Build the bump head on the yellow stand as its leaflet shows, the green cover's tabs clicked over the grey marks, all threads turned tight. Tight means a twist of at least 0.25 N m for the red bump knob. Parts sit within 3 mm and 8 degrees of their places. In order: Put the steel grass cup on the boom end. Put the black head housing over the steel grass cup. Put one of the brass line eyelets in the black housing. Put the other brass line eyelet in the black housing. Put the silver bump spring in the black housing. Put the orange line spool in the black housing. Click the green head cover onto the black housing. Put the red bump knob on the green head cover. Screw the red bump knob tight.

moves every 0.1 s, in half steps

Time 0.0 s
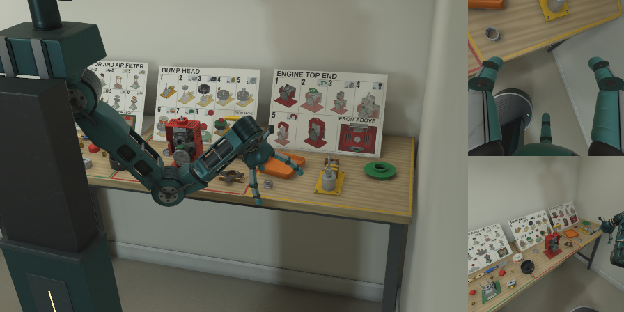C528 R516701580540590514537498407148t500416653i573542653m427542653e444684550

hold
R500496500
R500486500e500486500
R500470500e500470500
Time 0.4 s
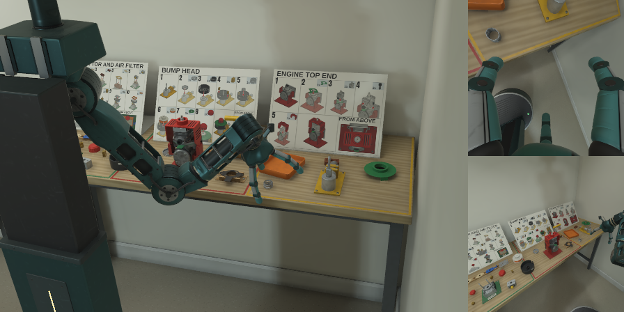C528 R516699580540590514537498407148t500416653i573542653m427542653e444683550

R500456500e500458500
R500448500e503454500
R500448500e503454500
R500454500e500456500
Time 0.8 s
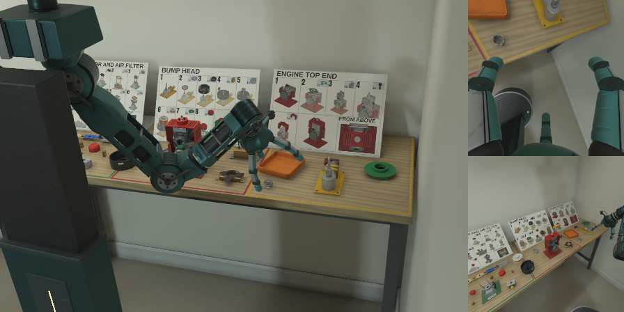C528 R516688580540590514537498407148t500416653i573542653m427542653e445674550

R500456500e500456500
R500458500e500456500
R498456501e500456500
R498456501e500456500
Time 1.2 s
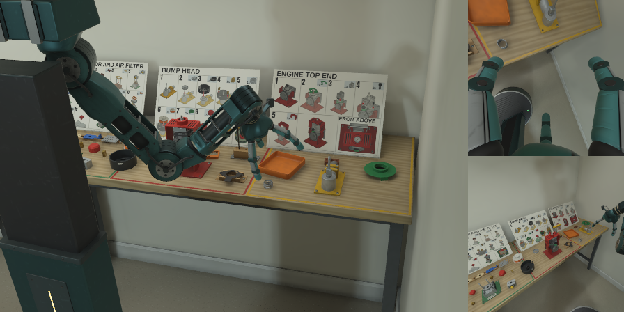C528 R516679580540590514537498407148t500416653i573542653m427542653e445665550

R500456500e500456500
R500458500e500456500
R500462500e497458500
R500472500e494462499
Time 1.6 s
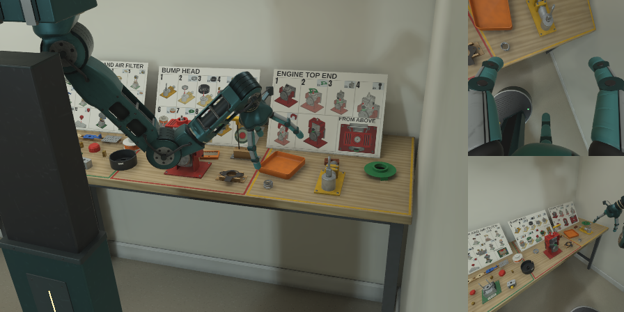C528 R516671580540590514537498407148t500416653i573542653m427542653e445655550

R500486500
hold
hold
hold
R500498500
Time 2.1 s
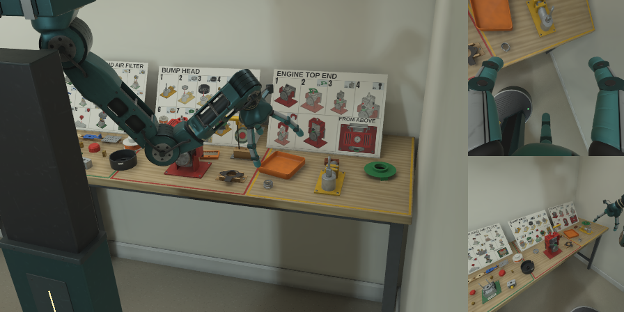C528 R516670580540590514537498407148t500416653i573542653m427542653e444653550

hold
B504500492
B513500476
B524499457
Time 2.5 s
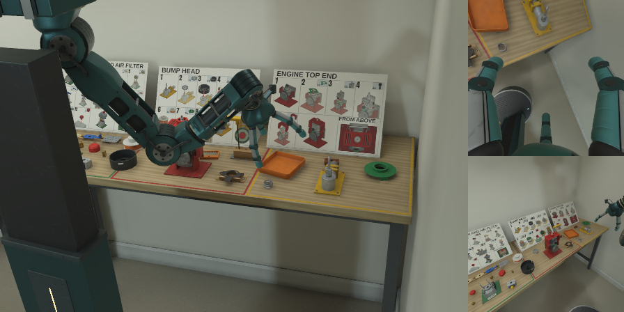C528 R519669577541590513533498406148t500416653i573542653m427542653e446653551

R505502504 B531499445
R506504505 B532498442
B529499447
B521499461
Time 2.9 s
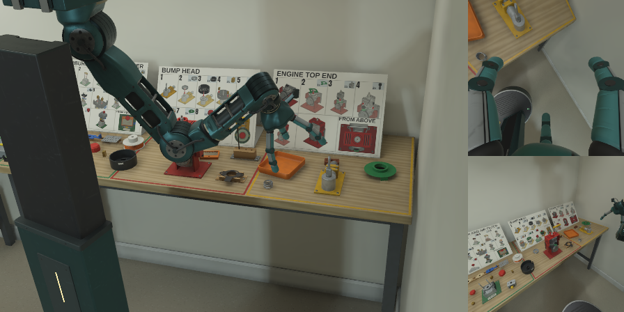C528 R532670569542591506518498402148t500416653i573542653m427542653e454653553

R495496494 B511500480
B509500495
R493496498 B520500502
B536500501
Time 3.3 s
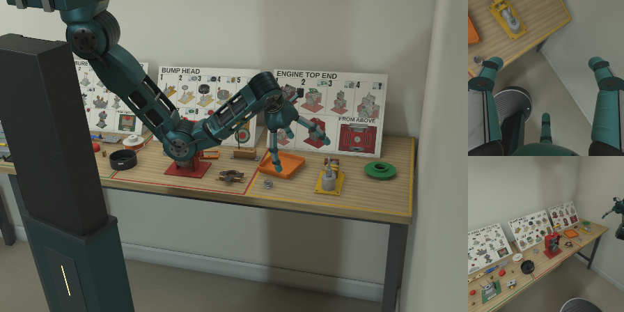C528 R534669569543590506516499401148t500416653i573542653m427542653e458653556

B548500500
B553500499
B550500499
B539500499
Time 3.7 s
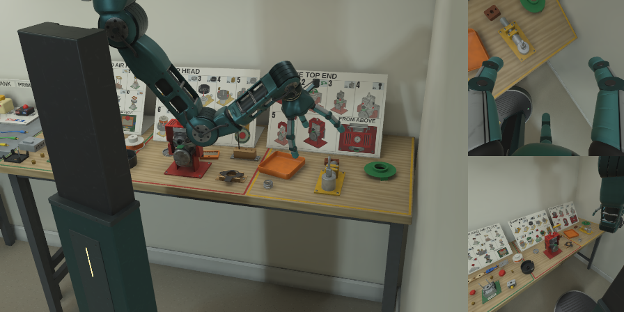C528 R548671590542591504515497401148t500416653i573542653m427542653e469653574

B523500499
hold
hold
hold
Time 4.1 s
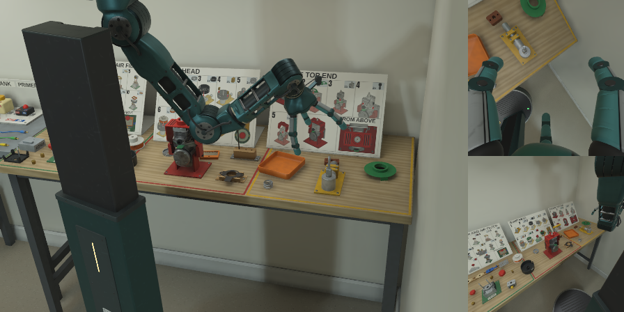C528 R549669591543590505515498401148t500416653i573542653m427542653e472653579

R501500502
hold
hold
hold
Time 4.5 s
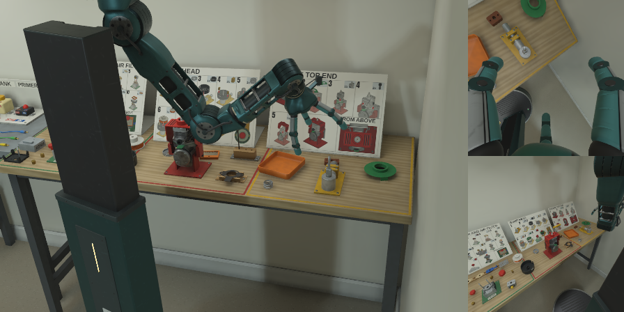C528 R549670592542590505515498401148t500416653i573542653m427542653e472653578

hold
R488500507t500502500i498499500m502499500
R480504523499500498500t500508500i493496500m507496500
R471508550498500497500t500512500i490494500m510494500
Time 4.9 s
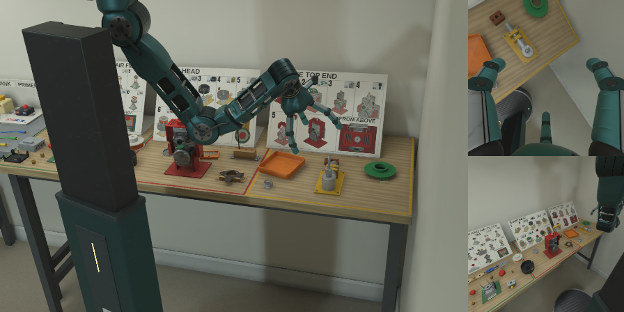C528 R546670594543590504515497401140t500421653i568539653m432539653e470654580

R462504575498498494500t500511500i490495500m510494500
R453498597500496493500t500508500i491495500m509495500
R447494609504494492500t500505500i491495500m509495500
R443490610508492494500t500505500i491495500m509495500
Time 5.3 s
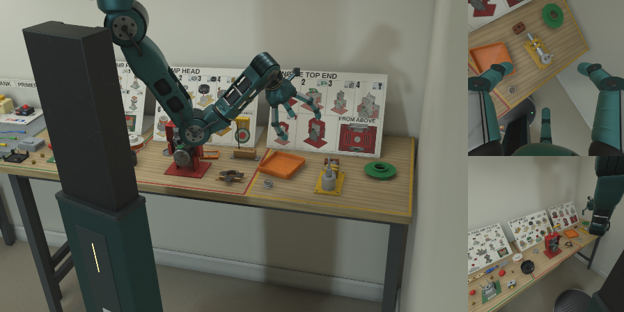C528 R536670615548588506518497402115t500432653i556532653m444532653e462659587

R438488606512488496500t500506500i491495500m509495500
R431488601512484499500t500507500i490495500m510495500
R426488597510482500500t500508500i490494500m510494500
R419486595510480503500t500508500i490494500m510494500
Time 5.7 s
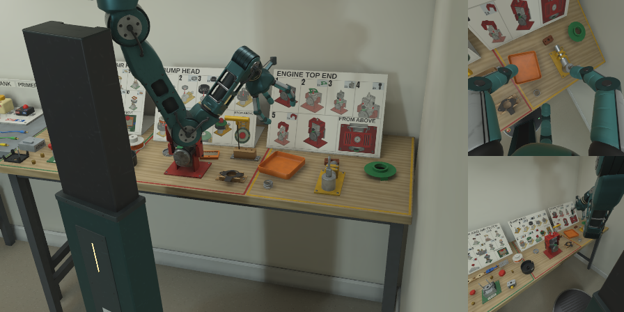C528 R521667637547586518529504404091t500441653i545526653m455526653e454662593

R414488589508478504500t500508500i496498500m504498500
R411488584507476502500t500508500i496498500m504498500
R407490582505474504500t500508500
R404490579504470502500t500502499i495497499m505497499
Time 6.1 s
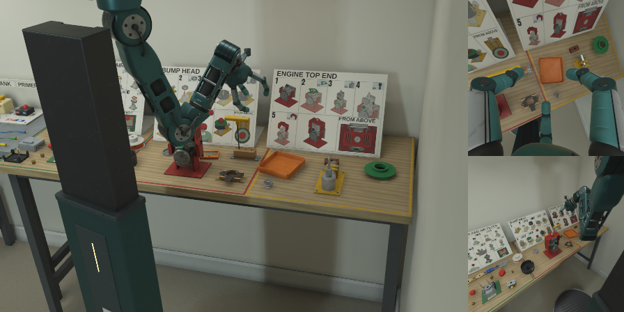C528 R502664655541586529545508411078t500451653i540523653m460523653e447663597

R401492574502468503500t500513498i480489495m519489495
R397494569502468503500t500503500i500500499m500500499
R396496568501466502500i505503501m495503501
R395498563501464502500t500497501
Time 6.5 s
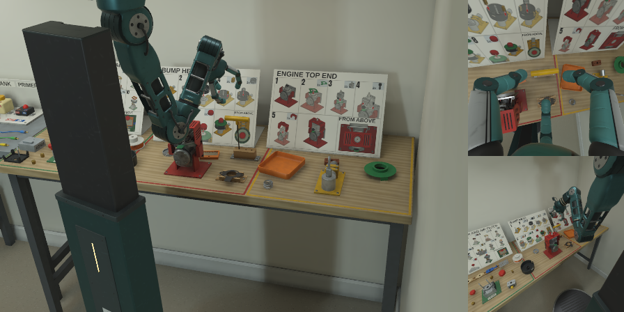C528 R480663670533586539565509425070t500455653i537521652m463521652e442664601

R392500560501462502500
R390502557500462500500
R390504554500462500500
R387508549500460500500
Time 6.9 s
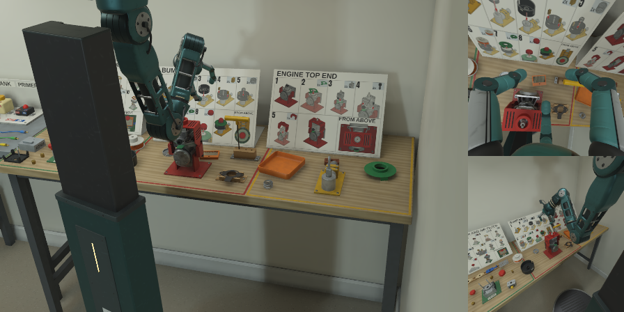C528 R456664682522586546583508445074t500455653i539523653m461523653e437664605

R384512546499458498500
R385516541500458497500
R387522537500458497500
R385534528499456496500
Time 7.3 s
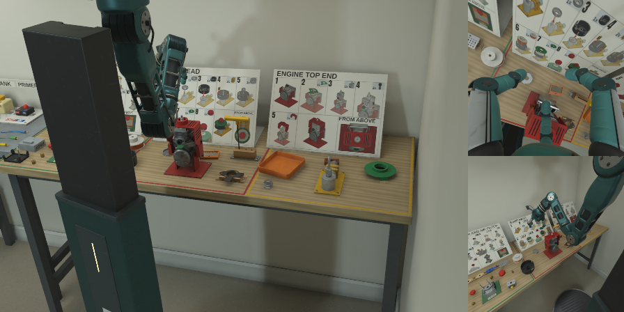C528 R431668690510586550596505472074t500455653i539523653m461523653e432663608

R386544519498456494500
R398560505492460483500
R415574492488464471500
R446586476485468464500
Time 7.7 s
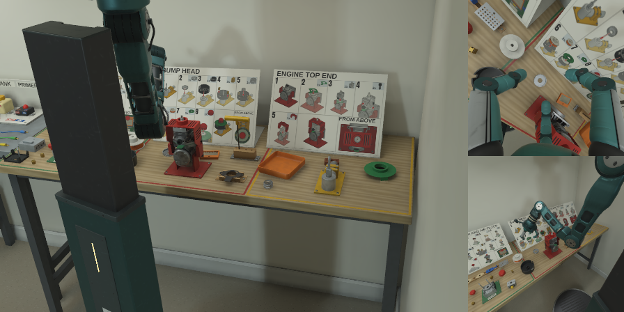C528 R411682690510588546599489500074t500455653i539523653m461523653e426664608

R476590466484472459500
R504590462481474459500
R519586463479474460500
R522578473479476463500
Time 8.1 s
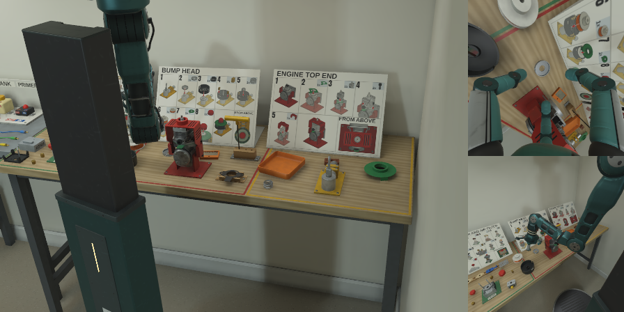C528 R413700682528588538590462522074t500455653i539523653m461523653e423665604

R513568485481478469500
R498544501486484478500
R489524509492490486500
R489508509
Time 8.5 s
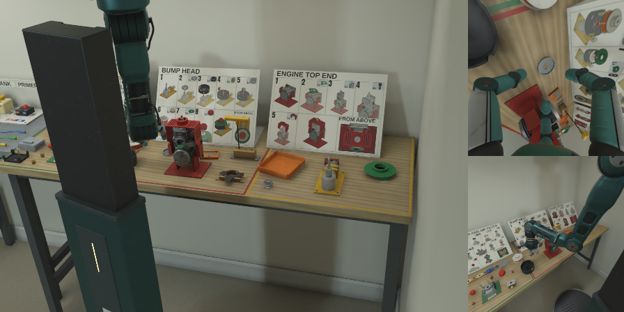C528 R413709683538586534580451535074t500455653i539523653m461523653e421664606

R496502501499500498500
hold
hold
R504506505496502505500
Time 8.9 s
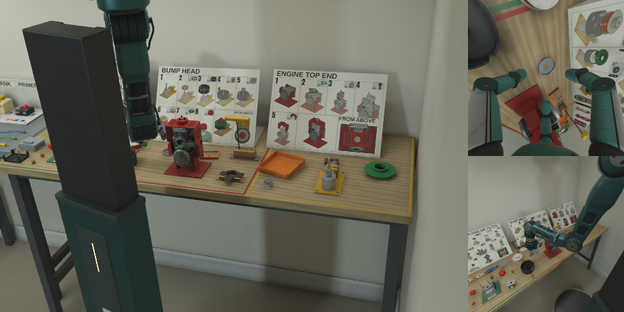C528 R412709682538586533580452534074t500455653i539523653m461523653e420664607

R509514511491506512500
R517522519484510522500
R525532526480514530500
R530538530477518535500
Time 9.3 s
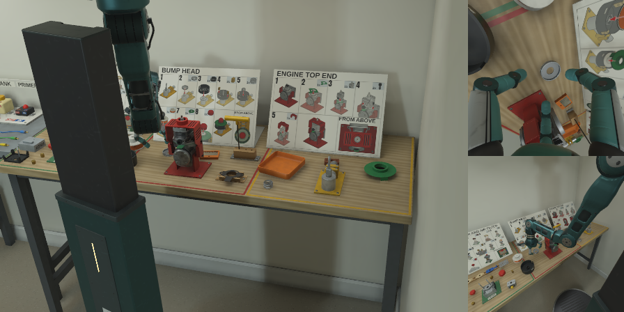C528 R416715686525595519590470532074t500455653i539523653m461523653e422662614

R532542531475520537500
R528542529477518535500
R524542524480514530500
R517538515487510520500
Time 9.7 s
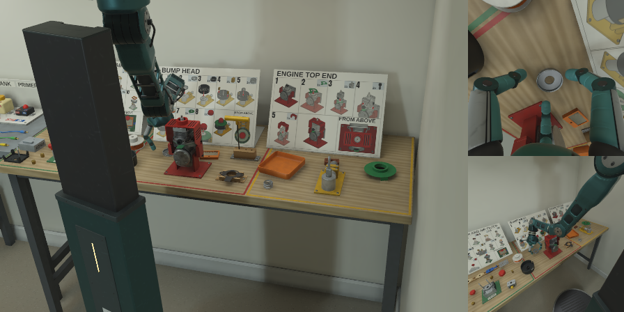C528 R421724692503600502597497523074t500455653i539523653m461523653e429655628

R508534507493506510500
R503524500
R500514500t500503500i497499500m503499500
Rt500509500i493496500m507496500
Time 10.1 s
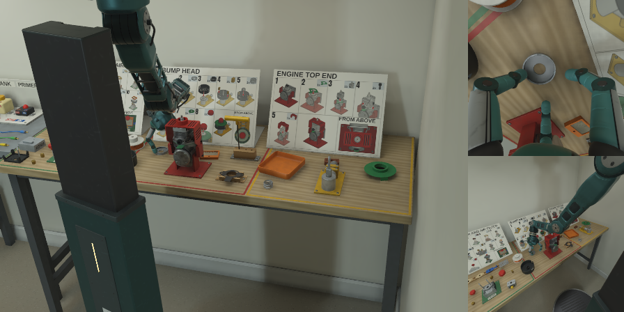C528 R421728692499600500598501522072t500456652i538522653m462522653e431652633

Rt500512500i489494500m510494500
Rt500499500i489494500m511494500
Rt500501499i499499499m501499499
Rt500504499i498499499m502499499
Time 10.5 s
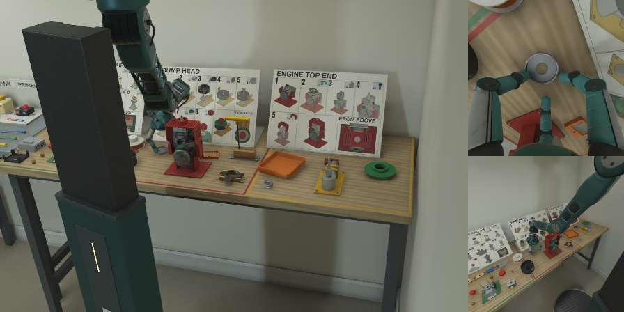C528 R421728692499600500598501522056t500459652i530517652m470517652e432651633

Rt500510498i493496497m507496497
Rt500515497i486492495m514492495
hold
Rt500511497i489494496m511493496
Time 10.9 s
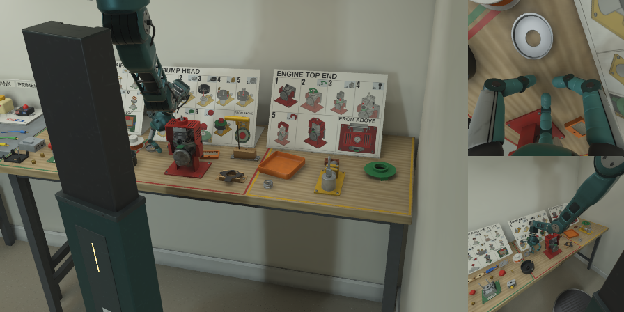C528 R421728692500600500598500522028t500474649i517510648m482510648e431652633

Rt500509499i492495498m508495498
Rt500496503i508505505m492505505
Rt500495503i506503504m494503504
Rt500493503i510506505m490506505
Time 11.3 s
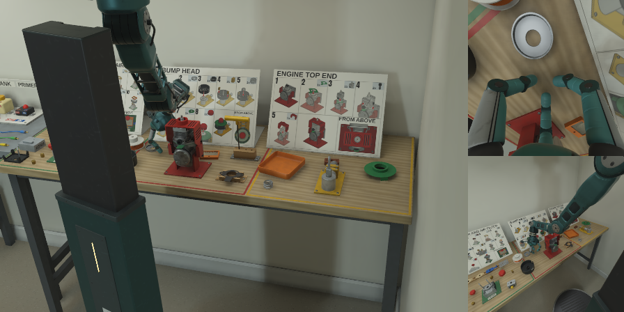C528 R421728692500600500598500522031t500474651i520511651m480511651e431652633

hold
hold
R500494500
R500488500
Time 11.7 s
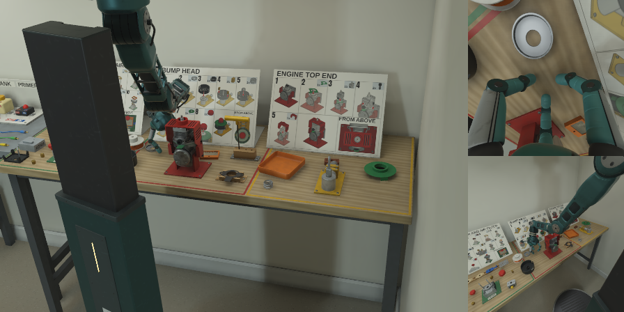C528 R421728692500600500598500522039t500472652i524514653m476514653e431652633

R500478500503498500500
R496470501508496501500t500497500i503502500m497502500
R482470503524492502500t500492500i508504500m492504500
R470474503540486502500t500487500i512507500m488507500
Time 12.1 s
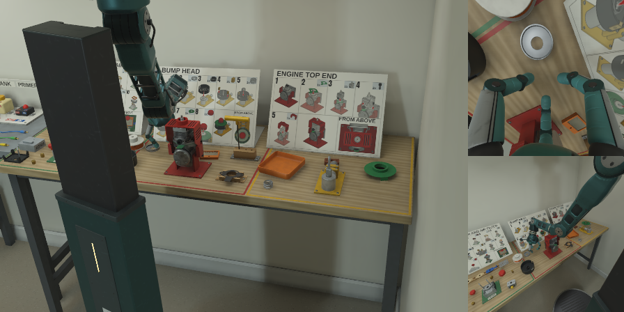C528 R419722693499599512597498526050t500466652i528516653m471516653e430655627

R462474504547482502500t500486500i513507500m488507500
R462474504547482502500
R458470502544480501500
R452470497540476502500m498501500
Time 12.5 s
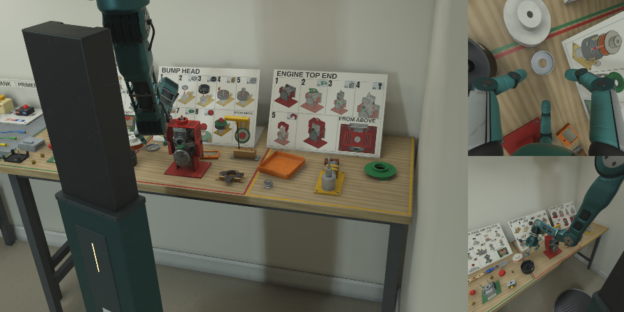C528 R410715694493590543592489537073t500455652i539522653m462522653e427662612

R440472491526472500500
R431480482510472497500
R442488487502476496500
R461496492499484496500
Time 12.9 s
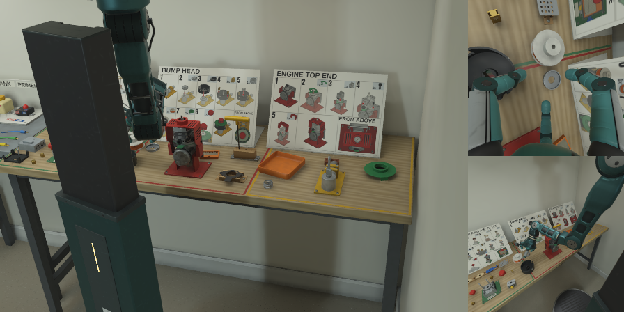C528 R398712692487587548584484552074t500455652i539523653m461522653e424664607

R482498496
hold
hold
R500500500
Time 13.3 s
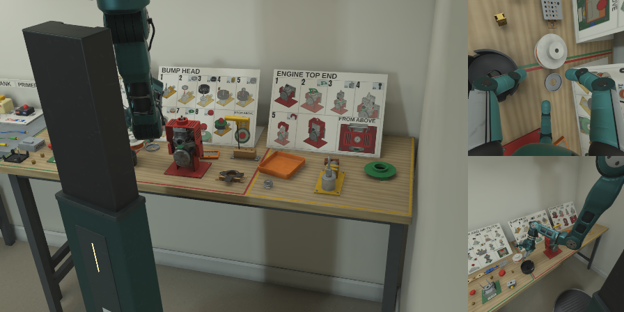C528 R396712691486587548583483554074t500455652i539523653m461522653e424664608

B501500500
B510500500
B524500500
R504502505500500500500 B535500500
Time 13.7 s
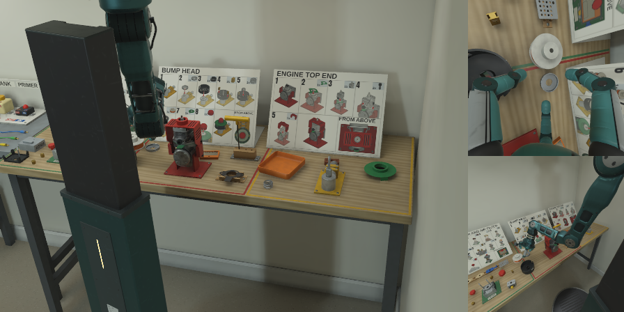C528 R399711695487587548583483554074t500455652i539523653m461522653e426664611

B535500500
B526500500
hold
hold
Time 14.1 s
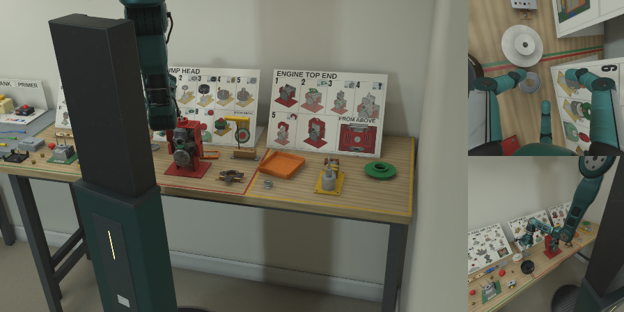C528 R406712706486587547583484554074t500455652i539523653m461522653e432664621

hold
hold
hold
hold
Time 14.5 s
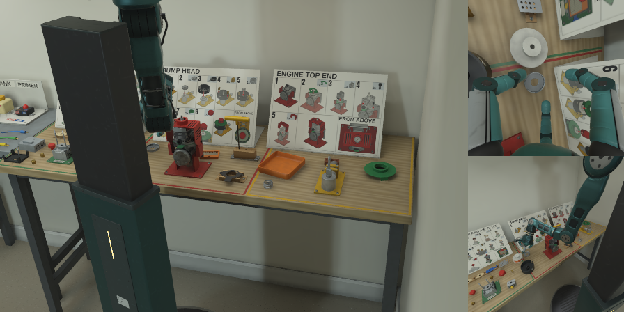C528 R404711703487587548583483554074t500455652i539523653m461522653e432664620

hold
hold
hold
hold
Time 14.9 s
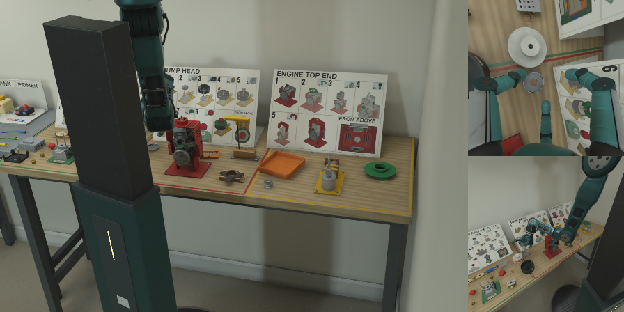C528 R404711704487587548583483554074t500455652i539523653m461522653e432664620

R501504502
R504512505
R502518503
R499520498
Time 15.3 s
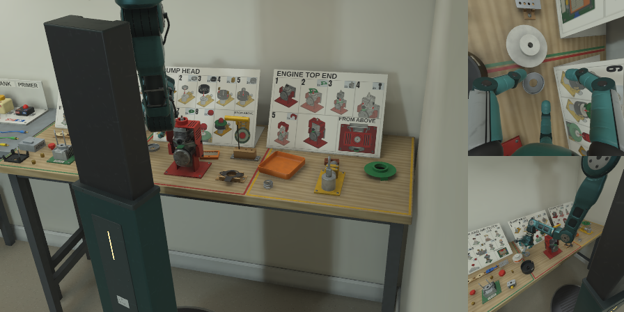C528 R405714704487587548583483554074t500455652i539523653m461522653e432664620

R498516497
R498512497
hold
hold
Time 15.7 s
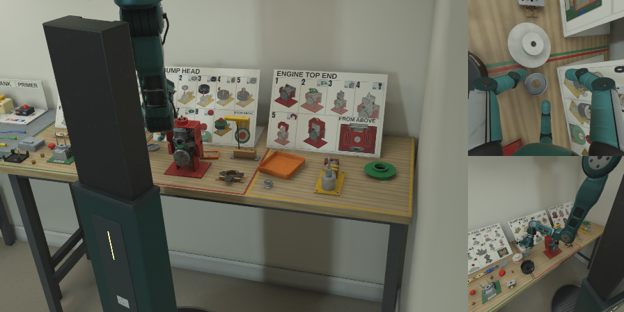C528 R404716704487587548583483554074t500455652i539523653m461522653e432664620

hold
hold
R500502500494502499500
R500506500488504497500
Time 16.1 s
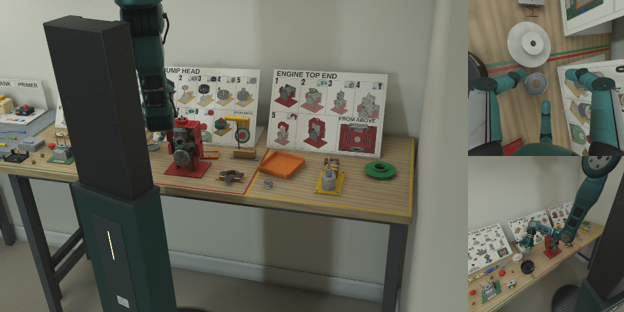C528 R404717704487588546583484553074t500455652i539523653m461522653e432664620

R498510501475508494500
R498516501464512492500
R500518503458514492500
R500520503457514493500
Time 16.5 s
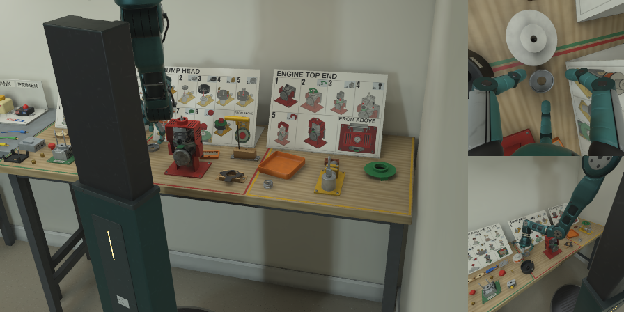C528 R404721703496597522587493549074t500455652i539523653m461522653e430660632

R498520501460512493500
R500522500465512494500
R500526497478508497500
R502526499489504499500
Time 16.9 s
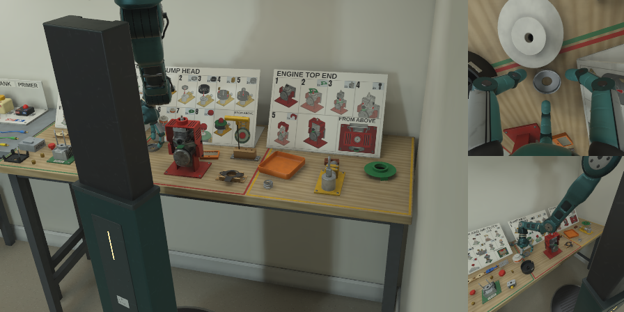C528 R404726703500600501590500544074t500455652i539523653m461522653e428652646

R502520499
R500512500t500503500i497499500m503498500
Rt500508500i493496500m507496500
Rt500512500i489494500m511494500
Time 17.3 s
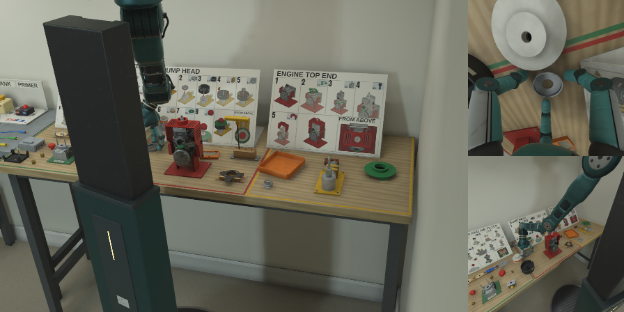C528 R404728703500600500590500544064t500460652i535520653m465520653e428650648

Rt500512500i489494500m511494500
Rt500502500i498499499m502499499
Rt500501499i496498498m505497498
R500502500t500501499i495497498m506497498
Rt500505499i492496498m508496498
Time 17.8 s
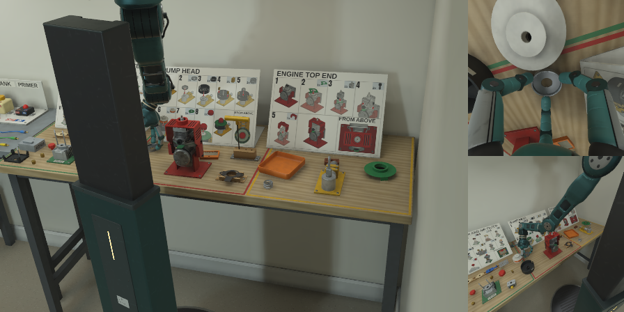C528 R404728703500600501590500544049t500467652i529517652m472516652e428650648

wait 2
Rt500503499i495497499m506496498
Rt500504499i494497499m506496499
Rt500504499i493496498m507496498
Rt500504499i492496498m508495498
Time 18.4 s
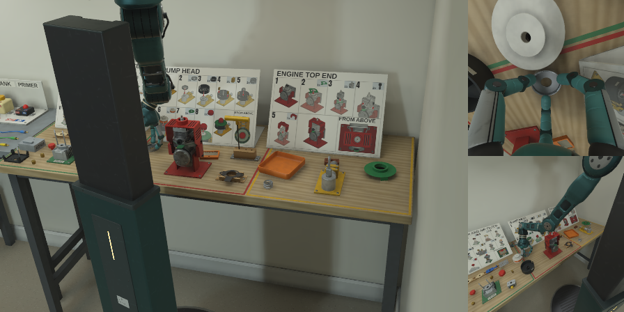C528 R404728703500600501590500544041t500473650i526515651m474515651e428650648

Rt500503499i491495497m509495497
R499504498m510494497
R499502498t500497501i496498499m504497499
R499498498t500488502i506503501m494503501
R499496498t500482502i513507501m487508501
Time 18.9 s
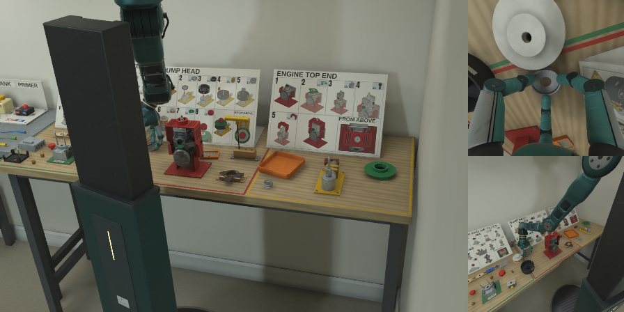C528 R404727703500600501590500544047t500467652i527516652m473516652e428650647

R500494500t500484501i515508501m485508501
R498490501500496500500i510506500
R498488501500492500500t500497500i504502500m496502500
R497488502500490500500
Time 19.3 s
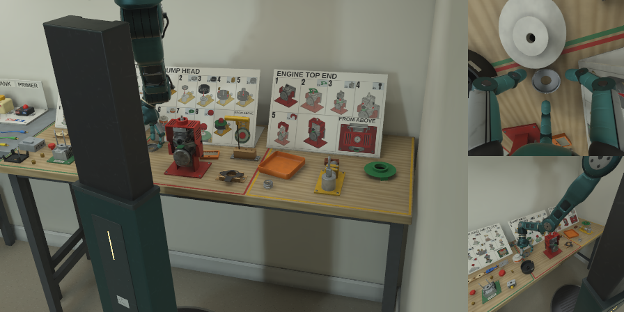C528 R404725703500600501588500547074t500455652i539523652m461522652e428650647

R500490503500490500500
R500496503500490500500
R498500501497488500500
R497504502497488500500
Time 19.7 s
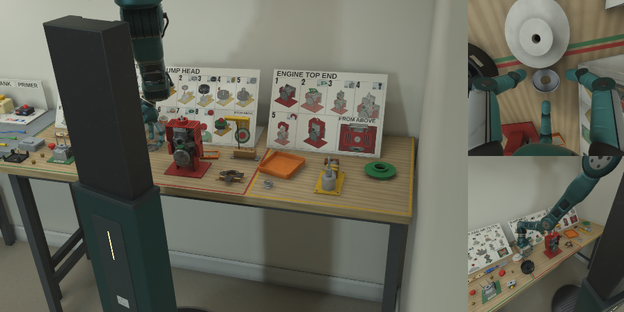C528 R404725703500600500584500554074t500455652i539523652m461522652e427649650

R497506502500488500500
R497514502500492500500
R498518501500494500500
R500516500
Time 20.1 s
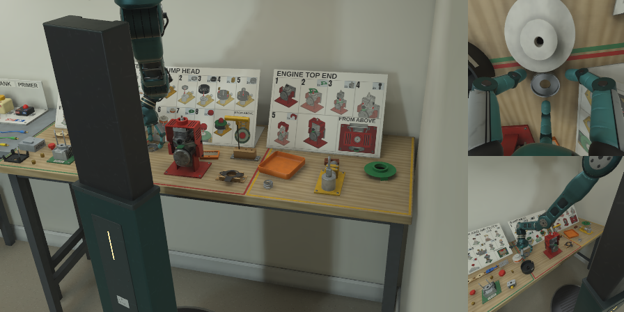C528 R403728704500600500581500559074t500455652i539523652m461522652e426645653

R500510500
R500506500
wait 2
Rt500503500i498499500m502499500
Rt500508500i493496500m507496500
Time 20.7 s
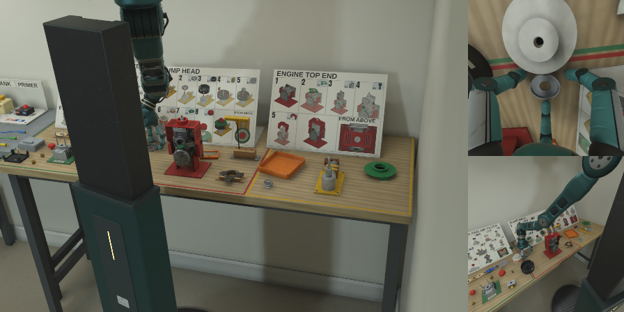C528 R403729704500600500581500559073t500455652i539522652m461522652e426645654

Rt500512500i490494500m510494500
Rt500512500i490494500m510494500
Rt500504500i496498500m501500500
Rt500503499i496498499m505497499
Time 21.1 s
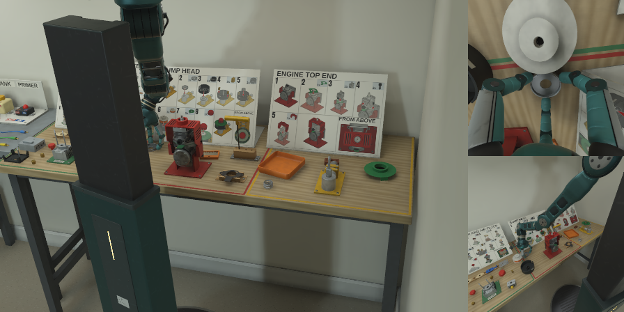C528 R403729704500600500581500559053t500466653i529517652m469518653e426645654

Rt500508497i490494496m512493495
Rt500512496i485492494m518490493
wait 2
R500494500
R500484500m515491495
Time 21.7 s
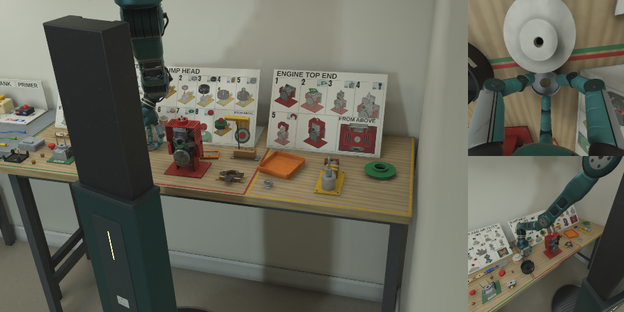C528 R403728704500600500581500559040t500471651i523514650m476514650e426645654

R502472499503504500500t500508498i491495497m510494497
R503454500507506502500t500508498i491495497m510494497
R513442500514512505500t500509497i490494496m511494496
R524436499520520507500t500510497i489494496m512493495
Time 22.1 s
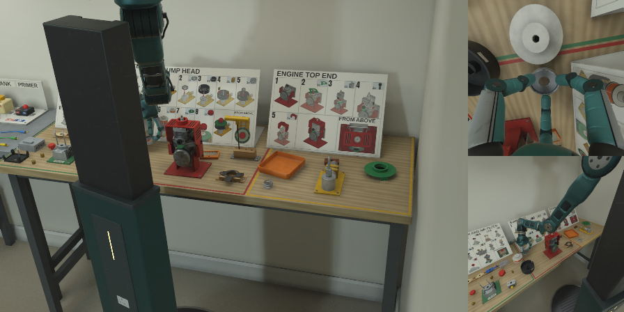C528 R405718704498600507585498553040t500471651i524514650m476514651e428651646

R532434496523524507500
R546426495530528510500
R565420493536534510500
R580422486539536511500
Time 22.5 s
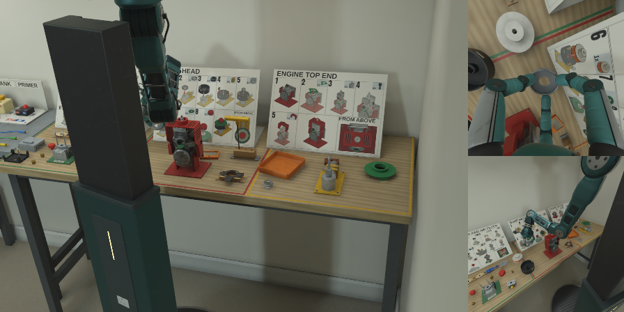C528 R416702703495595530594495533040t500471652i523514651m476514651e434661630

R585428483539536511500
R594434478532538508500
R602438475522538506500
R606444471511540504500
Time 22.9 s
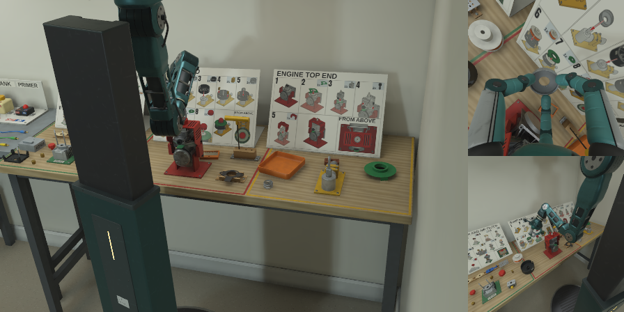C528 R436688699501587550600496505040t500471652i523514651m476514651e438665614

R607450465504540502500
R609458459500540503500
R611464455500542503500
R612470449501542502500
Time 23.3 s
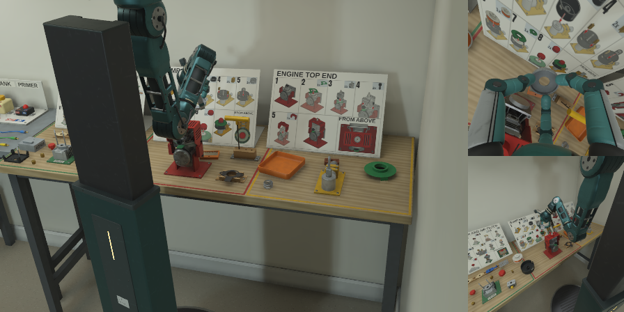C528 R459679690513587548597499476040t500471652i523514651m476514651e441666611

R611474445500542500500
R609482441500542500500
R608486440500542500500
R607492435500542500500
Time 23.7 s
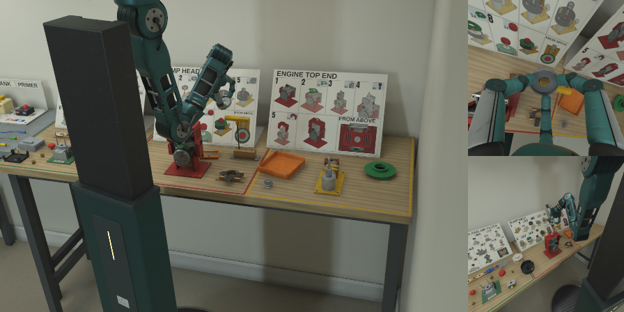C528 R482675677525586543586500449040t500471652i523514651m476514651e444666607

R607496433500542500500
R606500431500540500500
R605504429499540498500
R603510428500542500500
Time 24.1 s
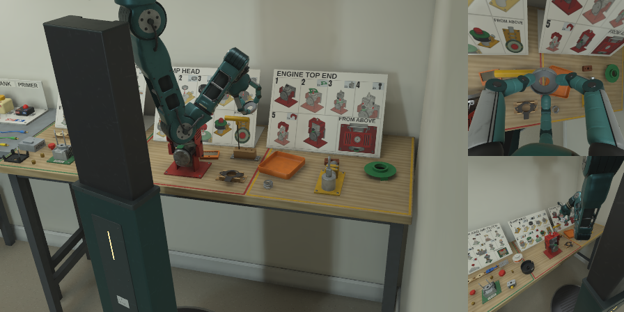C528 R504675662536587535568501427040t500471652i523514651m476514651e448665605

R602512426500542500500
R600516423501542502500
R600518423501542502500
R600520420499540506500
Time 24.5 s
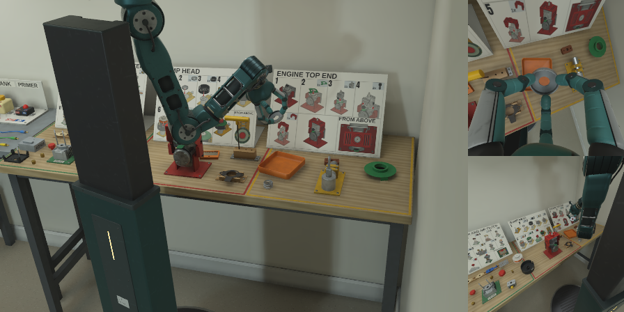C528 R525679646543587524543503410040t500471652i523514651m476514651e453665602

R597522423497540512500
R595524424493540523500
R592526426491538535500
R589528429492536539500
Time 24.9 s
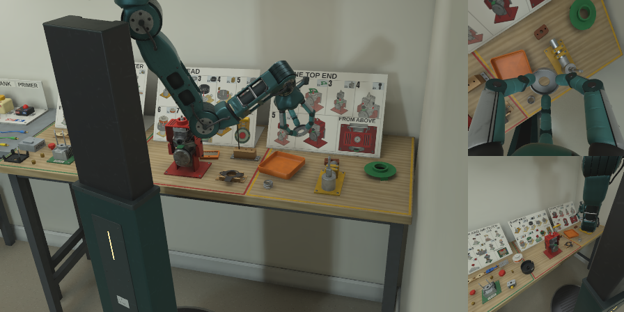C528 R544684630529595509516505401040t500471652i523514651m476514651e468660601

R588530430492536539500
R582532432492536536500
R574534438494534535500
R553546454497524525500
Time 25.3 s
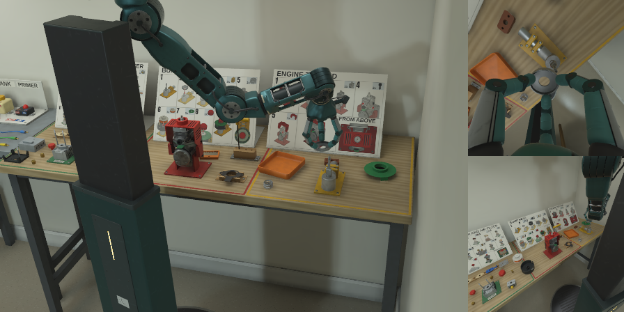C528 R560692616503600501490501400040t500471652i523514651m476514651e489647598

R527562476498514514500
R507570492
R500564500
R495566504
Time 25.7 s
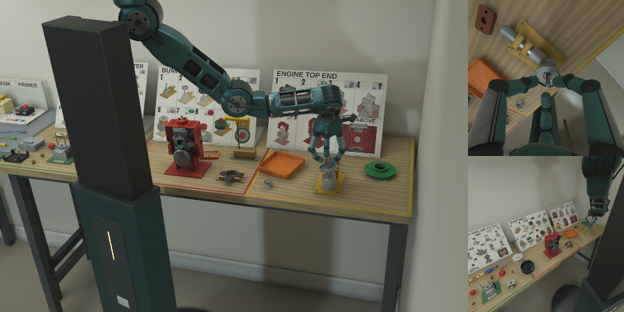C528 R561705614499600500487500401021t500479649i516509648m485509647e494642597

R504538505t500507498i490494497m508495498
R501520502t500492504i511506506m490506506
Ri514508507
Ri515508506
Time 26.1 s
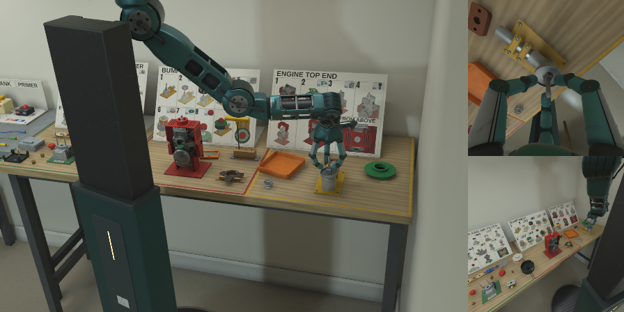C528 R562709614500600500487500401036t500474652i524514653m479512652e494642597

Ri505503501
Ri499500499
hold
R500496500
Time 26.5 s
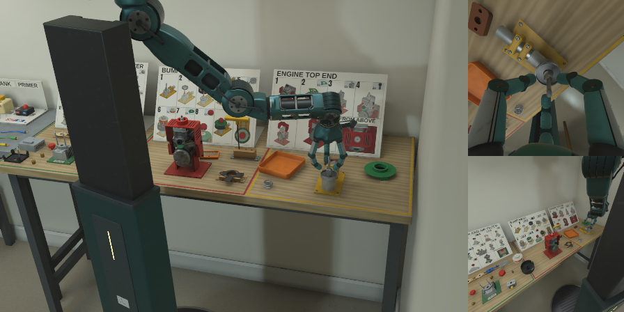C528 R562709614500600500487500401040t500472653i525515653m476514652e494642597

R500488500
R499472498
R500452500
R493442508502498496500t500495500i503502500m496503500
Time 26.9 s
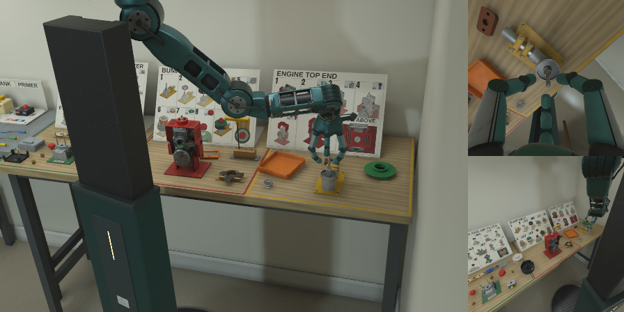C528 R562701614500600500487500401040t500472653i525515652m476514652e493643597

R474442525503490485500t500490500i508505500m491505500
R456444541503484475500t500485500i512507500m487508500
R436452557504480466500t500483500i515509500m485509500
R415464573508476461500t500483500i516509500m484509500
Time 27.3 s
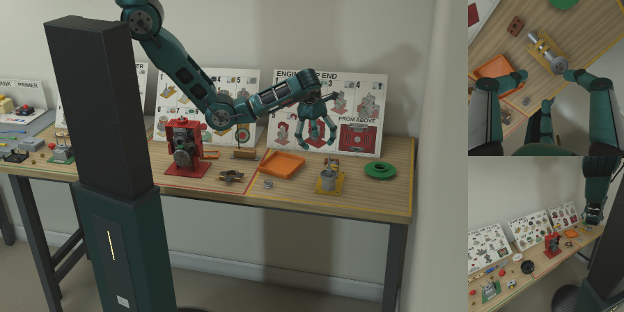C528 R552690623520598505499505400073t500454653i539522653m462522653e480653599

R401474581510472457500t500483500i516509500m484510500
R401476581513470457500t500482500i516509500m483510500
R400476580511468469500t500487500i512507500
R401476578509468478500
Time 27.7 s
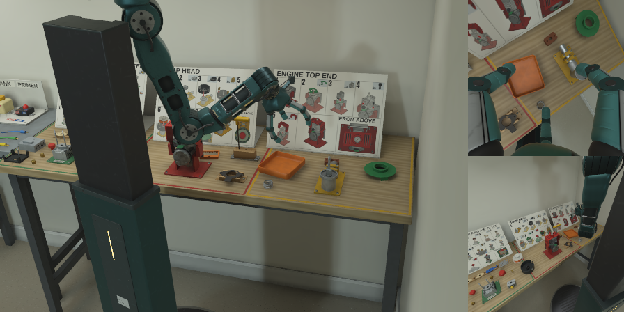C528 R532684641543588519523510403114t500434653i556532653m444533653e455664601

R402476576504468489500
R401474574503466498500
R399472572501464502500
R398474571501464502500
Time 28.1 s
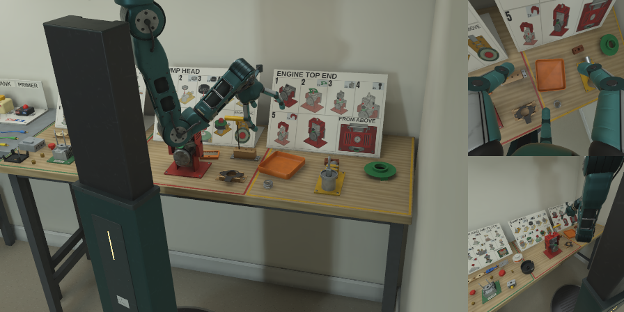C528 R511679656540587530546510412117t500433653i558533653m442533653e445666601

R397474567501464502500
R394472566500462503500
R393472565500462503500
R394472562501460502500
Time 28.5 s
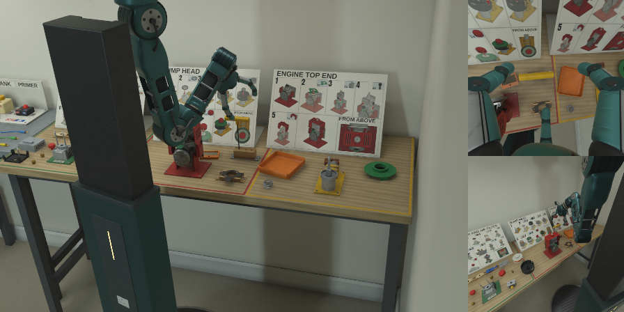C528 R488673670530587539568509427117t500433653i558533653m442533653e442666603

R391474556501460502500
R387474554501458502500
R387476549501458502500
R384478546500458503500
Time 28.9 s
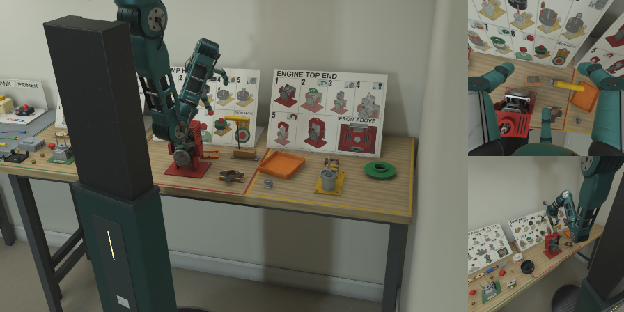C528 R464668681518587547586509450117t500433653i558533653m442533653e441666607

R382480540500458503500
R378486536501458502500
R377494527501458502500
R375500518501458502500
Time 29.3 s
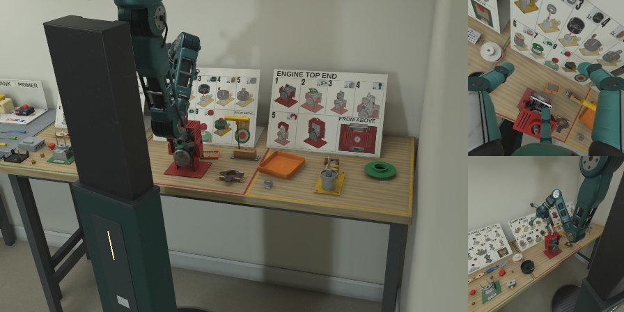C528 R438665687503587550597509477117t500433653i558533653m442533653e439665612

R376512507498458501500
R378526496498458501500
R384544481501460502500
R393558469501460502500
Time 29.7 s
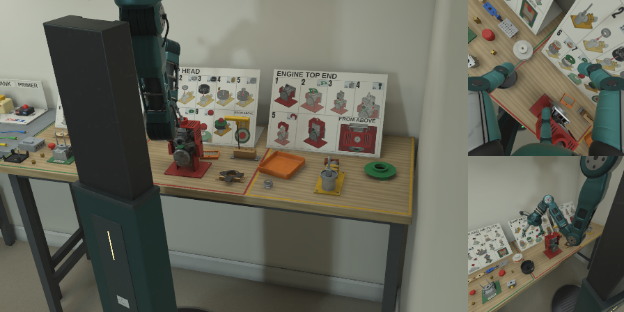C528 R413672685489587549599509506117t500433653i558533653m442533653e435666609

R407572461500460503500
R417582458500460503500
R424594457500460500500
R428600462503460498500
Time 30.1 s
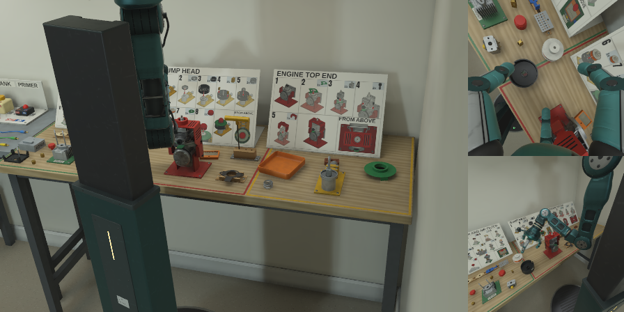C528 R395689676477587544594508534117t500433653i558533653m442533653e434667598

R434596473504464495500
R442584487505470494500
R455564497505478494500
R468542502504486495500
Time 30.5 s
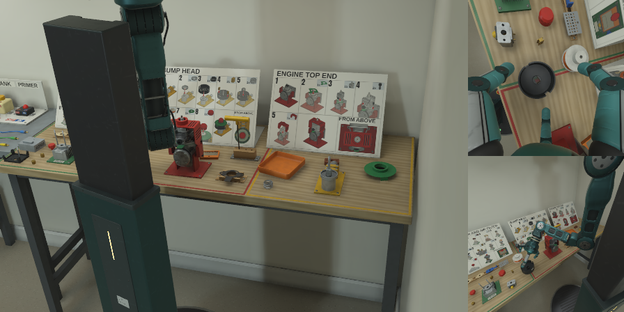C528 R384705674473587542586502551117t500433653i558533653m442533653e434667596

R482522503
R494506502500496500500
R500500500
hold
hold
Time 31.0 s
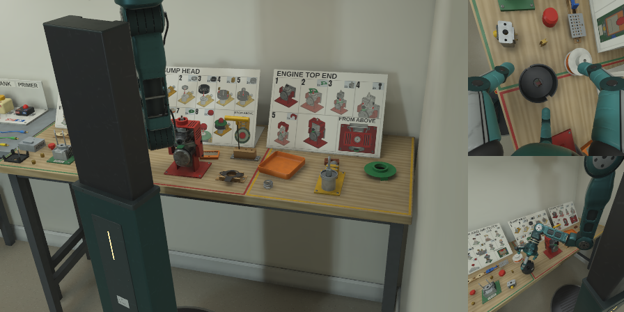C528 R383707674472587542584502554117t500433653i558533653m442533653e434667597

R498504501496500498500
R498508501491500495500
R498514501482500486500
R498522504471500479500
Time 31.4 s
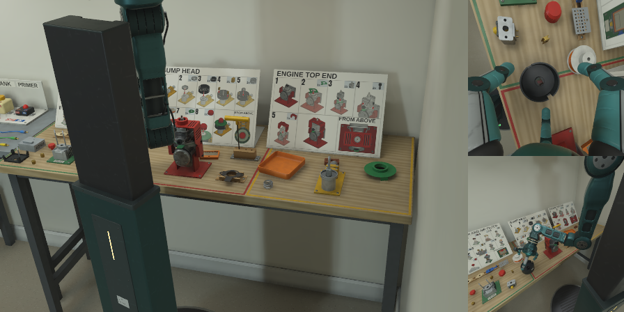C528 R383709674476590536585501553117t500433653i558533653m442533653e432667601

R496530505465500477500
R496532505460500475500
R497534502465500477500
R498534504470500480500
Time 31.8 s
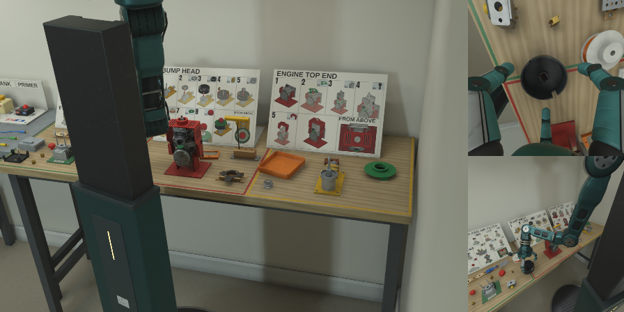C528 R382716674493599511585500553117t500433653i558533653m442533653e426664616

R498540501479500486500
R498542501490500493500t500503500m501500500
R502542499496500498500t500509500i495497500m505497500
R502536499t500513500i490494500m510494500
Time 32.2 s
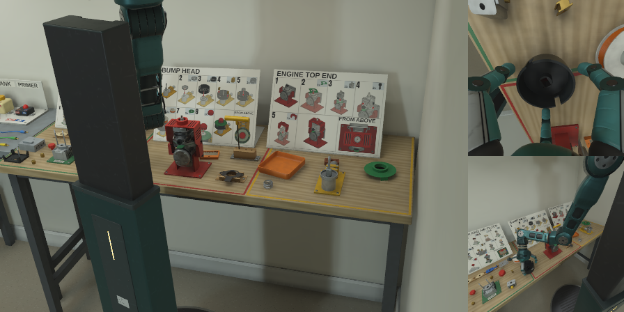C528 R382724674500600500585500553113t500437653i557533653m444533653e423662623

R500526500500500500500m510494500
R498514501i490494500m510494500
R500506500t500493500i498499500m502499500
Rt500504500i486492499m514492499
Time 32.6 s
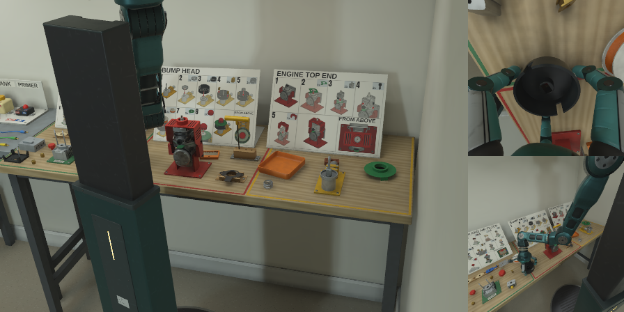C528 R382728674500600500585500553097t500443653i550529653m450529652e423662623

Rt500515499i474485496m527484496
Rt500523497i467481492m533481492
Rt500520497
hold
Ri468482493
R500496500
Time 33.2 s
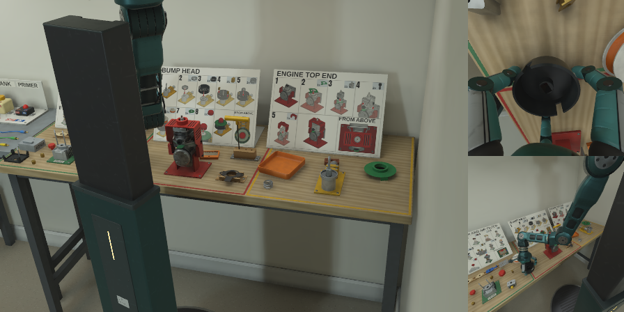C528 R382728674500600500585500553094t500445653i548528652m453527652e423662623

R500488500
R500472500501502502500
R500454500505506504500
R507430502515516509500
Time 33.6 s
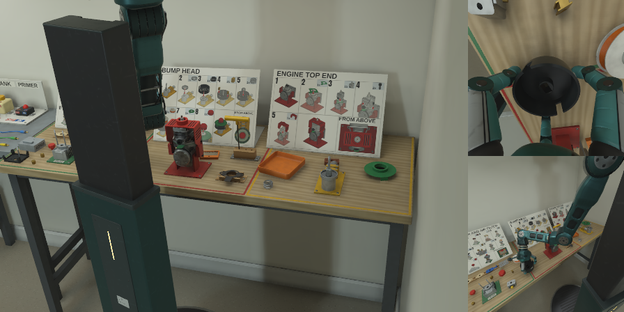C528 R382723674499600502586500552094t500445653i548528652m453527652e424663621

R518408507525528516500
R533396513531536524500
R545396519532538526500
R558406526534538524500
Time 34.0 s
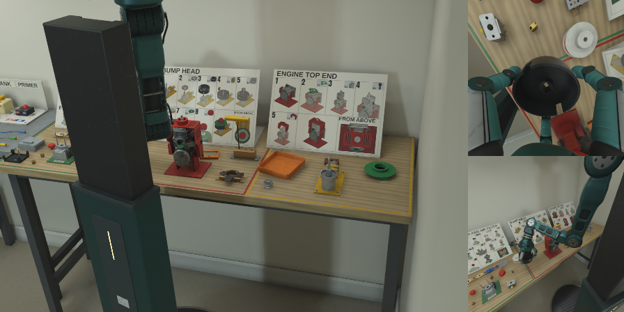C528 R388702677487596523595506531094t500445653i548528652m453527652e430666608

R566414530534538522500
R577418534529540518500
R586420537520542513500
R596428537510544507500
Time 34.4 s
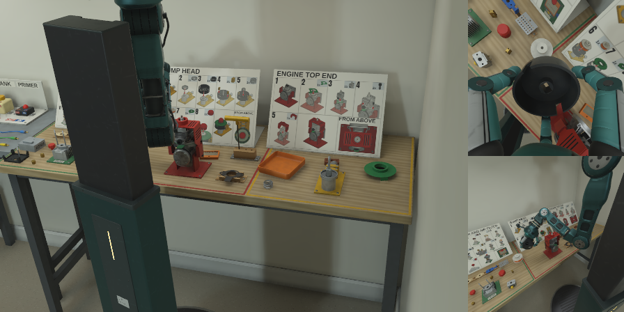C528 R404684684484587546599515505094t500445653i548528652m453527652e434667600

R605436535502544503500t500519498i468482493m532483493
R613444529500544503500i468483493m532483493
R618450523500542503500i468483493m532483493
R623460512498544501500i468483493m532483493
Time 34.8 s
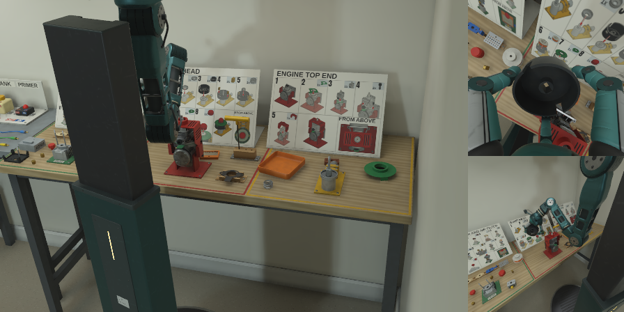C528 R427672691496586550595519475094t500445653i548528652m453527652e436666606

R625468502500544500500i467483493m532483493
R627478488500544500500i467483493m533483493
R627488475500544500500i467483493m533483493
R622498459500544500500i467483493m533483493
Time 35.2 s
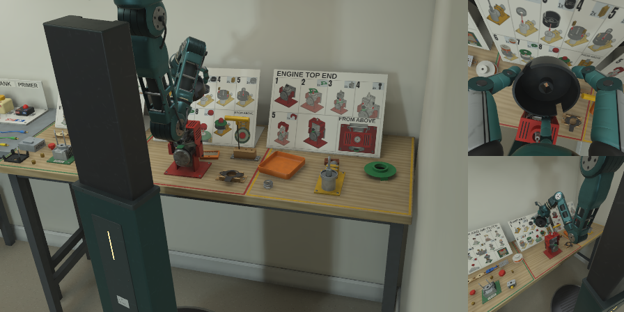C528 R454667688511586549582520447094t500445653i548528652m453527652e440666608

R617508448500544500500i467483493m533483493
R610516436500546500500i467483493m533483493
R603522423500546500500i467483493m533483493
R595528414499544498500i467483493m533484493
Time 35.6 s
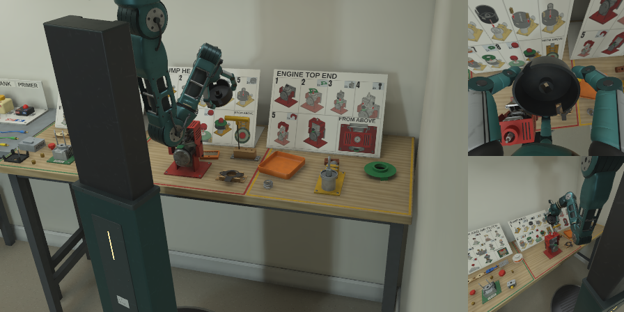C528 R477669675524586544561522424094t500445653i548528652m453527652e438667601

R586534409497544500500i467483493m533484493
R578538405497546500500i467483493m533484493
R573542401499546498500i467483493m533484493
R566546396496546498500i467483493m533484493
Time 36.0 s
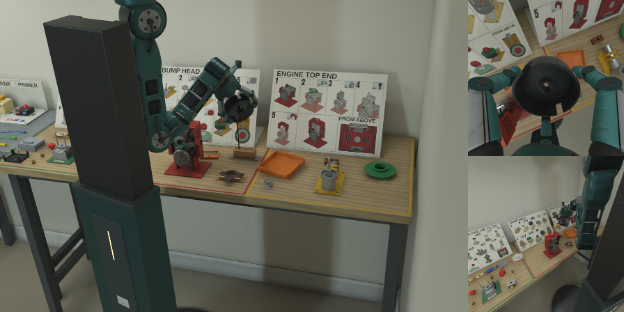C528 R494677655537586534534522409094t500445653i548528652m453527652e430667595

R562548394492548496500i467483493m533484493
R558550395493548498500i467483493m533484493
R558554395499546498500i467483493m533484493
R554554406503542500500i467483493m533484493
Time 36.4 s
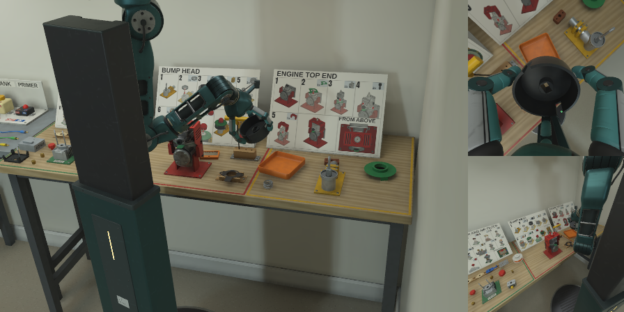C528 R507687633546587519502520402094t500445653i548528652m453527652e421666595

R552552420507536502500i467484493m533484493
R542542443507526502500i467484493m533484493
R532530466506518501500i467484493m533484493
R519518485503510500500i467484493m533484493
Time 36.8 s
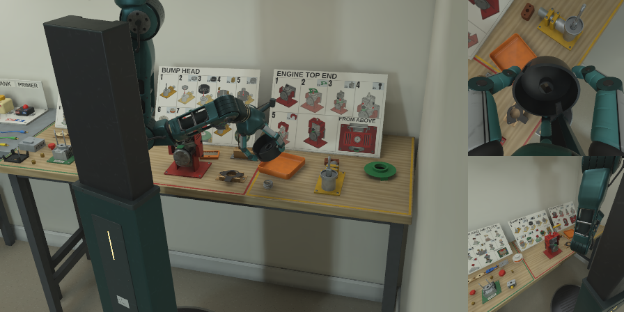C528 R516695620548587514482525405094t500445653i548528652m453527652e421666598

Ri467484493m533484493
Ri467484493m533484493
Ri467484493m533485493
Ri467484493m533485493
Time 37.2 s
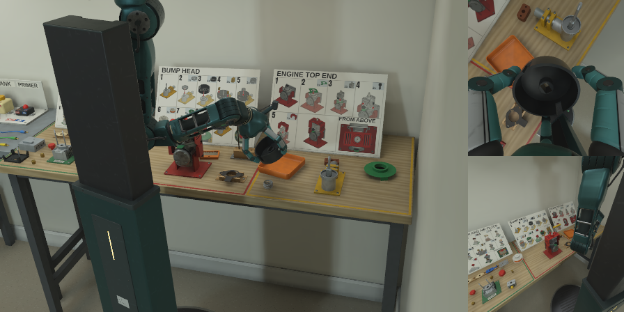C528 R517696620548587513481525405094t500445653i548528652m453527652e422666598

Ri467484493m533485493 B506500500
Ri467484493m533485493 B518500500
Ri467484493m533485493 B534500500
Ri467484493m533485493 B547500499
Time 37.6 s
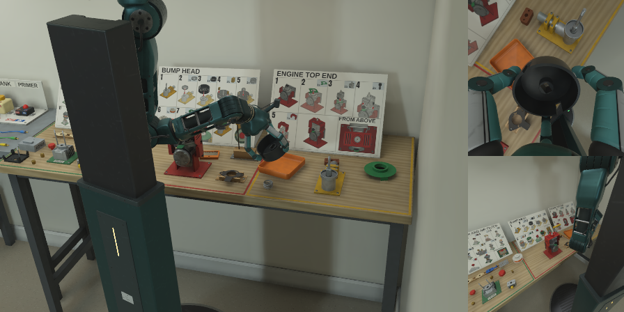C528 R520696624549586514481526405094t500445653i548528652m453527652e426666604

Ri467484493m534485493 B555500499
Ri467484493m534485493 B557500499
Ri467484493m534485493 B552500499
Ri467484493m534485493 B542500499
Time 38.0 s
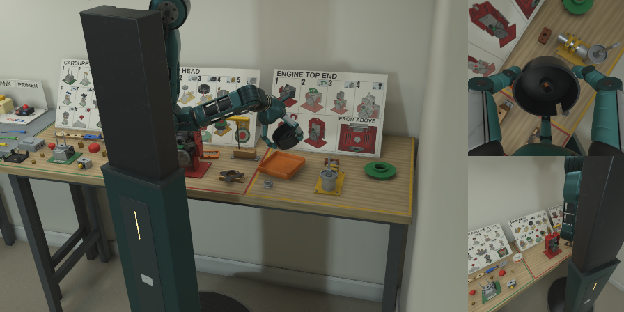C528 R534697646548587513480525405094t500445653i548528652m453527652e438666623

Ri467484493m534485493 B528500500
Ri466484493m534485493 B513500500
Ri466484493m534485493
R495496494i466485493m534485493
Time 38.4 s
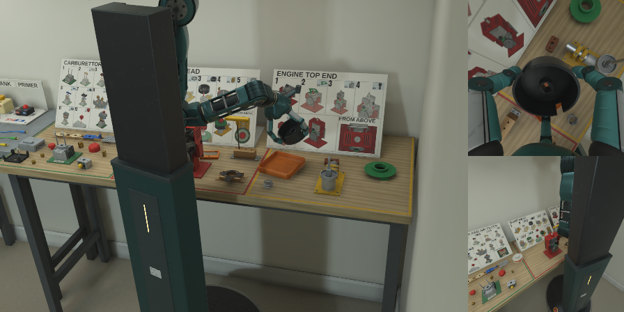C528 R538696651548587513480525405094t500445653i548528652m453527652e442666629

Ri466485493m534485493
Ri466485493m534486493
Ri466485493m534486493
Ri466485493m534486493
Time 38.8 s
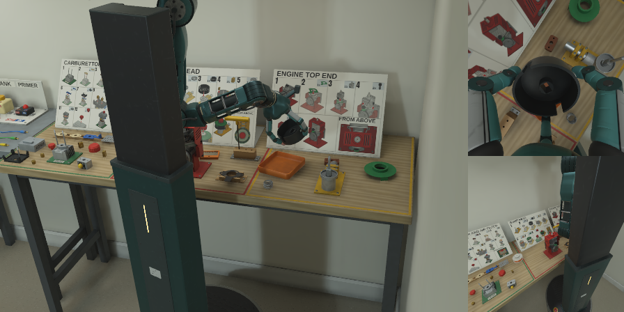C528 R538696650548587513480525405094t500445653i548528652m453527652e442666629

Ri466485493m534486493
Ri466485493m534486492
Ri466485493m534486492
Ri466485493m534486493
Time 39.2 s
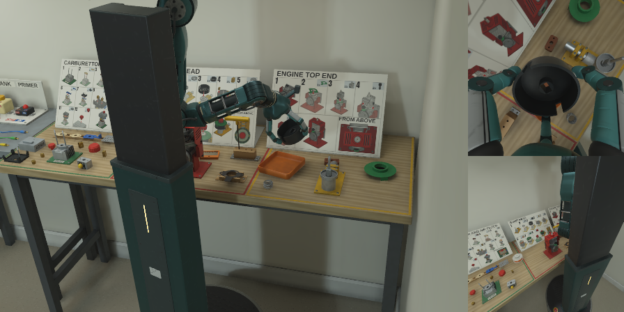C528 R537696650548587513480525405094t500445653i548528652m453527652e442666629

R503498498501502502500i466485493m534486493
R508496491504508502500i466485493m534486493
R517490479508518501500i466485493m534486492
R527484466512528503500i466485493m534486492
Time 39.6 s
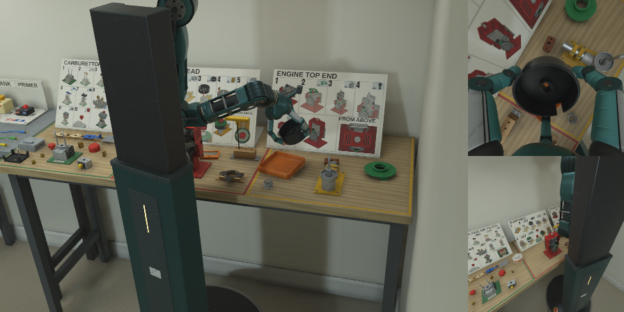C528 R539695648548587513474528408094t500445653i548528652m453527652e443666629

R537482454515538503500i466485493m534486492
R544484443515548503500i466485493m534486492
R546486439514552505500i466485492m534486492
R546490439510552510500i466485492m534486492
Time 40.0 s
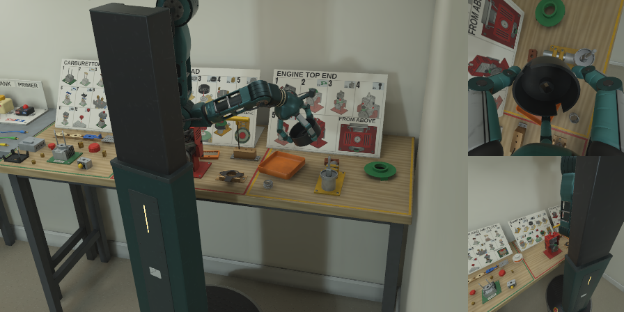C528 R548692637548587507446536424094t500445653i548528652m453527652e448667629

R543496441507548520500i466485492m534486492
R540500447508544530500i466485493m534486492
R537500449508542534500i466485493m534486492
R535502450508540537500i466485492m534486492
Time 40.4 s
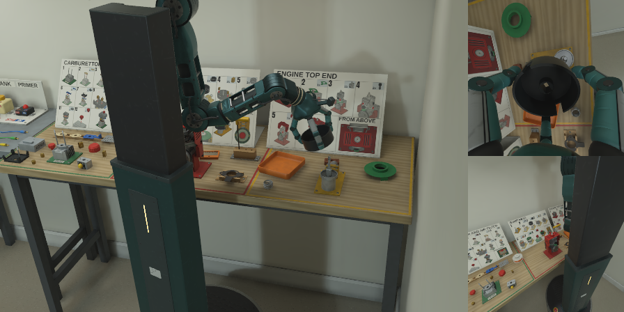C528 R556692625532595499418527449094t500445653i548528652m453527652e463666627

R535502450506540538500i466485492m534486492
R534500449506540538500i466485492m534486492
R528502458506534531500i466485492m534486492
R516508472503524520500i466485492m535486492
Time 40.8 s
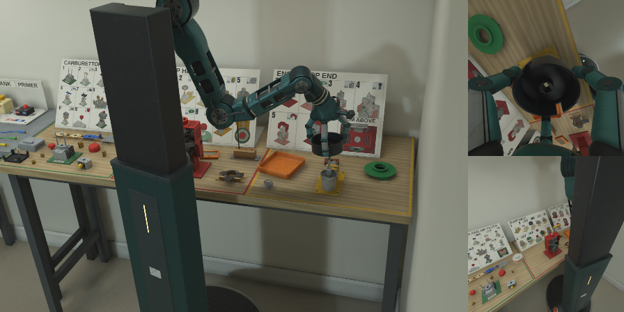C528 R562693615506600499403505475094t500445653i548528652m453527652e482662623

R507514487500512510500i466485492m535486492
R502512496i465485492m535486492
R500508500500500500500t500518498i465485492m535486492
R498504501500500500500i465485492m535486492
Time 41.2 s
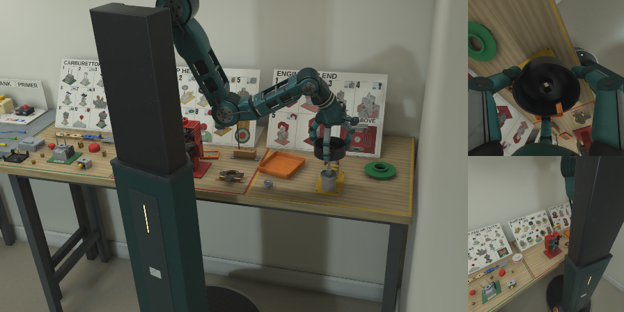C528 R563695613501600500402501480094t500445653i548528652m453527652e485661622

Ri465485492m535486492
Ri465485492m535486492
Ri465485492m535487492
R500500500i465485492m535487492
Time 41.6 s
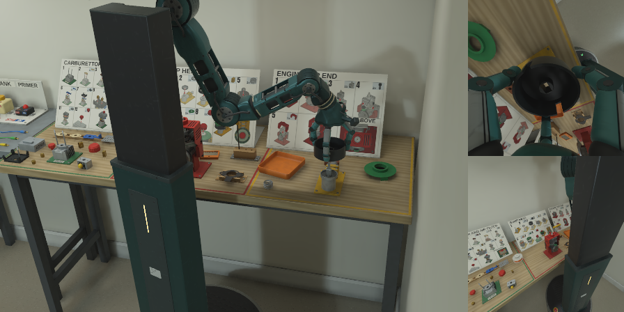C528 R563696613501600500402501480094t500445653i548528652m453527652e485661622

R500504500i465485492m535487492
R500516500i465485492m535487492
R500530500i465485492m535487492
R500540500i465485492m535487492
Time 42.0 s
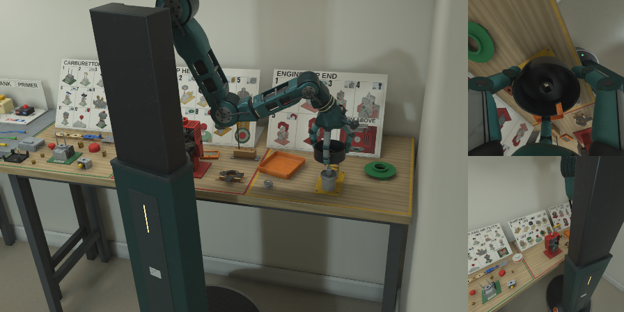C528 R563699613501600500402501480094t500445653i548528652m453527652e484661622

R500546500i465485492m535487492
R498540501i465485492m535487492
R497530500i465485492m535487492
R500516500i465485492m535487492
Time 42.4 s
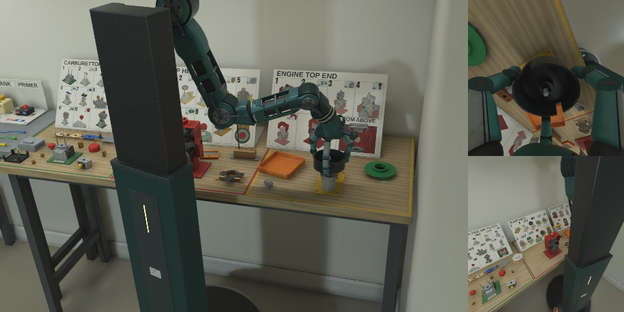C528 R563707613501600500402500480094t500445653i548528652m453527652e482662623

Ri465485492m535487492
R500500500i465485492m535487492
Ri465485492m535487492
Ri465485492m535487492
Ri465485492m535487492
R500500500i465485492m535487492
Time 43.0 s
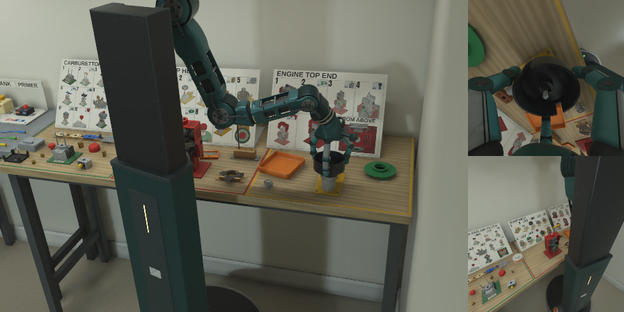C528 R563708613501600500402501480094t500445653i548528652m453527652e482662623

R500504500501498502500i465485492m535487492
R500508500i465485492m535487492
R500510500500500500500i465485492m535487492
R500510500i465485492m535487492
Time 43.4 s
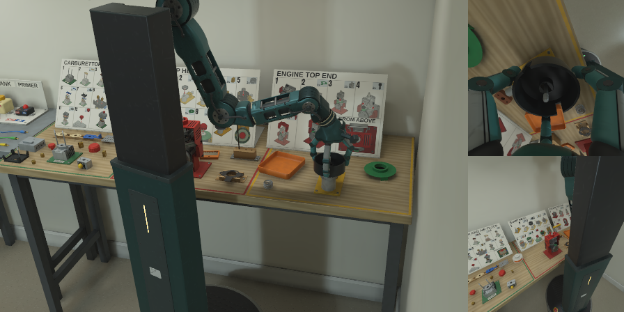C528 R563710613500600500402500480094t500445653i548528652m452527652e482662623

R497512500i465485492m535487492
R499514498i465485492m535487492
R500512497i465485492m535487492
R500510497i465485492m535487492
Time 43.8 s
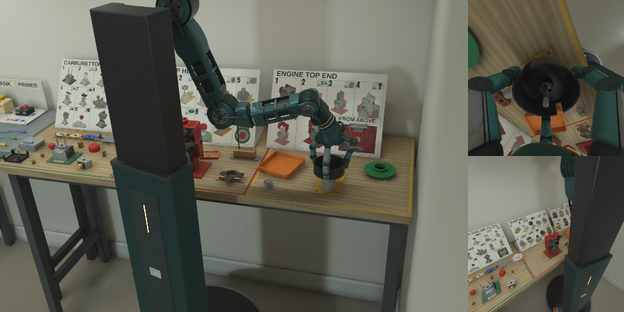C528 R563712613500600500402500480094t500445653i548528652m452527652e482662623

R499510498i465486492m535487492
Ri465486492m536487492
Ri465486492m535487492
Ri465486492m535487492
Rt500518498i465486492m535487492
Rt500512500i476490497m523490497
Rt500503500i494498500m506498500
Rt500499500i501500500m499500500
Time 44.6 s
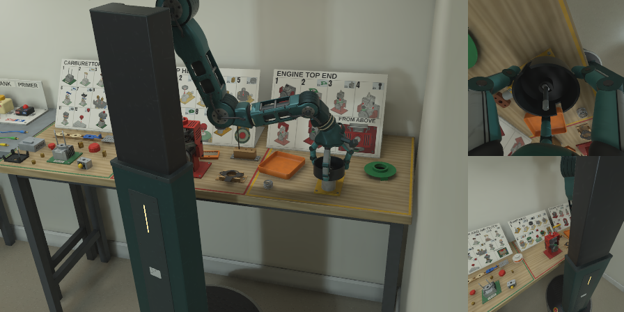C528 R563713613500600500402500480096t500443653i549528652m451528652e481662623

Rt500499500i501501500m499501500
Rt500498500i501501500m499501500
Rt500498500i502501500m499501500
Rt500494500i506503500m495503500
Rt500494500m494504500
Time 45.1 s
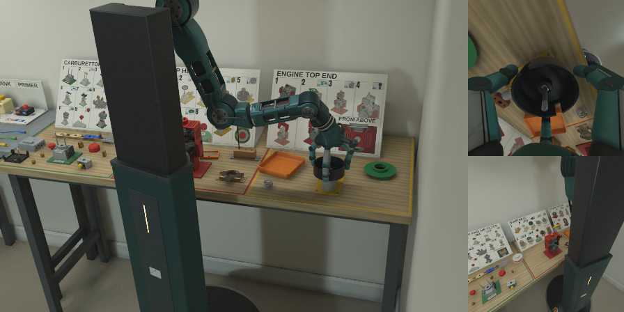C528 R563713613500600500402500480105t500438653i553530652m447530652e481662623

Rm495503500
Ri502501500m498501500
hold
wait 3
R500496500
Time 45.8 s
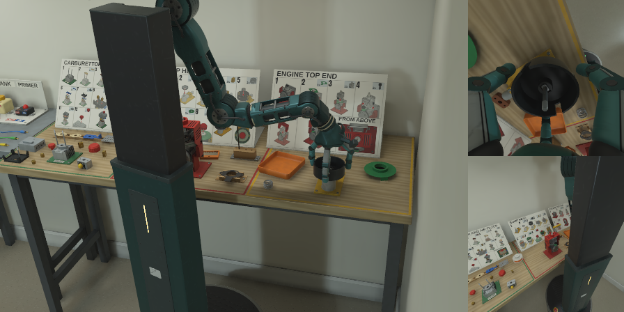C528 R563713613500600500402500480112t500436653i555532653m444532652e481662623

R500488500
R500476500
R500464500
R500458500
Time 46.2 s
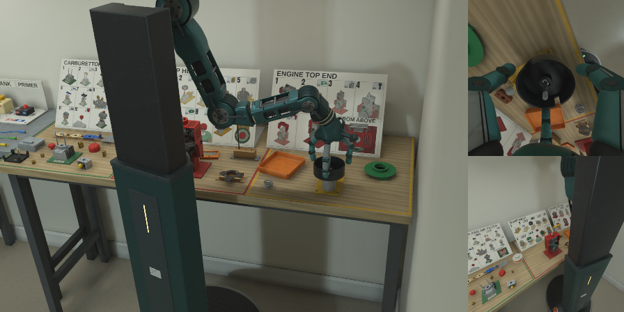C528 R563707613501600500402501480112t500435653i555532653m444532652e482662623

R500462500
R500474500
R500488500
hold
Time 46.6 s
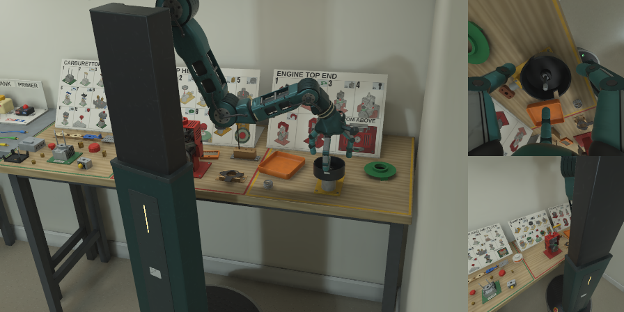C528 R563703613501600500402501480112t500435653i555532653m444532652e483662622

hold
R489494506500496497500t500506500i497498500m504498500
R479486511498490491500t500511500i492495500m508495500
R462476526498480484500t500512500i490494500m511494500
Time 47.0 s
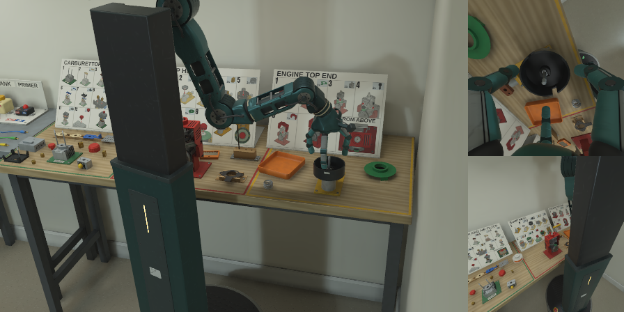C528 R561701615505600499403504475099t500443653i551529652m449529652e480663623

R451466545497472477500i490494500m511494500
R450460566497466470500t500504500i490494500m511494500
R455458585499460466500t500503500i490494500m510494500
R460462596500458464500t500504500i490494500m510494500
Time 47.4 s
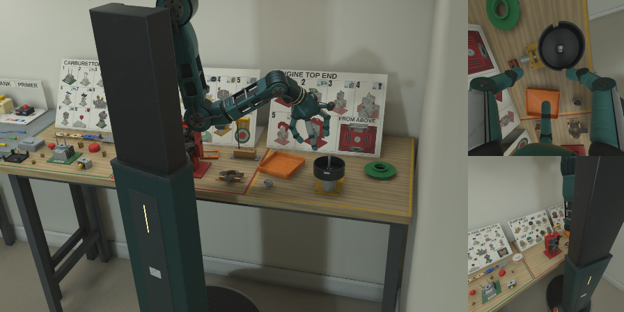C528 R551692630527596501416524451076t500450653i539522653m462522652e463666627

R463468599500458464500t500509500i490494500m510494500
R464470604501456469500t500512500i490494500m510494500
R461472606503454475500t500512500i489494500m510494500
R455472608502454486500t500513500i494497500m505497500
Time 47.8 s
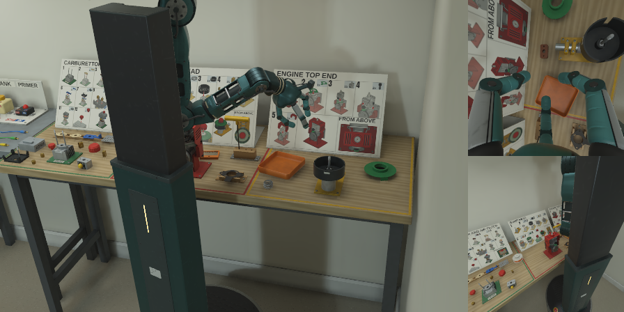C528 R543686652544589513443540428049t500463653i527515653m474515653e448667628

R447474611500452493500t500513500i495497500m504497500
R441476611498450497500t500503499i496497499m504498499
R435478608497450500500t500509496i485491494m515491494
R428480603498450501500t500503499i498499499m502499499
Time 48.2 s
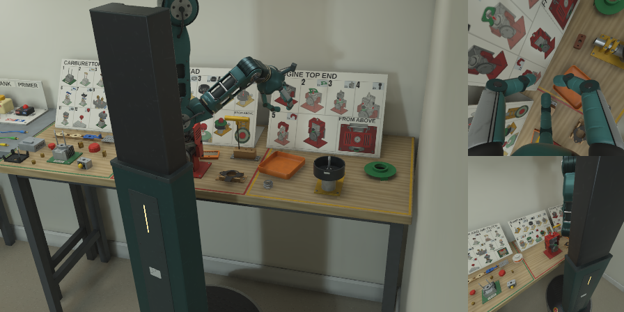C528 R530680675540588526472538412027t500474651i517510650m483510650e446667626

R420482597500450500500t500511497i491495496m509495496
R411484591499450498500t500497502i506504503m494503503
R405486586499450498500t500499501i500500501m500500501
R399490578500450500500t500496502i507504503m494504503
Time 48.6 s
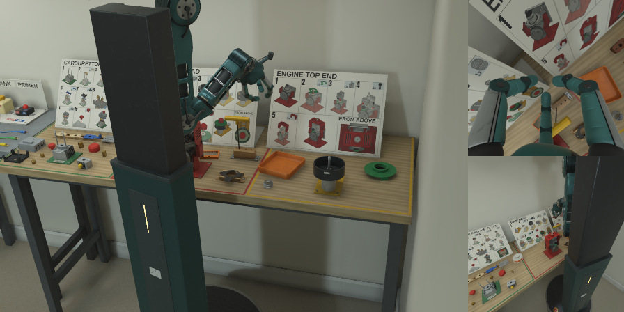C528 R511677694530588537506537407029t500475652i518511651m481511651e448667624

R394490572500450500500
R389494563500450500500
R385496553499450498500
R380500544499450498500
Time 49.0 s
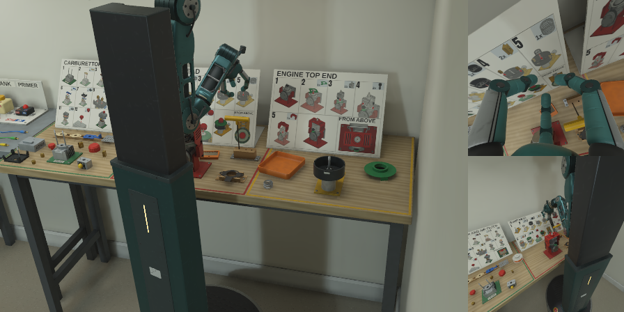C528 R487676706517588545538536415035t500474652i522513652m478513652e449667622

R377502537500450500500
R374506526500450500500
R374510516500450500500
R373512509500450500500
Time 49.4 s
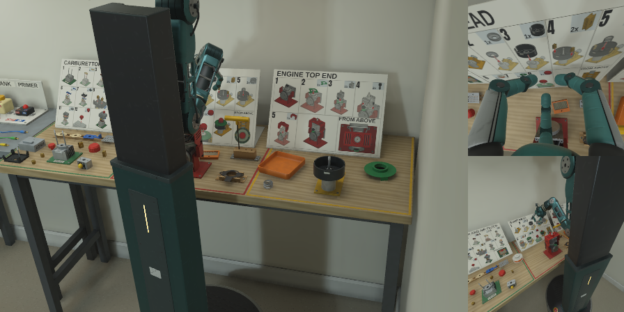C528 R460677711502588548566535434035t500474652i523513652m478513652e450666619

R373516502498450501500
R374520491498452501500
R374522484500452500500
R376526477501452502500
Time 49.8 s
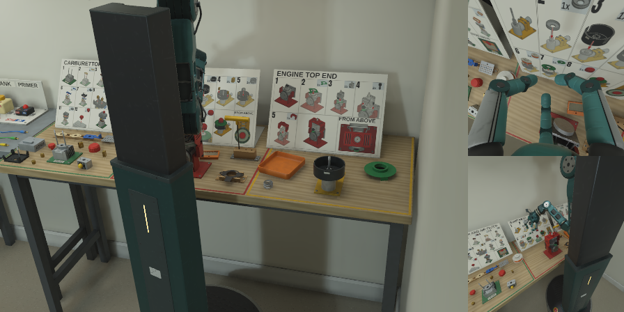C528 R433681709487588546585533460035t500474652i523513652m478513652e453666617

R380528472501452502500
R380532466500452500500
R382536462500452500500
R384540458500454500500
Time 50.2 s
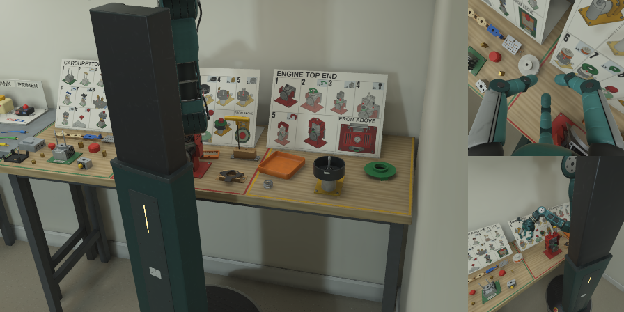C528 R408688701473588539594533492035t500474652i523513652m478513652e457666617

R387542455502454499500
R389546454507456492500
R391552453511458489500
R392558455515460483500
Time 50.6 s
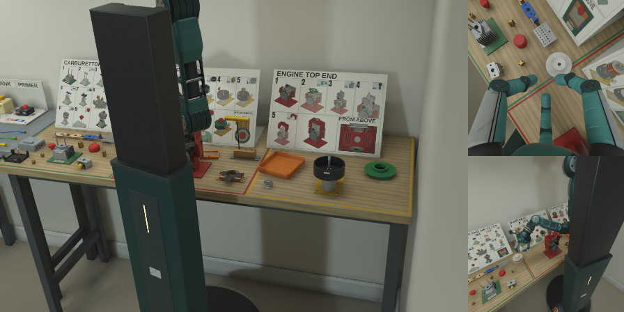C528 R385698691468588536594525523035t500474652i523513652m478513652e458667622

R395562459520462480500
R405562472521466479500
R419560484520472480500
R442546494513480485500
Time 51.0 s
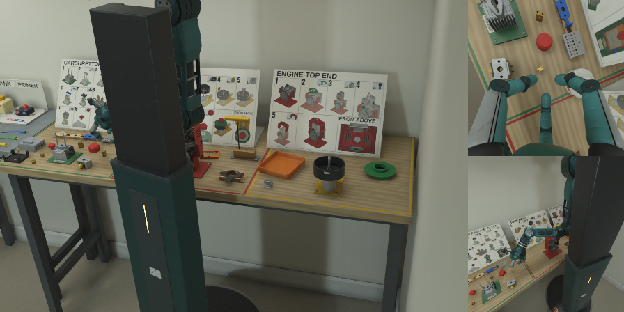C528 R367710686473587542589506545035t500474652i523513652m478513652e452667630

R466530501507488490500
R485514504504494495500
hold
R500500500
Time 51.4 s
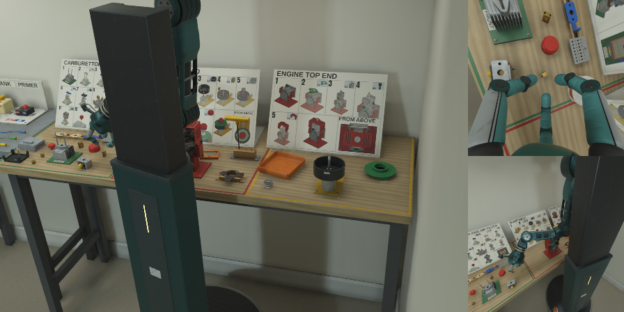C528 R364713686474587543587501549035t500474652i523513652m478513652e448667633

hold
R498500501
R496504505495500496500
R495508509487500493500
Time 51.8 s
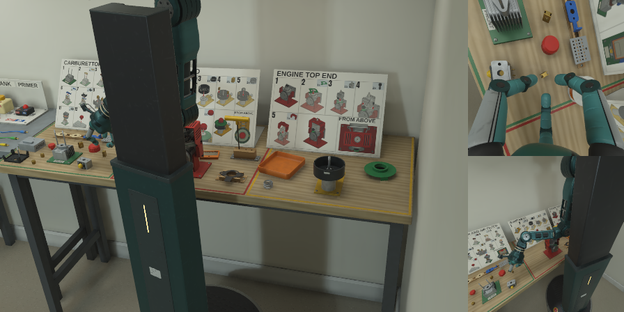C528 R363713687476588541587501549035t500474652i523513652m478513652e447666633

R494514515477502487500
R490520520468502482500
R487522525463502478500
R487524525460502478500
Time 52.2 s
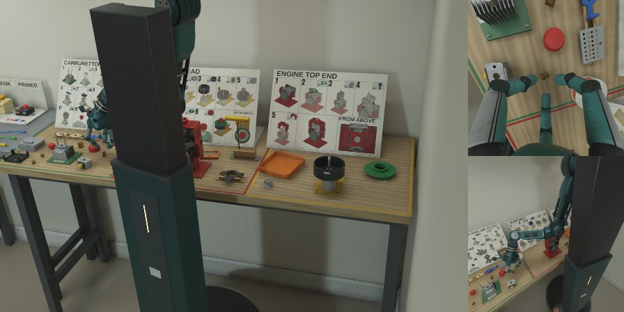C528 R361718691489597519588501548035t500474652i523513652m478513652e436664643

R488526524464502480500
R492528519469502483500t500502500i498499500m502499500
R496528511481502489500t500508500i493496500m507496500
R498526504491500495500t500511500i490494500m510494500
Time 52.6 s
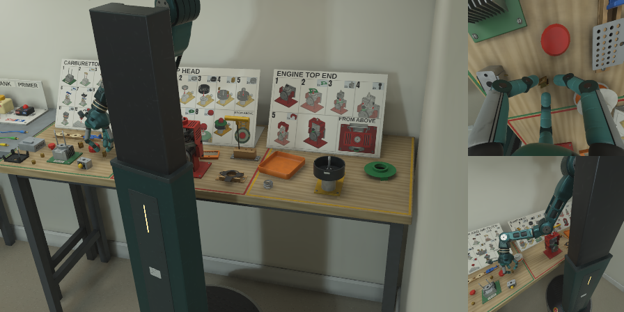C528 R360724693500600501589500546026t500479652i519511653m481511652e424657656

R501520502m507496500
R501510502t500503499i495497498m505497498
R500504500t500501500i498499500m502499500
Ri498499499m502499499
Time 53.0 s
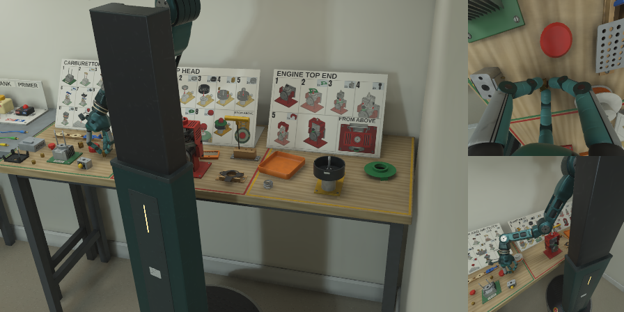C528 R360726694500600500589500546013t500485652i513507652m487507652e423656657

Rt500505499i495497498m505497498
Rt500508496i491495495m509495495
Rt500508496i491495495m510494495
hold
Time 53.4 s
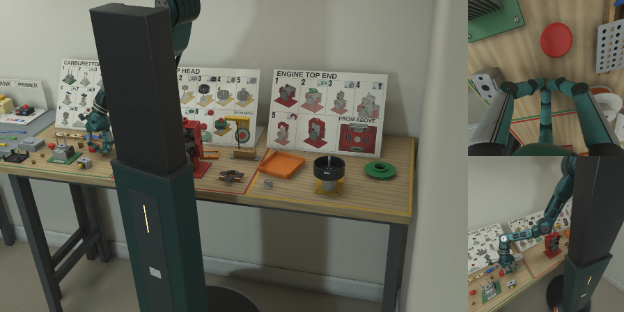C528 R360726693500600500589500546006t500487651i508505650m489506651e423656657

Rt500504498i498499499m506496497
R500494500
R500484500
R503468500503502500500
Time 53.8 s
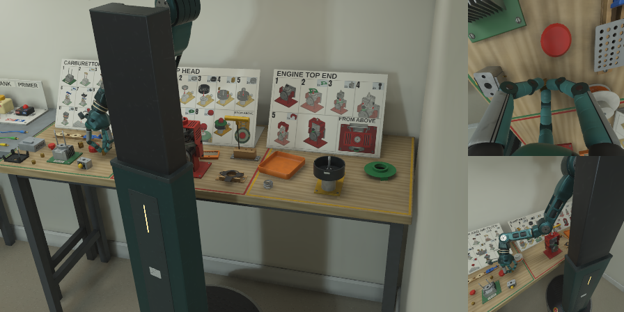C528 R360724694500600500589500546007t500487651i508505650m489506651e423656657

R506454501507508500500
R516436501517520499500
R528422501527532502500
R547424502534540504500
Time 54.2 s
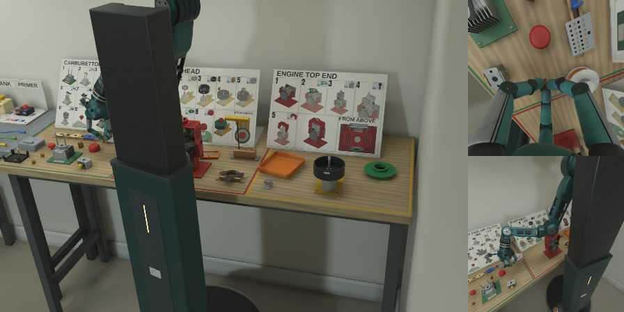C528 R364710694500599515595496530007t500487651i508505650m489506651e430660650

R565432506536542505500t500506498i496498498m507495496
R577442509538542504500t500507497i494497497m509494495
R584450511537542502500m509494495
R591458513537542502500m509494495
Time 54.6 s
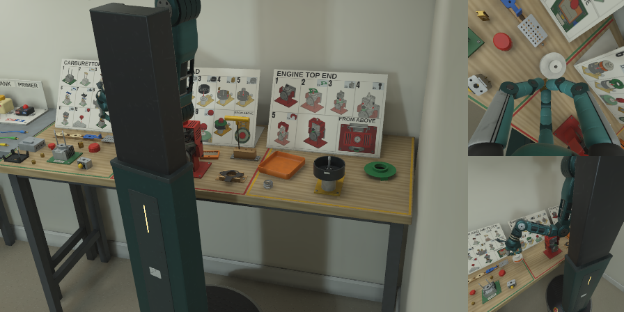C528 R381698697505592540600495499006t500487652i508505650m489506651e443666637

R597462514536544500500m509494495
R608464515524546502500m509494495
R618466515512548506500
R623470516506550505500
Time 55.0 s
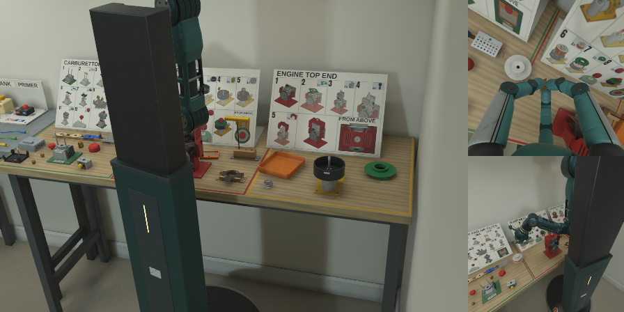C528 R404690700517586549594501466006t500487652i508505650m489506651e456667627

R625474515504550502500
R627478514501550502500
R625480512501548502500m509493495
R626482509502548499500m509493495
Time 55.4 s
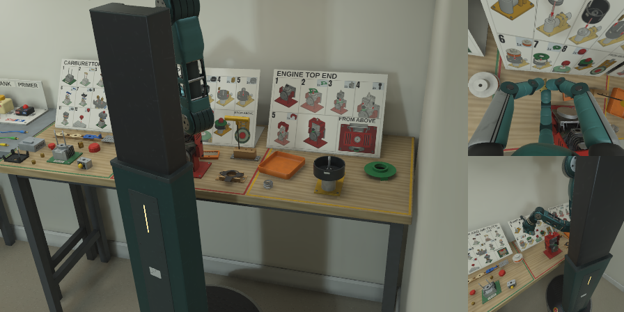C528 R431685703531586541576504435006t500487652i508505650m489506651e460666620

R628486505500548497500m509493495
R627488501500548497500m509493495
R627488498500548497500m509493495
R626490494499548496500m509493495
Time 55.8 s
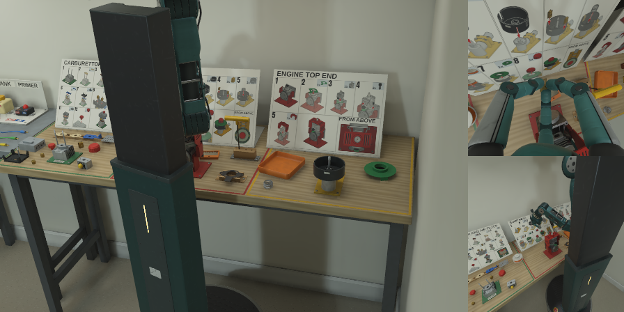C528 R458682702543586528550503413006t500487652i508505650m489506652e459666615

R628492490498548497500m509493495
R626494484498546497500m509493495
R627496478498546497500m509493494
R625498469498546497500i495498498m509493494
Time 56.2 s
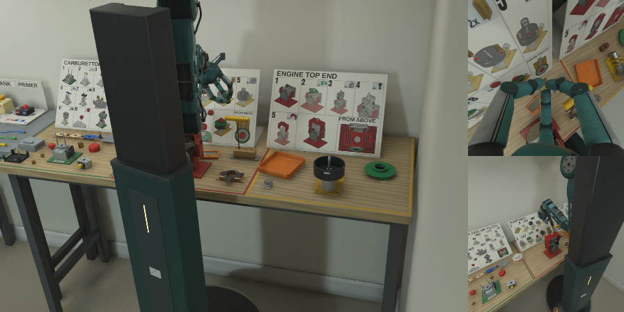C528 R485681697550586511518502402006t500487652i508505650m489506651e454666617

R625498462498548497500m509493494
R619500451498548497500m508493495
R616502444499546498500m508493494
R610504433499546498500m508493494
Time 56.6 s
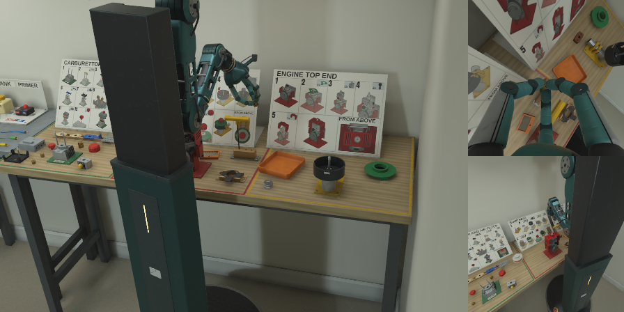C528 R509681686551586493484501401006t500487652i508505650m489506651e451667622

R604506425500546497500m508492494
R597506416500548497500m508492495
R590508408500548497500m508492495
R583510401500548497500m508492495
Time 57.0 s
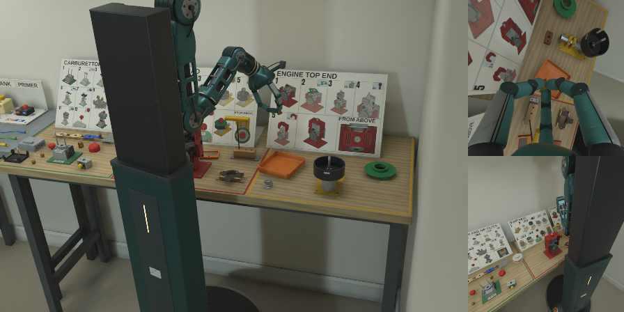C528 R529683667546586477452502412006t500487652i508505650m489506651e452667626

R575514397503548498500m509492494
R565514397512546503500m509492494
R556514399523540507500m509492494
R545512405533536513500m508492494
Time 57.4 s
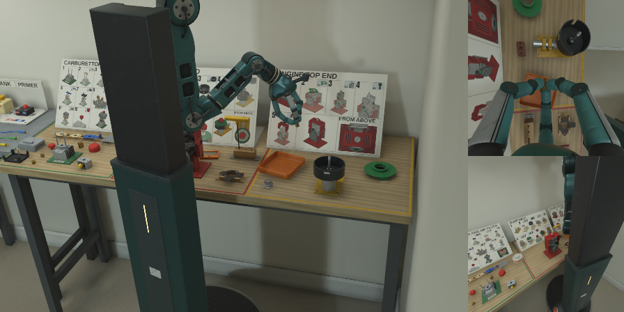C528 R541686646534591475427509432006t500487652i508505650m489506651e454667628

R538512412539532515500m508492494
R532514417543530517500m508492495
R531514418543528517500t499505498i499500500m506494497
R526516419542528515500m506494497
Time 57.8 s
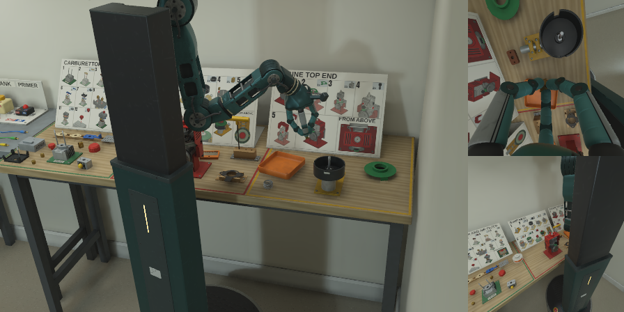C528 R547689629519598499413517454007t500487652i508505651m489506651e462667628

R523520419542528515500m506494496
R519528423545528516500m506494496
R515532431542526515500m506494496
R507536454529518511500m506494496
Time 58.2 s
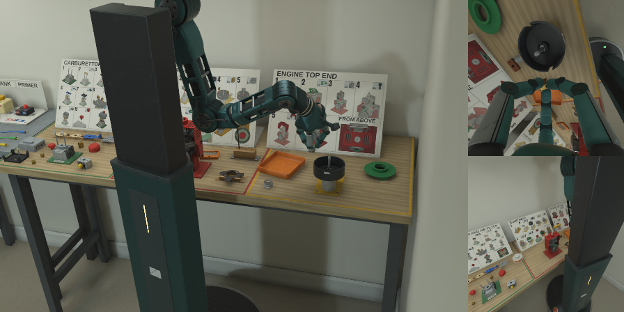C528 R551695615510596527404517477007t500487652i509505651m489506651e471665621

R503536480514510505500m506494496
R500528497m506494496
R498518501m506494496
Rm506494496
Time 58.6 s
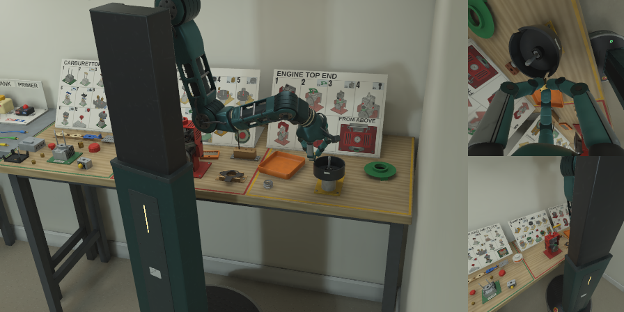C528 R551700614510595531403517481007t500487652i509505651m489506651e471665620

R500502500i498499499m506494496
Rm506493496
Rm506493496
R500500500m506493496
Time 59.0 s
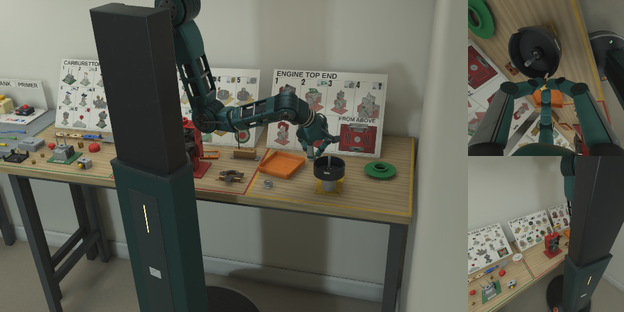C528 R551700614510595530403517481007t500487652i509505651m489506651e470665621

R500504500m506493496
R501510502m506493496
R501512502m506493496
R500510500m506493496
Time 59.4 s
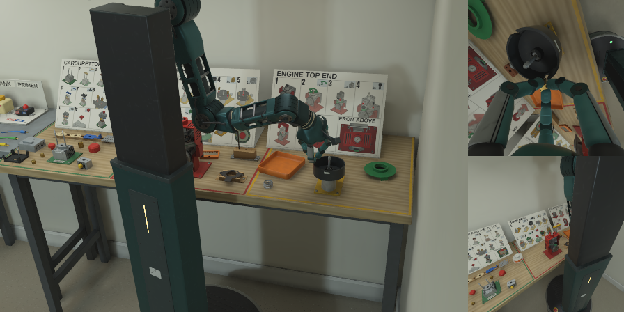C528 R551702614510595530403517480007t500487652i509505651m489506652e470665621

R500508500m506493496
R500506500496500501500m506493496
R500502500490500503500m506493496
R500500503480500507500m506493496
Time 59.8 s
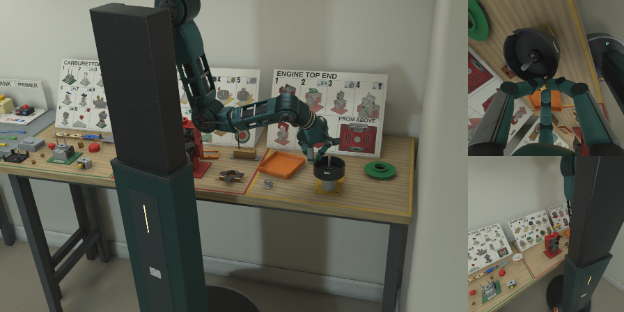C528 R551703614509596525403514480007t500487652i509505651m489506651e470665621

R502500509472500509500m506493496
R503502510466500511500m506493496
R503504513466500511500m505493496
R503506510478502507500m505493496
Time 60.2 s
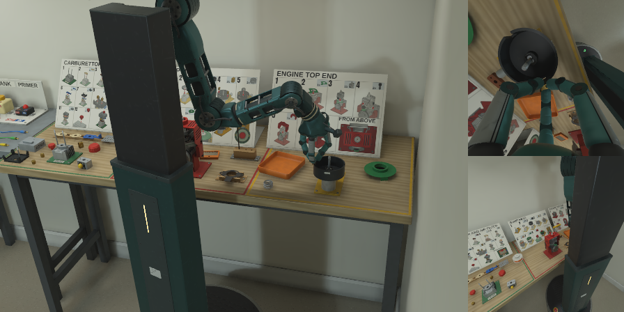C528 R551704615501600502402501478007t500487652i509505651m489506651e472665624

R501508504m505493496
R499506498497500500500m505493496
Rm505493496
R500500500m505493496
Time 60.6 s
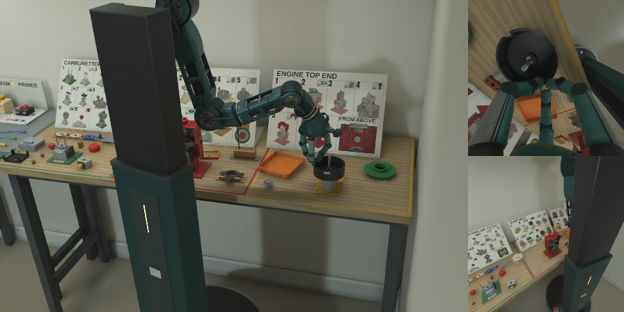C528 R551705615501600500402501478007t500487652i509505651m489506651e471665625

Rt499505497m505493496
Rt499504498m505494497
Rt500502500i499500500m502497499
R500498500t500499500i501500500m499500500
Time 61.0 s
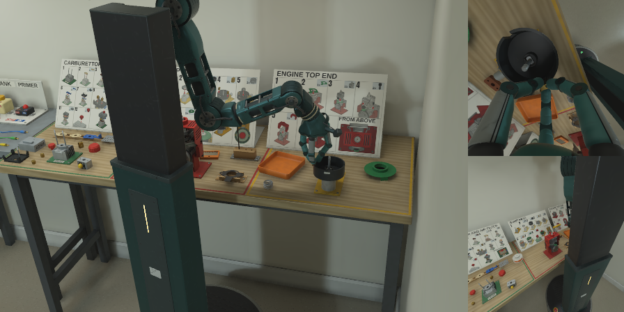C528 R551705615501600500402501478008t500486652i509505651m489507652e471665625

Rt500499500i501501500
R500496500t500498500i502501500m499501500
R500492500t500498500i503502500m498501500
R500486500t500496500i504502500m497502500
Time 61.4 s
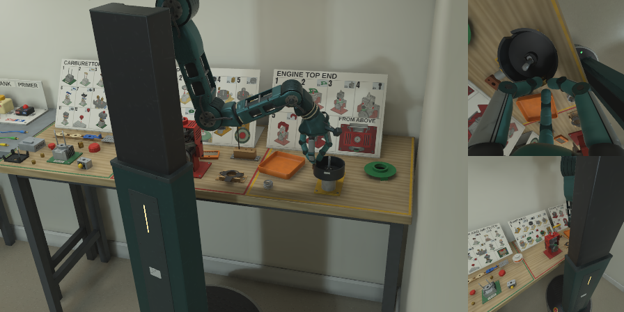C528 R551704615501600500402501478013t500484652i511506651m487508652e472665625

R500482500i504503501
R500482500i504503501m497502500
R500488500i504502501
hold
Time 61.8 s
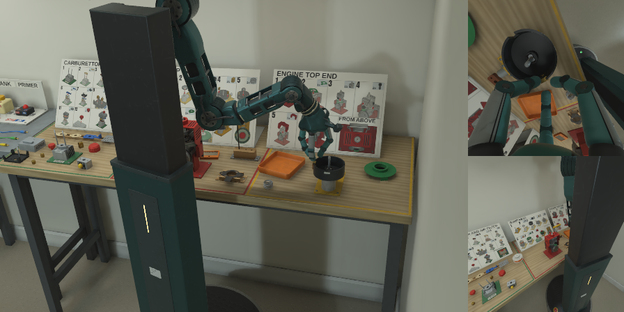C528 R551701615501600500402501478021t500481652i516509652m484509652e473665624

hold
Rm499500501
R498498501t500498500i502501500m498501500
R494494505500496497500t500493500i506503500m494503500
R486490511501490494500t500494500m495503500
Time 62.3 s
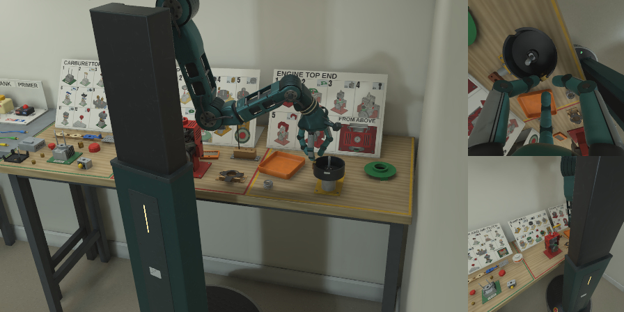C528 R551700616502600501403502476029t500477652i519511652m480511652e472665625

R474482525500480490500
R462474539498470484500
R460470559499460478500
R460470576500454474500
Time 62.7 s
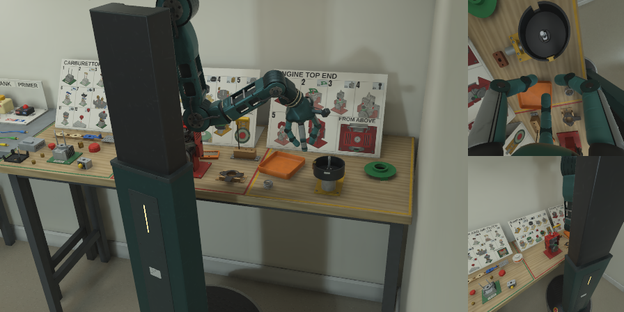C528 R544694626515599502412514454034t500475652i522513652m478513652e462667627

R463470586501452472500
R468472590501452472500
R472474595502452470500
R473474596505452471500
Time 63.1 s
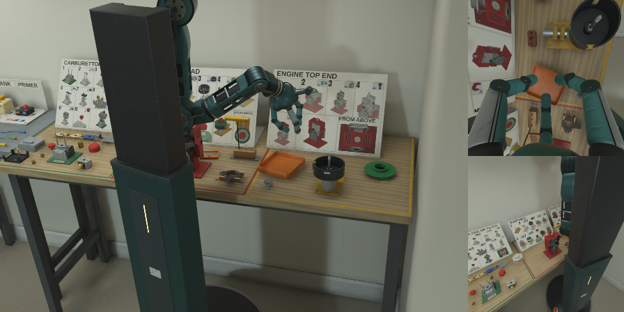C528 R537688646534593510438531427034t500475652i522513652m478513652e448667629

R471472603505450476500
R470470612503448485500
R465468618501446492500
R463468619499448496500
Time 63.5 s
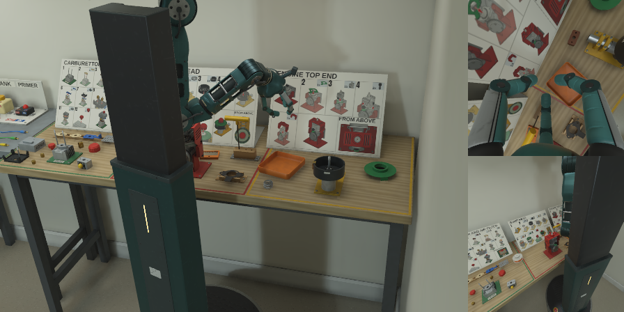C528 R530681669537589525473536411034t500475652i522513652m478513652e446666627

R459466620499450498500
R453466617499452498500
R447464614499454498500
R441464611500456500500
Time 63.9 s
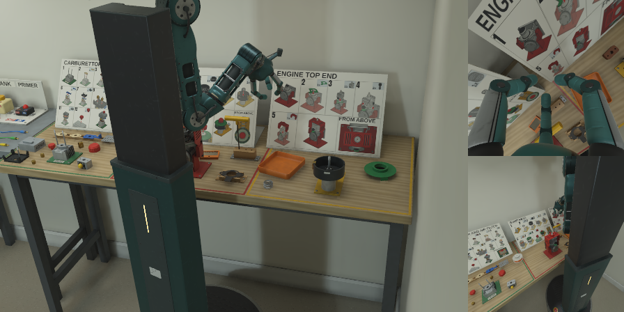C528 R520674694529589534505534406034t500475652i522513652m478513652e456667629

R435462608501458502500
R428462603501460502500
R420462597500462503500
R416462590500464503500
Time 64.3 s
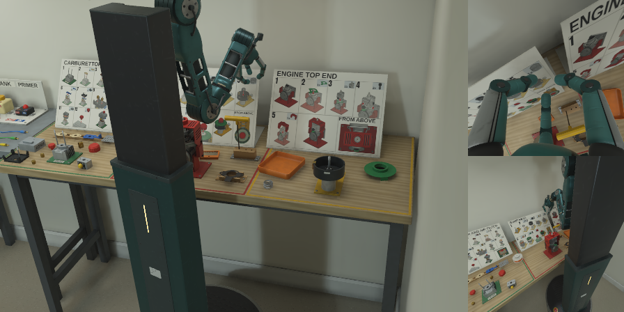C528 R503666715518589541532534411034t500475652i522513652m478513652e465666639

R408462584501466502500
R402462576501470502500
R393464565501472504500
R390466557501472504500
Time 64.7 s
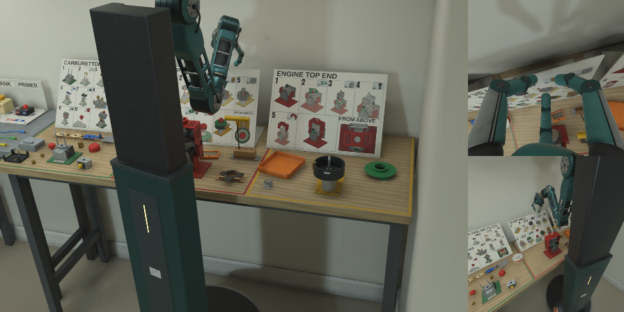C528 R482659730508589544550535421034t500475652i522513652m478513652e466663651

R384468546501472504500
R379470540500474507500
R376472530500474507500
R375476521500474507500
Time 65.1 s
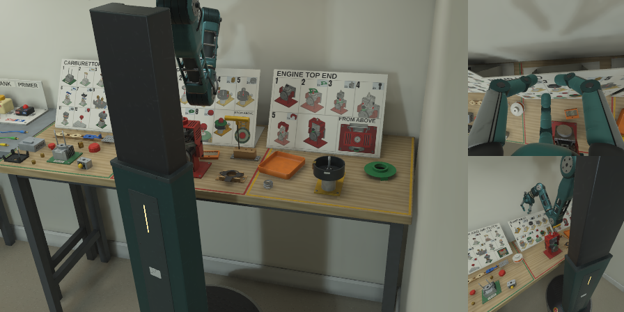C528 R456652738496589545563537432034t500475652i522513652m478513652e462660660

R373480512499476506500
R372484505499478506500
R371490496499478506500
R370492489499478508500
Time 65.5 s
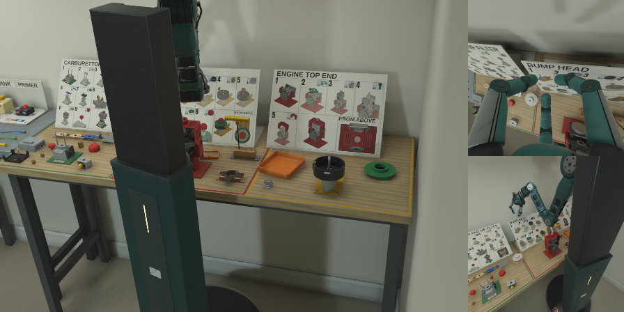C528 R428650738486589542572538442034t500475652i522513652m478513652e453659665

R371498480498478507500
R373502476498478507500
R376508470499478506500
R376512467499478506500
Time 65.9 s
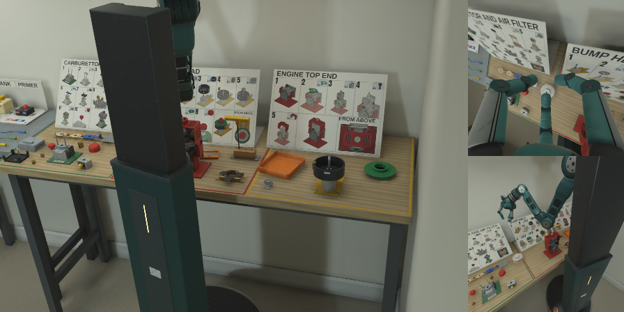C528 R401651733477589538579540454034t500475652i522513652m478513652e443658665

R380520462496478505500
R379524457496478505500
R382530455498478501500
R383536453503480498500
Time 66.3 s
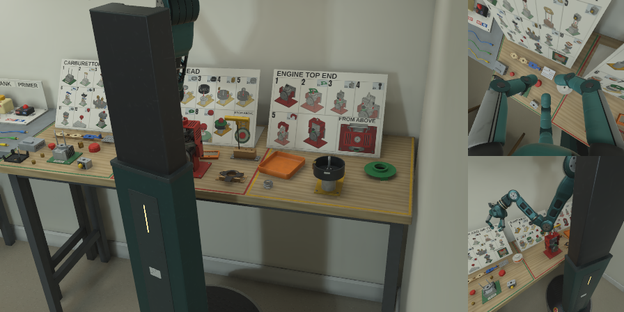C528 R375656724470590532585541466034t500475652i522513652m478513652e434658660

R386544454507484490500
R386550454513486480500
R384554458518488474500
R386558464521490471500
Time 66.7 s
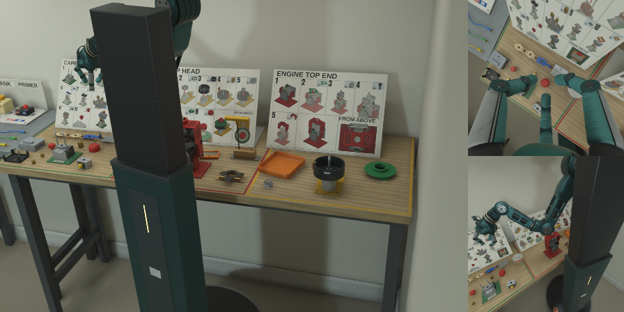C528 R351667714481590538593529478034t500475652i522513652m478513652e424657655

R396556479521492471500
R408546495520492474500
R431532505515494481500
R455518510510498487500
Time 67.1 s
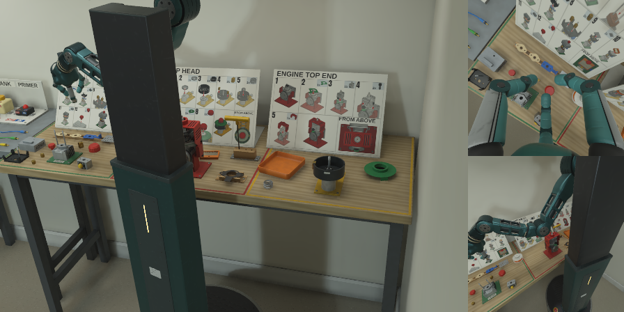C528 R334676713495587549598515485034t500475652i522513652m478513652e410651653

R477506510
hold
hold
hold
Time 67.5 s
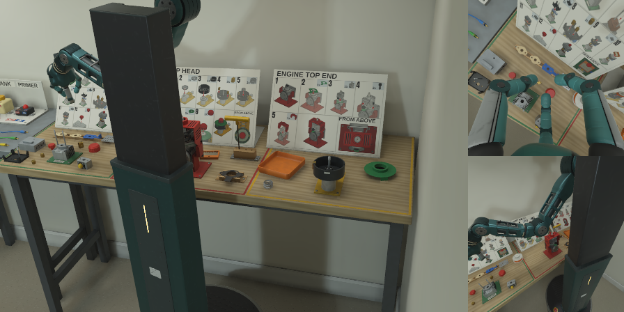C528 R332676714496587550598514485034t500475652i522513652m478513652e407649653

hold
R500506500
R500518500e502518499
R500532500e500534500
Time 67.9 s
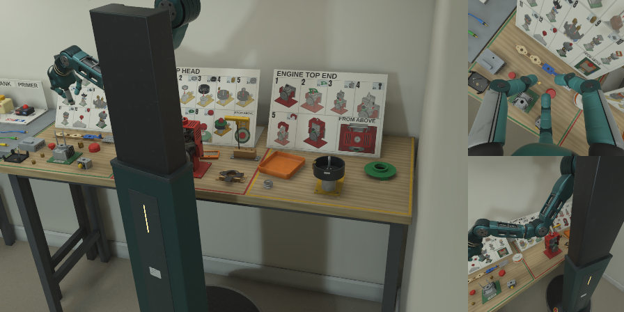C528 R332679714496587550598514485034t500475652i522513652m478513652e408650653

R503544500e500544500
R501552502e502544499
R500550500e502544499
R500546500e502544499
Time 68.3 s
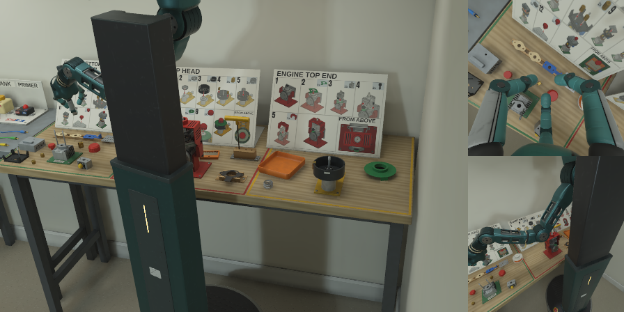C528 R332689714496587550598514485034t500475652i522513652m478513652e408659653

R500540500e500542500
R500542500e500542500
R500540500e500542500
R500540500e500542500
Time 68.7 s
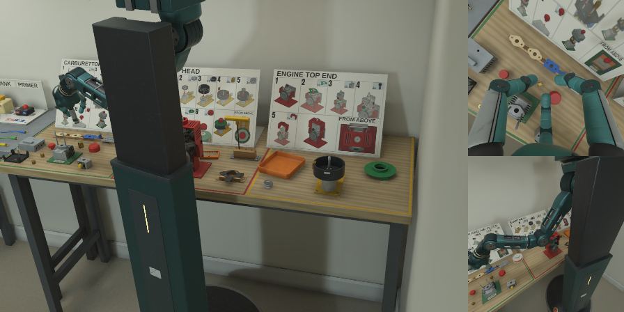C528 R332698714496587550598514485034t500475652i522513652m478513652e408668653

R500540500e500542500
R500540500e500542500
R500540500e500542500
R500532500e498540501
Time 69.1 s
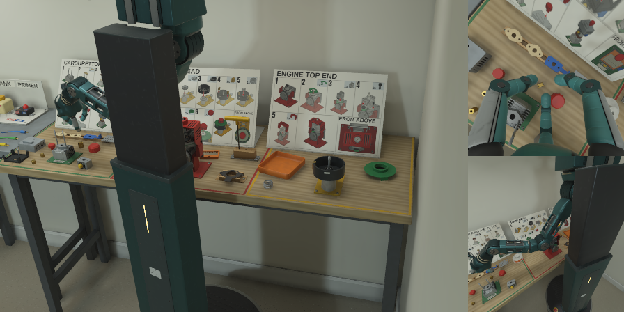C528 R332707714496587550598514485034t500475652i522513652m478513652e408677653

R500520500e497532500
hold
hold
hold
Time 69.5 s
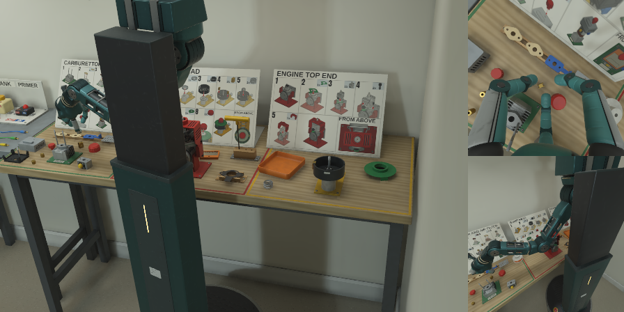C528 R332708714495586550598514485034t500475652i522513652m478513652e408681653

hold
hold
R500506500494500499500
R501512502486500498500
R501522504475500497500
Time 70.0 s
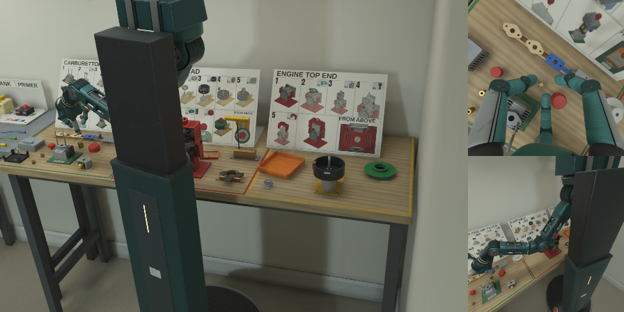C528 R332710714496589546598512484034t500475652i522513652m478513652e407680654

R501532504464500495500
R499536506456500496500
R500538507455500497500
R500538507459500499500
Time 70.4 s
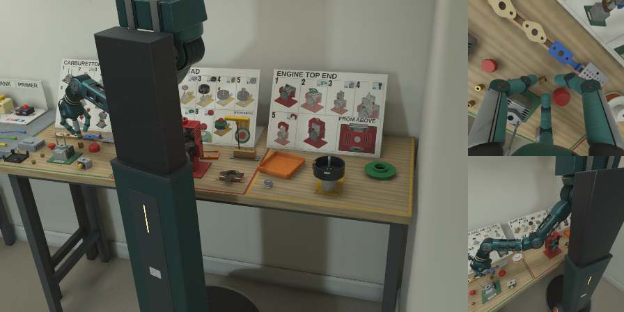C528 R332717715499598519598504482034t500475652i522513652m478513652e404673664

R501538504466502498500t500503500i498499500m502499500
R501536502477502500500t500508500i494496500m507496500
R502532499487500500500t500512500i490495500m510494500
R502522499t500508500i490494500m510494500
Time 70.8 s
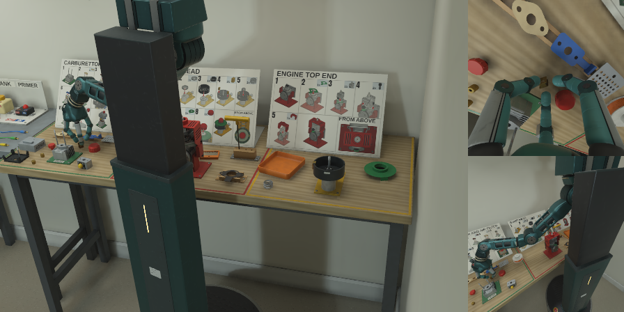C528 R333725715500600500598500481022t500482653i517510652m483510653e402667670

R500510500t500505500i496498500m505497500
Rt500501500i498499500m501499500
R500502500t500504498i497498498m504498497
Rt500507497i493496496m508495495
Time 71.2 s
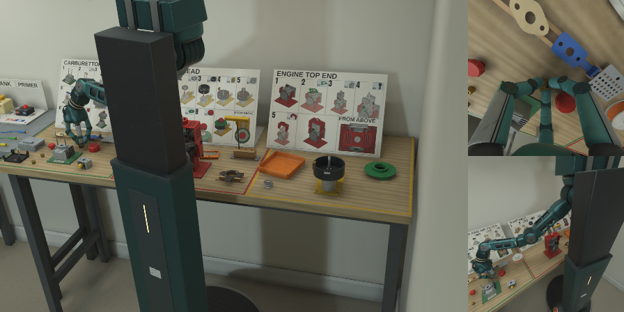C528 R333726715500600500598500481011t500486653i512507652m488507652e401667670

Rt500509496i491495495m510494494
Rt500508496
Rt500508496m510494495
Rt500505497i498499499m506496497
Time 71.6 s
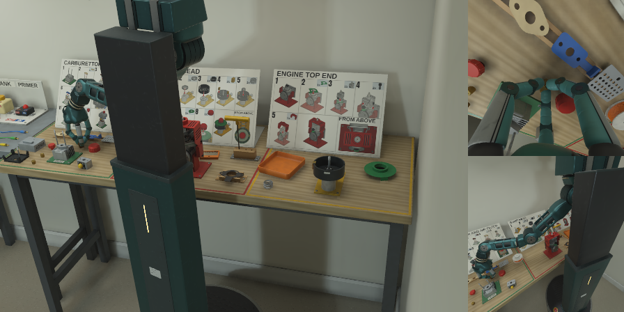C528 R333727715500600500598500481007t500487652i508505650m489506651e401667670

R500494500
R500488500
R500480500t500506498m506496497
R500478500
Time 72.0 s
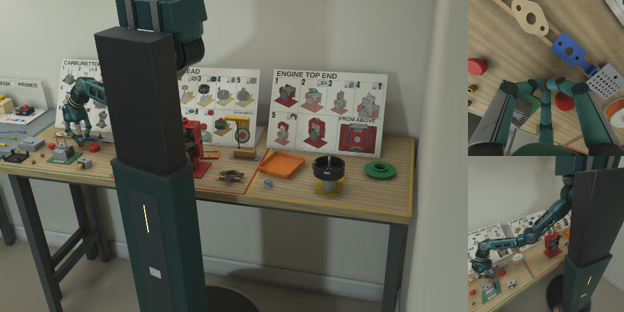C528 R332724715500600500598500481007t500487652i509505650m489506652e401667670

R500480500
R500484500
hold
hold
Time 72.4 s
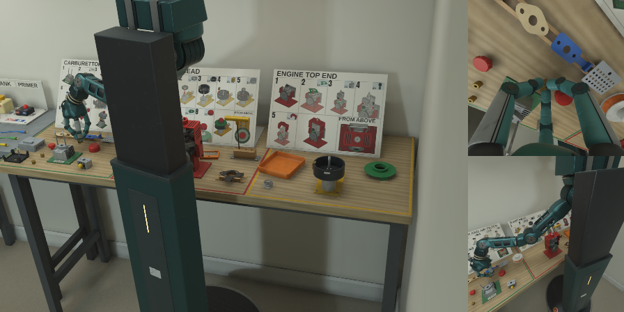C528 R332721715500600500598500481007t500487652i509505650m489506652e401667670

hold
R501494502
R501484502e500486500
R500472500t500506497m505495497e500470500
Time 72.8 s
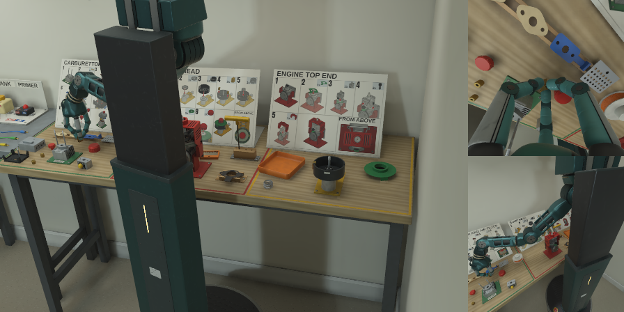C528 R333719715500600500598500481007t500487652i509505650m489506652e401666670

R500460500m505495497e500458500
R502450499m505495497e500456500
R500444500m505495497e500454500
R500450500m505495497e500456500
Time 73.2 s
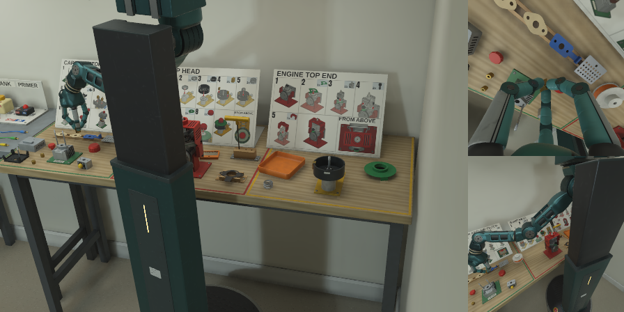C528 R333708715500600500598500481007t500487652i509505650m489506652e401657670

R500458500m505495497e500458500
R500460500m505495497e500460500
R500460500m505495497e500460500
R502460499m505495497e500460500
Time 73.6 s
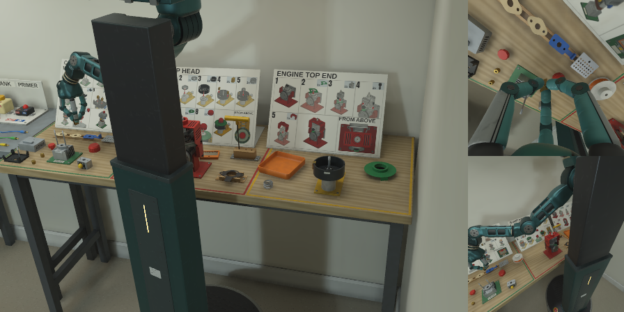C528 R333700715500600500598500481007t500487652i509505650m489506652e401648670

R502460499m505495497e500458500
R500458500m505495497e500458500
R500458500m505495497e500460500
R500462500m505495497e500460500
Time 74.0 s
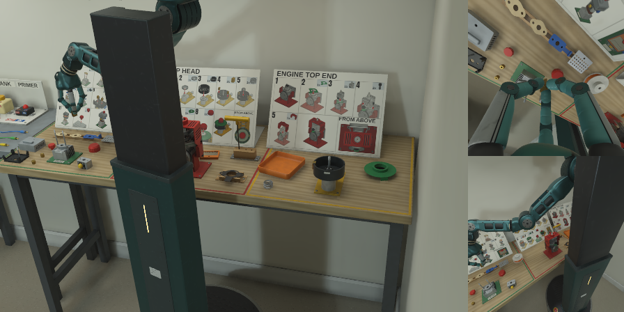C528 R333691715500600500598500481007t500487652i509505650m489506652e401639670

R500474500m505495497e502460499
R500488500i498499499m505495497e500476500
Rm505495497
Rm505495497
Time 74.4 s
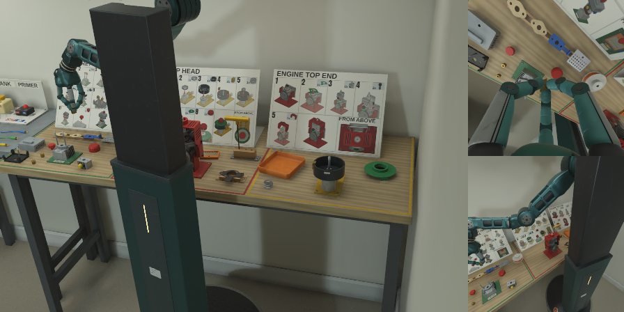C528 R333689715500600500598500481007t500487652i509505650m489506652e401634670

Rm505495497
Rm505495497
R502498499t500507497m505495497
R512492496501502502500m505494497
R525484493504502505500m505494497
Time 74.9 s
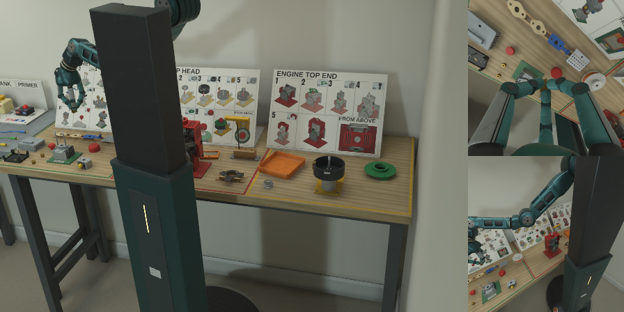C528 R334688714499600501598501480007t500487652i509505650m489507652e402636670

R550472492505504509500m505494497
R572458492507508512500m505494497
R596446500509510515500t499508496i497498498m506493496
R610438509513512517500i495497497m507492495
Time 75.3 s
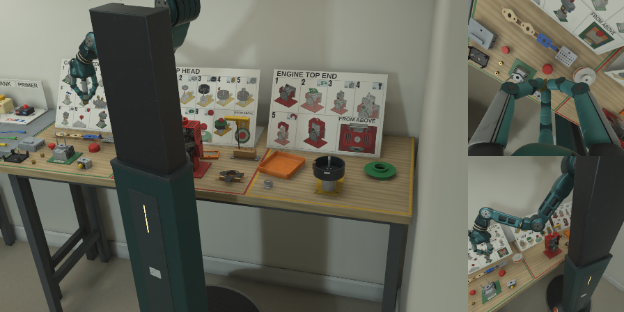C528 R350678714489599508596513475007t500488652i509505650m489507652e415648664

R616438519515514519500t499509495m508492495
R616442527515514516500m508492495
R616446529511516511500t499509495m508492495
R616450532509518505500m508492495
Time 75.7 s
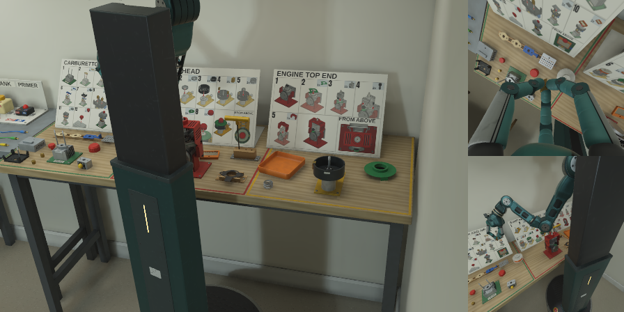C528 R374666720479596520590527467006t500488652i508505650m489506652e430657661

R618454533506518501500t499509496m508492496
R618458533503518498500t499509496m508492496
R623462532502522496500t499509496m508492495
R623466529500522497500m508492495
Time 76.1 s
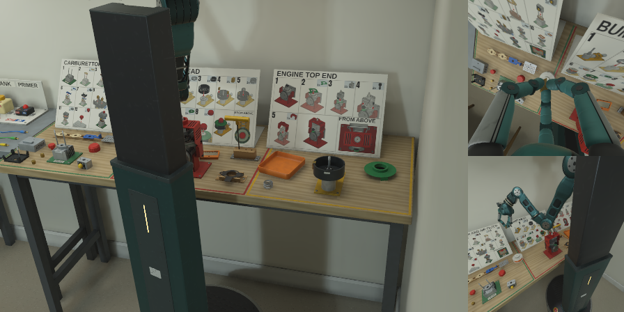C528 R399657726483595525585527455006t500488652i508505650m489506652e439658663

R627472524500524497500t499509495m508492494
R627476521500524497500t499509495i496498498m507492495
R628482515499526496500t499509495m507492495
R630486511501526494500m507492495
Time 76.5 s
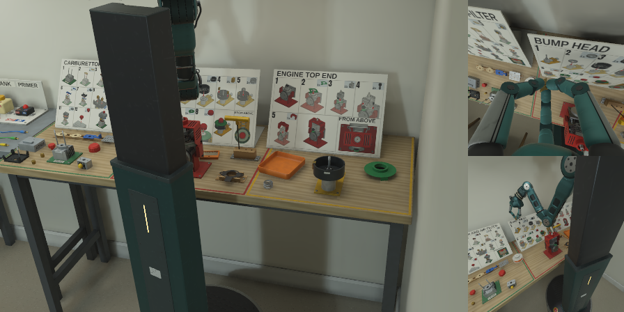C528 R426653730489595528576527441006t500488652i508505650m489506652e449658667

R631494503501528494500t499509496m507492495
R632500497500530497500t499509496m508492495
R628504490500530497500m508492495
R628508482499530496500t499508496i498499499m506493496
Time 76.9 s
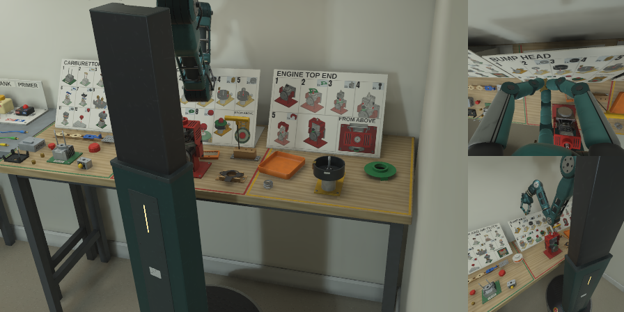C528 R454653729497595530562526426006t500488652i508505650m489506652e459659665

R626514474499532496500t499509495i497498498m507492495
R624518468500532497500t499509495i496498498m508492495
R621522460499534498500t499509495m508492495
R617524453499534498500t499509496m507492495
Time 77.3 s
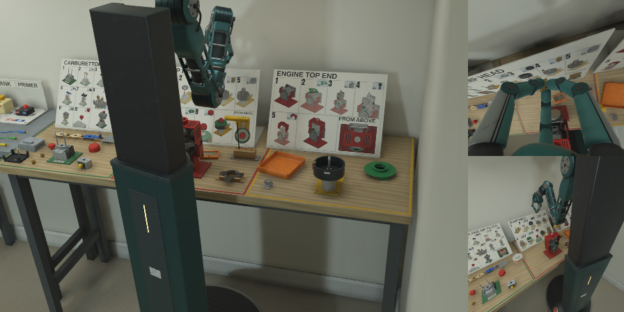C528 R480657721505595530543525413006t500488652i508505650m489506652e467661657

R615526447499536498500t499509496m507492495
R612528442500536497500t499509495m508492494
R607530435499536496500t499509495m508491494
R603532431498538497500t499509495m507492495
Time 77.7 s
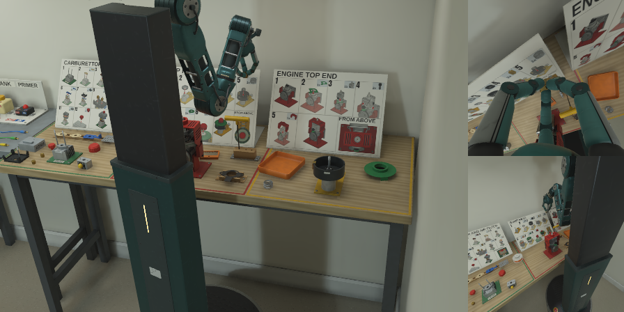C528 R503663708513595528520525405006t500488652i508505650m489506652e471663647

R599532426499538498500m507492495
R597534423500540500500m507492495
R595534417499540498500m507492495
R591534412499540498500m507491495
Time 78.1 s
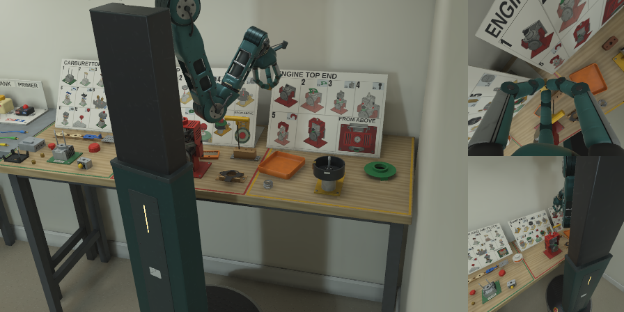C528 R524670691520595523492525403006t500488652i508505650m489506652e470665638

R586534409499540498500m507491495
R582532407499542498500m507491495
R578532405500542500500m507491495
R577530400500542500500m507491495
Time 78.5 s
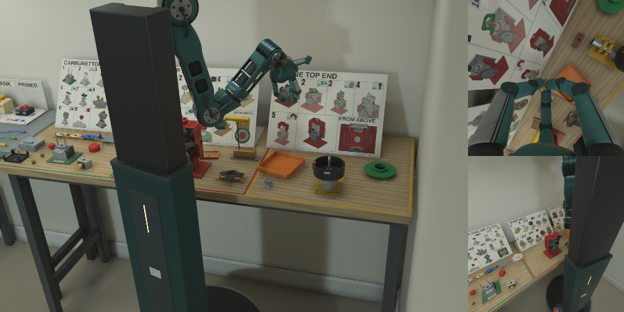C528 R541677671525595517464525410006t500488652i508505650m489506652e469665633

R575530397500544500500t499509495m507491495
R571528395500544500500t499509495m507491495
R568528392504544502500t499509496m507491495
R566526389508544507500t499509496m507491495
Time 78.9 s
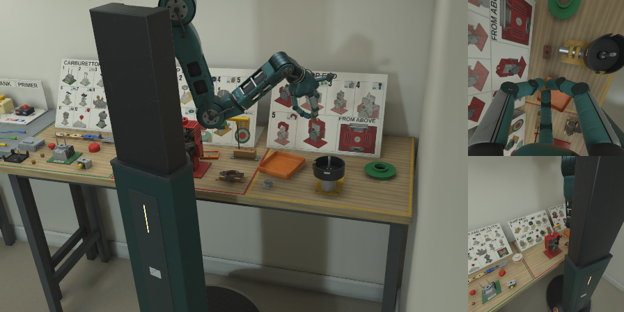C528 R556683648527596511437526427007t500488652i508505650m489506652e471665629

R562524387514544512500t499509496m507491495
R561522385519542515500t499509495i497498499m507491495
R557524383523542520500t499509495m507491495
R553526381525542523500t499509495m507491495
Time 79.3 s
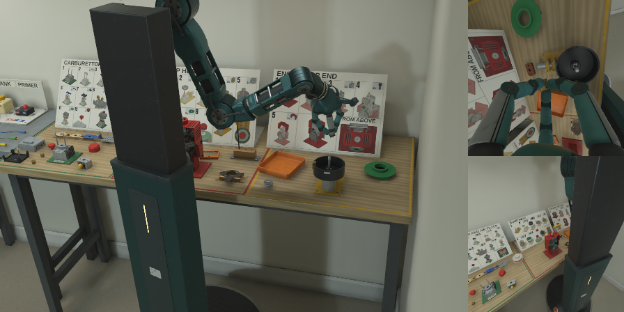C528 R567688624518597519415525454007t500488652i509505650m489506652e481662622

R546536386527542525500t499509496m507491495
R538546398527540525500t499509496m507491495
R521548436519528518500t499509496m507491495
R508544474509514508500t499509495m507491495
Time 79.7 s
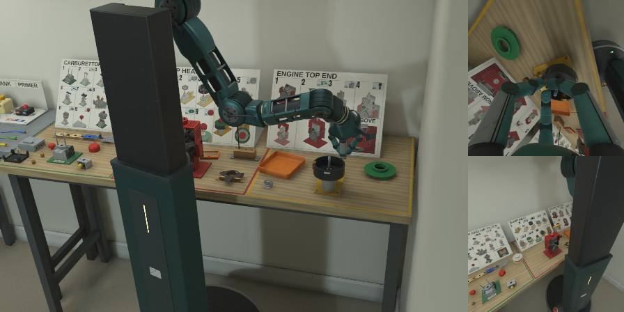C528 R574697607509594532404516479007t500488652i509505650m489506652e492656612

R500532497t499509495m507491495
R500520503t499508496i498499499m506492496
Rt499506497i499500499m504494497
Rt499506497m505494497
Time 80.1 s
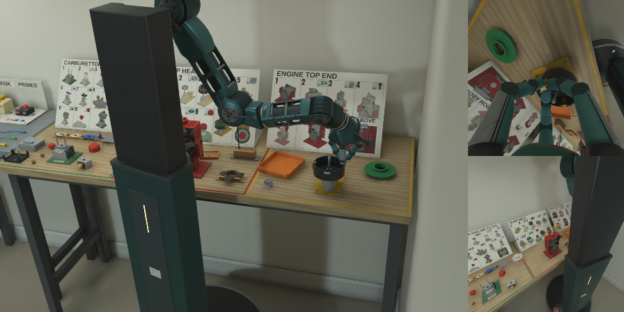C528 R574701607509594532403516480007t500487652i509505650m489506652e492656611

R500500500t499506497m505494497
Rm505494496
Rm505493496
R498500504498498501500t499506497m505493496
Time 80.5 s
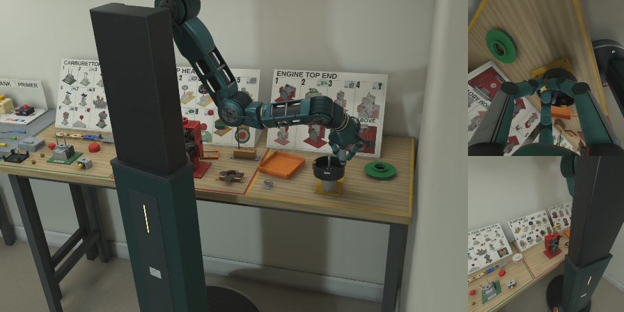C528 R574701607509594532403516480007t500487652i509505650m489506652e491657612

R498502507498496501500m505494497
R499506506m505494497
R501508502m505494497
R500510500m505493496
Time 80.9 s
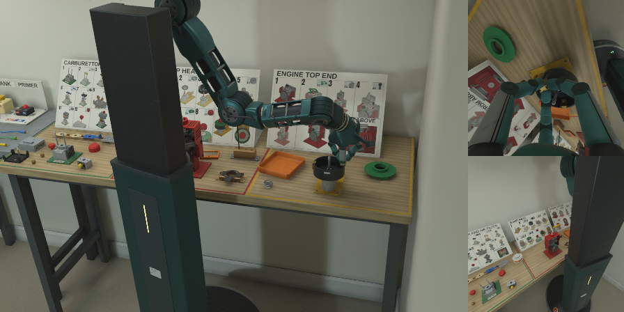C528 R574702608508595531404516478007t500487652i509505650m489507652e492657612

R500508500t499506497m505493496
R499506498496500501500t499506497m505493496
R499502498490500503500m505494497
R500500503479500506500m505494497
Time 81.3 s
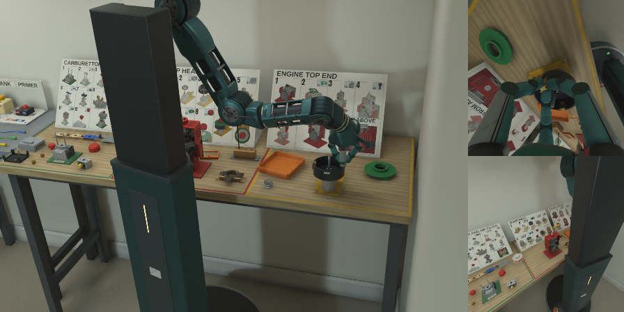C528 R574703607507596526404513477007t500487652i509505650m489506652e492657613

R502500509470500508500m505494497
R503502513465500510500m505494497
R503504513467502510500t499506497m505494497
R503506508478504507500t499506497m505494496
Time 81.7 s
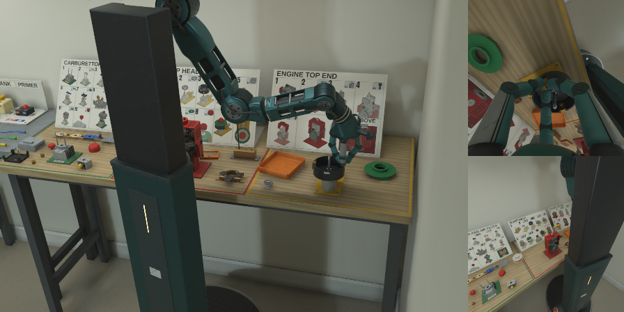C528 R574704609501600504403501476007t500487652i509505650m489506652e493657618

R501508502491504502500t499506497m505494496
R499506498t499506497m505494496
R499504498500502500500t499506497m505494497
Rt499506497i498500499m505494497
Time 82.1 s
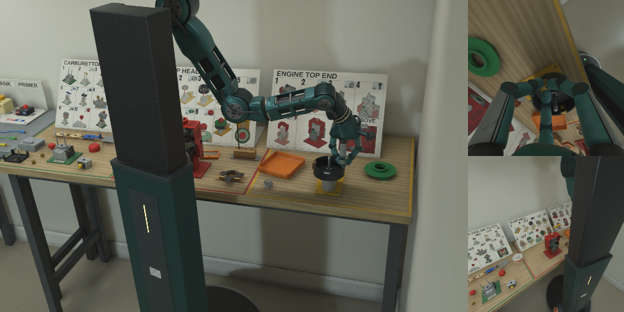C528 R574705609500600501402500478007t500487652i509505650m489507652e493657619

R500500500t499506497m505494497
Rt499505498m504495498
R500498500t500502499i499500500m502498499
R500496500t500499500i501500500m499500500
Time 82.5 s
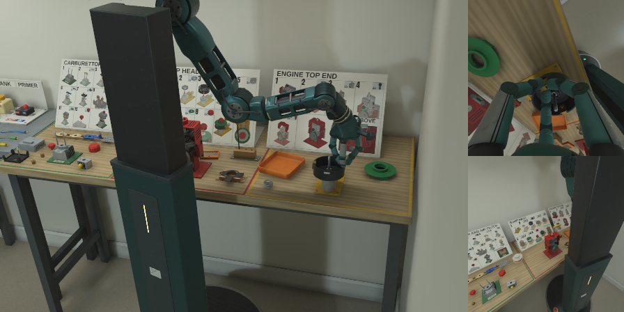C528 R574705609500600501402500478008t500487652i509505650m488507652e493657619

Rt500499500i501501500
R500496500t500498500i502501500m498501500
R500490500t500498499i503502500m498501499
R500484500t500497499i503502500m497502499
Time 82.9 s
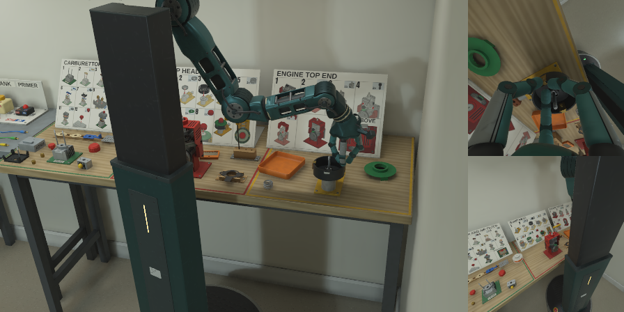C528 R574703609500600501402500478013t500484652i511506650m486508652e493657619

R500480500t500497500i503502501m497501500
R500480500t500497501i504502502
R500488500i504502502m498501501
hold
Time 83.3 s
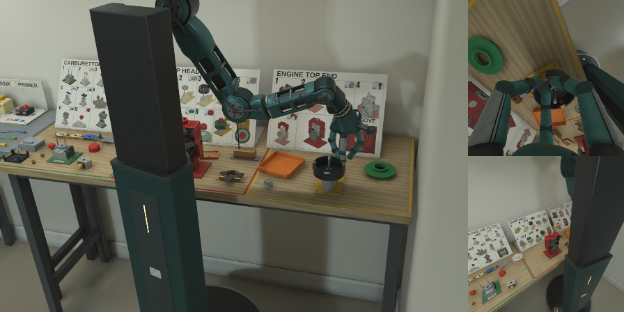C528 R574700609500600501402501478020t500481652i515509652m484509652e494657619

Ri502501501
Rt500499500
R498498501t500497500i503502500m498501500
R494488502499500496500t500492500i507504500m493504500
R487478503499500488500t500487500i512507500m488507500
R470462503497500480500
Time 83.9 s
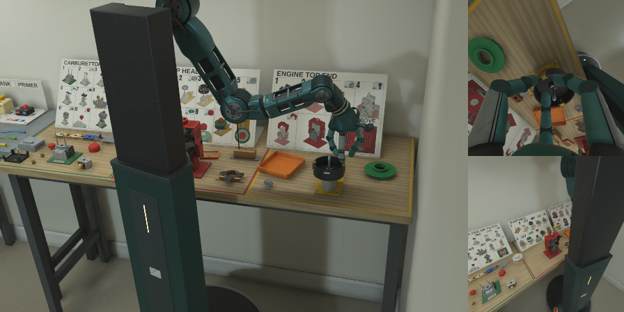C528 R573698609504600501402504478036t500473652i522513652m478513652e491658619

R450454503494500472500
R421478503492500463500
R399514500490500457500
R387540501489500456500
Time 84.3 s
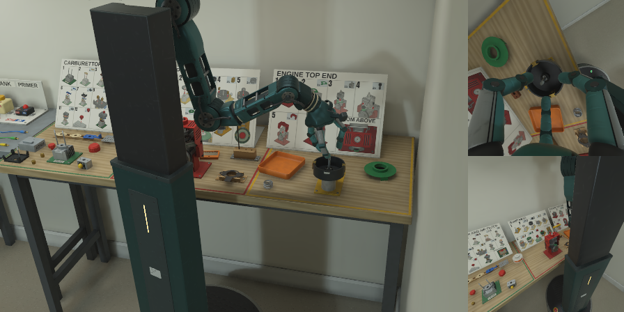C528 R559694609529596496407527477050t500467652i529517652m471517652e466666625

R388548505490500457500
R393550515494502469500
R397550521499502486500
R402550530502500496500
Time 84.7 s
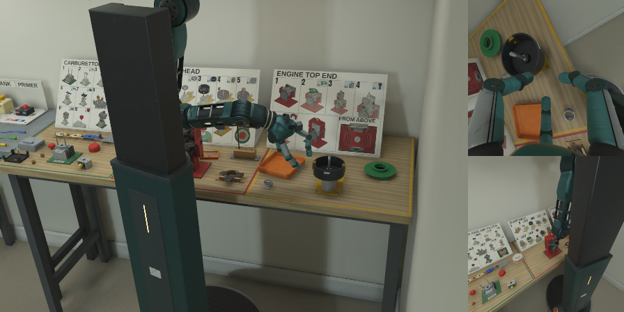C528 R537703612549587492415546476050t500467652i529517652m471517652e432664637

R407550536504498499500
R415550537
R427544536503500500500
R448532527
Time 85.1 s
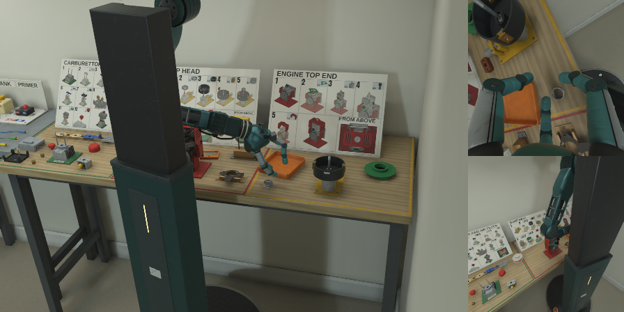C528 R519713619550586494415547477050t500467652i529517652m471517652e417656645

R467522516
R485512504
hold
hold
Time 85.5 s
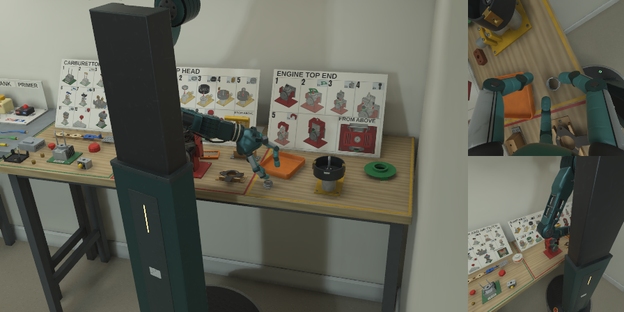C528 R514716621550587494415547477050t500467652i529517652m471517652e414654647

R501500502
hold
hold
R500502500502500506500
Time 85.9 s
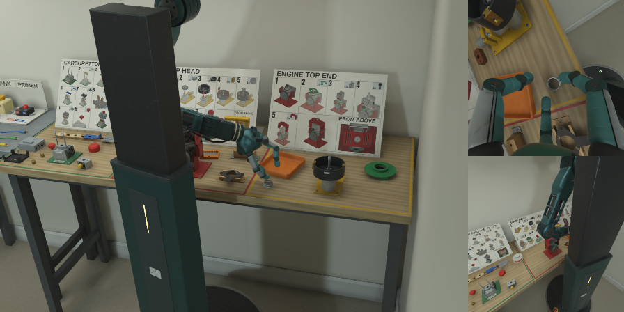C528 R515716622550587494415547477050t500467652i529517652m471517652e414654647

R500506500504500515500
R503510500502498526500
R503516500504498538500
R504518499505500542500
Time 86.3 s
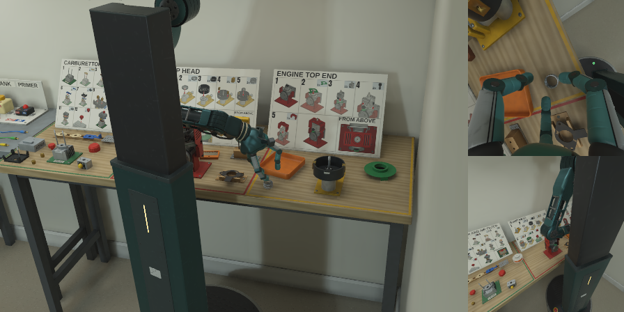C528 R514718622534594497408532476050t500467652i529517652m471517652e418658641

R503518498506502544500
R503522498505502542500
R503526500502502536500t500502500i498499500m502499500
R501526502503500523500t500508500i493496500m507496500
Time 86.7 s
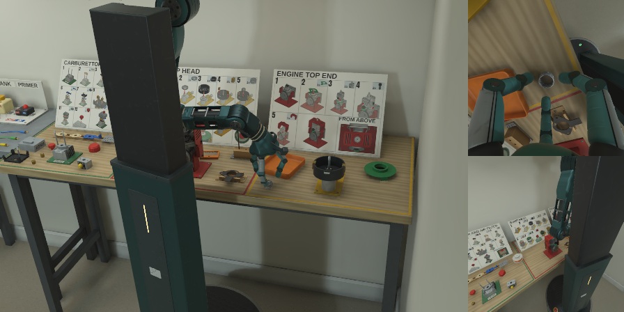C528 R514723622506600499403505478049t500467652i529517652m471517652e430663635

R500526500501500512500t500511500i490494500m510494500
R499520498501500504500t500512500i490494500m510494500
R500510500i493496500m507496500
R500504500t500503499i496497498m504498498
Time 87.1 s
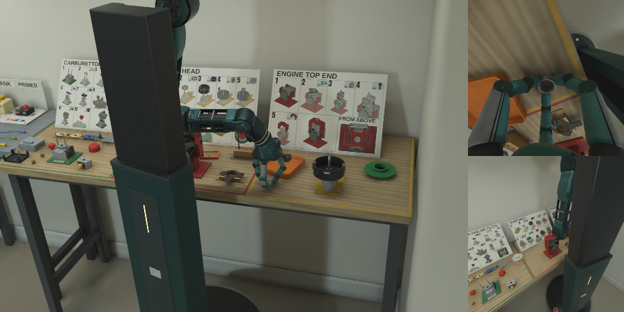C528 R514727622500600500402500478029t500478653i520512653m480512653e433664634

Rt500506497i491495495m509495495
Rt500509495i487492493m513492493
hold
Rm512493494
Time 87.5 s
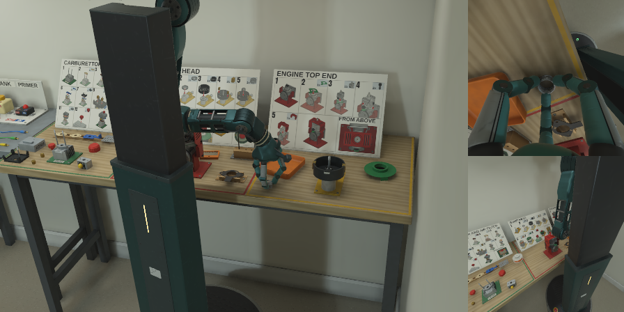C528 R514728622500600500402500478027t500479652i519511652m481511652e433664634

hold
R500500500
R500494500
R500486500
R503470500500500497500
R507456500500498493500
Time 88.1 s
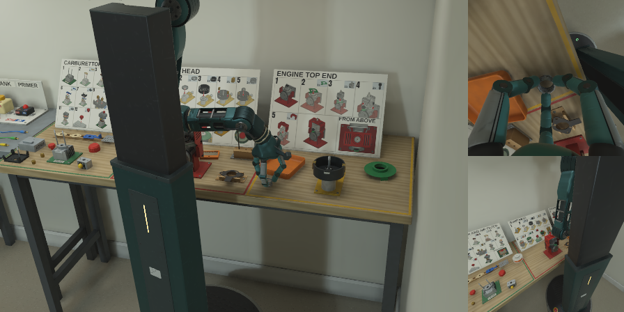C528 R514725622501600500402501478027t500479652i519511652m481511652e433664634

R530442492496496475500
R553432484494494459500
R568430483492492450500
R575434483491492452500
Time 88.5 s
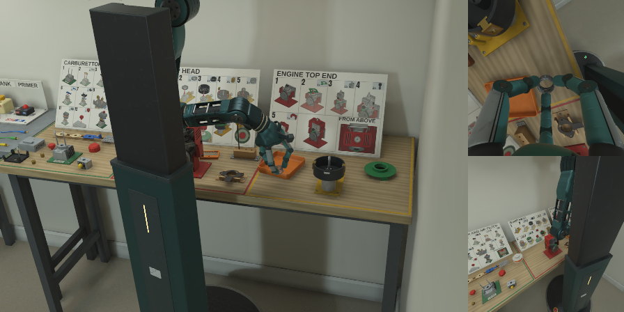C528 R524711619526597497407524473027t500479652i519511652m481511652e430663636

R583438484492492466500
R592440485493492488500
R599446487499490516500
R600452486505492539500
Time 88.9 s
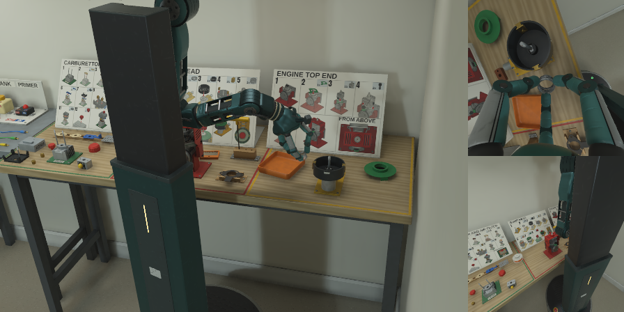C528 R543699616536593495412532466027t500479652i519511652m481511652e446666631

R605458485506492551500
R599472487505492549500
R571504491504494538500
R538538496503496520500
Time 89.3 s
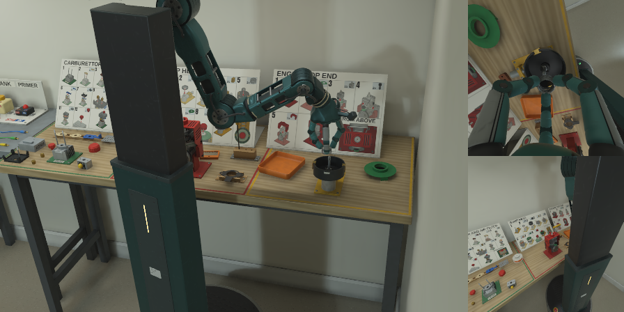C528 R562694613503600500407503462027t500479652i519511652m481511652e484661621

R510554500
R500552500500500500500
R497540500
R500528500
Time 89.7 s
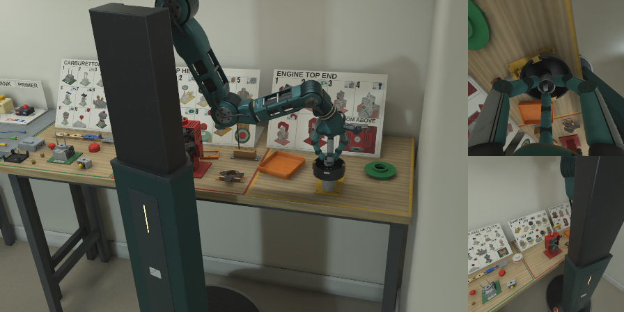C528 R563704613499600501408500462027t500479652i519511652m481511652e485661621

hold
hold
hold
hold
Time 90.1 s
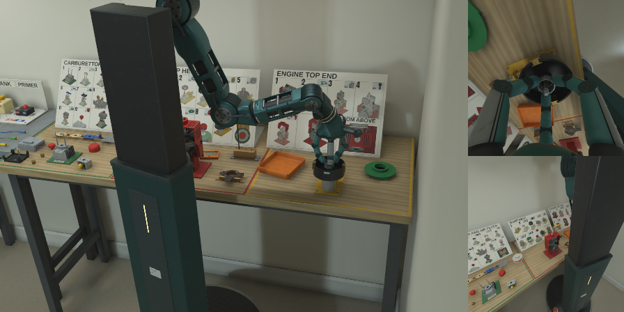C528 R564706613500600501408500462027t500479652i519511652m481511652e484661621

hold
R500500500
R501502502
R500504503
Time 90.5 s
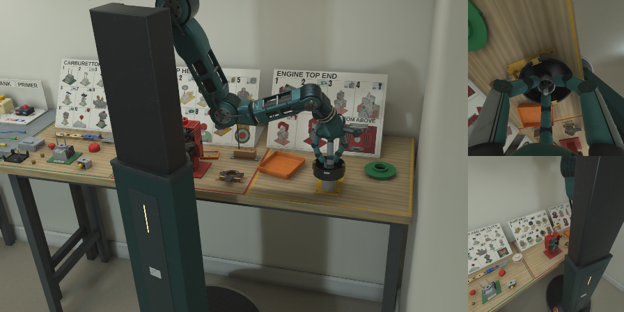C528 R563706613500600501408500462027t500479652i519511652m481511652e484661621

R498506501
R498508501
R500510500
R500510500
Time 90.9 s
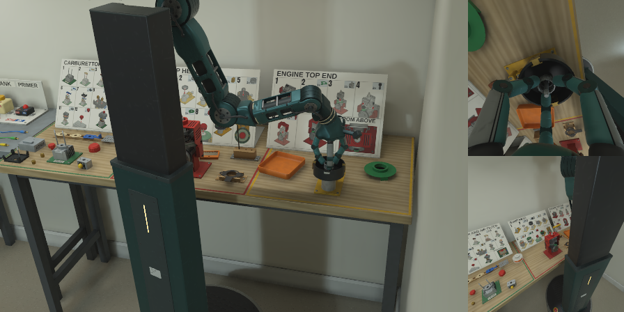C528 R563708614500600500408500462027t500479652i519511652m481511652e484661621

R500508500
R500508500499500498500
hold
hold
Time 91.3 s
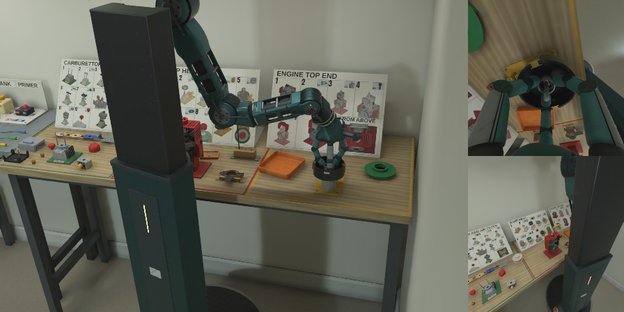C528 R563709614501600500408501462027t500479652i519511652m481511652e483662622

hold
Rt500504498i494496497m506497497
R500498500t500501500i499500500m501500500
R500496500t500499500i501500500m499500500
R500494500t500498500i501501500m499501500
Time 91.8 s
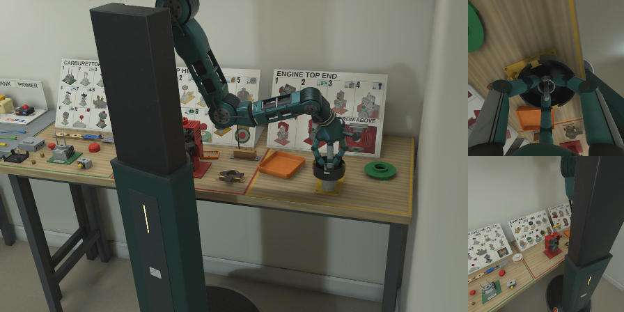C528 R563709614501600500408501462030t500477652i521512652m479512652e483662622

R500482500i501501500m499501500
R500468500
R500462500
R500464500t500499500i501501500
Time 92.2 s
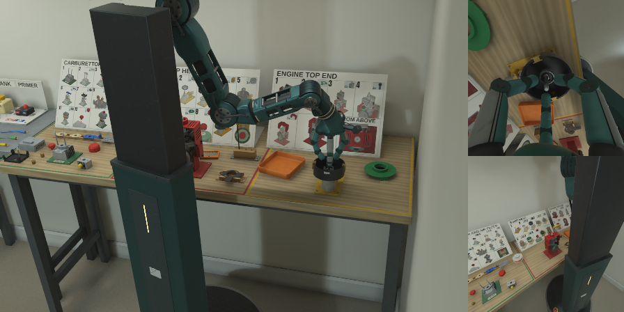C528 R563703614501600500408501462032t500476652i521512652m478512652e484661621

R500476500t500498500
Rm499501500
hold
hold
R491496505500496497500t500497500i503502500m497502500
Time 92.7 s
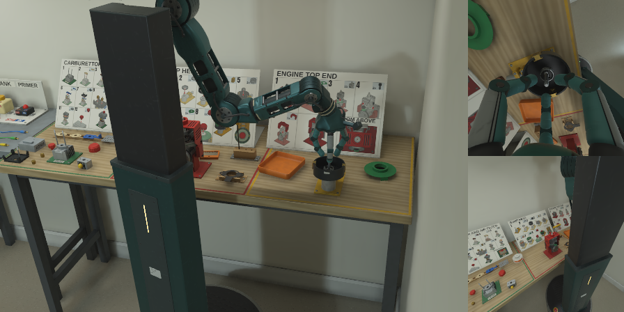C528 R563701614501600500408501462035t500474652i522513652m478513652e485661621

R480488513498490491500t500491500i508505500m492504500
R466480528498480484500t500490500i509505500m492505500
R455472547496470478500
R448466563495462471500
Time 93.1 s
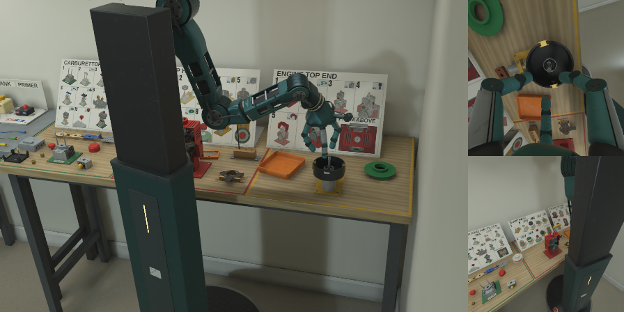C528 R558697619512599499414509449053t500465652i530518653m470517652e475664624

R446464574494458466500
R448466580496458465500
R452470585498456464500
R452472588499454466500
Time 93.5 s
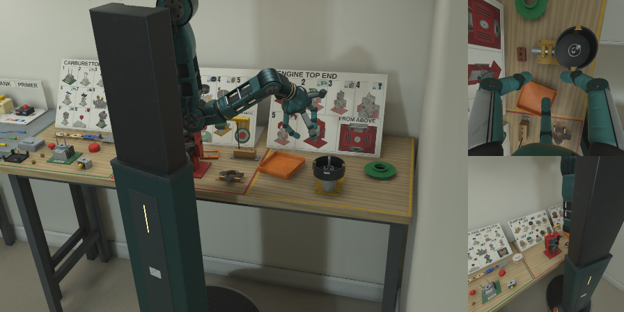C528 R547689636536593503439526426056t500464652i532518653m469518652e456667628

R450472592500454470500
R447472601498450481500
R445472608497446490500
R440476609496444495500
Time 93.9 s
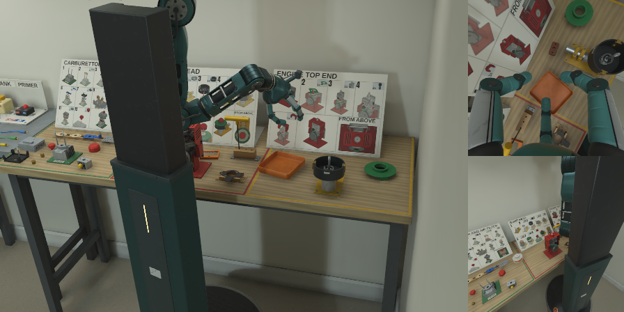C528 R536683657548586516474532409056t500464652i532518653m469518652e445666628

R435480608496444498500
R429484608494444499500
R424488604496444498500
R416494597496444498500
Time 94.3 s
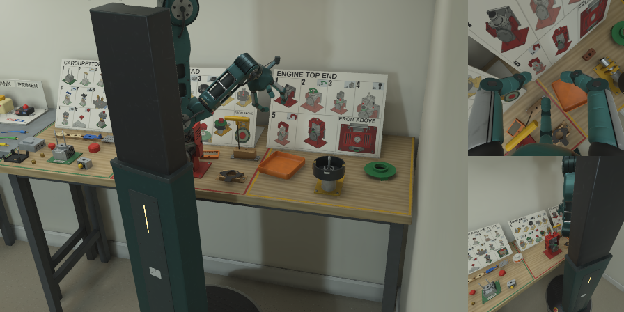C528 R521679680540586530513528405056t500464652i532518653m469518652e446666625

R410498592496444498500
R403504584498444497500
R397510577499442498500
R389516565499442498500
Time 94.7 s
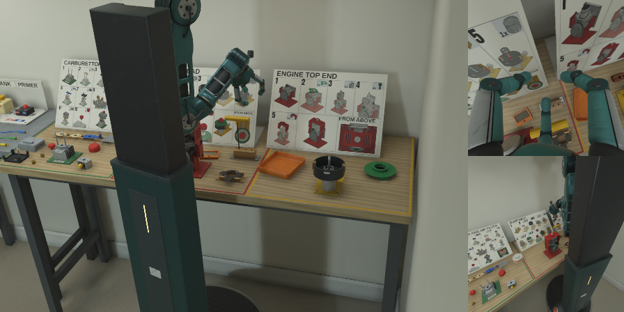C528 R500680698528586542551524417056t500464652i532518653m469518652e448667624

R384520556498444497500
R380526544498444497500
R378530536498444497500
R377534524499442496500
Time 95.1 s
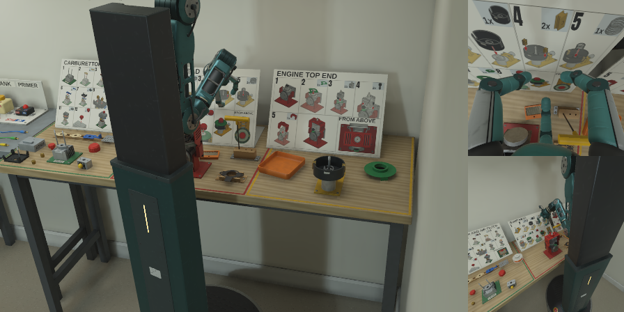C528 R475684708513586549580520443056t500464652i532518653m469518652e449666621

R375536515499442496500
R375538508499444496500
R376538502499444496500
R376540497501444494500
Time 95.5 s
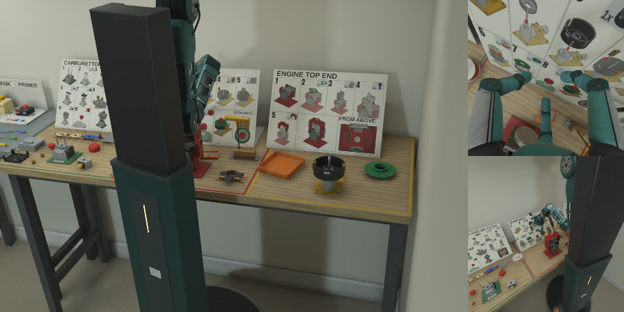C528 R448692711497586551597515480056t500464652i532518653m469518652e451666618

R377540494501444494500
R377540491499446488500
R377540491501448482500
R380538492502452473500
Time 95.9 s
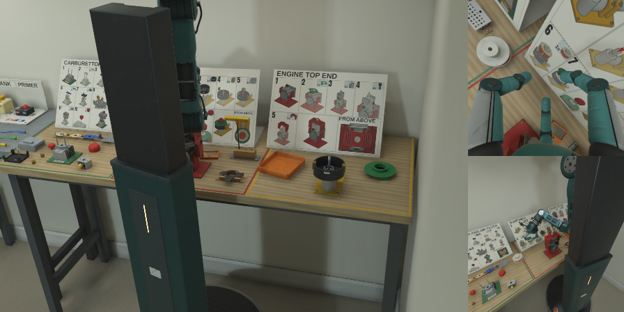C528 R422700709486587548598506518056t500464652i532518653m469518652e455667621

R384534493503456465500
R388530498504462459500
R393526502503464458500
R406520509502470460500
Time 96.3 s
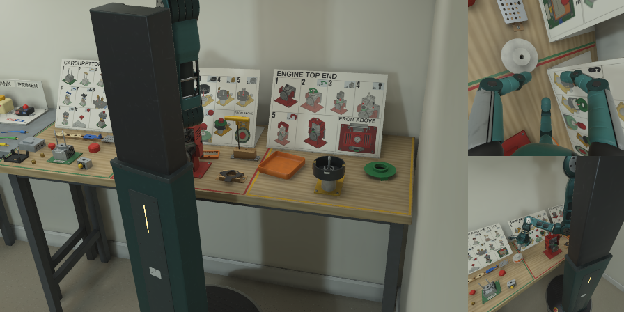C528 R399706708497588547586478545056t500464652i532518653m469518652e450667634

R421512513502476466500
R445506514502482476500
R467502510501488484500
R486502505
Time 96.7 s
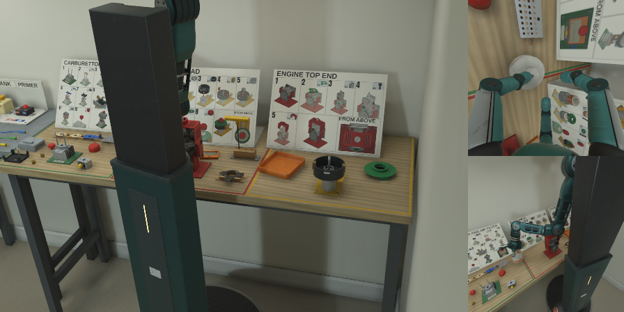C528 R386708711508587549573461556056t500464652i532518653m469518652e439664645

hold
R500498500500500500500
R500498500
hold
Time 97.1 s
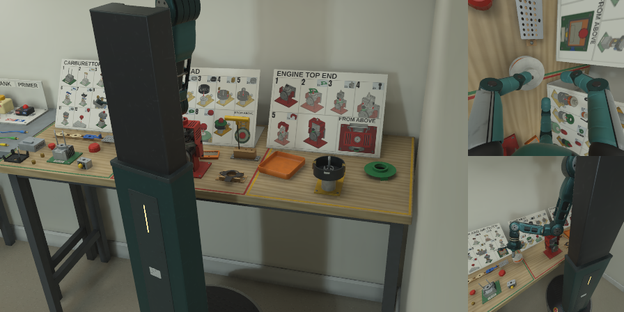C528 R386708711509587549572460556056t500464652i532518653m469518652e438664645

hold
R500504500494500502500
R502508499485500504500
R501512502474500505500
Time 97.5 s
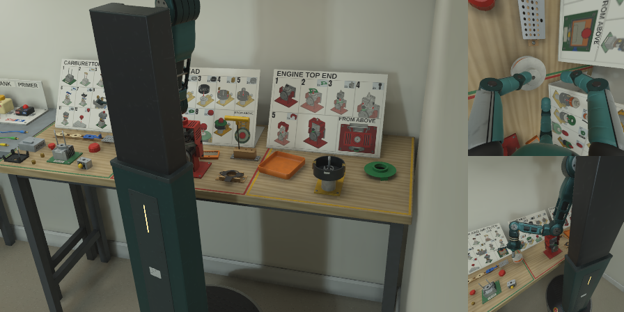C528 R386709710508589545573464558056t500464652i532518653m469518652e438663647

R500518503462500506500
R500522503455500507500
R500524503453500508500
R500528503460500508500
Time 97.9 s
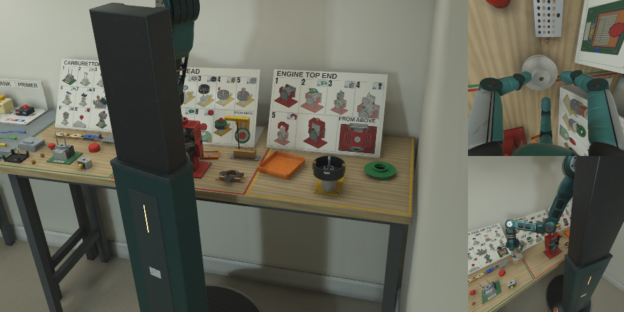C528 R386714710503599516574487566056t500464652i532518653m469518652e434659658

R501532502468500507500t500502500i497498500m502499500
R502532499481500505500t500507500i493496500m507496500
R502530499491500502500t500511500i489494500m510494500
R500522497t500511500i489494500m510494500
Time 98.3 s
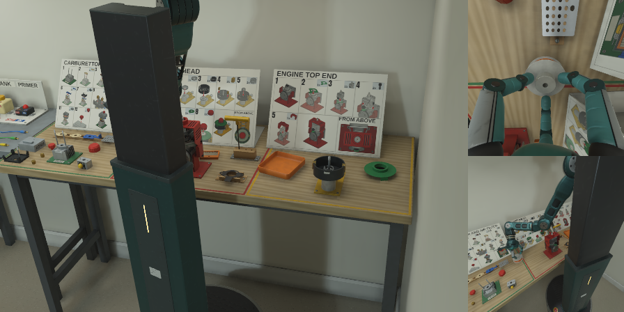C528 R386721710500600500574500567043t500470652i526515653m474515652e432656665

R500512500t500511500i494496500m509495500
Rt500502499i495497498m504498498
R500504500t500505497i490494495m509495495
Rt500510495i484491492m515491492
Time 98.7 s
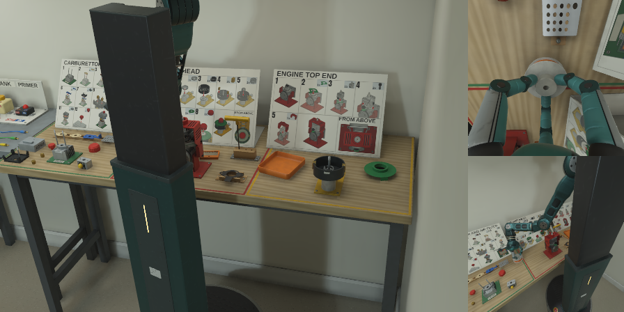C528 R386722710500600500574500567034t500474652i522512653m478513652e432655665

Rt500511495i484491492m516491492
Rt500512495i483490491m517490492
Rt500513495
R500500500m517490491
R500494500
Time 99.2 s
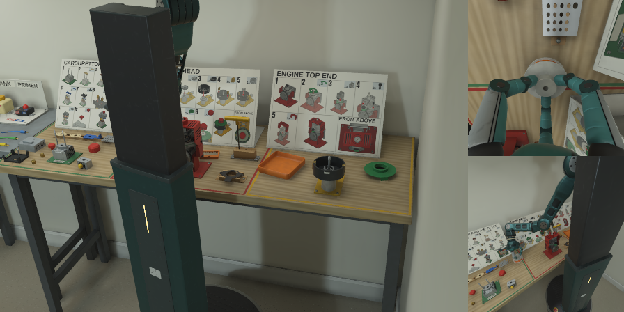C528 R386722710500600500574500567032t500475651i521512652m479512652e432656665

R500484500498500501500
R501468502498502504500
R506450505497506510500
R524434514491516522500
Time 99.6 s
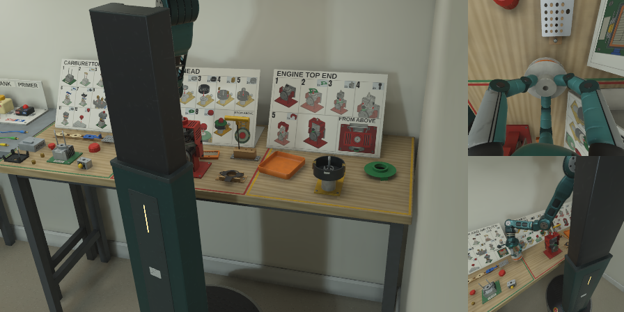C528 R386714710495600499576505565032t500475652i521512652m479512651e434656665

R542424525485526537500
R560426532483530543500
R571434534484530545500
R580440532485532547500
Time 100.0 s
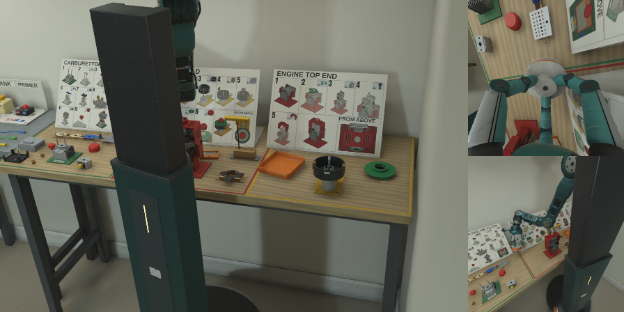C528 R398699717463593492582536545032t500475652i521512652m479512651e445658665

R584446527487532545500
R589452520489532541500
R596452517491534537500
R607452508493538523500
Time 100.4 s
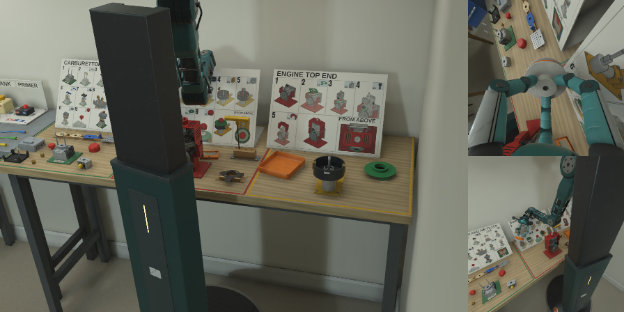C528 R417688721437577498575562522032t500475652i521512652m479512651e457660661

R615452502492540509500
R619454491491542502500
R622458484492544499500
R623466473492546499500
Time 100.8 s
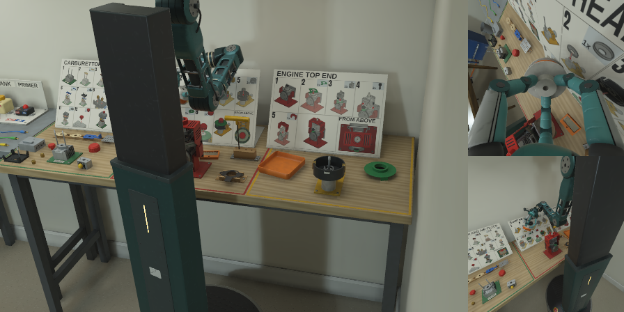C528 R443678720437576514576564494032t500475652i521512652m479512651e465662654

R623470466493548500500
R621474457491550502500
R619478451492550503500
R617482443494550502500
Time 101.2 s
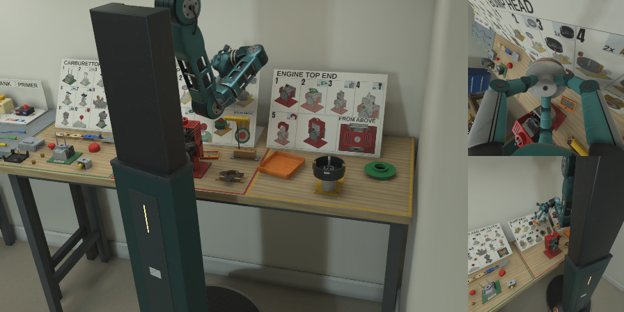C528 R469673711443576533567565465032t500475652i521512652m479512651e469664644

R614486438494550502500
R612490432494552502500
R608494427496552501500
R606498421496552501500
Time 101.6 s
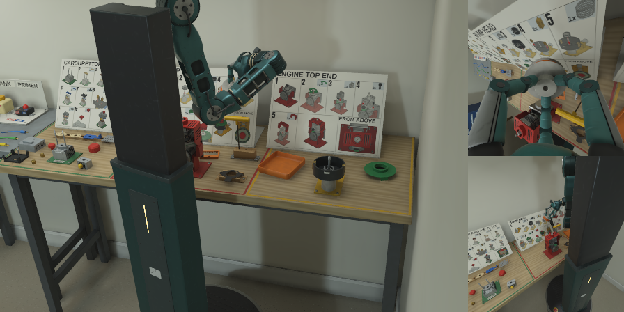C528 R492671696458576550548565441032t500475652i521512652m479512651e469665635

R603500418496552501500
R601504415496552501500
R598506414497552500500
R594508410497550500500
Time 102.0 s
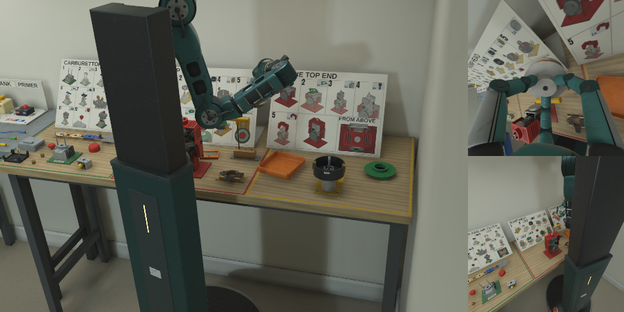C528 R514671679477576561522565427032t500475652i521512652m479512651e470665629

R592510406497550500500
R591514405497548500500
R587516403496548501500
R584518403494546502500
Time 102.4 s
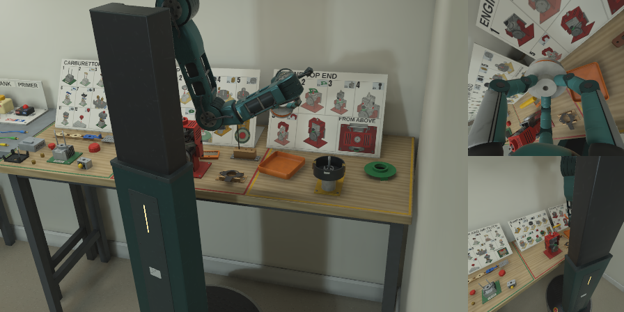C528 R532674659498576564495564424032t500475652i521512652m479512651e472665624

R581518402490544503500t500513494m516490492
R575520407476540505500
R568518415463536508500
R562518420455534510500
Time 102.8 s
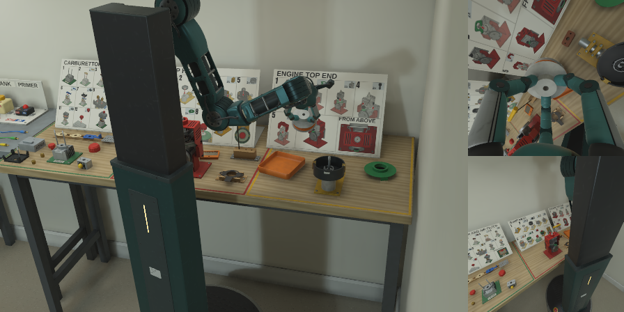C528 R548678639511587548470549418032t500475651i521512652m479512651e479663619

R559520422453532514500
R555522424452530517500
R554524423453530518500
R550530424455530520500
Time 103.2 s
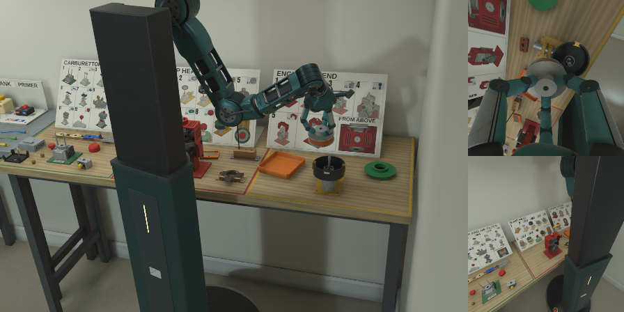C528 R559683622506599515448516416032t500475651i521512652m479512651e489659617

R543538431458528517500
R527544459473518511500
R509544485
R500534500
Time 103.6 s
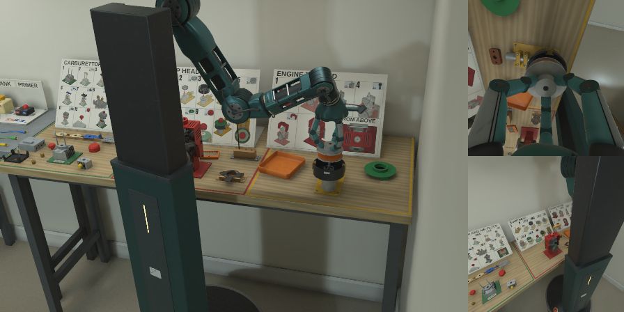C528 R564693614499600500438499421032t500475651i521512652m479512651e494656617

R498522501
hold
R500504500
hold
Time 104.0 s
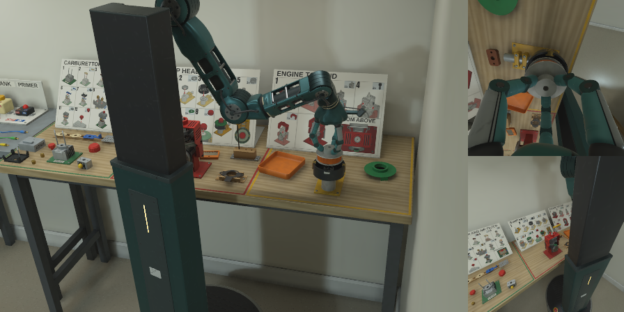C528 R563695614500600500439500421032t500475651i521512652m479512651e492657617

hold
hold
R499500498500500497500
R498502497m516489492
R498506497500500497500m516489492
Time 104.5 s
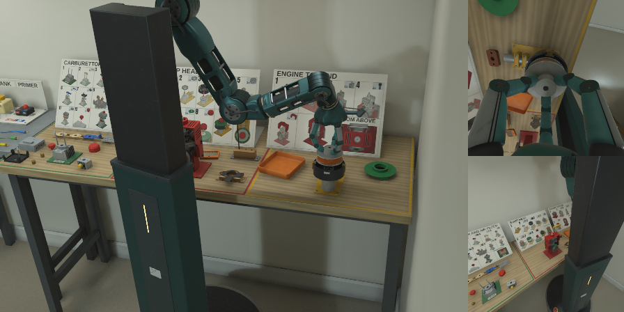C528 R563695614501600500439500421032t500475651i521512652m479512651e492657617

R499508498m516489492
R500510500m516489492
R500510500m516489492
R500510500m516489492
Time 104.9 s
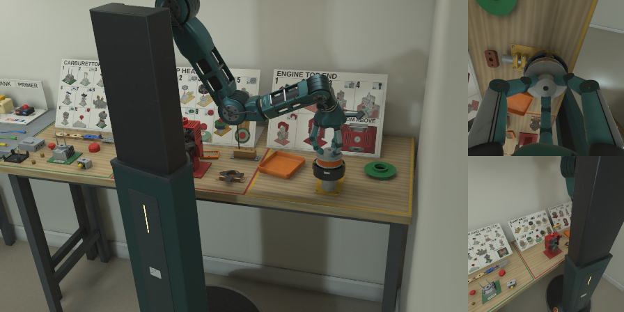C528 R563697613502600500439501421032t500475651i521512652m479512651e491658617

R500510500m516489492
R500510500m516489492
R500510500m516489492
R498512501m516489492
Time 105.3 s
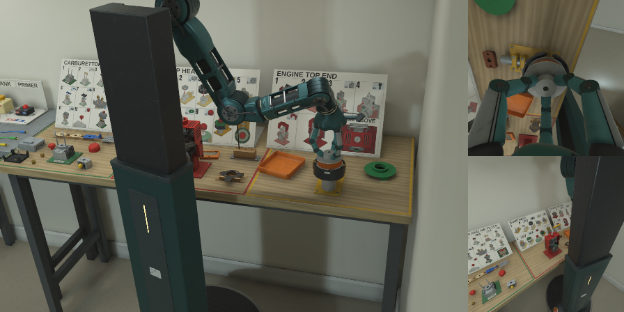C528 R563699613502600500439501421032t500476651i521512652m478513652e490658618

R500514500m517489492
R500514500t500512495m517488491
R502516499m518488490
R503518500m518488490
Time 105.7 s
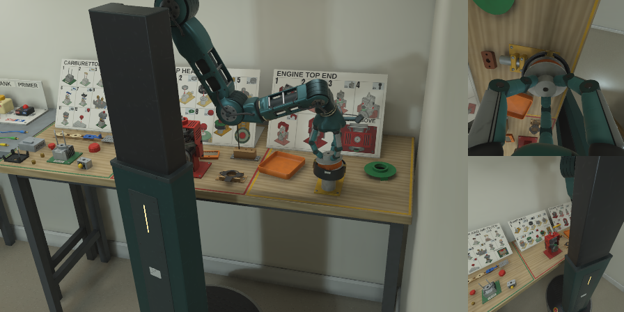C528 R563700613503600500439501421032t500476651i520512651m478513652e490658618

R503500500i485491493m518488490
Rm518488491
R503502500m518488490
Rm518488490
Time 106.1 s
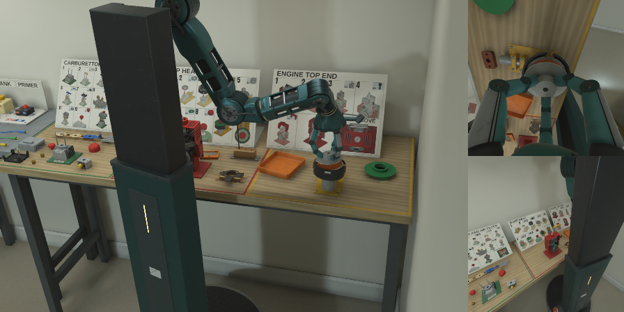C528 R563700613502600500439501421032t500476651i520512651m478513652e490658618

Rm518488490
Rm518488490
Ri485492493m518487490
R502504499500500503500i485492494m518487490
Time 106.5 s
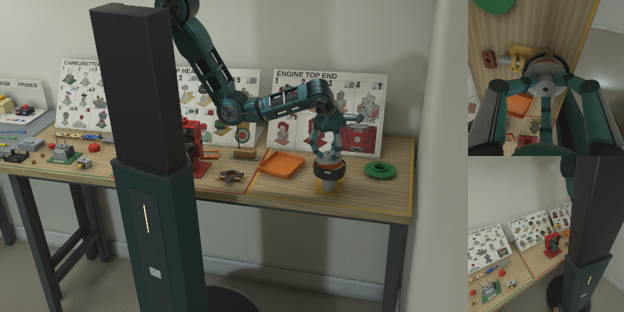C528 R563700613502600500439501421032t500476651i520512651m478513652e490658618

R502506499i485492494m518487490
R503510500i485492494m518487490
R503514500i485492494m518487490
R503500500500500500500i485492494m518487490
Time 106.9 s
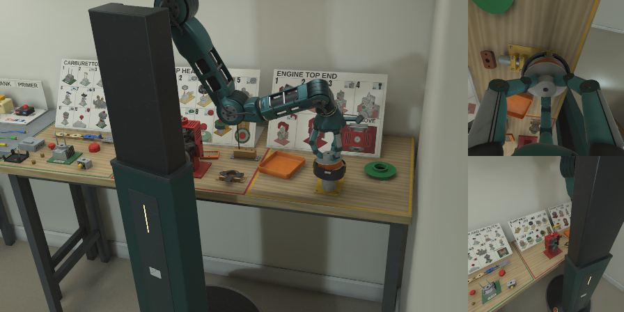C528 R563700613502600499439501421032t500476651i520512651m478513652e490658618

Ri485493494m518487490
Ri484492494m518487490
Ri484492494m518487490
Ri485493494m518487490
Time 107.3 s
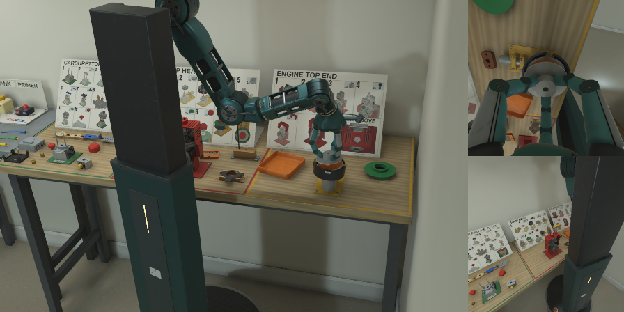C528 R563700613502600499439501421032t500476651i520512651m478513652e490658618

Ri484493493m518487489
Ri484493493m518487489
R502502499i484493493m518487489
R502498499501500502500i485493494m518487490
R502496499i485493494m518487490
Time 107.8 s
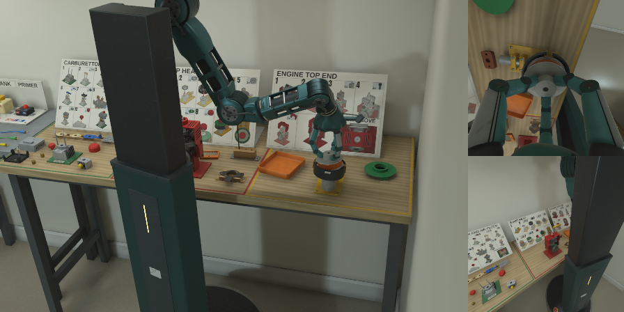C528 R563700613502600500439501421032t500476651i520512651m478513652e490658618

R500494500i484493494m518487490
R500494500i484493493m518487490
Ri484493493m518487490
Rt499512495i484493493m518487490
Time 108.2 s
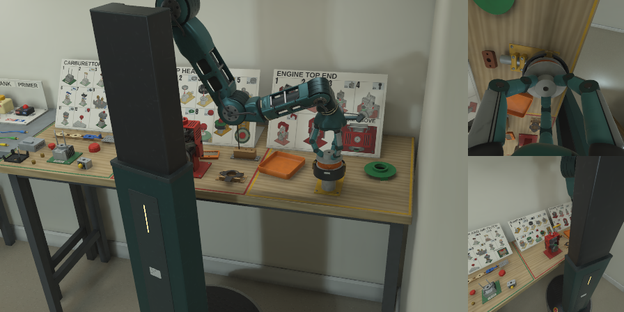C528 R563699613501600500439500421032t500475651i521512652m478513652e491658618

Rt499512495i484493493m518487490
Rt499512495i484493493m518487490
R503500500500500503500t499512495i484493493m518487490
R503500500496500505500t499512495i484493493m518487490
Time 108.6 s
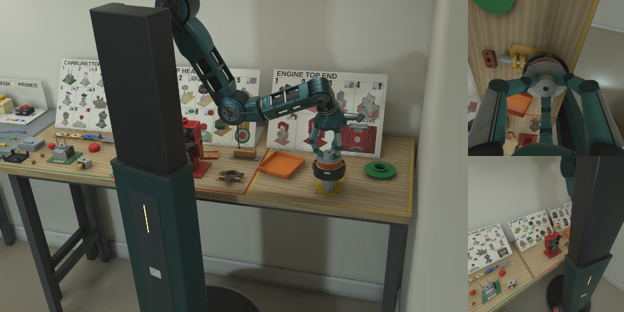C528 R563699613500600500439500421032t500475651i521512652m478513652e491658617

R501504502t499512495i484493493m518487490
R498508501t499512495i484493493m518486490
R498512501t499512495i484493493m518486490
R500512500t499512495i484493493m518486490
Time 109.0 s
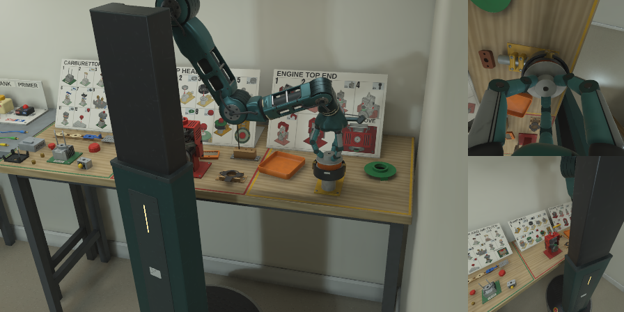C528 R563700613499600498439498421032t500475651i521512652m478513652e492658618

R500512500i484493493m518486490
R500510500t499512495i484493493m518486489
R500510500t499512495i484493493m518486489
R500510500t499512495i484493493m518486489
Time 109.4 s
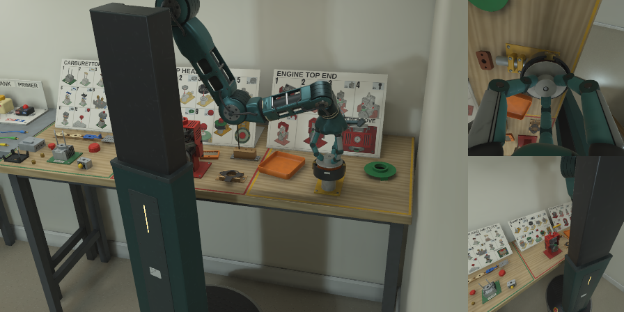C528 R564703613498600498439498421032t500475651i521512652m478512651e491658618

R500512500t499512495i484493493m518487490
R500512500t499512495i484493493m517487490
R500508500t499512495i484493493m517487490
R500504500t499512495i484493493m518486490
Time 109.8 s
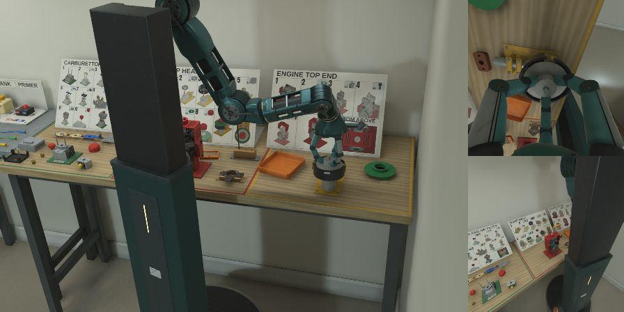C528 R564705613498600498439498421032t500475651i521512652m478512651e491658618

Rt499512495i484493493m518486490
Rt499512495i484493493m517487490
Rt499512495i484493493m517487490
Rt500508497i490496496m511492494
Rt500501500i498499500m502498500
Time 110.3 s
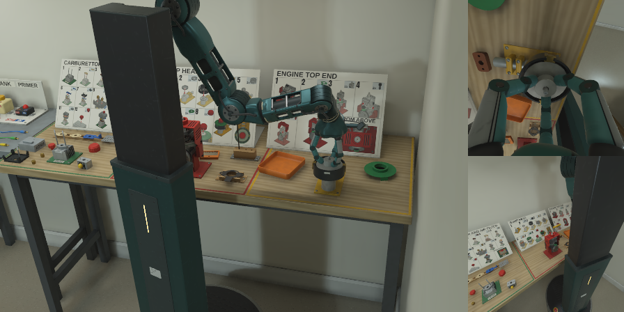C528 R564705613499600498439498421032t500475651i521512652m478513651e491658618

Rt500499500i501500500m499500500
Rt500499500i501501500m499501500
Rt500498500i502501500m499501500
Rt500498500i502501500m498501500
Rt500497500i503502500m497502500
Ri504502500
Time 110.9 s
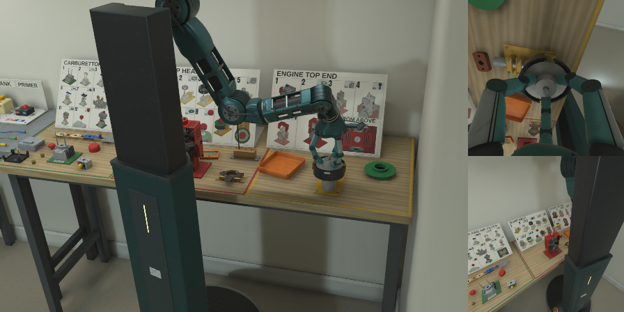C528 R564705613499600498439498421040t500471652i524514652m475514652e491658618

Rt500498500
Rt500498501i503501500m498501501
hold
hold
R500494500t500499500
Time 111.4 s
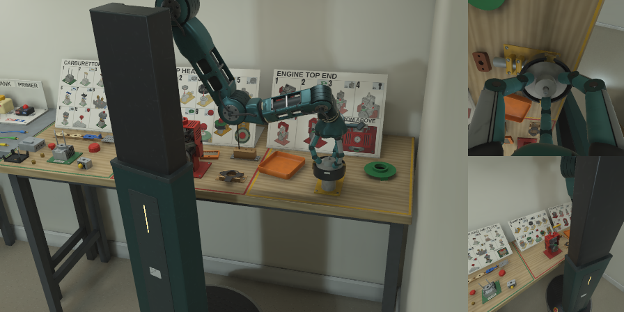C528 R564705613499600498439498421047t500468652i528516652m472516653e491658618

R500480500
R500468500
R500464500
R500470500
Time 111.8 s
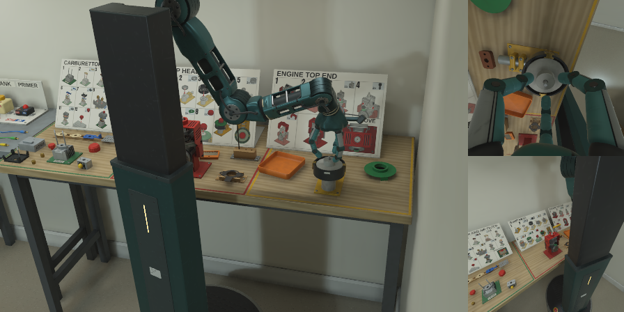C528 R564699613499600498439498421048t500468652i528516652m472516653e492657618

R498484501
hold
R500500500
R500500500
R503496500t500496500i504502500m496502500
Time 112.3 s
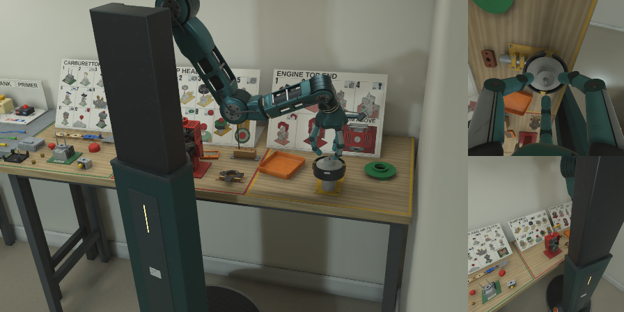C528 R564698613499600498439498421048t500468652i528516652m472516653e492657618

R509492505500502493500t500490500i509505500m491505500
R521484511499504486500t500490500i509505500m491505500
R533470520499508473500
R548458526499512463500
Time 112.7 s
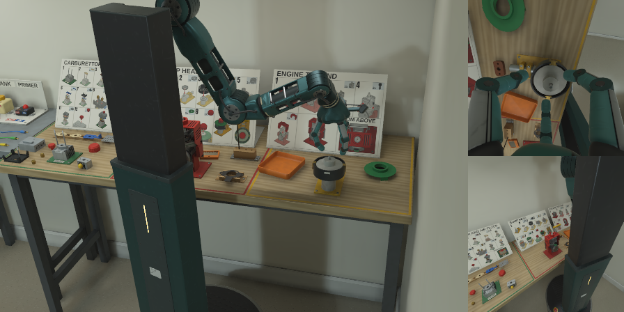C528 R570693616513599498436506424068t500457652i537521653m463521653e491658619

R560450532502514453500
R570448535505514451500
R578448536509514453500
R588450538511516461500
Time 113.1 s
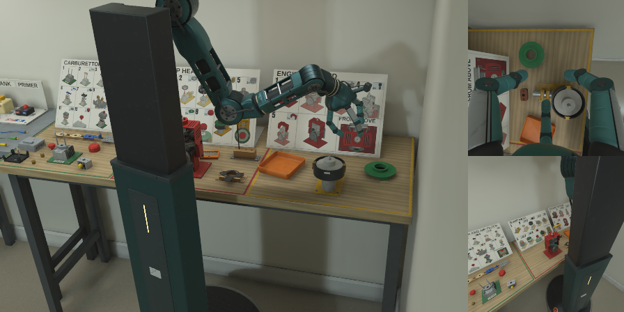C528 R586682624544590499434531432069t500457652i537521653m463521653e488660622

R597450541514516479500
R600450544517516492500
R591452543513514497500
R572460538510512500500
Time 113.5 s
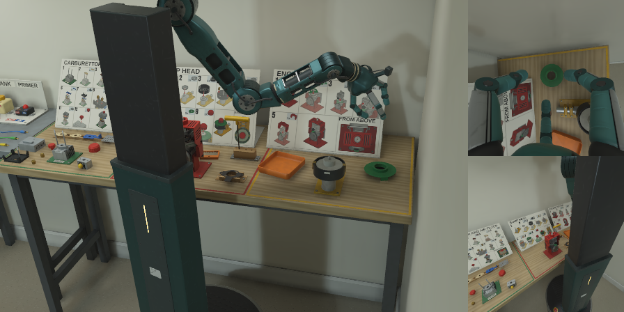C528 R606672633549587502429542443069t500457652i537521653m463521653e501653625

R548470526507508500500
R525482513504506499500
R509490505
hold
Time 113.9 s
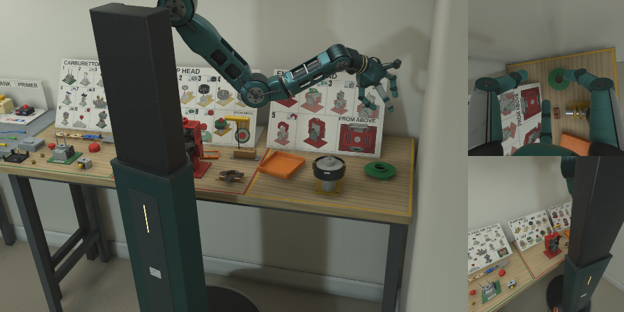C528 R611668635549587503427543447069t500457652i537521653m463521653e507648627

hold
R500502500
hold
hold
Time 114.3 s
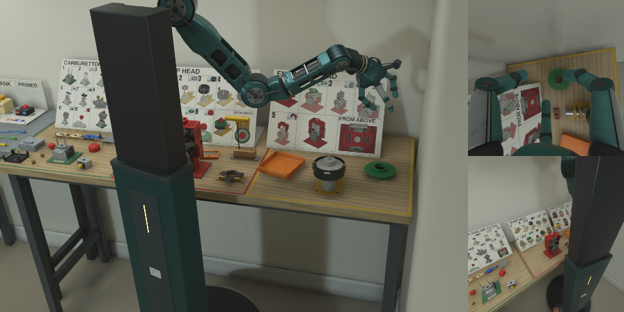C528 R611668635550587503427543447069t500457652i537521653m463521653e507648627

R500504500
R500514500e500514500
R500526500e500528500
R500538500e500540500
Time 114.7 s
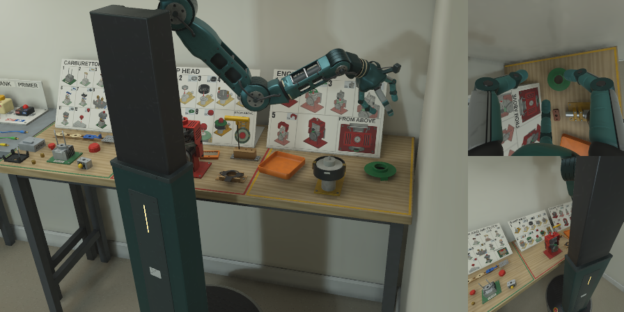C528 R611672635549587503427543447069t500457652i537521653m463521653e507651627

R500546500e498544501
R500554500e497546500
R498552501e497546500
R498546501e498544501
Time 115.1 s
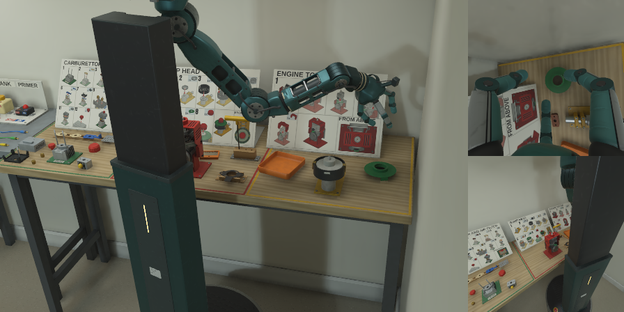C528 R611683635549587503427543447069t500457652i537521653m463521653e507661627

R500542500e500542500
R500538500e500540500
R500540500e500540500
R500538500e500540500
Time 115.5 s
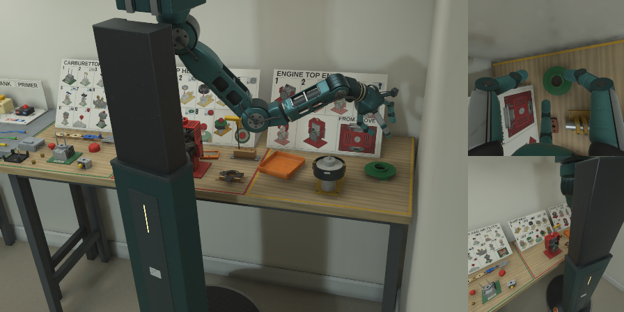C528 R611692635549587503427543447069t500457652i537521653m463521653e507669627

R500540500e500542500
R500540500e500542500
R500542500e500542500
R500540500e500542500
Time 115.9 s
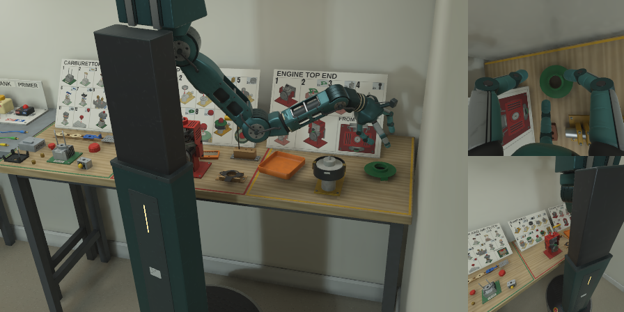C528 R611701635550587503427543447069t500457652i537521653m463521653e507678627

R500540500e500542500
R500540500e500542500
R500542500e500542500
R500540500e500542500
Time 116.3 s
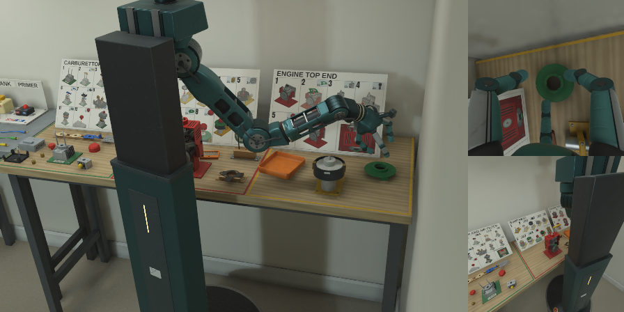C528 R611710635550587503427543447069t500457652i537521653m463521653e507687627

R500532500e503540500
R500520500e503530500
hold
hold
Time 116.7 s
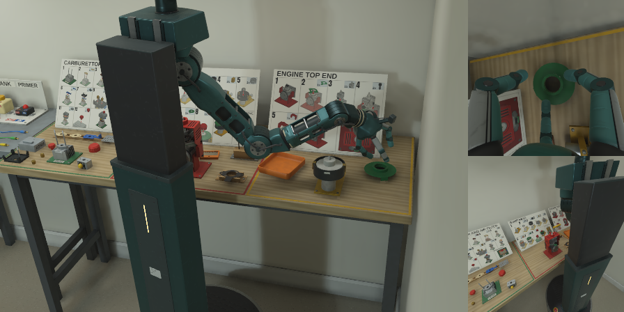C528 R611713635550587503427543447069t500457652i537521653m463521653e507693627

hold
hold
hold
R500504500499500506500
R500508500498500514500
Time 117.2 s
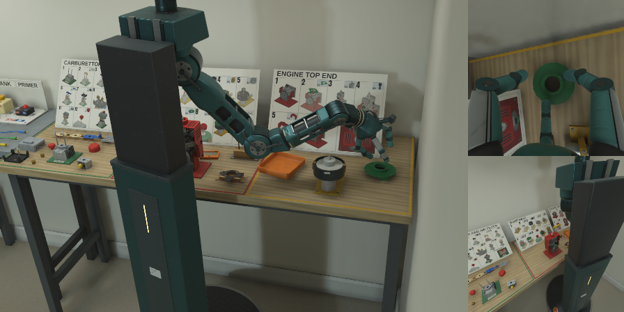C528 R611713635548588502427542447069t500457652i537521653m463521653e508693627

R503512500498502527500
R503518500498502537500
R503522500499502541500
R503524500499502544500
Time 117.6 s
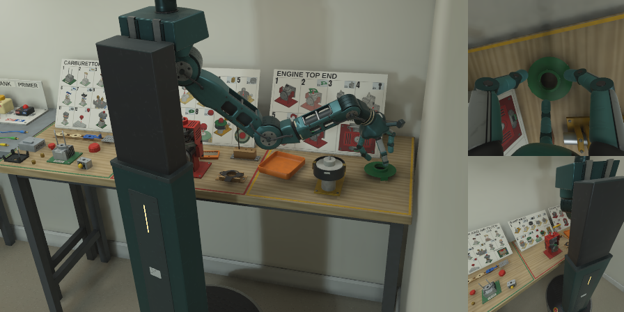C528 R611717635526596501418523447069t500457652i537521653m463521653e517684627

R504524502499502541500
R503526500498500534500
R500528500499500521500
R500526500499500511500
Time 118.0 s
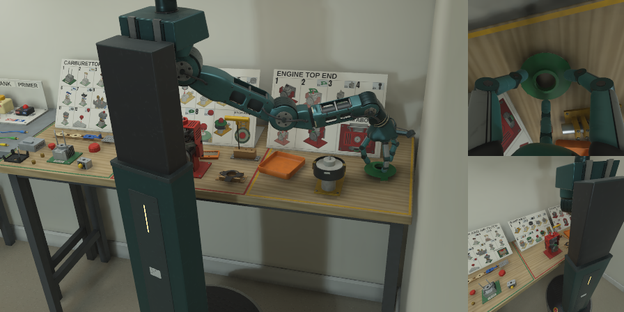C528 R611723635502600500415501448069t500457652i537521653m463521653e528669627

R498520501
R500512500t500503500i498499500m503498500
Rt500508500i493496500m508495500
Rt500512500i490494500m511494500
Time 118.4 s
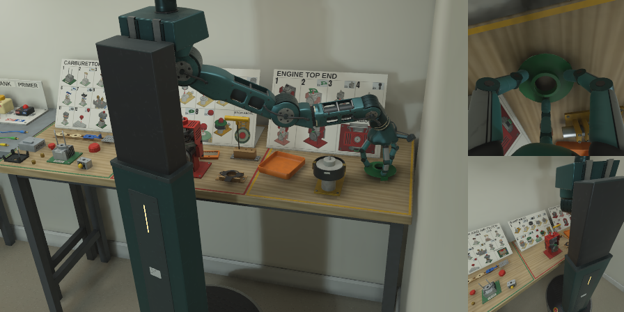C528 R610726635500600499415500447064t500460652i535520653m465520653e530667627

R500504500t500512500i489494500m511494500
Rt500502500i498499500m502499499
Rt500507497i491495496m510494496
Rt500515494i481489491m520489491
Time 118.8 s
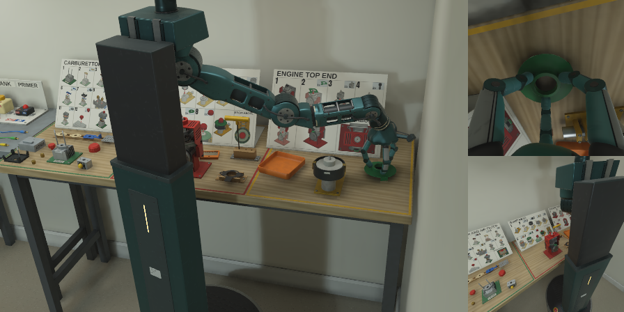C528 R610726635500600500415500448049t500467652i528516652m472516652e529667627

Rt500521491i474485487m526485487
Rm524486488
Ri476486488
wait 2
R500496500
R500490500
R500482500
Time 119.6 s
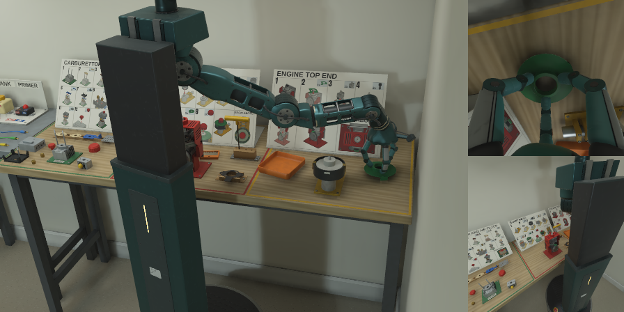C528 R610725635500600499415500448046t500468651i527516651m474515651e529667627

R500476500
R500478500
R500482500
hold
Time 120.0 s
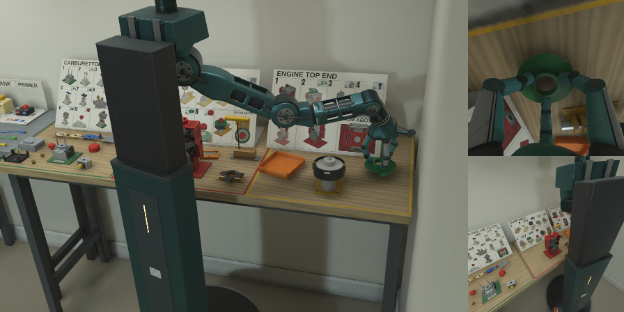C528 R610721635500600499415500448046t500468651i527516651m474515651e529667627

hold
hold
R500496500
R500486500i476485488m523486489e500486500
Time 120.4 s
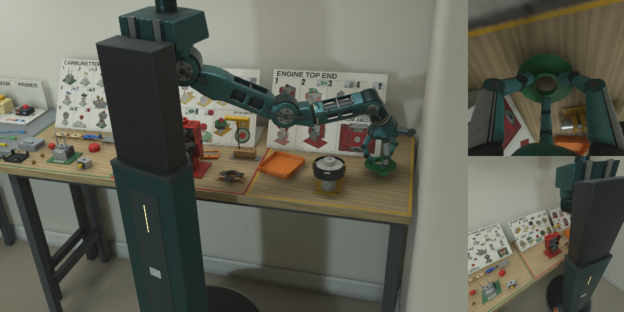C528 R610721635500600499415500448046t500468651i527516651m474515651e529667627

R500472500i476485488m523486489e500472500
R500460500i477485488m523486489e500460500
R498450501i477485488m523486489e500458500
R498446501i477485488m523486489e500456500
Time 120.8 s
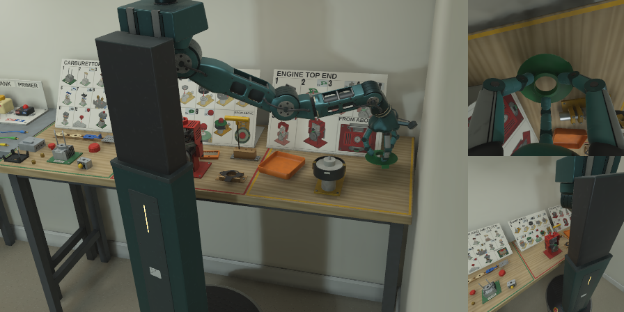C528 R610713635500600499415500448046t500468651i527516651m474515651e530660627

R498450501i477484488m523486489e500456500
R500456500i477484488m523486489e500456500
R500458500i477484488m523486489e502456499
R500458500i477484488m523486489e500456500
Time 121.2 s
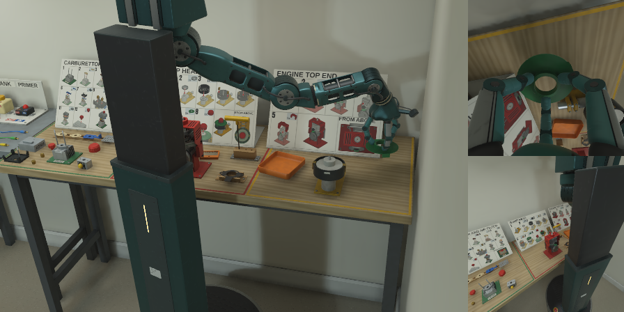C528 R610703635500600499415500448046t500468651i527516651m474515651e530650627

R500456500i477484488m523486489e500456500
R500458500i477484488m523486489e500458500
R500458500i477484488m523486489e500458500
R500458500i477484488m523486489e500458500
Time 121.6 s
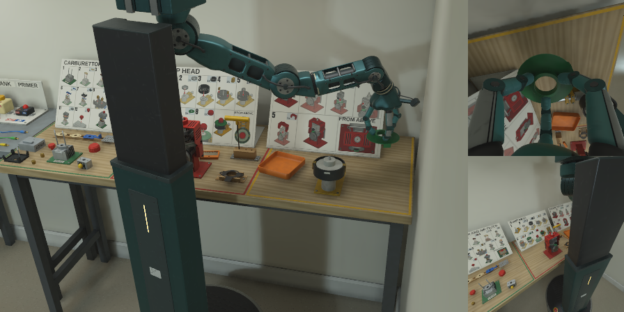C528 R610694635500600499415500448046t500468651i527516651m474515651e530641627

R500458500i477484488m523486489e500458500
R500464500i477484488m522486489e500460500
R500474500i477484488m522486489e499462498
R498486501i477484488m522486489e499478498
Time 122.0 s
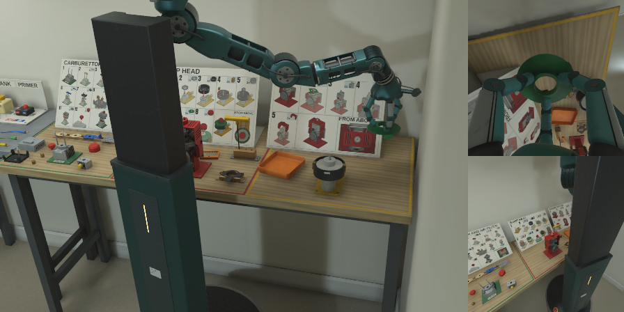C528 R611686635500600499415500448046t500468651i527516651m474515651e530633627

Ri477484488m522486489
Ri477484488m522486489
R500498500i477483488m522486489
Ri477483488m522486489
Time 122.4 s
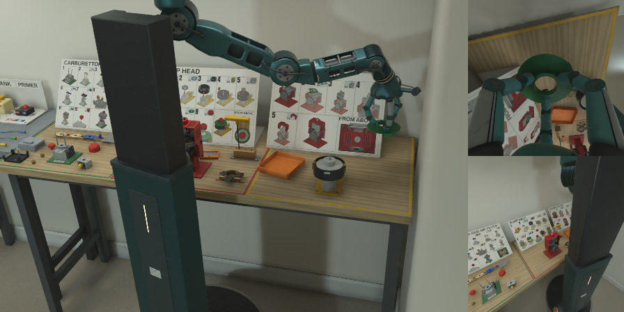C528 R610686635500600499415500448046t500468651i527516651m474515651e529632627

Ri477483488m522486489
R494500495502502496500i477483488m522486489
R483502488501504489500i477483488m522486489
R468504474501506482500i477483488m522486489
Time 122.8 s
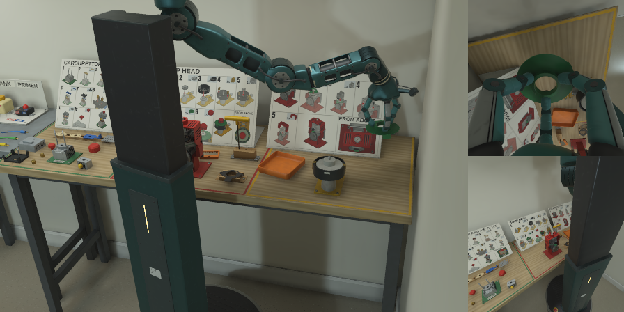C528 R608686634505600500414505449046t500468651i527516651m474515651e526637627

R455506461502510473500i477483488m522486489
R441506452502512466500i478483488m522486489
R427506448501514459500i478483488m522486489
R417504448501516462500i478483488m522486489
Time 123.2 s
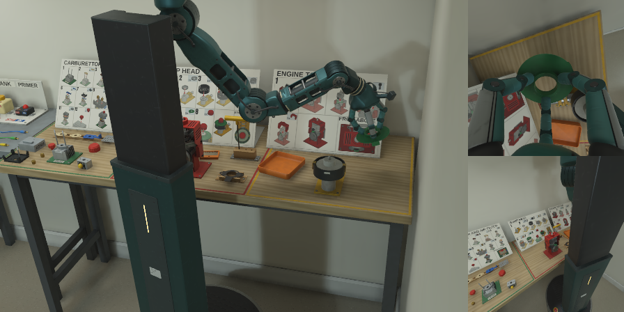C528 R596687624531595500414528457046t500468651i527516651m474515651e505659623

R406502454500518480500i478483488m522486489
R402500462501518504500i478483488m522486489
R403504469505518529500i478483488m522486489
R409512474507516545500i478482488m522486489
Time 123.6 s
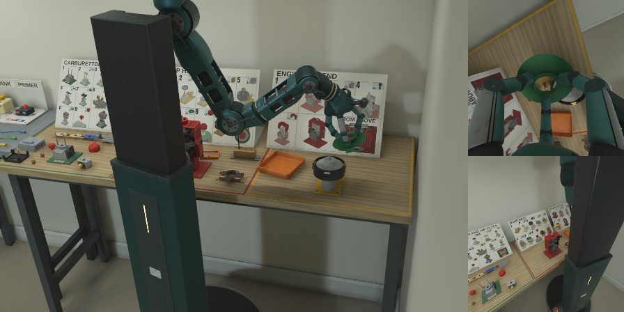C528 R575688616525597498408523469046t500468651i527516651m474515651e489669622

R415526477506516551500i478482488m522486489
R431536482503514543500i478482488m522486489
R461542492501508524500i478482488m522486489
R486540498i478482488m522486489
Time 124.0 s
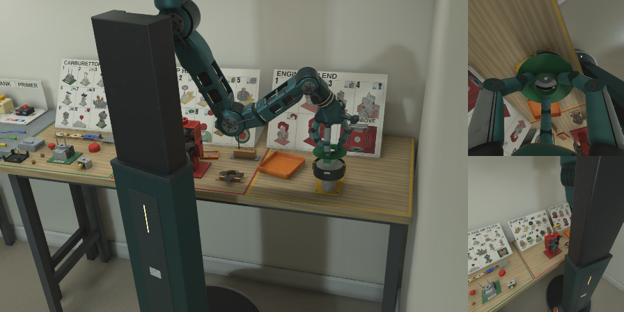C528 R563695613501600499403501476046t500468651i527516651m474515651e489669621

R498530501i478482488m522486489
R501518502i478482488m522486490
Ri478482488m522486490
R502502499i478482488m522486490
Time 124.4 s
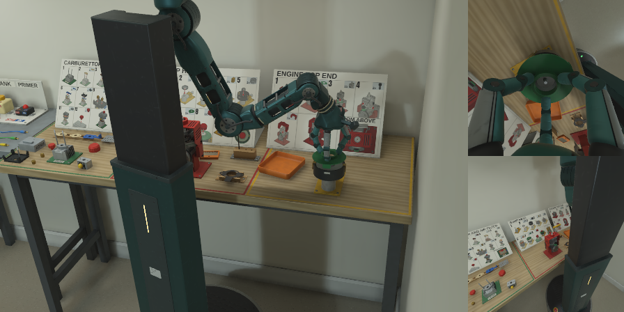C528 R563699614501600499403500476046t500468651i527516651m474515651e487670622

Ri478482488m522486489
Ri478482488m522486490
Ri478482488m522486490
R500500500i478482488m522486490
R499502498i478482488m522486490
R499508498i478482488m522486490
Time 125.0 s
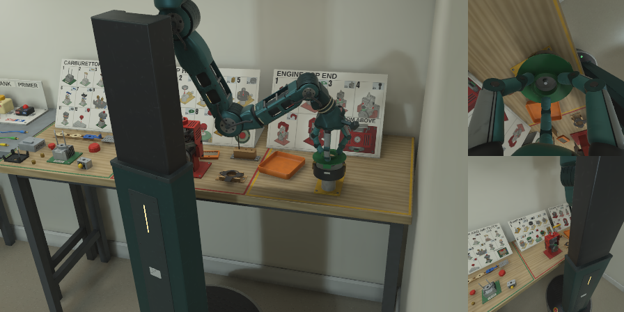C528 R563699613501600499403501476046t500468651i527516651m474515652e487670622

R500512500i478482488m522486490
R500512500t500520492i478482488m521486490
R500510500i478482488m521486490
R500510500i478482488m521486490
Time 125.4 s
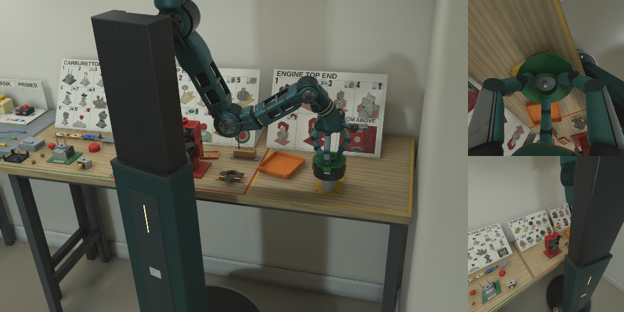C528 R563701613501600499403501476046t500468651i527516651m474515652e486670622

R500510500i478481488m521486490
R500510500i478481488m521486490
R500510500i478481488m521486490
R500512500i478481488m521486490
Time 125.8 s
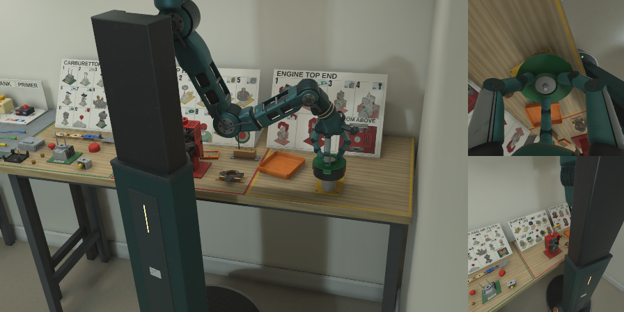C528 R563704613501600499403501476046t500468651i527516651m474515652e485670622

R500512500i478481488m521486490
R500512500i478481488m521486490
R500516500i478481488m521486490
R500520500i478481488m521486490
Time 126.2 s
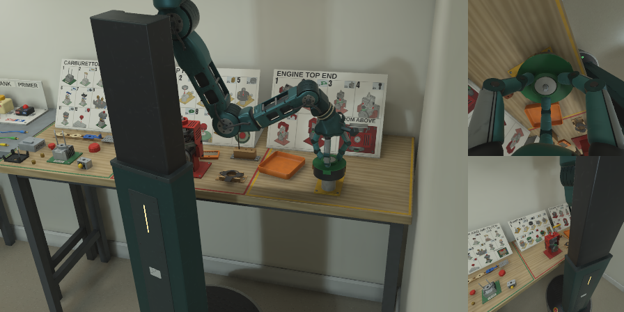C528 R563704613501600500403501476046t500468651i527516651m474515651e485670622

R500526500500498503500i478481488m521486490
R500530500t500519492i476486488m524486488
R502500499500500500500
hold
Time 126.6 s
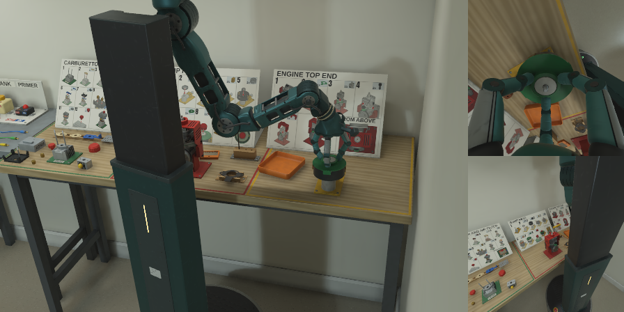C528 R563704613501600500403501476046t500468651i527516651m474515651e486670622

hold
hold
hold
hold
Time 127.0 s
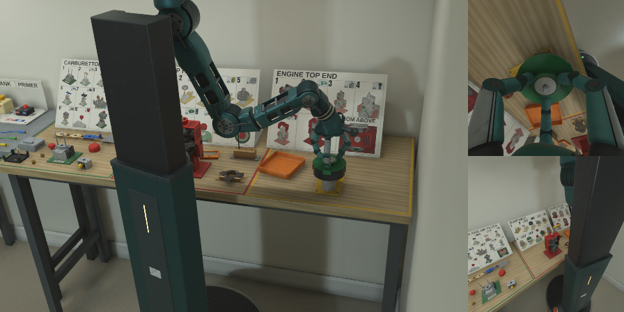C528 R563704613501600500403501476046t500468651i527516651m474515651e485671622

R500500500498500501500t500512496i485491494m515491494
Rt500502499i497498499m503498499
Rt500499500i501500500m499500500
Rt500499500i501501500m499501500
Rt500498500i501501500m499501500
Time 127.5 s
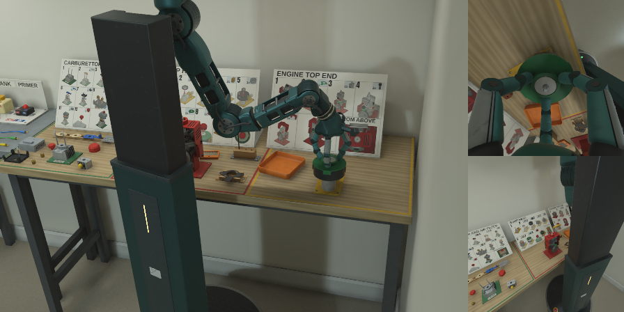C528 R563704613500600499403500476051t500465651i529517651m472516651e485671622

Rt500498500i502501500m498501500
Rt500497500i502501500m497502500
Rt500498500i502501500
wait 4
R500496500
R500484500
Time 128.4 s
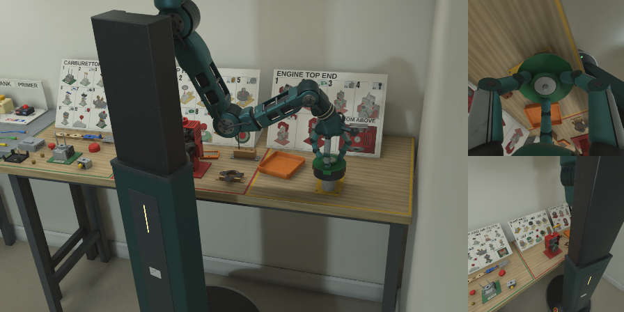C528 R563704613500600499403500476056t500463651i531518651m469518651e485671622

R500472500i501501500m498501501
R500468500t500499501i502501501
R500472500i502501501m498501501
R500484500t500498501i502501501m498501501
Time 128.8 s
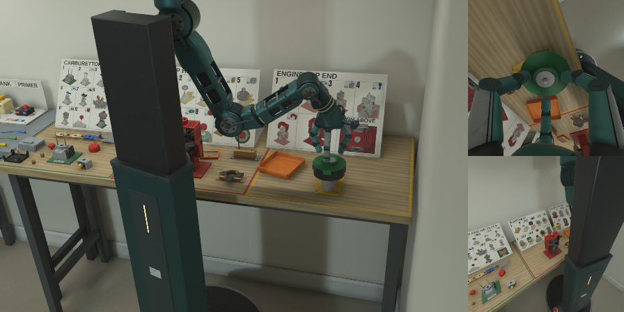C528 R563698613501600499403500476059t500462652i533519652m467519652e487670622

hold
hold
R500498503499498496500
R500494507500498490500
R501488514499496478500
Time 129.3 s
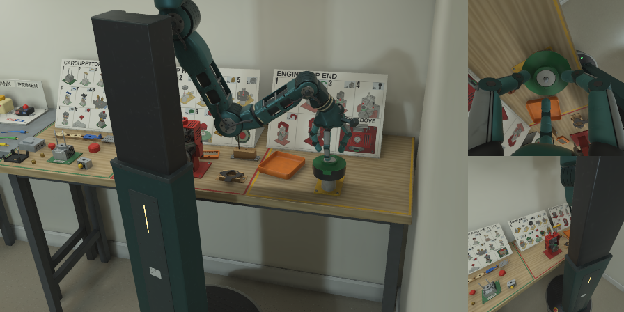C528 R563697614504600499403503475061t500461653i533519652m466519652e486670622

R502484519497492470500
R501480524495490461500
R502476526496490455500
R503476530497490454500
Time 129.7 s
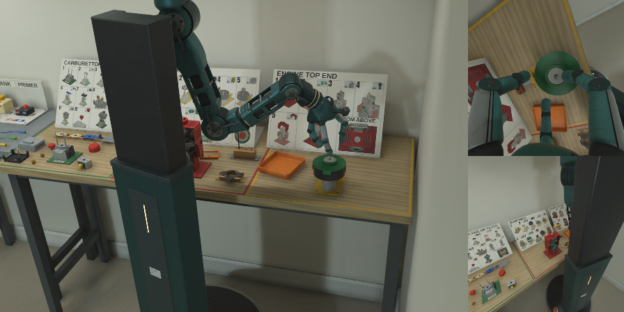C528 R565693619530595497409528469061t500461653i533519652m466519652e474674625

R504476535497488457500
R495482549501484472500
R486488561501482489500
R486494554500484497500
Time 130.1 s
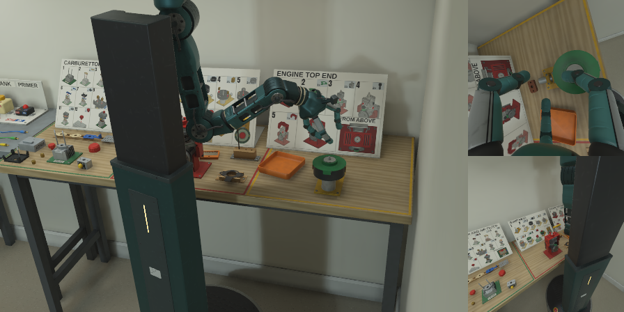C528 R564688629550587501421546460061t500461653i533519652m466519652e463676627

R491496537497490500500
R496498518
R499500506500498500500
hold
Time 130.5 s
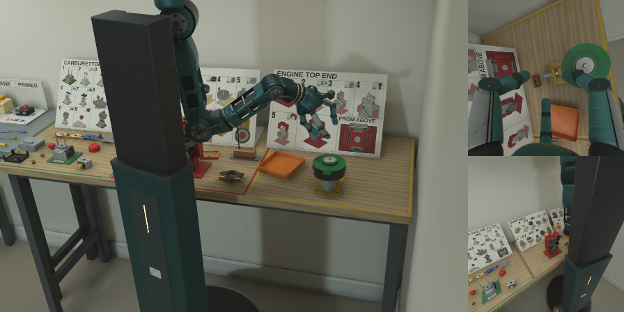C528 R563688634550587502423546455061t500461653i533519652m466519652e462676628

hold
B499500500
B491500500
B477500500
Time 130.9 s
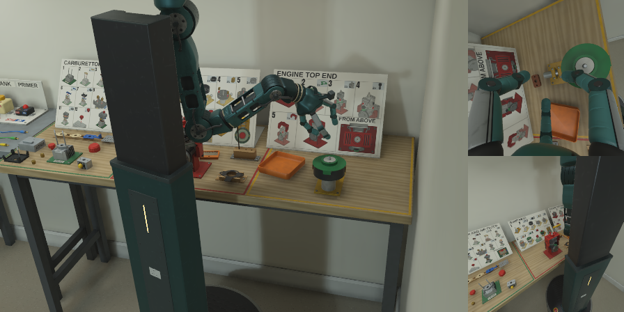C528 R563688633550587503423546455061t500461653i533519652m466519652e461676627

B462500500
B450500501
B443500501
B444500501
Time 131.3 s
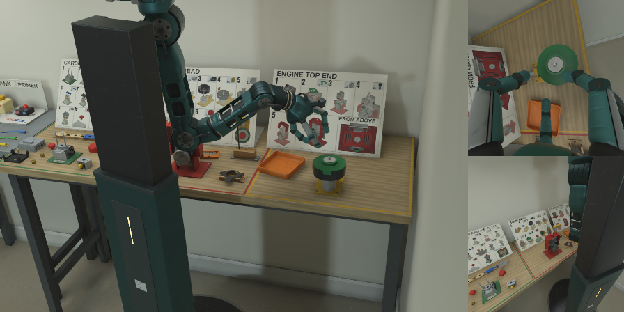C528 R552688617550587503423546455061t500461653i533519652m466519652e451676611

B450500500
B461500500
B476500500
hold
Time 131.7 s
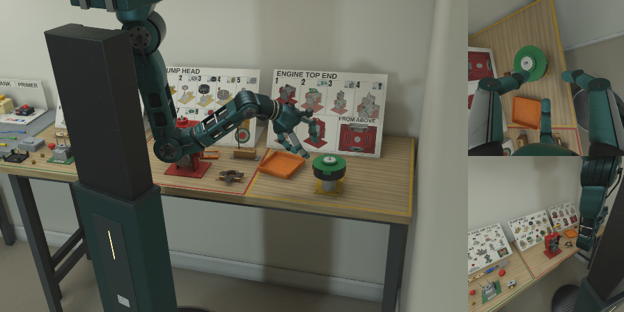C528 R542688602550586503423546455061t500461653i533519652m466519652e441676597

hold
hold
hold
hold
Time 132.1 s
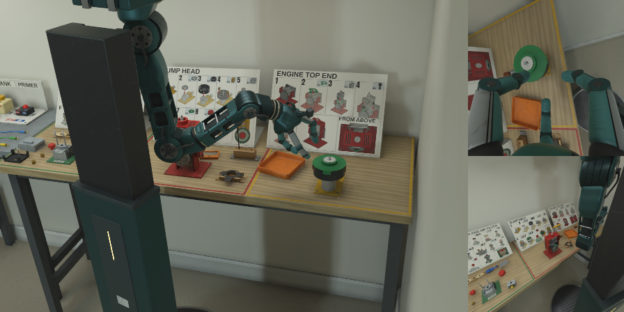C528 R543688603550587503423546455061t500461653i533519652m466519652e441676597

hold
R486496505500498500500
R476496521497494500500
R460490543494488499500
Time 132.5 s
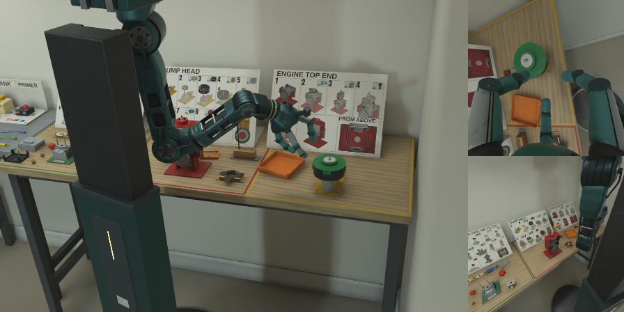C528 R540687604550586503424546454061t500461653i533519652m466519652e439676597

R447482566494482499500
R442474585497478500500
R441472601500474500500
R446472610507470502500
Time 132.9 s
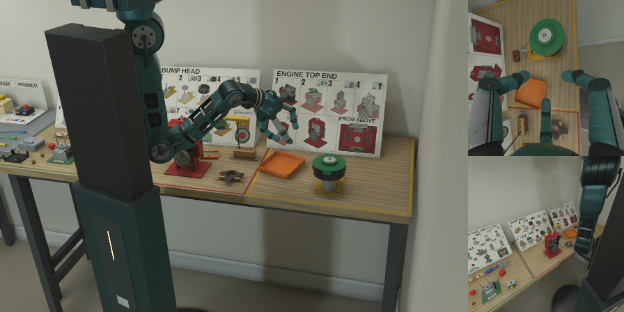C528 R528683621550586508432545441061t500461653i533519652m466519652e433677597

R448474613511468504500
R447478614511466504500
R445480613508466504500
R440482612505468504500
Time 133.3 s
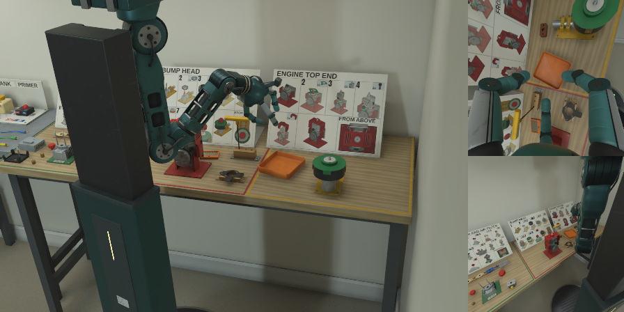C528 R517678645544587524447547430061t500461653i533519652m466519652e434677597

R433484610505468504500
R424490604505466504500
R417496599504466502500
R410502590504466502500
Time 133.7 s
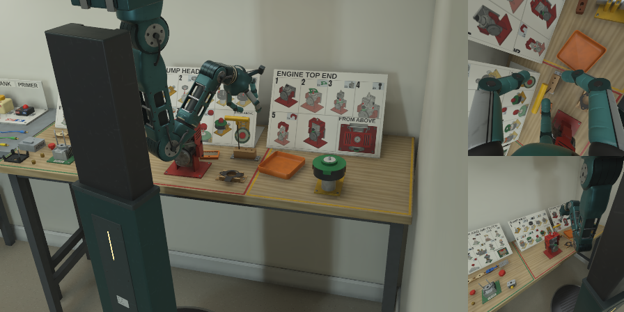C528 R501676668536586535464548420061t500461653i533519652m466519652e436677599

R402508583504466505500
R397512572504466505500
R390516564502466503500
R386520555502466503500
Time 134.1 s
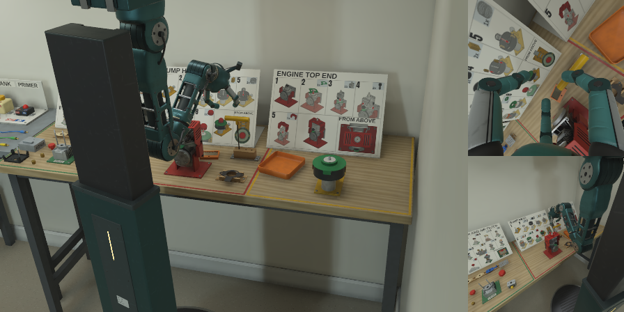C528 R479678683525586544483548414061t500461653i533519652m466519652e434677598

R384522549502464503500
R382526540501464504500
R379528533501464504500
R378530528501466504500
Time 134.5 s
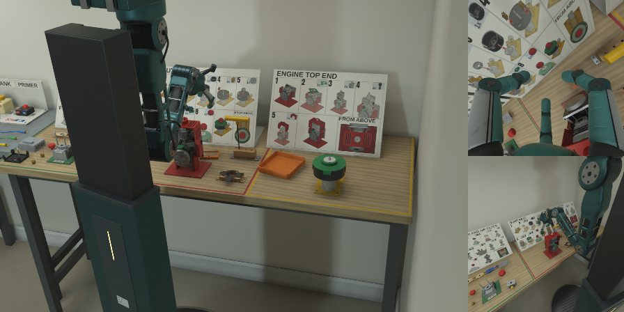C528 R454683692512587549504548413061t500461653i533519652m466519652e433677595

R377530524501466504500
R378532518501466504500
R375532515501466504500
R376534512501466504500
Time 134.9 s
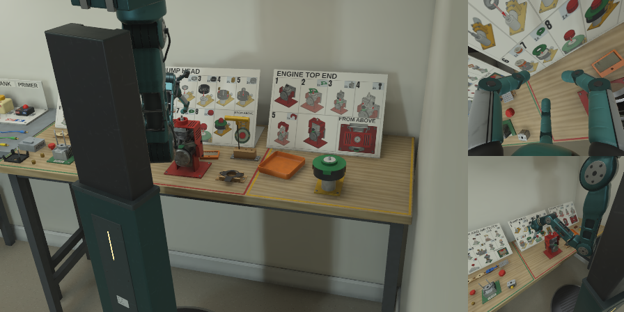C528 R427689696498587550524549416061t500461653i533519652m466519652e434677593

R377534511501468504500
R377536511500468503500
R376536510500468503500
R376536510500468503500
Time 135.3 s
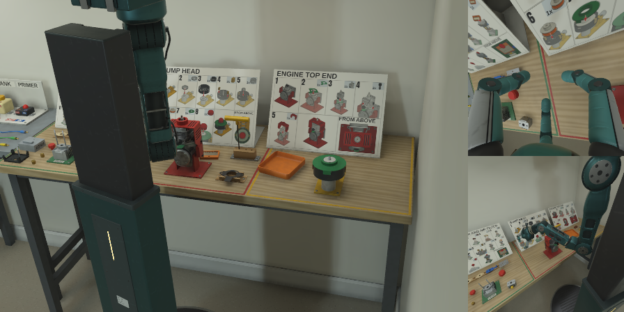C528 R401697698486587548542549423061t500461653i533519652m466519652e434677597

R376536510500470503500
R376536510498470504500
R377538511499470506500
R377540517500470503500
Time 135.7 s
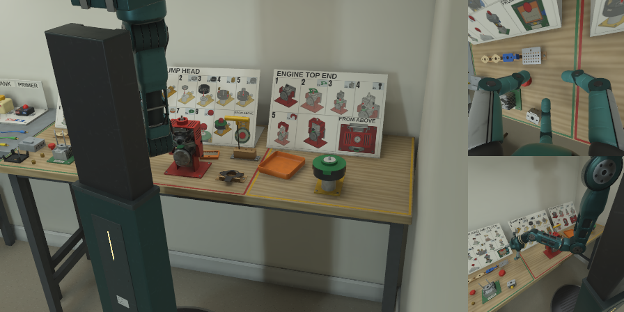C528 R375704700475587543557549434061t500461653i534519652m466519652e429676606

R380540522500472500500
R394536523503476498500
R410534524505480496500
R436524522503486498500
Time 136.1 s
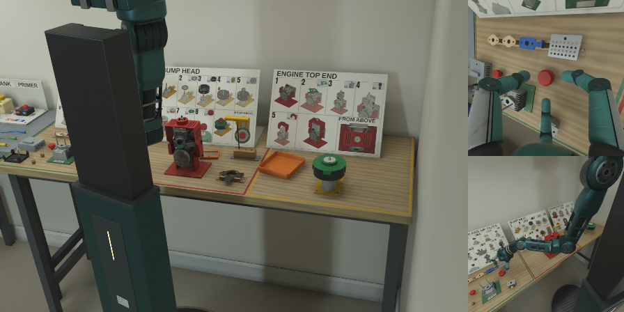C528 R352712704470587539569548446061t500461653i533519652m466519652e419673617

R463514518502492499500
R485508509503496500500
R495502504
hold
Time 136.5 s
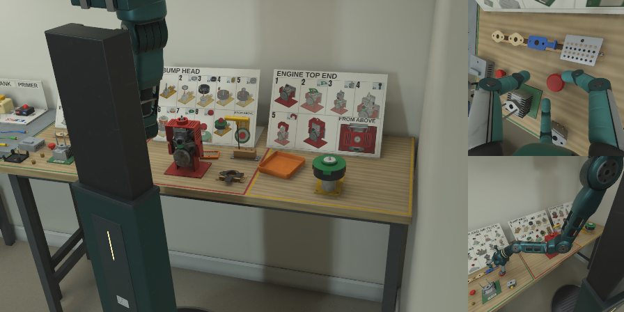C528 R347714706469587539571549449061t500461653i534519652m466519652e416671621

hold
R501504502494500495500
R500508503487500490500
R498512504477500483500
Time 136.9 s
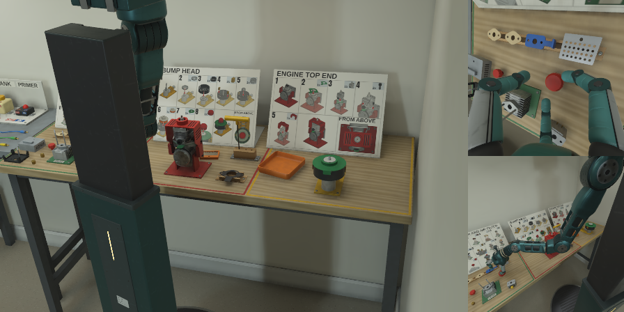C528 R347715706472589536573544447061t500461653i533519652m466519652e415670623

R498516504469500476500
R498518504462500471500
R497522502461500469500
R498526501468500474500
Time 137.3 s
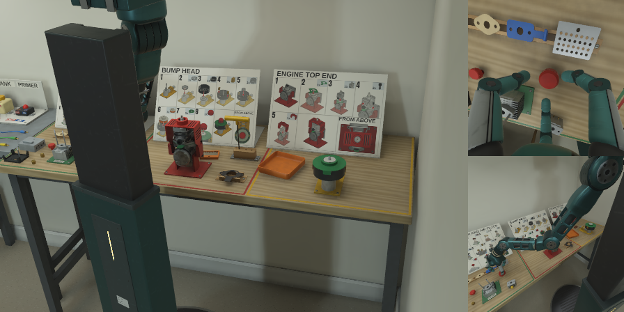C528 R347720706490599512579515440061t500461653i533519652m466519652e405662636

R500530500475500481500t500503500i498499500m502499500
R502532499486500488500t500509500i493496500m507496500
R500530500t500512500i490494500m510494500
R500524500t500512500i490494500m510494500
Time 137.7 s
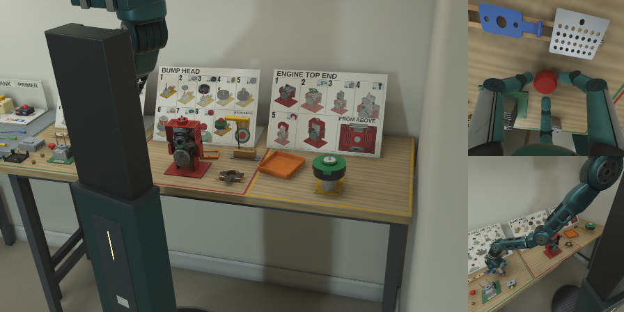C528 R347726706500600500579500439048t500469653i528516653m472516653e399654643

R500514500500500500500t500502499i497498499m503498499
Rt500506498i492496497m508496497
Rt500510496i486492494m514492494
Rt500513495i484491493m516491493
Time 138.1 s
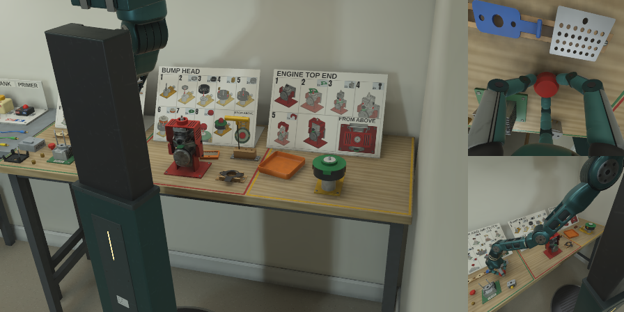C528 R347728706500600500579500439039t500473652i524514652m476514652e399654644

Ri484491493m516491493
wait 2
R500496500
R502486499
R503464500502502503500
R510448503508504507500
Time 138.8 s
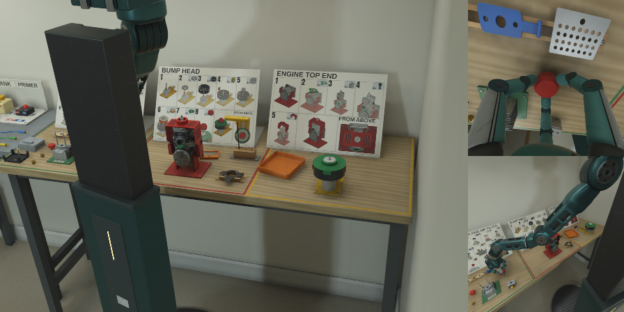C528 R347725706499600500579501439038t500474652i524514652m476514652e400656642

R532440503516506511500
R557440502522510516500
R574440501526512518500
R592440502531514521500
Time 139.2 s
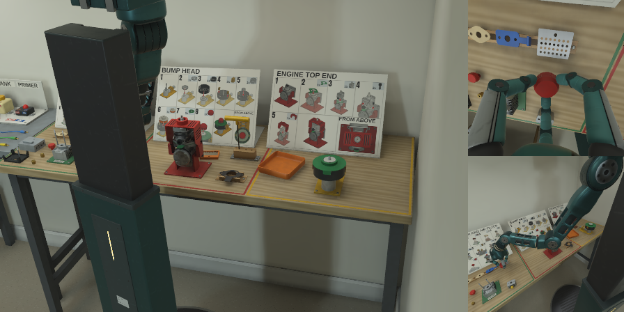C528 R357712707489598516574518435038t500474652i524514652m476514652e412666631

R610440499537516522500
R620444496539516518500
R624448493535516513500
R624452490522518506500
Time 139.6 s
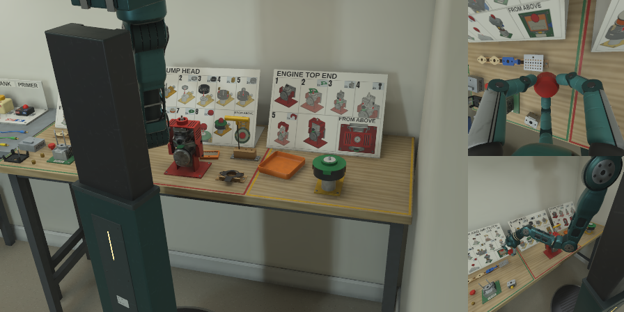C528 R381700707480588542562545436038t500474652i524514652m476514652e427675613

R624456490509518498500
R624460488502518493500
R625464485501518492500
R627464478501518492500
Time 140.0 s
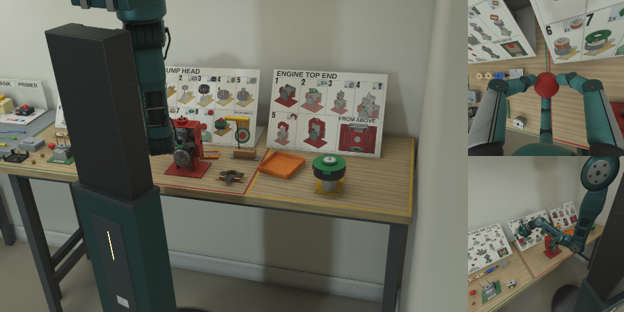C528 R407691704487587549555547431038t500474652i524514652m476514652e433676604

R628466472501518492500
R625470469501520489500
R624474465500520487500
R625476462499518488500
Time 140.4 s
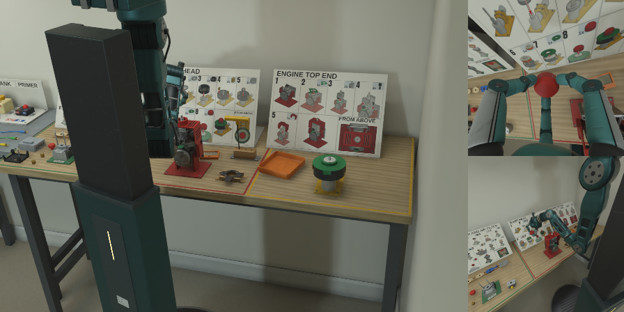C528 R433684698499586551548545424038t500474652i524514652m476514652e434677600

R624478460497518487500
R623482456497518487500
R621484450496518488500
R623486446495520486500
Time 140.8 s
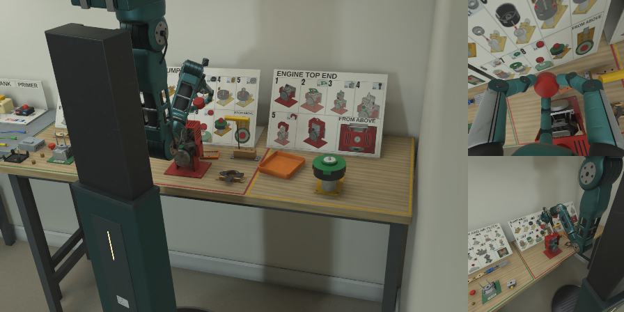C528 R459680688512586549541540418038t500474652i524514652m476514652e435677599

R620488446495520486500
R619492441493520488500
R616494438492518486500
R617496435490518487500
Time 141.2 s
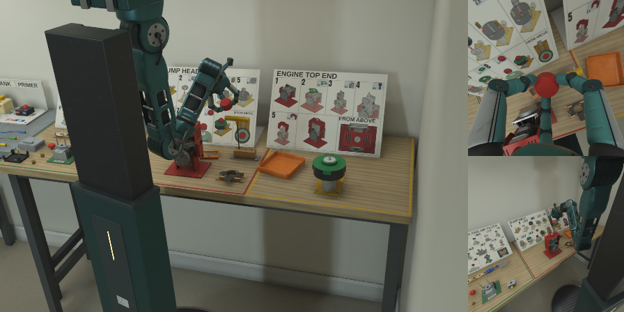C528 R484678676526587543533534412038t500474652i524514652m476514652e438676601

R617500433491520489500
R615502429490520490500
R612504426490520490500
R609506426491520492500
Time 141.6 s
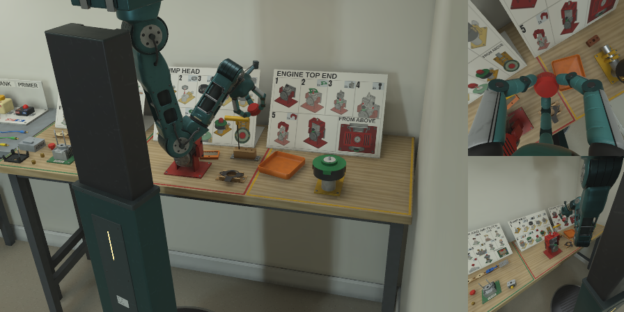C528 R508678660537587533523526406038t500474652i524514652m476514652e446676603

R607510423490518493500
R605512419489518496500
R606514418489520499500
R605518417486518511500
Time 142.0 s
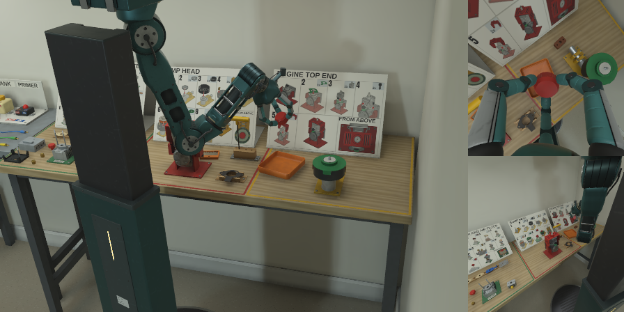C528 R530680644543587522511519402038t500474652i524514652m476514652e456674602

R602520416481518525500
R602522416481518535500
R598526417483516541500
R587530423488514540500
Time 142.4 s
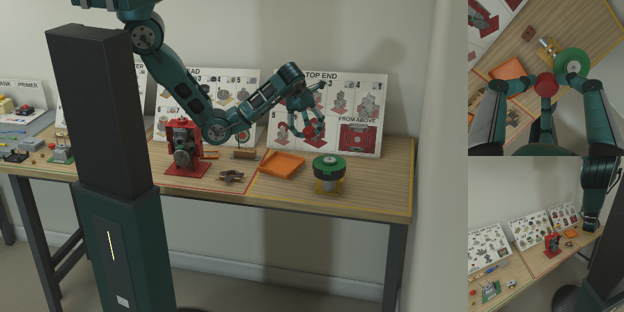C528 R551686626523597506496507400038t500474652i524514652m476514652e479663600

R575534430491514537500t500511496i484492493m516492493
R556538444492512529500i484492493m516492493
R533540467495508519500i484492493m516492493
R515536486497504510500i484492493m516492493
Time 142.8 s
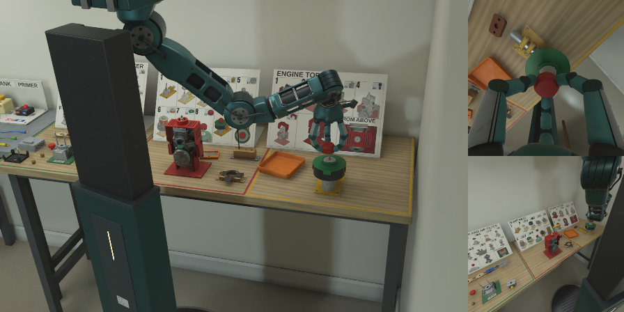C528 R562694614500600500487500401038t500474652i524514652m476514652e495651597

R505524496i484492493m516492493
R500512500i484492493m516492493
Ri484492493m516492493
Ri484492493m516492493
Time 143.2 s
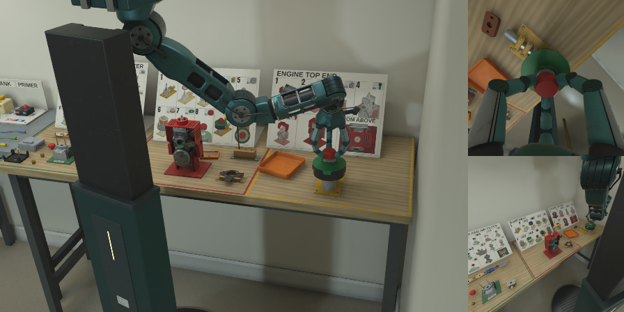C528 R563697613499600500486499401038t500474652i524514652m476514652e496650596

Ri484492493m516492493
Ri484492493m516493493
R502500503502500499500i484492493m516493493
R504500505i484492493m516493493
R502502503i484492493m516493494
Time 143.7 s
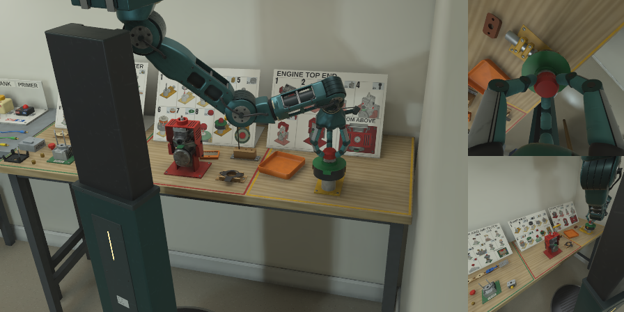C528 R563697613500600500486500401038t500474652i524514652m476514652e496650596

R500508503i484492493m516493494
R498510501i484492493m516493494
R500510500i484492493m516493493
R501506502i484492493m516493493
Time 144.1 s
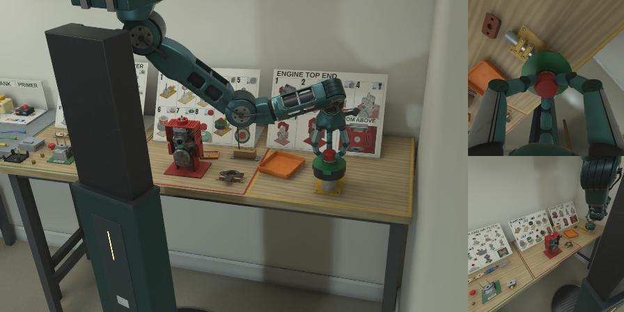C528 R563699614500600500487500401038t500474652i524514652m476514652e496650597

R501506502i484492493m516493493
Ri484492493m516493493
R501506502500500500500i484492494m516493494
Ri484492494m516493494
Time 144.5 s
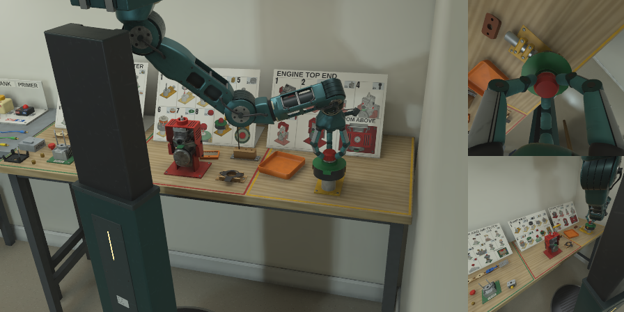C528 R563699614500600500486500401038t500474652i524514652m476514651e496650597

Ri484492494m516493494
R500504500i483492493m517492493
R502502499500502500500t500512496i483492493m518492493
R502502499500524500500i483492493m517492493
R500502497500562500500t500512495i483492492m517492493
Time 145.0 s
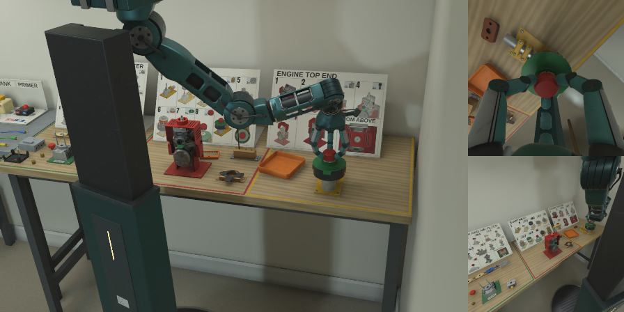C528 R563699614500600500475500403038t500474652i524514652m476514652e495651597

R500502497500592500500i483492493m518492493
R500502500500602500500i483492493m518492493
R500502500500602500500i483492493m517492493
R500502500500602500500i483492493m517492493
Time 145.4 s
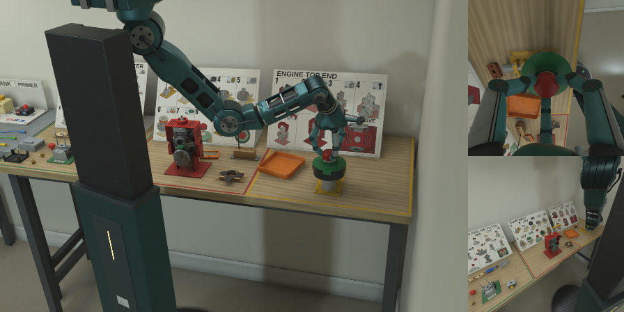C528 R564699614500600500417500444038t500474652i524514652m476514652e486659599

R500502500500578500500t500506498i491496497m509496497
R500502500499538498500t500500501i499500500m501500500
R500502500499484498500t500499500i501500500m499500500
R499502498500432500500t500498500i501501500m499501500
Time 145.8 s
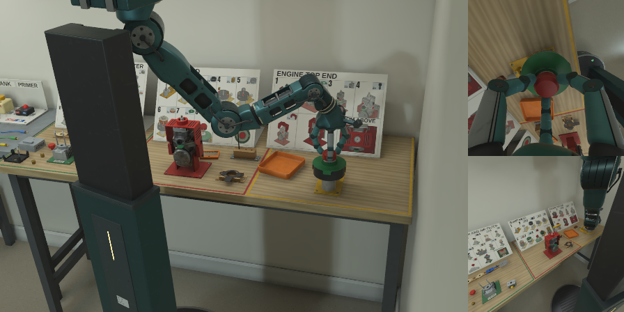C528 R563699613500600500410500456041t500472652i525515652m474515652e484660601

R499502498500398503500i501501500m498501500
R500500500500386500500t500498500i502501500m498501500
R501498502502384499500t500499499
R502498499502384499500
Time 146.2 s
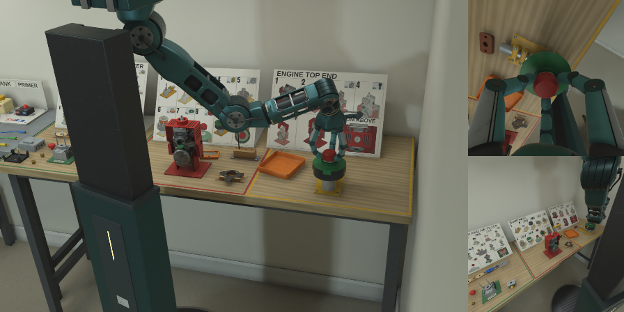C528 R563699613500600499471500404046t500469652i527516652m473516652e491654597

R503498500501384502500
R503500500501386502500t500499500
R501498502501408502500t500503501i496498500m504498500
R498498501500444500500
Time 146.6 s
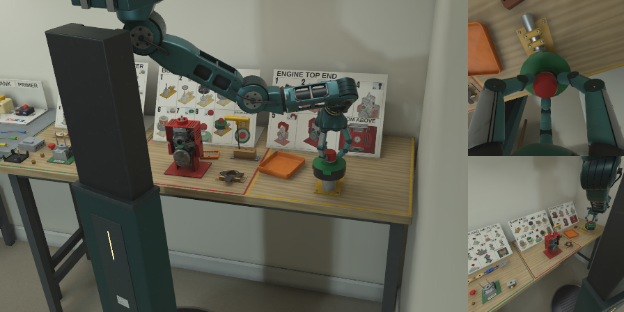C528 R564699613500600500542500409043t500470652i526515652m474515652e504640597

R498498501500480500500
R498500501500504500500t500502499i497498499m503498499
R500500500500538500500t500507497i491495496m510494496
R502500499500578500500t500512494i484491492m517490492
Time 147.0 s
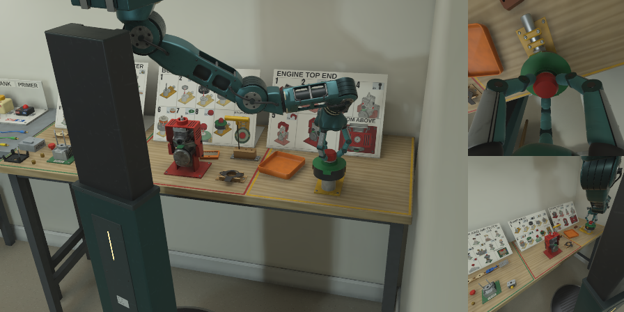C528 R564699613500600500529500404039t500472652i524514652m475514652e504640597

R500500500500604500500t500512495i484491493m517490492
R500500500500614500500
R500498500499616498500i486492494
R498498501500616497500
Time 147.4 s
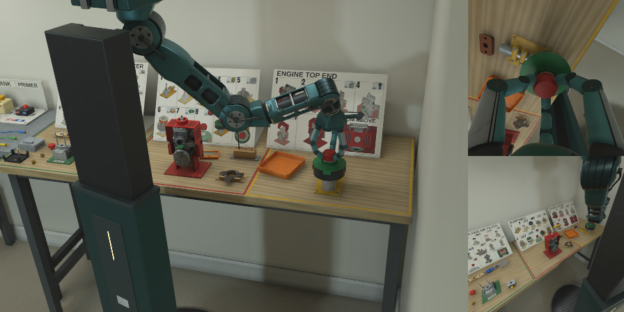C528 R563699613500600499450499414038t500472651i523513651m475514652e492654597

R498500501502614499500
R498498501500614500500
R501498502500590500500t500506498i493496497m508495497
R501498502499544498500t500501500i499500500m500500501
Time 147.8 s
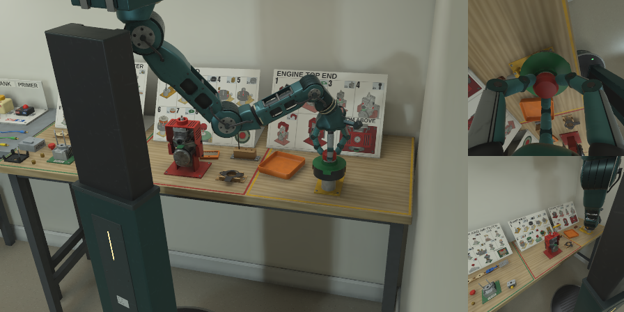C528 R563699613500600500406500467039t500472651i524514651m475514652e484660601

R501498502499486498500t500499500i501500500m499500500
R500500500500430500500t500498500i501501500m499501500
R500502500501398502500t500498499m499501499
R500502500501386502500t500498500
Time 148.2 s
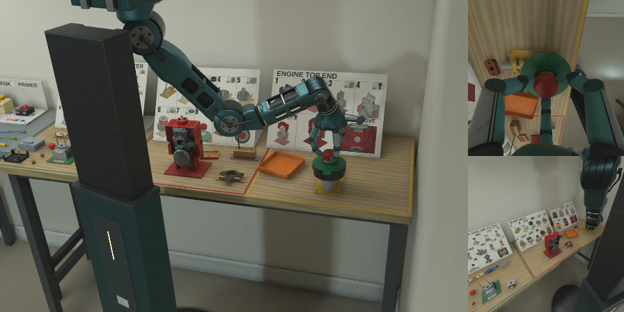C528 R564699613500600500434500425043t500470651i525515652m473515652e487658599

R500500500500384500500t500499500
R500498500500384500500
R500500500501384502500
R500500500501384502500i502501500m499500500
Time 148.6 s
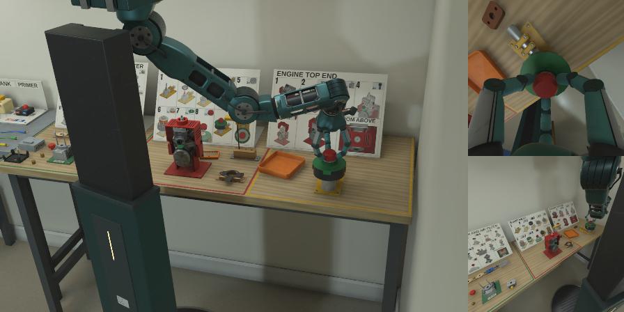C528 R563699613500600500513500401044t500469651i525515652m473516652e498648596

R500498500501406502500t500502501i498499501m503498501
R500498503500446500500
Rt500503501
R498500501500504500500t500502500i498499499m503498499
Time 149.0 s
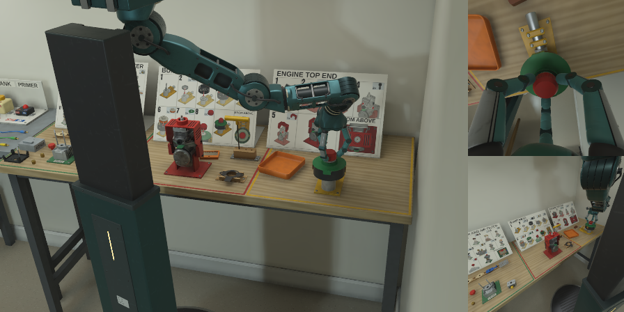C528 R564699614500600500545500411042t500471653i525514653m474515653e505638597

R500500500500536500500t500507498i491495496m510494496
R502502499500578500500t500511496i485491493m516491493
R499500498500606500500t500512495i484491493m517490492
R499500498500614500500t500512495i485491493m517490492
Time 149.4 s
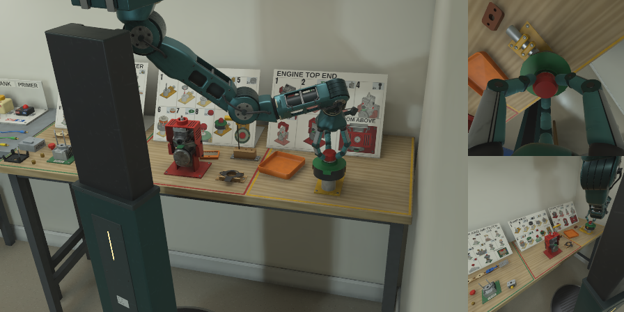C528 R564699613500600500489500401038t500472652i523513652m476514652e498648596

R498500501500616500500
R498500501502616499500
R498500501500616497500
R498500501499614498500
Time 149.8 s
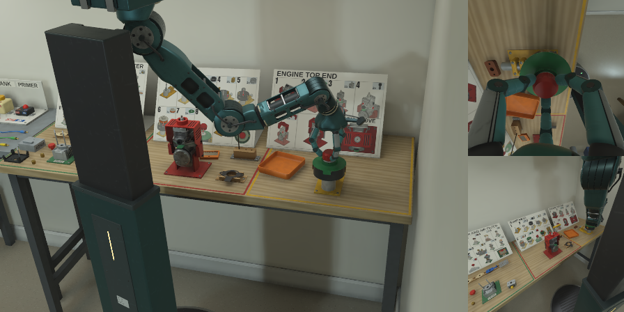C528 R563699613500600500419500441038t500472652i523513652m476514652e487658599

R500498503499590498500t500506498i492496497m509495497
R500498503499544498500t500501500i500500501m500500501
R501500502500486500500t500499500i501500500m499500500
R501500502498432501500t500498500i501500500m499501500
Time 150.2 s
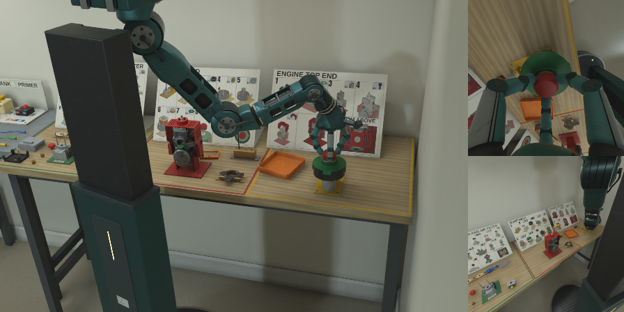C528 R563699613500600500410500456042t500471652i525514652m474515653e484660601

R500500500498398501500t500498499i501500499m498501499
R500500500500386500500t500498499i501501499
R503500500502384499500t500498500m498501500
R503500500502384499500t500499500
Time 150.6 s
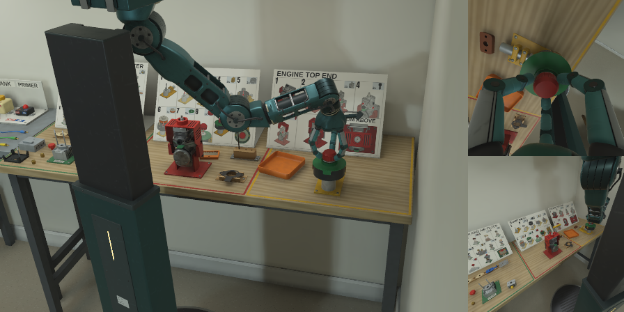C528 R563699614500600500471500404046t500468652i526515652m473516652e492654597

R502498499500386500500i501501500
R502498499500386500500t500499500i502501500
R500498500501410502500t500499501i502501501
R498498501501454502500
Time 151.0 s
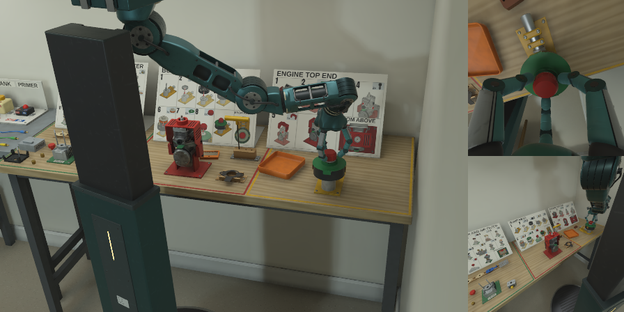C528 R564699613500600500540500409048t500467652i528516652m472516652e504640597

hold
hold
R500500500
R500500500500498500500t500505500i496498500m504498500
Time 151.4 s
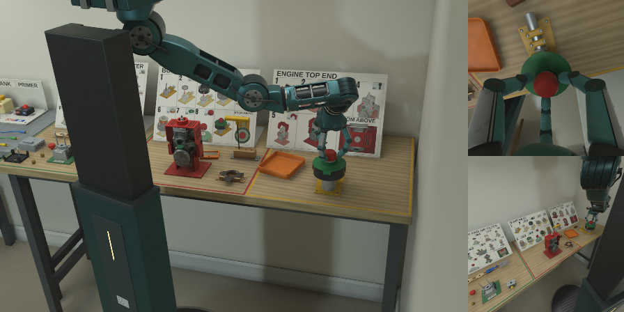C528 R563699613500600500542500409048t500467653i528516652m472516652e505639597

R502502499500492500500
Rt500505500i496498500m504498500
R500500500500506500500t500504499i495497499m504497499
R499500498499536498500t500509496i489494495m511494495
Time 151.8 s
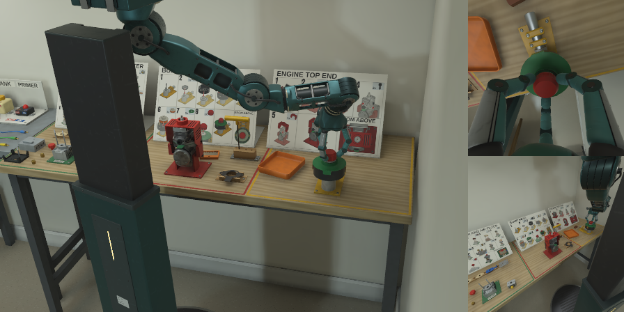C528 R563699613500600500541500409041t500471653i524514652m475514653e505638597

R500502497499576498500t500514494i483490492m517490492
R500500497500604500500t500509496i490494495m511493495
R499500498500616500500t500511496i489493495m513493495
R499500498502616499500t500512495i487492494m515491493
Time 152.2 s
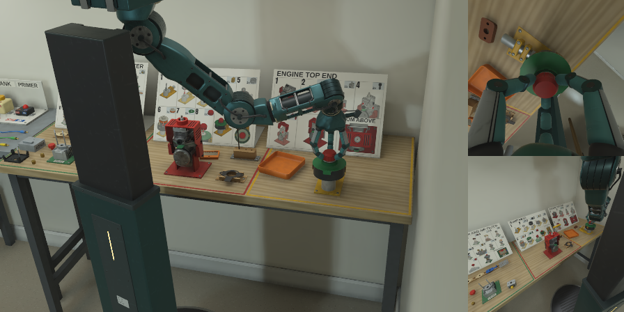C528 R563699613500600499468499405039t500472652i523513652m476514652e495651597

R500500500502616499500t500514495i485491493m516490493
R500498500499616498500
R500498500499614498500
R500498500500590497500t500507498i492496497m508495497
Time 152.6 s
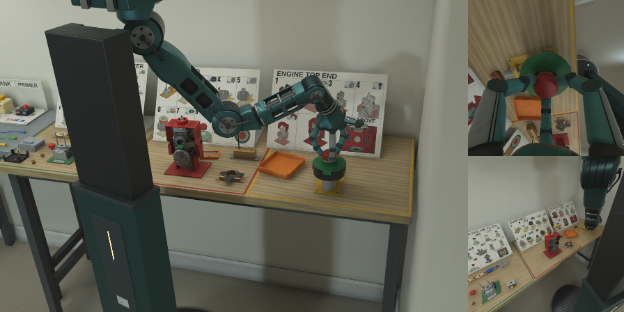C528 R563699613500600500409500459038t500472652i523513651m476514652e485660600

R500498500500544497500t500499500i499500500m501500500
R500498500500486500500i501500500m499500500
R500500500498430501500t500498500i501501500m499501500
R502500499498396501500t500498500i501501500m498501500
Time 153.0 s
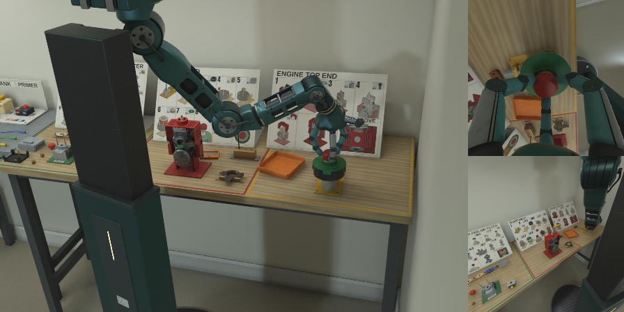C528 R563699613500600499420500440043t500470652i525514652m474515652e485660600

R500502500500386500500i502501500
R500500500501384502500
R500500500501384502500
R500498500501384502500i501501500m499500500
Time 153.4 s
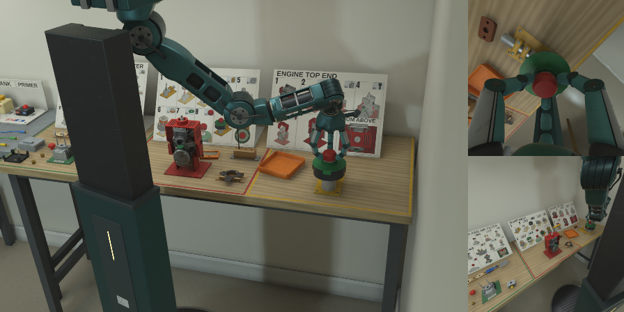C528 R563700613500600499491499400046t500468652i526515652m473516652e495651597

R500500500501386502500
R501498502501406502500t500505500i497498500m504498500
R500498503503444500500t500501500i500500501m501500500
Rt500504499i495497499m505497499
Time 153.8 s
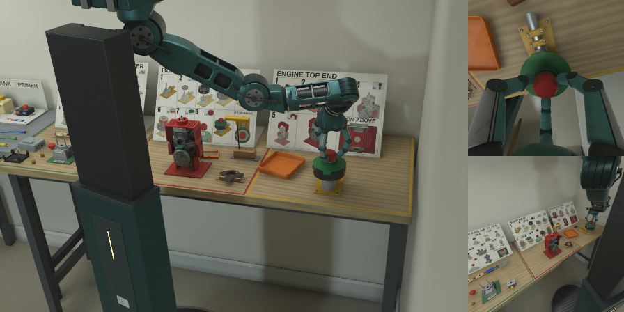C528 R563699613500600500546500411043t500470652i526515652m474515652e505638597

R499500498500506500500t500508497i490494496m511494496
R500500497498538501500t500513495i484490492m517490492
R502500499500578500500
R500500500499604498500
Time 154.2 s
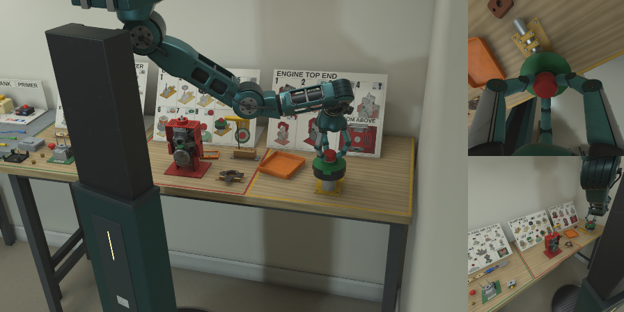C528 R563700613500600500509500400038t500472652i523513651m476514652e501644596

R499498498499614498500i486492494
R500498500500616500500
R500498500502616499500
R500498500500616497500
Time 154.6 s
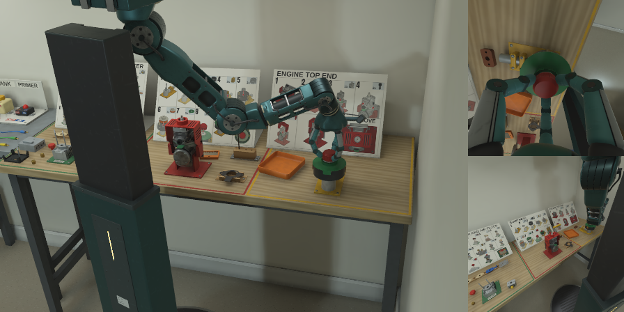C528 R563700613500600500432500427038t500472652i523513651m476514652e489657598

R500498500499614498500
R500498500500588500500t500506498i493496497m508495497
R502498499500544500500t500501500i499500500m500500501
R502498499499486498500t500499500i501500500m499500500
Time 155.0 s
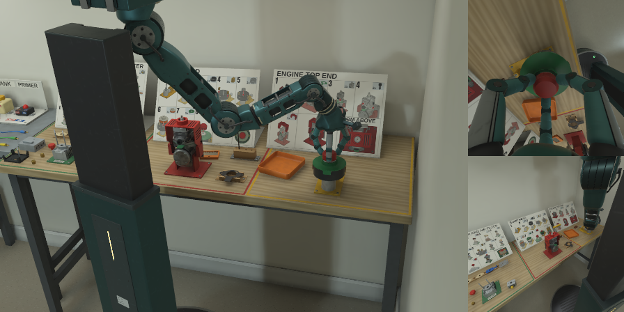C528 R563699613500600500405500467041t500471652i524514652m475515653e484660602

R500500500499430498500t500498500i501501500m499501500
R499502498498396501500t500498500i501501500m499500499
R500500500500384503500
R501500502501384502500t500499500
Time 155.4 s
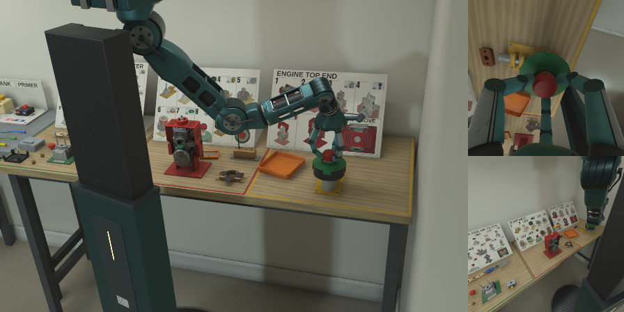C528 R564699613500600499451499413044t500469652i525515652m473515652e489657598

R500500500503384500500
R498500501501384502500t500500499
R500498500501384502500
R498498501501406502500t500499501i498499501m503498501
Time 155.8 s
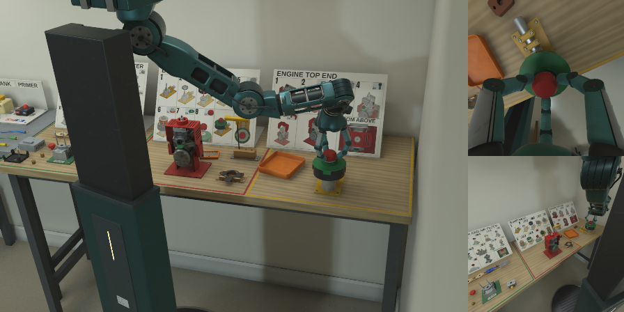C528 R564699613501600500531499405044t500468651i526515652m473515652e501644597

R498498501501446502500t500497501
R498500501t500498501i500500501m500500501
R498500501500504500500t500504499i496497498m504498498
R500500500500536500500t500510497i489494495m510494495
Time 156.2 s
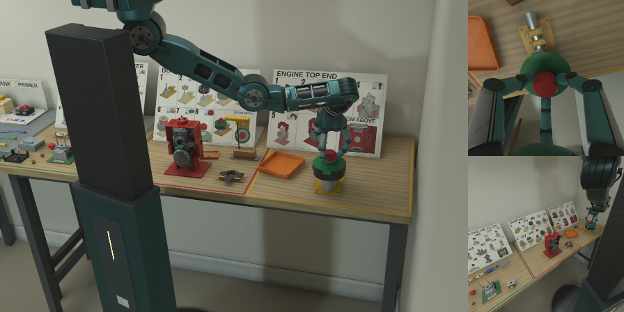C528 R563699613500600500541500409042t500469652i524514652m476514652e505639597

R500502500500578500500t500514495i483490492m516491492
R500500500500606500500t500512496m516490492
R498498501500616500500
R498500501502616499500
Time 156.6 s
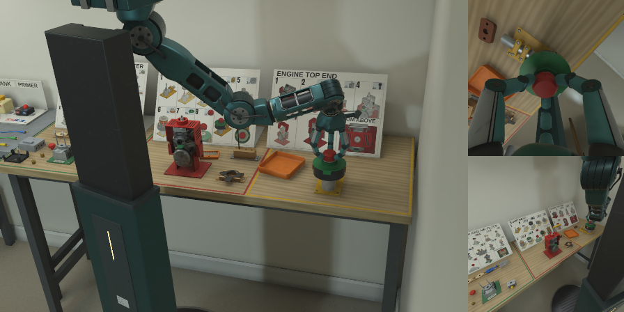C528 R563700613499600500468499405038t500471651i523513651m476514651e495651597

R498500501500614497500
R500498500499616498500
R501500502500616500500
R501498502502590499500t500506498i492496497m508495497
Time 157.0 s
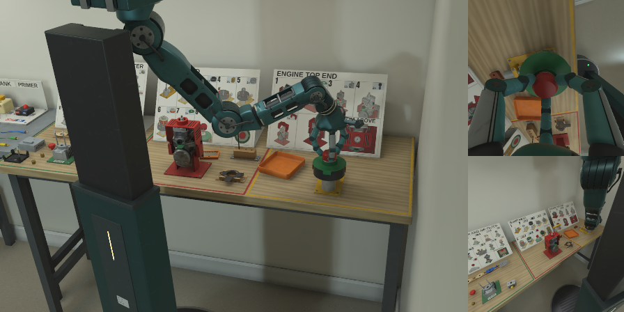C528 R563700613500600500409500459038t500471651i523513651m476514651e485660600

R501498502500542497500t500499500i499500500m501500500
R503500500499486498500i501500500m499500500
R503500500498430501500t500498500i501501500m499501500
R500500500500396503500
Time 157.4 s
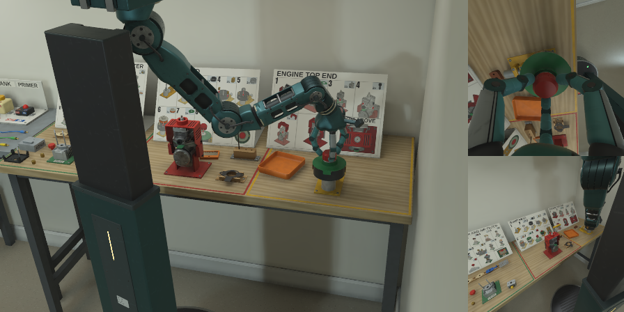C528 R563699613500600499419500441043t500469651i525514652m474515652e485660600

R500500500501384502500
R500500500500382500500t500501500
R500500500500382500500
R501498502501382502500
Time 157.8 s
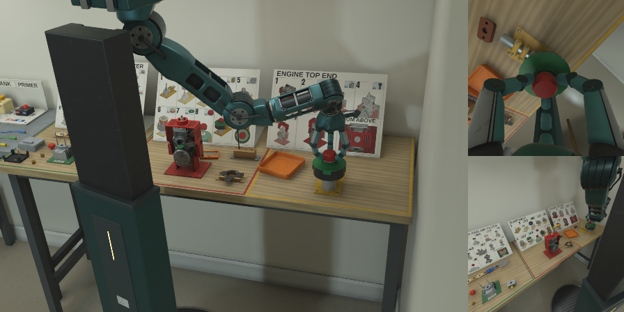C528 R563700613501600499491499400043t500469652i525514652m474515652e494652597

R501498502502384503500
R498498501502410503500
R498498501501454502500t500502500
hold
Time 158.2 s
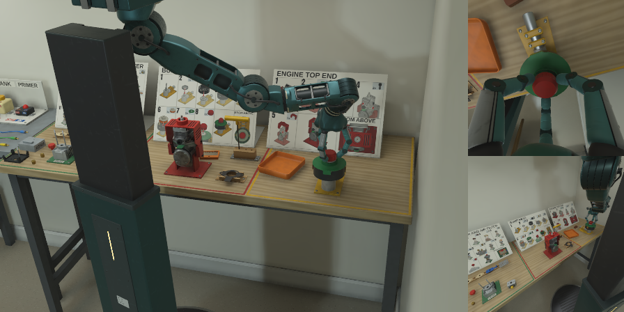C528 R564700613500600500542500409043t500470652i525514652m474515652e505639597

Rt500501500
hold
R499500498500498500500t500499500i501500500
R499500498500492500500t500504499i494496498m506496498
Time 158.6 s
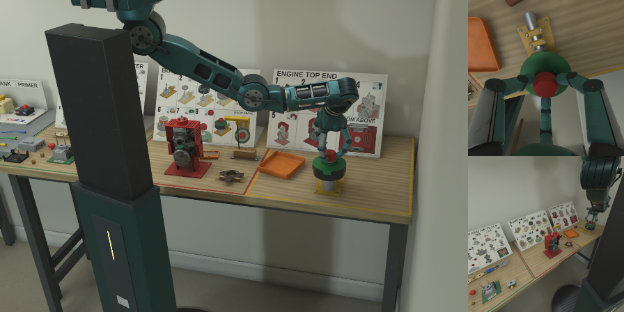C528 R563699613500600500543500410043t500469652i525515652m474515652e505639597

Rt500510497i487492495m513493495
R498500501500504500500t500514495i482490492m517490492
R498500501500536500500m515491493
R499500498500578500500i484491493
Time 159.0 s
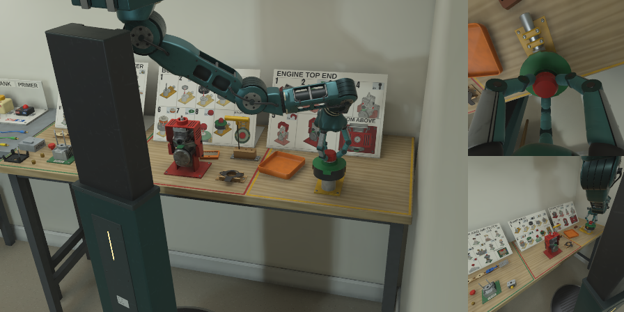C528 R563700613500600499528500404038t500471651i523513651m477513651e504641597

R499498498500604500500
R497498500502614499500
R498500501502616499500
R498500501499616498500
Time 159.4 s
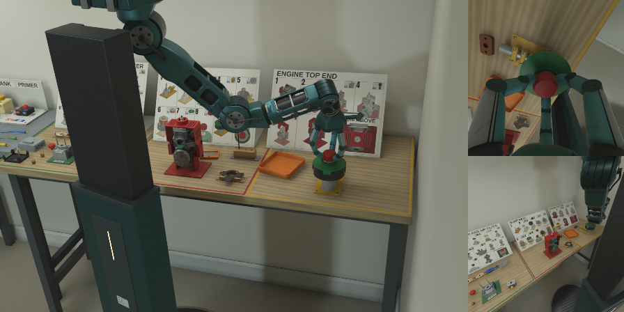C528 R563700613499600500449500414038t500471651i523513651m477513651e491654597

R500498500499616498500
R500498500499614498500
R500498500499588498500t500506498i492495497m508495497
R500498500499544498500t500499500i500500501m501500500
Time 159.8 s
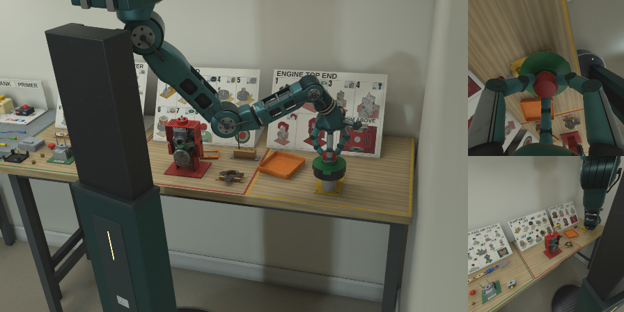C528 R563700613500600500406500467039t500471652i523514652m476514651e484660601

R500498500499486498500i501500500m499500500
R500500500500432500500t500499500i501501500m499501500
R502500499500398500500t500499500
R502500499500386500500
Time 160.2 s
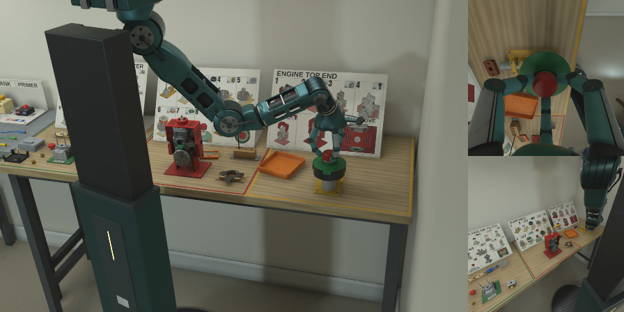C528 R563699613500600499434500425043t500469652i525514652m475515652e486659599

R500500500500384500500
R500500500501384502500
R500500500501384502500
R502498499501386502500
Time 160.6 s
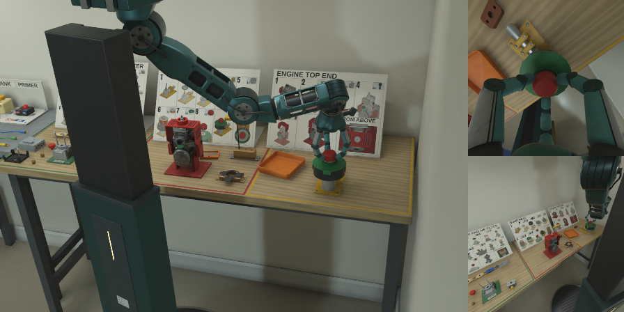C528 R563700613500600499512499401043t500468652i525515652m475515652e498648596

R501498502501408502500t500503501i501500501m502499501
R500498503503444500500t500501500i498499499m501499500
Rt500506498i491495496m508496497
R499500498500504500500t500511496i483490493m515491494
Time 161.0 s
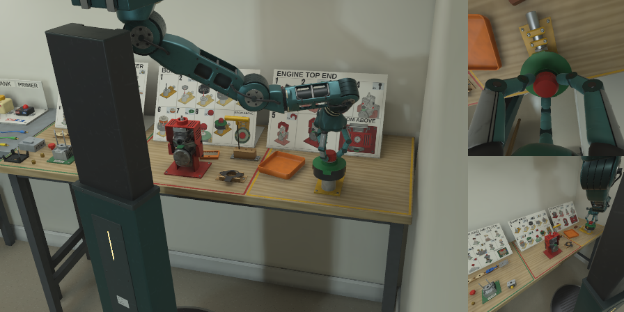C528 R563700613500600501545501411040t500471652i525514652m476514652e505638597

R500500500498538501500t500513495i482489492m517490492
R500500500497578500500m516491493
R500500500499604498500
R499500498502614499500t500511496
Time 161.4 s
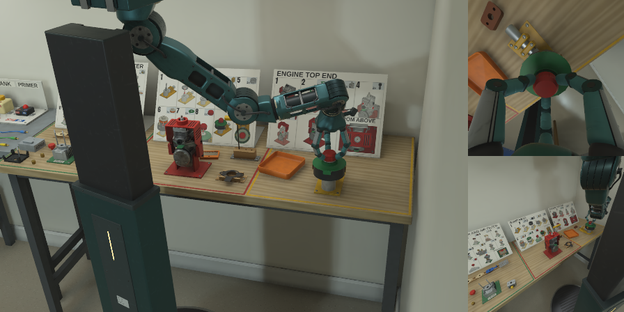C528 R563700613500600500489500401038t500472651i524514651m477513651e497648596

R499500498502616499500
R500500500500616500500
R500498500500616500500
R500498500500616500500
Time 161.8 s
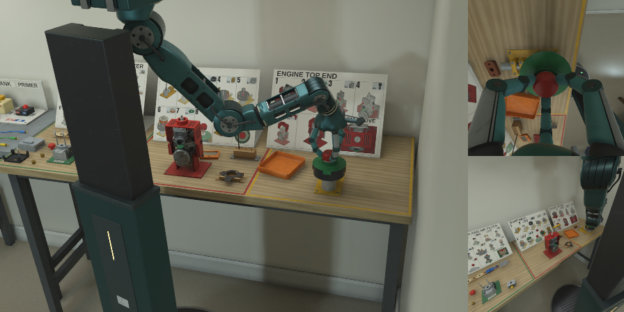C528 R563700613499600500418500443038t500472651i523514651m477513652e486659599

R500498500499588498500t500506498i491495497m508495497
R500498500499542498500t500501500i500500501m501500500
R502500499500486500500t500499500i501500500m499500500
R500500497500432500500t500498500i501501500m499501500
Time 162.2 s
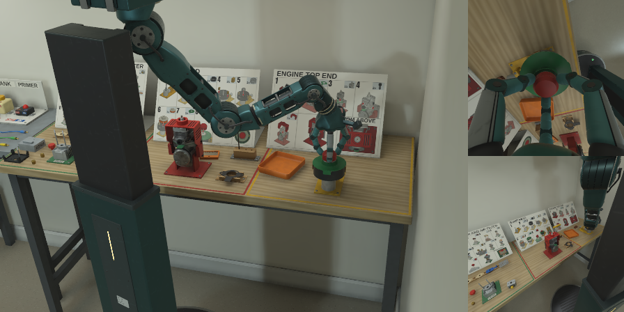C528 R563700613500600500410500457042t500470652i525514652m475515652e484660601

R499500498500398500500m499501499
R500500500500384500500i501501499
R500500500500384500500
R500500500501384502500
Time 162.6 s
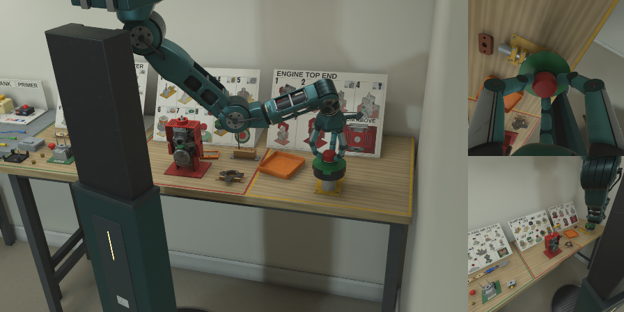C528 R563700613501600499470499405044t500469652i526515651m474515651e491655597

R498500501501384502500
R500498500501384502500t500500499
R500498500501406502500t500499500i498499501m502499501
R500498503501444502500t500498501
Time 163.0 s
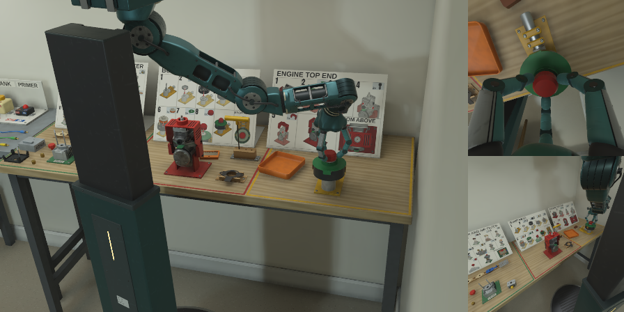C528 R563700613500600500541500409044t500468651i526515652m475515652e504641597

Rt500498501m502499501
R498500501500504500500t500502500i498499499m502499499
R500500500500536500500t500508498i491495496m509495496
R500500500500578500500t500513496i484491493m515491493
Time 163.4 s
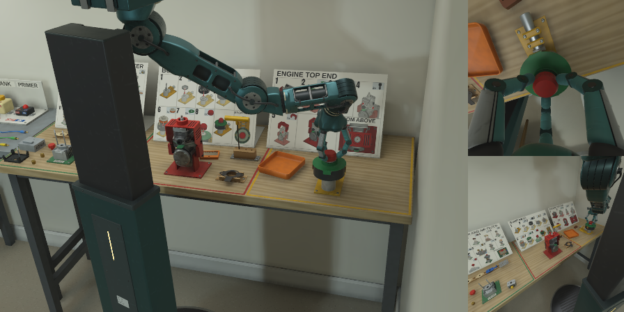C528 R563700613500600500529500404040t500470652i524514651m476514652e504641597

R500500500500606500500t500512496i484491493m516491493
R498500501499614498500
R498500501499616498500t500510496
R498500501502616499500
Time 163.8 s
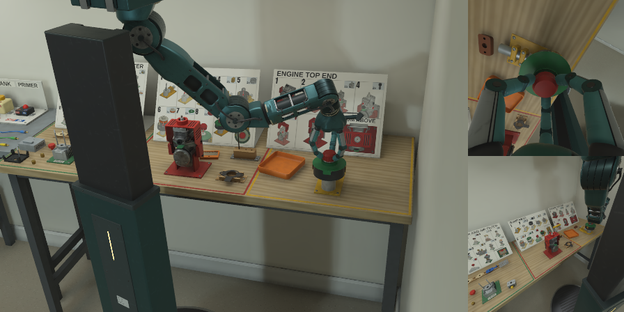C528 R563700613500600500449499414038t500471651i523513651m477513651e491654597

R500500500502614499500
R500498500500614500500
R501498502499590498500t500505498i493496497m508495497
R501498502499544498500t500501500i500500501m501500500
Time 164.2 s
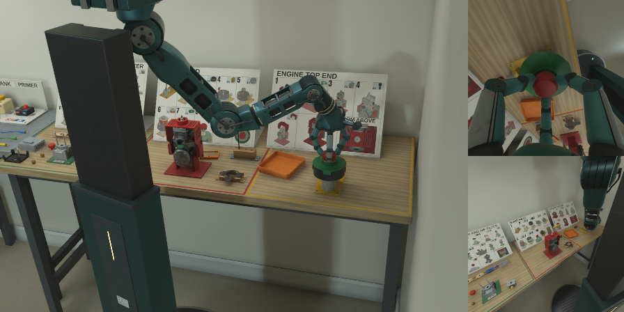C528 R563700613500600500405500467039t500471651i524514651m477514652e484661601

R500498500500486500500t500499500i501500500m499500500
R502500499500430500500t500498500i501501500m499501500
R502502499500398500500
R500500500500386500500
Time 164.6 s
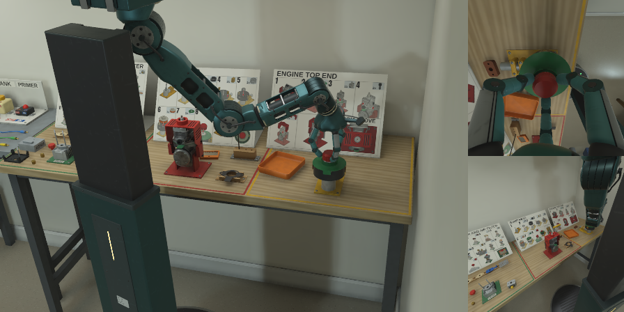C528 R563700613500600499433500426043t500469651i525514652m474515652e486659599

R500500500500384500500t500501500
R500500500501382502500
R500500500501384502500
R500498500501384502500
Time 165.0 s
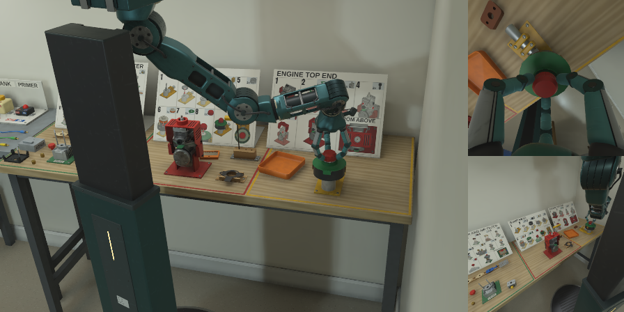C528 R563700613501600499511499401043t500469651i525515652m475515652e497648596

R498498501501410502500
R498498501501454502500
Rt500501500
hold
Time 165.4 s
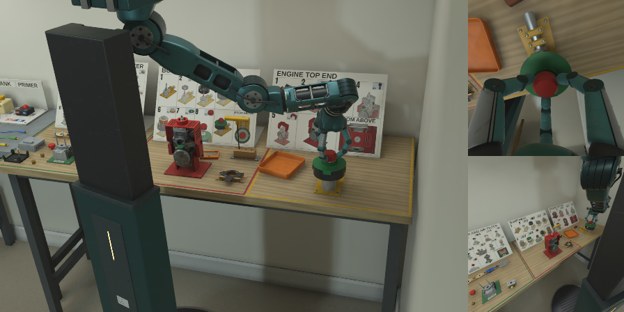C528 R563700613500600500541500409043t500470652i526515652m475515652e504640597

hold
R500500500500492500500t500503501i501501501m502499501
R501500502500488500500
R501500502500498500500t500501500i498499500m502499500
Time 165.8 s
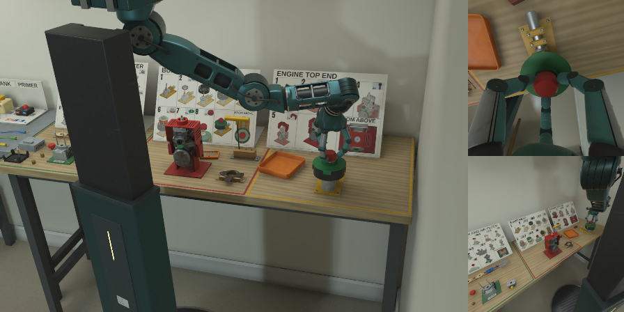C528 R563700613500600500546500411043t500471653i527515653m475514653e505638597

R500500500500518500500t500505497i490495496m509495496
R502502499500556500500t500510495i484491493m516491492
R500502500500592500500t500512495i484491492m517490491
R500500500500612500500i485492494
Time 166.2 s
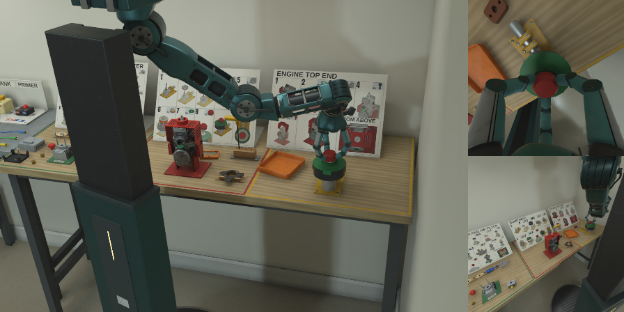C528 R563700613500600500500500400038t500472651i523514651m477513651e499646596

R500498500500616500500m516491493
R500498500499616498500
R500500500499614498500
R500500500499614498500
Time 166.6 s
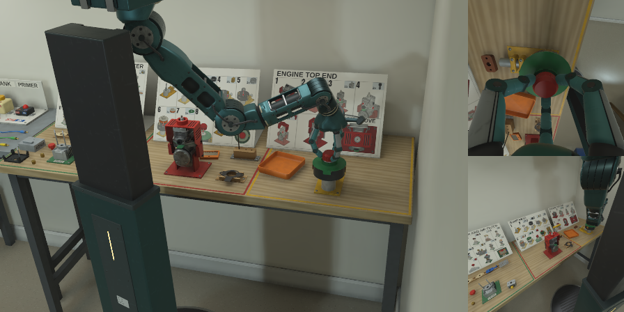C528 R563700613499600500425499434038t500472651i523513651m477513652e488658599

R500498500500606500500t500509497i489494496m512493495
R501498502502568499500t500503499i496498499m504497499
R500498500499518498500t500499500i501500500m499500500
R500500500499456498500t500498500
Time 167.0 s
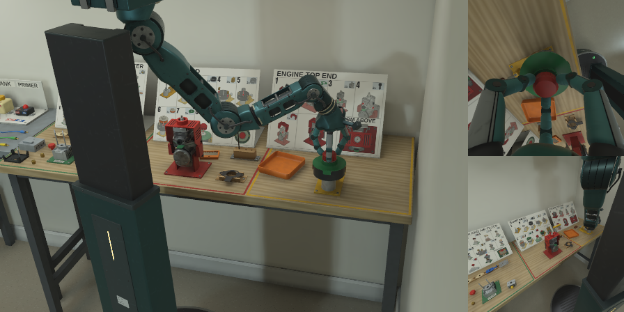C528 R563700613500600500407500463041t500470651i525514652m475514652e483661602

R500500500498410501500t500498500i501501500m499501500
R500500500501390502500
R500500500501384502500
R500502500501382502500
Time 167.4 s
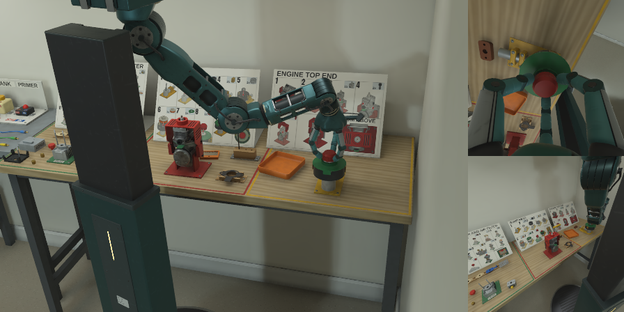C528 R563700613500600499460499408044t500469651i525515652m474515652e490656598

R500500500501382502500t500501500
R500498500501384502500
R500498500503392500500t500498501i499499501m502499500
R498498501503426500500t500501500i497498499m504498499
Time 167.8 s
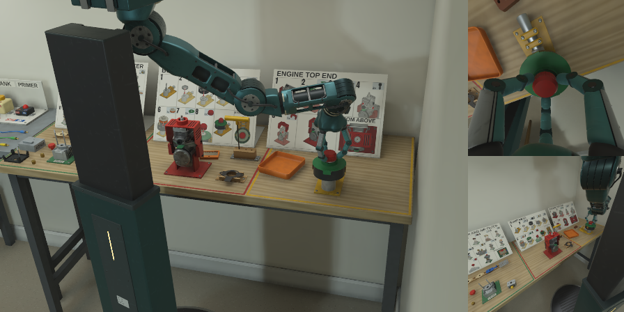C528 R563700613500600500538500408043t500468652i525515652m475514652e503642597

R498500501501464502500t500507498i490494496m511494496
R498500501500494503500t500513496i484490493m517490493
R500500503500518500500t500513495i483490492m517490492
R501500502500558500500t500512496
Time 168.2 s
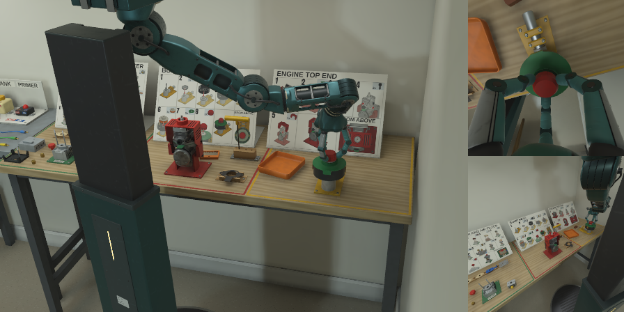C528 R563700613500600500536500407038t500471651i524514651m477513652e505639597

R500500500499594498500
R500500500499612498500
R500500500500614500500i484491493
R501500502502614499500
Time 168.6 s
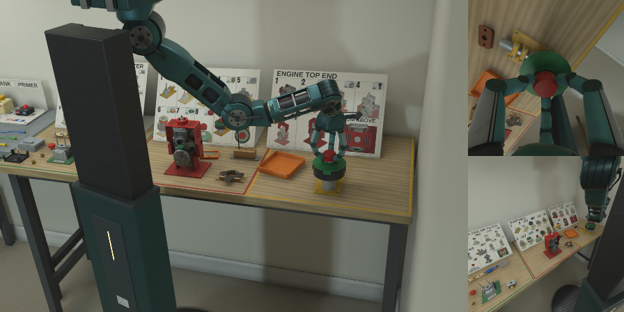C528 R563700613499600500459499409038t500471651i523514651m477513652e493653597

R501500502500616497500
R500498500499616498500
R501498502500606500500t500509497i488493495m512493495
R503498500500568500500t500503499i496498499m504498499
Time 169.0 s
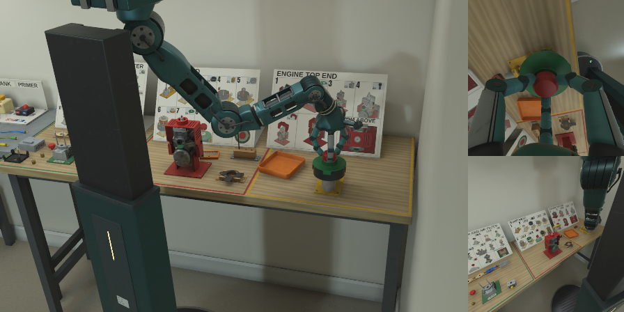C528 R563700613499600500407500464039t500471651i524514652m477513652e484660601

R502498499499518498500t500499500i501500500m499500500
R502500499499456498500t500498500
R502500499500410500500t500498500i501501500m499501500
R500502500501388502500
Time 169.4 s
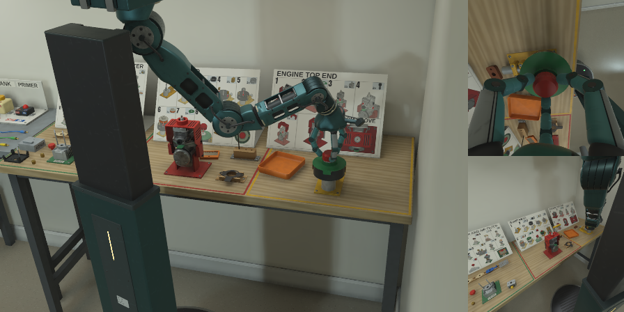C528 R563700613500600499426500433043t500469652i525515652m474515652e485659600

R500502500501382502500
R500500500501382502500t500501500m500500499
R500498500501382502500
R498498501501382502500
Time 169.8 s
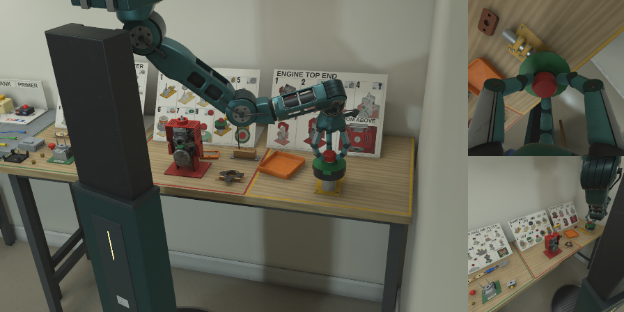C528 R564700613500600499501499400044t500469652i525515652m474515652e496650597

R498500501501390502500t500498501i498499501m501499501
R497500502502424503500t500502500i497498499m502499500
R498498501502464503500t500507498i490494496m509495497
R498498501501494502500t500514495i484491492m516491493
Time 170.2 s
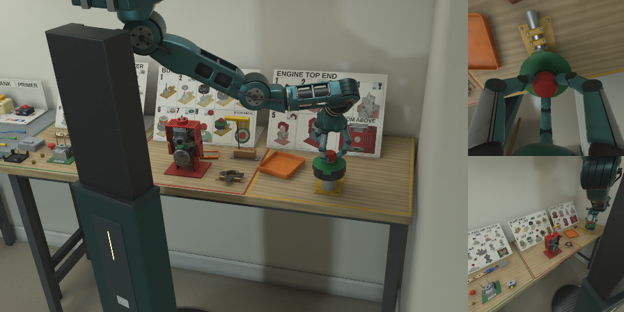C528 R563700613499600500546500411040t500470652i524514652m476514651e506638597

R498498501500518500500t500513495i483490492m516491493
R498498501499558498500
R498498501499594498500
R498498501502610499500
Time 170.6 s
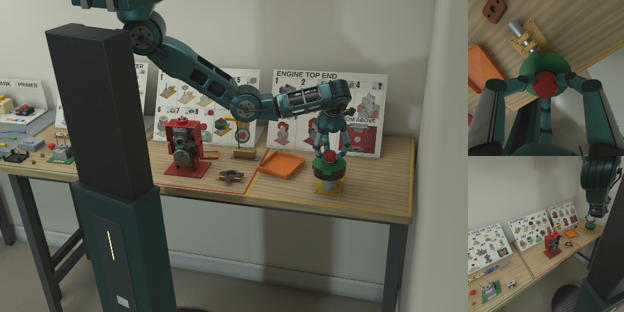C528 R563700613499600499499499400038t500471651i523513651m477513651e499646597

R500498500502614499500
R500498500500614500500
R501498502499614498500
R501498502499614498500
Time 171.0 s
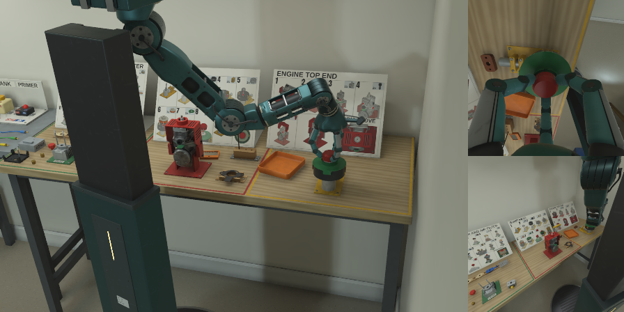C528 R563700613499600500426499433038t500471651i523513651m477513651e488658598

R501498502499608498500t500509497i488493495m512494495
R501498502499568498500t500503499i496498498m504498498
R503498500499518498500t500499500i501500500m499500500
R502498499500458500500t500498500
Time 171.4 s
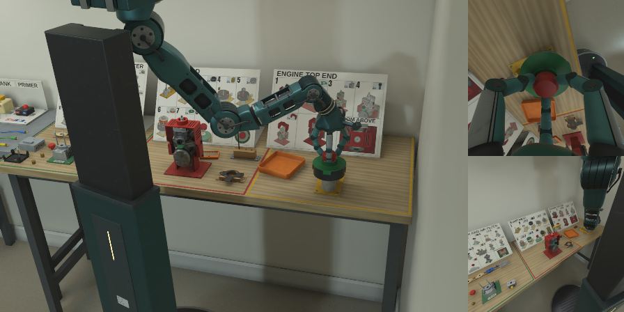C528 R563700613500600500407500464041t500470651i525514652m475514652e483661602

R502498499500410500500t500498500i501501500m499501500
R500500500500386500500
R500502500501382502500
R500502500501382502500t500501500
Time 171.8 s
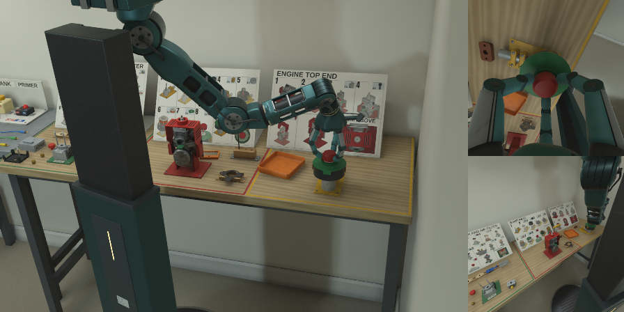C528 R563700613500600499459499409044t500469652i525515652m474515652e490656598

R500500500501380502500
R498500501501382502500
R498498501502390503500
R497498502502430503500
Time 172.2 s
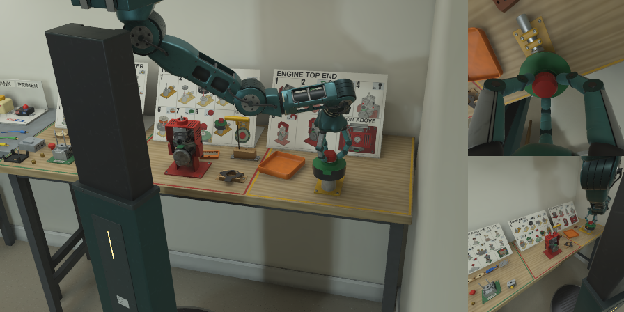C528 R564700613500600500537500407043t500469652i525515652m474515652e503642597

R497498502501474502500
hold
hold
R499500498501494502500t500501501i499499501m501499501
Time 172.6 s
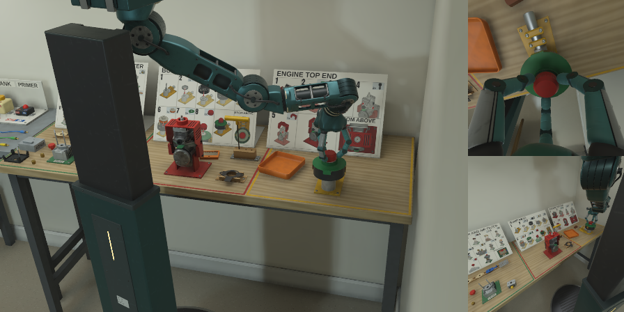C528 R563700613500600500542500409043t500470652i526515652m474515652e505639597

R499500498501488502500t500503501i501500501m503498501
R499500498500498500500t500503501
R500500500500518500500t500503499i494496498m505497498
R500500500500558500500t500509496i487492494m511494494
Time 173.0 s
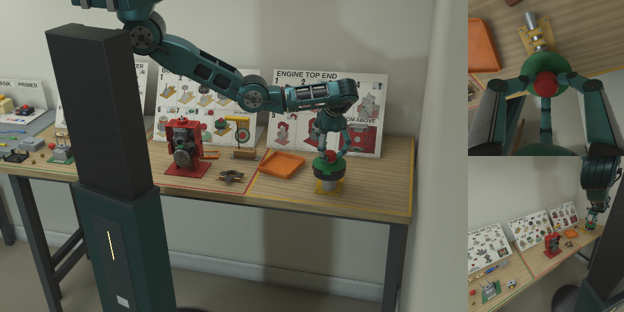C528 R563700613500600500536500407040t500471653i525514652m476514652e505639597

R502502499499592498500t500512494i482490492m516491492
R500500500499610498500t500513495i484491493
R500498500500616500500
R500500500500616500500m515491493
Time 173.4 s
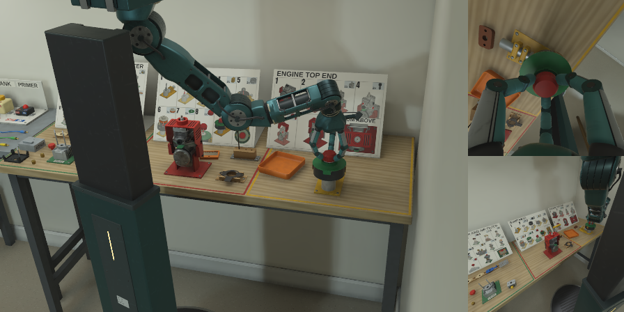C528 R563700613499600500459500409038t500472652i524514652m477513652e493653597

R500498500500614500500m515491493
R499498498499614498500m515491493
R500498500499606498500t500509496i489493495m511493495
R500498500499568498500t500503499i496498499m504497499
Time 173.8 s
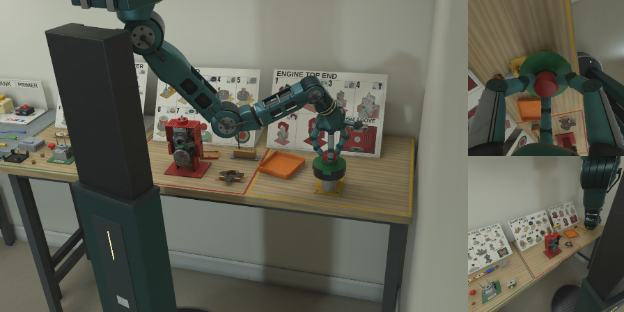C528 R563700613500600500407500464039t500472652i524514652m477513652e484660601

R502498499500518500500t500499500i501500500m499500500
R500498497500458500500t500499500
R500500497500410500500t500498500i501501500m499501500
R499502498500388500500t500498500i502501500m499501500
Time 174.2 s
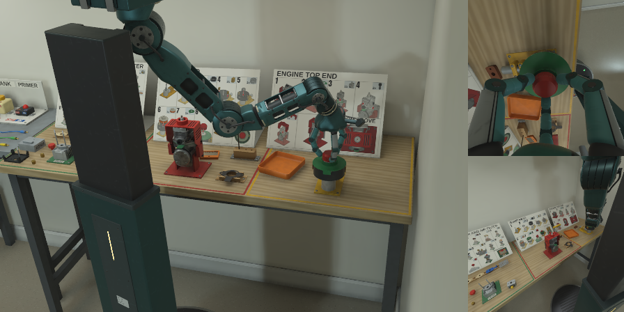C528 R563700613500600500426500433043t500469652i525514652m474515652e486659600

R500502500500384500500
R498500501501382502500m500500499
R500500503501382502500
R500500500501384502500m499500500
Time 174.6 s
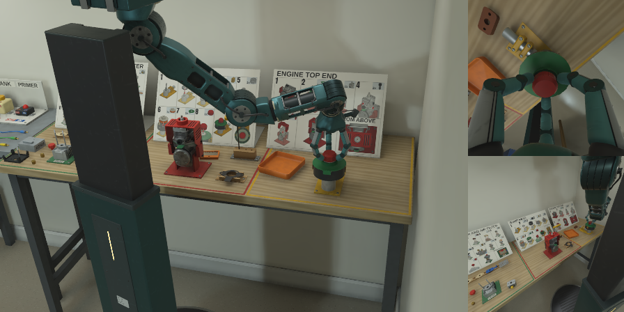C528 R563700613500600499502499400045t500468652i527515652m474515651e496650597

R500498500503392500500t500502500i498499500m501500501
R498498501503424500500t500504500i497498500m502499501
R500498503501464502500m503498500
R498500501500494503500t500501499
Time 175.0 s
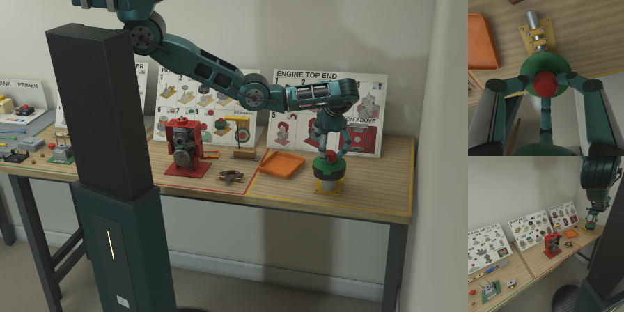C528 R563700613500600500546500411042t500470652i525515652m475514652e505638597

R500500500500518500500t500506498i491495497m508495497
R499500498500558500500t500511496i484491493m515491493
R499500498500594500500t500513496i483490492m517490492
R499500498500612500500
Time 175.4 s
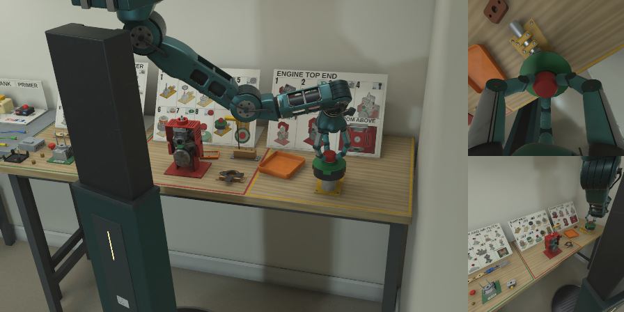C528 R563700613499600500500500400038t500471652i523514652m477513652e499646596

R499500498500616500500
R500500500499616498500
R500500500499614498500
R500500500500614500500
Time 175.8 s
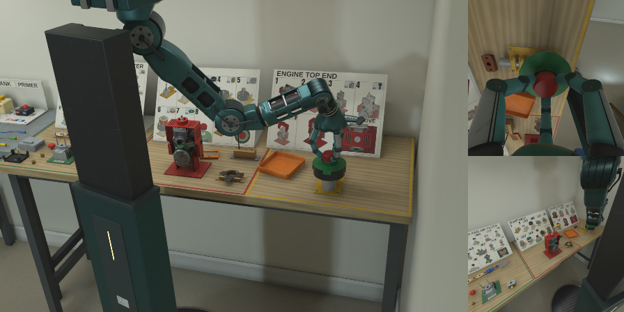C528 R563700613499600500426500433038t500472652i523513652m477513652e487658598

R500498500500608500500t500509497i488493495m512493495
R500498500499568498500t500503499i496498499m504498499
R500498500499518498500t500499500i501500500m499500500
R499500498498456501500
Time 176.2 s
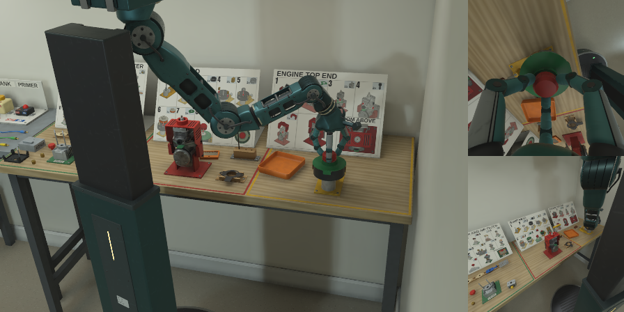C528 R563700613500600500407500463041t500470652i525514652m475514652e483661601

R499500498498410501500t500498500i501501500m499501500
R502500499500388500500t500498500i502501500m499501500
R500500500503384500500
R500500500503386500500
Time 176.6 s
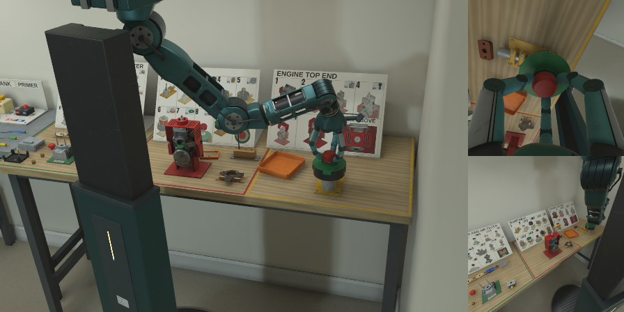C528 R563700613500600500461500408045t500468652i526515652m474515652e490656597

R500500500501384502500t500501500
R500500500501384502500t500501500i502501500m498501500
R501498502501392502500t500502500i498499500m502499500
R500498503503426500500t500504500i496498500m503498500
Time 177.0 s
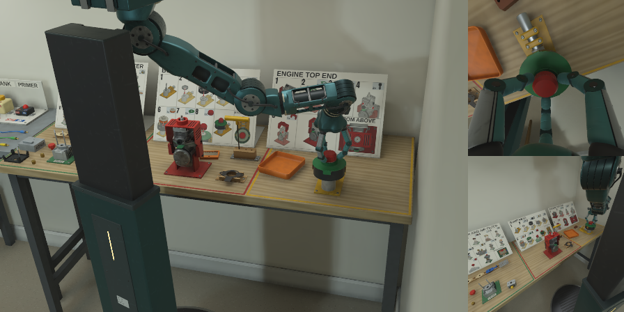C528 R563700613500600500538500407044t500469652i526515652m474515652e503642597

R500498503503464500500t500500501i499500500m501499500
R497500500500494500500t500504499i494497498m506496498
R499500498498518501500t500510497i488493495m513493495
R500500500498558501500t500514495i482490492m518490492
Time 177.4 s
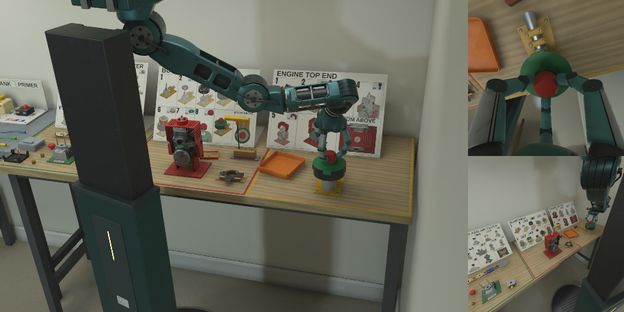C528 R563700613499600500536500407039t500471652i524514652m477513652e505639597

R500500500499594498500
R500500500499610498500
R500500500500614500500t500512495
R500500500500616500500
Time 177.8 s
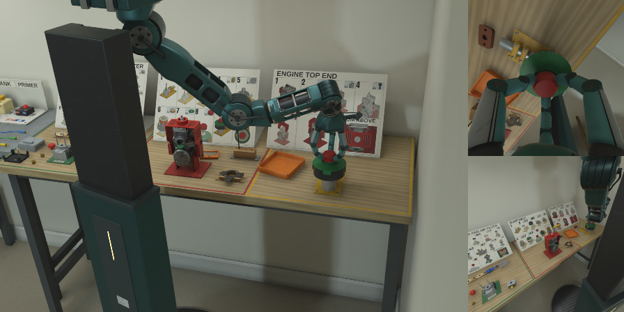C528 R563700613499600500459499409038t500472652i524514652m477513652e493653597

R500500500499616498500
R500500500499614498500
R500498500499606498500t500509497i488493495m512493495
R502498499500568500500t500503499i496498498m504498498
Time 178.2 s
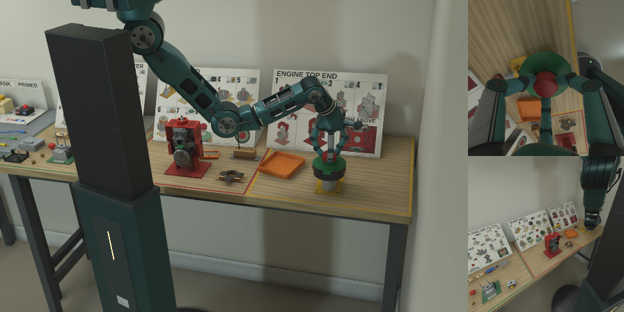C528 R563700613499600500407500464038t500472652i524514652m477513652e484660601

R502498499500518500500t500499500i501500500m499500500
R500498497500456500500
R499500498500410500500t500498500i501501500m499501500
R499502498500390500500t500498500i502501500m499501500
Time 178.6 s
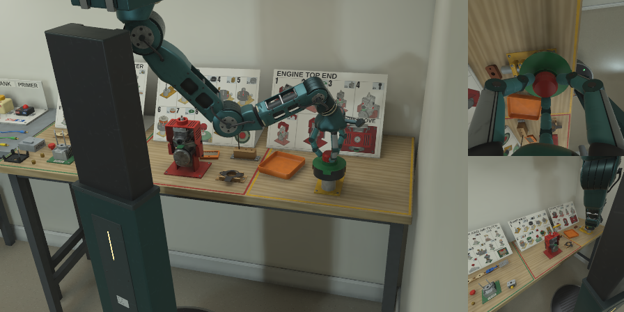C528 R563700613500600500426499432043t500469652i525515652m475515652e486659600

R500502500500384500500t500498500
R500500500503384500500
R500498503503384500500
R500498500501384502500i501501500m498501500
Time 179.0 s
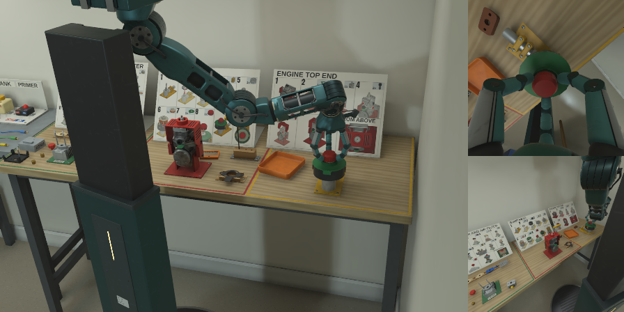C528 R563700613500600499502499400046t500468652i527515652m474515652e496650596

R500498500501392502500
R500498503501432502500m498501500
R500498503501474502500i501501500
hold
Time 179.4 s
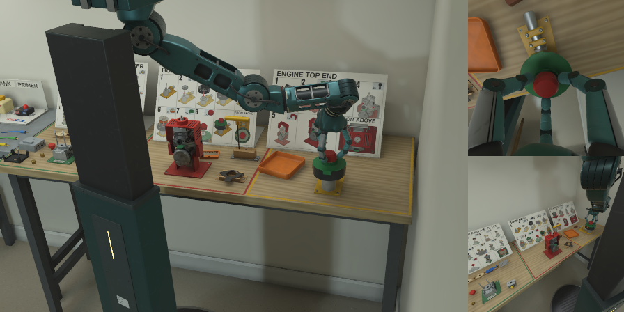C528 R563700613499600500542500409048t500468652i528516652m472516652e505639597

R499500498500500500500
hold
hold
R501500502500494500500t500502500i498499500m502499500
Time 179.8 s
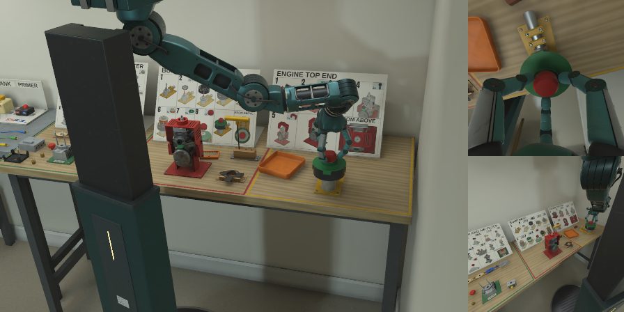C528 R563700613499600500542500409048t500468652i528516652m472516652e505639597

R501502502502490499500t500504500i496498500m504498500
R501500502502498499500
R500500500500516500500t500504500i496498500m503498500
R502500499497556500500i496498499m504497498
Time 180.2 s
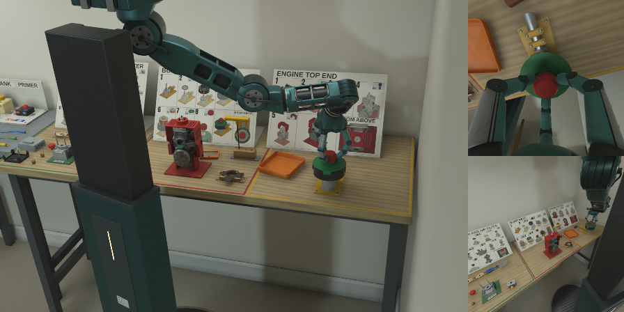C528 R563700613500600500537500407042t500471652i525514652m475515653e505639597

R502500499499594498500t500509496i488493495m513492494
R500500500500612500500t500516493i482490491m520488490
R500500500502614499500t500517493i482490491m521488490
R500498500500614500500m520488490
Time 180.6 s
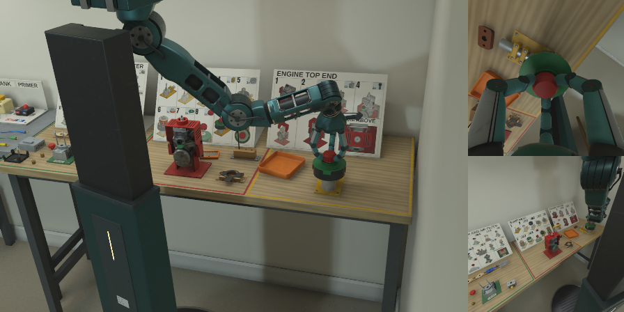C528 R563701613500600500459500409038t500472652i523513651m476514652e493653597

R500498500499616498500
R500498500499616498500
R501498502500606497500t500512495i487492494m515491493
R501498502502568499500t500504498i496497498m505497498
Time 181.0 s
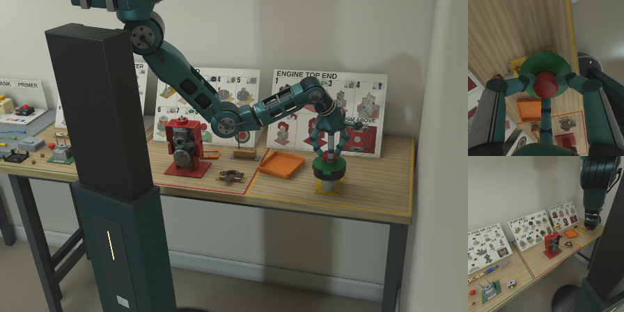C528 R563701613500600500407500464038t500472652i523513651m476514652e484660601

R503498500502518499500t500499500i501500500m499500500
R503498500500458500500t500499500
R500500500498412501500t500498500i501500500m499501500
R500500500498388501500t500498500
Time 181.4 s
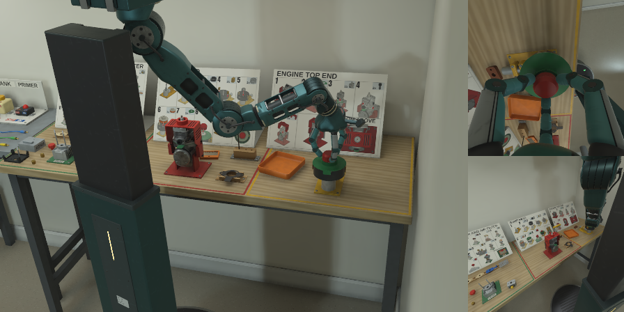C528 R563700613500600499426500433043t500470652i525514651m474515652e485659600

R500502500500382500500t500498500i501500500
R500500500501382502500t500499500
R498500501501382502500
R498500501501382502500
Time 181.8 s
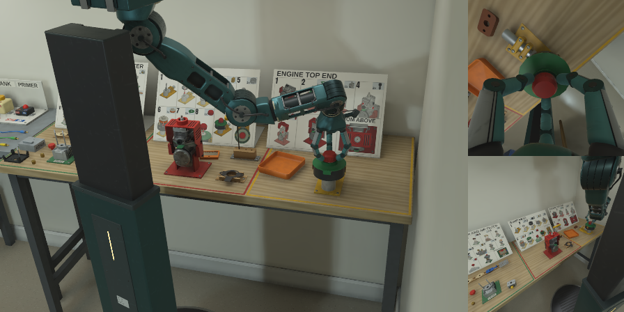C528 R564700613501600499501499400044t500468652i525515652m473515652e496650597

R498500501501390502500t500501501i499500501m502499500
R498498501502424503500t500503501i498499501m503498501
R498498501502464503500t500504501
R498498501501494502500t500501500i499500500m501500500
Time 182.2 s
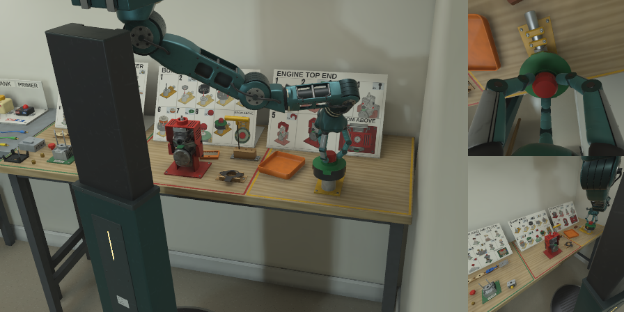C528 R564700613500600500546500411042t500470653i524514653m475515653e506637597

R497500500500518500500t500507497i492495496m509495496
R499500498499556498500t500511495i486492493m515491492
R500500500500594500500t500512495i485491493m515491493
R500500500500612500500t500514495i484491493m517490492
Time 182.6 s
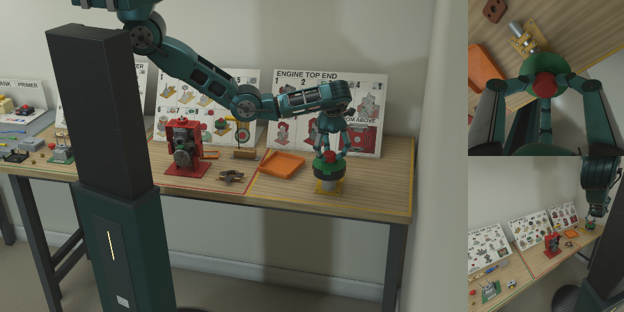C528 R564700613500600500500500400038t500471652i523513651m476514652e499646596

R500498500502616499500t500515494i482489492m519489491
R498500501502616499500t500517493i482489491m520488490
R500500503500616500500
R500500503500618500500
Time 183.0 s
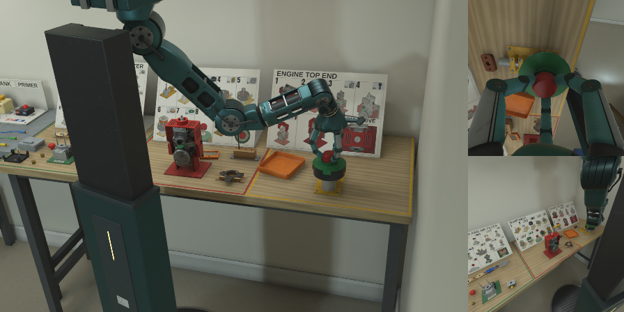C528 R563700613499600500426500433038t500471652i522513651m476514652e488657598

R500500503499610498500
R502502503499570498500
R502502503499530498500
R503502500500508500500
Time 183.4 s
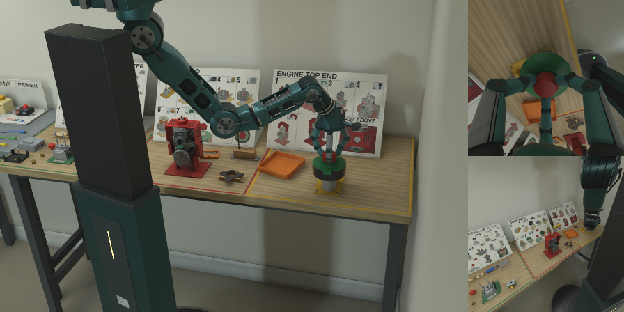C528 R563700613501600500405501468038t500472651i523513651m476514652e483661602

hold
R501502502
hold
Rt500511496i485492494m516490493
Rt500504499i495497498m506497498
Rt500499500i501500500m499500500
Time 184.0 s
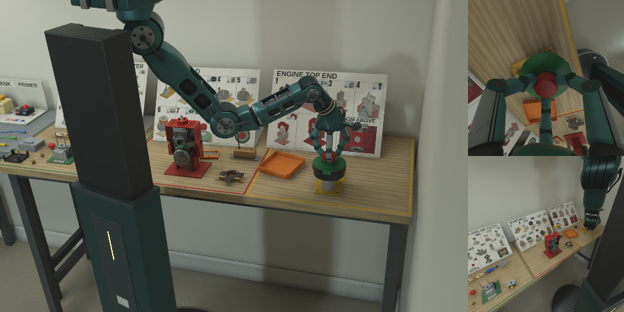C528 R563700613501600500405501468039t500472652i523513651m475515652e483661602

Rt500499500
Rt500498500i501501500m499501500
Rt500498500
Ri501500500
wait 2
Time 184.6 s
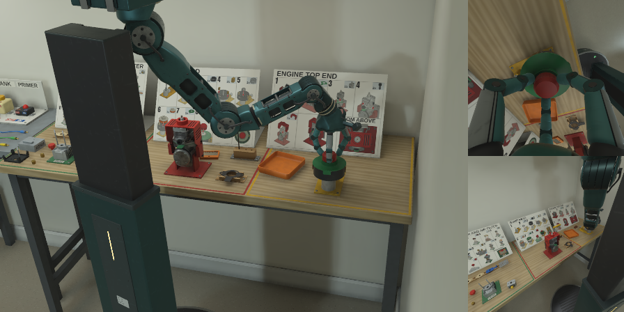C528 R564700613500600500405500469044t500469652i526515651m473515652e483661602

Ri500500499
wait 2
R499500498
R499500498498494501500
R499500498498466501500i501500501m499500500
R500498500500438500500t500499500i502501501m499501500
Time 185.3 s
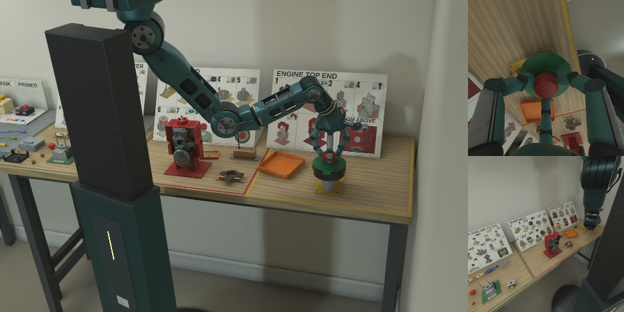C528 R563700613500600499409500460044t500469652i526515651m473516652e484660601

R500498500500424500500i502501501
R499500498501422502500t500498501
R500500500501422502500i501501501
R500500500501426502500m499500500
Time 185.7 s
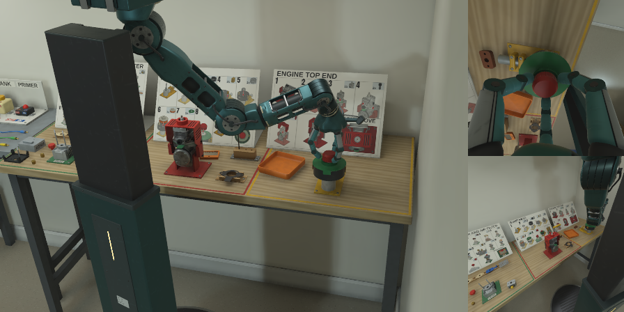C528 R563700613500600499444499417048t500467652i528516652m472516652e489656598

R501498502502452499500
hold
R499500498500498500500
R499500498
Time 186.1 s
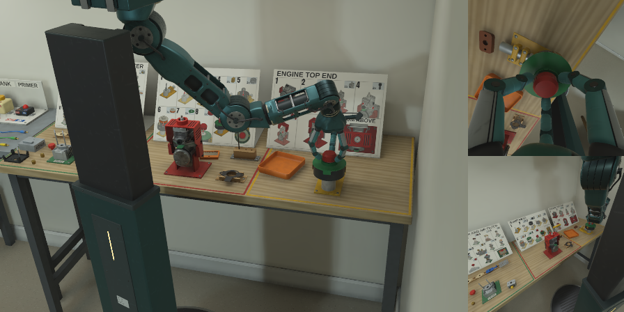C528 R563700613500600500463500407049t500467653i528516653m472516652e492654597

Rt500503500i497498500m502499500
Rt500505500i495497500m504498500
R502500499500498500500t500505500
Rt500501500i496498500m504498501
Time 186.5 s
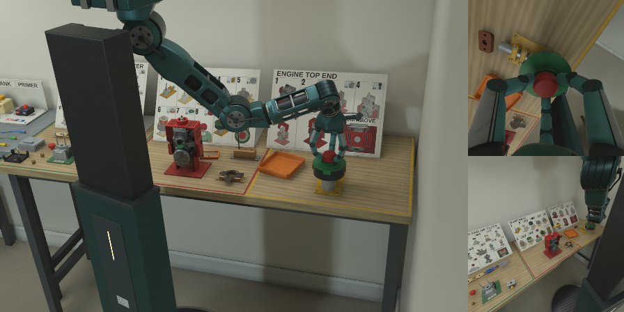C528 R563700613500600500463500407042t500470653i525514653m474515652e492654597

Rt500501499i499499499m501499500
R499500498500502500500t500509496i490494495m509495496
R500500500500512500500t500518493i480489490m518489490
R500500500498548501500t500523491i474485486m524486487
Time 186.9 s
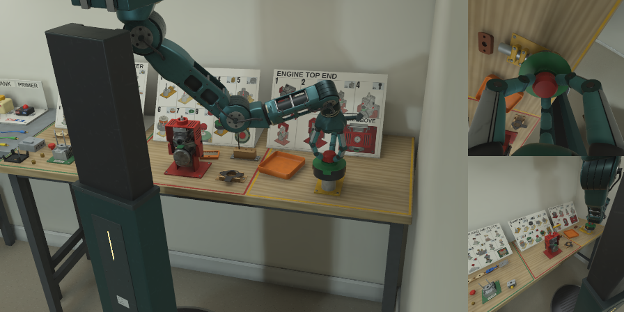C528 R563700613499600500457500410038t500471652i523513652m476514652e491654597

R500500500498588501500
R497500500500608500500i476486487
R500500500499606498500i477486487
R501500502499570498500
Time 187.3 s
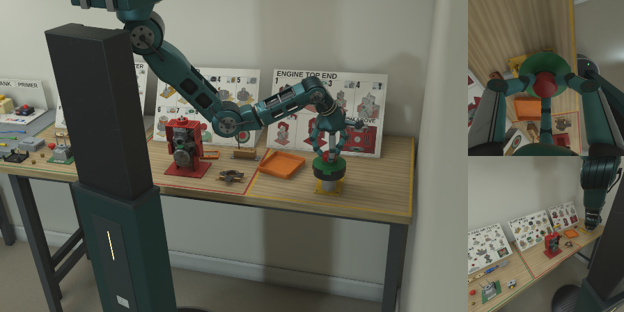C528 R563700613499600500409499458037t500472652i522513651m476514652e485660600

hold
R500502500500508500500
Rm524485487
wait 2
Rt500510496i488493495m513492495
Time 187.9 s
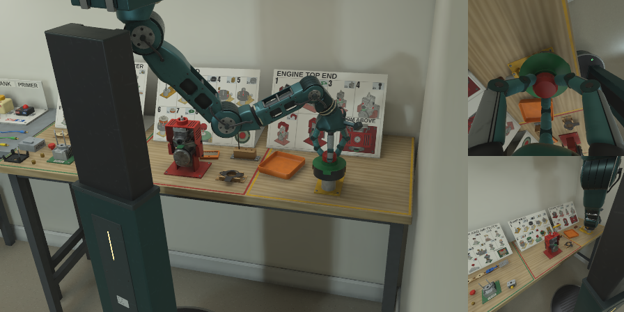C528 R563700613500600500407500463037t500473652i522513651m475514652e484660601

Rt500501500i499500500m501500500
Rt500499500i501500500m499500500
Rt500499500i501501500m499501500
Rt500498500i502501500m499501500
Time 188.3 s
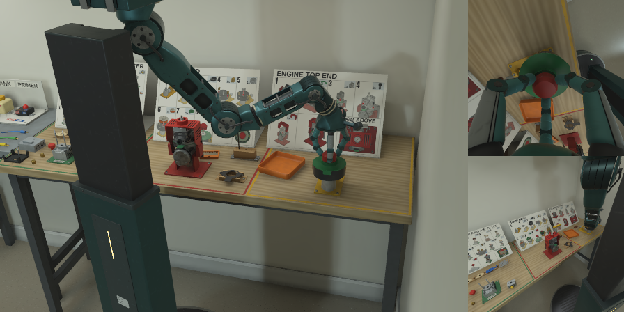C528 R563700613499600500407499464041t500470652i523513652m473515652e484660601

Rt500498500i502501500m498501500
Rt500498500i502501500
Ri502501500
Rt500499500i503502500
Rt500499500
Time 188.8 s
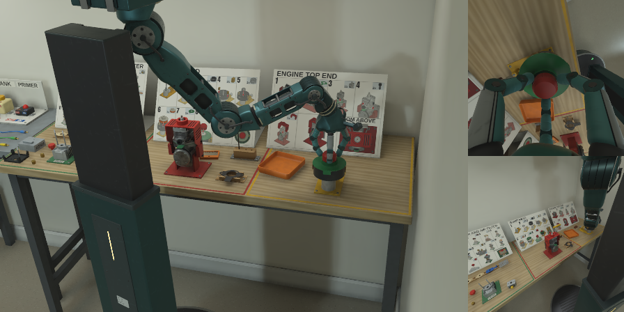C528 R563700613499600500407499464047t500468652i526515652m472516652e484660601

hold
hold
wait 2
R500494500500496500500i501500500
R498490501500490500500
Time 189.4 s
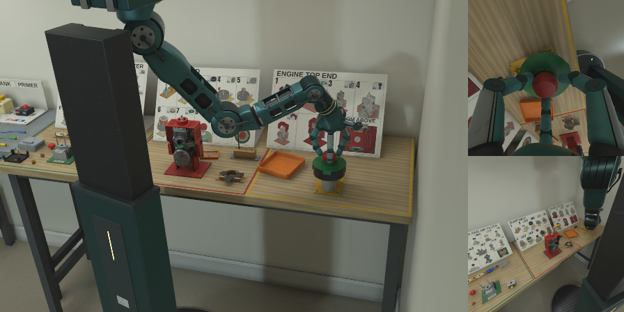C528 R563700613499600500407499462049t500467653i528516652m472516652e484660601

R500484500500484500500
R500478500500476500500
R500470500502470499500
R497466500502468496500t500497500i503501500m497502500
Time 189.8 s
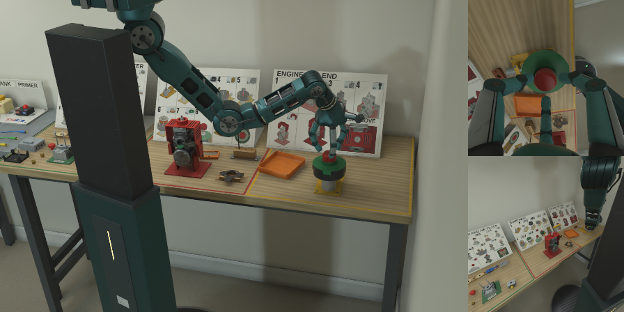C528 R563695613500600500416500446049t500467652i529517652m472516652e486659600

R489458499503478480500t500491500i507504500m492504500
R476454498504490462500t500486500i512507500m488507500
R462454496506496452500t500483500i515508500m486508500
R452454494507500450500m489507500
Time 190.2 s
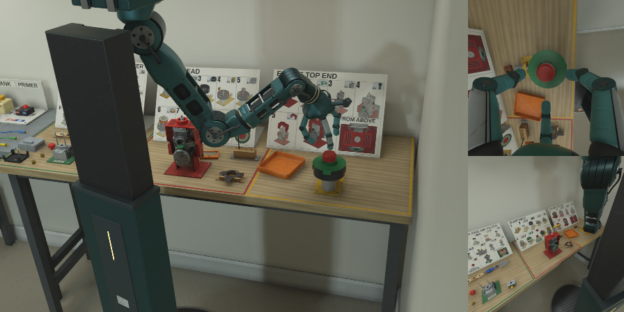C528 R559685613527596504424524440080t500451653i541524652m459524652e475666598

R447452490506502452500i507504500
R440448488504502459500
R437444490502500476500
R438444495501500492500
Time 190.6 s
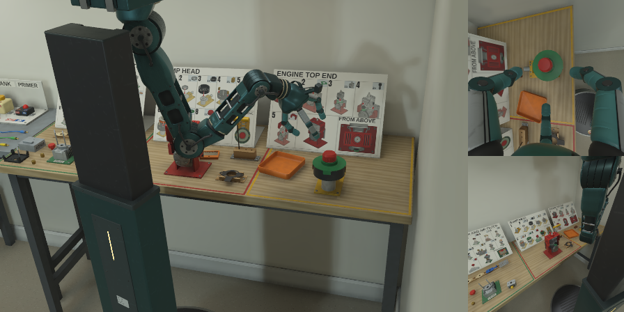C528 R547673611550586506432543441089t500447653i546526652m454526652e456674597

R454456495
R470472498
R484486499501500502500
hold
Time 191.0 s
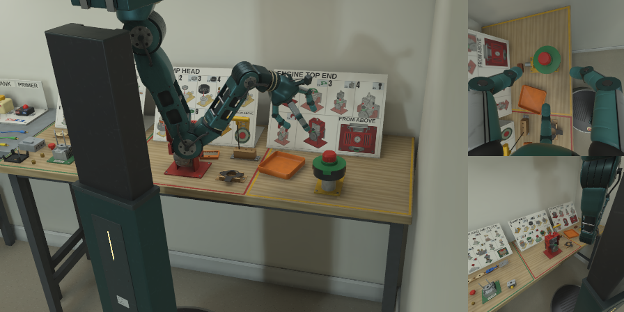C528 R541668610550586506432544441089t500447653i546526652m454526652e455674597

hold
hold
hold
hold
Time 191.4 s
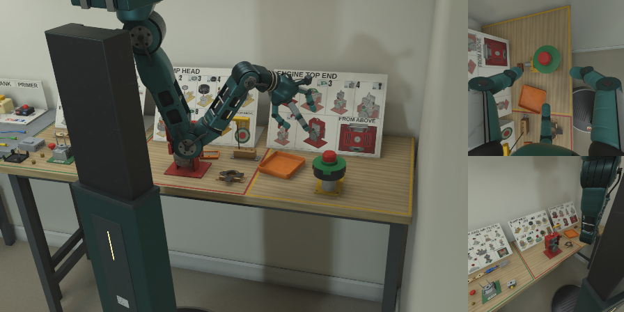C528 R541668610550586506432543441089t500447653i546526652m454526652e455674597

hold
hold
hold
hold
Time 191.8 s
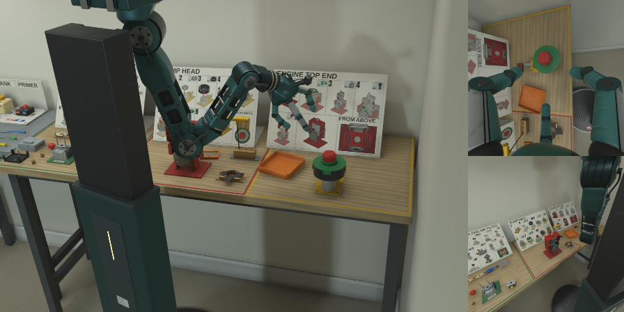C528 R541668610550587506432543441089t500447653i546526652m454526652e455674597

done
